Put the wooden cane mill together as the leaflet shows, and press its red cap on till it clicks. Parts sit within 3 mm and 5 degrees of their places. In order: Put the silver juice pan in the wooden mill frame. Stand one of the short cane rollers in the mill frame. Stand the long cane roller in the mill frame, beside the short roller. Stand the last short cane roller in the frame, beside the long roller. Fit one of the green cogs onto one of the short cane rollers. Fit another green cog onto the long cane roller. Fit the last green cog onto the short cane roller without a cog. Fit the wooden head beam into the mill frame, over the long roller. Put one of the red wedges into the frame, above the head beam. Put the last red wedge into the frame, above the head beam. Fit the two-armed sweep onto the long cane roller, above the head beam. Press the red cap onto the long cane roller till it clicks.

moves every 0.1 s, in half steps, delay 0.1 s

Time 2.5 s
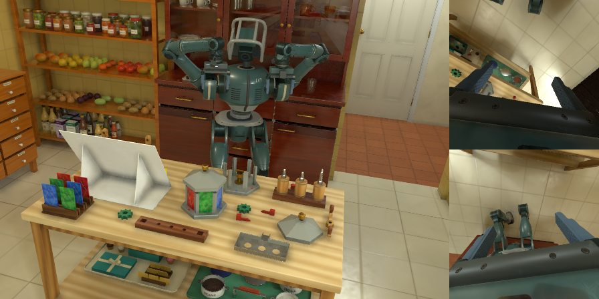C525 R496640726500600499400500491110e437603769 L577642724500600500600500510110e631601774

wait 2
B500501499
B500502498
B501504497
B501505497
B501506496
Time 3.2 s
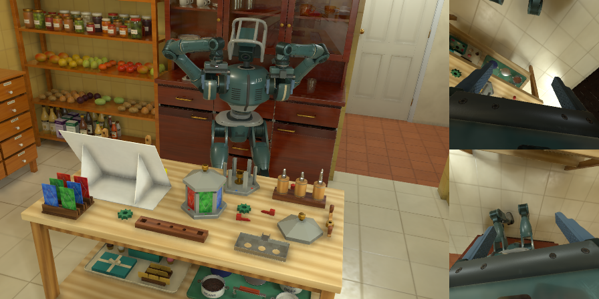C525 R496640726500600499400500491110e438603770 L577642723500600500600500509110e631601773

B501507495
B502509494
B502510493
B502511493
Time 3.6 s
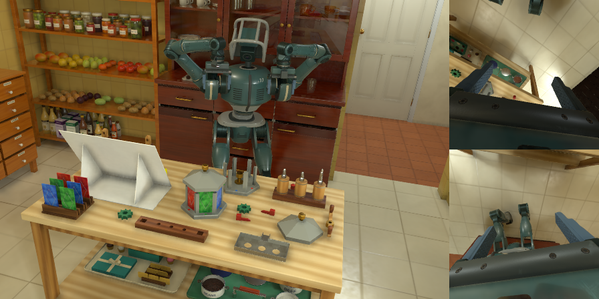C525 R498640726500600499400500493110e440603771 L578642723500600500600500508110e634601771

B502512492
B503513491
B503514490
B503516489
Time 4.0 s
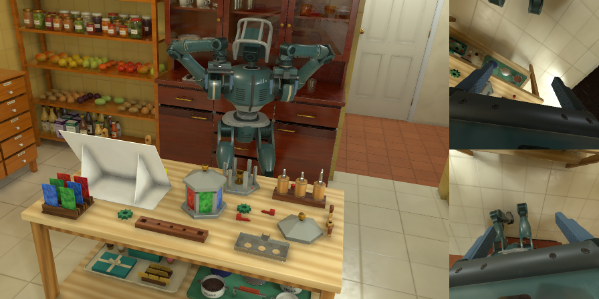C525 R501640727500600499400500495110e444603772 L581642721500600500600500506110e638601769

B503517488
B504518487
B504519487
B504520486
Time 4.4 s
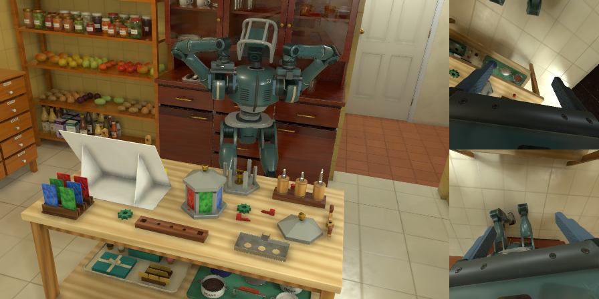C525 R504640727500600499400499498110e449603775 L585642719500600500600500502110e643601765

B504521486
B505522485
B505523484
B505524483
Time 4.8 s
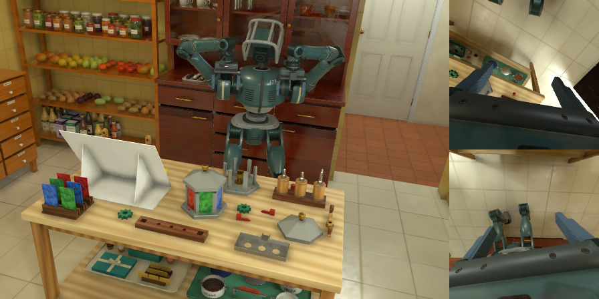C525 R509640728500600499400500502110e456603777 L589642716500600500600500498110e649601759

B505525482
B505526482
B506527481
B506529480
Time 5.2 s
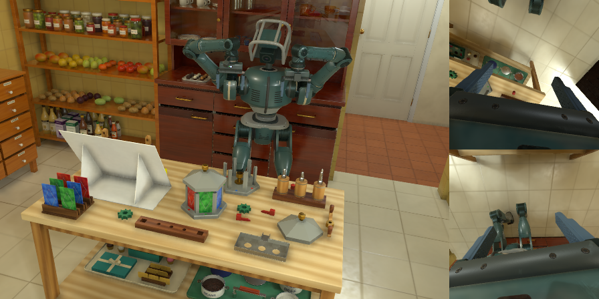C525 R515640728500600499400500508110e464603780 L594642712500600500600500493110e656601752

B506529479
B506530479
B507530479
B507532478
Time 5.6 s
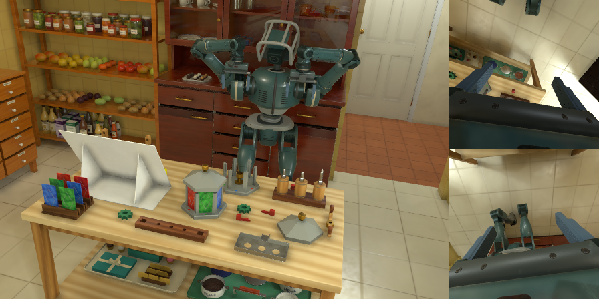C525 R522640728499600499401500513110e474603783 L600642708500600500599500487110e664601744

B507533477
B507534477
B507534476
B507534476
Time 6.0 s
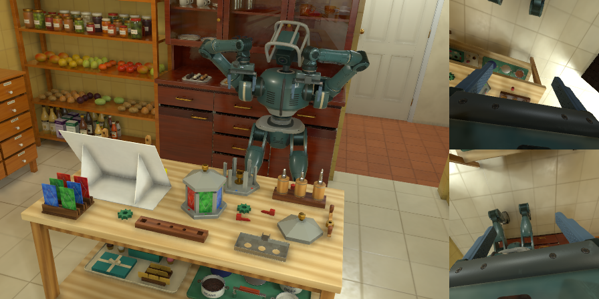C525 R529640727499600500402500520110e486603786 L606642702500600500598500481110e672601734

B508535475
B508536475
B508537474
B508537474
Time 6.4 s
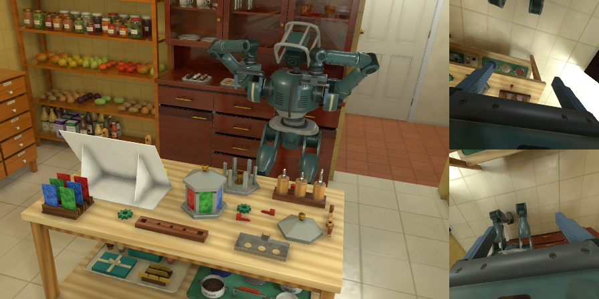C525 R537640726499600500404500527110e498603787 L612642695500600500596500474110e681601723

B508538474
B508539473
B508540472
B509540472
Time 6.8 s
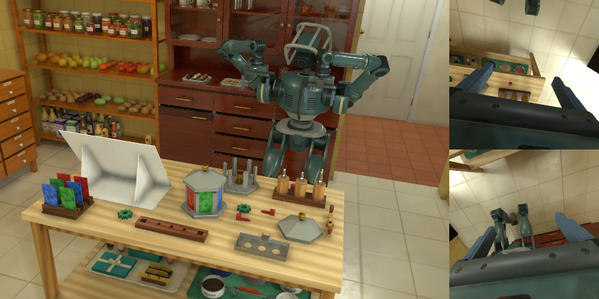C525 R546640724499600500406500534110e512603788 L618642688500600500594500466110e689601710

B509540472
B509541471
B509541471
B509541471
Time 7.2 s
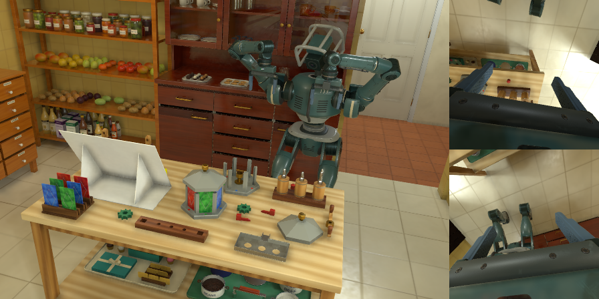C525 R555640722499600500409500542110e526603788 L624642679500600500591500459110e696601695

B509541471
B509542471
B509542471
B509543470
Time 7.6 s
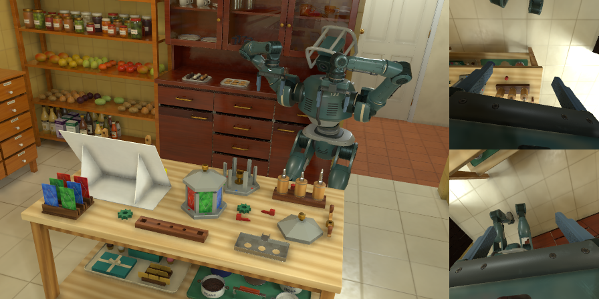C525 R564640718499600500413500549110e541603787 L629642670500600500587500451110e702601680

B509543470
B509543470
B510543470
B510543470
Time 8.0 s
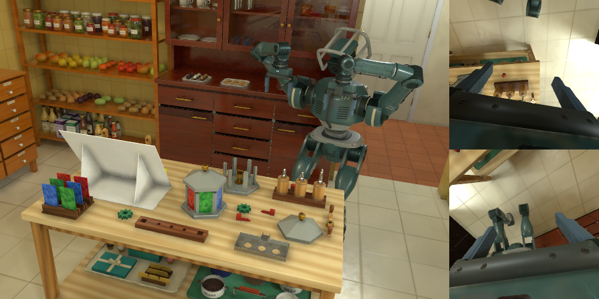C525 R573640714499600500418500557110e556603784 L634642660500600500583500444110e708601664

B510544469
B509543470
B509544469
B509543470
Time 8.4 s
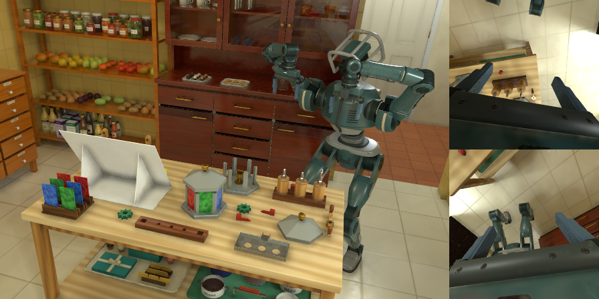C525 R582640708499600500423500564110e571603780 L637642650500600500577500437110e711601647

B510543470
B510543470
B510544469
B509543470
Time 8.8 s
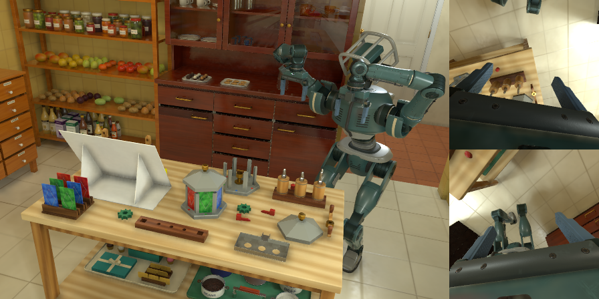C525 R590640702499600500429500570110e585603775 L640642639500600500572500430110e713601629

B509543470
B509542470
B509543470
B509542471
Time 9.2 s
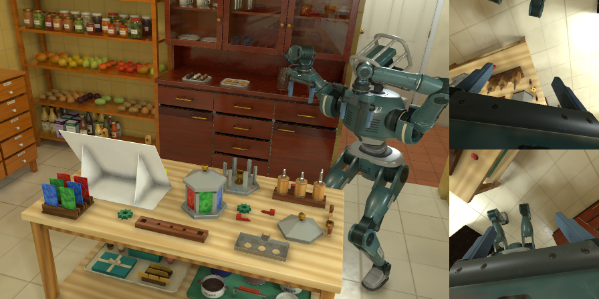C525 R598640696499600500435500576110e599603768 L642642628500600500565500424110e714601612

B509541471
B509541471
B509541471
B509541472
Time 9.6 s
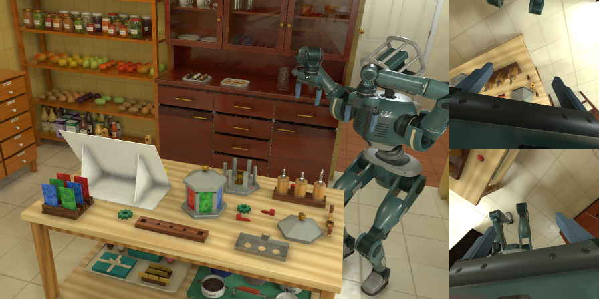C525 R604640689499600500442500581110e612603761 L643642618500600500559500419110e713601596

B509540472
B509540472
B509540472
B508539473
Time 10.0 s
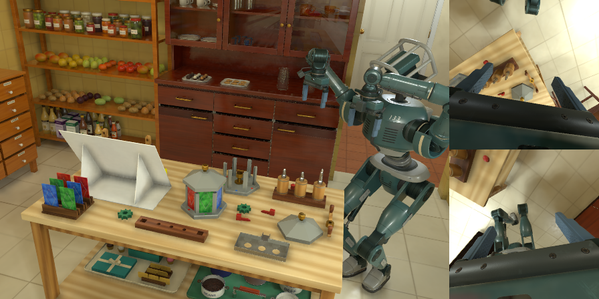C525 R610640681499600500449500586110e624603752 L643642607500600500552500414110e711601580

B508538474
B508537474
B508536474
B508536475
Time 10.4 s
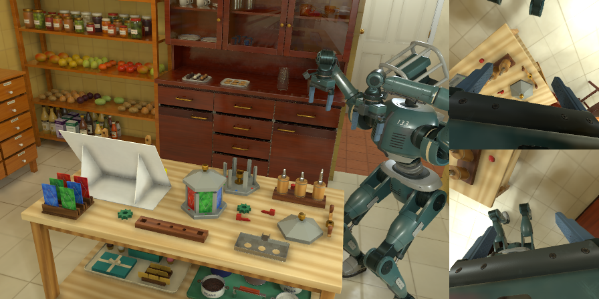C525 R615640673499600500456500590110e634603744 L642642597500600500545500411110e708601565

B507535476
B507535476
B507534476
B507533477
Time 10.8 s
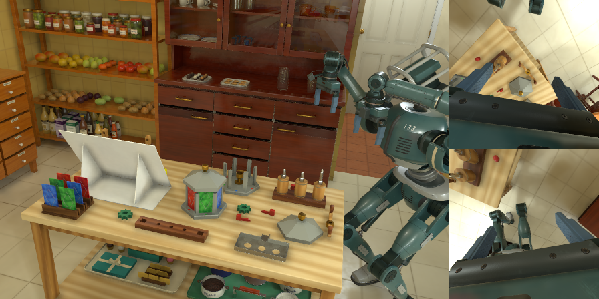C525 R619640666499600500462500593110e644603735 L641642588500600500538500408110e704601551

B507532477
B507532477
B506531479
B506530479
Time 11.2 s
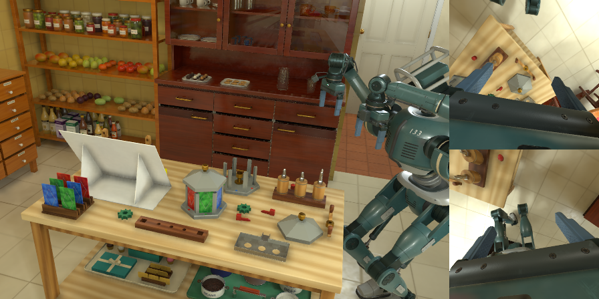C525 R623640659499600500468499595110e651603726 L639642580500600500532500405110e700601539

B506529480
B506528480
B506527481
B506526482
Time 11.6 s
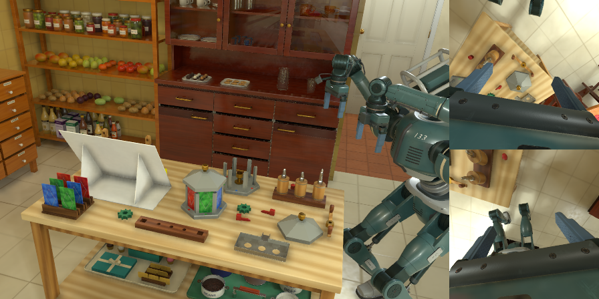C525 R625640653499600500474500597110e658603718 L637642573500600500526500404110e695601528

B505525483
B505524483
B505523484
B504522484
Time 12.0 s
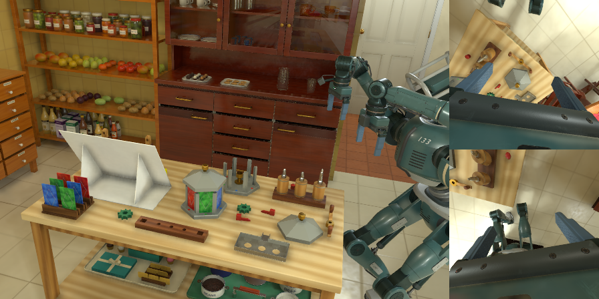C525 R627640647499600500479500598110e663603711 L634642567500600500522500402110e691601519

B504521485
B504520486
B504519487
B503518488
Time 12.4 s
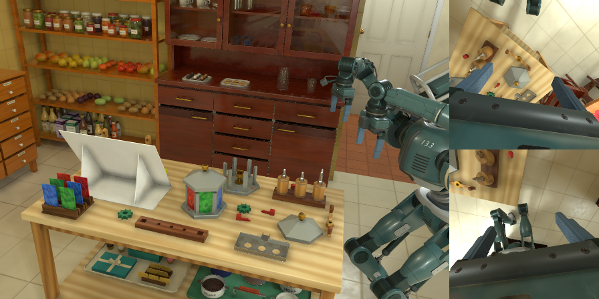C525 R629640643499600500483500599110e667603704 L632642562500600500517500401110e686601512

B503517489
B503515489
B503514490
B503513491
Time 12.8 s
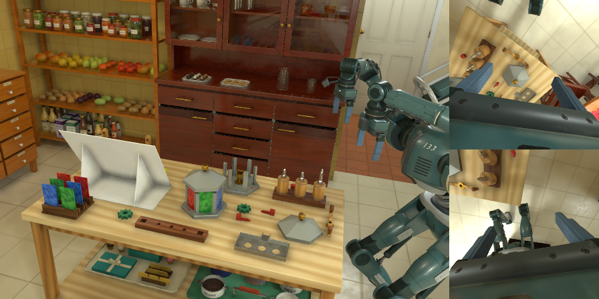C525 R630640639499600500487499599110e670603699 L631642558500600500514500401110e683601506

B503512492
B502511492
B502510493
B501509494
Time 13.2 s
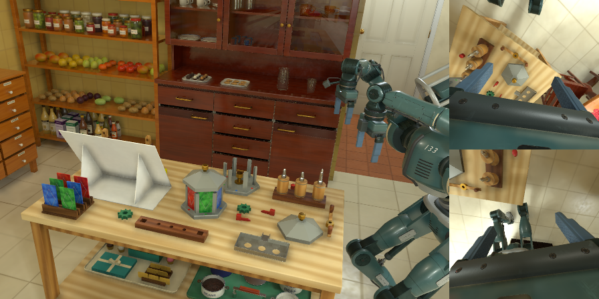C525 R630640636499600500489499599110e672603695 L629642555500600500511500401110e680601502

B501507495
B501506496
B501505497
B501504497
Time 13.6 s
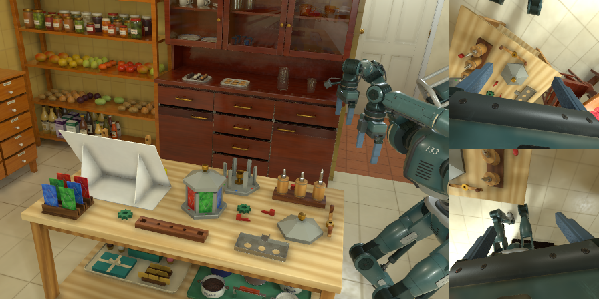C525 R631640634499600500491499600110e674603693 L628642554500600500510500400110e678601499

hold
hold
B504504497
B511511489
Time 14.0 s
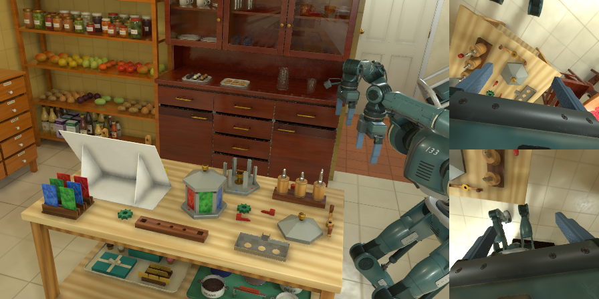C525 R631640634499600500491500600110e674603692 L628642553500600500509500400110e678601498

B520519481
B524523477
B523522479
B515515485
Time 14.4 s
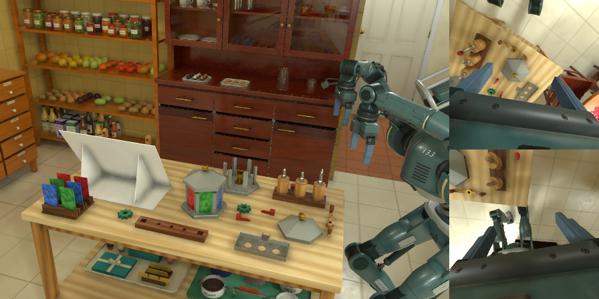C525 R626640631499600500496500600110e673603687 L620642550500600500505500400110e667601494

hold
hold
hold
hold
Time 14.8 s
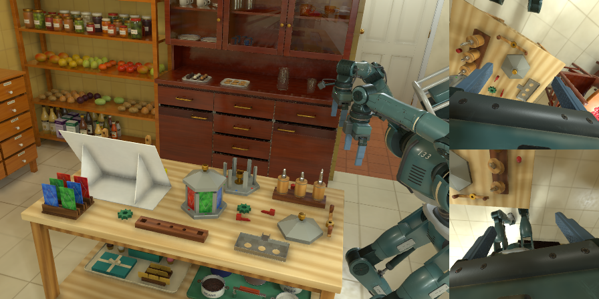C525 R624640629499600501498499600110e672603685 L616642549500600500502500400110e661601491

hold
hold
L490512495500486500496
L477524490502470498500
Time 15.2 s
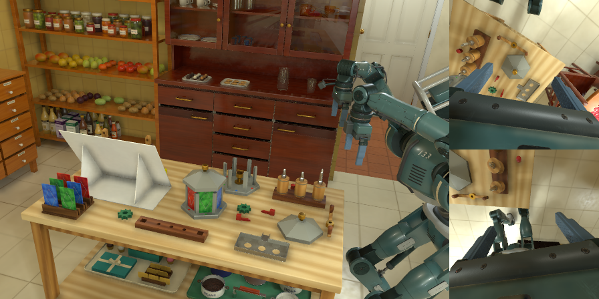C525 R624640630499600500498500600110e672603685 L616642549500600500502500400110e662601491

L463540485502452498500
L454548480502442498500
L450552478502436496500e486510503
L450552478502434496500e486508505
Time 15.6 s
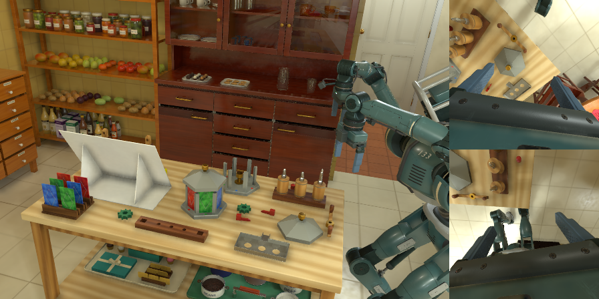C525 R624640630499600500498500600110e672603685 L609650546501600501532501405106e659603491

L450552480502434498500e483510507
L450554480502436498500e480518502
L450552480504436498500e474530496
L450552478502436498500e470534493
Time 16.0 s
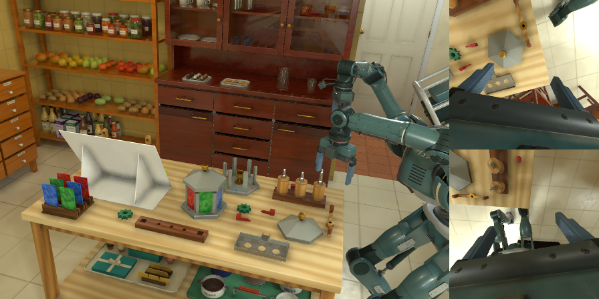C525 R624640630499600500498500600110e672603685 L599661542502600503571501430106e655605492

L450550478502436498500e469540491
L450552480502436500500e472536496
L450552480504436500500e474538496
L450552480504436500500e474538498
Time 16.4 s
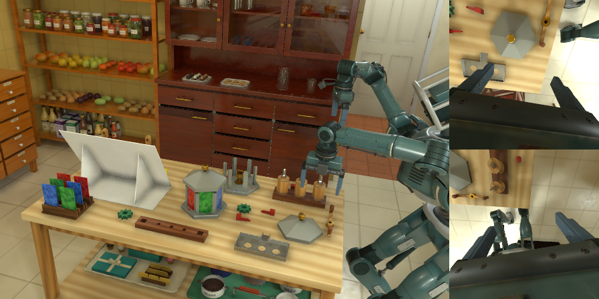C525 R624640630499600500498499600110e672603685 L588672537501600506595501470106e649613491

L448552479504436500500
L448552477502434500500e476536504
L448550479502434502500e476538504
L448552477504436502500
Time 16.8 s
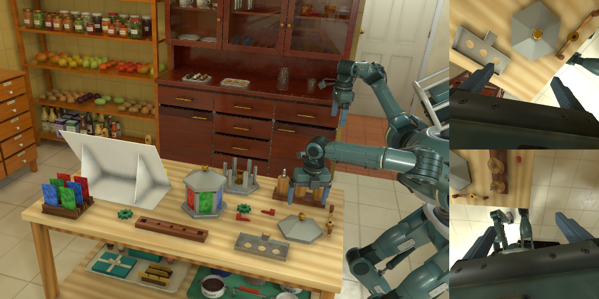C525 R624640630499600500498499600110e672603685 L578683533498600508599501516106e644621491

L448552479504436502500e477538508
L448552477504436502500e475542510
L448552479504436502500
L448552477504436502500
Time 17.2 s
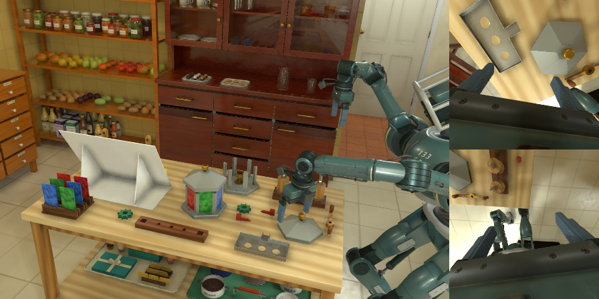C525 R624640630499600500498499600110e672603685 L567693529493599508581501558106e639629493

L448552477502436502500
L450550478502436502500e476550524
L458544480502446502500
L469532485502460502500
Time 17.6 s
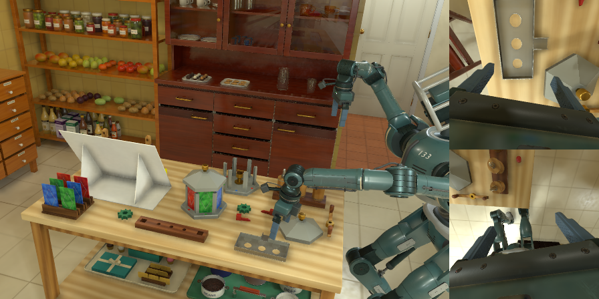C525 R624640630499600500498499600110e672603685 L556704524488599505546501589106e633638499

L481516492502478502500
hold
hold
hold
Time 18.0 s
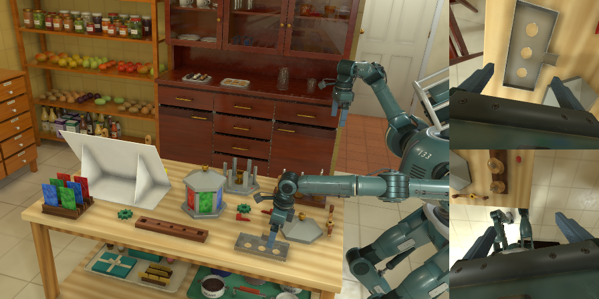C525 R624640630499600500498499600110e672603685 L552709522487599504529500596106e631643501

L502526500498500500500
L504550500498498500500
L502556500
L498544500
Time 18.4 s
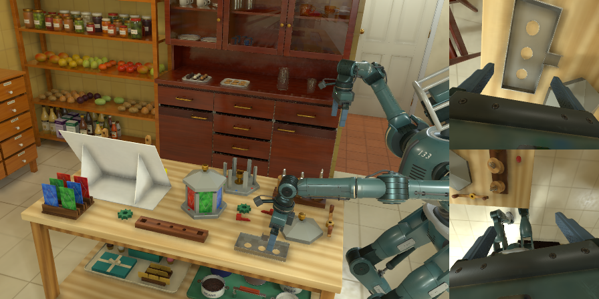C525 R624640630499600500498500600110e672603685 L552714522487599504528500596106e631645501

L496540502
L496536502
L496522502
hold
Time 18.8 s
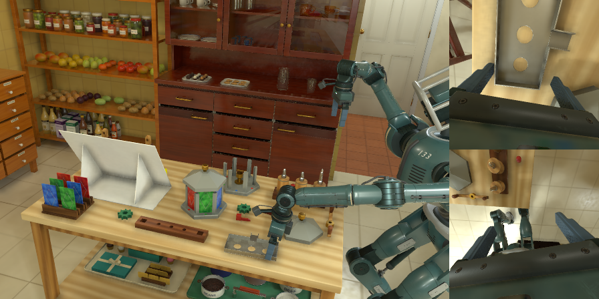C525 R624640630499600500498500600110e672603685 L552722522487599503528501596106e630650503

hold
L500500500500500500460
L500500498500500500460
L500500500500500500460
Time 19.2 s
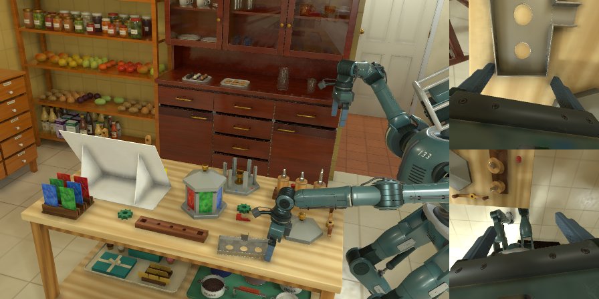C525 R624640630499600500498500600110e672603685 L551723522487599503528501596102e630651503

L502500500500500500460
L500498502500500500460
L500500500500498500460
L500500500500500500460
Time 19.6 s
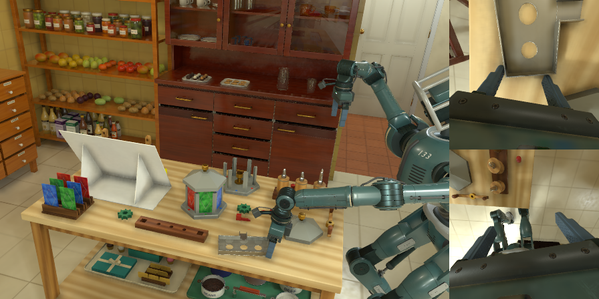C525 R624640630499600500498500600110e672603685 L552723522487599503528501596066e630651503

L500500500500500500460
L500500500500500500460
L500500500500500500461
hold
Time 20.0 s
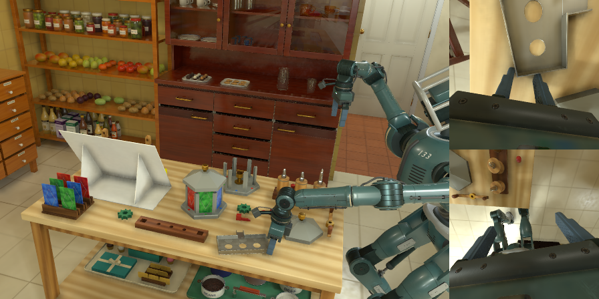C525 R624640630499600500498500600110e672603685 L552723522486599503528501596030e630650503

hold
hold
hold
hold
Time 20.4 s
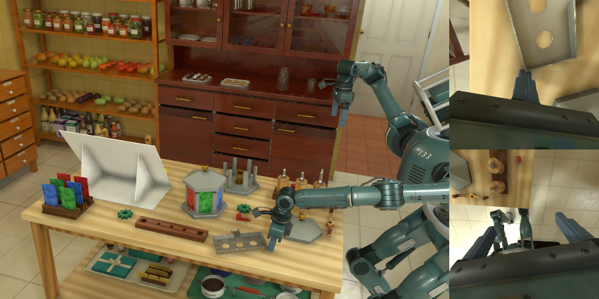C525 R624640630499600500498499600110e672603685 L552723522487599503528501596000e630650503

hold
L500484500
L502468500500498500540
L508448495500492498540
L519440488500484496540
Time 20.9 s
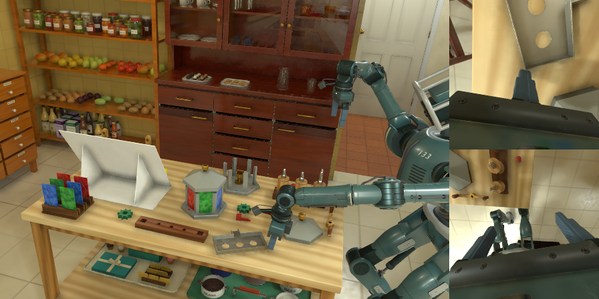C525 R624640630499600500498500600110e672603685 L552720522486599503527501596002e630649502

L530446483502474496540
L538464477503466494540
L542474476503464494540
L542472474501462494540e526474458
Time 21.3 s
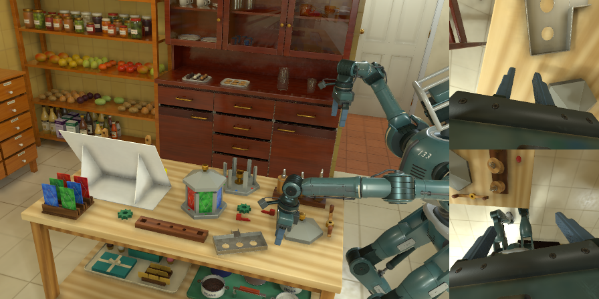C525 R624640630499600500498500600110e672603685 L557710519488599502511499599038e634640496

L542472474501462494540
L542474476503462492540
L542474476503464492540e525486462
L542474476501464492532e527490462
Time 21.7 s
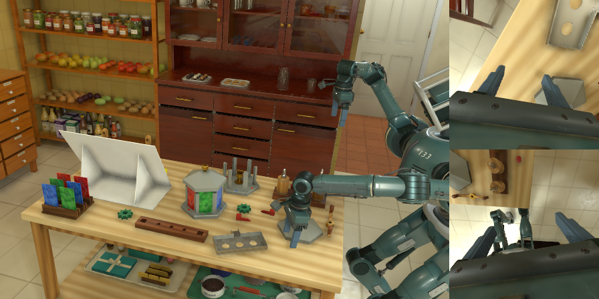C525 R624640630500600500498500600110e672603685 L566704513492600500483498599074e639635487

L542474476501462494500
L542474476501462494500
L542472476503464494500
L542474476503464492500
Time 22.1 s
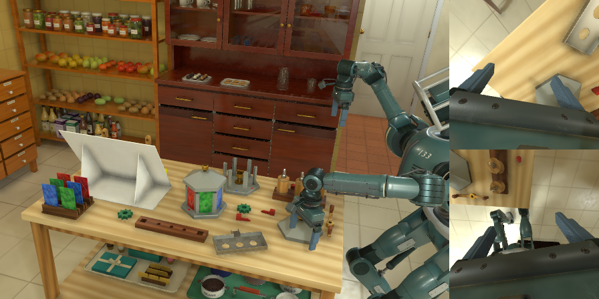C525 R624640630499600500498500600110e672603685 L574699508496600499458499591106e645632480

L536478479501470494500e525500472
L525484486500476496500e518506477
L513492493
L504496498500496498500
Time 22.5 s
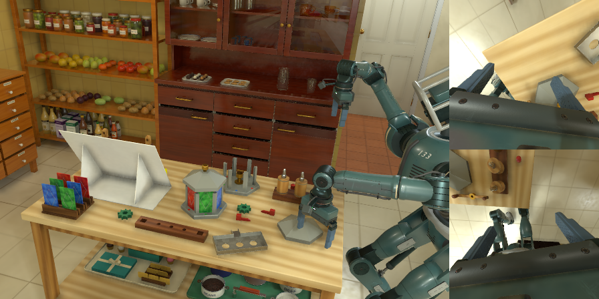C525 R624640630500600500498500600110e672603685 L582694504499600500439500579106e650631474

hold
hold
B500500499
B500502492
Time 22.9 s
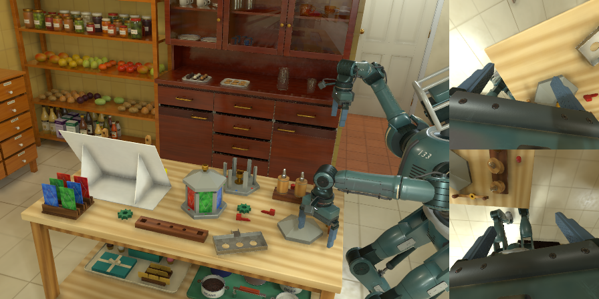C525 R624640630499600500498500600110e672603685 L582694504500600500437500578106e651630474

B501505479
B503509462
B505513448
B506516437
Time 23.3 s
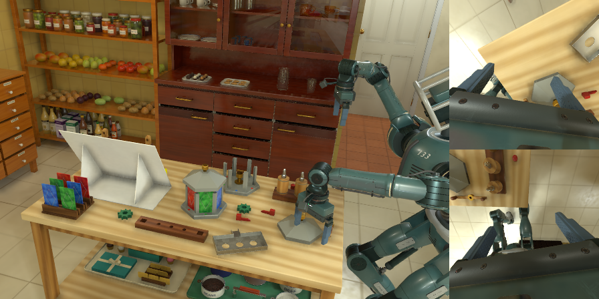C525 R627640633499600501504499600110e677603685 L578694509500600500442500581106e644630476

B506518429
B506519424
B506518425
B506517430
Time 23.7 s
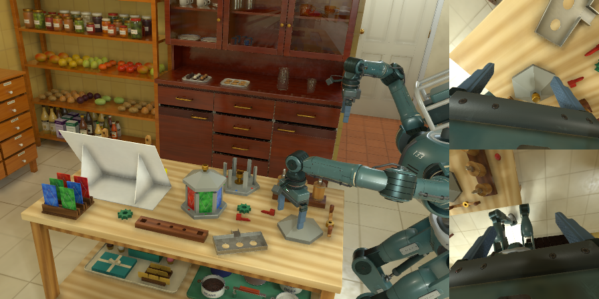C525 R636640642500600501523500597110e696603684 L564694531500600500459500591106e622630485

B506515437
B505513449
B503509463
B501505479
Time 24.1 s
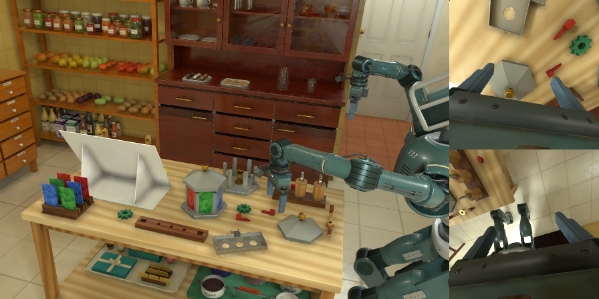C525 R646640650500600501541500591110e712603679 L555694553500600500476500597106e604630497

hold
hold
hold
hold
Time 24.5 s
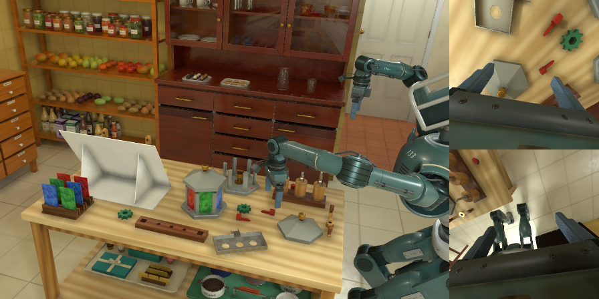C525 R648640651500600501544500590110e716603678 L554694558500600500480500598106e601630500

hold
L489508485
L477518468
L462528451
L453534440
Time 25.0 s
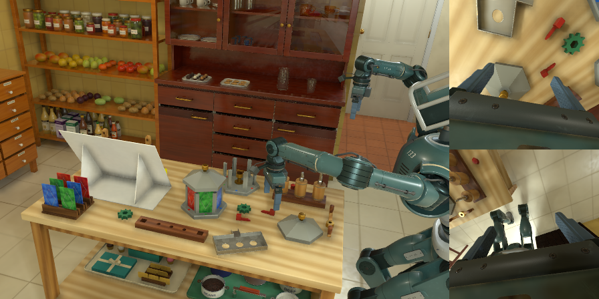C525 R648640651500600501544500590110e716603678 L552695555500600500480500598106e601632499

L447536435
L448536433
L449534435500498502500
L451534438
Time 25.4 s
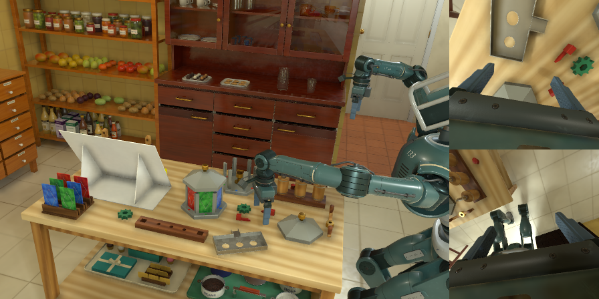C525 R648640651500600501544500590110e716603678 L541702542501600500480500598106e600637496

L459530446
L467524459
L482512478
hold
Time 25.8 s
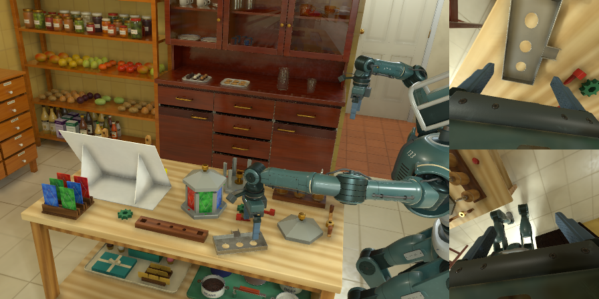C525 R648640651500600501544500590110e716603678 L533709531500600500479500598106e599642496

hold
hold
L500524500500498500500
L502548500502496500500
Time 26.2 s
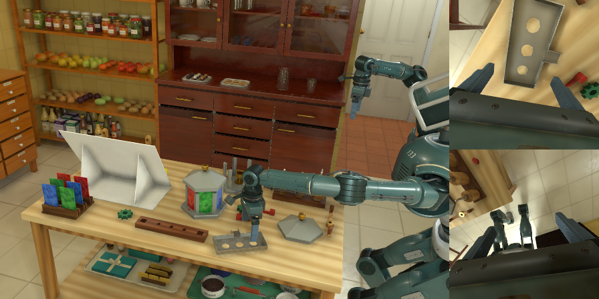C525 R648640651500600501544500590110e716603678 L532709530500600500479500598106e598643497

L502556500
L500544500500498500500
L500538502
L500536502e499506508
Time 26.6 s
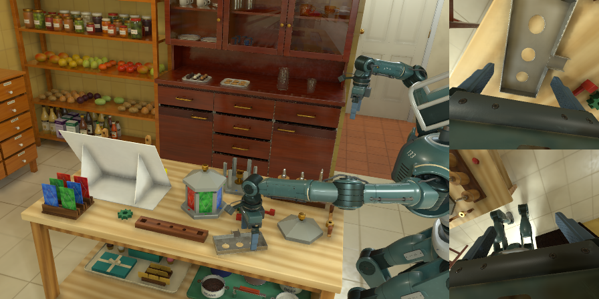C525 R648640651500600501544499590110e716603678 L532719530500600500477500597106e598647497

L500522500e497502506
hold
L500500500
L500500500500500500460
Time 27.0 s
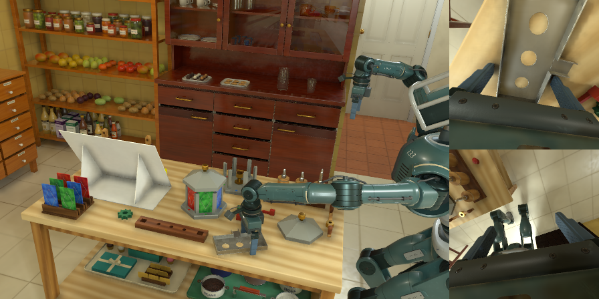C525 R648640651500600501544500590110e716603678 L532723530500600500477500597106e597648498

L500500500500500500460
L500500500500500500460
L500500500500500500460
L500500500500500500460
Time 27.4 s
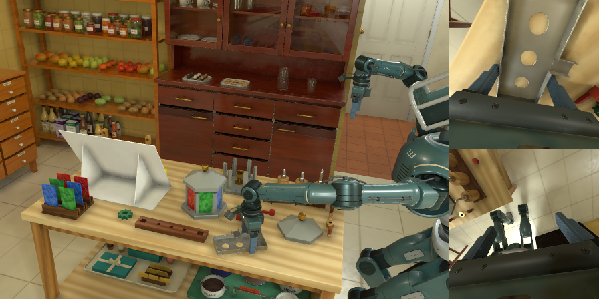C525 R648640651500600501544500590110e716603678 L532723530500600500477500597084e597648498

L500500500500500500490
L500500500500500500490
L500500500500500500490
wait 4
R489512485500498500460 L500484500
R475524468500496500460 L502466502500506500500
R460538450500494500460 L509448507500528500500
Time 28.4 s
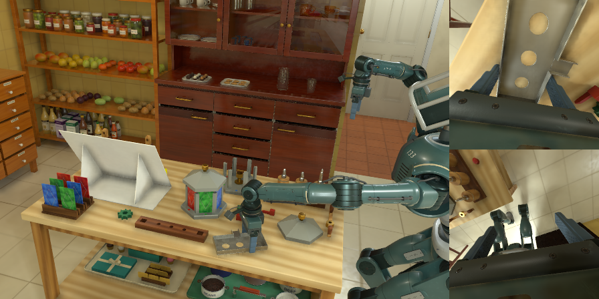C525 R648640650500600501544500590104e715603678 L532723530500600500477500597083e597648498

R451546440500494500460e444490473 L521440510500550502500
R448550433500494500460e439490469 L527438512500562502500
R446548431500494500462e435492466 L527440514500566500500
R446548433498492500500e433498466 L525444514500564500500
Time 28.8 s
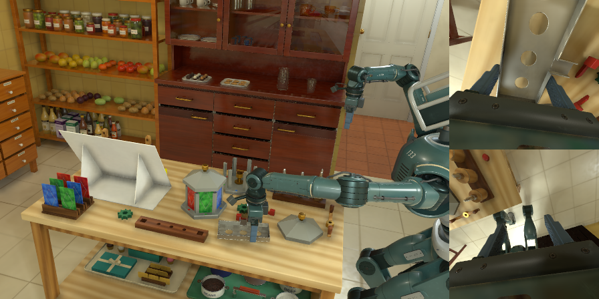C525 R638649638500600501540499592068e704601673 L536711532499600500507500600083e599643494

R446552433498492502500e433502464 L527446516500564500500
R448552433498492502500e431506460 L527444514500566500500
R447550435500494502500e432508456 L527444514500566500500
R446550433500494500500e430514452 L527444514500566502500
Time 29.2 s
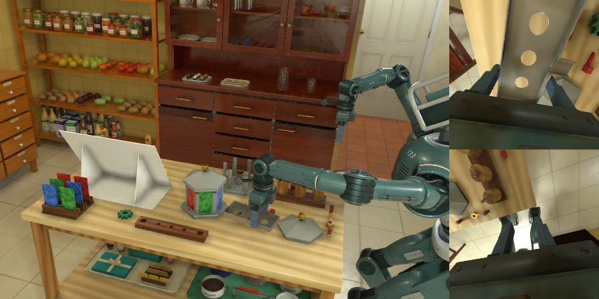C525 R627660624500600500535500594039e689601666 L541700535500600500551500586083e602638491

R446550433500492500500e430518450 L527444514500566502500
R446550433498492500500e432524448 L527444514500566500500
R449548435498492502500e438526448 L527444514498566500500
R457542444500494502500 L527444516500566500500
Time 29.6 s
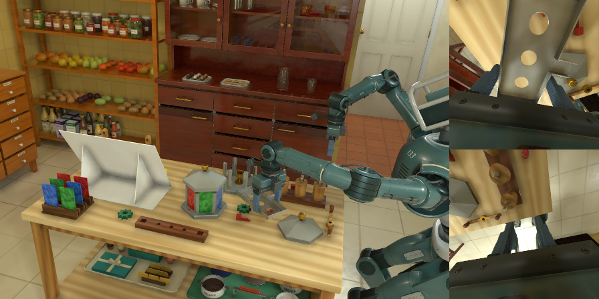C525 R615670611501600500530499595039e674605655 L547688538500600500585500553083e604634489

R468532457500496502500 L527444516500566500500
R482516478 L527444514500566500500
R493504493 L527446514500566500500
L527444514500564500500e508478503
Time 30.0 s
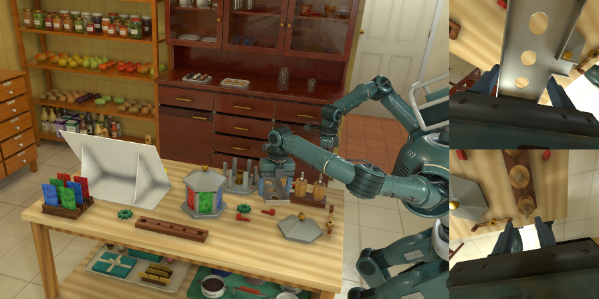C525 R608677602500600500527500596039e666609648 L552677541500600500600500508083e605631488

L525446514500562500500e507476507
L521456512500554500500
L515468509500540500500
L508482505500522500500
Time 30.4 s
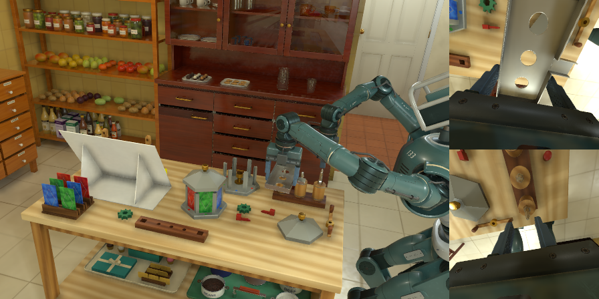C525 R608677602500600500527500596039e666609648 L557666544500600500594500465083e606627489

hold
hold
L500500500
R502504500
R503524506
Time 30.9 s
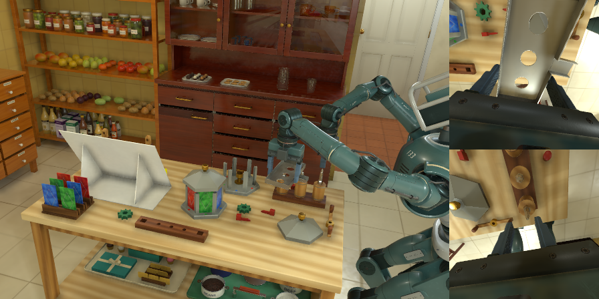C525 R608677602500600500527500596039e666609648 L558664544500600500590500456083e606626490

R507546511502498498500
R505552508
R502544504500500500500e492510501
R500538500
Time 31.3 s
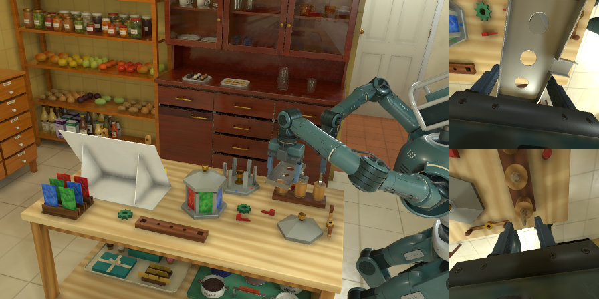C525 R609684603501600501526499597039e665612649 L558664544500600500590500456083e606626490

R500538500
R500538500
R500538500
R502536500
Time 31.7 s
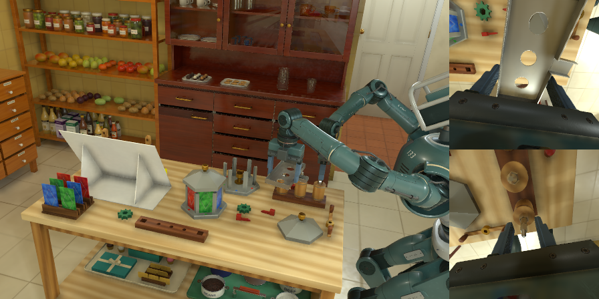C525 R609692603500600500526500596039e663614649 L558664544500600500590500456083e606626490

R502536500
R500522500
hold
R500500500
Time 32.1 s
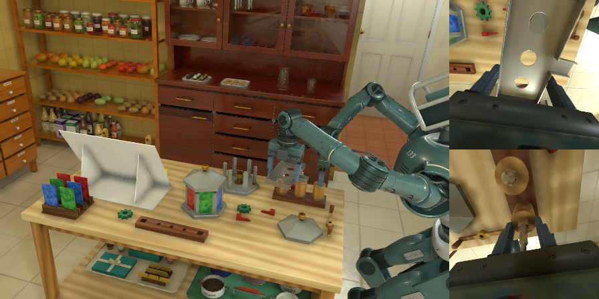C525 R609699603500600500526500596039e661617650 L558664544500600500590500456083e606626490

R500500500500500500461
hold
hold
hold
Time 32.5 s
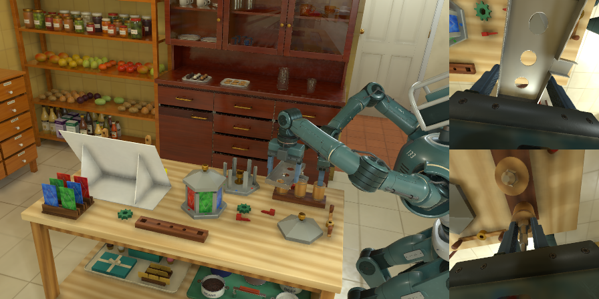C525 R609699603500600500526500596021e661617650 L558664544500600500590500456083e606626490

hold
hold
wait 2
R500478500
R502454502
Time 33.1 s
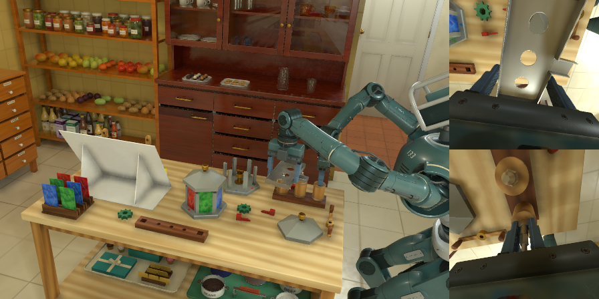C525 R609699603500600501526499596018e661617650 L558664544500600500590500456083e606626490

R505440508e522470504
R513442517500502500500
R529442539500506500500
R545444560500508500500
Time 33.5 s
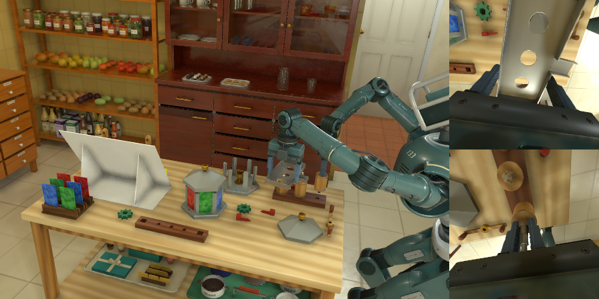C525 R611688606500600500527500596018e665612651 L558664544500600500590500456083e606626490

R554442575500508500500e573468561
R556444577500508500500e577472557
R556444575500510500500e578478553
R556446575500510498500e580484553
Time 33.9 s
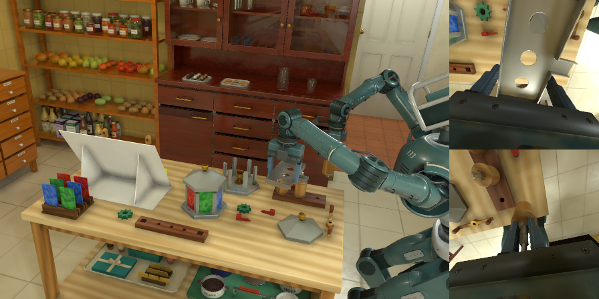C525 R622676621500600500533500594018e679606662 L558664544500600500590500456083e606626490

R554446575500510498500e578490547
R554446575500510500500e580494545
R556446575500510500500e579500541
R554446573500508500500e577504537
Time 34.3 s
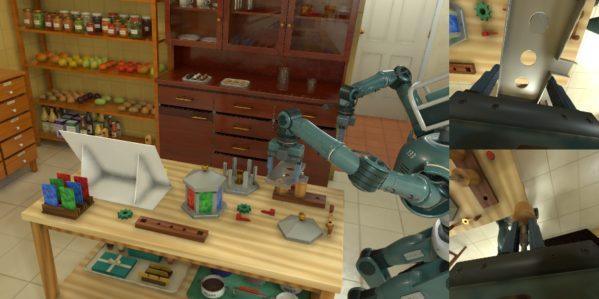C525 R633665636499600500540500592018e696604672 L558664544500600500590500456083e606626490

R545456560500506498500e562506525
R532466545500506498500
R518480526
hold
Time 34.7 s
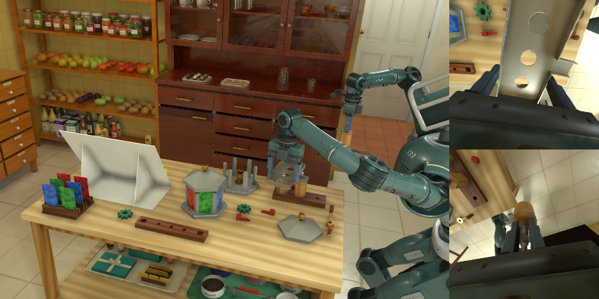C525 R642656647500600499544501590018e710605678 L558664544500600500590500456083e606626490

R500500502502500500500
hold
hold
hold
B500498501
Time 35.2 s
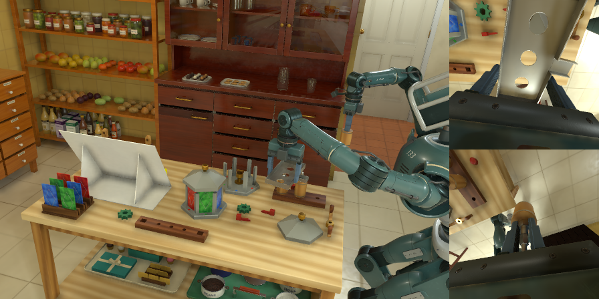C525 R642656648500600500544500590018e711605679 L558664544500600500590500456083e606626490

B500495503
B500492505
B501489507
B501485509
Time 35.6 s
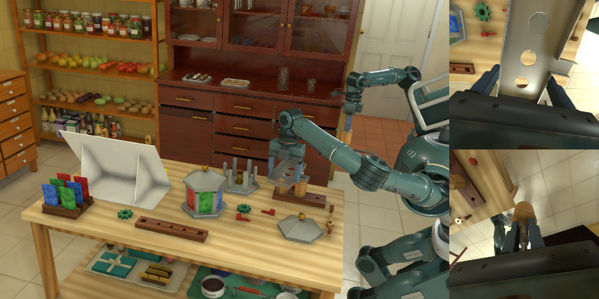C525 R643656649500600500543500590018e711605680 L559664545500600500590500457083e608626491

B501481512
B501478514
R502498500 B502476515
B502473516
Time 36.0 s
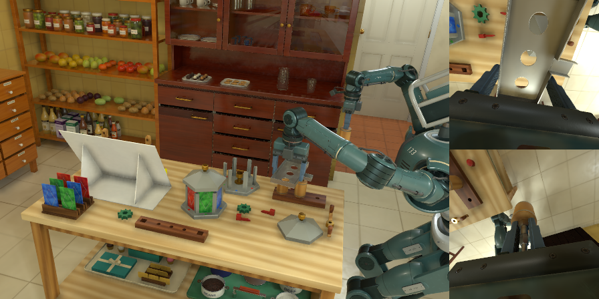C525 R643656654500600500540500592018e710605687 L563664547500600500592500460083e613626494

B502471518
B502468520
B503466522
B503464523
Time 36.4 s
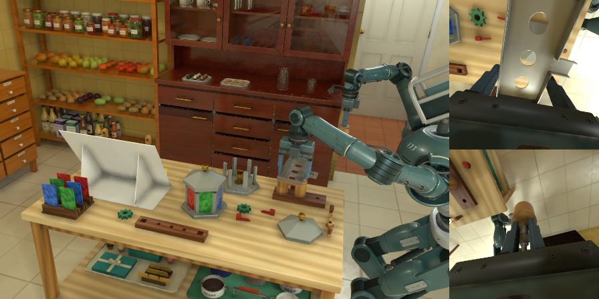C525 R643656662500600500535500594018e708605698 L569664551500600500594500465083e621626500

B503462523
B503461524
B503460525
B503460525
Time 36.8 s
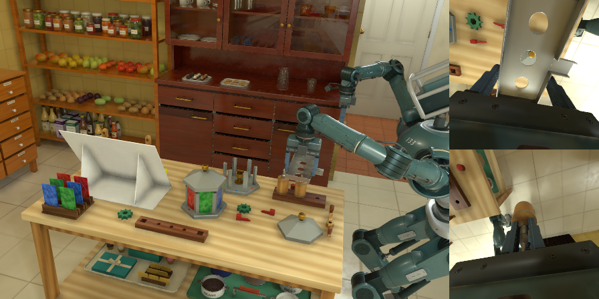C525 R642656672500600500529500596018e705605712 L576664556500600500596500471083e631626509

B503459525
B503458526
B503459526
B503459525
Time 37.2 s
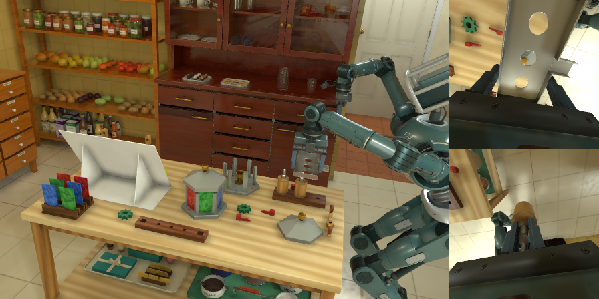C525 R640656683500600500522500598018e700605728 L583664563500600500598500478083e642626520

B503460524
B503461524
B503463524
B503464523
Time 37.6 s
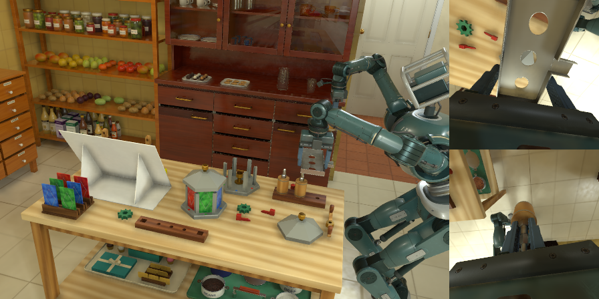C525 R638656693500600500515500599018e694605742 L590664569500600500599500485083e651626531

B502466521
B502468519
B502470519
B502473517
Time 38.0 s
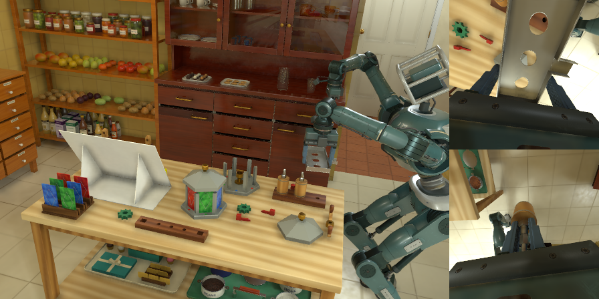C525 R636656702500600500509500600018e689605755 L595664575500600500600500491083e659626541

B501476515
B501478513
B501482512
B501485510
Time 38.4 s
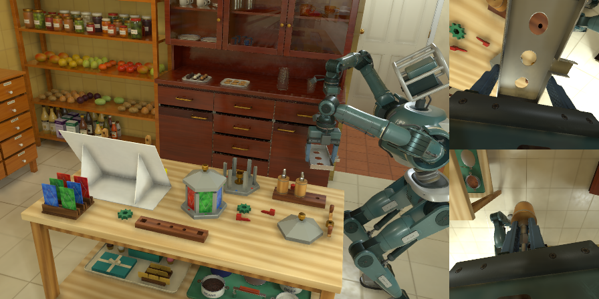C525 R634656708500600500504500600018e684605763 L598664579500600500600500496083e664626548

B501488507
B501491505
B500495503
hold
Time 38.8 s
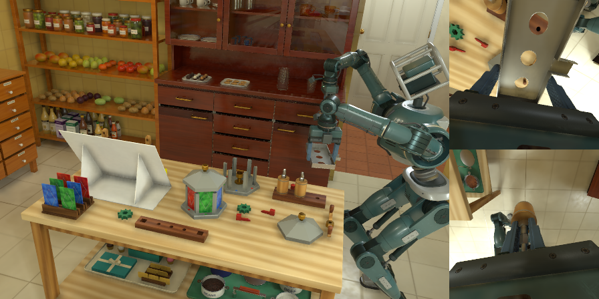C525 R632656711500600500502500600018e681605768 L600664582500600500600500498083e666626552

B501499501
B502498502
B503496503
B503494504
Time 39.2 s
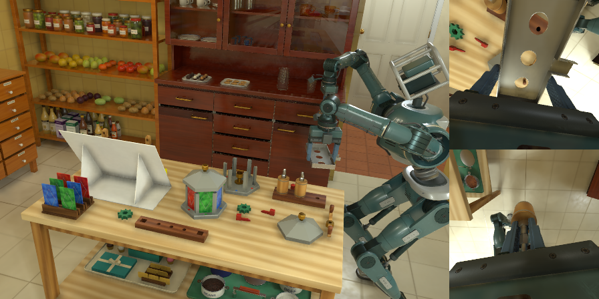C525 R632656711500600500502500600018e681605768 L599664581500600500600500498083e667626552

B505492505
B506491506
B507490507
B507489509
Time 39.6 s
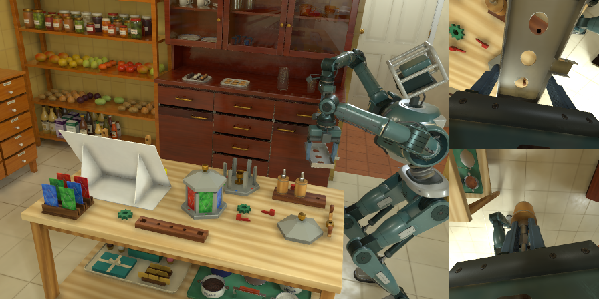C525 R629656713500600500500500600018e677605770 L599664583500600500600500500083e666626555

B508487510
B510486511
B511484512
B512483513
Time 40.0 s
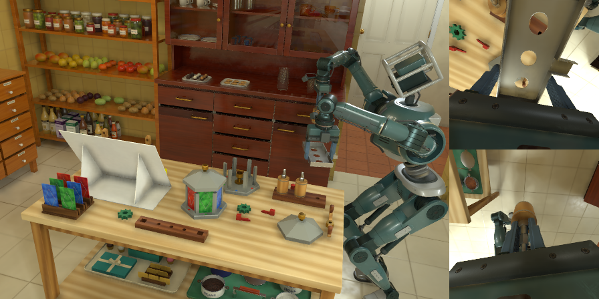C525 R624656715500600500497500600018e671605774 L598664585500600500600500503083e666626558

B513481514
B514480514
B514479516
B515477517
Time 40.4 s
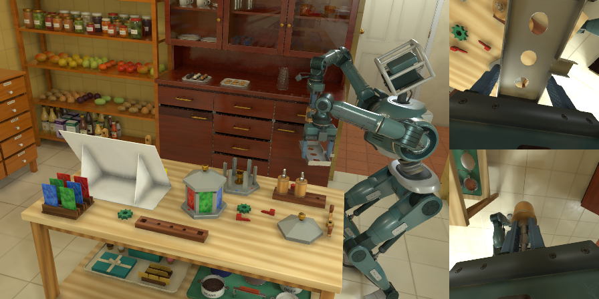C525 R617656719500600500493500600018e662605780 L596664587500600500600500507083e665626564

B516476518
B517475518
B519474520
B519473521
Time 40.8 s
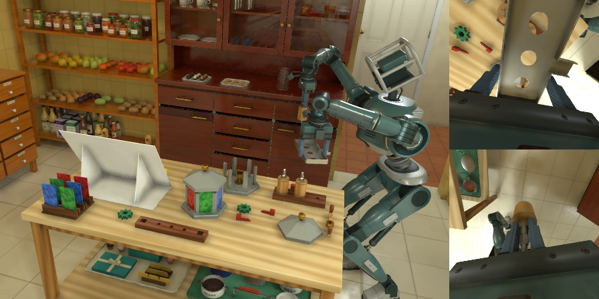C525 R607656724500600500488500599018e649605786 L593664591500600500599500512083e664626571

B520472521
B520470522
B521469523
B522468524
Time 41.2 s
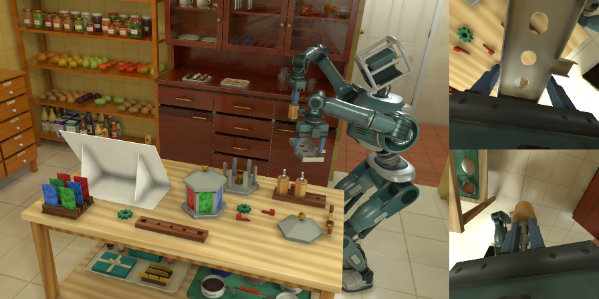C525 R596656728500600500482500598018e634605793 L590664595500600500598500518083e661626579

B523467525
B524467525
B524466526
B525465527
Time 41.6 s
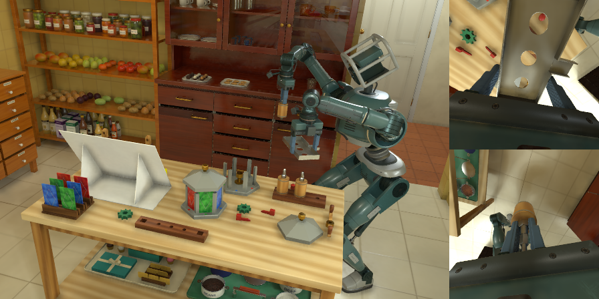C525 R582656732500600500475500597018e616605799 L586664599500600500597500525083e658626588

B525463528
B526463528
B527462528
B527462528
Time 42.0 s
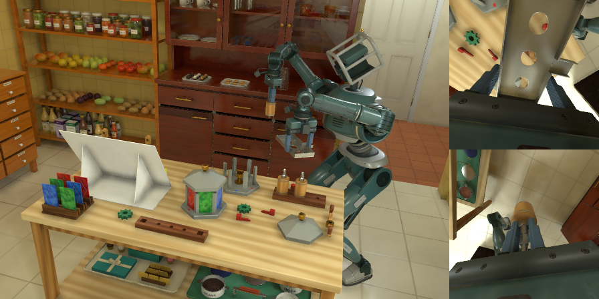C525 R566656736500600500467500594018e595605805 L581664603500600500594500533083e654626598

B527461529
B527461530
B528460530
B529459531
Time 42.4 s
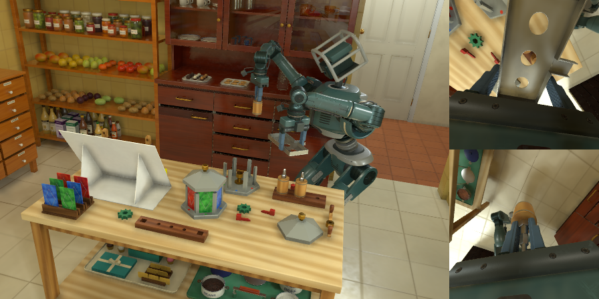C525 R550656738500600500459500591018e572605810 L575664607500600500591500541083e649626608

B529459531
B529459531
B529459531
B529459531
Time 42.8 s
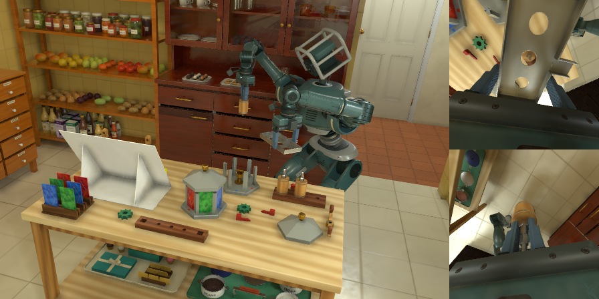C525 R531656739500600500451500587018e547605813 L569664611500600500587500549083e642626619

B530458532
B530458532
B530457533
B530457533
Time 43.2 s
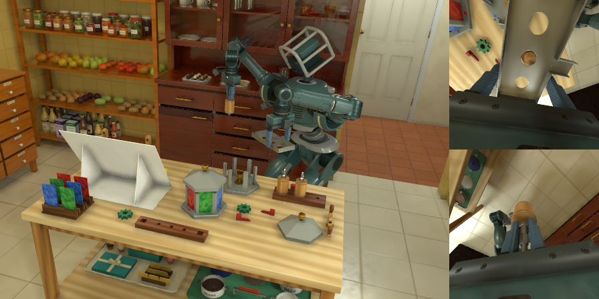C525 R513656738500600500443500582018e522605813 L562664614500600500582500557083e635626628

B530457533
B530458531
B530457532
B530458532
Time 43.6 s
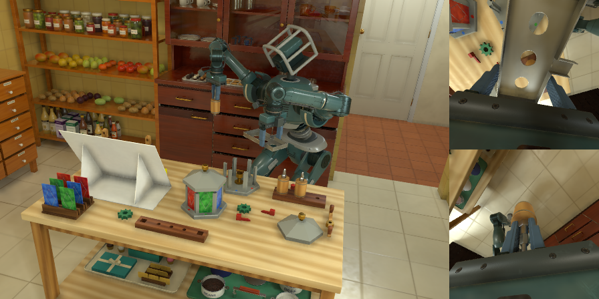C525 R495656736500600500436500577018e497605811 L555664617500600500577500564083e626626638

B530458532
B530458531
B529458531
B529459531
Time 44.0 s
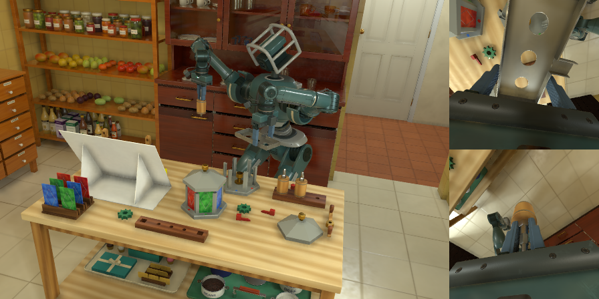C525 R477656732500600500429500571018e472605807 L548664619500600500570500571083e616626646

B528460531
B528460531
B528459531
B528460530
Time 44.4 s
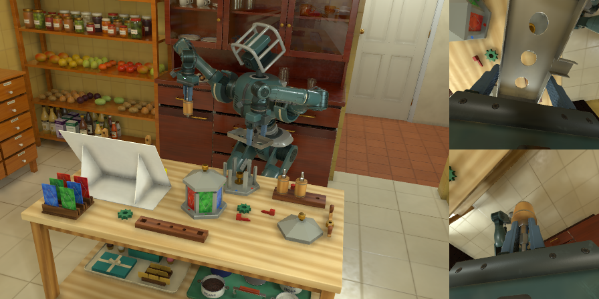C525 R460656726500600500423500564018e448605800 L541664620500600500564500577083e607626653

B527462529
B527463528
B526463527
B526463527
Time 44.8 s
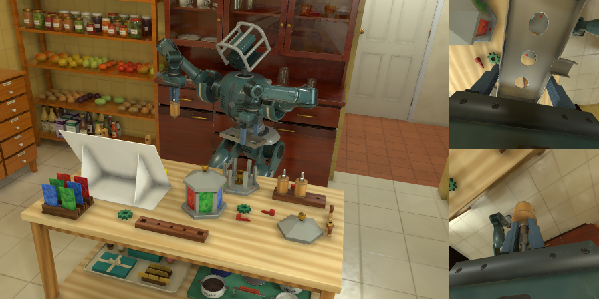C525 R445656719500600500418500557018e427605792 L534664620500600500557500582083e597626659

B525464527
B524466526
B523467526
B523467525
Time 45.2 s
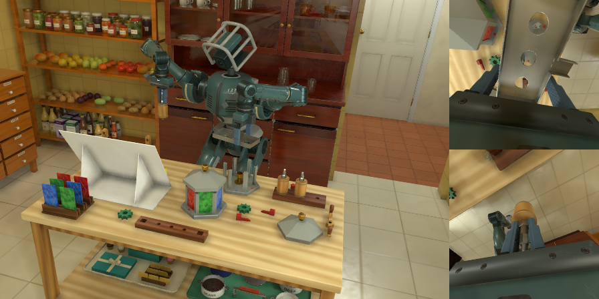C525 R431656712500600500414500551018e407605784 L528664620500600500551500586083e587626664

B522468524
B521469523
B521470523
B520471521
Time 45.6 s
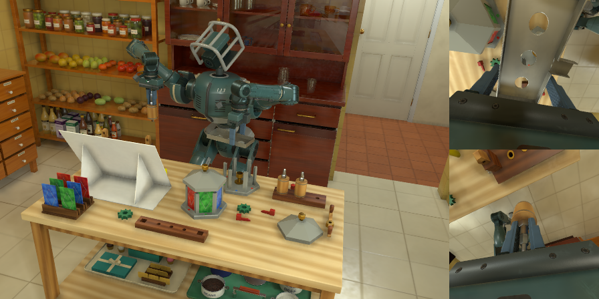C525 R419656705500600500410500544018e390605774 L522664620500600500544500590083e578626668

B519473520
B518473520
B517475519
B517476518
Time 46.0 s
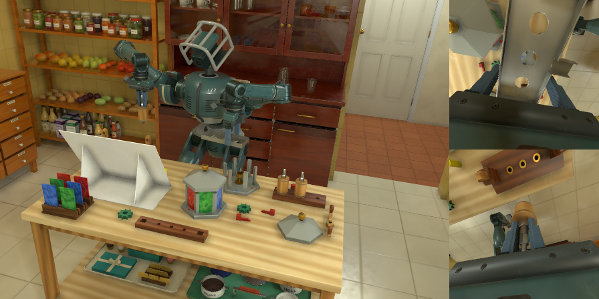C525 R409656698500600500408500539018e376605765 L517664619500600500539500592083e570626670

B516478517
B515479516
B513480515
B512481514
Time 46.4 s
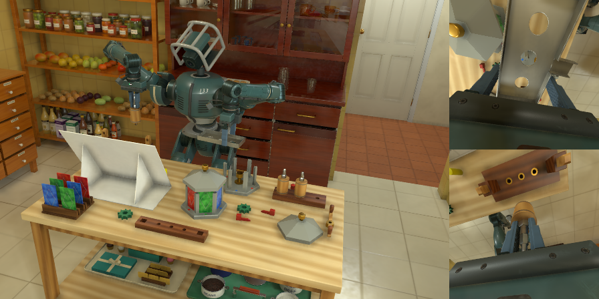C525 R402656692500600500406500535018e365605757 L514664619500600500535500594083e564626672

B512482513
B512483512
B510485511
B509487510
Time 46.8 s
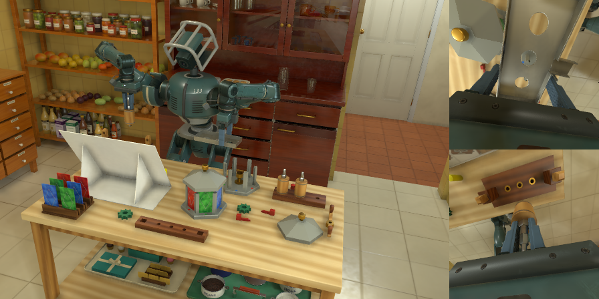C525 R396656687500600500405500531018e357605751 L510664618500600500531500595083e558626673

B508489509
B507490508
B505491507
B504493505
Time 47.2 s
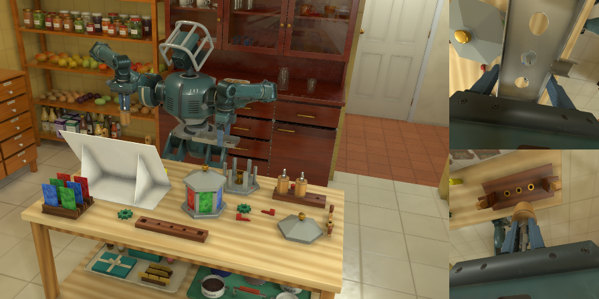C525 R393656683500600500404500529018e351605746 L509664617500600500529500596083e555626674

B504494504
B503496503
B502497502
hold
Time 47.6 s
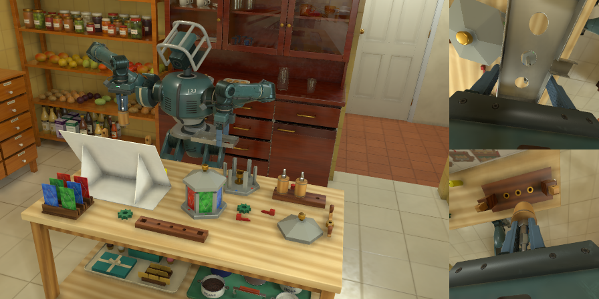C525 R391656682500600500404500528018e348605744 L508664617500600500528500596083e553626675

hold
hold
hold
R478486496 L481494516
R453474490 L457486532
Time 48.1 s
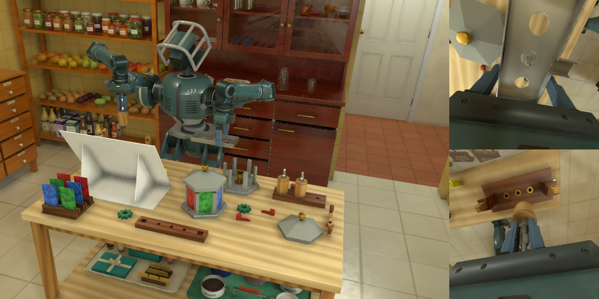C525 R391656682500600500404500527018e348605743 L508664617500600500527500596083e553626675

R421474485 L431478550
R403484482e477522516 L418478561
R393504479e475526514 L412482569
R391522478 L410488570
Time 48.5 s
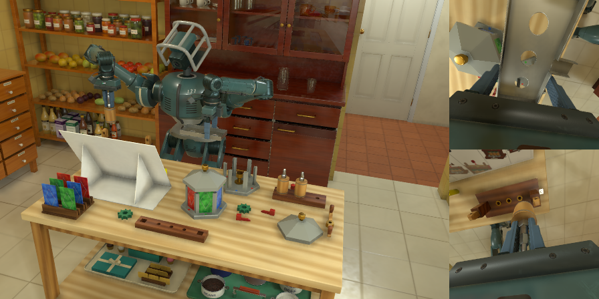C525 R374652679500600500404500528018e344608746 L493660628500600500528500596083e550623674

R395540479e462550501 L410496570502500500500e462472495
R401548481 L410504568e457472492
R417546485 L408512568e453476490
R441536489 L410520568e449482488
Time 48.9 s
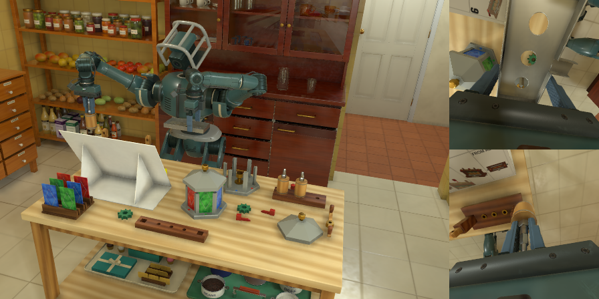C525 R353660675500600500404500528018e337617747 L474659643501600500527500596083e543618673

R470518493500498502500 L412526569e443484489
R490506497 L412528567e437484488
L412526567e431484490
L412526567e424484491
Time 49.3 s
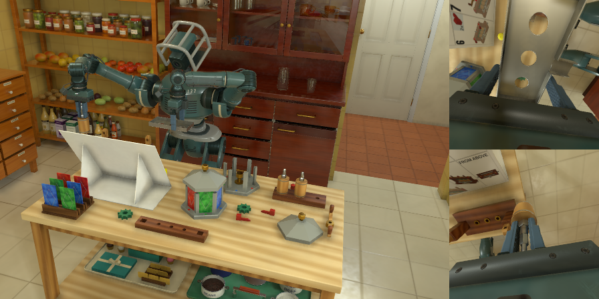C525 R347664674500600500404500527018e336620747 L455665657500600500528500596083e531614671

L412526567502498500500e420488495
L412526567e414490498
L410528566e411492504
L410528566
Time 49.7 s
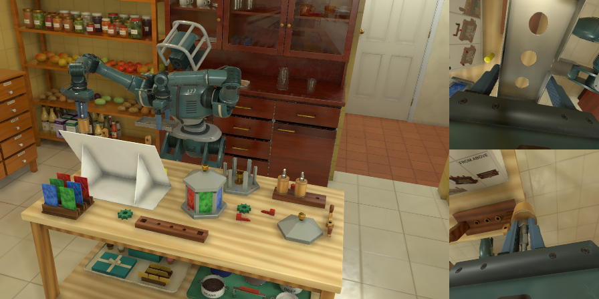C525 R347664674500600500404500527018e336620747 L437670671501600500527500596083e514611670

L412530567
L414534565
L421550559
L431568550
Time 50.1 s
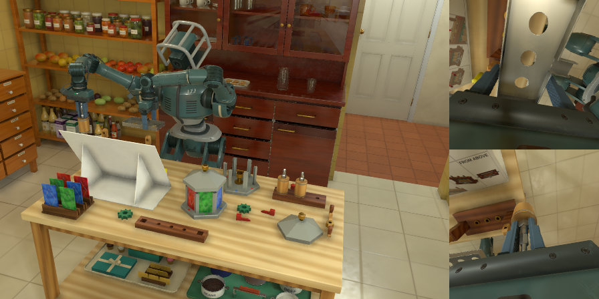C525 R347664674500600500404500527018e336620747 L419677685500600500527500596083e494611673

L451588534
L470600519
L487592509e466532497
L498568504
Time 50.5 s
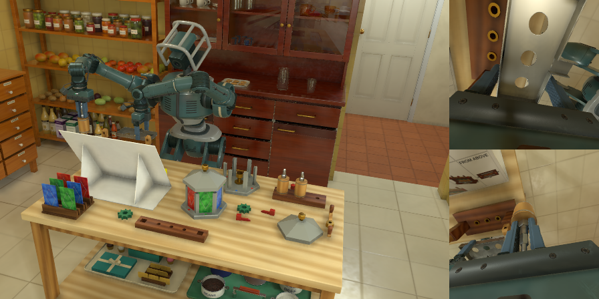C525 R347664674500600500404500527018e336620747 L409696691500600500527499596083e480618674

L502536500
hold
L500500498
hold
L499500494
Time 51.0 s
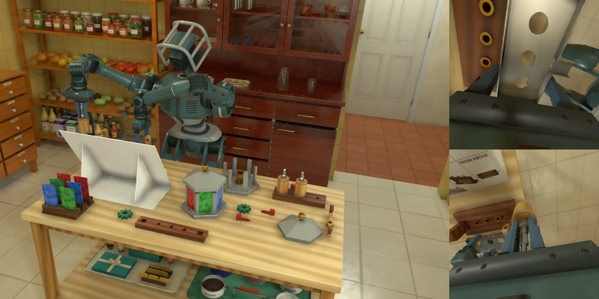C525 R347664674500600500404500527018e336620747 L409703692500600500527500596083e477621674

L490500471
L481500446498498500500
L474502431
L474504431
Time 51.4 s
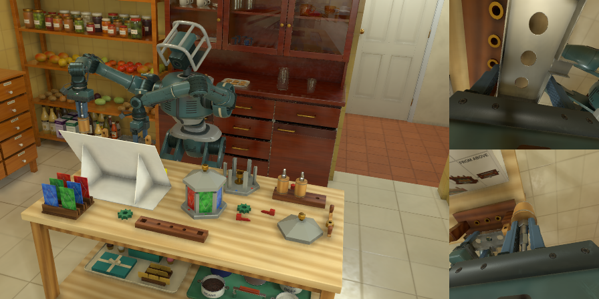C525 R347664674500600500404500527018e336620747 L407703686500600500527500596083e477623673

L477510438
L481518446
L489534469
L495544488
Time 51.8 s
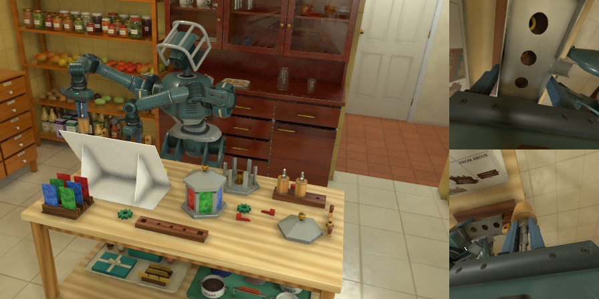C525 R347664674500600500404500527018e336620747 L403705673501600500526500597083e474629671

L500532498
hold
hold
hold
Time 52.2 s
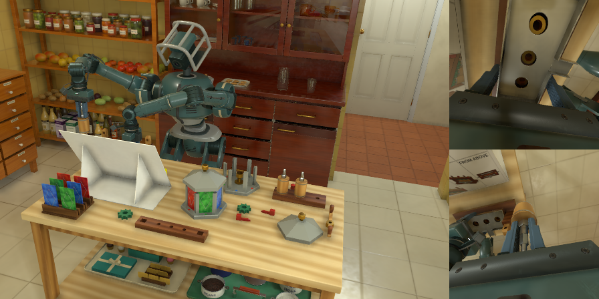C525 R347664674500600500404500527018e336620747 L402712671500600499526501596083e473633670

L500500502
L500502502
hold
L502504500
L502504500500498500500
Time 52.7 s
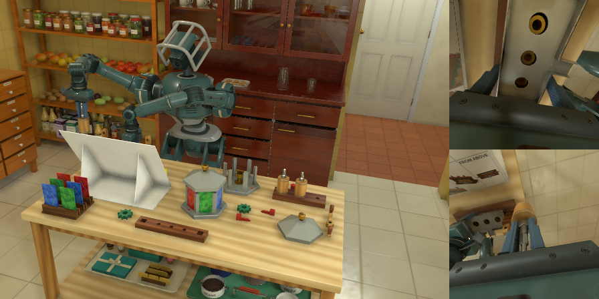C525 R347664674500600500404500527018e336620747 L402712672500600499526500596083e473633670

L502506500
L500508500
L500512500
L500512500
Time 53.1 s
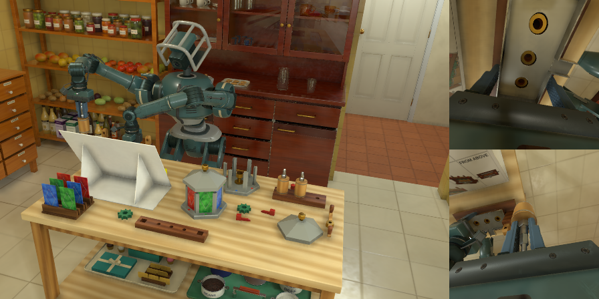C525 R347664674500600500404500527018e336620747 L402714672501600499525500597083e473634670

L500512500
hold
L500504500
hold
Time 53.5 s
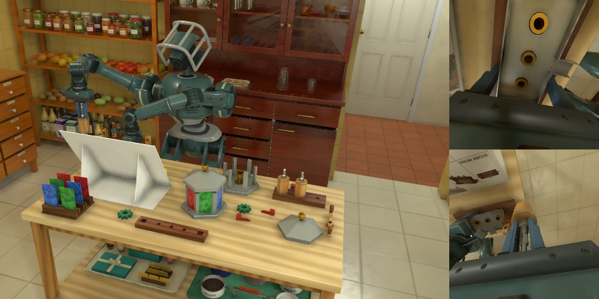C525 R347664674500600500404500527018e336620747 L402715672501600500525500597083e473635670

hold
L500504500500500500513
hold
L500502500498500500500
hold
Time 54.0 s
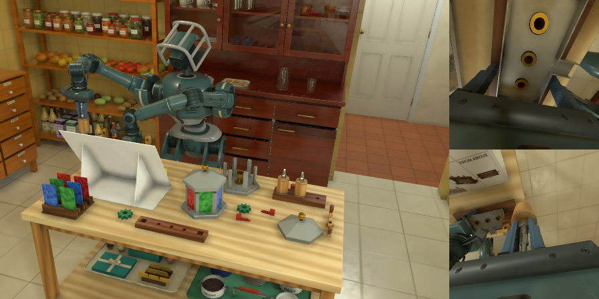C525 R347664674500600500404500527018e336620747 L402716672501600500525499597096e473635670

hold
hold
L500484500
L500466500
L500442500
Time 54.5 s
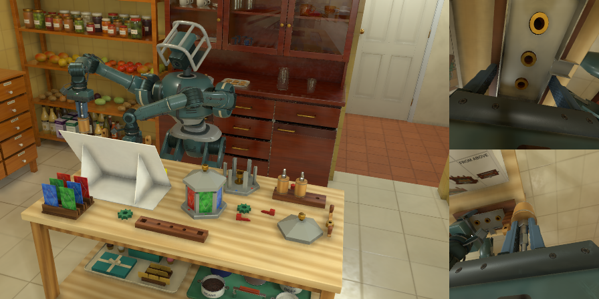C525 R347664674500600500404500527018e336620747 L402715672501600500526500597096e473635670

L500426500500496500460
L502408500500492500460e515450513
L512402497500486500460e521446514
L541414488500482500460e548448502
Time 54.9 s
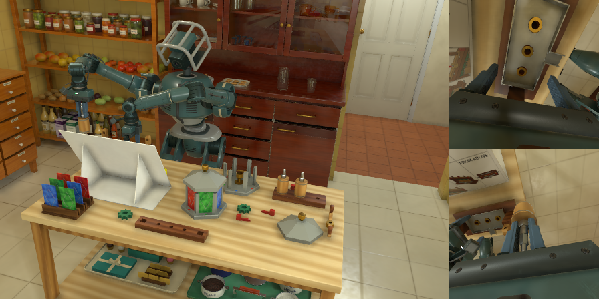C525 R347664674500600500404500527018e336620747 L402700672500600500523500597088e475627672

L574438476500480500460e575456489
L597464468500480500500e596464482
L605482467502482498500e600474483
L609494467502482498500
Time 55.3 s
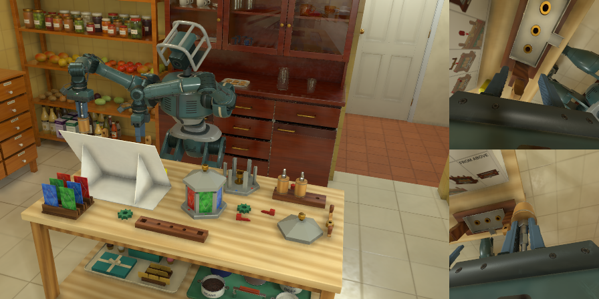C525 R347664674500600500404500527018e336620747 L415686667500600499510501600052e489617670

L607496467500482500500
L605498467500484500500
L605496465500484498500
L607498465500484498500e597500511
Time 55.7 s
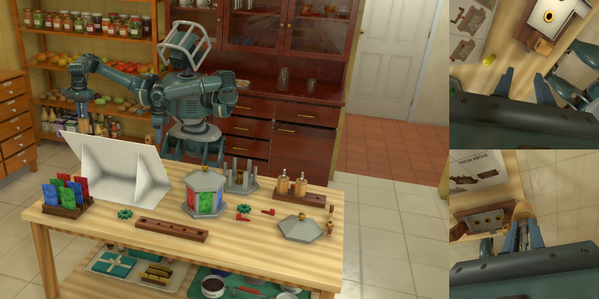C525 R347664674500600500404500527018e336620747 L438685660500600500497500600039e511615668

L607498467500484500500e597502516
L605498467500484500500e597508520
L607496465500482500500e594514522
L607496465500482498500e590518528
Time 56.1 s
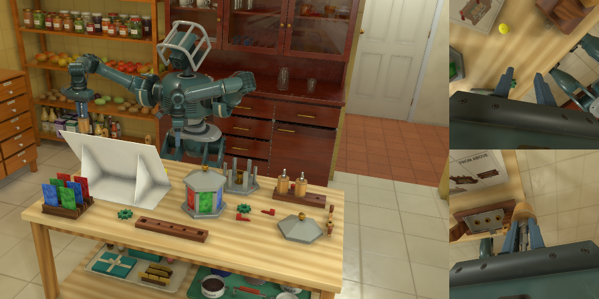C525 R347664674500600500404500527018e336620747 L460685653500600500485500599039e532616670

L605496467500484498500e584520531
L605498467500484498500e579526533
L605496465500484500500e577528535
L607496465500484500500
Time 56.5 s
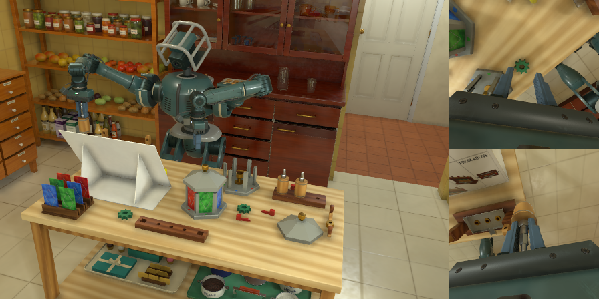C525 R347664674500600500404500527018e336620747 L482684646500600500473500596039e550620676

L607496465500484500500e569550532
L607498465500482498500
L607498465500482498500
L605496465498484500500
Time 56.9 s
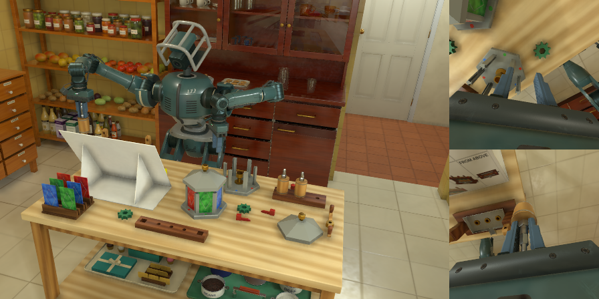C525 R347664674500600500404500527018e336620747 L505684639500600500462499592039e565630683

L605496465498484500500
L606498463498484498500
L608498463500484498500e522518524
L607496465500484500500e518514522
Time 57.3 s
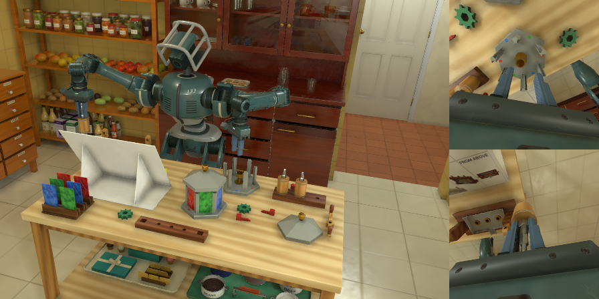C525 R347664674500600500404500527018e336620747 L527683631500600500451500587039e573637690

L608496463498482500500e513510515
L608496463498482498500
L608496463500484498500
L607496465500484500500
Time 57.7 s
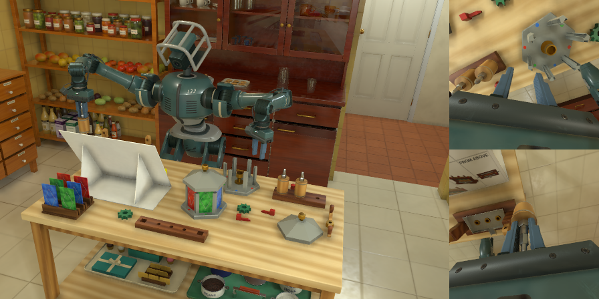C525 R347664674500600500404500527018e336620747 L549683624500600500440500580039e576639693

L605496465498484500500
L587498469498486498500
L566498476498490498500
L535498487
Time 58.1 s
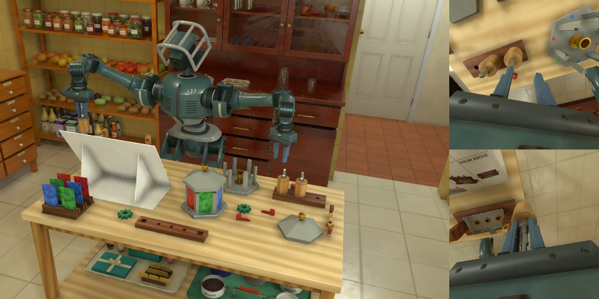C525 R347664674500600500404500527018e336620747 L570682617499600500432499573039e575640691

L512498495500498498500
hold
hold
L497526494
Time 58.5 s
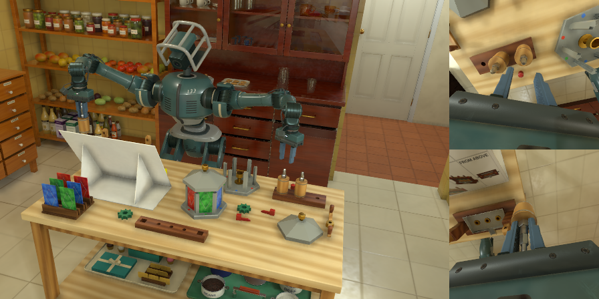C525 R347664674500600500404500527018e336620747 L575682616500600500430500571039e574639690

L495548488500498500500
L495556490
L497546494
L498540498500500500500
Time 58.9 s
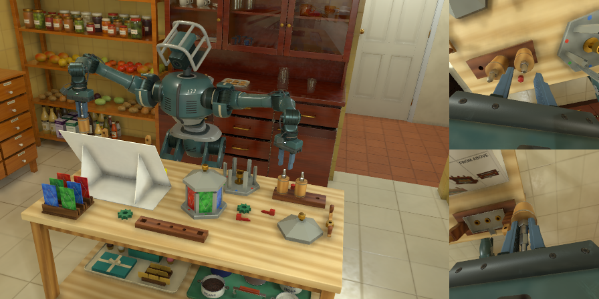C525 R347664674500600500404500527018e336620747 L574690614501600501429500571039e574641689

L500538500e504522496
L502536500
L502534502
L500522500
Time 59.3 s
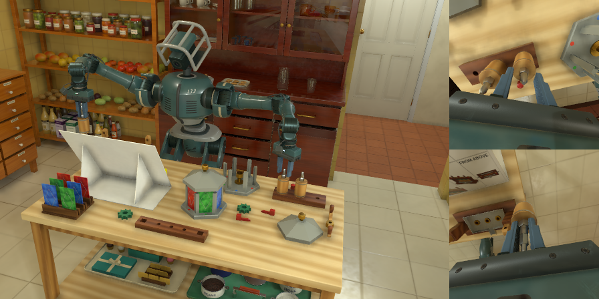C525 R347664674500600500404500527018e336620747 L574698614501600501429500571039e574645689

hold
hold
L500498500500500500461
hold
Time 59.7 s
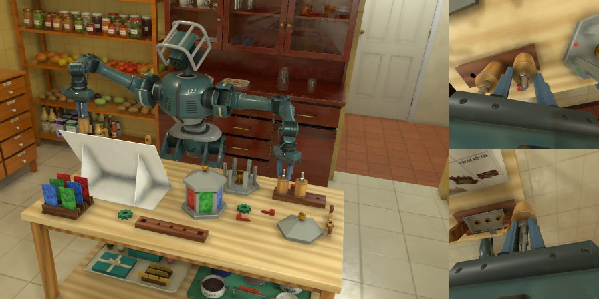C525 R347664674500600500404500527018e336620747 L574700614501600501429500571039e575646689

hold
hold
hold
hold
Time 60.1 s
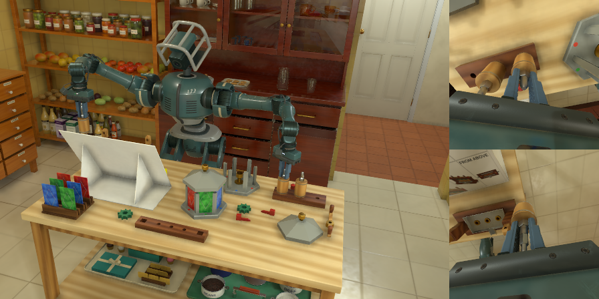C525 R347664674500600500404500527018e336620747 L574700614501600501429500571018e575646689

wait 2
L500478500
L498454502
L488438503500504500500
L475434508500508500500
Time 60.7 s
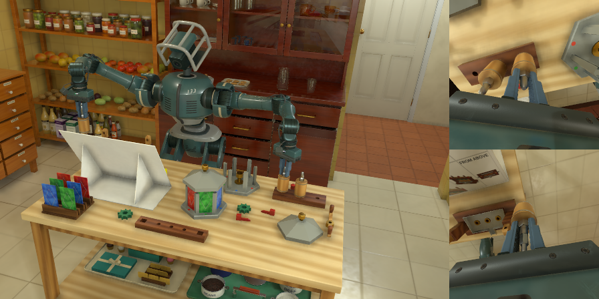C525 R347664674500600500404500527018e336620747 L574696614501600501429500571017e574645689

L450430518500514500500
L427428526500520500500
L415428531500522500500
L413430531500524500500
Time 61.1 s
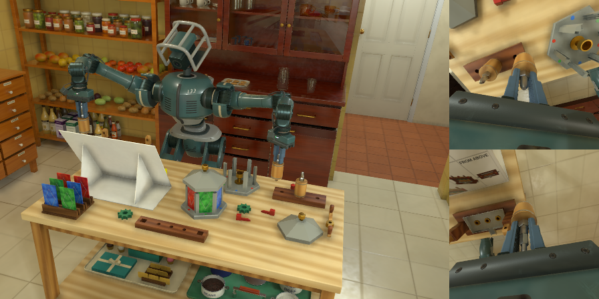C525 R347664674500600500404500527018e336620747 L565682617501600500436500577017e575642690

L413430531500524500500e488468495
L411430530502524500500
L409436532502524500500
L405442532500524500500
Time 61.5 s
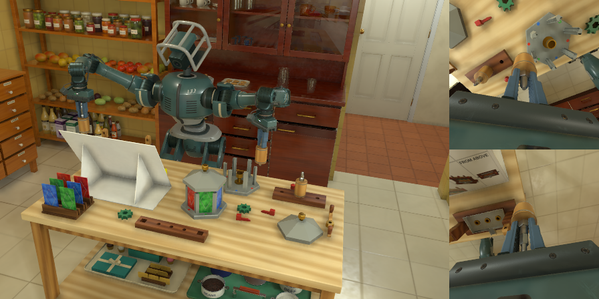C525 R347664674500600500404500527018e336620747 L547668623501600500450500587017e573636689

L401452533500524500500
L397460535500524500500e471466483
L397474535502524500500e469466483
L395482535502524502500e466468481
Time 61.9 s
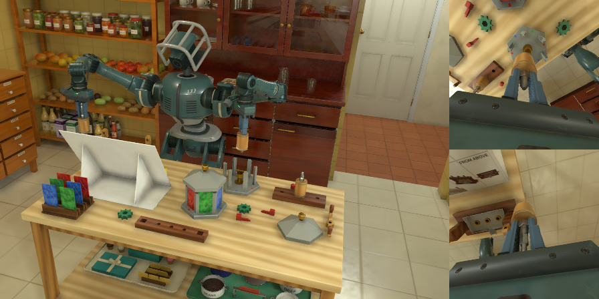C525 R347664674500600500404500527018e336620747 L526657630502600500466501594017e567629686

L390488537502524502500e462470479
L390492537500524500500e456470476
L392494537500524500500e450470476
L392494537500524502500e446470475
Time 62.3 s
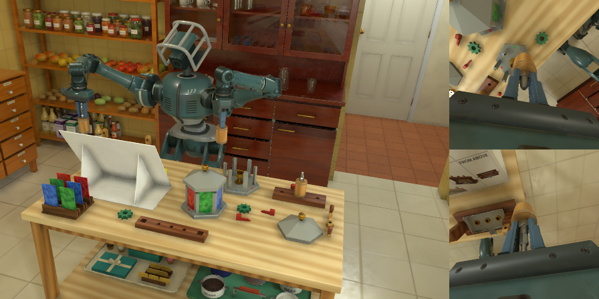C525 R347664674500600500404500527018e336620747 L504654638501600500483500599017e559623682

L392492537500522502500e440470475
L390492537500524500500e432468474
L392494537500524500500e426472475
L390494537500524500500e420474477
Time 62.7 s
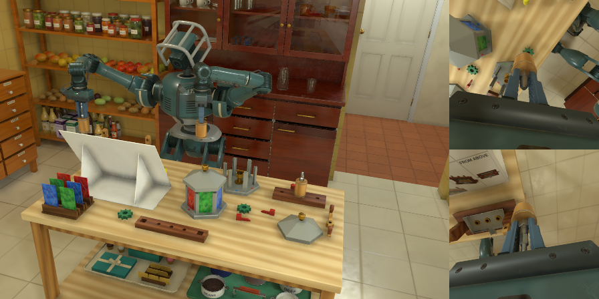C525 R347663674500600500404500527018e336620747 L481653645501600500500500600017e547616677

L391492535500522502500e417476481
L391492535502522502500e413476486
L392494537500524500500
L392494537500524500500
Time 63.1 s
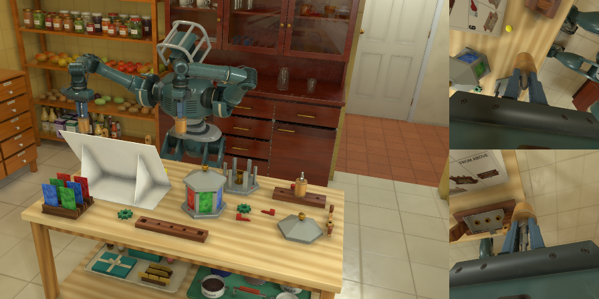C525 R347664674500600500404500527018e336620747 L458652653500600500516500599017e529611673

L390492537500524500500
L391492535500524502500
L390494537500524502500
L390498537500524502500e396498517
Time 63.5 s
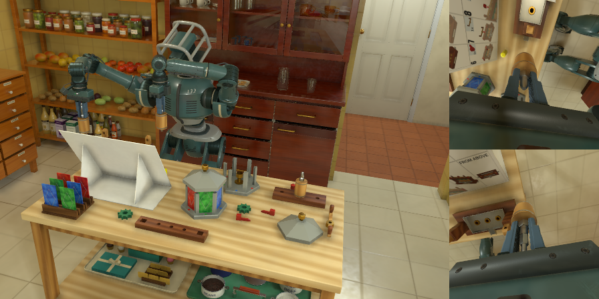C525 R347664674500600500404500527018e336620747 L436650660501600500533500594017e508609672

L395514535500526500500e398506519
L403534532500530500500e408518516
L426564524500532502500
L448590516500530502500
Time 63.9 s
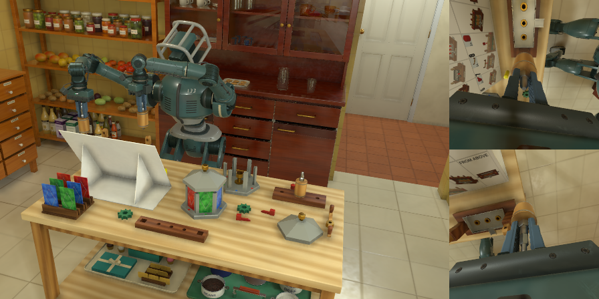C525 R347664674500600500404500527018e336620747 L414653668501600500551499586017e487611676

L475606508500528502500
L490610503500526500500
L500592500500520500500
L502568500500514500500
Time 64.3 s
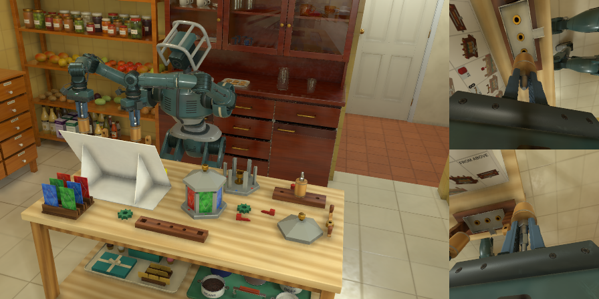C525 R347664674500600500404500527018e336620747 L407674670500600500568500574017e481620672

L502538500
hold
L500498500
hold
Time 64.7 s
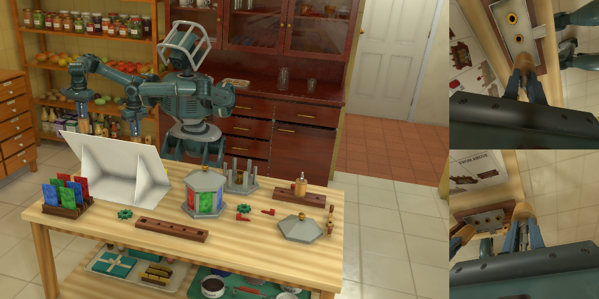C525 R347664674500600500404500527018e336620747 L407683670500600500572500569017e481624669

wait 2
L500512498500500502500
L500526498
L502530498
L502524500
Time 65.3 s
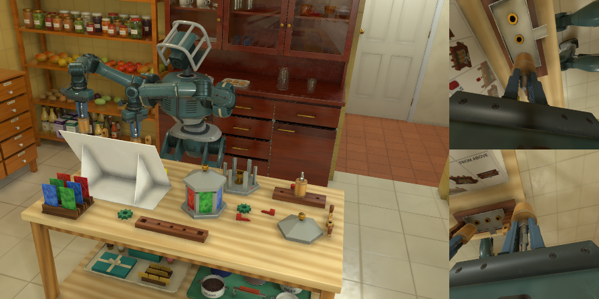C525 R347664674500600500404500527018e336620747 L407686670500600500572500569017e482626669

L502520500
L500520500
L500520500
L500522500
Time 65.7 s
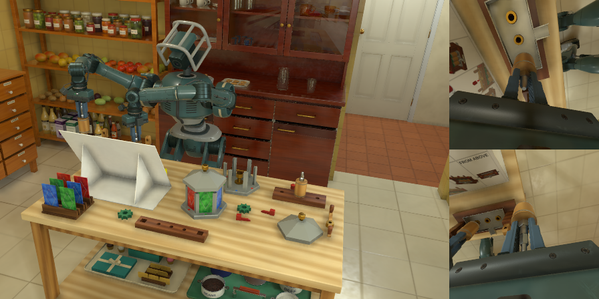C525 R347664674500600500404500527018e336620747 L407691670499600500572501569017e482628668

L500524500e498506500
L500526500e498506500
L500516500
hold
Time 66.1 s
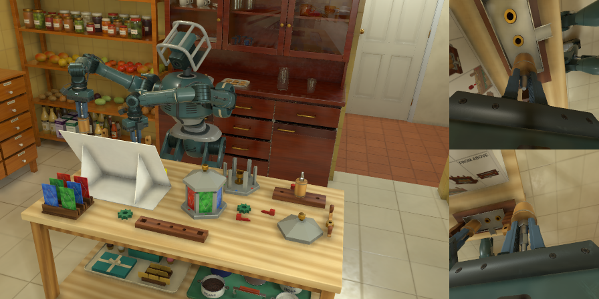C525 R347664674500600500404500527018e336620747 L407696670500600500572501569017e481629667

hold
hold
L500502500500498500512
hold
hold
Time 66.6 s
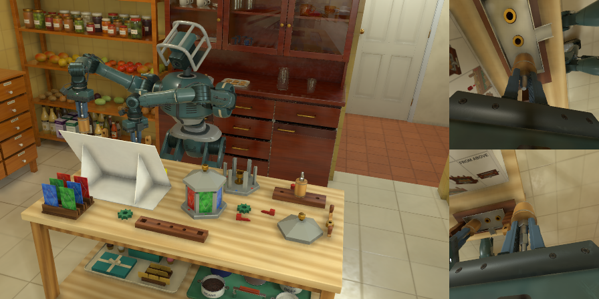C525 R347664674500600500404500527018e336620747 L407697670499600500572501569021e481630667

hold
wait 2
L500484500
L500468500
L504448498
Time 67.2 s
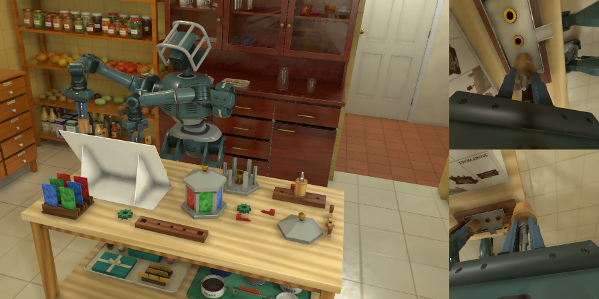C525 R347664674500600500404500527018e336620747 L407696670500600500572501570029e481629667

R502500498 L510436497
R514500481 L527426490498494498500
R531500463 L546424484496488496500
R555500449 L564424479497486494500
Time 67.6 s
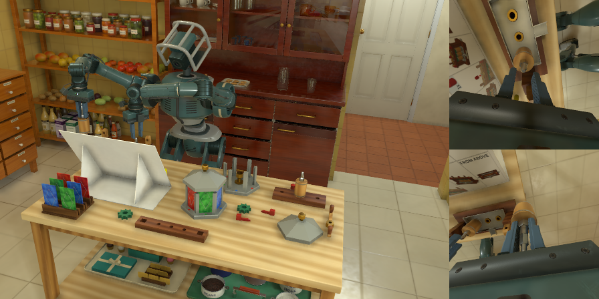C525 R348664672500600500404500527018e336620745 L409684669500600499571501571029e484624669

R577502446 L576432477497484492500
R591506464 L585446473495482492500e568462506
R600508487 L593462472495480492500e574468504
R599508515 L599478470495482492500e578480501
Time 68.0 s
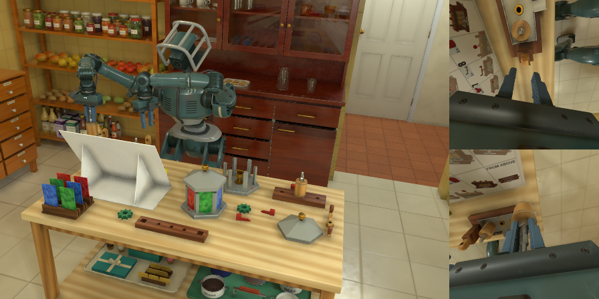C525 R362665662499600501404499527018e343617734 L424669664505600496562500579029e497615669

R598510531498502498500 L601492469495482492500e580490499
R595510542 L601506467495482492500e580498499
R591510544 L601516469497482492500e578504501
R577508539 L601524469497482492500
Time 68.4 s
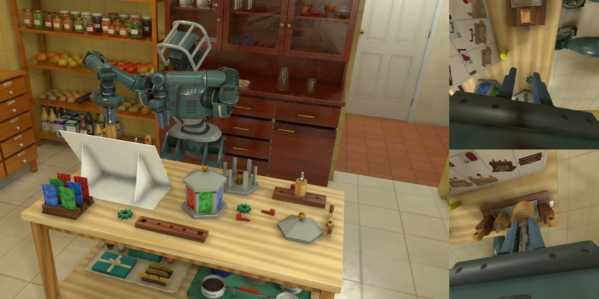C525 R382667667500600500404500528018e346613733 L445667657511599493551500586029e513613669

R556506529 L597530468497484492500
R529504517 L593536470497484492500
R512500505 L593542470497482492500
L589548472497482492500e562522507
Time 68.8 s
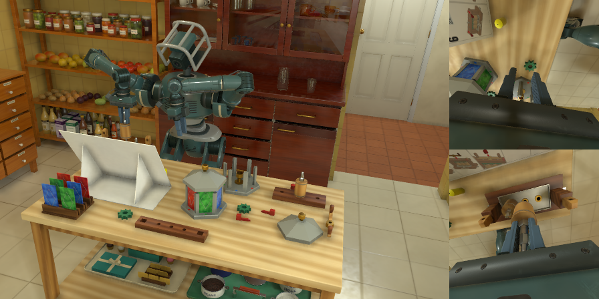C525 R395669673500600500404500528018e348611732 L465673651517598493540500592029e530616669

L584552475497484492500e553522509
L570546480497486492500
L552536484499490494500
L527520490
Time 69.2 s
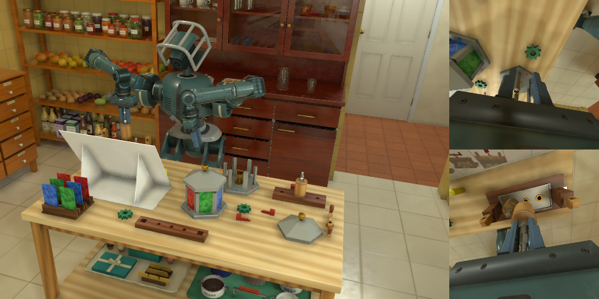C525 R395669673500600500404500528018e348611732 L483683645523597493529500596029e541621671

L510508497500498498500
hold
hold
R497522506e500500502
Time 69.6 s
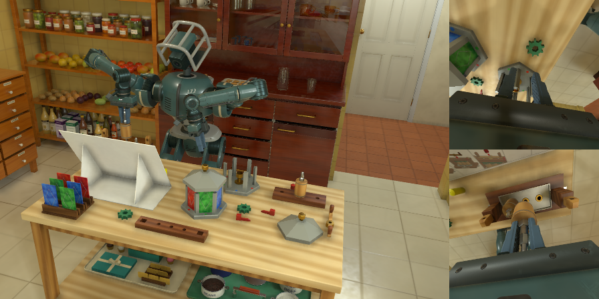C525 R395668673500600500404500528018e348611732 L486686644525597493526500596029e543623671

R497546512502498502500
R497558512
R499556506
R500556502
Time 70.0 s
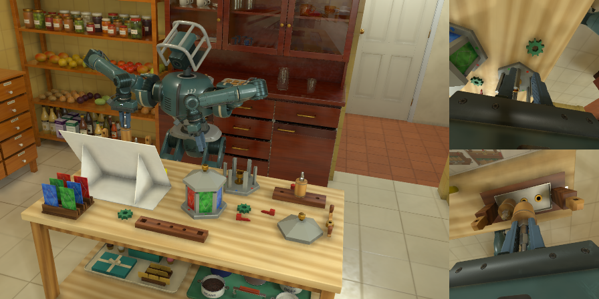C525 R394676675499600500404499527018e347612732 L486686644525597493526500596029e543623671

R500556500
R500550500e499512488
R500542500e501508490
R500532500e499508492
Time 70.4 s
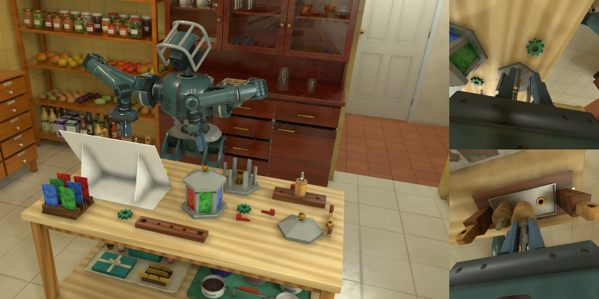C525 R394688675499600501404499527018e346616729 L486686644525597493526500596029e543623671

R500526500e499508494
R498526500e499508494
R500528500
R500518500
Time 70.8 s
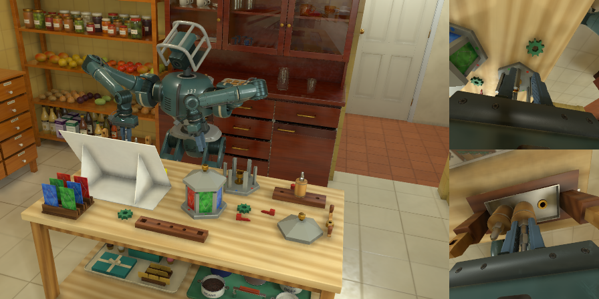C525 R394694675499600500404499527018e346618728 L486686644525597493526500596029e543623671

hold
R500504500
hold
R500504500500500500512
hold
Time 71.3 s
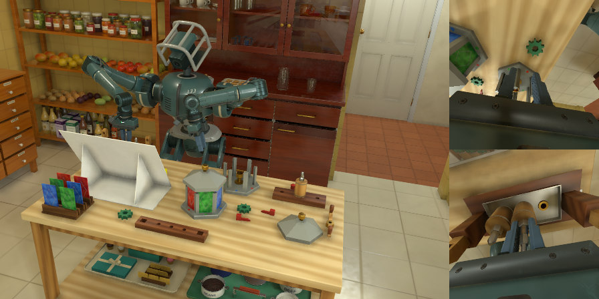C525 R394696675499600500404499527018e346618727 L486686644525597493526500596029e543623671

hold
hold
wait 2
R500488502 L523498492500500500510
R500470502 L550498484
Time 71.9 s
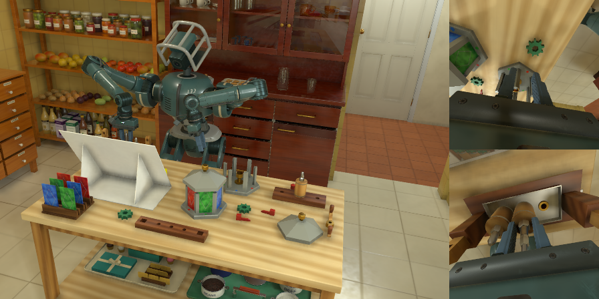C525 R394696675499600500404499527030e346618727 L486686644525597493526500596029e543623671

R500448500 L580496475
R498434498 L599496469e573522538
R494426497500504500500 L607496465498500500500e573526542
R484426497500508500500 L605496465e567530542
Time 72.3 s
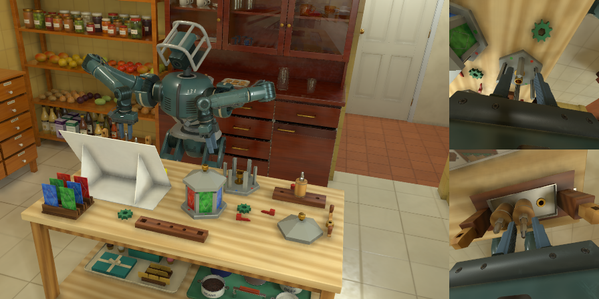C525 R394687675499600500404499527030e346616730 L501685640525597494526499596039e555627676

R459438490500518500500 L605496467e559532541
R435456484500528498500 L605494467500500500500e551530541
R419486481500534498500 L605494465e545530538
R413514480500536500500e471530515 L607494465e537528533
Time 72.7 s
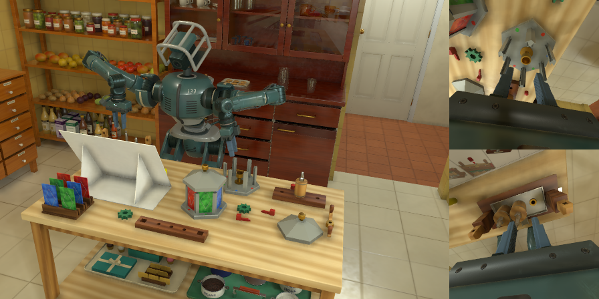C525 R386674673500600500408500538030e345614735 L524685632525597493526500597039e567633684

R411534480500538502500e469538509 L610496463e531526531
R413544480502540502500e469546505 L608496463e526522526
R415548481500540502500e472546504 L607494465498500498500e520518522
R417550481500538500500 L607496465
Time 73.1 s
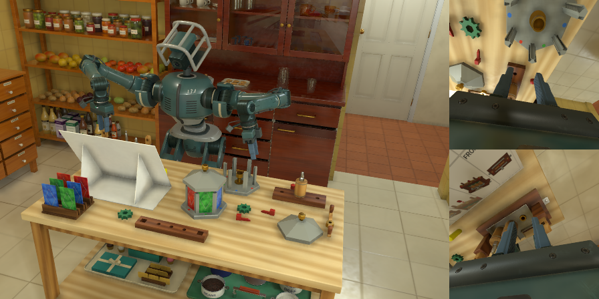C525 R369679669500600500421500562030e338621738 L546684625524597494526500597039e574638691

R415550481500538500500e480542504 L610494463
R417550481500538502500e482542500 L608496463
R431542486500532502500 L605496465
R449530489498524502500 L605494465
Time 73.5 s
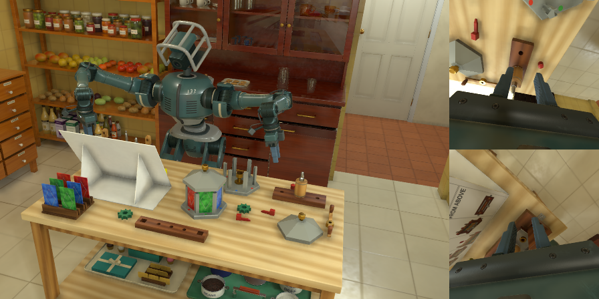C525 R351689666500600501441500581030e334630738 L568683618525597494526499597039e576641693

R472516494 L589496470498500500500
R490506497500504500500 L566496476
L533496487
L510498495
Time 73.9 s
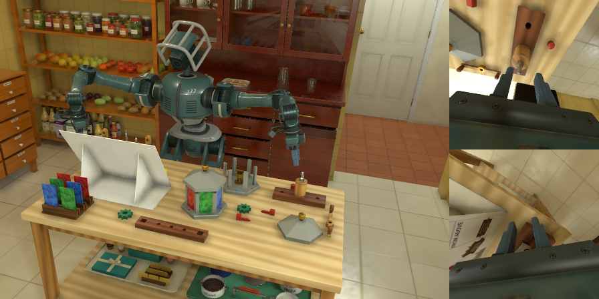C525 R344694664500600500451500587030e333633738 L587682612524597494526500597039e574640690

hold
hold
hold
L505522490500500498500
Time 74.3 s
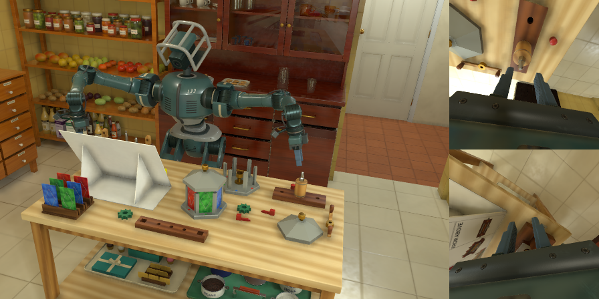C525 R344694664500600500451500587030e333633738 L589682612525597494526500597039e574640690

L509546485500502498500
L511554487
L509542493
L508536495e501518494
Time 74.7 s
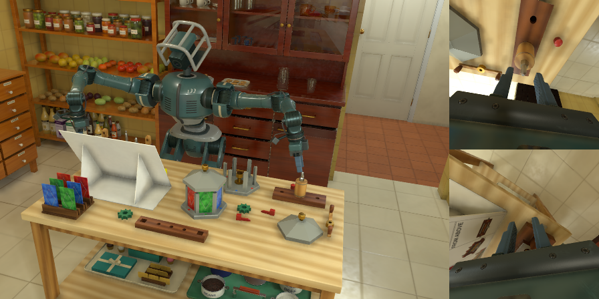C525 R344694664500600500451500587030e333632738 L590689610526596494527499596039e573642688

L510536497
L510538497
L510534499
L506520499
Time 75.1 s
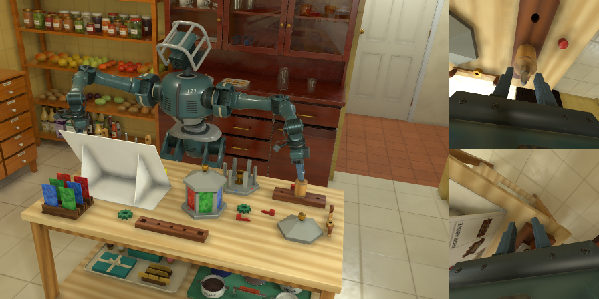C525 R344694664500600500451500587030e333633738 L592697609526596494527499596039e574645687

hold
L498500500
L498500500500500500461
hold
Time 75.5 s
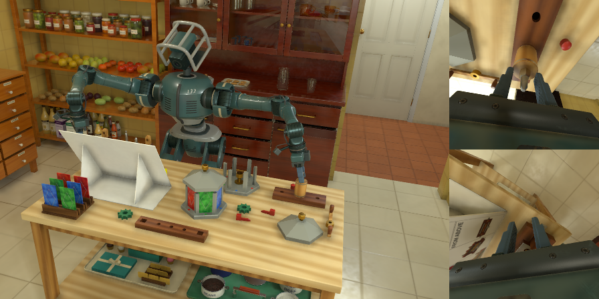C525 R344694664500600500451500587030e333633738 L593699609526596493527499596039e574646687

hold
hold
hold
hold
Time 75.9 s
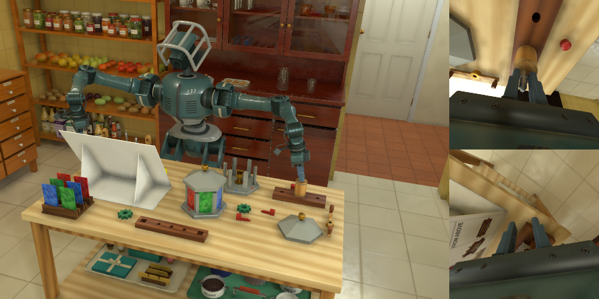C525 R344694664500600500451500587030e333633738 L593699609526596493527499596018e574646687

hold
hold
R477500486 L500478500
R452500472 L498454500
R441502467 L488438503500504500500
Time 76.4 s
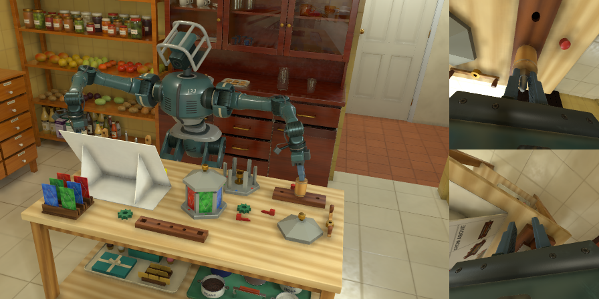C525 R341693662500600500451500587030e333633737 L593697609526596493527499596017e574646687

R444502469 L471438510500510498500
R464500481 L442444519500522500500
L415446527500532500500
R498500500 L403450532500536500500
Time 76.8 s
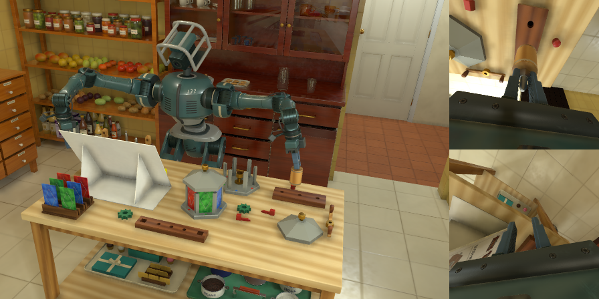C525 R332694657501600500451500587030e335635732 L584685611525596491537499593017e575643690

L399450533500536500500
L399452531500536500500
L399452531500536500500e499484506
L397454533502538500500e496478502
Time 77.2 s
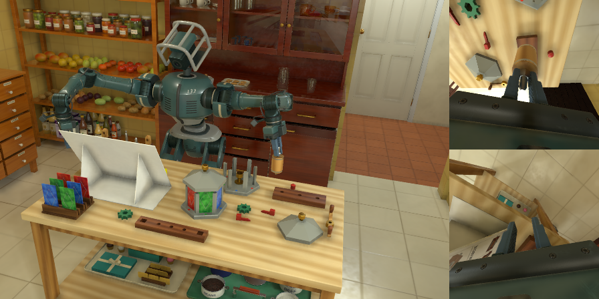C525 R332694657500600500451500587030e335635732 L564675618522596484559500580017e577643694

L397456533502536500500
L397462533502536502500
L393466533500538502500
L393472535500538500500
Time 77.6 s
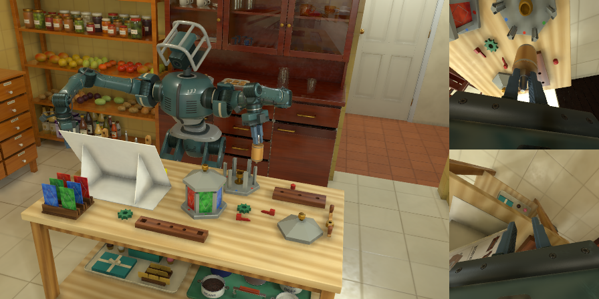C525 R332694657500600500451500587030e335634732 L543666624517596479578500562017e576639693

L389476534500538500500e475466482
L391484535502536500500e472464479
L391486535502536500500e468464477
L391490535502536500500e464466473
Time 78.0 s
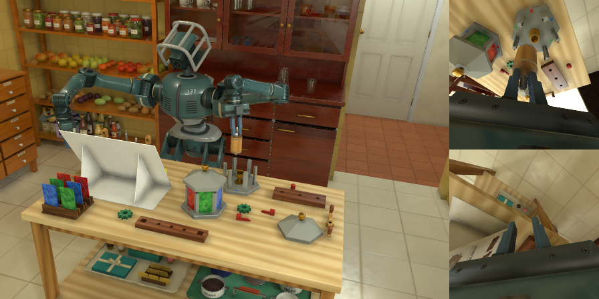C525 R332694657500600500451500587030e335635732 L520661632511596476592499539017e571633689

L388490536500536502500e460466472
L388490536500536502500e454466470
L388490536500536500500e448464469
L391490535502536500500e442464469
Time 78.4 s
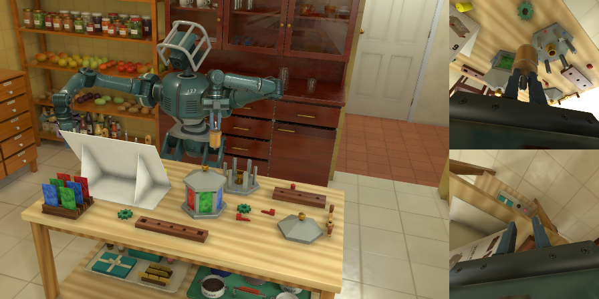C525 R332694657500600500451500587030e335635732 L497659639504596474599500514017e563625684

L391490535502536500500e436466470
L391490535500536500500e432466472
L391490535500536500500e428468474
L390488537500536502500e426472475
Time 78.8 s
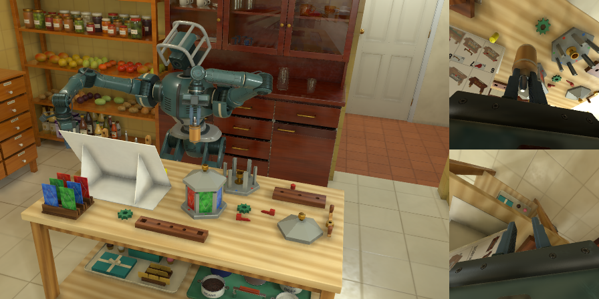C525 R332694657500600500451500587030e335635732 L474657646498596474599499488017e549618677

L390488537500536502500e420476477
L388490536500536500500e415478481
L388490536500536500500e411482482
L390490537500536500500e413486486
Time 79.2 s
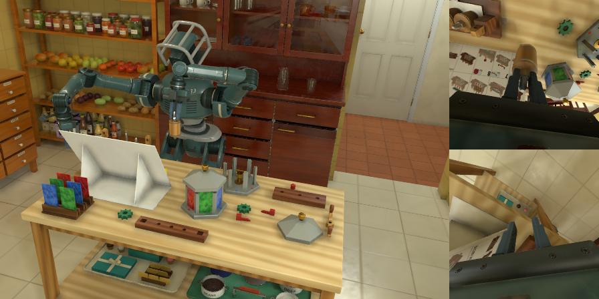C525 R332694657500600500451500587030e335635732 L451655654491597476593499463017e533612673

L390488537500538502500e410490492
L391488535500536502500e408494496
L391488535500536500500e405496502
L390488537500536500500e405498506
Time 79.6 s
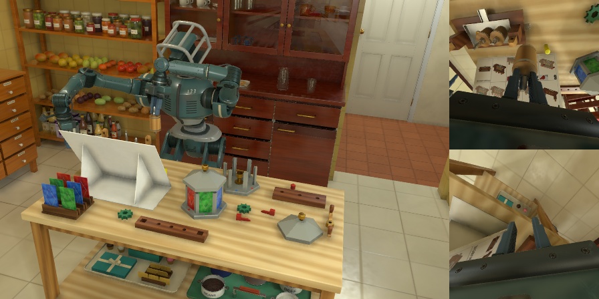C525 R332694657500600500451500587030e335635732 L428653662485597479580500440017e513610671

L390490539500536502500e403504512
L392490537500536502500e404508518
L392490537500538502500e402512524
L392492537500538502500e401514530
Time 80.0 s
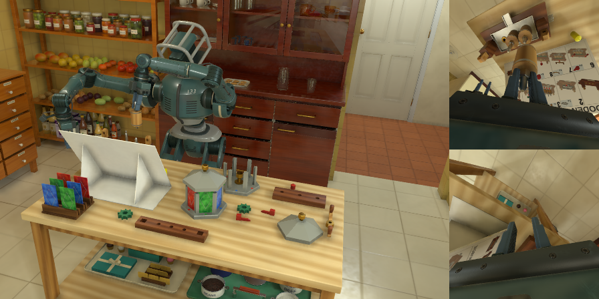C525 R332694657500600500451500587030e335635732 L406651670480597484562500421017e493611674

L395502535498538502500
L409520530498538502500
L430536524500538500500
L459550514500532500500
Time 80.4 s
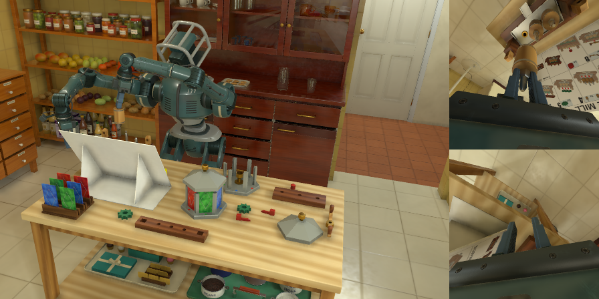C525 R332694657500600500451500587030e335635732 L385653677476597490538500407017e473615680

L483552507500522502500
L498534502500512502500
L500512498
L500500500
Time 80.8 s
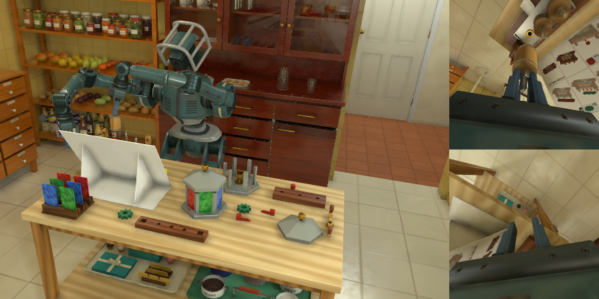C525 R332694657500600500451500587030e335635732 L382662678475596494524500403017e469621679

hold
L502502500
L505520494
L507542489
L507550489
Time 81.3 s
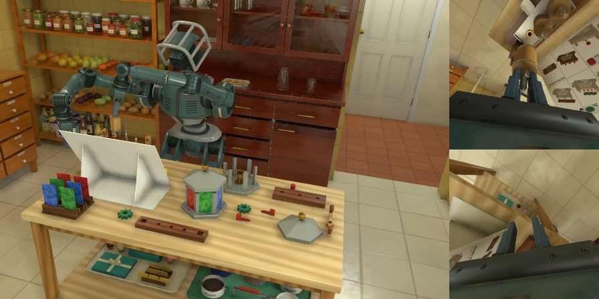C525 R332694657500600500451500587030e335635732 L382663678475597494524500403017e470622678

L503550494
L500548500
L500550502
L502550500
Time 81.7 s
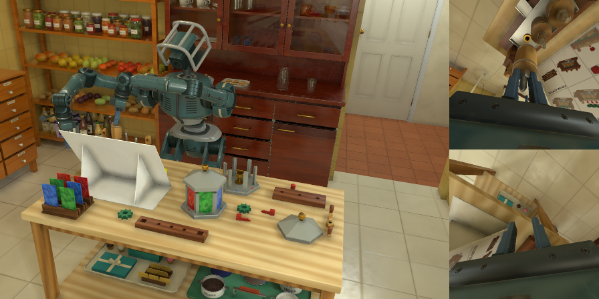C525 R332694657500600500451500587030e335635732 L382674677475597494524500403017e471626675

L502550500
L500548498
L500546500e501514494
L500538500e496508498
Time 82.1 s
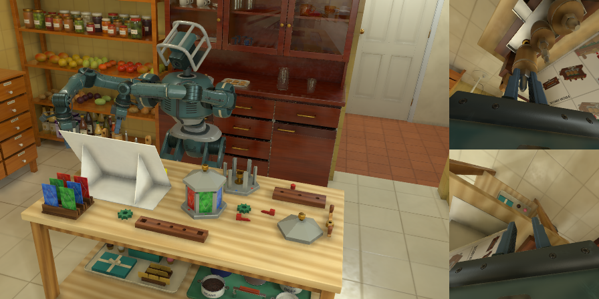C525 R332694657500600500451500587030e335635732 L383685676475597494524500403017e471631672

L500528502
L500524500
L500522500
L500524500
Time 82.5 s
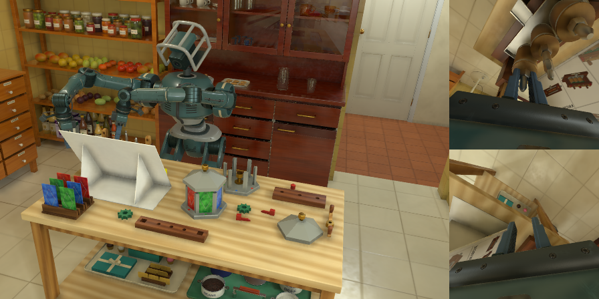C525 R332694657500600500451500587030e335635732 L382692677475597493524500403017e471633672

L502524500
L502516500
hold
hold
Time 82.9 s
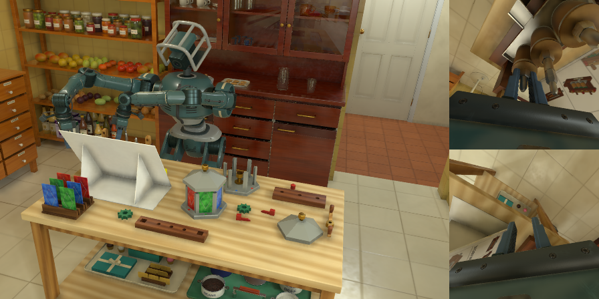C525 R332694657500600500451500587030e335635732 L383696677474596494524500403017e471635671

hold
L500504500500498498512
hold
L500504500500500500500
hold
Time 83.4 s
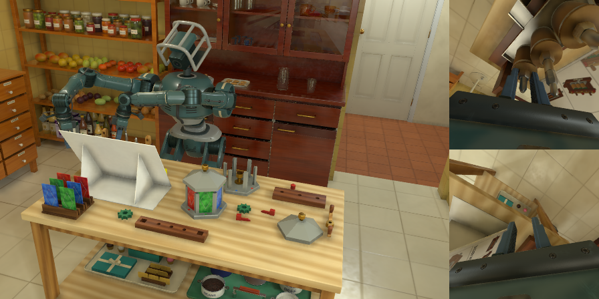C525 R332694657500600500451500587030e335635732 L383696677475597493525500403028e470635671

hold
hold
L500484498
L500466498
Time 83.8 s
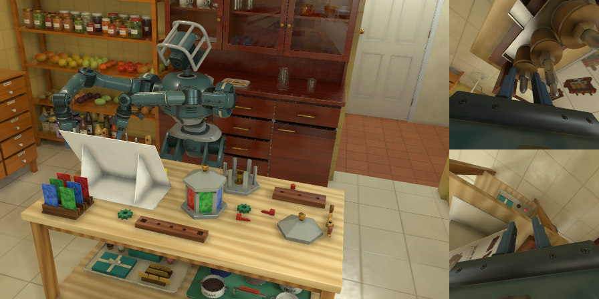C525 R332694657500600500451500587030e335635732 L383696677474596493524500403029e471635671

L504444496500496500500
L515430493500490498540
L540426477502474496540
L564430461505458494540
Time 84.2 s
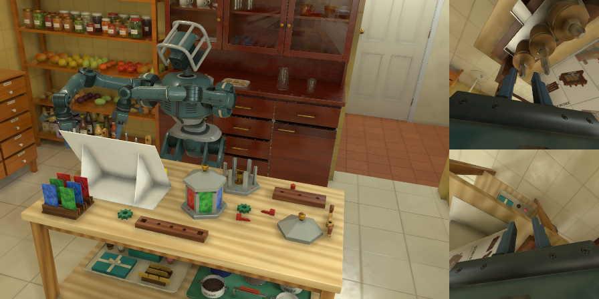C525 R332694657500600500451500587030e335635732 L384686676475597493528500404029e472630672

L580434453506448495540
L585440451507446493500
L587442451507446493500
L589442450507444493500e562458501
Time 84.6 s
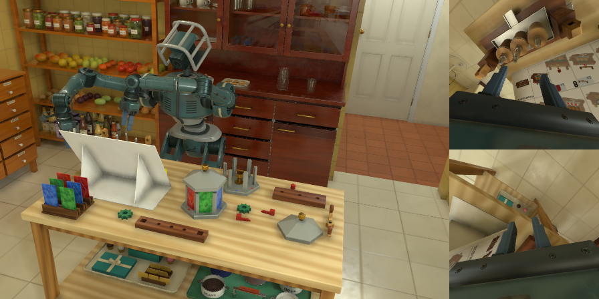C525 R332694657500600500451500587030e335635732 L399672667482598489558502418065e484622670

L591448448507442493500
L595458446507440493500
L597474444508440495500
L599486442508440497500
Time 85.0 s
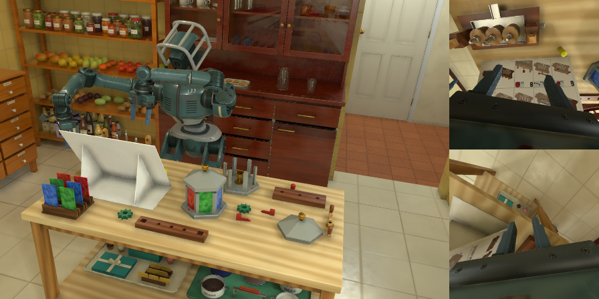C525 R332694657500600500451500587030e335634732 L418661656491599488586502449078e497615670

L599500442508442497500
L597512444508444499500e571504496
L595522444510444499500e570508498
L595526444510444501500
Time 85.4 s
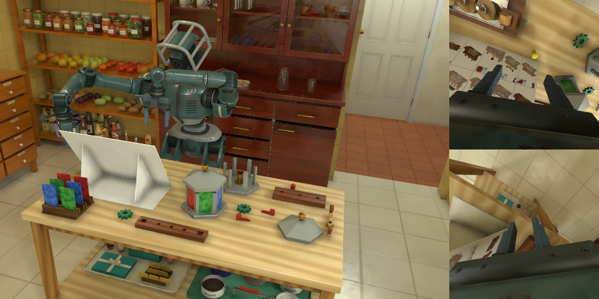C525 R332694657500600500451500587030e335635732 L438661644497600492599502489078e512615668

L595528444510444501500
L595528444508444501500
L595526444508444501500
L593526444508444503500e554518505
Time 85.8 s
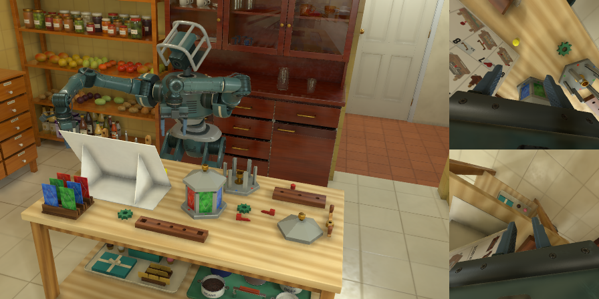C525 R332694657500600500451500587030e335635732 L458667632498600498595502530078e526619667

L593528442508444503500e552518507
L593526442508444505500e548522506
L593526442505444506500e546524506
L591528442503446506500
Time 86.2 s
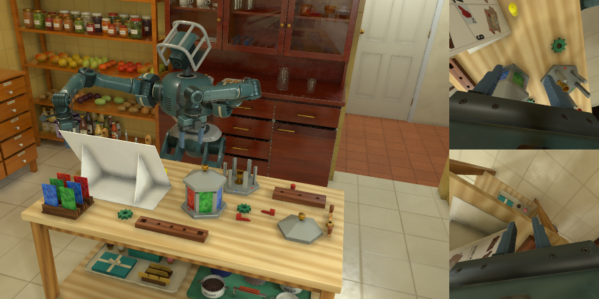C525 R332694657500600500451500587030e335635732 L478672621496600503576501565078e537623668

L594528440503444506500
L592528440503444508500
L594526440503444508500
L593528442503444508500
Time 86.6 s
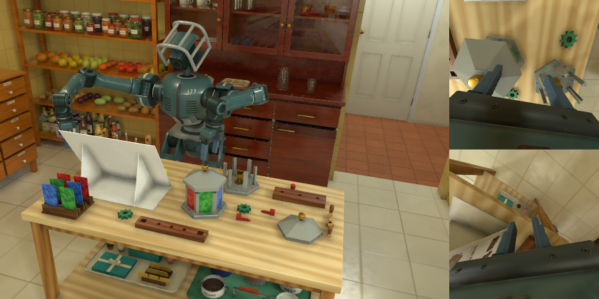C525 R332694657500600500451500587030e335635732 L497678608489599503544502590078e545629669

L591534442503444508500
L587540443501442508500e509524493
L583552447501442508500e508526497
L576564452499440508500
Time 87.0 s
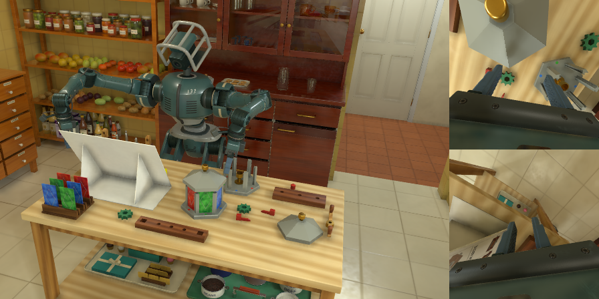C525 R332693657500600500451500587030e335635732 L516685596483598500504501600078e548635668

L570578460499442510500
L559586467499444510500
L546576476497452508500
L532560483498464504500
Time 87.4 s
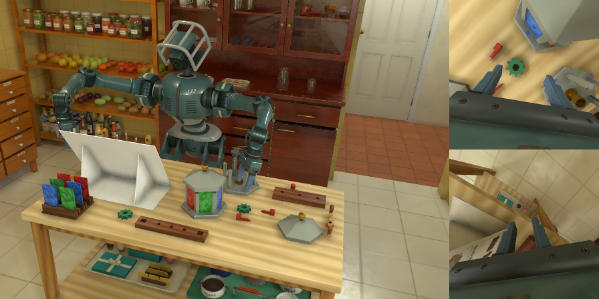C525 R332694657500600500451500587030e335634732 L531701588478597491463500593078e551643667

L517532491498482502500
hold
hold
L498498500500500500500
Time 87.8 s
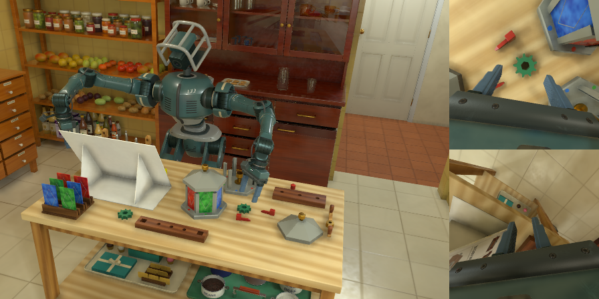C525 R332694657500600500451500587030e335634732 L535709586478597487448500585078e553647668

L498500500500498500500
L498504502500486500500
L498508504500472500500
L498512504500464500500
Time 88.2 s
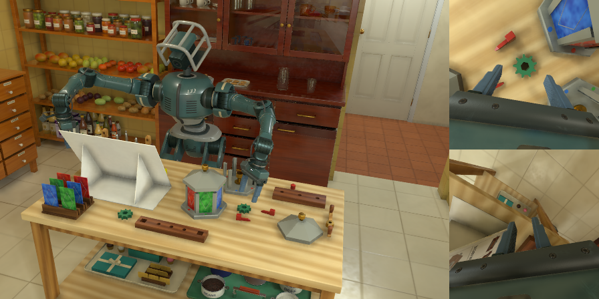C525 R332694657500600500451500587030e335634732 L535709586478597486445500584078e553647668

L498512504502464500500
L496512504502466500500
L496510504500464500500
L498512504500464500500
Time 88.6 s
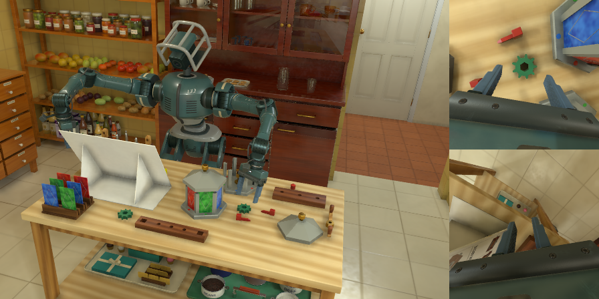C525 R332694657500600500451500587030e335634732 L534711587483597481426500567078e556645670

L498512504500464502500
L498514502500464502500e508508503
L496516502502466500500e506518503
L496526500502474500500e498516496
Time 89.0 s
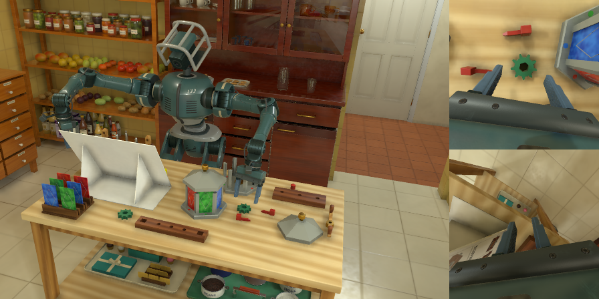C525 R332694657500600500451500587030e335634732 L534714587488596476411500545078e558645671

L496534496500482500500
L497536492
L499534492
L499520494500500500500
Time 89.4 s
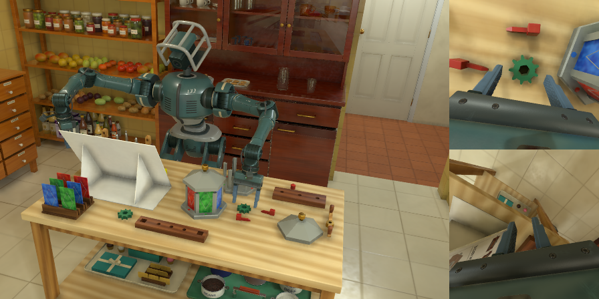C525 R332693657500600500451500587030e335634732 L533720587492597475405500532078e557648670

hold
hold
L500500500500500500460
L500500500500500500460
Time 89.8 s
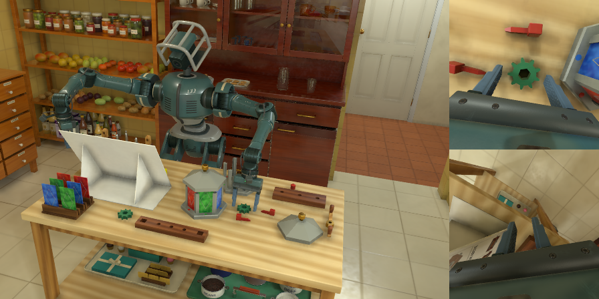C525 R332694657500600500451500587030e335634732 L533723586492597475405500532078e556650669

L500500500500500500460
L500500500500500500460
L500500500500500500460
L500500500500500500490
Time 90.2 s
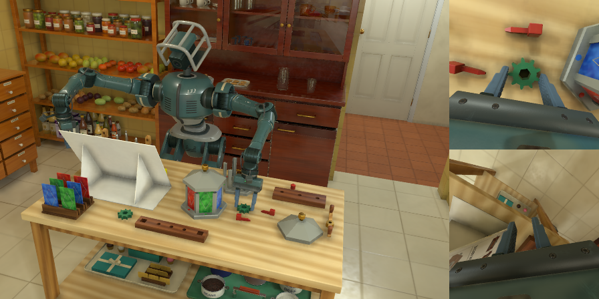C525 R332694657500600500451500587030e335634732 L533723586492597475405500532056e556650669

L500500500500500500490
L500500500500500500490
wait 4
R490500519 L500482500
R476500540 L500460500
R462500565 L500432500500504500500
R455498578e465526577 L498416502500512500500
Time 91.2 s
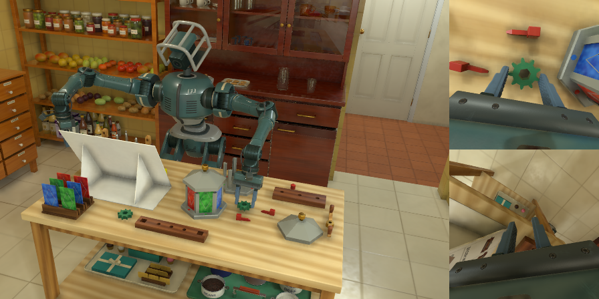C525 R329694663500600500451500587030e333635736 L533718586492597476405500533056e556648670

R450500586e468528586 L498400502500520500500
R450500588 L494392503500526500500
R452500588 L477392514500532500500
R453500582 L456402526500536498500
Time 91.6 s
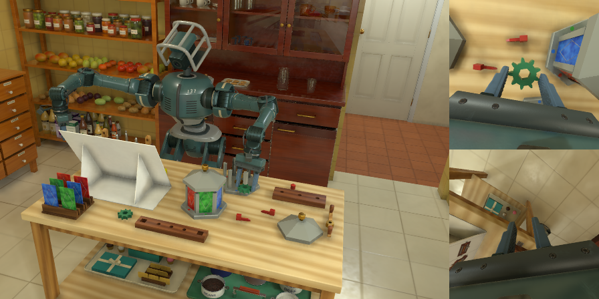C525 R319694680500600500451500587030e327640753 L532697586488597477411500546056e557642671

R460500569 L434422538498536498500
R469500552 L419444549500534500500e503470512
R483500531 L409460556500532500500e501474510
L405470558500530500500e496478504
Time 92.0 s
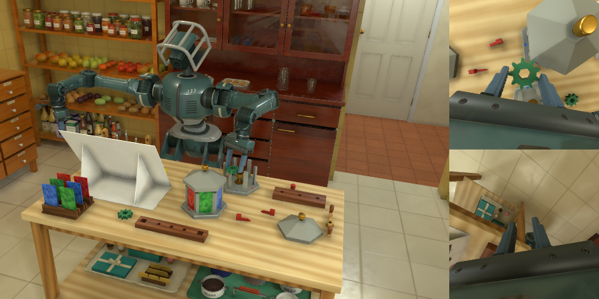C525 R311694694500600500451500587030e325646767 L518682595483597481426500567056e557635674

L403474558502530500500e490484499
L400474560502530502500e484480497
R500500500 L402474560502530500500
L405474558500528500500
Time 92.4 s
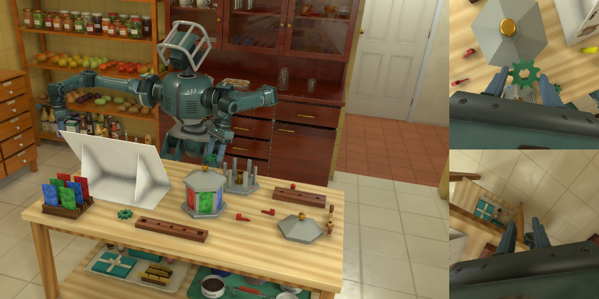C525 R311694694500600500451500587030e325646768 L497677607479597485442500582056e555631674

L403474558500530500500
L402476560500530502500
L402474560500530500500
L405474558500528500500e453474486
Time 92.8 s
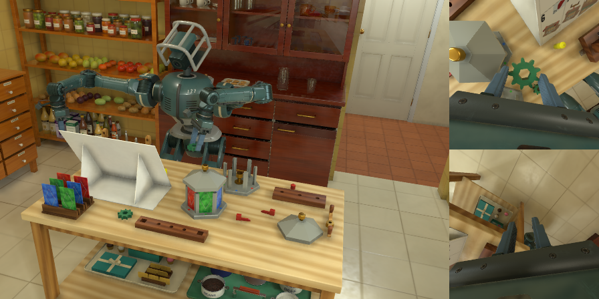C525 R311694694500600500451500587030e325646768 L477671619476597489461501592056e549627672

L402474560502530500500e447472487
L405474558502530500500e443474487
L407474556500528500500e439478487
L405474558500528502500e435478488
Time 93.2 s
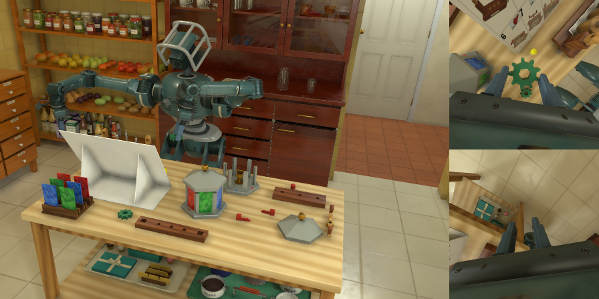C525 R311694694500600500451500587030e325646768 L457666631475597495481500598056e538622669

L404474560500530502500
L405474558500530500500
L405478558500530500500
L405484558500530500500
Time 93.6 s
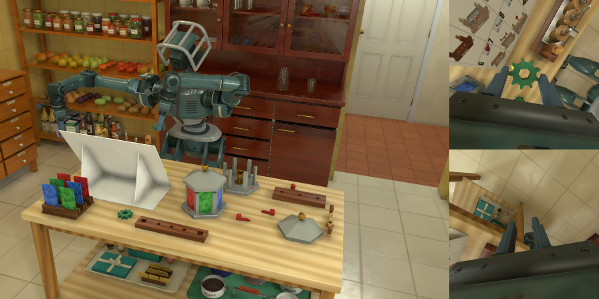C525 R311694694500600500451500587030e325646768 L437661644475597501502500600056e524618667

L403492558500530502500
L403502558500530502500e411496504
L403516558500530500500
L405524558500530500500
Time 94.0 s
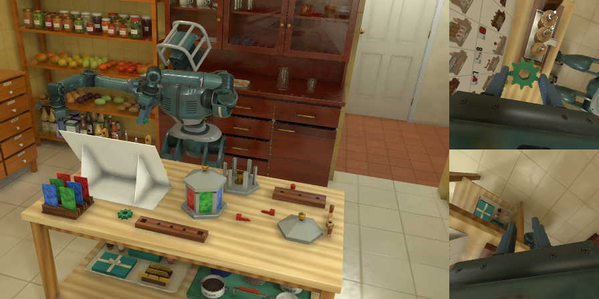C525 R311694694500600500451500587030e325646768 L417660656475597506524500597056e506617667

L409534556500530502500
L409540554500530502500
L409544554500530502500
L413544553500528500500
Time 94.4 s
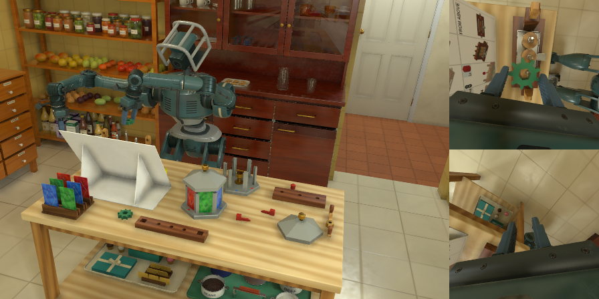C525 R311694694500600500451500587030e325646768 L398667668477597511544500590056e487621669

L426536546500524500500
L447526534500518502500
L472514518
L490504505
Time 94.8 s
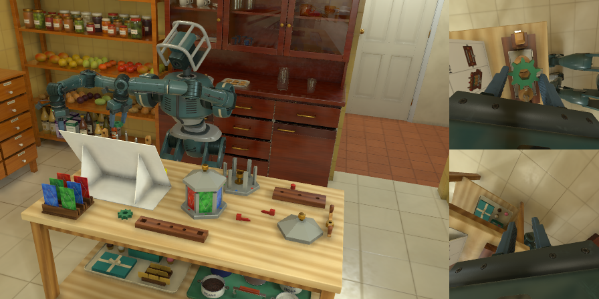C525 R311694694500600500451500587030e325646768 L384674676479597515558500581056e471627675

L498498500500500500500
hold
hold
L502522498
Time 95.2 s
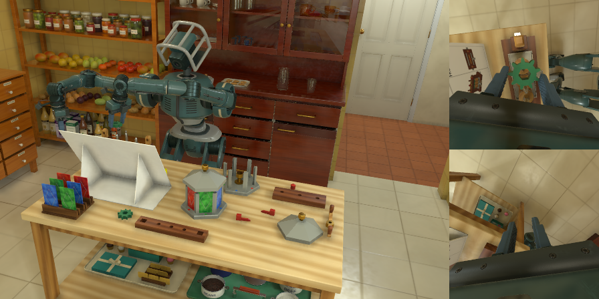C525 R311694694500600500451500587030e325646768 L383674677479597515558500581056e469628675

L502544496
L502552496e503514490
L502542498
L500532500
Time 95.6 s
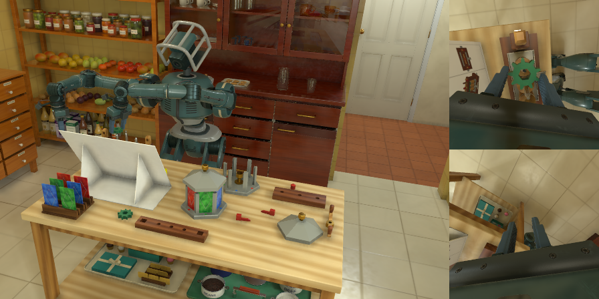C525 R311694694500600500451500587030e325646768 L384682676479597515558500581056e470630674

L500526500
L500522500
L502524500
L500528500
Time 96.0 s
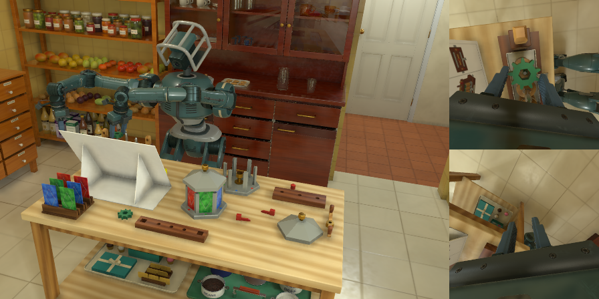C525 R311694694500600500451500587030e325646768 L384688676479597515559500581056e470632672

L500530500
L500530500
L500526500
L500516500
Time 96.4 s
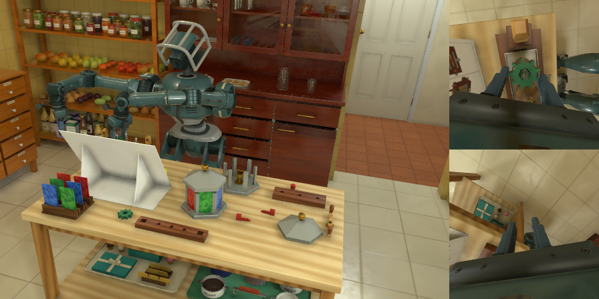C525 R311694694500600500451500587030e325646768 L384694676479597515559500581056e470635671

L500506500
hold
hold
L500502500500500500512
hold
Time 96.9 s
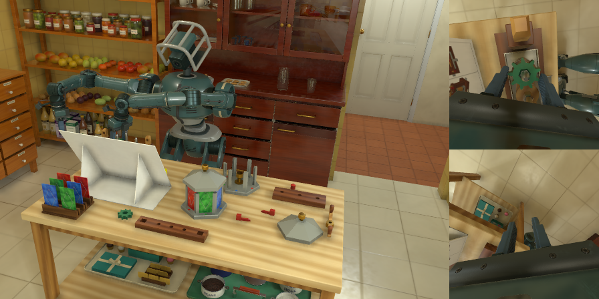C525 R311694694500600500451500587030e325646768 L384696676479597515558500581056e470636671

hold
L500500500
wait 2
L500484500
L502466500
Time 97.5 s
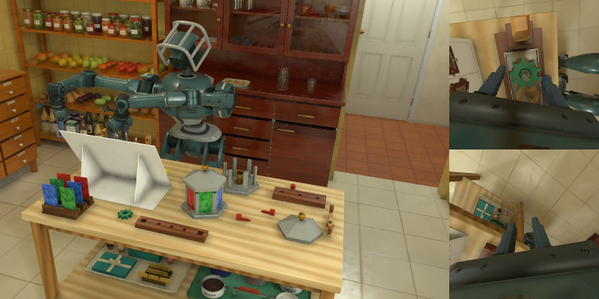C525 R311694694500600500451500587030e325646768 L384696676479597515558500581068e470636671

L512446497498498500500
L529436492498496498511
L562444485498490496500
L590464480499484494500
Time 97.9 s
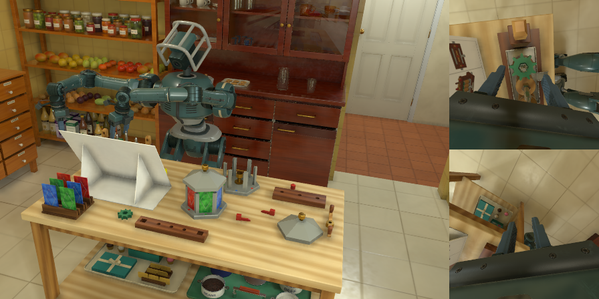C525 R311694694500600500451500587030e325646768 L386686675479597514557500582070e473631671

L609478475497482494500
L613486474497482492500e602464481
L615494474497480492500e602470487
L613502474499480492500e601480491
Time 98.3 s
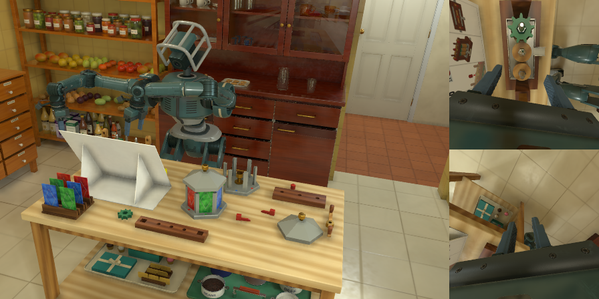C525 R311694694500600500451500587030e325646768 L407680671482598509547501588079e492623666

L613508474499480492500e601488495
L613512472499482492500e598492501
L613516474499482492500
L613518474499480492500
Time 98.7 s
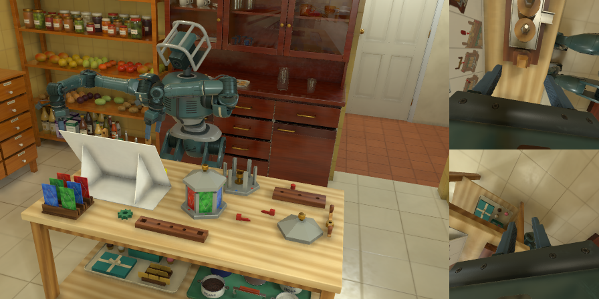C525 R311694694500600500451500587030e325646768 L430681665485599505534500594079e512620665

L611520476499480492500
L609524475499482492500
L609534475499480492500e586514522
L605542475499480492500
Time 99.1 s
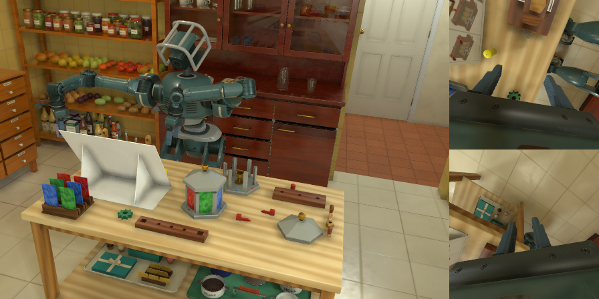C525 R311694694500600500451500587030e325646768 L453685660490599503521500598079e533622667

L598550476499480492500
L594558478499482490500
L592566480499482490500
L584568481501482492500e552534521
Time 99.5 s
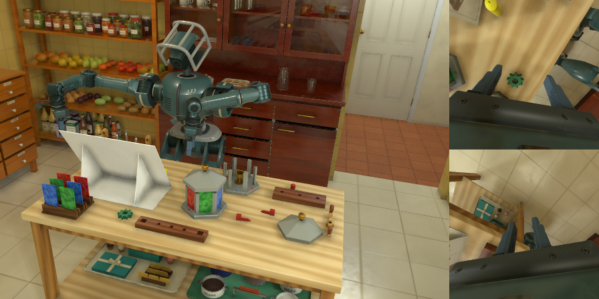C525 R311694694500600500451500587030e325646768 L474696654495600500507500600079e549628671

L570560484501484494500e541528518
L551544488498488496500e529520515
L529524494
L510508497500498498500
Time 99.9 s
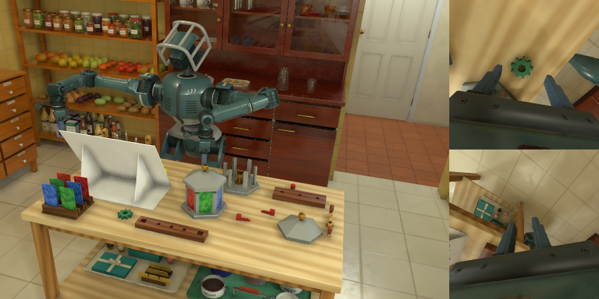C525 R311694694500600500451500587030e325646768 L489708651499600500496500600079e558634675

hold
hold
L502510500500484500500
L506520501500468500500
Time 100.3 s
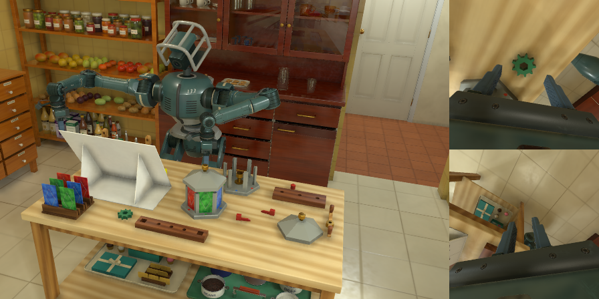C525 R311694694500600500451500587030e325646768 L490709651500600500495500600079e558634675

L508526503500460500500e508524499
L506526501500460500500e512526499
L506532501500468500500
L504538500500478500500
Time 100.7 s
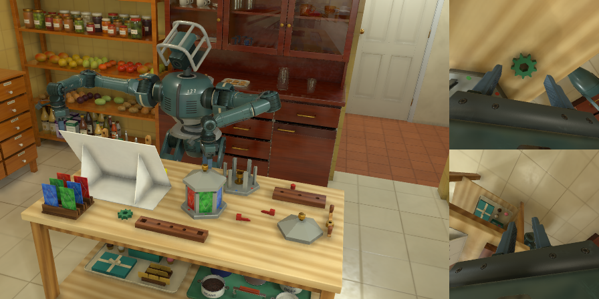C525 R311694694500600500451500587030e325646768 L492714651500600500470500595079e560638675

L502542502
L500538500
L500524500
L500508500
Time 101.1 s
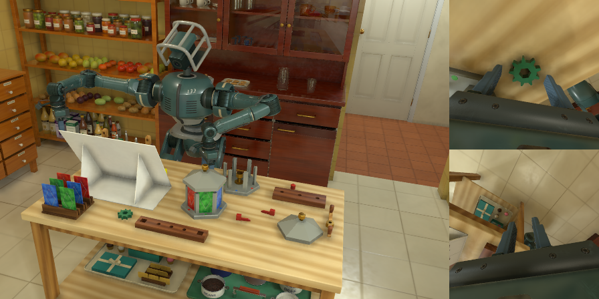C525 R311694694500600500451500587030e325646768 L492722651500600500461500592079e559641673

hold
L500500500500500500460
L500500500500500500460
L500500500500500500460
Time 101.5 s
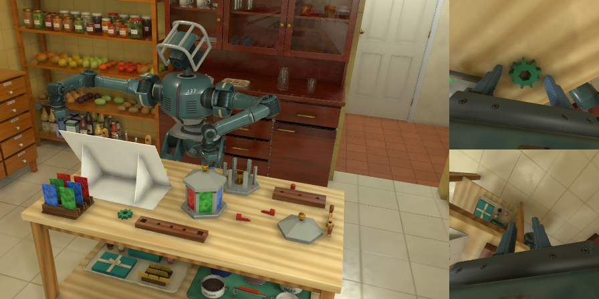C525 R311694694500600500451500587030e325646768 L492723651500600500461500592074e559642673

L500500500500500500460
L500500500500500500460
L500500498500500500490
L500500498500500500490
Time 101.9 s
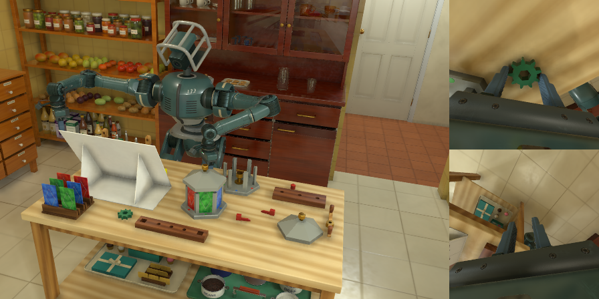C525 R311694694500600500451500587030e325646768 L492723651500600500461500592056e559642673

L500500500500500500490
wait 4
L498484500
L494464501500502500500
L473436506500510500500
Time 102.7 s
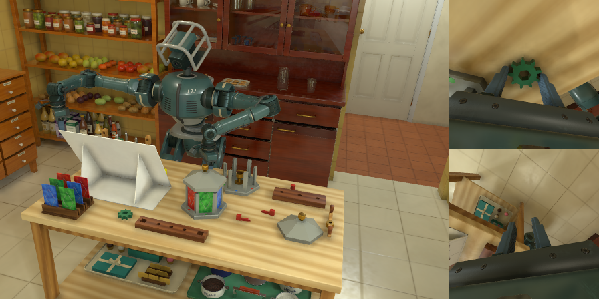C525 R311694694500600500451500587030e325646768 L492722651500600500461500592056e559642673

L453418510500518500500
L436406515500524500500e453450484
L430408516500524500500e447446483
L426412516500526500500e441450483
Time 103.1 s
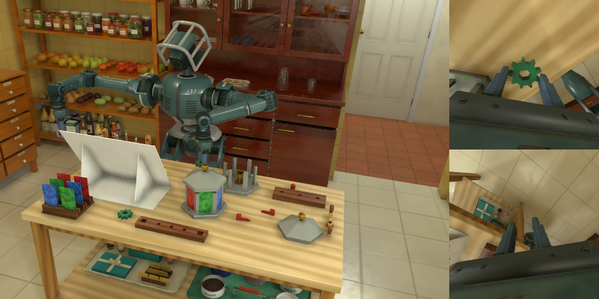C525 R311694694500600500451500587030e325646768 L484707653500600500471500596056e554635672

L422420517500526500500e435452484
L416426519500526500500
L408434520500526500500
L402446522500526500500
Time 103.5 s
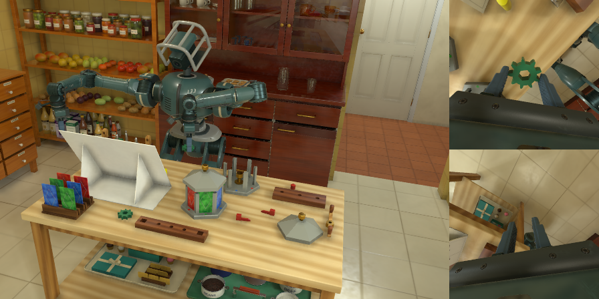C525 R311694694500600500451500587030e325646768 L467689657500600500489500599056e541624669

L398454523500526500500
L396462523500526500500
L392464523500526502500e398480497
L394466523500526502500e397484505
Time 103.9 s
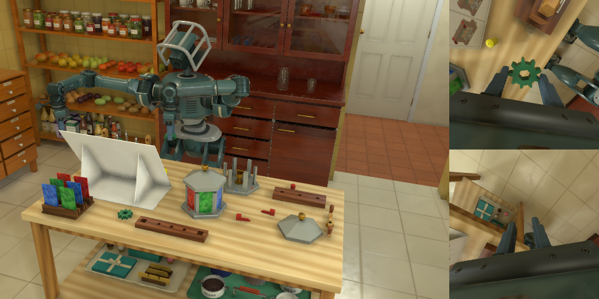C525 R311694694500600500451500587030e325646768 L446679661501600500508500600056e521619666

L394466523500526502500e399488511
L392466523500526502500
L392468523498526500500
L392472523498526500500
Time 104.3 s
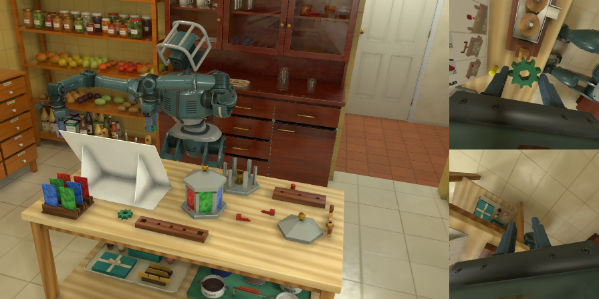C525 R311694694500600500451500587030e325646768 L424672666500600500527500596056e499617668

L392482523500528502500
L402514520500532502500
L420544517500534502500
L455562508500528502500
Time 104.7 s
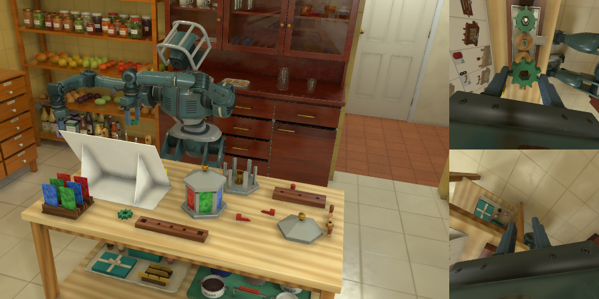C525 R311694694500600500451500587030e325646768 L402670672501600500546499589056e477620675

L484560501500518502500
L500538498
L502514498500502500500
hold
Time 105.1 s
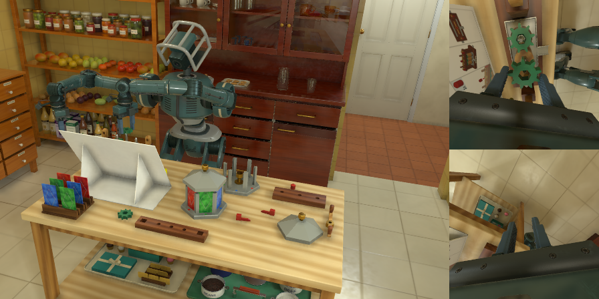C525 R311694694500600500451500587030e325646768 L396681673500600500558500581056e471626674

hold
L498512500
L498524500
L498530500
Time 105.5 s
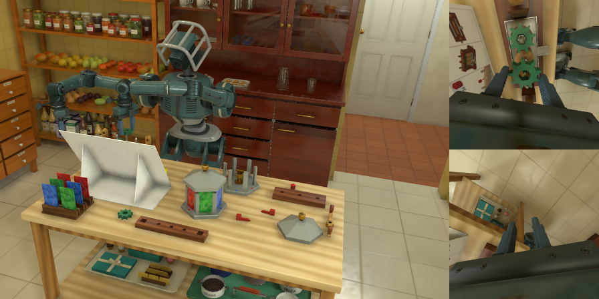C525 R311694694500600500451500587030e325646768 L396683673500600500558500581056e471627674

L500524500
L500524500
L500526500
L500530500
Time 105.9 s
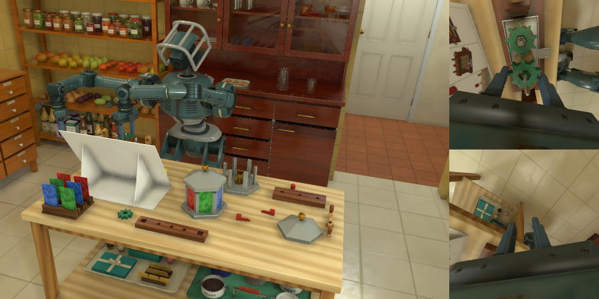C525 R311694694500600500451500587030e325646768 L396688673500600500558500581056e471629673

L500532500e498506498
L500532500
L500528500
L500520500
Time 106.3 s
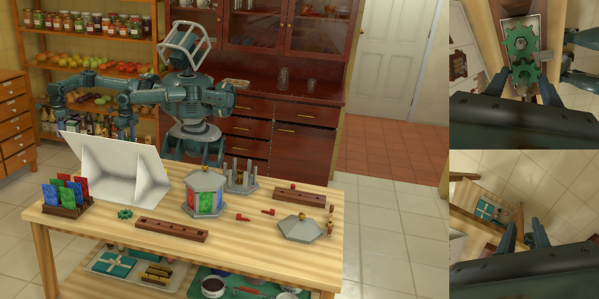C525 R311694694500600500451500587030e325646768 L396695673500600500558500581056e471631672

hold
hold
hold
L500504500498498500512
hold
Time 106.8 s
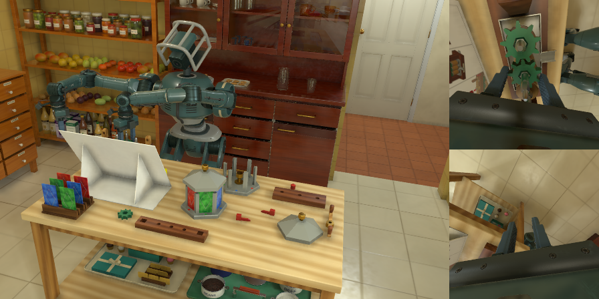C525 R311694694500600500451500587030e325646768 L396696673500600500558500581056e470632672

L500502500500500500500
hold
hold
hold
R511482489 L500486500
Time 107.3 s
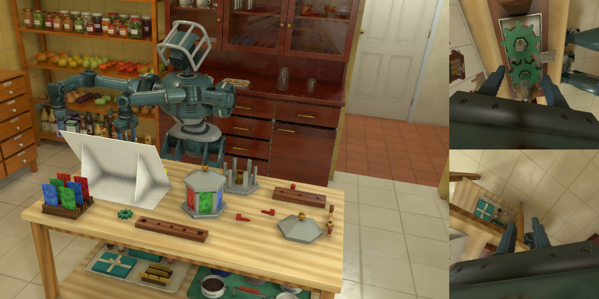C525 R311694694500600500451500587030e325646768 L396696673500600500558500581068e470632672

R524460478 L502468500
R539436465 L508446497500498502500
R548426458 L519434494500494502500
R552420452 L543432488502486502500
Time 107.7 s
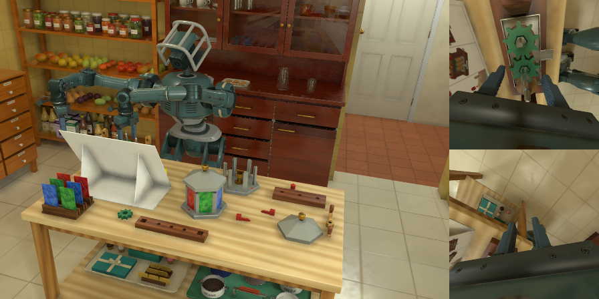C525 R316686690500600500451500587030e325643764 L397690673500600500558500582068e472630673

R555416451e521444448 L568436480504478504500
R554416453 L587448473503472506500
R552418452 L593460472503470508500
R550420452 L597478472503470508500
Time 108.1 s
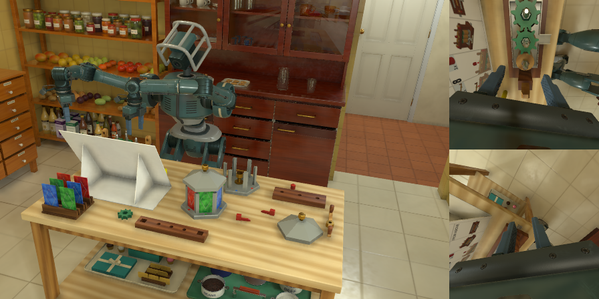C525 R327669680500600500451500587030e329632753 L409678668496600501545501589068e486622669

R552420452 L599496469503470508500e614490484
R552418452 L599512467503470508500e613498490
R550420454 L599522469501470508500
R544432460 L599530469501470506500
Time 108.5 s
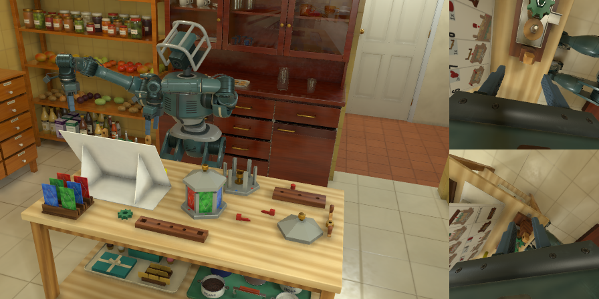C525 R337652670500600500451500587030e336622741 L429676662489599501525502597068e510620665

R533450471 L595532470501472506500
R517474485 L595532468501472508500
R505492494 L595532468499472508500
L597534468499472508500e602530531
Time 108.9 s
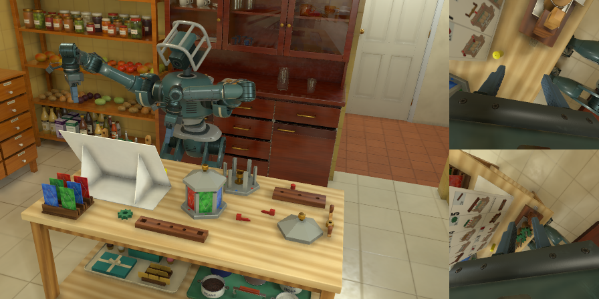C525 R344641664500600500451500587030e344616733 L449682655483599499504502600068e533625666

R500500500 L597534468501472506500e595532536
L595532468501472508500e593536542
L593530468501472508500
L578526475499476506500
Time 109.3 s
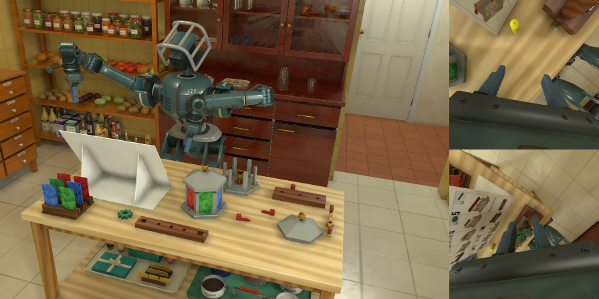C525 R344641664500600500451500587030e344616733 L470689649478597495484501599068e554632673

L560520481500482504500
L531510489
L512504495500496500500
hold
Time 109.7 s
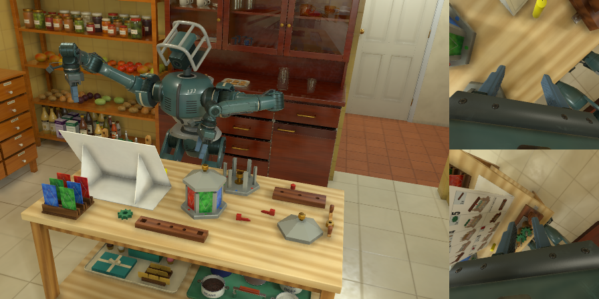C525 R345641664500600500451500587030e344616733 L482693644475596492471500596068e565638679

hold
hold
B500499501
B499497503
B498494506
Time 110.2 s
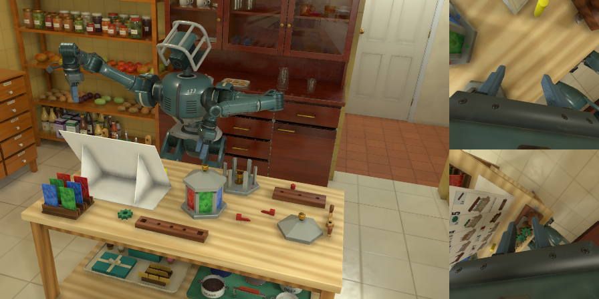C525 R344641664500600500451500587030e344616733 L483693644475597492470500595068e565638680

B496492509
B495490511
B495488513
B494486515
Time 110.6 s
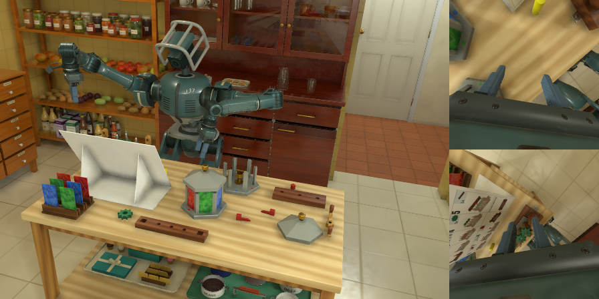C525 R344641663500600500448500586030e342616732 L483693648475597491468500595068e564638684

B493483517
B492481520
B492479522
B491477524
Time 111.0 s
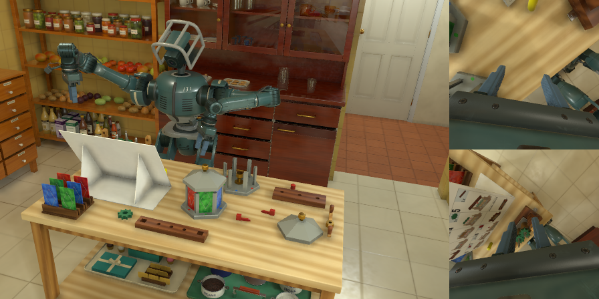C525 R343641662500600500444500583030e338616731 L483693654476597490463500593068e562638694

B490475527
B489474529
B489472530
B488470531
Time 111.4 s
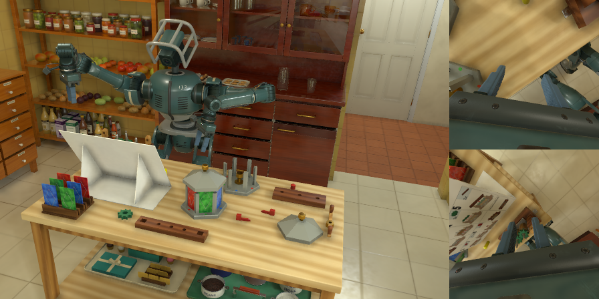C525 R342641660500600500437500578030e332616728 L482693663477597488455500590068e558638708

B487467534
B486466536
B486465538
B486463539
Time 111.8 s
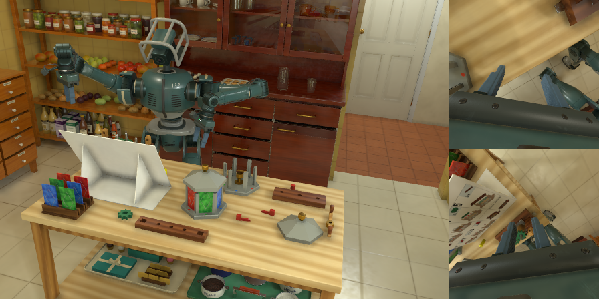C525 R341641658500600500430500572030e324616724 L480693674478597486447500585068e551638726

B486462540
B485462540
B485461541
B484459543
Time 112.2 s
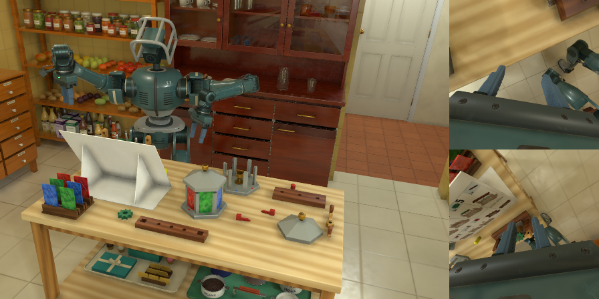C525 R340641654500600500422500563030e316616719 L476693686480597484437500578068e541638746

B484458544
B484458544
B484457545
B484457545
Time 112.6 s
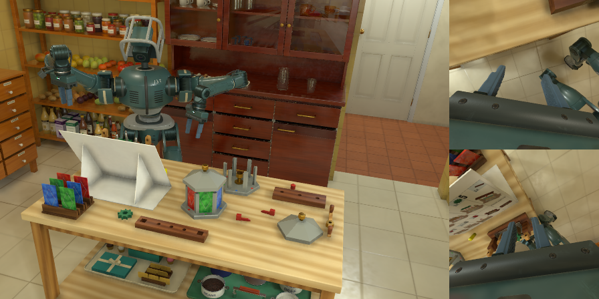C525 R340641651500600500415500553030e307616712 L470693700482597481428500569068e527638768

B484457545
B483457546
B483457546
R500500500 B483457546
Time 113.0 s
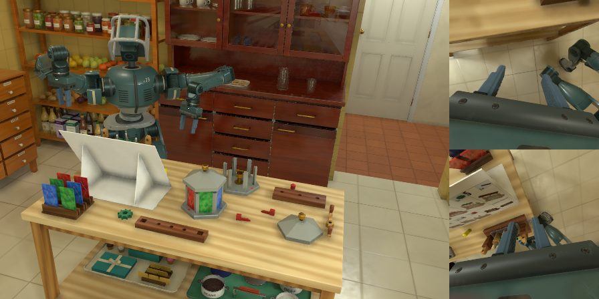C525 R340641647500600500409500541030e299616703 L463693713485597479419500559068e510638787

B484458545
B484458544
B484458544
B484458544
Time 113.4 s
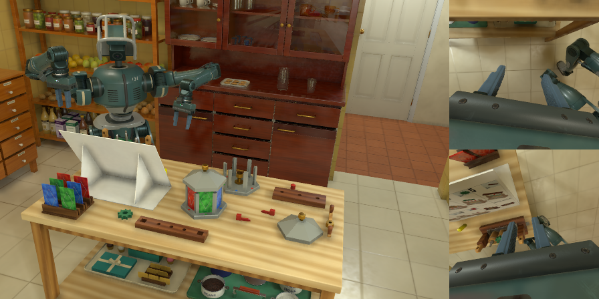C525 R340641643500600500404500529030e293616694 L454693725488597477412500548068e491638805

B484459543
B485460542
B485461541
B485463540
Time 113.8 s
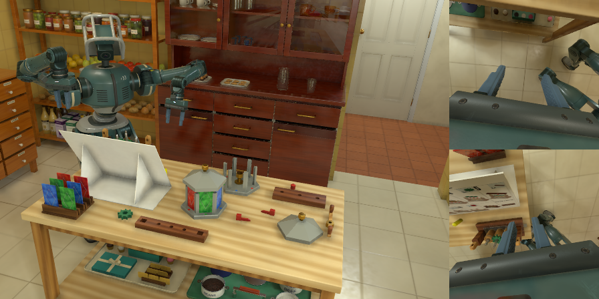C525 R341641640500600500401500517030e288616684 L443693735491597476407500537068e470638819

B486464538
L500500500 B486465537
B487466535
B487467535
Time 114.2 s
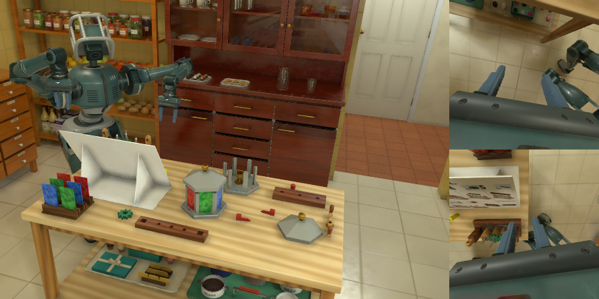C525 R342641637500600500400500506030e284616675 L433693742493597475404500527068e451638829

B488470532
B488471531
B489473528
B490475527
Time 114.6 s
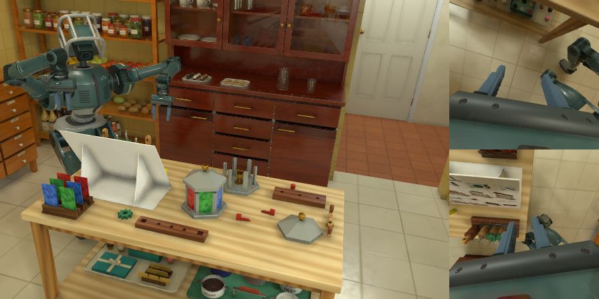C525 R343641635500600500400500496030e282616666 L424693748496597474402500518068e433638836

B491477525
B492479523
B492480520
B493483518
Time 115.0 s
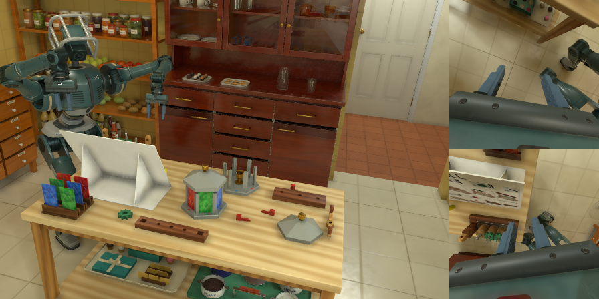C525 R344641633500600500401500489030e281616660 L417693752498597474401500511068e419638841

B494486516
B495488513
B496489511
B497492508
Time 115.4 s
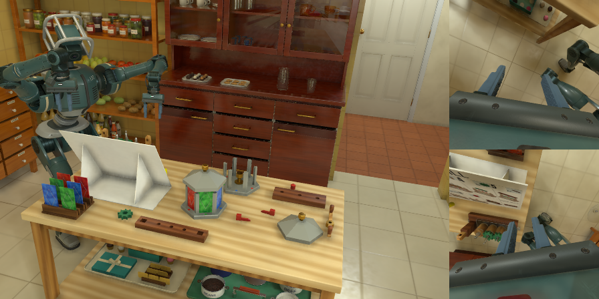C525 R345641632500600500401500485030e280616656 L413693754499597474400500506068e410638843

B497494506
B498497504
hold
B500498502
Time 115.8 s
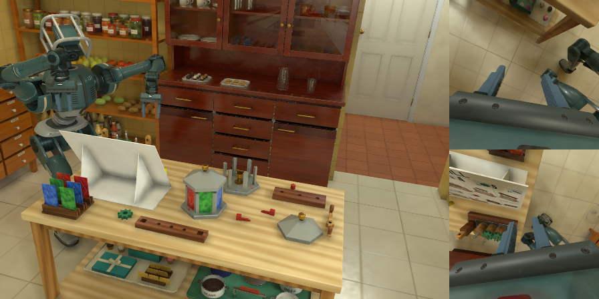C525 R345641631500600500401500483030e280616654 L411693755499597474400500505068e406638844

B500495504
B500491508
B500488512
B500485515
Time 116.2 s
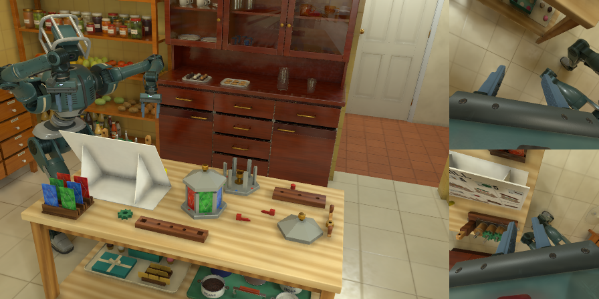C525 R346641630500600500402500482030e281616653 L410693754499597474400500503068e404638843

B499482517
B499479520
B500477523
B500474525
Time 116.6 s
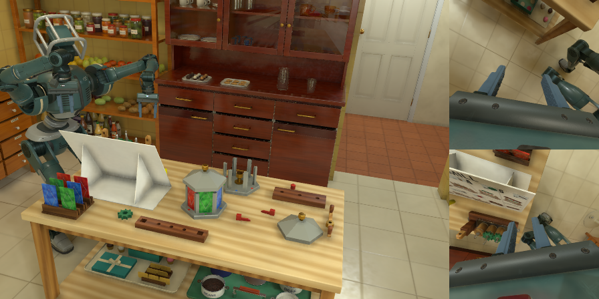C525 R349641627500600500403500477030e282616646 L406693754501597474400500498068e396638843

B500471527
B500469530
B500467532
B500465534
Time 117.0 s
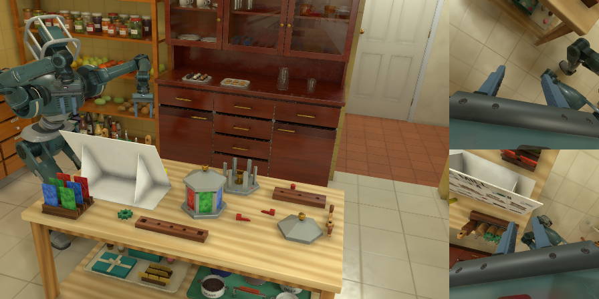C525 R353641622500600500405500469030e285616636 L400693754503597474401500490068e384638841

B500464535
B500463537
B500460539
B500460539
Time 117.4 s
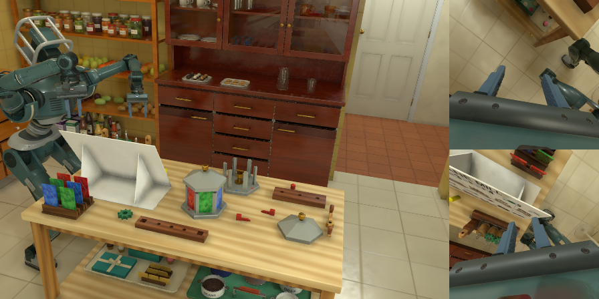C525 R360641617500600500409500459030e291616624 L393693752506597475402500479068e368638838

B500459539
B500459540
B500459540
B500458541
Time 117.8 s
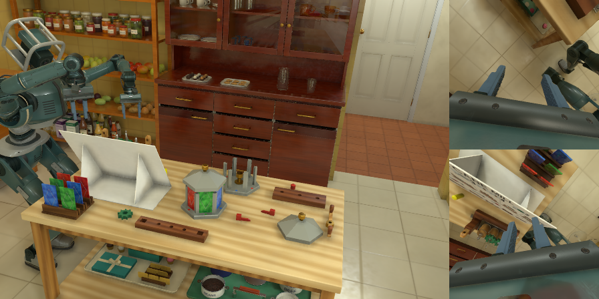C525 R368641611500600500414500449030e298616611 L385693750509597475405500468068e351638832

B500459540
B500460539
B500461538
B500461537
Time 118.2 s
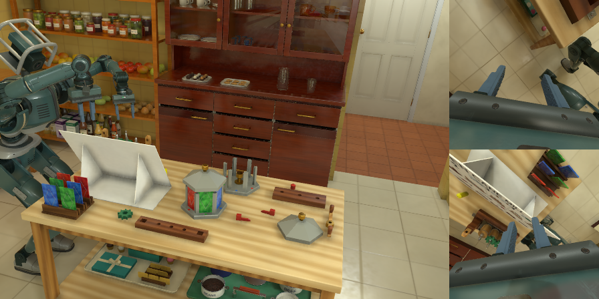C525 R376641607500600500420500439030e307616598 L377693747511597476409500458068e334638824

B500463535
B500464534
B500467533
B499469530
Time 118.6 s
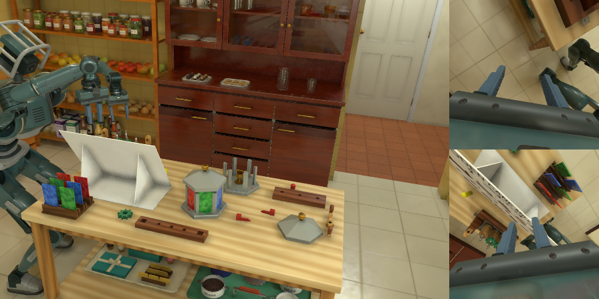C525 R384641603500600500427500432030e317616588 L371693742514597478414500449068e319638815

B499471528
B500473526
B500477523
B500479520
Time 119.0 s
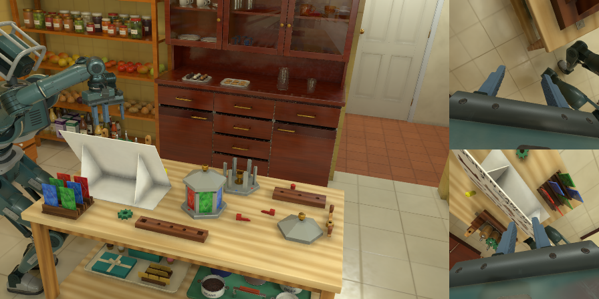C525 R391641602500600500433500426030e325616580 L366693739515597479419500442068e308638807

B499482518
B500485515
B500488511
B500491508
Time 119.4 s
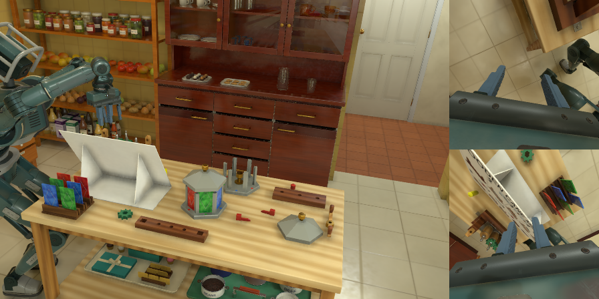C525 R395641601500600500436500423030e330616576 L364693737516597480422500438068e302638802

B499495505
hold
hold
hold
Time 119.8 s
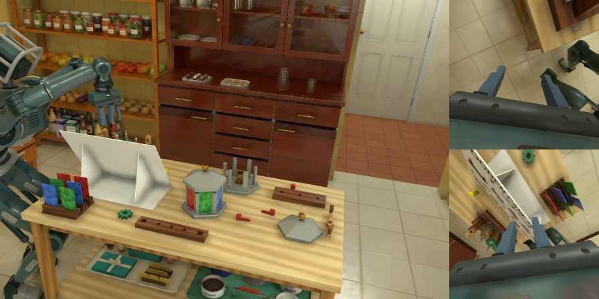C525 R395641601500600500437500422030e332616575 L363693737517597480422500437068e300638800

hold
R512504481500500500540
R526510458500500500540
R538526435500500500540
R543542425500498500535
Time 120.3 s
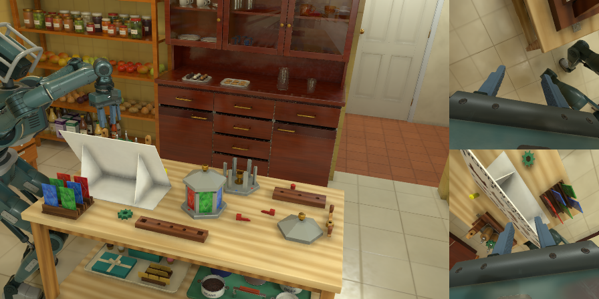C525 R398642597500600500437500422044e333617575 L363693737517597480422500437068e300638800

R541556421
R539566425
R534574433
R531582439
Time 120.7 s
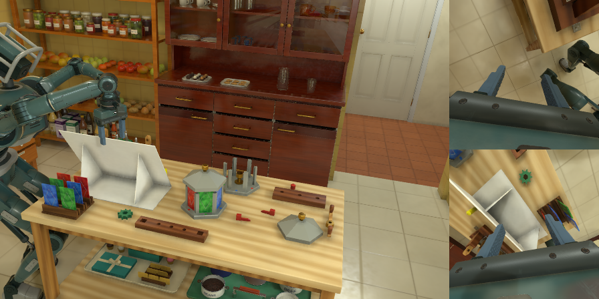C525 R406652581500600501438500421079e336623574 L363693737517597480422500437068e300638800

R528590450
R527594462
R525598472
R522602480
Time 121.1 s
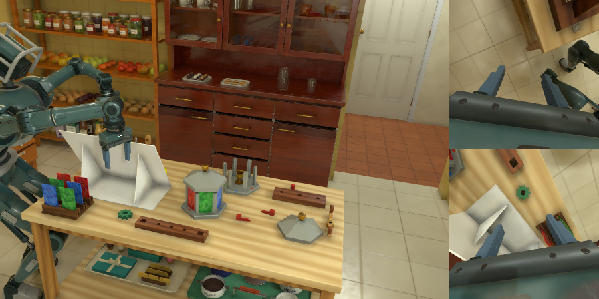C525 R412671571500600500438500421079e339632572 L363693737517597480422500437068e300638800

R521604488498498498500e512536497
R521602494
R516584495
R512564495
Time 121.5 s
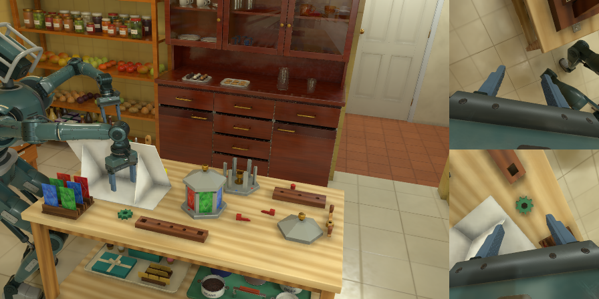C525 R417692568500600500439500421079e342640572 L363693737517597480422500437068e300638800

R506534499
R502512500500500500500
hold
hold
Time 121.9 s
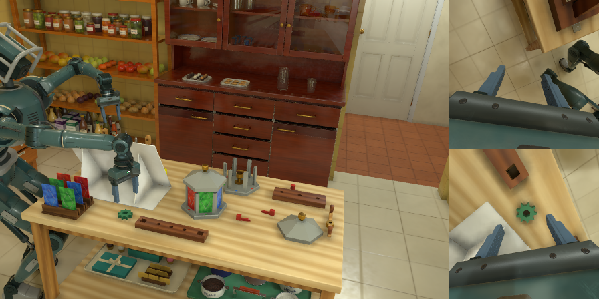C525 R418701567500600500439500421079e343645572 L363693737517597480422500437068e300638800

R496524502500486500500
R494550501500470500500
R492566501502464500500
R492562503502468500500
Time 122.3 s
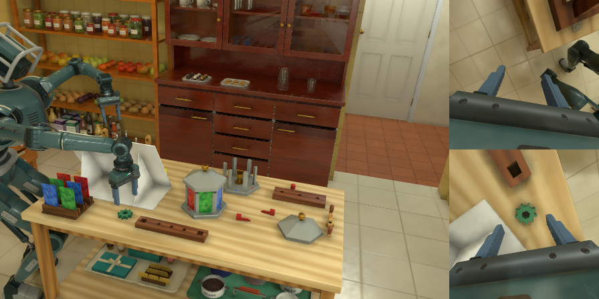C525 R418705567500600500447500415079e343647571 L363693737517597480422500437068e300638800

R494554501500478500500
R498546500500490500500
R500540502
R498536502
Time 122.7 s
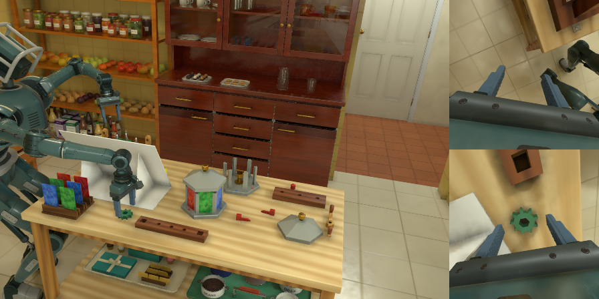C525 R417717567500600500462500408079e342652570 L363693737517597480422500437068e300638800

R500522500
hold
R500500500
R500500500500500500460
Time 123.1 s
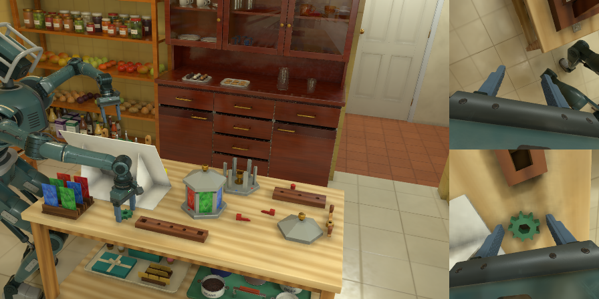C525 R417722568500600500462500408079e343654570 L363693737517597480422500437068e300638800

R500500500500500500460
R500500500500498500460
R500500500500500500460
R500500500500500500460
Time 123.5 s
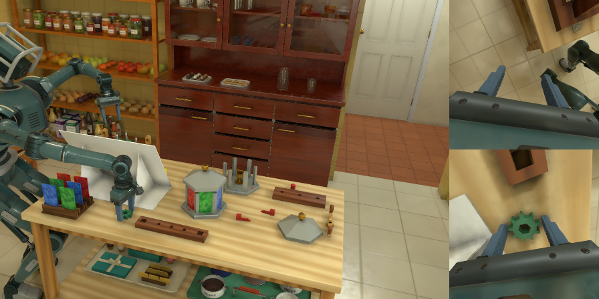C525 R416722568500600500462500407059e343654570 L363693737517597480422500437068e300638800

R500500500500500500490
R500500500500500500490
R500500500500500500490
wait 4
R500484500
R498464500500504500500
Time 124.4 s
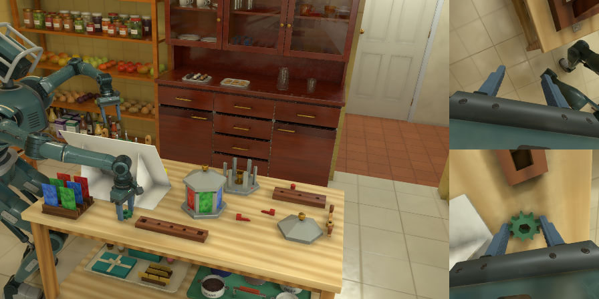C525 R416722568500600500462500407056e343654570 L363693737517597480422500437068e300638800

R490434499500520500500
R480410498500540500500
R474398498500552500500
R472394500500556500500e472444479
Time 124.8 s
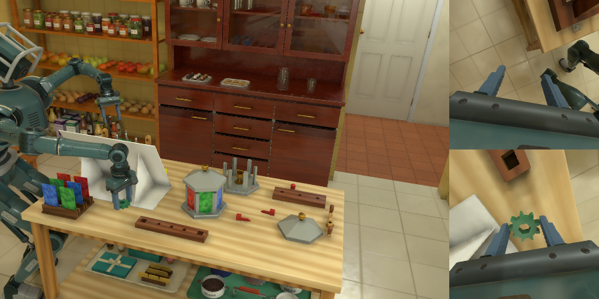C525 R414707567500600500445500416056e340648567 L363693737517597480422500437068e300638800

R470398499500558502500e475448486
R470396497500558502500
R470396497500558500500
R472396500500558500500
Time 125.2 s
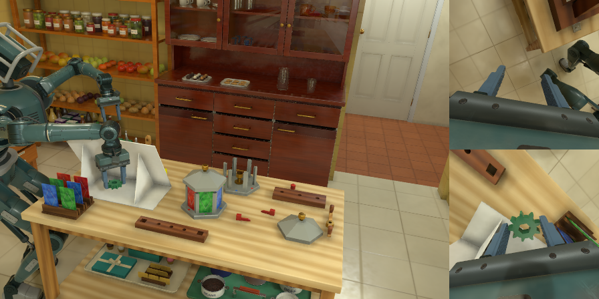C525 R408686567500600500416500445056e333638563 L363693737517597480422500437068e300638800

R472398502500558500500
R473402510500560502500
R474410526500562502500
R478422544500562500500
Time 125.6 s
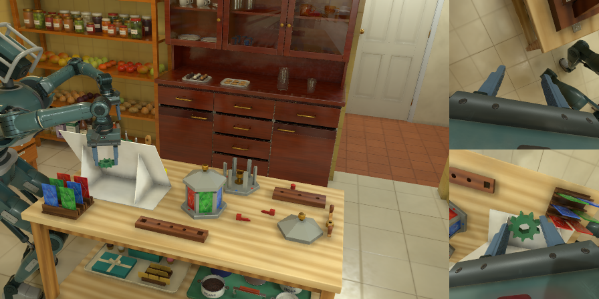C525 R402665568500600500401500485056e329630562 L363693737517597480422500437068e300638800

R482436567500564500500e496462520
R487448581500564500500e502462524
R490458593500562500500e508466529
R491466600500560500500e511470533
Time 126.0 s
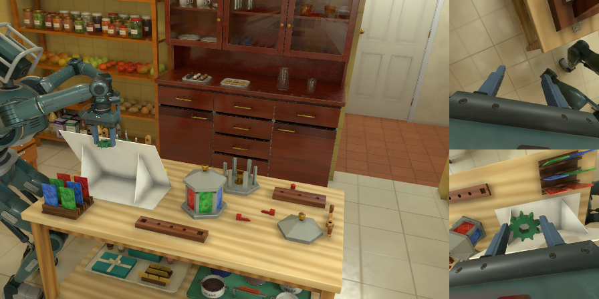C525 R398652582500600500405500530056e328623566 L363693737517597480422500437068e300638800

R491472604500558502500e513472539
R493472606500560500500e514470543
R495478606500560500500e516470550
R501486602502562500500
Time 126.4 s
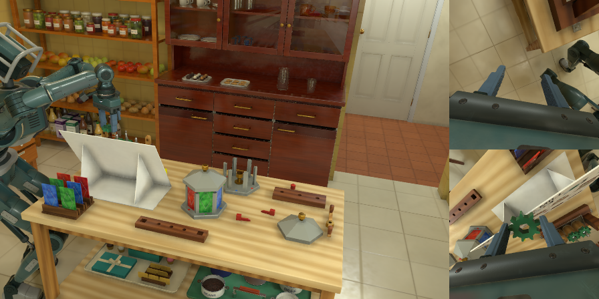C525 R397646604500600499425501567056e331616574 L363693737517597480422500437068e300638800

R509500599502564500500
R518514594500564500500
R528534589500564500500
R535546579500564500500
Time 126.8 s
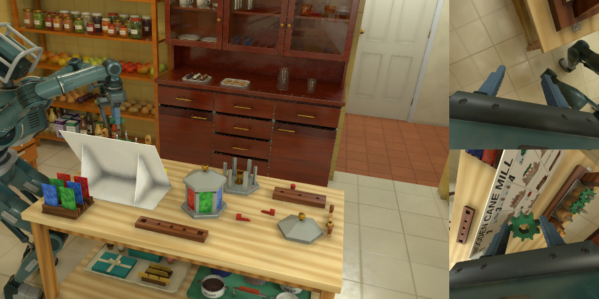C525 R399647624500600499461500592056e336612586 L363693737517597480422500437068e300638800

R544560572500562500500
R547562564500558500500
R541558554500548498500
R531542539500536498500
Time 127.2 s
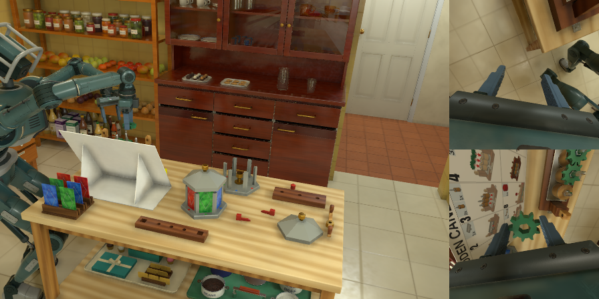C525 R408660639499600500504500600056e344616599 L363693737517597480422500437068e300638800

R516522521500520498500
R505506506500508500500
hold
hold
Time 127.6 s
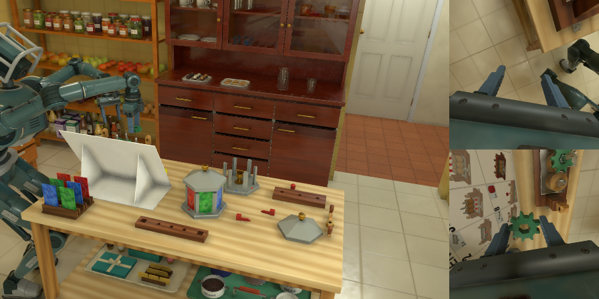C525 R412664642500600500516500599056e347619605 L363693737517597480422500437068e300638800

hold
B499503499
B499508497
B498515495
B497521492
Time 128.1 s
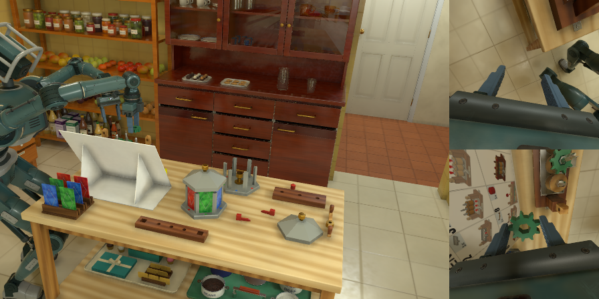C525 R411664643500600500517500599056e347619606 L363693738516597480422500438068e300638801

R500500502 B495526490
B495530489
B495533488
B495535487
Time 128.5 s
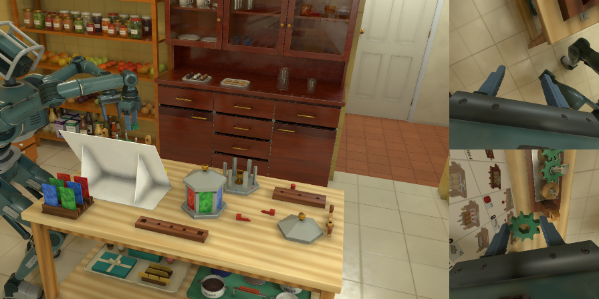C525 R407664650500600500519500598056e342619614 L361693746516597479420500440068e301638810

B494537486
B494538486
B494537486
B495534487
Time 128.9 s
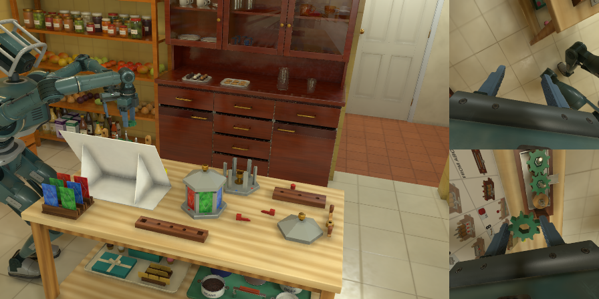C525 R402664660500600500523500597056e336619625 L361693757515597479418500443068e302638823

B495531488
B496527490
B496522492
B497516494
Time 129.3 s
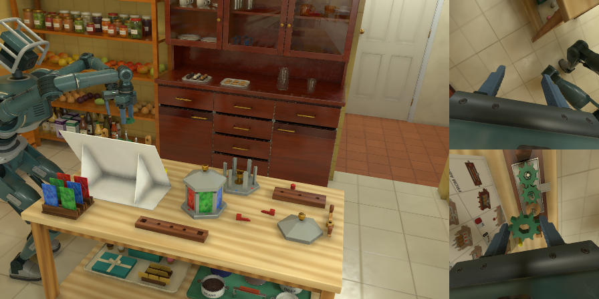C525 R399664668500600500527500596056e331619636 L360693766514597478416500446068e304638835

B498511496
hold
hold
hold
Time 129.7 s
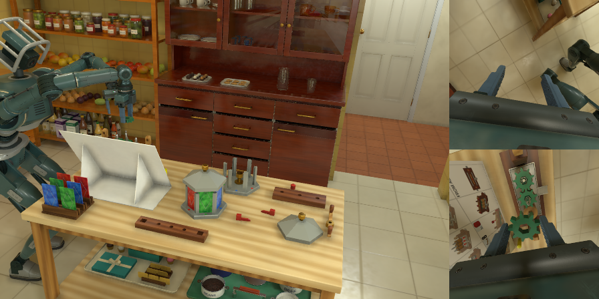C525 R398664670500600500527500596056e329619640 L360693769514597478415500447068e305638839

hold
hold
R516520503
R532542507
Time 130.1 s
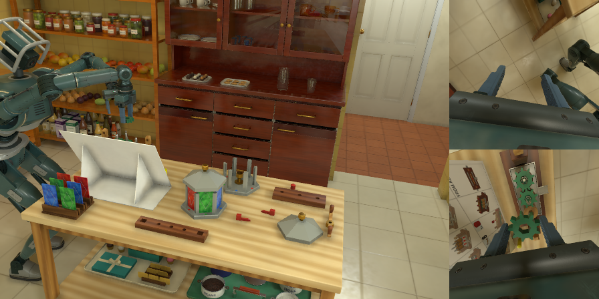C525 R398664670500600500527500596056e330619640 L360693769514597478416500447068e305638839

R541558510
R537552509
R524532506
hold
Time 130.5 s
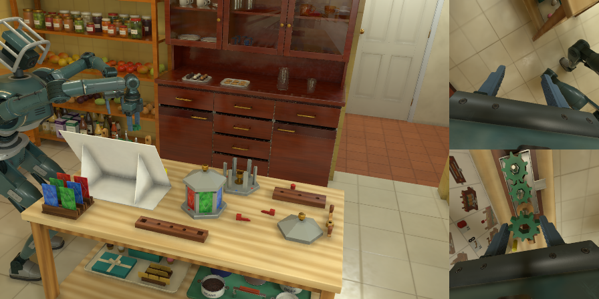C525 R405675671499600500527500596056e335626646 L360693769514597478416500447068e305638839

hold
R500498498
hold
R500502500
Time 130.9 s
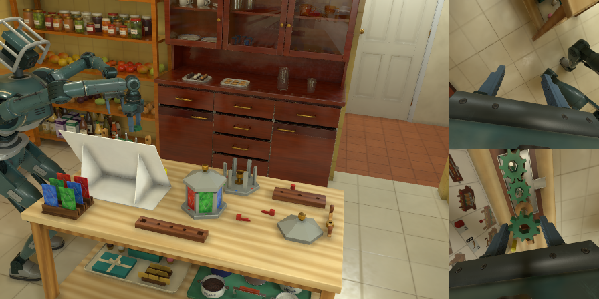C525 R406675671500600500527500596056e335627647 L360693769514597478415500447068e305638839

R500514500500498498500
R500526500
R498530498
R498524500
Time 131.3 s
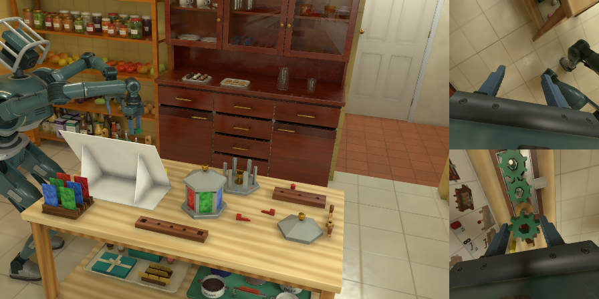C525 R406679671501600500526500596056e335628645 L360693769514597478415500447068e305638839

R500522500
R500522500
R500522500
R500520500
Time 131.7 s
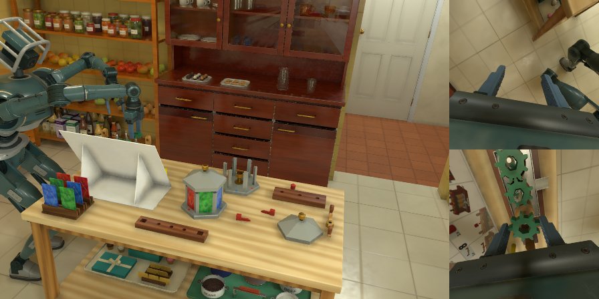C525 R406684671501600500527500596056e336630644 L360693769514597478416500447068e305638839

R500522500
R500526500
R500530500
R500530500
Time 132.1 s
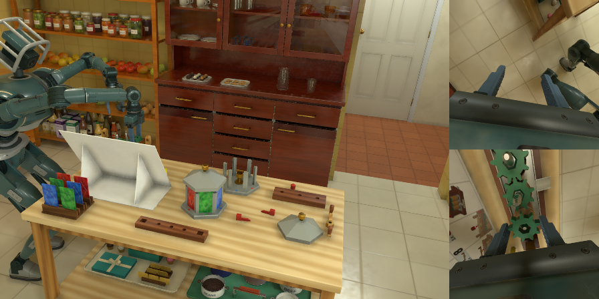C525 R406689671501600500527500596056e336631643 L360693769514597478416500447068e305638839

R500530500
R500528500
R500520500
hold
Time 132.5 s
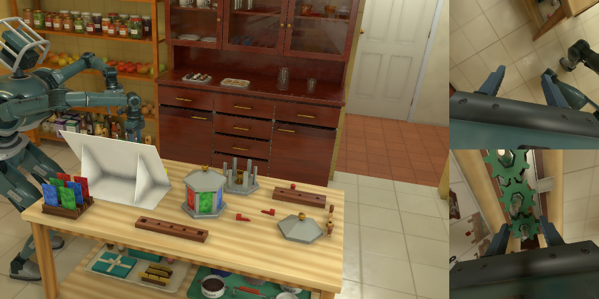C525 R406695671501600500527500596056e337634642 L360693769514597478416500447068e305638839

hold
R500502500500500500512
hold
hold
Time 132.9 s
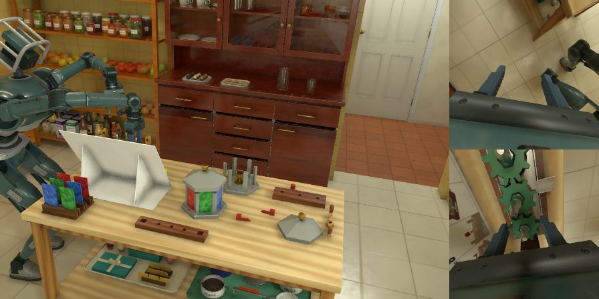C525 R406695671501600500527500596064e337634642 L360693769514597478416500447068e305638839

hold
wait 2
R500484500
R500468498
R498448496498502496500
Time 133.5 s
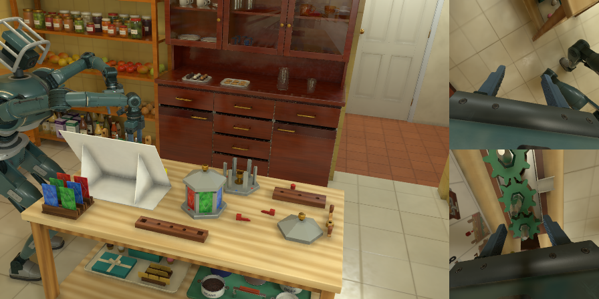C525 R406694671501600500527500596068e337634642 L360693769514597478415500447068e305638839

R495440490497506492500
R490442475495514486500
R485456463492520481500
R482468454490524477500
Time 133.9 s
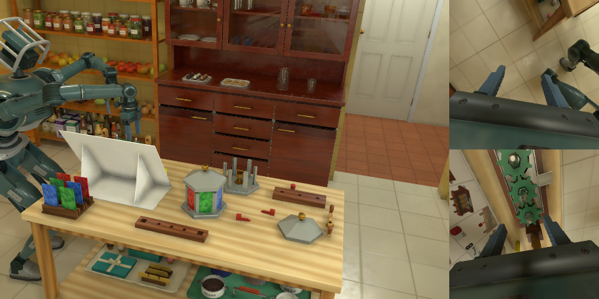C525 R404682668508600497533501594068e333627638 L360693769514597478415500447068e305638839

R480476452488524477500
R478480452488524479500e462472453
R478482450486524479500e466484455
R478482450486524479500e468492455
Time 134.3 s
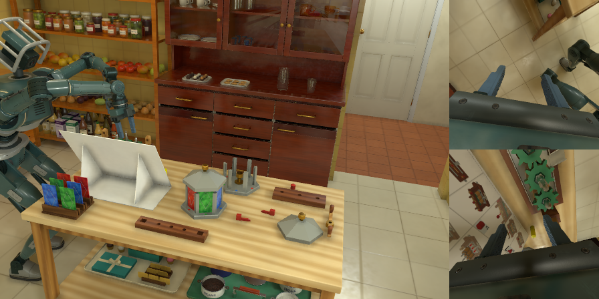C525 R400677658523596485549502587068e325619628 L360693769514597478415500447068e305638839

R476482450484524479500e471496459
R476480450484524479500e473498462
R476482450484524479500e475494470
R476482448484526481500e476498472
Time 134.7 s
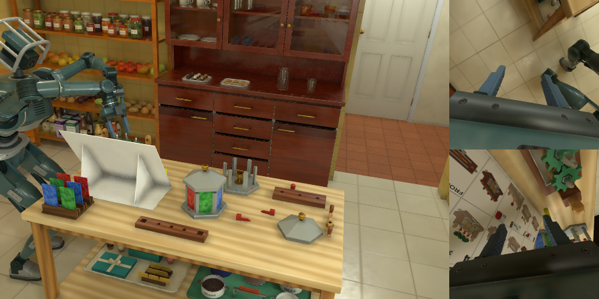C525 R395673647534589470564502577068e318618619 L360693769514597478416500447068e305638839

R476482450484524481500e480504472
R482486458487520483500
R487490469491514487500
R492494481495508494500
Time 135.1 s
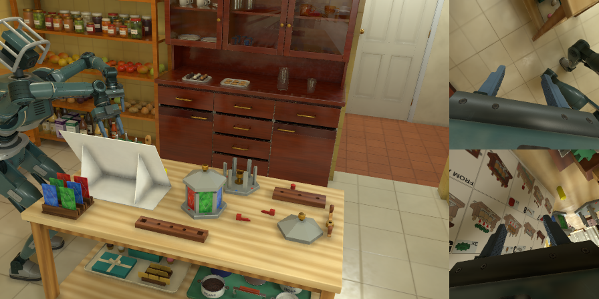C525 R391670638539580455575500566068e314618613 L360693769514597478415500447068e305638839

hold
hold
hold
B500499501
B499496505
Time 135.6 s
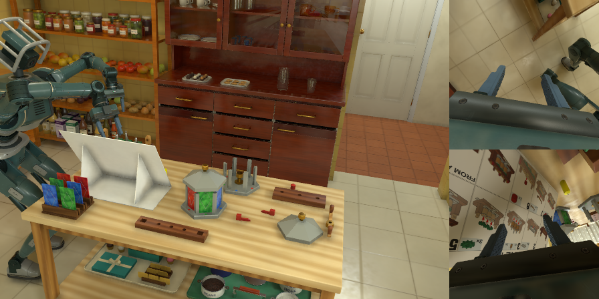C525 R390670636540579453577500564068e313618613 L360693769514597478416500447068e305638839

B498491511
B498486516
B497482522
B496478527
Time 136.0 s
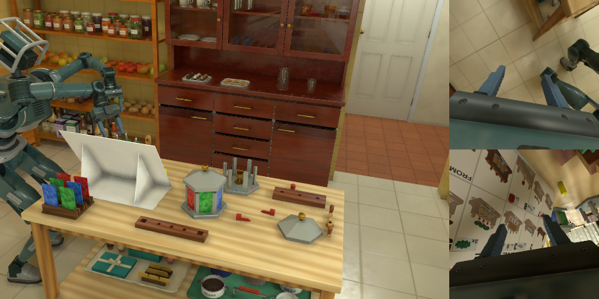C525 R392669637541579454574500567068e315618611 L357693768515597479417500444068e301638837

B496474532
B495470536
B495468539
B494465543
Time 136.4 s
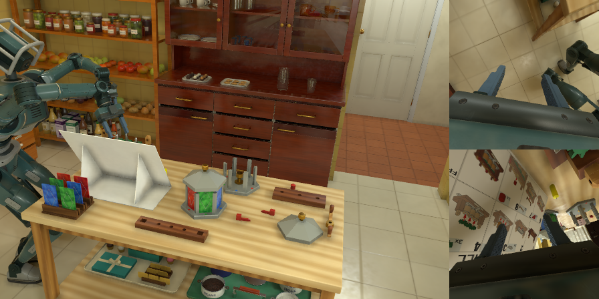C525 R397670640545579459568500574068e322618607 L350693767517597480423500436068e289638831

B495463546
B494462547
B494460548
B494460549
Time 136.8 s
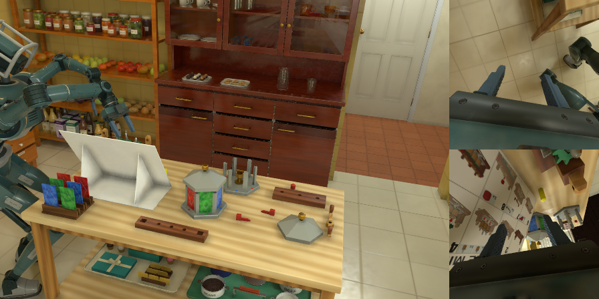C525 R404670644550579465557500582068e334618601 L341693764519597482432500427068e271638819

B495460549
B495461548
B494462546
B494464544
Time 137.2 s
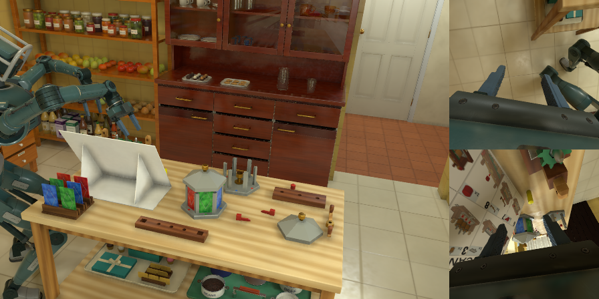C525 R410670649555579472545500589068e347618597 L331693759522597485443500418068e255638804

B495467541
B495470538
B496473533
B496476529
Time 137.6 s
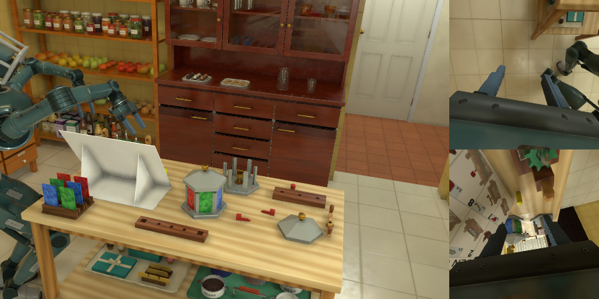C525 R415670654558579479535500594068e358618595 L323693754523597488453500412068e242638790

B497480524
B497485519
B498490513
B499494507
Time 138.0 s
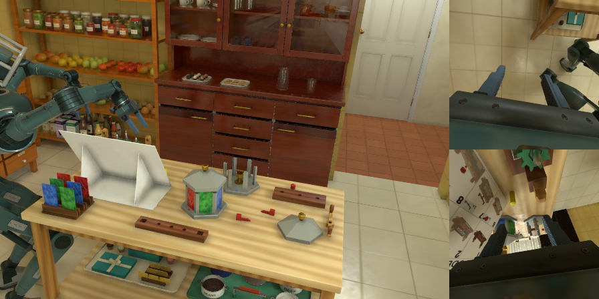C525 R418670657559579483528500596068e366618595 L320693751524597490459500409068e235638780

hold
hold
hold
R508492479500500500504
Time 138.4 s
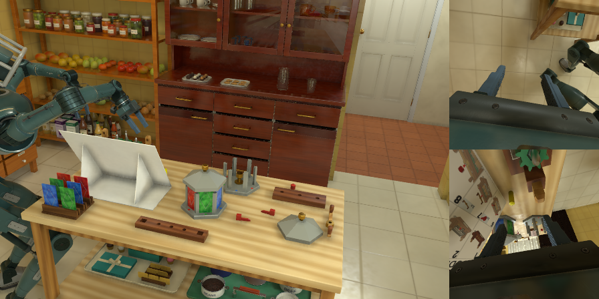C525 R418670658559579483528500596068e367618595 L319693751524597490460500409068e234638778

R518484453
R526474428e496524433
R534466413e493530423
R537464403
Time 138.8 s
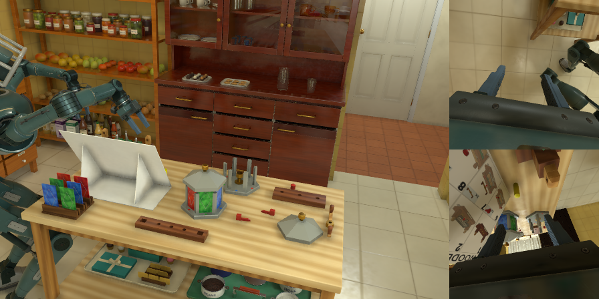C525 R422666647559579483528500596072e366620587 L319693751524597490460500409068e234638778

R537464401
R537464403
R539464403
R537464403
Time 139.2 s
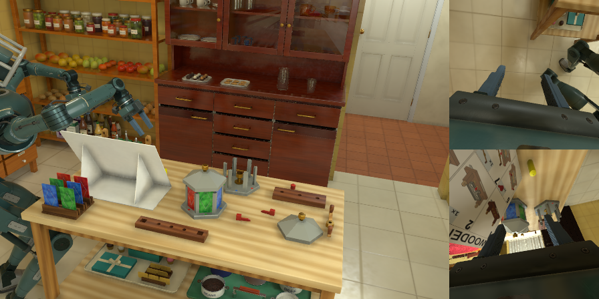C525 R429658626559579484528499596072e362625571 L319693751524597490460500409068e234638778

R537464401
R537464403
R537464403
R537464401
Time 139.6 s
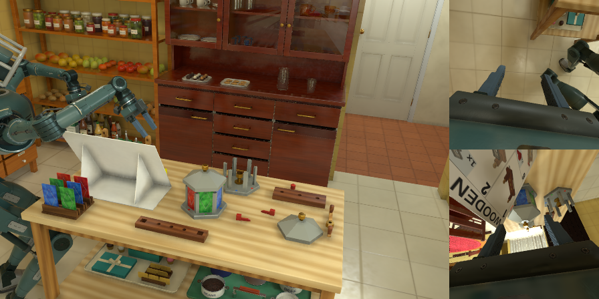C525 R436651606559579484528499596072e358631562 L319693751524597490460500409068e234638778

R537466401
R539478401498500498500
R539496401
R534526407
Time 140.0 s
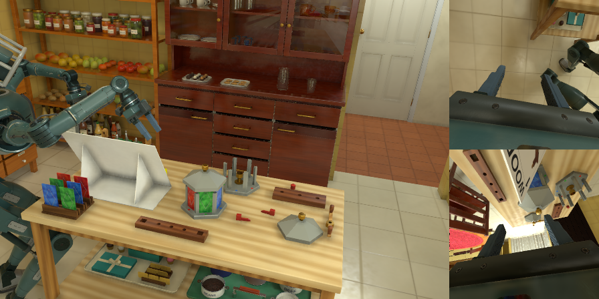C525 R444645585559579483527500596072e356635557 L319693751524597490460500409068e234638778

R531552416
R526578432
R521592446
R516598457
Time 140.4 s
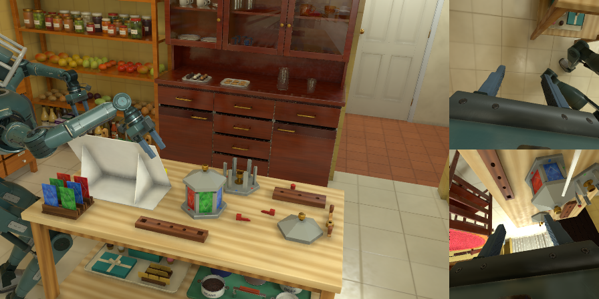C525 R450657569559579483527500596072e354642552 L319693751524597490460500409068e234638778

R513602461
R513602461
R513602461
R513600461
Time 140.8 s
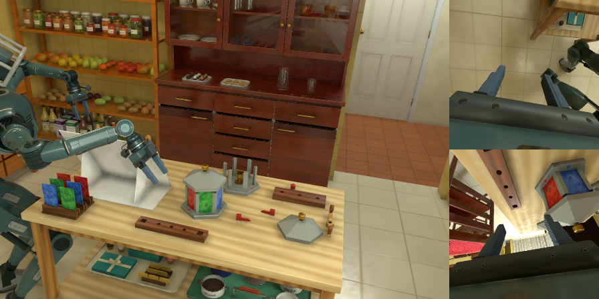C525 R453678561559579483528500596072e351651548 L319693751524597490460500409068e234638778

R514602459
R513602461
R511598461
R511580469
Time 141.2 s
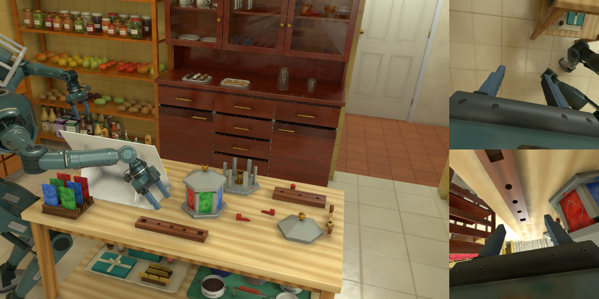C525 R456700552559579483528500596072e349655546 L319693751524597490460500409068e234638778

R508560477
R505532488
R503512494
R500500500
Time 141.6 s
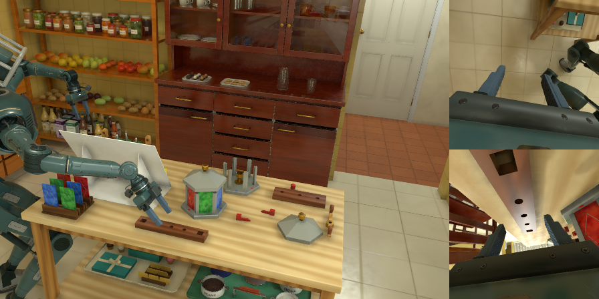C525 R457710548559579483527500596072e351655548 L319693751524597490460500409068e234638778

hold
R502502500
R512516497500502500500
R520530496e524500522 Le500500500
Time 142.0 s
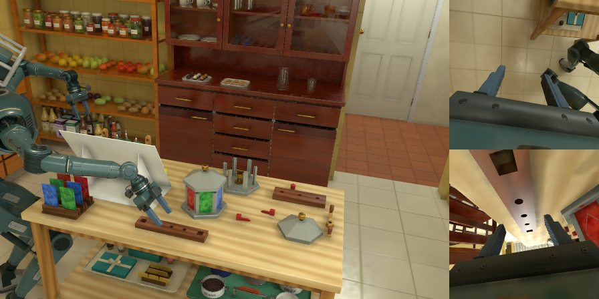C525 R458711548559579483528500596072e351655548 L319693751524597490460500409068e234638778

R523536494e530504525
R521532494
R521526494
R518524496
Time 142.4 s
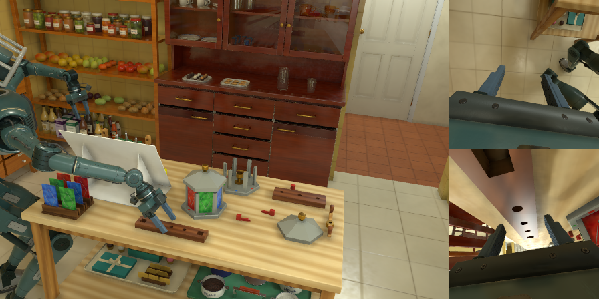C525 R462718547559579483528500596072e356656553 L319693751524597490460500409068e234638778

R512514497
R504506498
hold
R498500500500500500460
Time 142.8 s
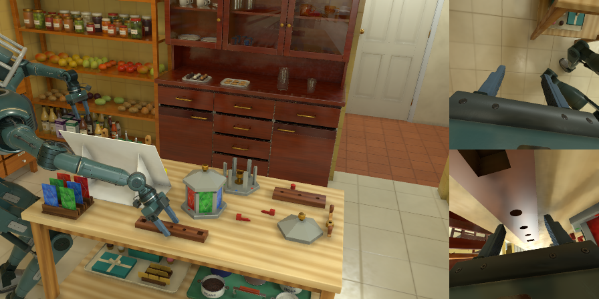C525 R464720546559579483528500596072e360656556 L319693751524597490460500409068e234638778

R500500500500500500460
R500500500500500500460
R500500500500500500460
R500500500500500500460
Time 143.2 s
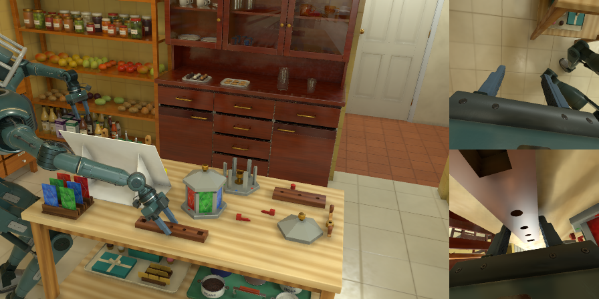C525 R464720546559579483528500596050e359656556 L319693751524597490460500409068e234638778

R500500500500500500490
R500500500500500500490
R500500500500500500490
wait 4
R500484500
R500468500
R502446500
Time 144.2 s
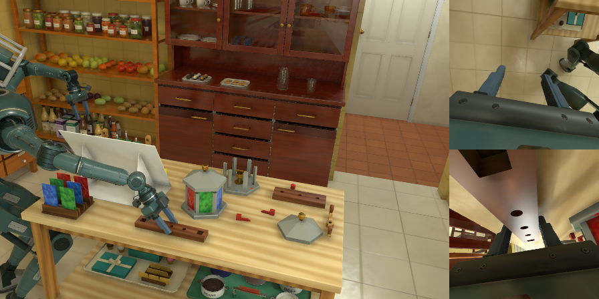C525 R464719546559579483528500596050e359656556 L319693751524597490460500409068e234638778

R500434502
R500428502
R500426504500498500500
R497422508500492500500
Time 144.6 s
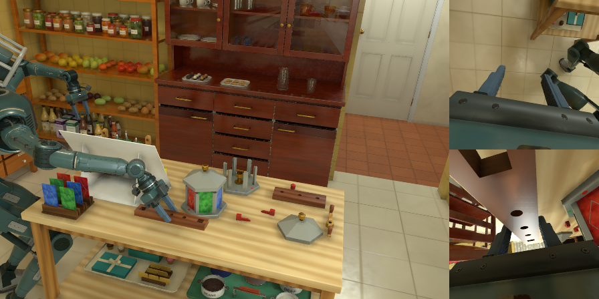C525 R464705546559579483528500596050e357654553 L319693751524597490460500409068e234638778

R493416515500486500500
R486410525500478500500
R483410537500468500500
R476408548500458500500
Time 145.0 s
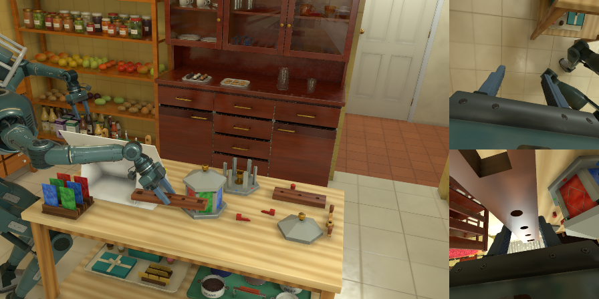C525 R462688550560579490516500599050e355652551 L319693751524597490460500409068e234638778

R471408556500452500500
R467406559500448500500
R467406559502446500500
R467406561502446500500
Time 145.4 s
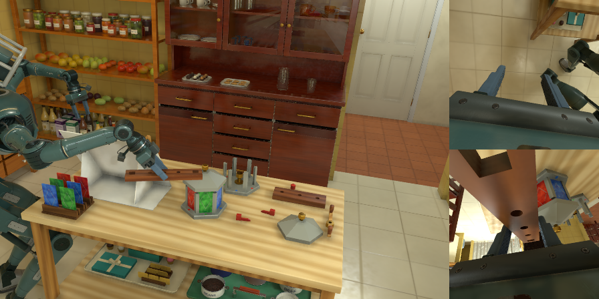C525 R456669562560579512481500598050e352651549 L319693751524597490460500409068e234638778

R465410561500446500500e509464515
R460412567500444498500
R456420570500444498500
R449436580500440500500
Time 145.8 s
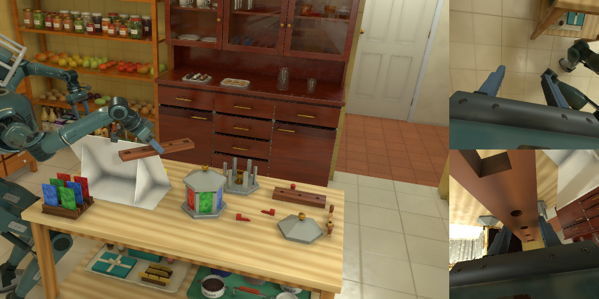C525 R448650575551579534444500583050e354644551 L319693751524597490460500409068e234638778

R442450589500438500500
R436472593500442500500
R433492597500444500500
R431504596502444502500
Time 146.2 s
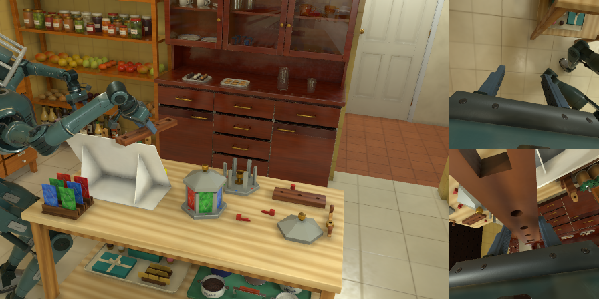C525 R436642593533579552415501552050e356640555 L319693751524597490460500409068e234638778

R434510595502446502500
R434512595500448500500
R432512594500446500500e509494513
R432512592500448502500e511490517
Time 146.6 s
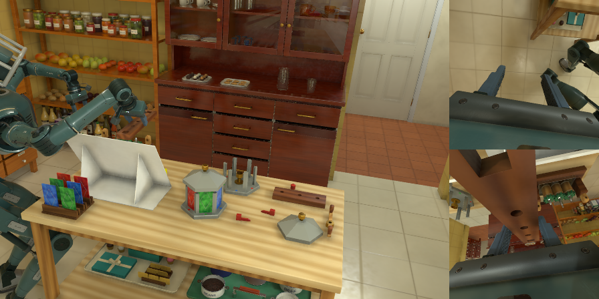C525 R422643613510579560401501516050e358641556 L319693751524597490460500409068e234638778

R432512592502446502500e516490523
R432516590502446500500e520492528
R432520590500446500500e521490534
R432524588500446500500
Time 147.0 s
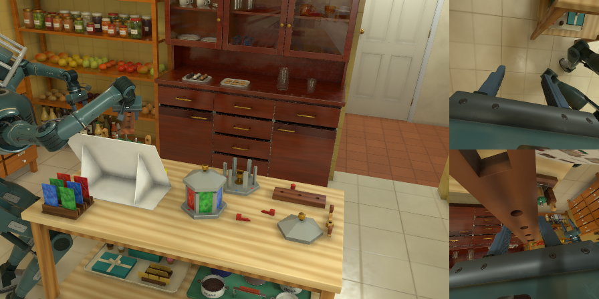C525 R408647632486579560403501477050e361639561 L319693751524597490460500409068e234638778

R434528587500448502500
R434534585500448502500
R437538583500446500500
R439540579502446500500e527492561
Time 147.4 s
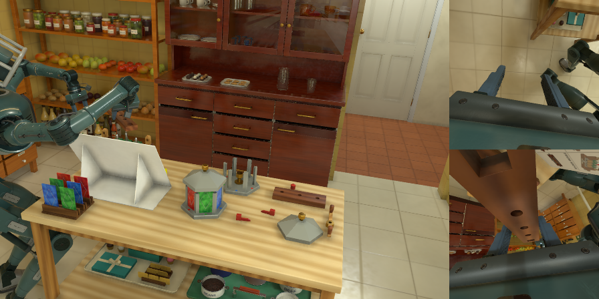C525 R395653650464579550418500442050e366638570 L319693751524597490460500409068e234638778

R439540577502448500500
R450534564500458500500
R464526547500468500500
R482514525
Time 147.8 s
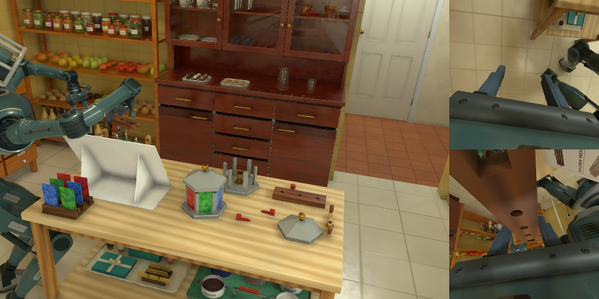C525 R383661665450579535443500418050e372637583 L319693751524597490460500409068e234638778

R493504507502494500500
hold
R500498500500500500500
hold
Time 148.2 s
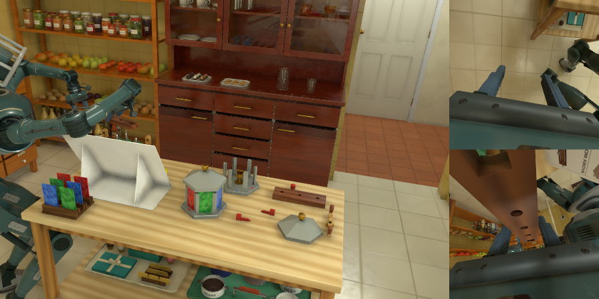C525 R382662667448579533447500415050e373637586 L319693751524597490460500409068e234638778

hold
B500501499
B501503497
B501504495
B502505494
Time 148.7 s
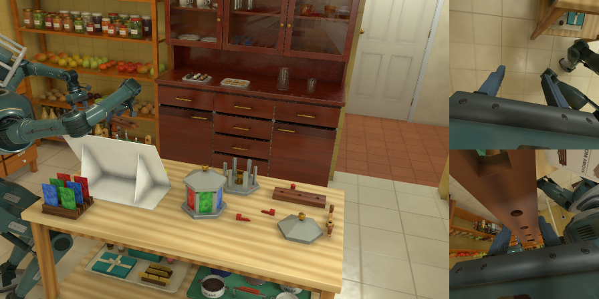C525 R382662667448579533447500415050e373637586 L319693751524597490459500409068e235638779

B502506494
B502507493
B502508491
B503509489
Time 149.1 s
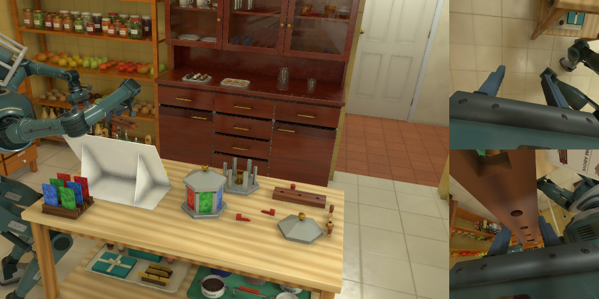C525 R381662667449579534445500416050e371637587 L321693752524597489458500409068e236638782

B503510488
B504511488
B504512487
B504514485
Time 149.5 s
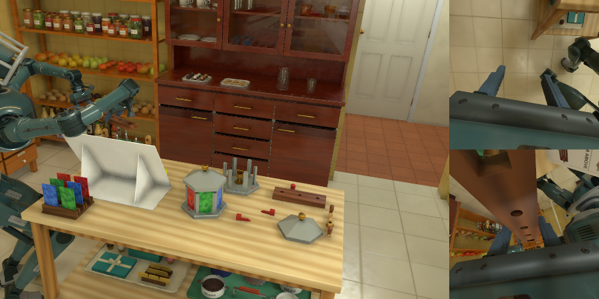C525 R381662667450579536442500418050e368637587 L323693754523597488455500411068e240638786

B504515483
B505515483
B505516482
B506517481
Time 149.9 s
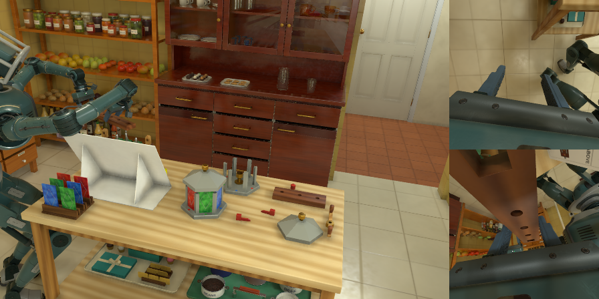C525 R380662668452579538439500421050e363637588 L326693757523597487451500413068e244638793

B506518479
B506519478
B506520477
B507521476
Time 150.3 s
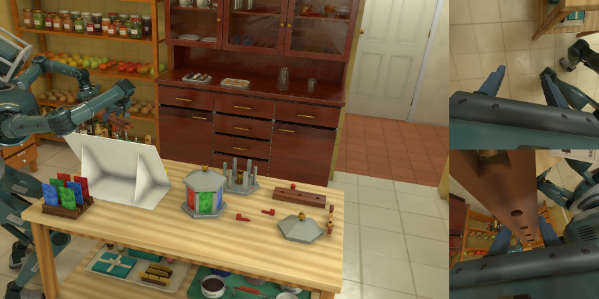C525 R379662668454579541434500425050e358637590 L331693761522597486446500416068e251638801

B507522475
B508523474
B508524473
B508525472
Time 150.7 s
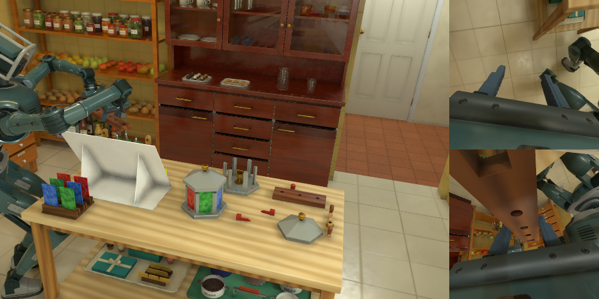C525 R378662669457579544429500430050e351637592 L336693765521597485440500420068e260638811

B508526471
B509527470
B509527469
B509528468
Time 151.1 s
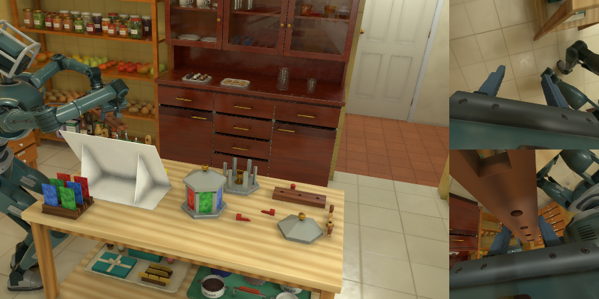C525 R376662670461579547423500436050e343637596 L343693769520597483433500426068e271638821

B509529467
B510530466
B511531465
B511532465
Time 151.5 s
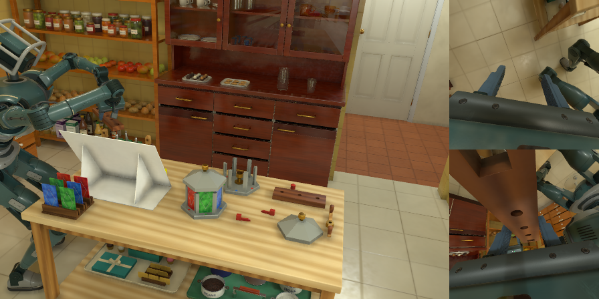C525 R375662671465579551418500443050e335637600 L351693772518597481426500432068e284638832

B510532464
B511533463
B511533462
B512534461
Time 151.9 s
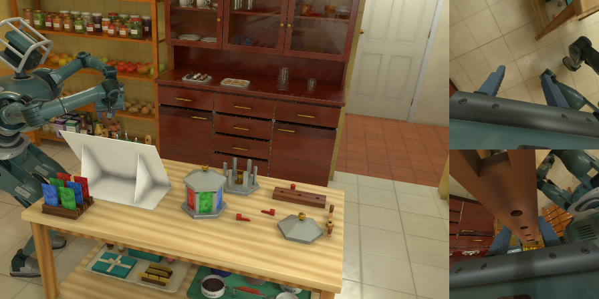C525 R373662672471579554412500452050e326637606 L360693776516597479420500440068e300638842

B512535460
B512535460
B512536459
B512537458
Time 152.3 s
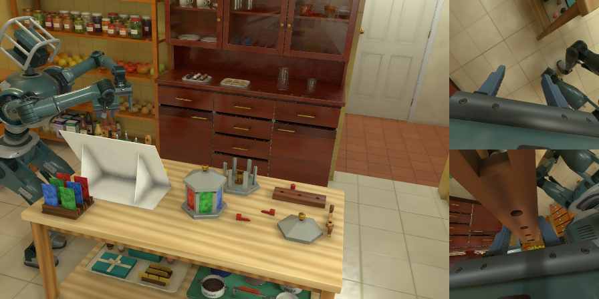C525 R372662674477579557407500463050e317637614 L371693778513597478414500450068e318638851

B512537459
B513538457
B514539456
B514539456
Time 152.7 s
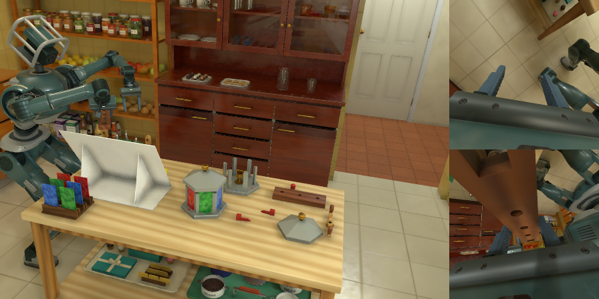C525 R370662676484579560403500474050e309637623 L382693780510597476408500461068e339638858

B513539456
B513540455
B514540454
B514541453
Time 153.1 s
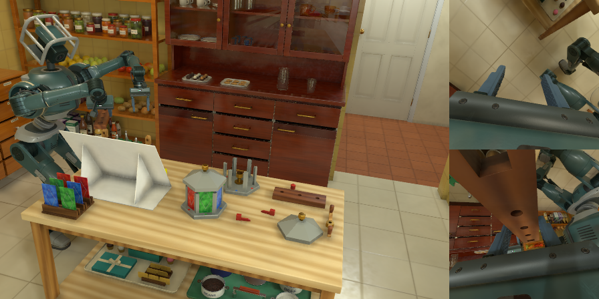C525 R369662678492579561401500487050e302637633 L394693780507597475404500473068e361638863

B514541453
B514541453
B514541454
B515542453
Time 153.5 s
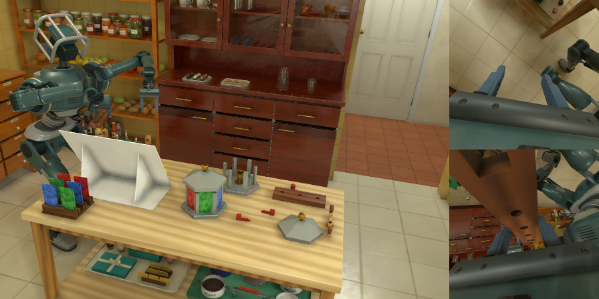C525 R368662681500579562400500500050e295637645 L407693778504597474401500486068e385638865

B515543452
B515542452
B514542452
B515543451
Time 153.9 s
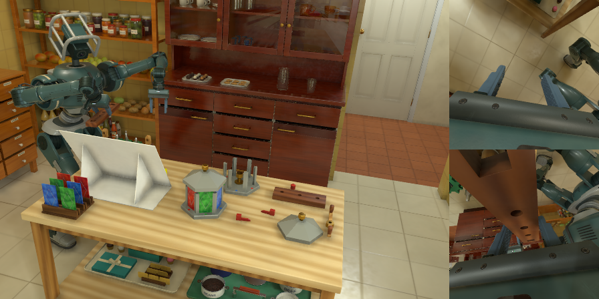C525 R368662683509579561401500514050e291637658 L419693775500597474400500500068e410638863

B515543451
B515543451
B515543451
B515544450
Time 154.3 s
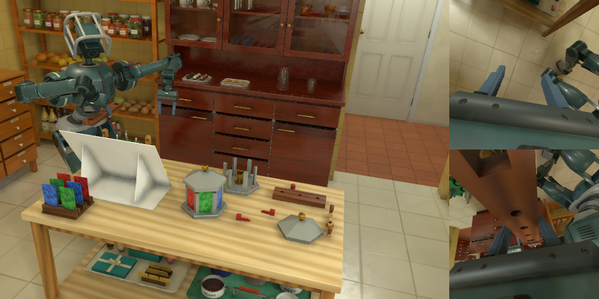C525 R368662686517579559404500528050e288637672 L431693769497597474401500514068e434638858

B515543451
B515543452
B515543452
B515543451
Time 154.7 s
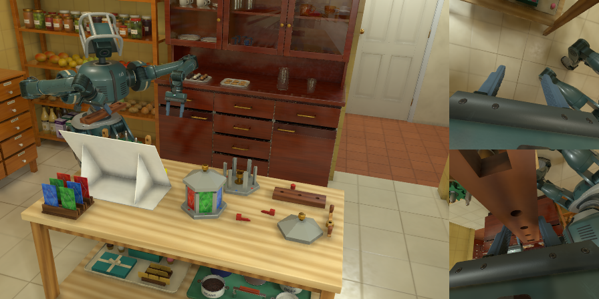C525 R368662689526579556409500541050e287637687 L443693762493597475404500528068e459638850

B515543450
B515542451
B515543451
B515543452
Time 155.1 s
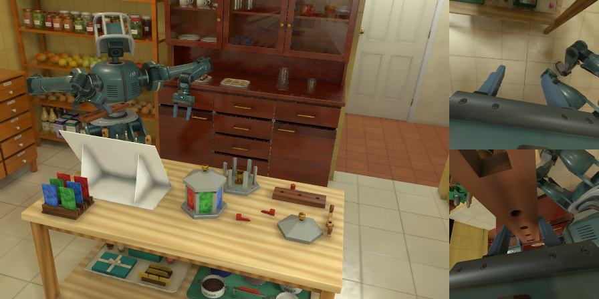C525 R369662692533579552416500554050e288637701 L453693753490597476409500541068e481638838

B514542452
B515543451
B515542452
B515542453
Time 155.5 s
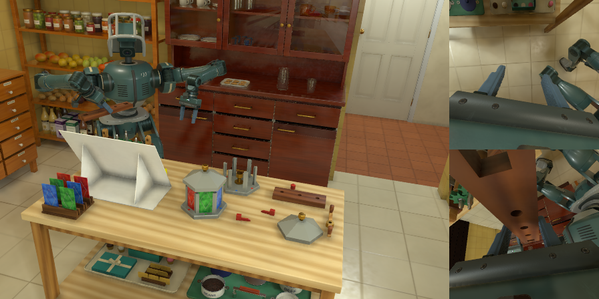C525 R370662694540579547424500565050e291637715 L462693744486597478416500554068e502638823

B514541453
B514542453
B514541454
B514541454
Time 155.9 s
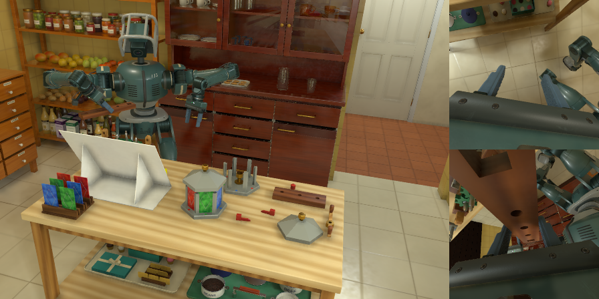C525 R371662696546579541434500575050e296637728 L469693733483597480424500565068e520638806

B514541453
B514540454
B514539455
B513539456
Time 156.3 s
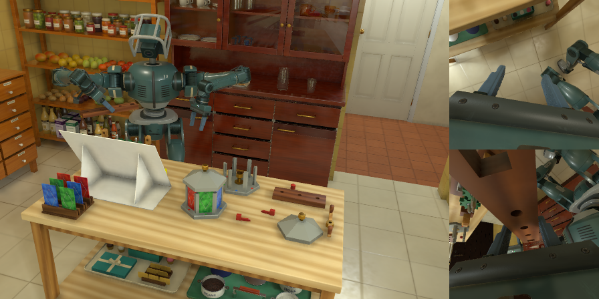C525 R373662699551579534444500583050e303637739 L475693722481597482433500574068e535638788

B513539456
B513538457
B513537457
B512537458
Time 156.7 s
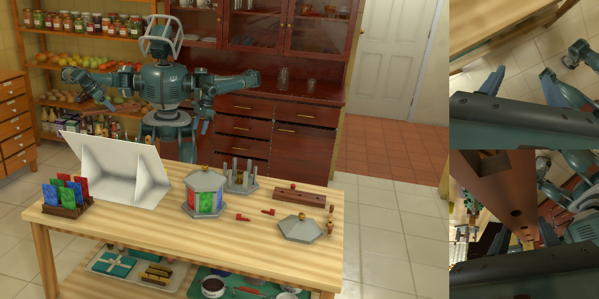C525 R375662700555579527455500590050e310637750 L479693710479597485443500582068e546638768

B512537458
B512536460
B512535460
B512535460
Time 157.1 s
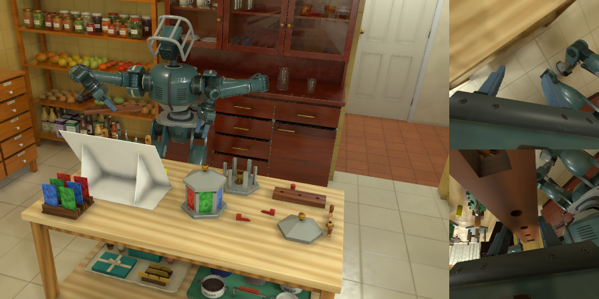C525 R376662702558579520467500594050e318637759 L481693699477597488453500588068e555638748

B512535461
B512534462
B511533463
B511532463
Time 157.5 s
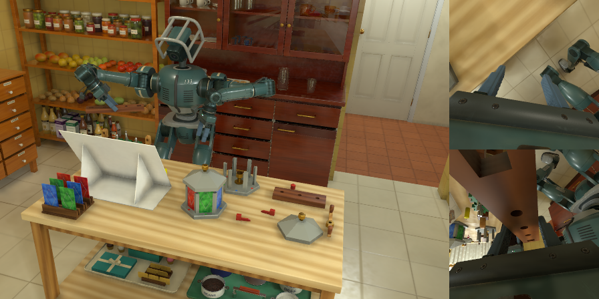C525 R378662703560579514477500597050e327637766 L482693688476597490464500593068e561638729

B510531464
B510530465
B510530467
B510529467
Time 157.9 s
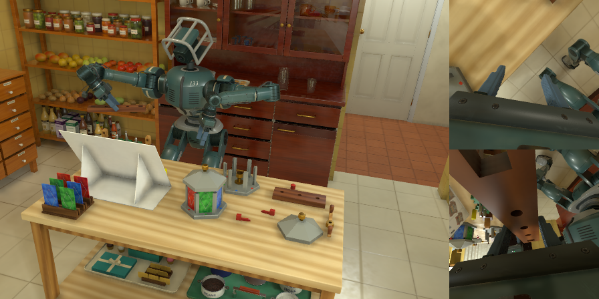C525 R380662704561579507488500599050e336637772 L481693678475597493474500596068e564638711

B509528468
B509527469
B508527471
B508526471
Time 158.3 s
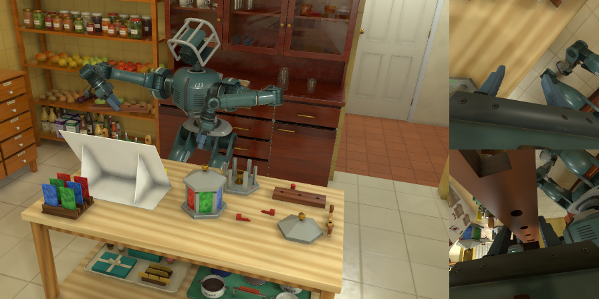C525 R382662705562579502497500600050e344637776 L480693670474597495483500598068e566638694

B508525471
B508524472
B508523474
B507522475
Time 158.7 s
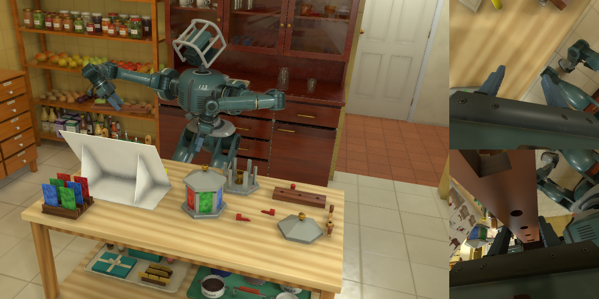C525 R383662705561579497505500600050e352637780 L479693662474597497491500600068e566638679

B507521477
B507520478
B506520478
B506519479
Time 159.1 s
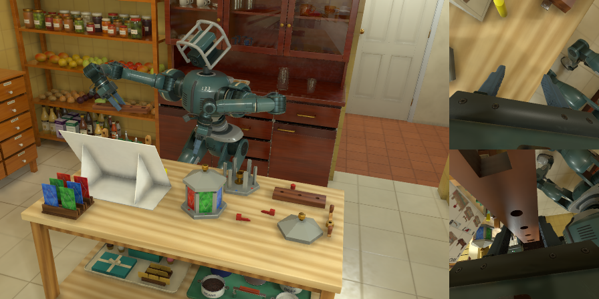C525 R385662705561579492512500599050e358637782 L477693656474597499498500600068e565638667

B505517480
B505516482
B505515483
B505514484
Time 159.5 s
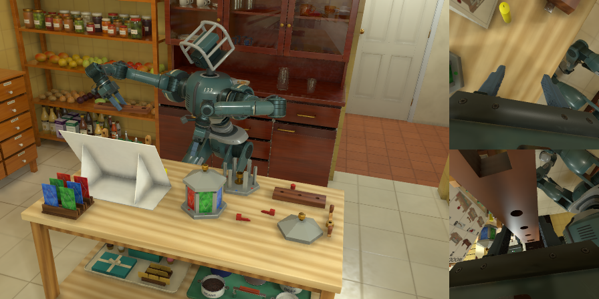C525 R386662705561579489518500598050e364637783 L475693651474597501504500600068e564638657

B504513485
B504513486
B503512487
B503510489
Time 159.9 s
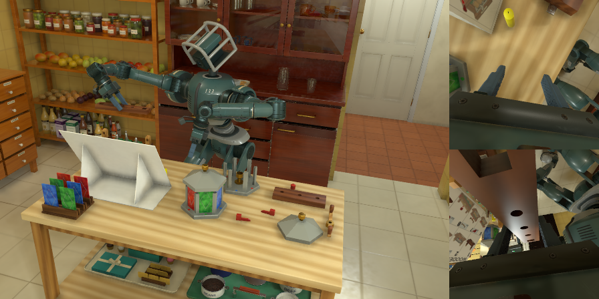C525 R387662705560579486522500598050e368637784 L473693647474597502508500600068e562638649

B503509490
B503508491
B502507492
B501506494
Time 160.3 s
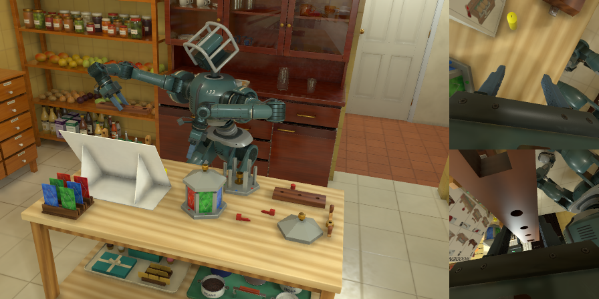C525 R387662705560579484525500597050e371637785 L472693644474597503511500599068e561638643

B501505495
B501504496
B501502497
hold
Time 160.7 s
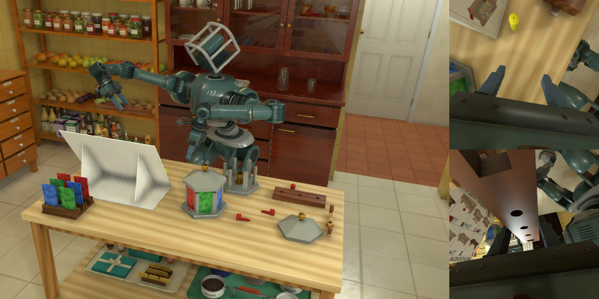C525 R388662705559579483527500596050e373637785 L472693643474597503513500599068e561638641

hold
hold
R526520474
R553540448
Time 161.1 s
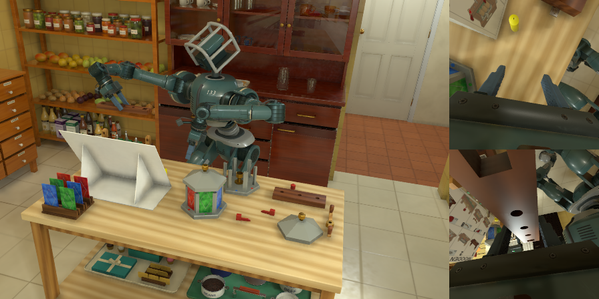C525 R388662705559579483527500596050e373637785 L471693643474597503513500599068e561638640

R566550433
R560546439
R540530461
hold
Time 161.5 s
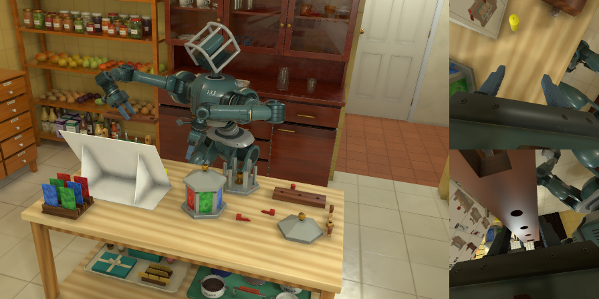C525 R399671693559579484527500596050e373640776 L471693643474597503513500599068e561638640

hold
hold
hold
hold
R492500473e506492472
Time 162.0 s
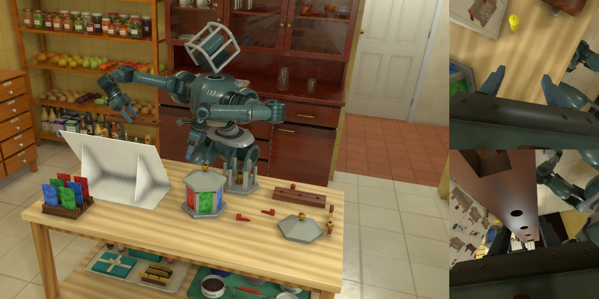C525 R401673692559579483527500596050e373640775 L471693643474597503513500599068e561638640

R485502444
R482504428
R482506434
R484508448
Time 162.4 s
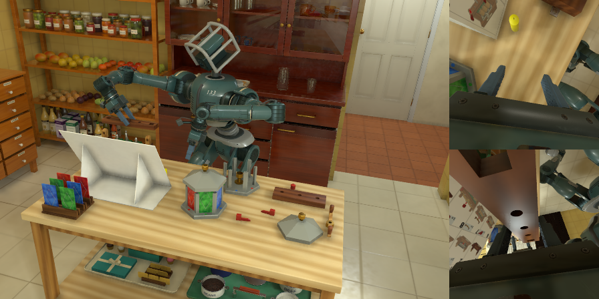C525 R398673683559579484527500596050e375639766 L471693643474597503513500599068e561638640

R489512463
R494518481
R499520494
R500520500
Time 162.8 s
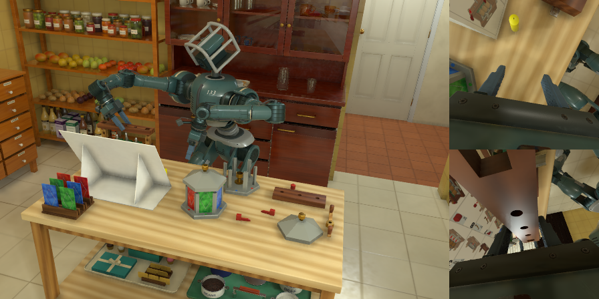C525 R396676674559579484527500596050e378641757 L471693643474597503513500599068e561638640

R500522500
R500526500
R500530502
R500532500
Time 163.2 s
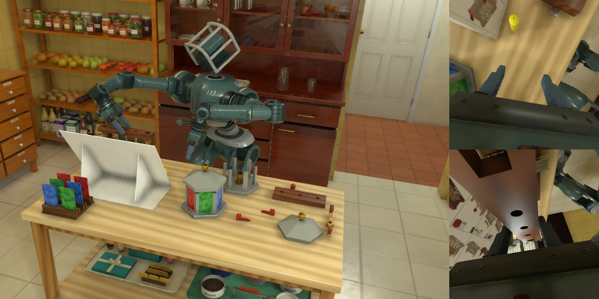C525 R396680674559579483527500596050e377643757 L471693643474597503513500599068e561638640

R500532500
R500530500
R500528500
R500516500e500502502
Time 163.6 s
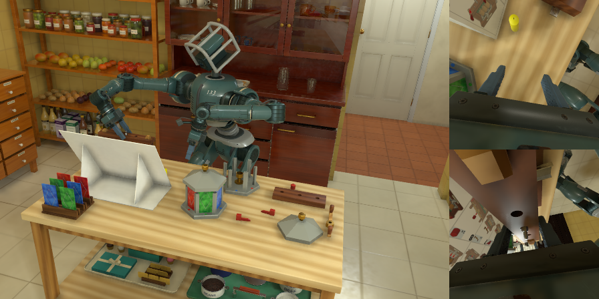C525 R396687674559579483527500596050e377646757 L471693643474597503513500599068e561638640

R498506500e502494502
R498502500500500500500
hold
R498502500500500500512
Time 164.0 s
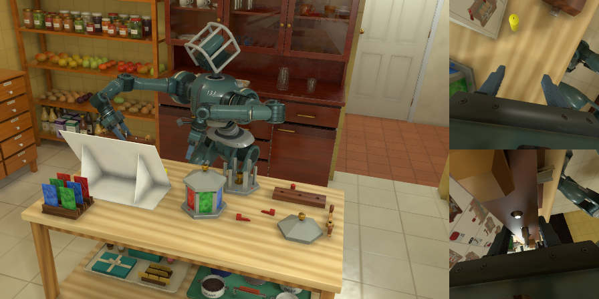C525 R396689674560578483527500596050e377646757 L472693643474597503513500599068e561638640

hold
R500502500
R502500500
hold
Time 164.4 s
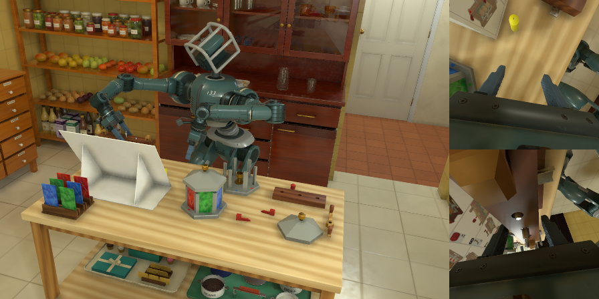C525 R396689674560578483527500596062e377647757 L471693643474597503513500599068e561638640

hold
hold
R500484500 L525500494500500500467
R498466502500502502500 L552500484
R493446507505510506500 L581498473
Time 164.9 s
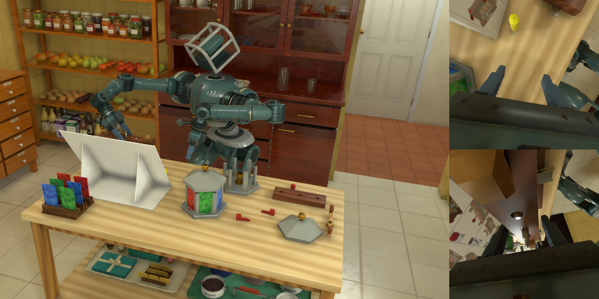C525 R396689674560578483527500596062e377646758 L473693642474597503513500599068e562639641

R486440517511520511500 L597498464
R475454528519534518500 L602496455
R469472537524546524500 L597494446
R462484543526554526500 L592488434
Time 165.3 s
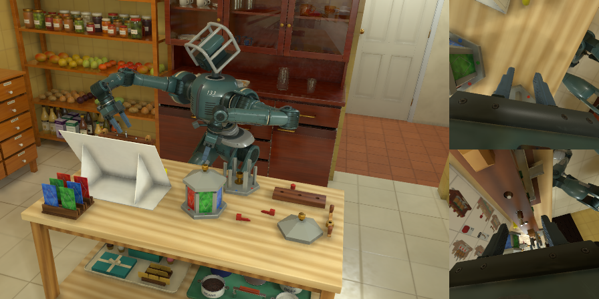C525 R393678678551584481540496592062e377639762 L492693635474597503513500599035e579647648

R462486545526554526500 L585486425
R462488547528554529500 L578484416498500500500
R462486549528552529500e514448525 L572484410
R464486549528552527500 L566488407
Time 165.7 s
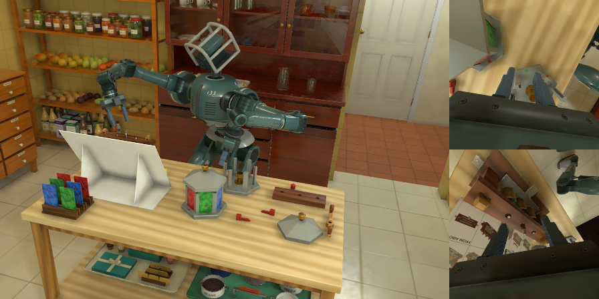C525 R385675687526595483573492568062e377629771 L510690620474596504513500599035e588654654

R464486549528552527500 L563494401
R470488540522544522500 L553508400
R477490530517532518500 L541520397e466478473
R486494517511518511500 L529538394e455472466
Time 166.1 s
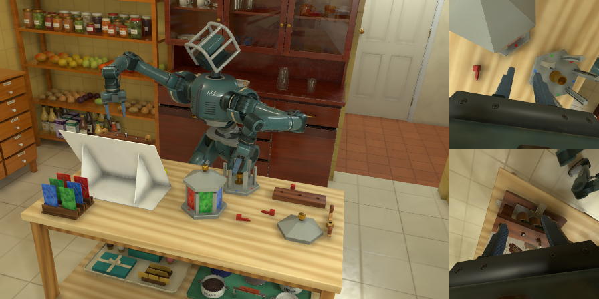C525 R378672697505600496593497537062e380621774 L523689601474596504513499599035e586652653

L517550395
R500500500 L507562400
L500568408
L499560422
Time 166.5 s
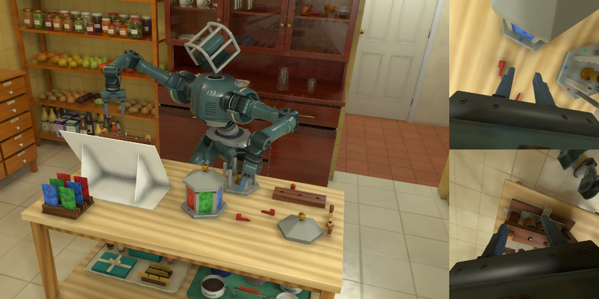C525 R377671699499600500596500529062e381619774 L528699580474596504513499599035e575648645

L497546440
L495524465496500500500
L495510488
hold
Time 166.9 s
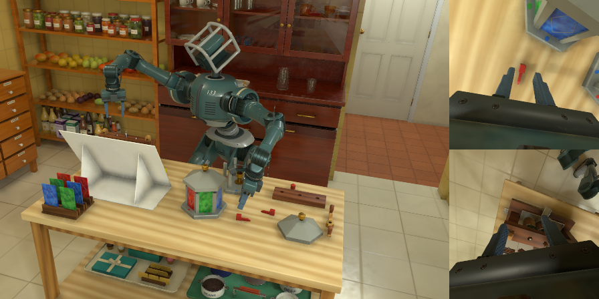C525 R377671699500600500596500529062e381619774 L528708568474597504513499599035e561650638

L498500500500500500500
hold
hold
L500524500500502500500
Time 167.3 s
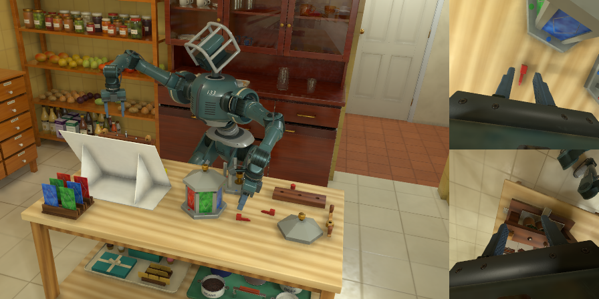C525 R377671699500600500596500529062e381619774 L527708568474597503513500599035e561650638

L498546500
L496552500
L492542501
L492536501
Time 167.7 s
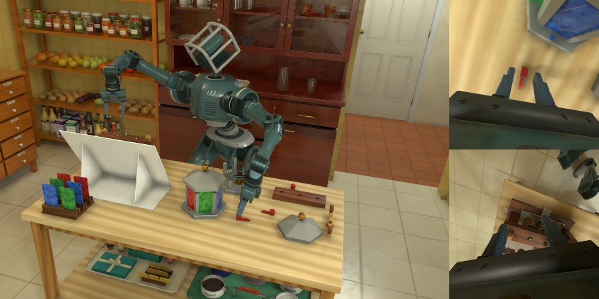C525 R377671699500600500596500529062e381619774 L527716568474597504514500599035e560653638

L492532501
L496520500
L498508500
hold
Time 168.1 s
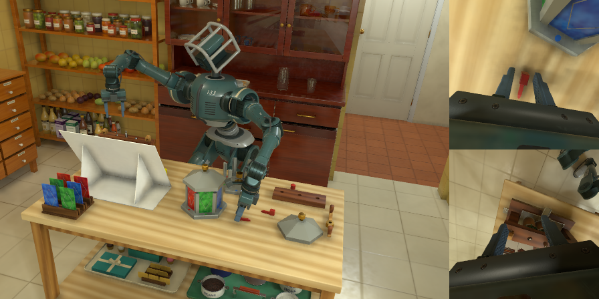C525 R377671699500600500596500529062e381619774 L525722568474597504514500599035e559655637

L500500500500500500465
hold
hold
hold
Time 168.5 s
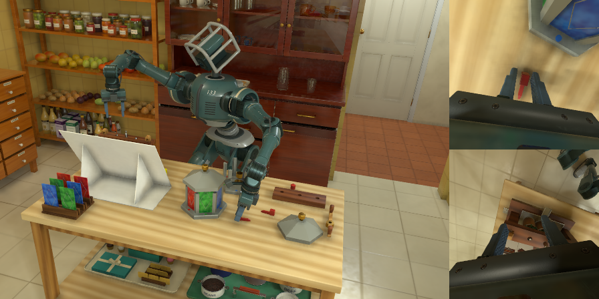C525 R377671699500600500596500529062e381619774 L525722568474597504514500599022e559655637

hold
hold
hold
hold
L500484500
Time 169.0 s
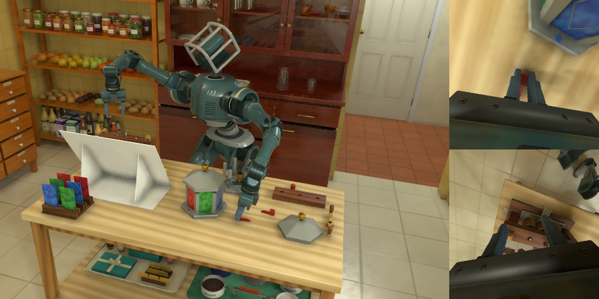C525 R377671699500600500596500529062e381619774 L525722568474597504514500599013e559655637

L500462502500502500500
L499430508500512500500
L501406516500522500500
L498392522500528500500
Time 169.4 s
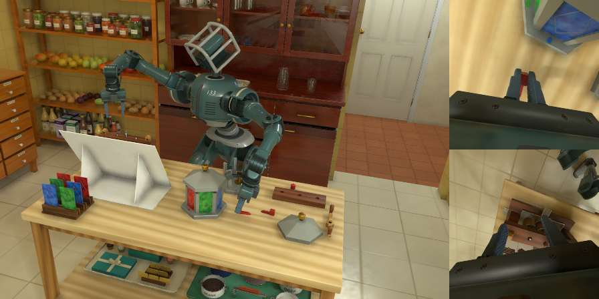C525 R377671699500600500596500529062e381619774 L525712569475597505520500598013e560653638

L494394528500530500500e505456506
L478400540500532498500
L463412555500534498500
L448434570500536500500
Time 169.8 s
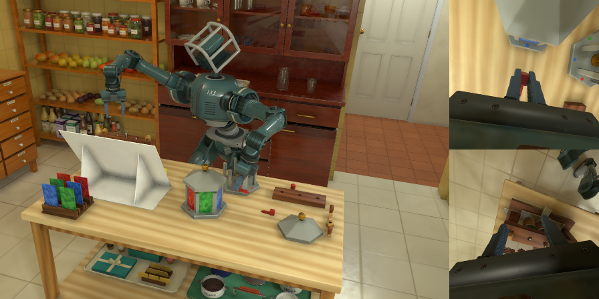C525 R377671699500600500596500529062e381619774 L522691576477597510540500592013e562644640

L439450579502534500500
L433466582502532500500
L426474584502530500500
L426480584502530500500e494482501
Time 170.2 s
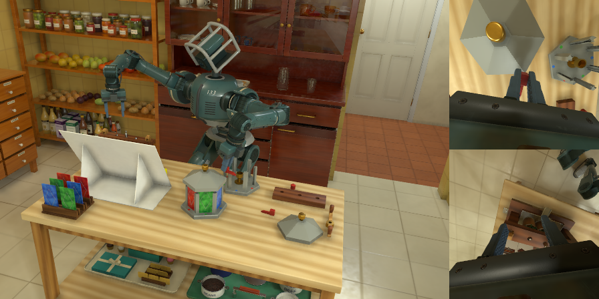C525 R377671699500600500596500529062e381619774 L510681592480597515561500579013e566641642

L424478584502530500500
L427478582500528500500
L426478584500528500500
L426478584502530500500
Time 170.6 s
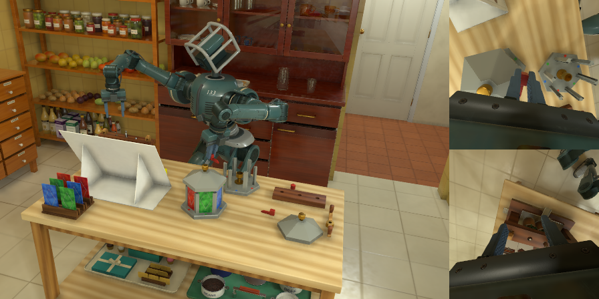C525 R377671699500600500596500529062e381619774 L494676609484597519576500565013e563637642

L427478582502530500500
L426480584502530500500e454474494
L427480582500528502500e450470496
L427478582500530502500e444470497
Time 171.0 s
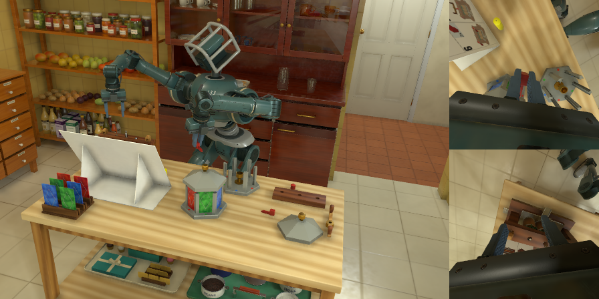C525 R377671699500600500596500529062e381619774 L479672626489597523588499547013e555633640

L429478580500530500500e438474497
L426478584502530500500e430472500
L427482582502528500500
L429488580500528500500
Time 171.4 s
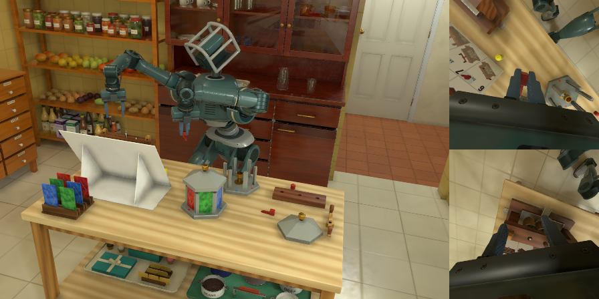C525 R377671699500600500596500529062e381619774 L464667643493597525596500527013e542627640

L429496582500530500500
L427506582500530500500e417486513
L429514582502530500500e416490517
L431524580502530500500e416496519
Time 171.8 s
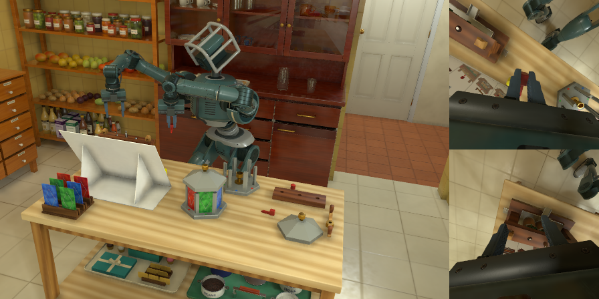C525 R377671699500600500596500529062e381619774 L448667661499597525600499506013e525623642

L431530580500530502500
L433536578500528502500
L433536576500528502500
L444532565500524500500
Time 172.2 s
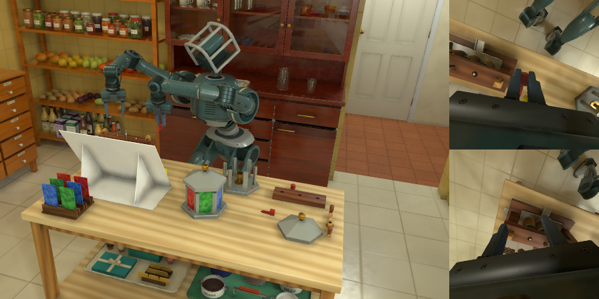C525 R377671699500600500596500529062e381619774 L434673677504597525599500484013e507624647

L458524548500518500500
L478514526
hold
hold
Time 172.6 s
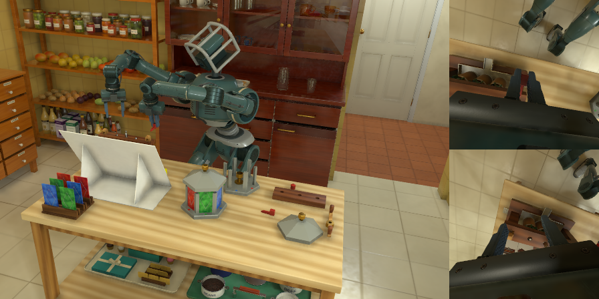C525 R377671699500600500596500529062e381619774 L427678686507597525596499474013e495627652

hold
L499512490500502500500
L496526480
L496530476500502500500e501512494
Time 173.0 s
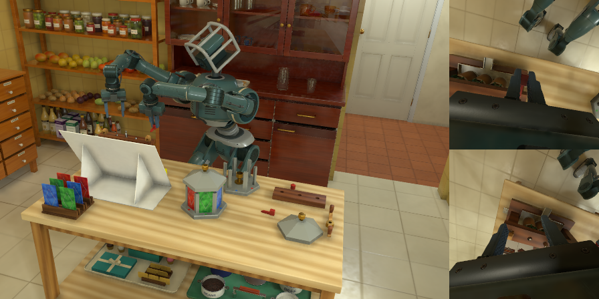C525 R377671699500600500596500529062e381619774 L427679685507597525596500473013e495627652

L496526480e502508496
L497522488
L499516494
R500500500 L500508498
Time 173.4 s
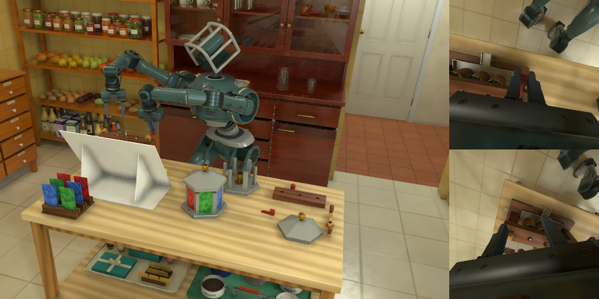C525 R377671699500600500596500529062e381619774 L426685681507597525596500473013e495630651

hold
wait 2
L500502496
L499502494
L497502490
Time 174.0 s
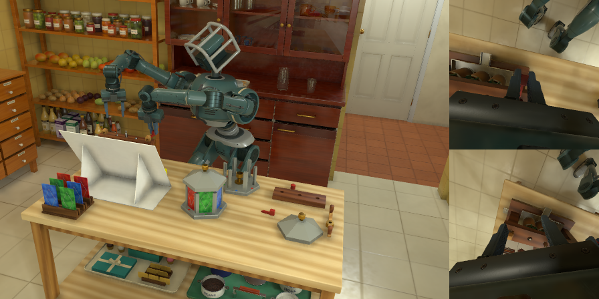C525 R377671699500600500596500529062e381619774 L426685681507597525596500473013e495630650

L497500490
L497500488
L495500486500500502500
L494502479
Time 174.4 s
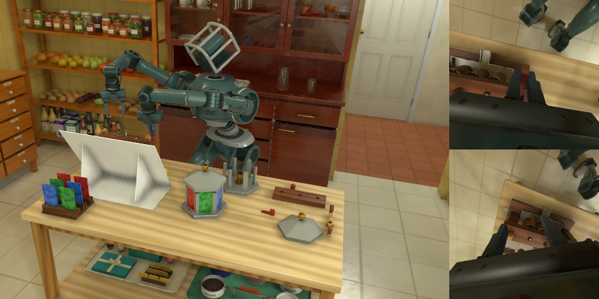C525 R377671699500600500596500529062e381619774 L426685679507597525596500473013e495631650

L492502473
L489502465
R498502498500502500500 L489502461
L489502461
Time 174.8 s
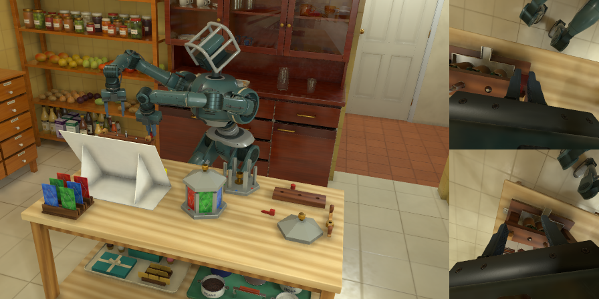C525 R377671699500600500596500529062e381619774 L425685676507596526596500472013e495632650

L489502463
L492502471
hold
hold
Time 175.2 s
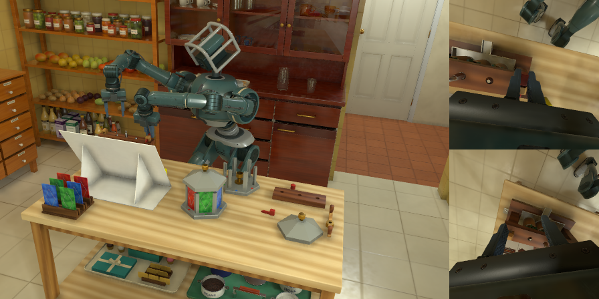C525 R377671699500600500596501528062e381619774 L424685672508596526596500472013e494633650

hold
L494502477
L492502475
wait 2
L497502486
L500502496496498502513
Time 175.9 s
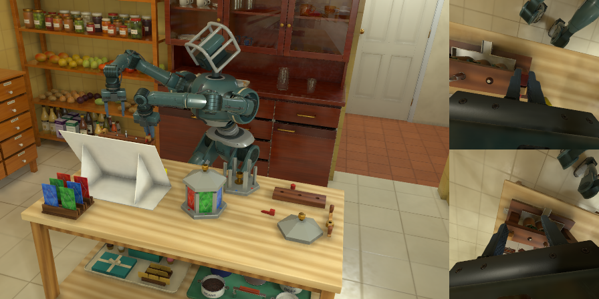C525 R377671699499600500596501528062e381619774 L424685672508596527596500472013e493633650

L500502498
hold
L500498502
hold
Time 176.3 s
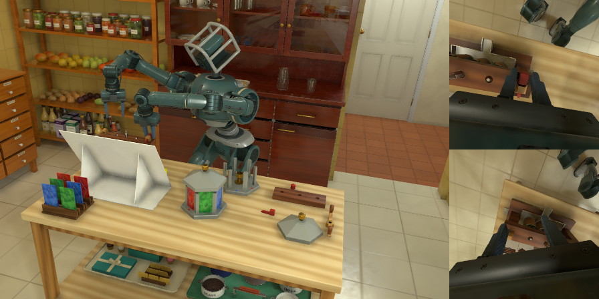C525 R377671699500600500596500529062e381619774 L424686671507596526596500473026e494633650

hold
L500486500
L500470500500498500500
L498456496500484502500
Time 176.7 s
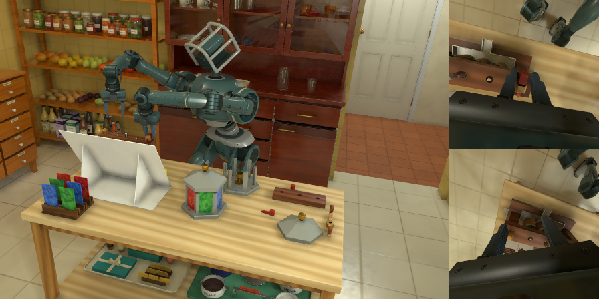C525 R377671699500600500596500529062e381619774 L424684672507597525596500473026e494632650

L497456490502468502500e518474500
L497468484506452501500e525478494
L496484480506442501500
L496496478506438501500
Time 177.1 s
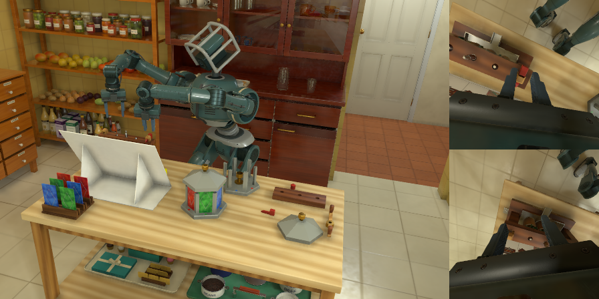C525 R377671699500600500596500529062e381619774 L423676669500596528600501498026e497628650

L496500478506438503500
L496502478506440503500
L496502476506438503500
L494502475506438503500
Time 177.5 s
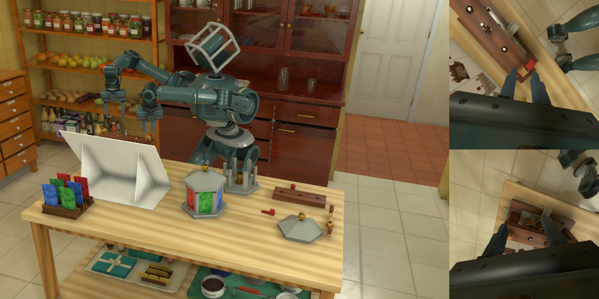C525 R377671699500600500596500528062e381619774 L422676665485595528591502541026e504627647

L494502475506438503500e533484495
L496504474504438504500e532480499
L496502474504438504500e530478501
L496502474504438504500
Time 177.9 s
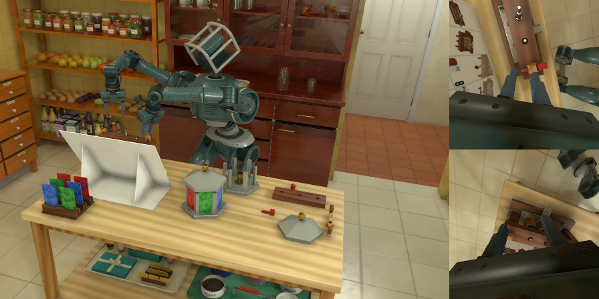C525 R376671699500600500596500528062e381619774 L421677659471593521564502577026e511624645

L496502472504438504500
L498502472504440504500
L498502472501438506500
L498502472501438506500
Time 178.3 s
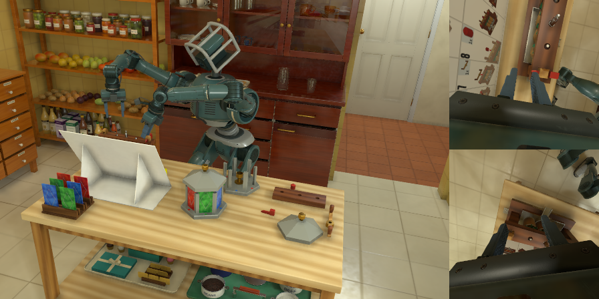C525 R377671699500600500596500528062e381619774 L420677653461592509525502597026e516619646

L498502472502438504500
L499502470502438504500e495460530
L501502470501438506500
L502502476500448504500
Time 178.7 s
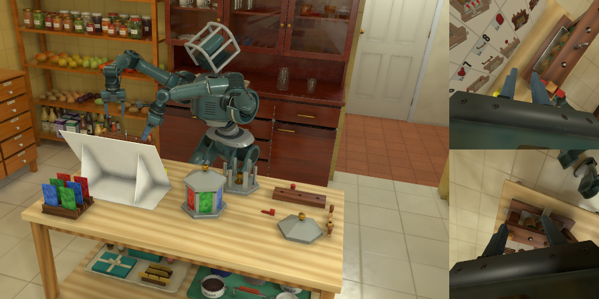C525 R377671699500600500596500528062e381619774 L420678647458590491481501598026e517612650

L502502482500462504500e491484515
L501502490500478502500
hold
hold
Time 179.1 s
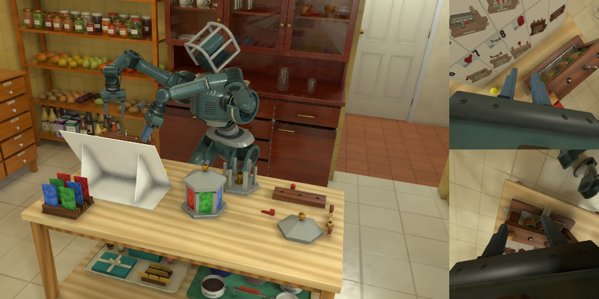C525 R377671699500600500596500529062e381619774 L420678644459589481458500591026e515608654

hold
B500501502
B500504507
B500509514
B500514522
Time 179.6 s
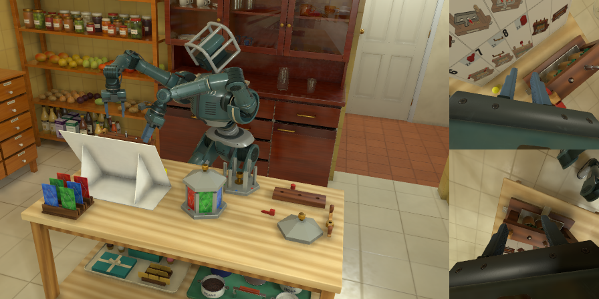C525 R378671697500600500596500530062e382619773 L422678643459589480457500591026e516608654

B500519529
B500523536
B500527542
B500531549
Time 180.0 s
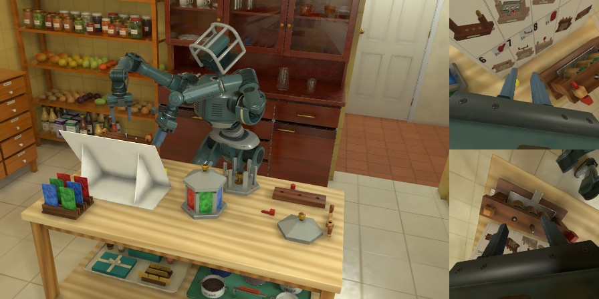C525 R390671681500600500593500538062e386619759 L439678631461589477450500586026e530608651

B500534554
B500535556
B499537559
B499538561
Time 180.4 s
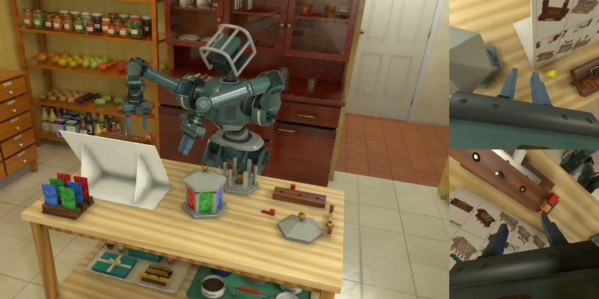C525 R415671656500600500585500552062e398619733 L471678614465589471437500578026e556608648

B499539563
B499539562
B499538560
B499537560
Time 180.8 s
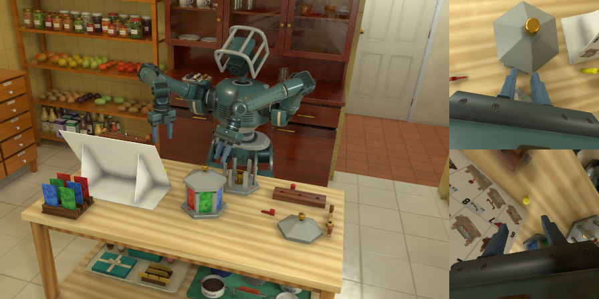C525 R447671632500600500575500566062e417619706 L510678602471589465424500565026e588608650

B500535556
B500533553
B500530548
B499526542
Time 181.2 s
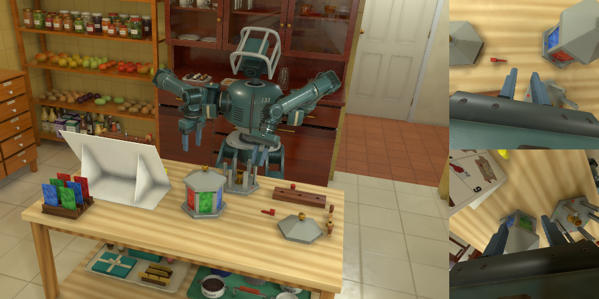C525 R479671617500600500563500578062e438619683 L546678596476589461415500552026e616608657

B500522535
B500518529
R500500500 B500513521
B500509514
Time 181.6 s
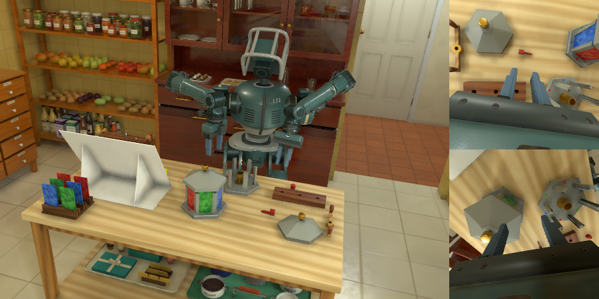C525 R500671610499600500555500583062e454619671 L568678596480589459410500543026e634608664

B501505507
B503505510
B506512522
B510520536
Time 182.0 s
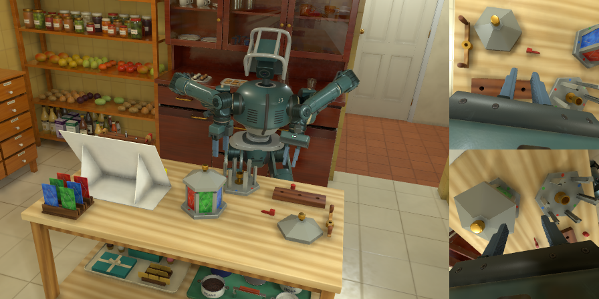C525 R506671608500600500553500585062e459619668 L575678596482589458409501540026e639608666

B512525544
B511524542
B508518530
B504508514
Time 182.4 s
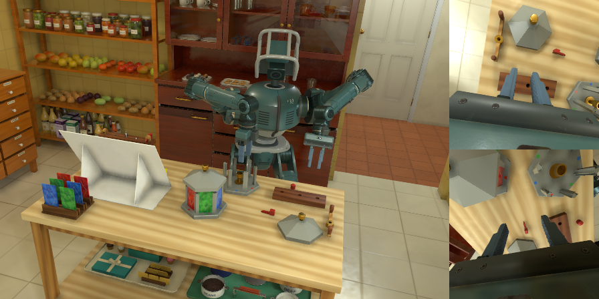C525 R532671598500600500542500591062e476619653 L601678594487589456404500529026e655608672

hold
hold
hold
hold
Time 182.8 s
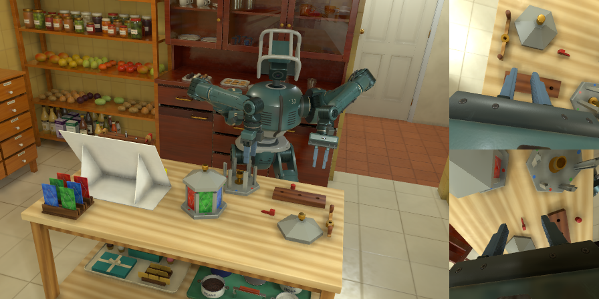C525 R534671597500600500541500591062e481619650 L603678595487589456404500528026e658608673

hold
hold
R511516491500500500474
R526534482
R539554471
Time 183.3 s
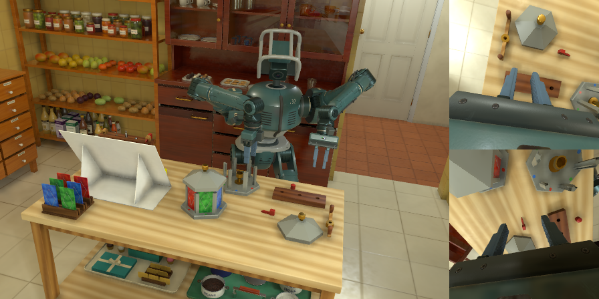C525 R535672597500600500541500591062e481619649 L604678595487589456404500528026e658608673

R547564466
R551570464
R553572463
R551572462
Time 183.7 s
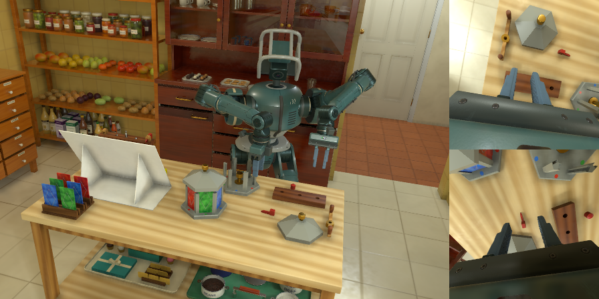C525 R544685590500600500541500591045e490625642 L604678595487589456404500528026e658608673

R553572463
R551570462
R551570464500498500500
R541558469
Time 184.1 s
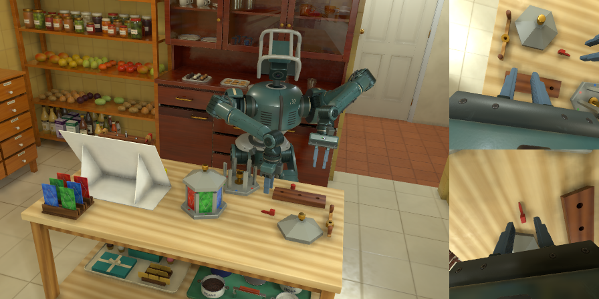C525 R554699582500600500541500591036e503634635 L604678595487589456404500528026e658608673

R532544477
R517522485
hold
R500500500
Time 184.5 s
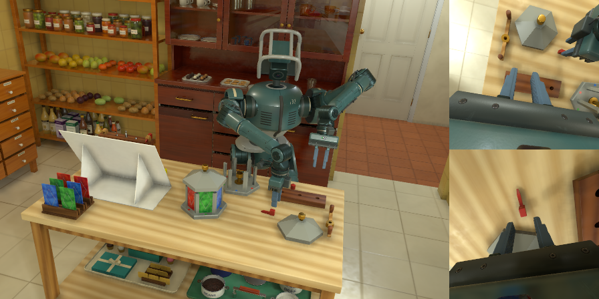C525 R561709577499600501540500592036e512641632 L604678595487589456404500528026e658608673

hold
R498504500
R492520501
R488540505498498498500e484508499
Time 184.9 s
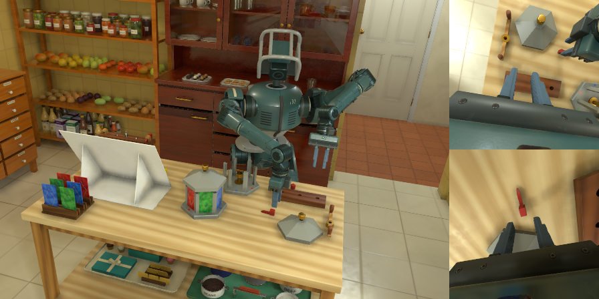C525 R561709577500600500540500591036e512641632 L604678595487589456404500528026e658608673

R490546505e488512497
R496542502e496516498
R500536500e504518496
R500532500
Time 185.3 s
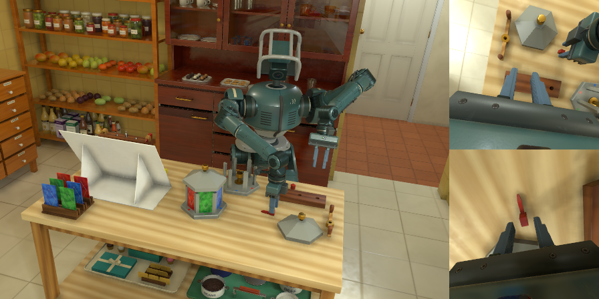C525 R559717578501600499540500592036e510644632 L604678595487589456404500528026e658608673

R500520500
hold
R500500500
R500500500500500500464
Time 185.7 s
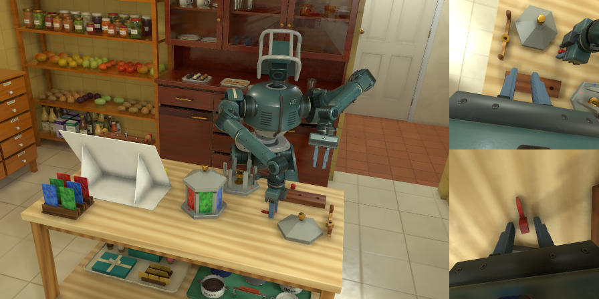C525 R559722578501600499540500592036e511646631 L604678595487589456404500528026e658608673

hold
hold
hold
hold
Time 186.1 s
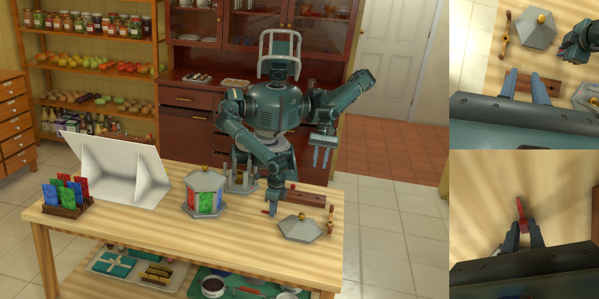C525 R559722577501600499540500592014e511646631 L604678595487589456404500528026e658608673

hold
hold
hold
R500484500 L505516486500500500526
R498468502500494500500 L511534469e506532474
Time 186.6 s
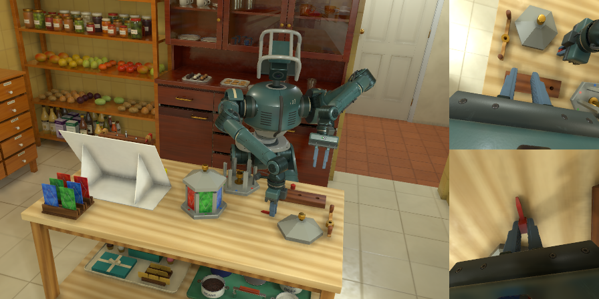C525 R559722578501600499540500592013e511646631 L604678594487589456404500528026e658608673

R489454511500476500500 L518554451e507552460
R478450522502456500500 L521566442
R473448528500442500500 L522572436
R471450530500438500500 L522572434
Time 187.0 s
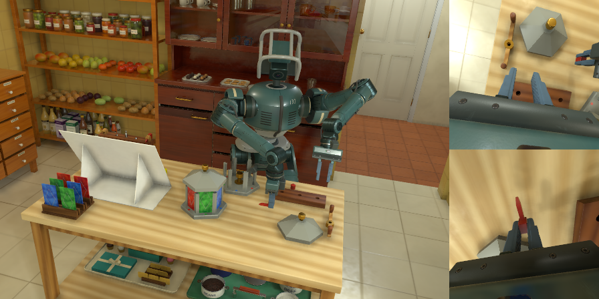C525 R557712581501600500519500598013e506641633 L608690584488589457404500528034e659617666

R473454530500438500500 L524572436
R473454530502438500500 L523570438
R473454530502438500500 L519558447
R471454530500438500500 L514544459498502502500
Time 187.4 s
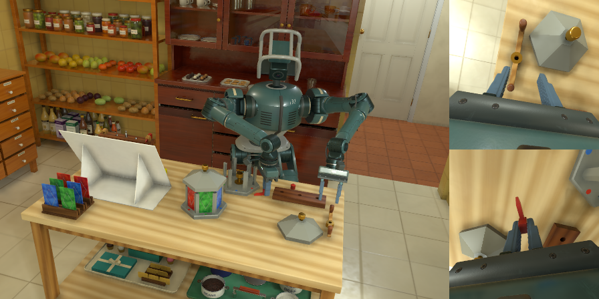C525 R551703587501600500474500597013e496636636 L612705571488589457404500528052e656631657

R471454530500438500500 L508524477
R473454530500438500500e464478521
R471454530500438502500
R471454530500440500500
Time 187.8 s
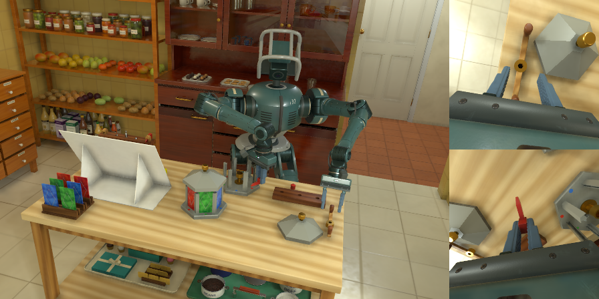C525 R545693593501600500435501576013e488632640 L614710567487589457404500529052e654638655

R473454528502438500500
R473454530502438500500
R473454530500438500500
R471454530500438500500
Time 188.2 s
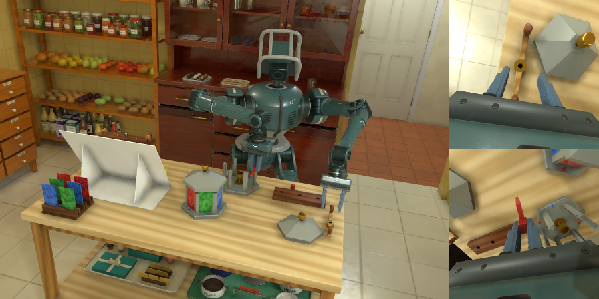C525 R540683599500600500409500541013e481629644 L614709567487589456404500529052e654638655

R471454528500438500500e472486524
R473456528500440500500
R480462524500450500500
R484472519500462500500
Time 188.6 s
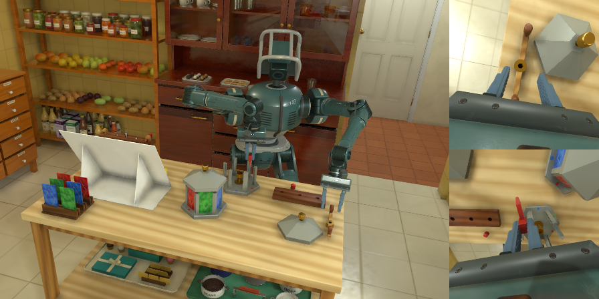C525 R534674605500600500400500498013e474627649 L614709567487589456404500529052e654638655

R491486509500480500500
R496494504500492500500
hold
hold
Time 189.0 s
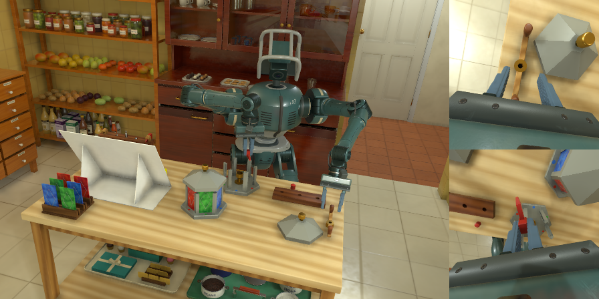C525 R532671607500600500401500485013e472627651 L614709567487589456404500529052e654638655

L505522490500498498500
L510542483
L506550480
L500540482500498500500
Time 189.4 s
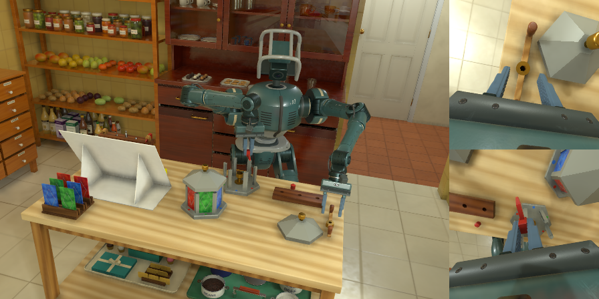C525 R532671607500600500401500485013e472627651 L615715565488589457404501528052e653641653

R500500500 L496536482
L495532484
L497520490
hold
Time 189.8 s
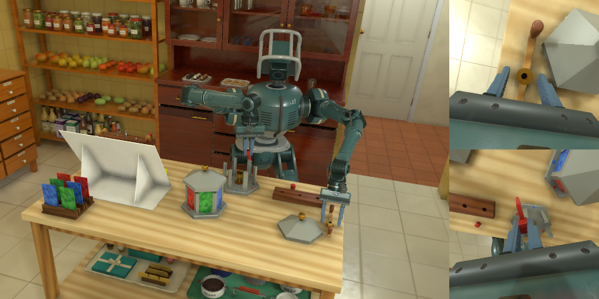C525 R532671607500600500401500485013e472627651 L614722562488589457404500527052e649648651

hold
L500500500500500500460
L502500500500500500460
L500500500500500500460
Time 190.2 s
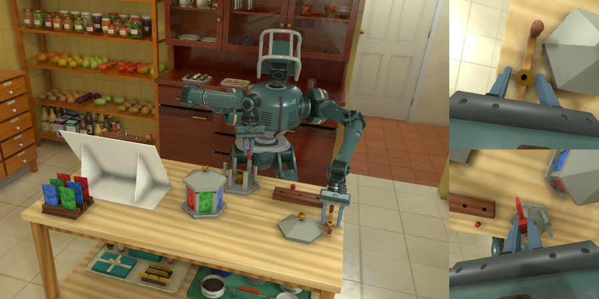C525 R532671607500600500401500485013e472627651 L614722561488589457404501527042e648649651

L500500500500500500462
hold
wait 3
L500478500
L500456500500502500500
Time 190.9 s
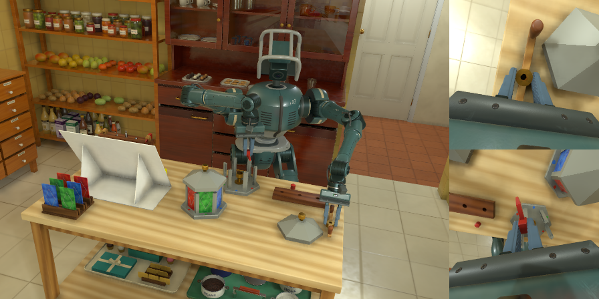C525 R532671607500600500401500485013e472627651 L614722561488589457404501527029e648649651

L496438504500506500500
L491436509500514500500
L481432516500524500500
L476436524500532500500
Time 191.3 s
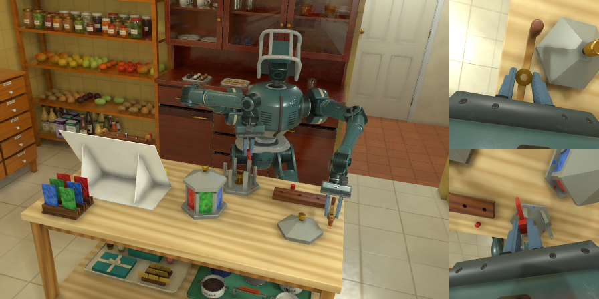C525 R532671607500600500401500485013e472627651 L613712562486589457405501532029e650643652

L469438527500538500500
L467442529500540502500e515476511
L465450531500538502500
L463452537500538500500
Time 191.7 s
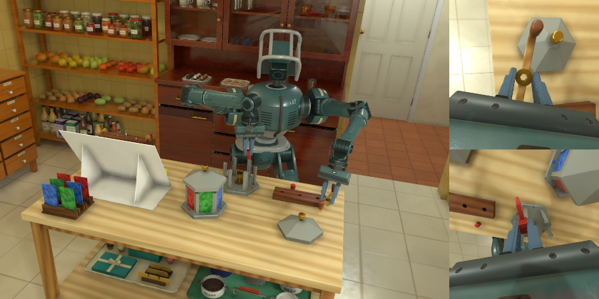C525 R532671607500600500401500485013e472627651 L608699567476589462416500555029e654638655

L460458539500538500500
L458460543500538500500
L456464544500538500500
L454466546500538500500
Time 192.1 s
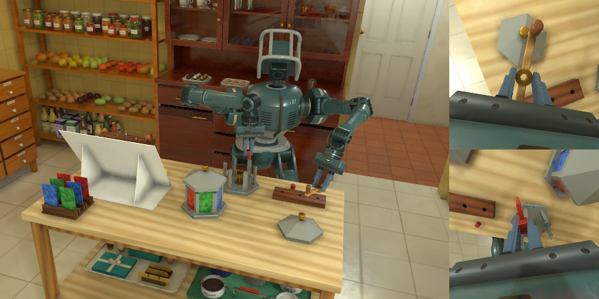C525 R532671607500600500401500485013e472627651 L600690575466589470434500575029e656635656

L454468546500538500500
L454470546500538500500
L453470550500538500500
L456472548500536500500
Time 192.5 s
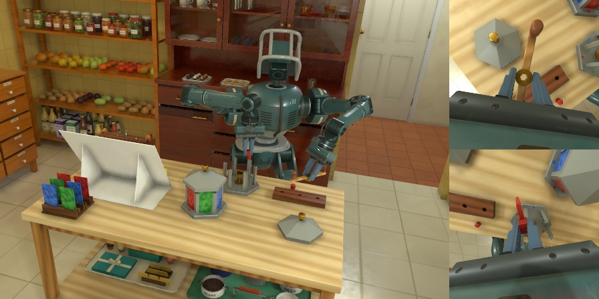C525 R532671607500600500401500485013e472627651 L590683585459589480457500590029e656633657

L462474541500530500500
L471482530502524500500
L484490517
L495498506500504502500
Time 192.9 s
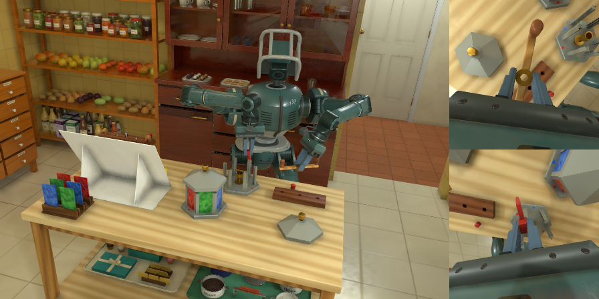C525 R532671607500600500401500485013e472627651 L582678593456589490478500598029e654632657

hold
L500500498500500500500
hold
hold
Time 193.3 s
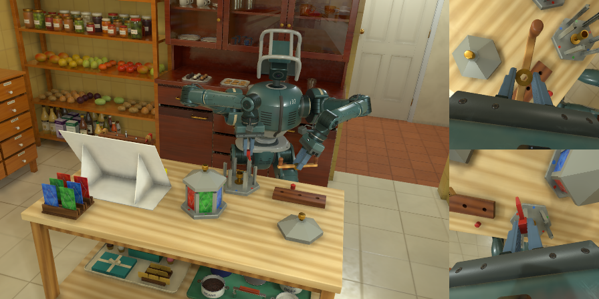C525 R532671607500600500401500485013e472627651 L582678594455589491480500598029e654632656

hold
B499497498
B497493496
B495488493
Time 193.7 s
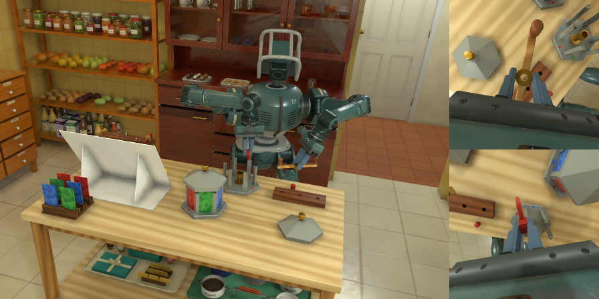C525 R532671607500600500401500486013e471627651 L581678594456589491480500598029e654632656

B493483489
B491478486
B490474484
B488471482
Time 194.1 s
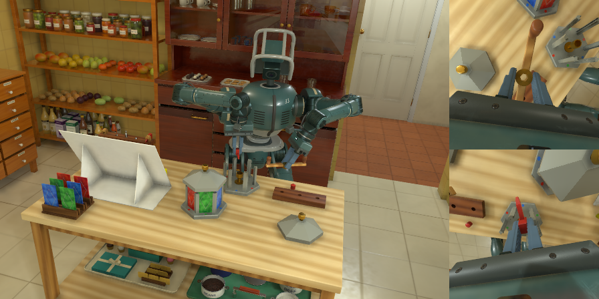C525 R520671611500600500401500489013e462627656 L568678596455589493484500599029e645632656

B487469480
B486465478
L500498502 B485463477
B484462476
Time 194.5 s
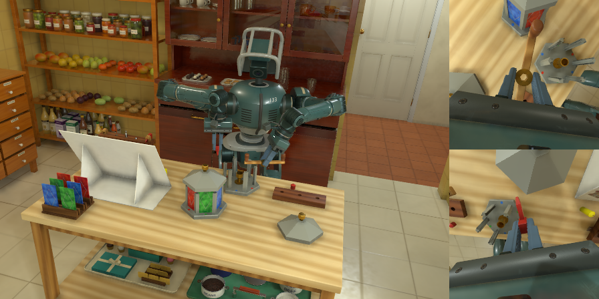C525 R499671617500600500400500495013e445627665 L546678600455589495489500599029e627632655

B483461475
B484462475
B484462476
B485464477
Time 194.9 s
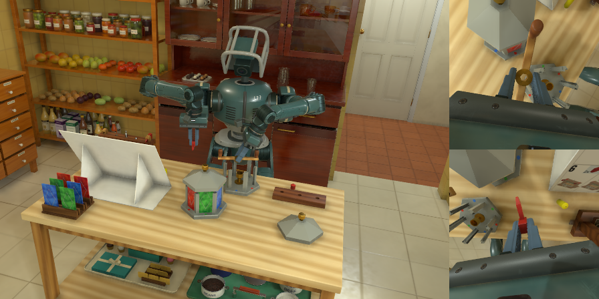C525 R474671627500600500400500502013e424627679 L520678606455589498497500600029e605632656

B486465478
B487469480
B488471482
B490475484
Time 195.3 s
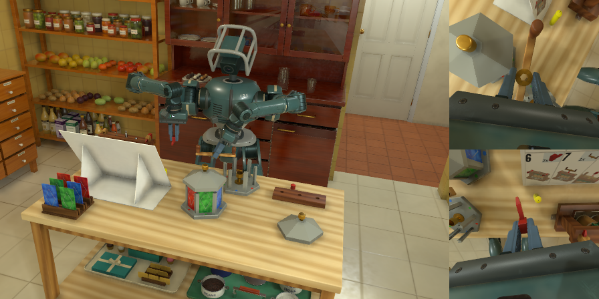C525 R453671637500600500400500508013e406627692 L498678613455589501503500600029e585632657

B492479487
B494484490
B495489493
B497494496
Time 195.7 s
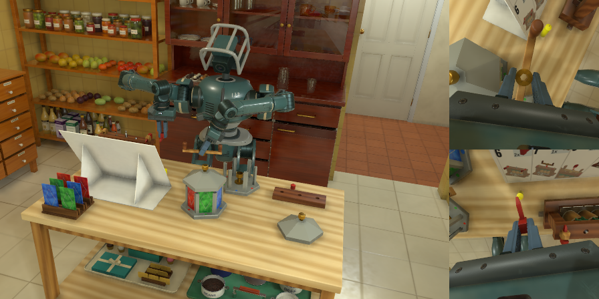C525 R441671644500600500401501512013e395627701 L485678618455589503506500600029e573632659

B499497498
B500496497
B499491494
B498484491
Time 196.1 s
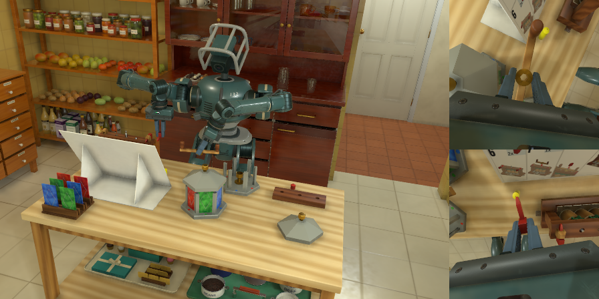C525 R439671645500600500401500513013e393627703 L483678619455589503507500600029e570632660

R498500500500500500500 B497479488
B496475485
B496471483
R500500502 B495467480
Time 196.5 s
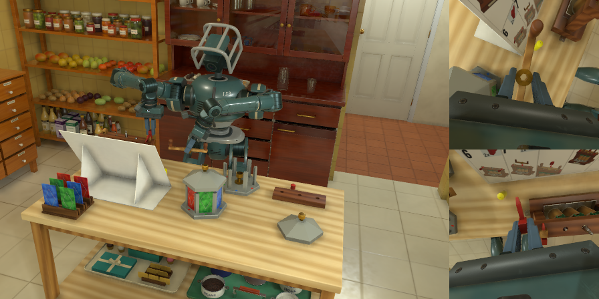C525 R426671650500600500401500516013e384627709 L469678623455589505511500599029e559632660

B495465479
B494463477
B494462477
B494462477
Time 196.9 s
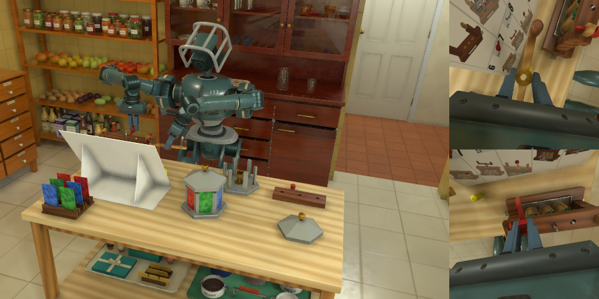C525 R405671659500600500403500522013e367627720 L446678629456589508517500599029e539632661

B494462477
B495463478
B495465479
B495468481
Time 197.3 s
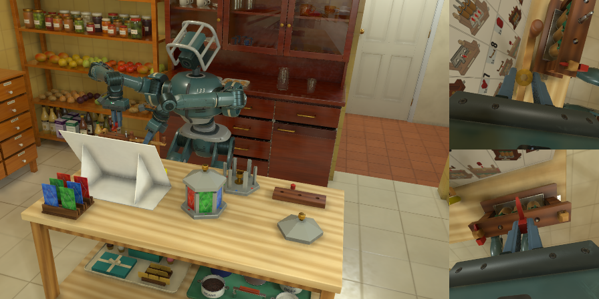C525 R384671671500600500404500529013e350627734 L423678638456589511524500597029e518632663

B496472483
B497477486
B497482489
B498487491
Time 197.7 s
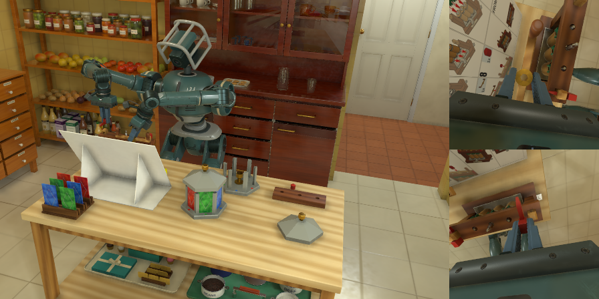C525 R370671679500600500406500533013e338627745 L407678645457589513528500596029e502632666

B499492495
hold
hold
hold
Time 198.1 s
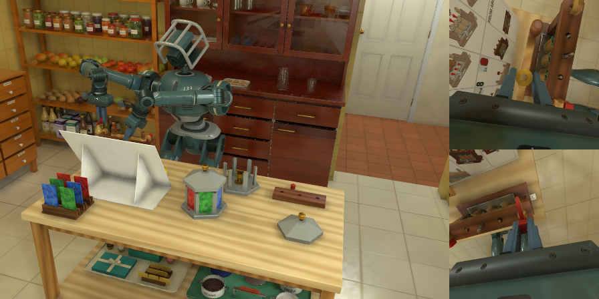C525 R366671682500600500406500534013e334627749 L403678647457589513529500596029e497632667

hold
hold
R512502541500496500500
R525510580500492500500
R528528597500490500500
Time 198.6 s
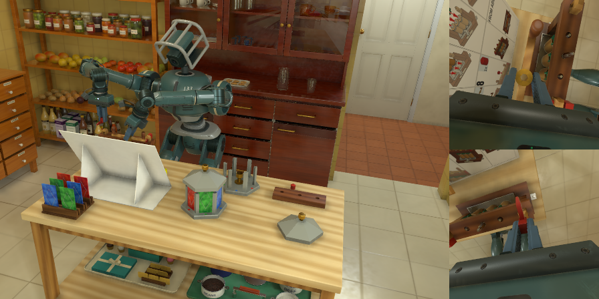C525 R367672684500600500406500533013e333627751 L404678647457589513529500596029e497632667

R525542582502490498500
R516534552e485512533
R506514519
R502502502500500500500
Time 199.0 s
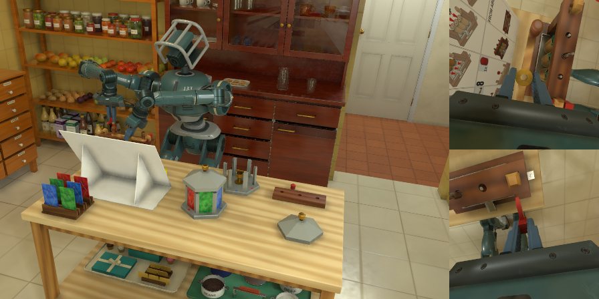C525 R372678701500600500404500527013e328631761 L403678647457589513529500596029e497632667

hold
R498504500
R499518492
R497534484502500502500
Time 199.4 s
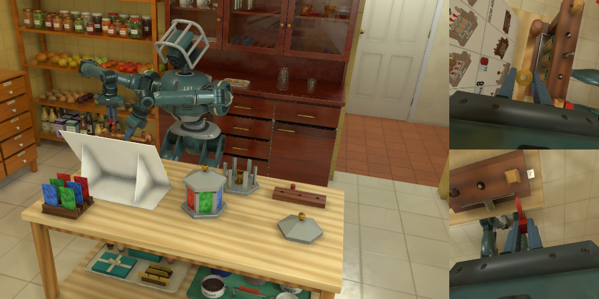C525 R372679701500600500404500527013e328631761 L403678647457589513529500596029e497632667

R497536484
R499526490
R498512496
hold
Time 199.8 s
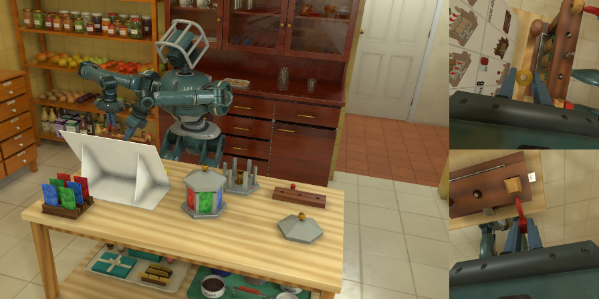C525 R372685698499600501404499527013e328633759 L403678647457589513529500596029e497632667

hold
hold
R500500498
R501500494
R499502490
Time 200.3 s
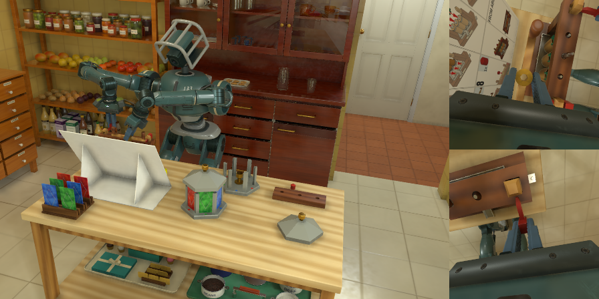C525 R372685698499600501404499527013e328633758 L403678647457589513529500596029e497632667

R497502488
R497500486
R495500486
R496500482
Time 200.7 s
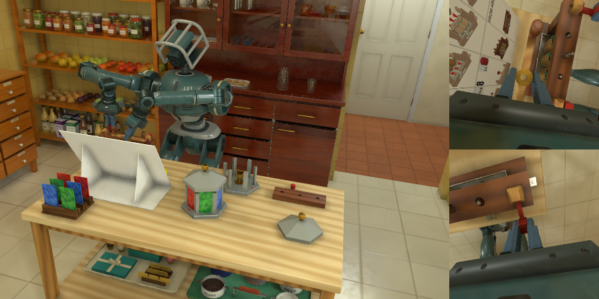C525 R371686695499600501404499527013e329633757 L403678647457589513529500596029e497632667

R494500477
R493500469
R491500465496500500500
R491500465
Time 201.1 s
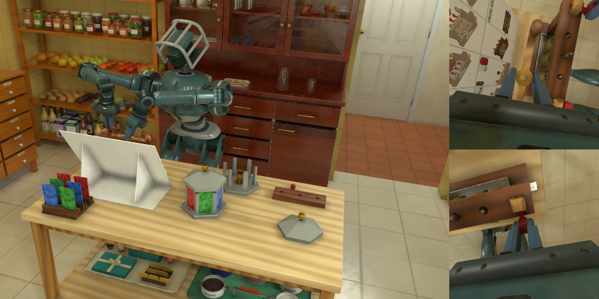C525 R370686691500600502404499527013e330633754 L403678647457589513529500596029e497632667

R493500469
R494500477
hold
hold
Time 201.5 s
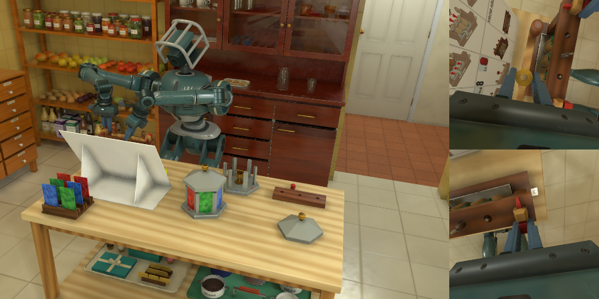C525 R369686688500600502404499527013e331633751 L404678647457589513529500596029e497632667

hold
R499500492
R498500496496500500513
R498500498
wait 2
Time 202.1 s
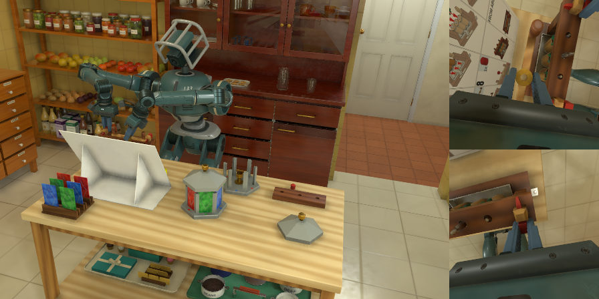C525 R369686688500600501404500527013e330633752 L404678647457589513529500596029e497632667

hold
R500500498
hold
hold
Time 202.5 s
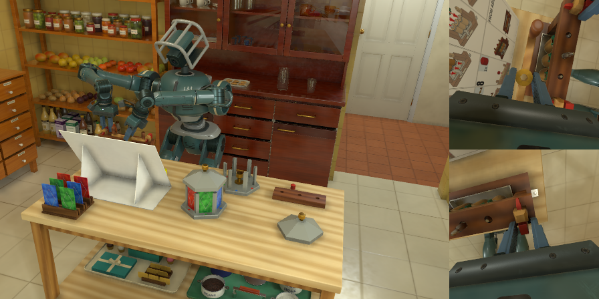C525 R369686688500600501404500527026e330633752 L403678647457589513529500596029e497632667

hold
hold
R500484500e504488502
R498468502e506482505 L500498504
R490448505e503480510 L496488520
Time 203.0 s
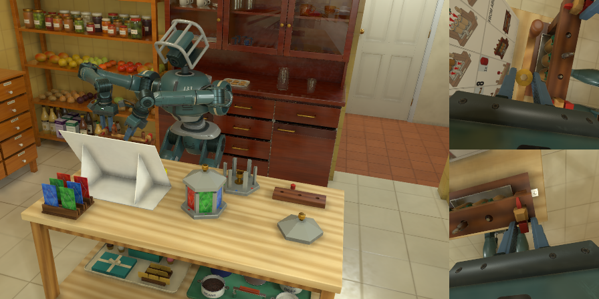C525 R369684688500600500404500527026e331633752 L403678647457589513529500596029e497632667

R475444512e498484520 L488476543
R446466523 L482470571
R420498537 L476472592500498500500
R406522544 L473482604
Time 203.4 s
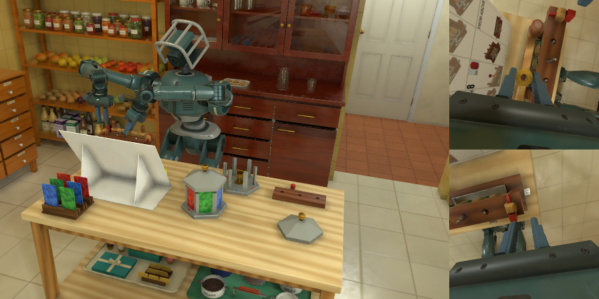C525 R361675691500600500404500527026e330630757 L401673657457589513529500596029e497628669

R404532544 L472490608
R408536542 L473498604502500498500
R410538540 L473502602
R423532535e489526551 L476504588502498500500
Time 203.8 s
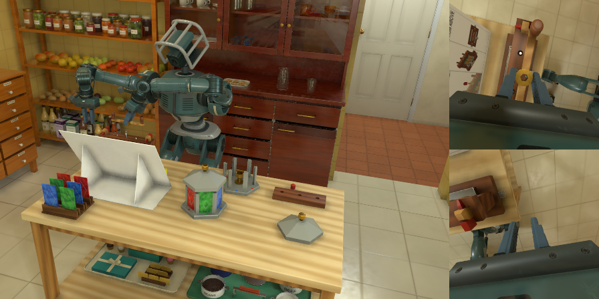C525 R342682700500600500404500527026e324638770 L395671679457589513528500596029e495622672

R443524527e495516536 L484504565
R469512513500500502500 L493502536
hold
hold
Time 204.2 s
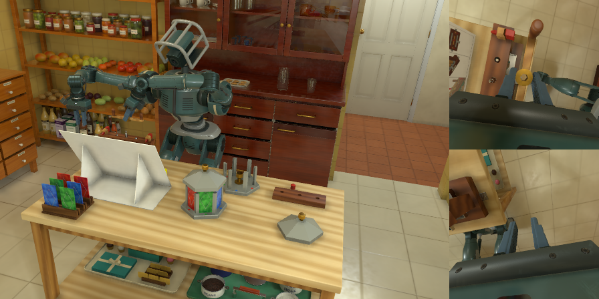C525 R332686705500600500404500527026e323643779 L392672691456589512527500596029e490618675

hold
hold
hold
L503500470
L505502442498500500500e507510493
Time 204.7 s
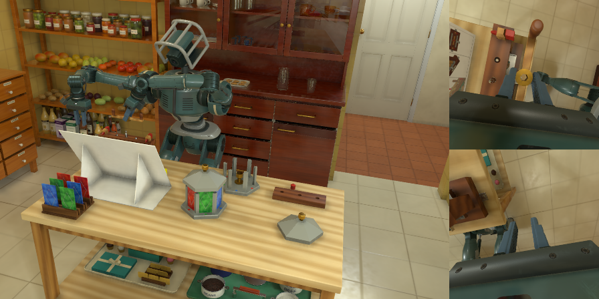C525 R332686705500600500404500527026e323643779 L392672691456589513527500596029e490618675

L506504426
L506504432498502500500
L505510448
L503516466
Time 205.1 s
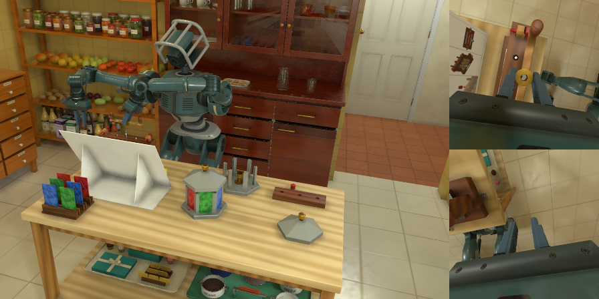C525 R332686705500600500404500527026e323643778 L393673678457589512528500596029e492622673

L501522484
L500520496
L500520502
L500520502
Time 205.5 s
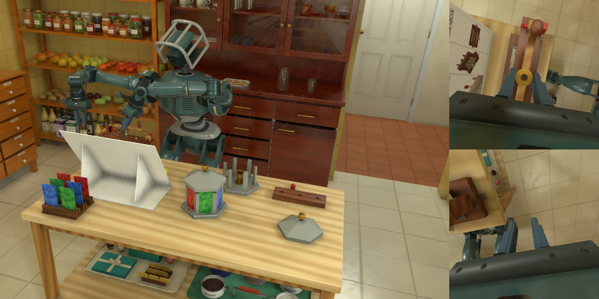C525 R332686705500600500404500527026e323643778 L393677673457589512528501596029e492624671

L500518500
L500514500
L500512500
L500512500
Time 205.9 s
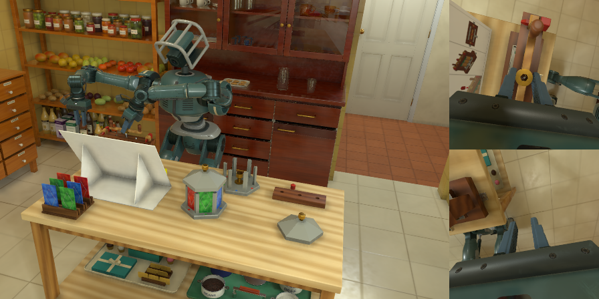C525 R332686705500600500404500527026e323643778 L393681674457589512528501596029e492626670

hold
hold
L500500500
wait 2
L500504500
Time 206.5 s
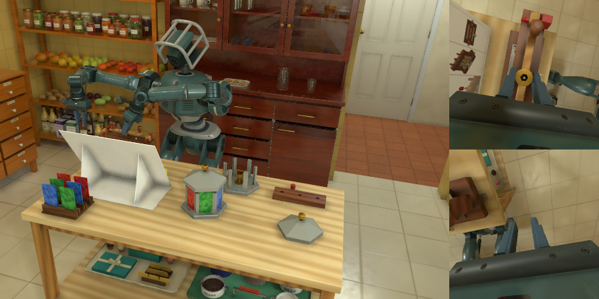C525 R332686705500600500404500527026e323643778 L393682674457589512528501596029e492627670

L500510500
L500512500
L500512500
L500510500
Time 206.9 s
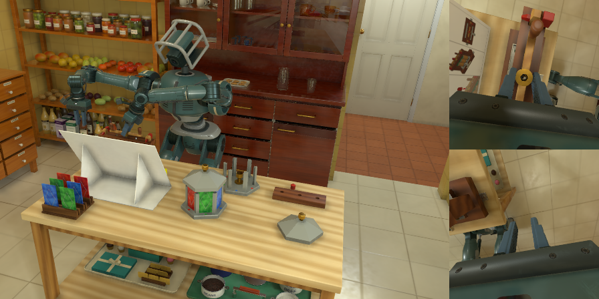C525 R332686705500600500404500527026e323643778 L393684673457589512528501596029e492627670

L500508500500500500513
hold
hold
hold
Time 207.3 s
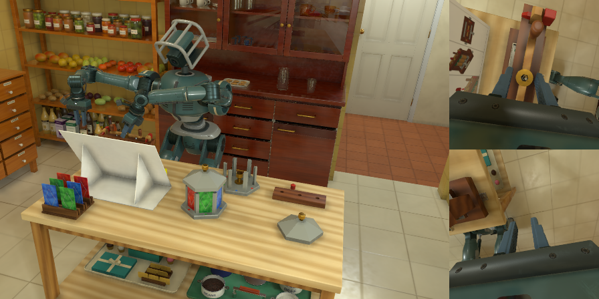C525 R332686705500600500404500527026e323643778 L393686673457589512528501596042e492628670

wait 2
L500486500
L502468500
L508446499500498500500
L520434496500494498500
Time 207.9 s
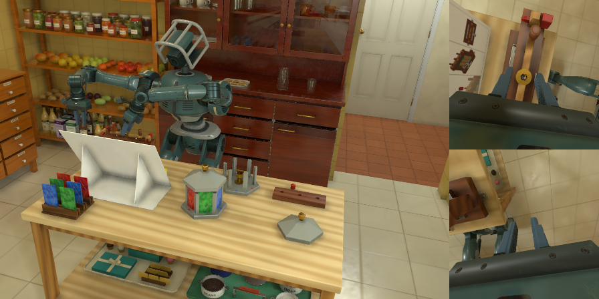C525 R332686705500600500404500527026e323643778 L394681674457589512528501596042e492627670

L547434488500488496500
L574442482501482494500e567456516
L592446478499478494500
L596448478501476492500
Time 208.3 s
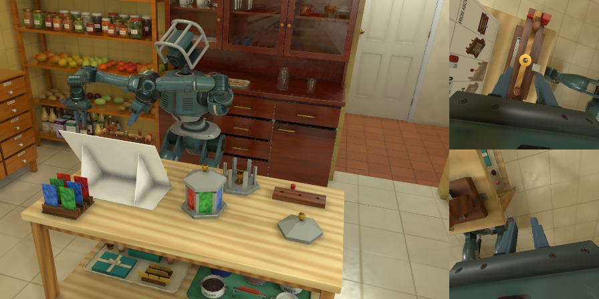C525 R332686705500600500404500527026e323643778 L405668671458591508518500598042e500620672

L596448476501476492500
L594452478501476492500
L598454476501476492500
L600460477501476492500
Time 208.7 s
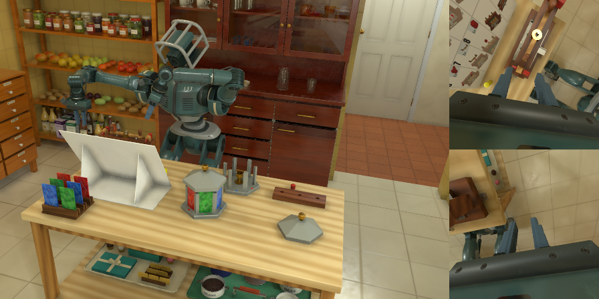C525 R332686705500600500404500527026e323643778 L425658666462592501501500600042e518614676

L605470475501474492500e576492531
L607482475501474492500e576500531
L608496477503474492500e576512529
L608508477503474492500e574522527
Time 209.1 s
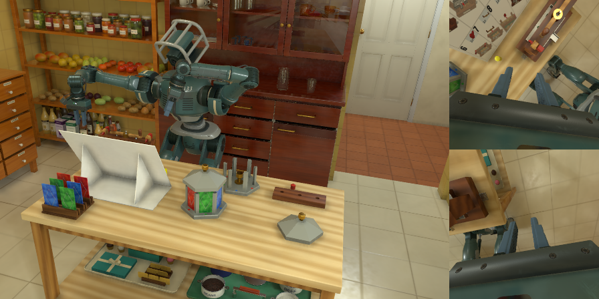C525 R332686705500600500404500527026e323643778 L447652661467594495482499598042e534613682

L604520477503476492500e570528526
L604528477505476492500e568536526
L603532475505478492500e566540526
L604532477505476492500e564544528
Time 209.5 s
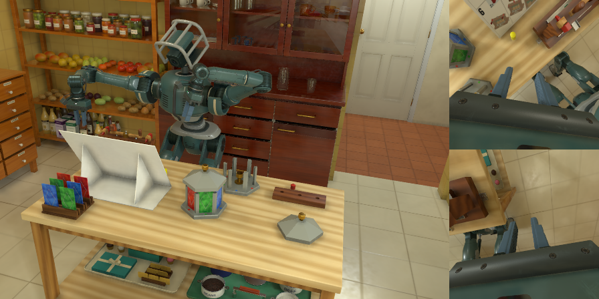C525 R332686705500600500404500527026e323643778 L469657656473596492465498594042e550619688

L604532477503476494500e560546531
L604532477503476494500
L604532477503478492500
L602530477503478492500
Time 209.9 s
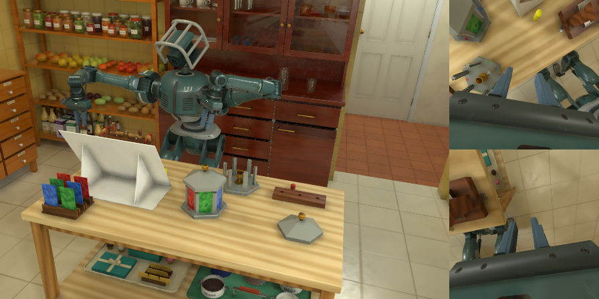C525 R332686705500600500404500527026e323643778 L491663651478597490449497586042e563629694

L600530477503476492500
L604532477505476494500
L606534477505476494500
L604532477503476492500
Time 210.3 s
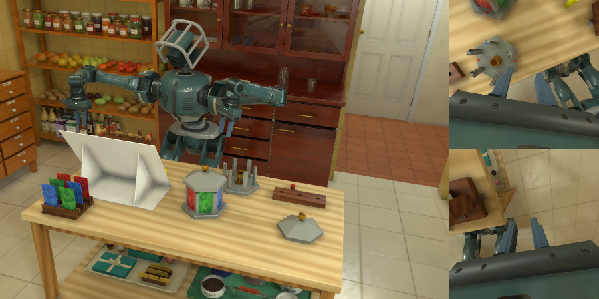C525 R332686705500600500404500527026e323643778 L512670646484598490436497577042e571640700

L602532477503476492500
L600536477503476494500
L602540477505476494500
L600542479505476494500
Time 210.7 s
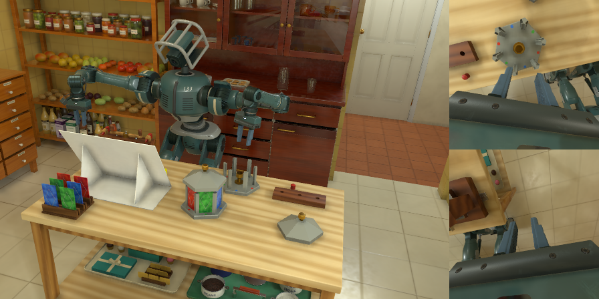C525 R332686705500600500404500527026e323643778 L534677642490599490423499564042e576650705

L598546478505476494500
L596550478505476494500
L594552478504476496500
L592554480506476497500
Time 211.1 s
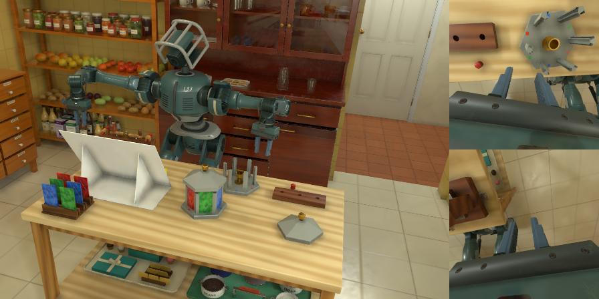C525 R332686705500600500404500527026e323643778 L554687638495600493413499550042e578655709

L594558480506476497500
L592558480504476496500
L592556480504476496500
L588554482504478496500
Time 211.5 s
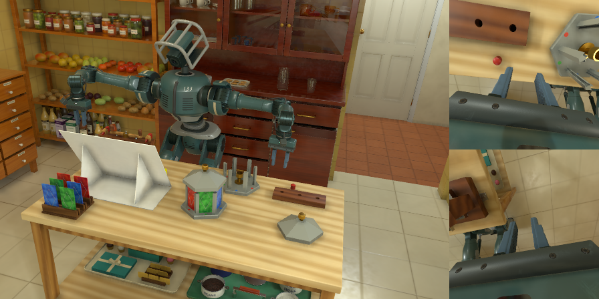C525 R332686705500600500404500527026e323643778 L574699634498600497406499534042e578656710

L574546482504480496500
L555534487504486496500
L531518491502492498500
hold
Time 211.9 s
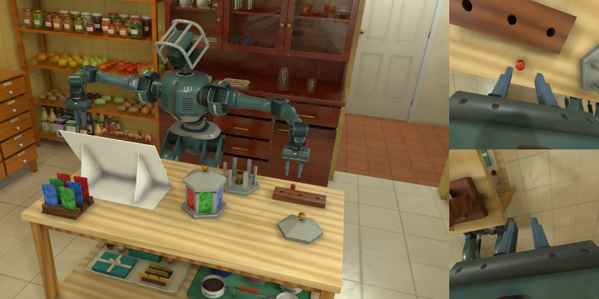C525 R332686705500600500404500527026e323643778 L588708631500600501402500522042e576654705

hold
hold
L504522504498506500500
L507546509498512500500
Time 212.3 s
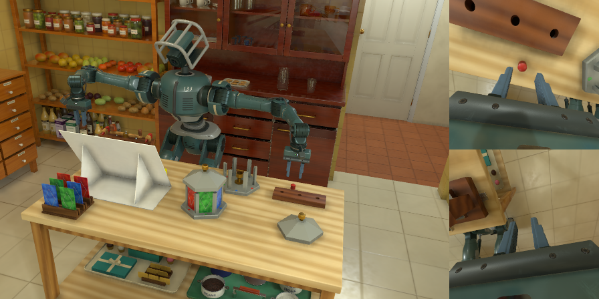C525 R332686705500600500404500527026e323643778 L588708631500600500402500522042e576654704

L507554509
L502544504500506500500
L500538502
L500534500
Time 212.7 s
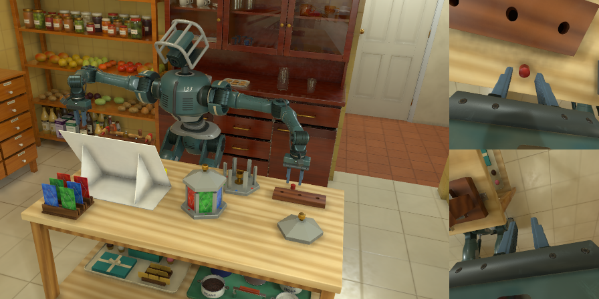C525 R332686705500600500404500527026e323643778 L590718632500600500404500528042e577656706

L500522498
hold
L498500500
L498500500500500500460
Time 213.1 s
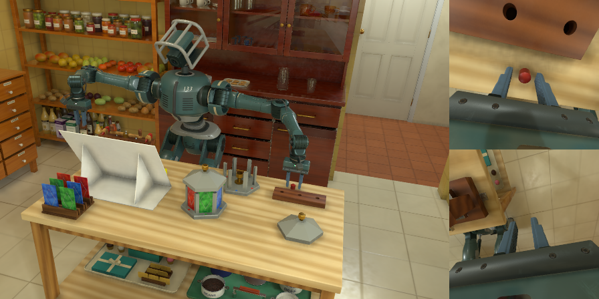C525 R332686705500600500404500527026e323643778 L590722632500600500404500528042e576656705

L500500500500500500460
L500500500500500500462
hold
hold
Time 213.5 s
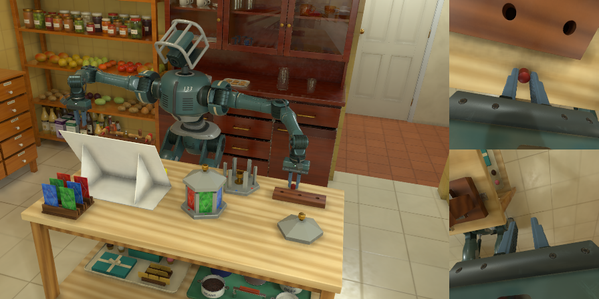C525 R332686705500600500404500527026e323643778 L589722632500600500404500528021e576656705

hold
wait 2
L500482500
L494464501500502500500
L465444507500510500500
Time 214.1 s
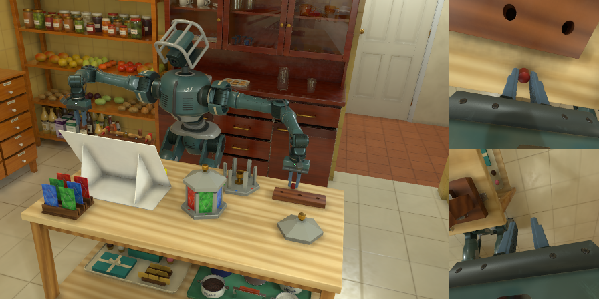C525 R332686705500600500404500527026e323643778 L589720632500600500404500528021e576656705

L436434515500518500500
L418428519500524498500
L414430521500526500500
L410430520502528500500
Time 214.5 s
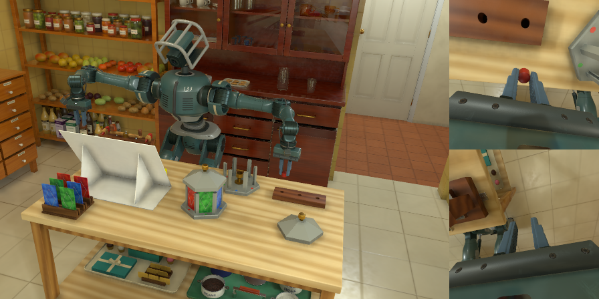C525 R332686705500600500404500527026e323643778 L576706635501600499409501541021e578657710

L410430520502528500500
L408430520502528500500
L410432520502528502500
L410434520502528502500
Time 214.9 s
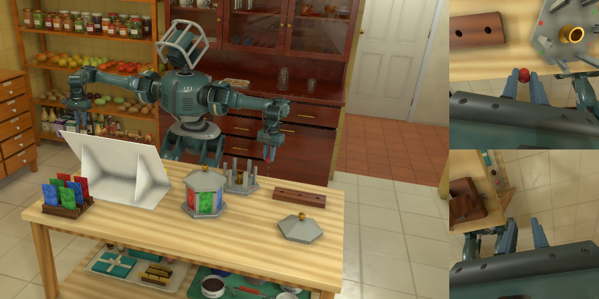C525 R332686705500600500404500527026e323643778 L558692639501600499418501558021e578656709

L406438520502528500500
L402444520500528500500
L400450521500528500500
L398454523502526500500e475462464
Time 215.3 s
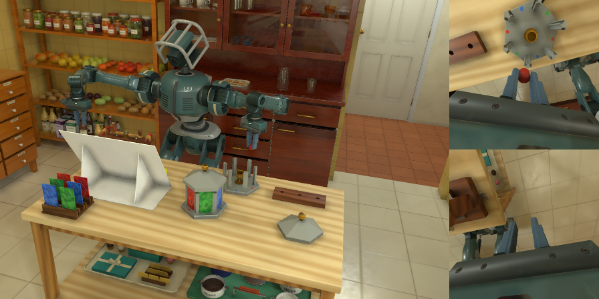C525 R332686705500600501404500527026e323643778 L538679643500600499432501573021e575651704

L396458523502526500500e471454463
L396464521500526502500
L392468523500528502500
L392468523502528500500
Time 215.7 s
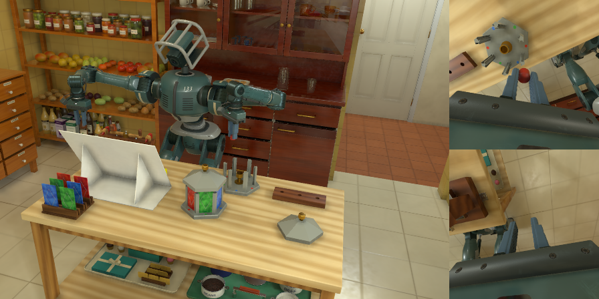C525 R332686705500600501404500527026e323643778 L516671648500600499447501585021e569643696

L394468523502526500500
L394468521500526500500
L394468521500526502500e437452460
L394468523500528502500e431450464
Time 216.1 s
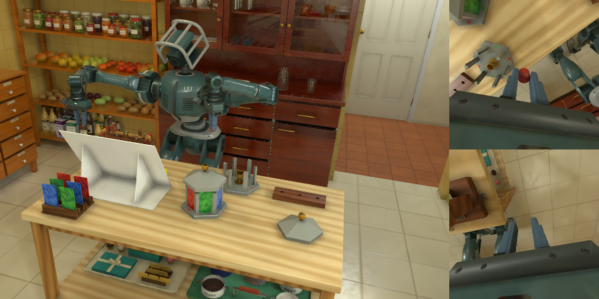C525 R332686705500600500404500527026e323643778 L494664652501600500464501593021e558633687

L394468523500528500500e425454465
L394468521500526500500e419458467
L394468521502526500500e414460472
L394468523500528502500
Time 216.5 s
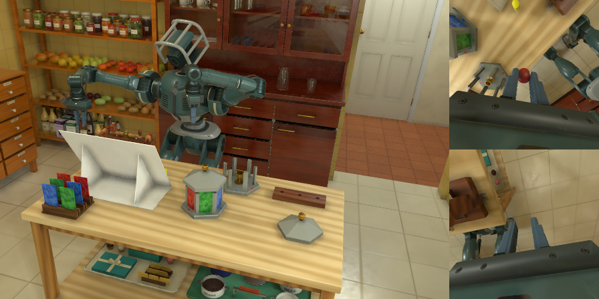C525 R332686705500600501404500527026e323643778 L471657657501600500483500599021e542624679

L394474523500528502500
L392482523500528500500
L390494520500528500500
L390508520500528502500
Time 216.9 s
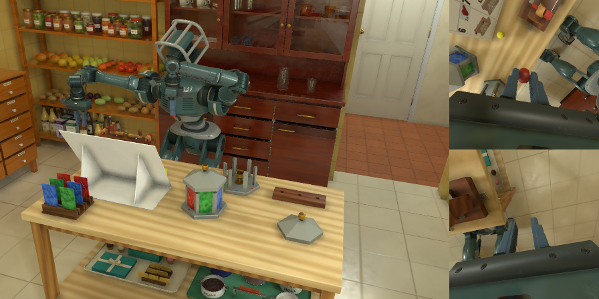C525 R332686705500600500404500527026e323643778 L449652662501600500503500600021e522617675

L390522520500528502500e402496495
L394534521500528500500
L396544521500528500500
L400550521500526502500
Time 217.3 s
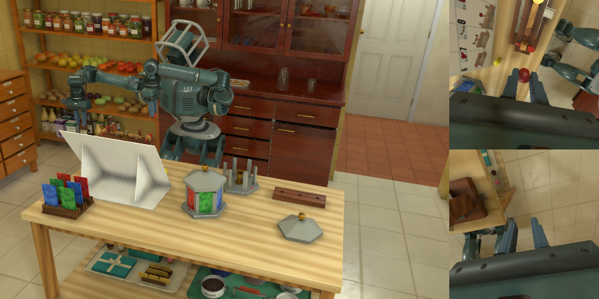C525 R332686705500600500404500527026e323643778 L426657666501600500524499597021e501616674

L400550519498526502500
L400550519498526502500
L404550518500526502500
L418542515500522502500
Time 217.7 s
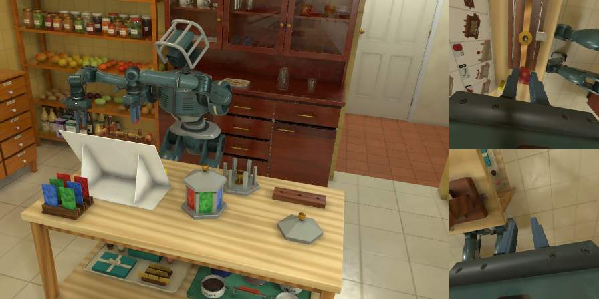C525 R332686705500600500404500527026e323643778 L405668671500600500542500591021e482622676

L439530511500516500500
L467516507500510500500
L490506503
hold
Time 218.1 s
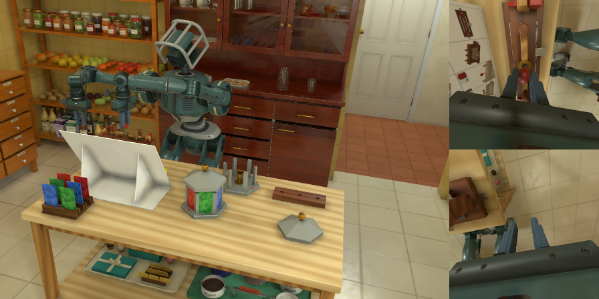C525 R332686705500600500404500527026e323643778 L395674673501600500551499586021e469627680

hold
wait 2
L500514500498500500500
L500526500
L502526500
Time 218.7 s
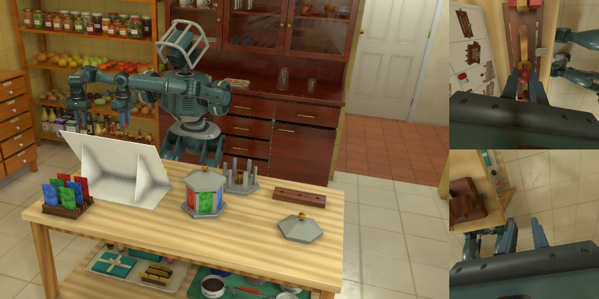C525 R332686705500600500404500527026e323643778 L395674673500600500551500586021e469627679

L502518500
L500514502
L498514500
L498516500
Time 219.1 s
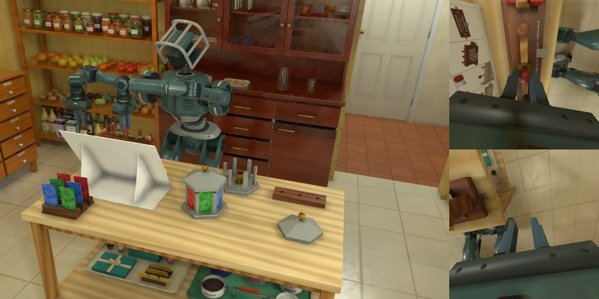C525 R332686705500600500404500527026e323643778 L395678673500600499551501586021e469629678

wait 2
L500512500
L500506500
L500502500
L500498502
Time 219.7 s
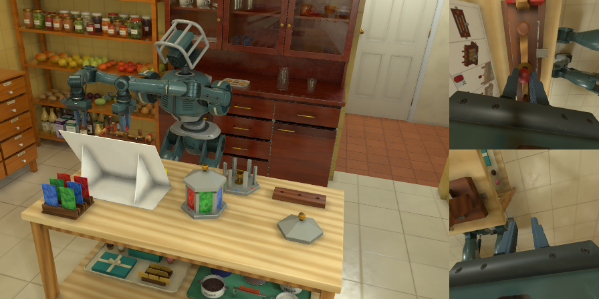C525 R332686705500600500404500527026e323643778 L395678673500600499551500586021e469629678

hold
L498496502
L498500502
L498502502
L498506500
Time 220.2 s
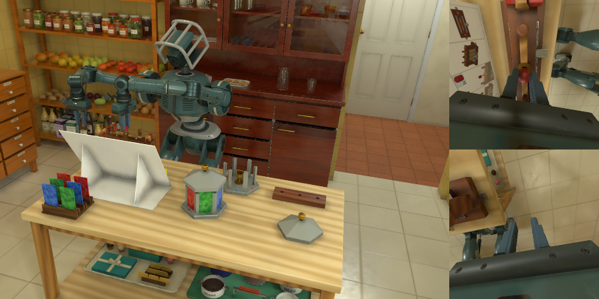C525 R332686705500600500404500527026e323643778 L395677673500600500551500586021e469629678

L498508500
L500510500
L500510500
hold
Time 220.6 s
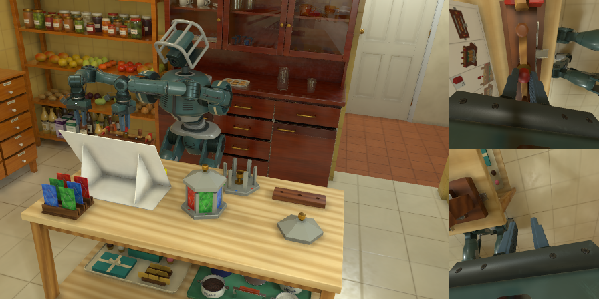C525 R332686705500600500404500527026e323643778 L395679674500600500551500586021e469629678

L500502500
hold
hold
L500506500
L500512500
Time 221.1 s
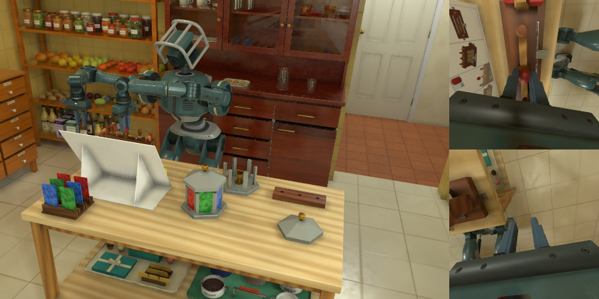C525 R332686705500600500404500527026e323643778 L395680674500600500551500586021e469630678

L500516500
L500514500
L500520500
L500526498
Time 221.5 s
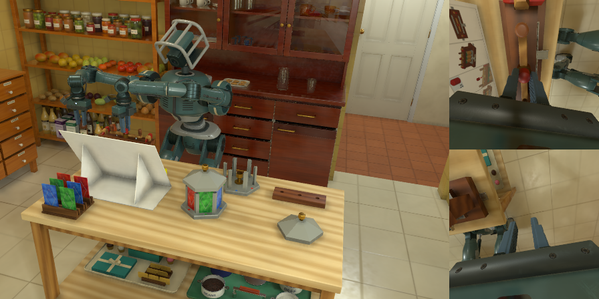C525 R332686705500600500404500527026e323643778 L395681674500600499551501586021e469630678

L500532498
L500536498e500510496
Le498508498
L500532500
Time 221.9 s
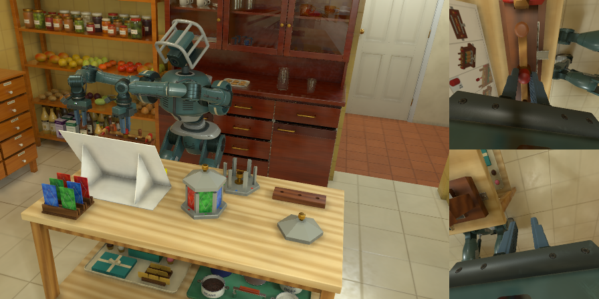C525 R332686705500600500404500527026e323643778 L395682674500600499551501586021e469630677

hold
hold
L500518498
L500512498
L498506498
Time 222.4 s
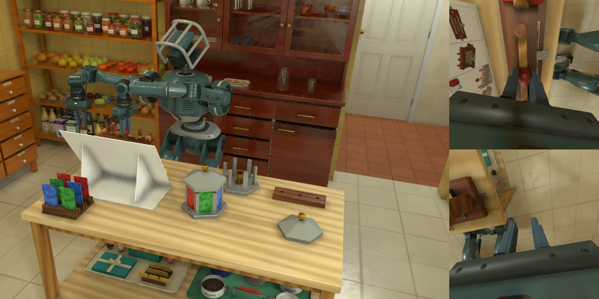C525 R332686705500600500404500527026e323643778 L395682674500600499551501586021e470630678

L500500500
L500496500
L500492500
hold
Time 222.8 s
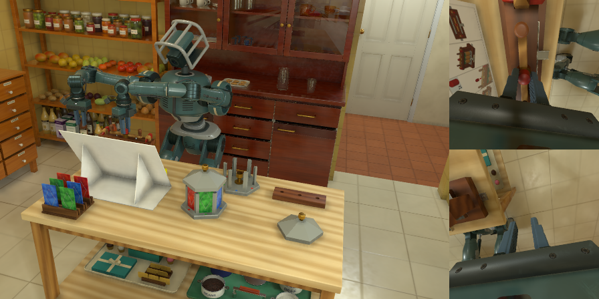C525 R332686705500600500404500527026e323643778 L395682674500600500551500586021e469630678

hold
hold
hold
L500498500
L500502500
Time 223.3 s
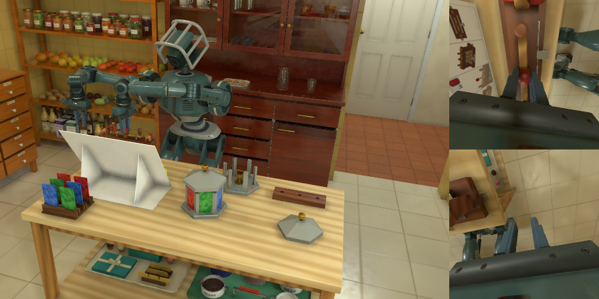C525 R332686705500600500404500527026e323643778 L395682673500600500551500586021e469630678

L500504500
L500504500500500500513
hold
hold
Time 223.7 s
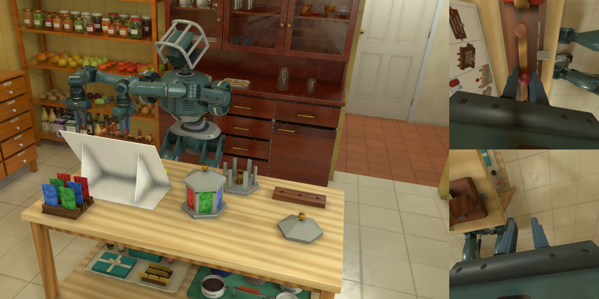C525 R332686705500600500404500527026e323643778 L394682673500600499551500586023e469630678

hold
hold
hold
L500486500
L504468500500500500536
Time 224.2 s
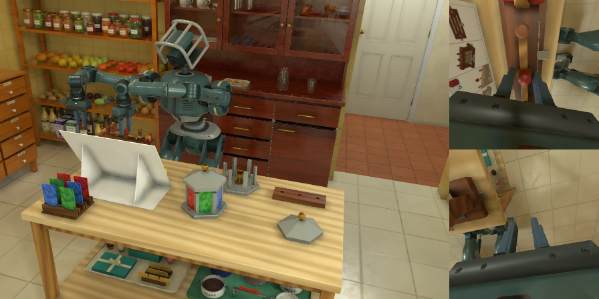C525 R332686705500600500404500527026e323643778 L395683673500600500551500586034e469630678

L526448504
L551440509
L575440513
L589444516
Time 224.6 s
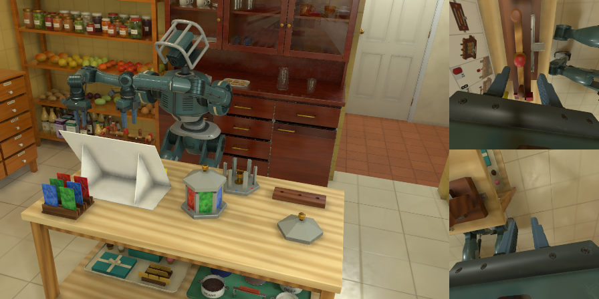C525 R332686705500600500404500527026e323643778 L401672675500600499551501586056e474625677

L597446518
L595450516
L581458515e574474498
L561468511
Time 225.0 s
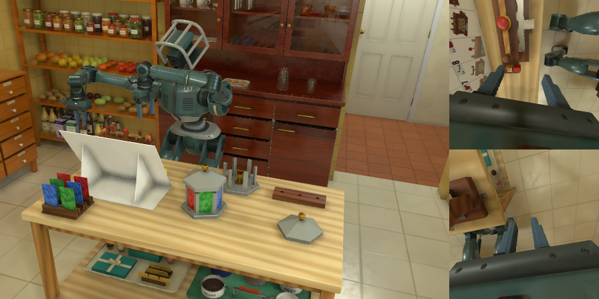C525 R332686705500600500404500527026e323643778 L421661678499600499551501586070e492619674

L534482507
hold
hold
hold
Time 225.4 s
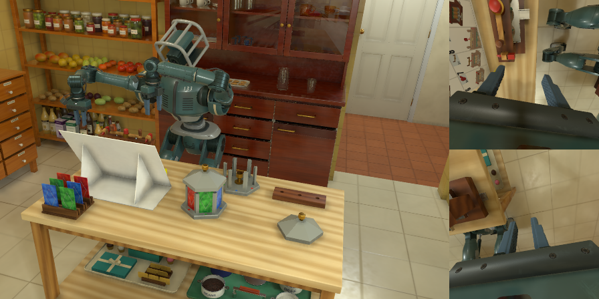C525 R332686705500600500404500527026e323643778 L427658679500600499551501586070e500616674

hold
hold
hold
hold
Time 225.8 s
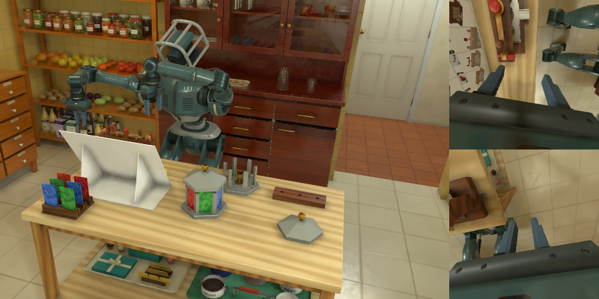C525 R332686705500600500404500527026e323643778 L427658679500600500551500586070e500616674

hold
hold
hold
hold
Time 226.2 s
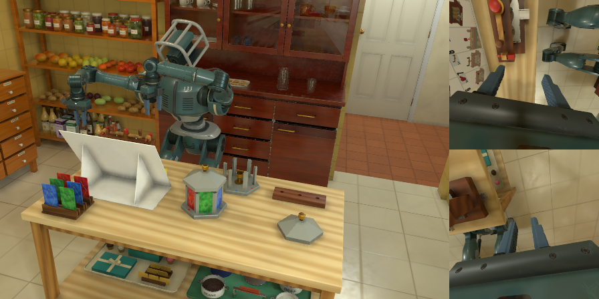C525 R332686705500600500404500527026e323643778 L427658679500600500551500586070e500616674

done
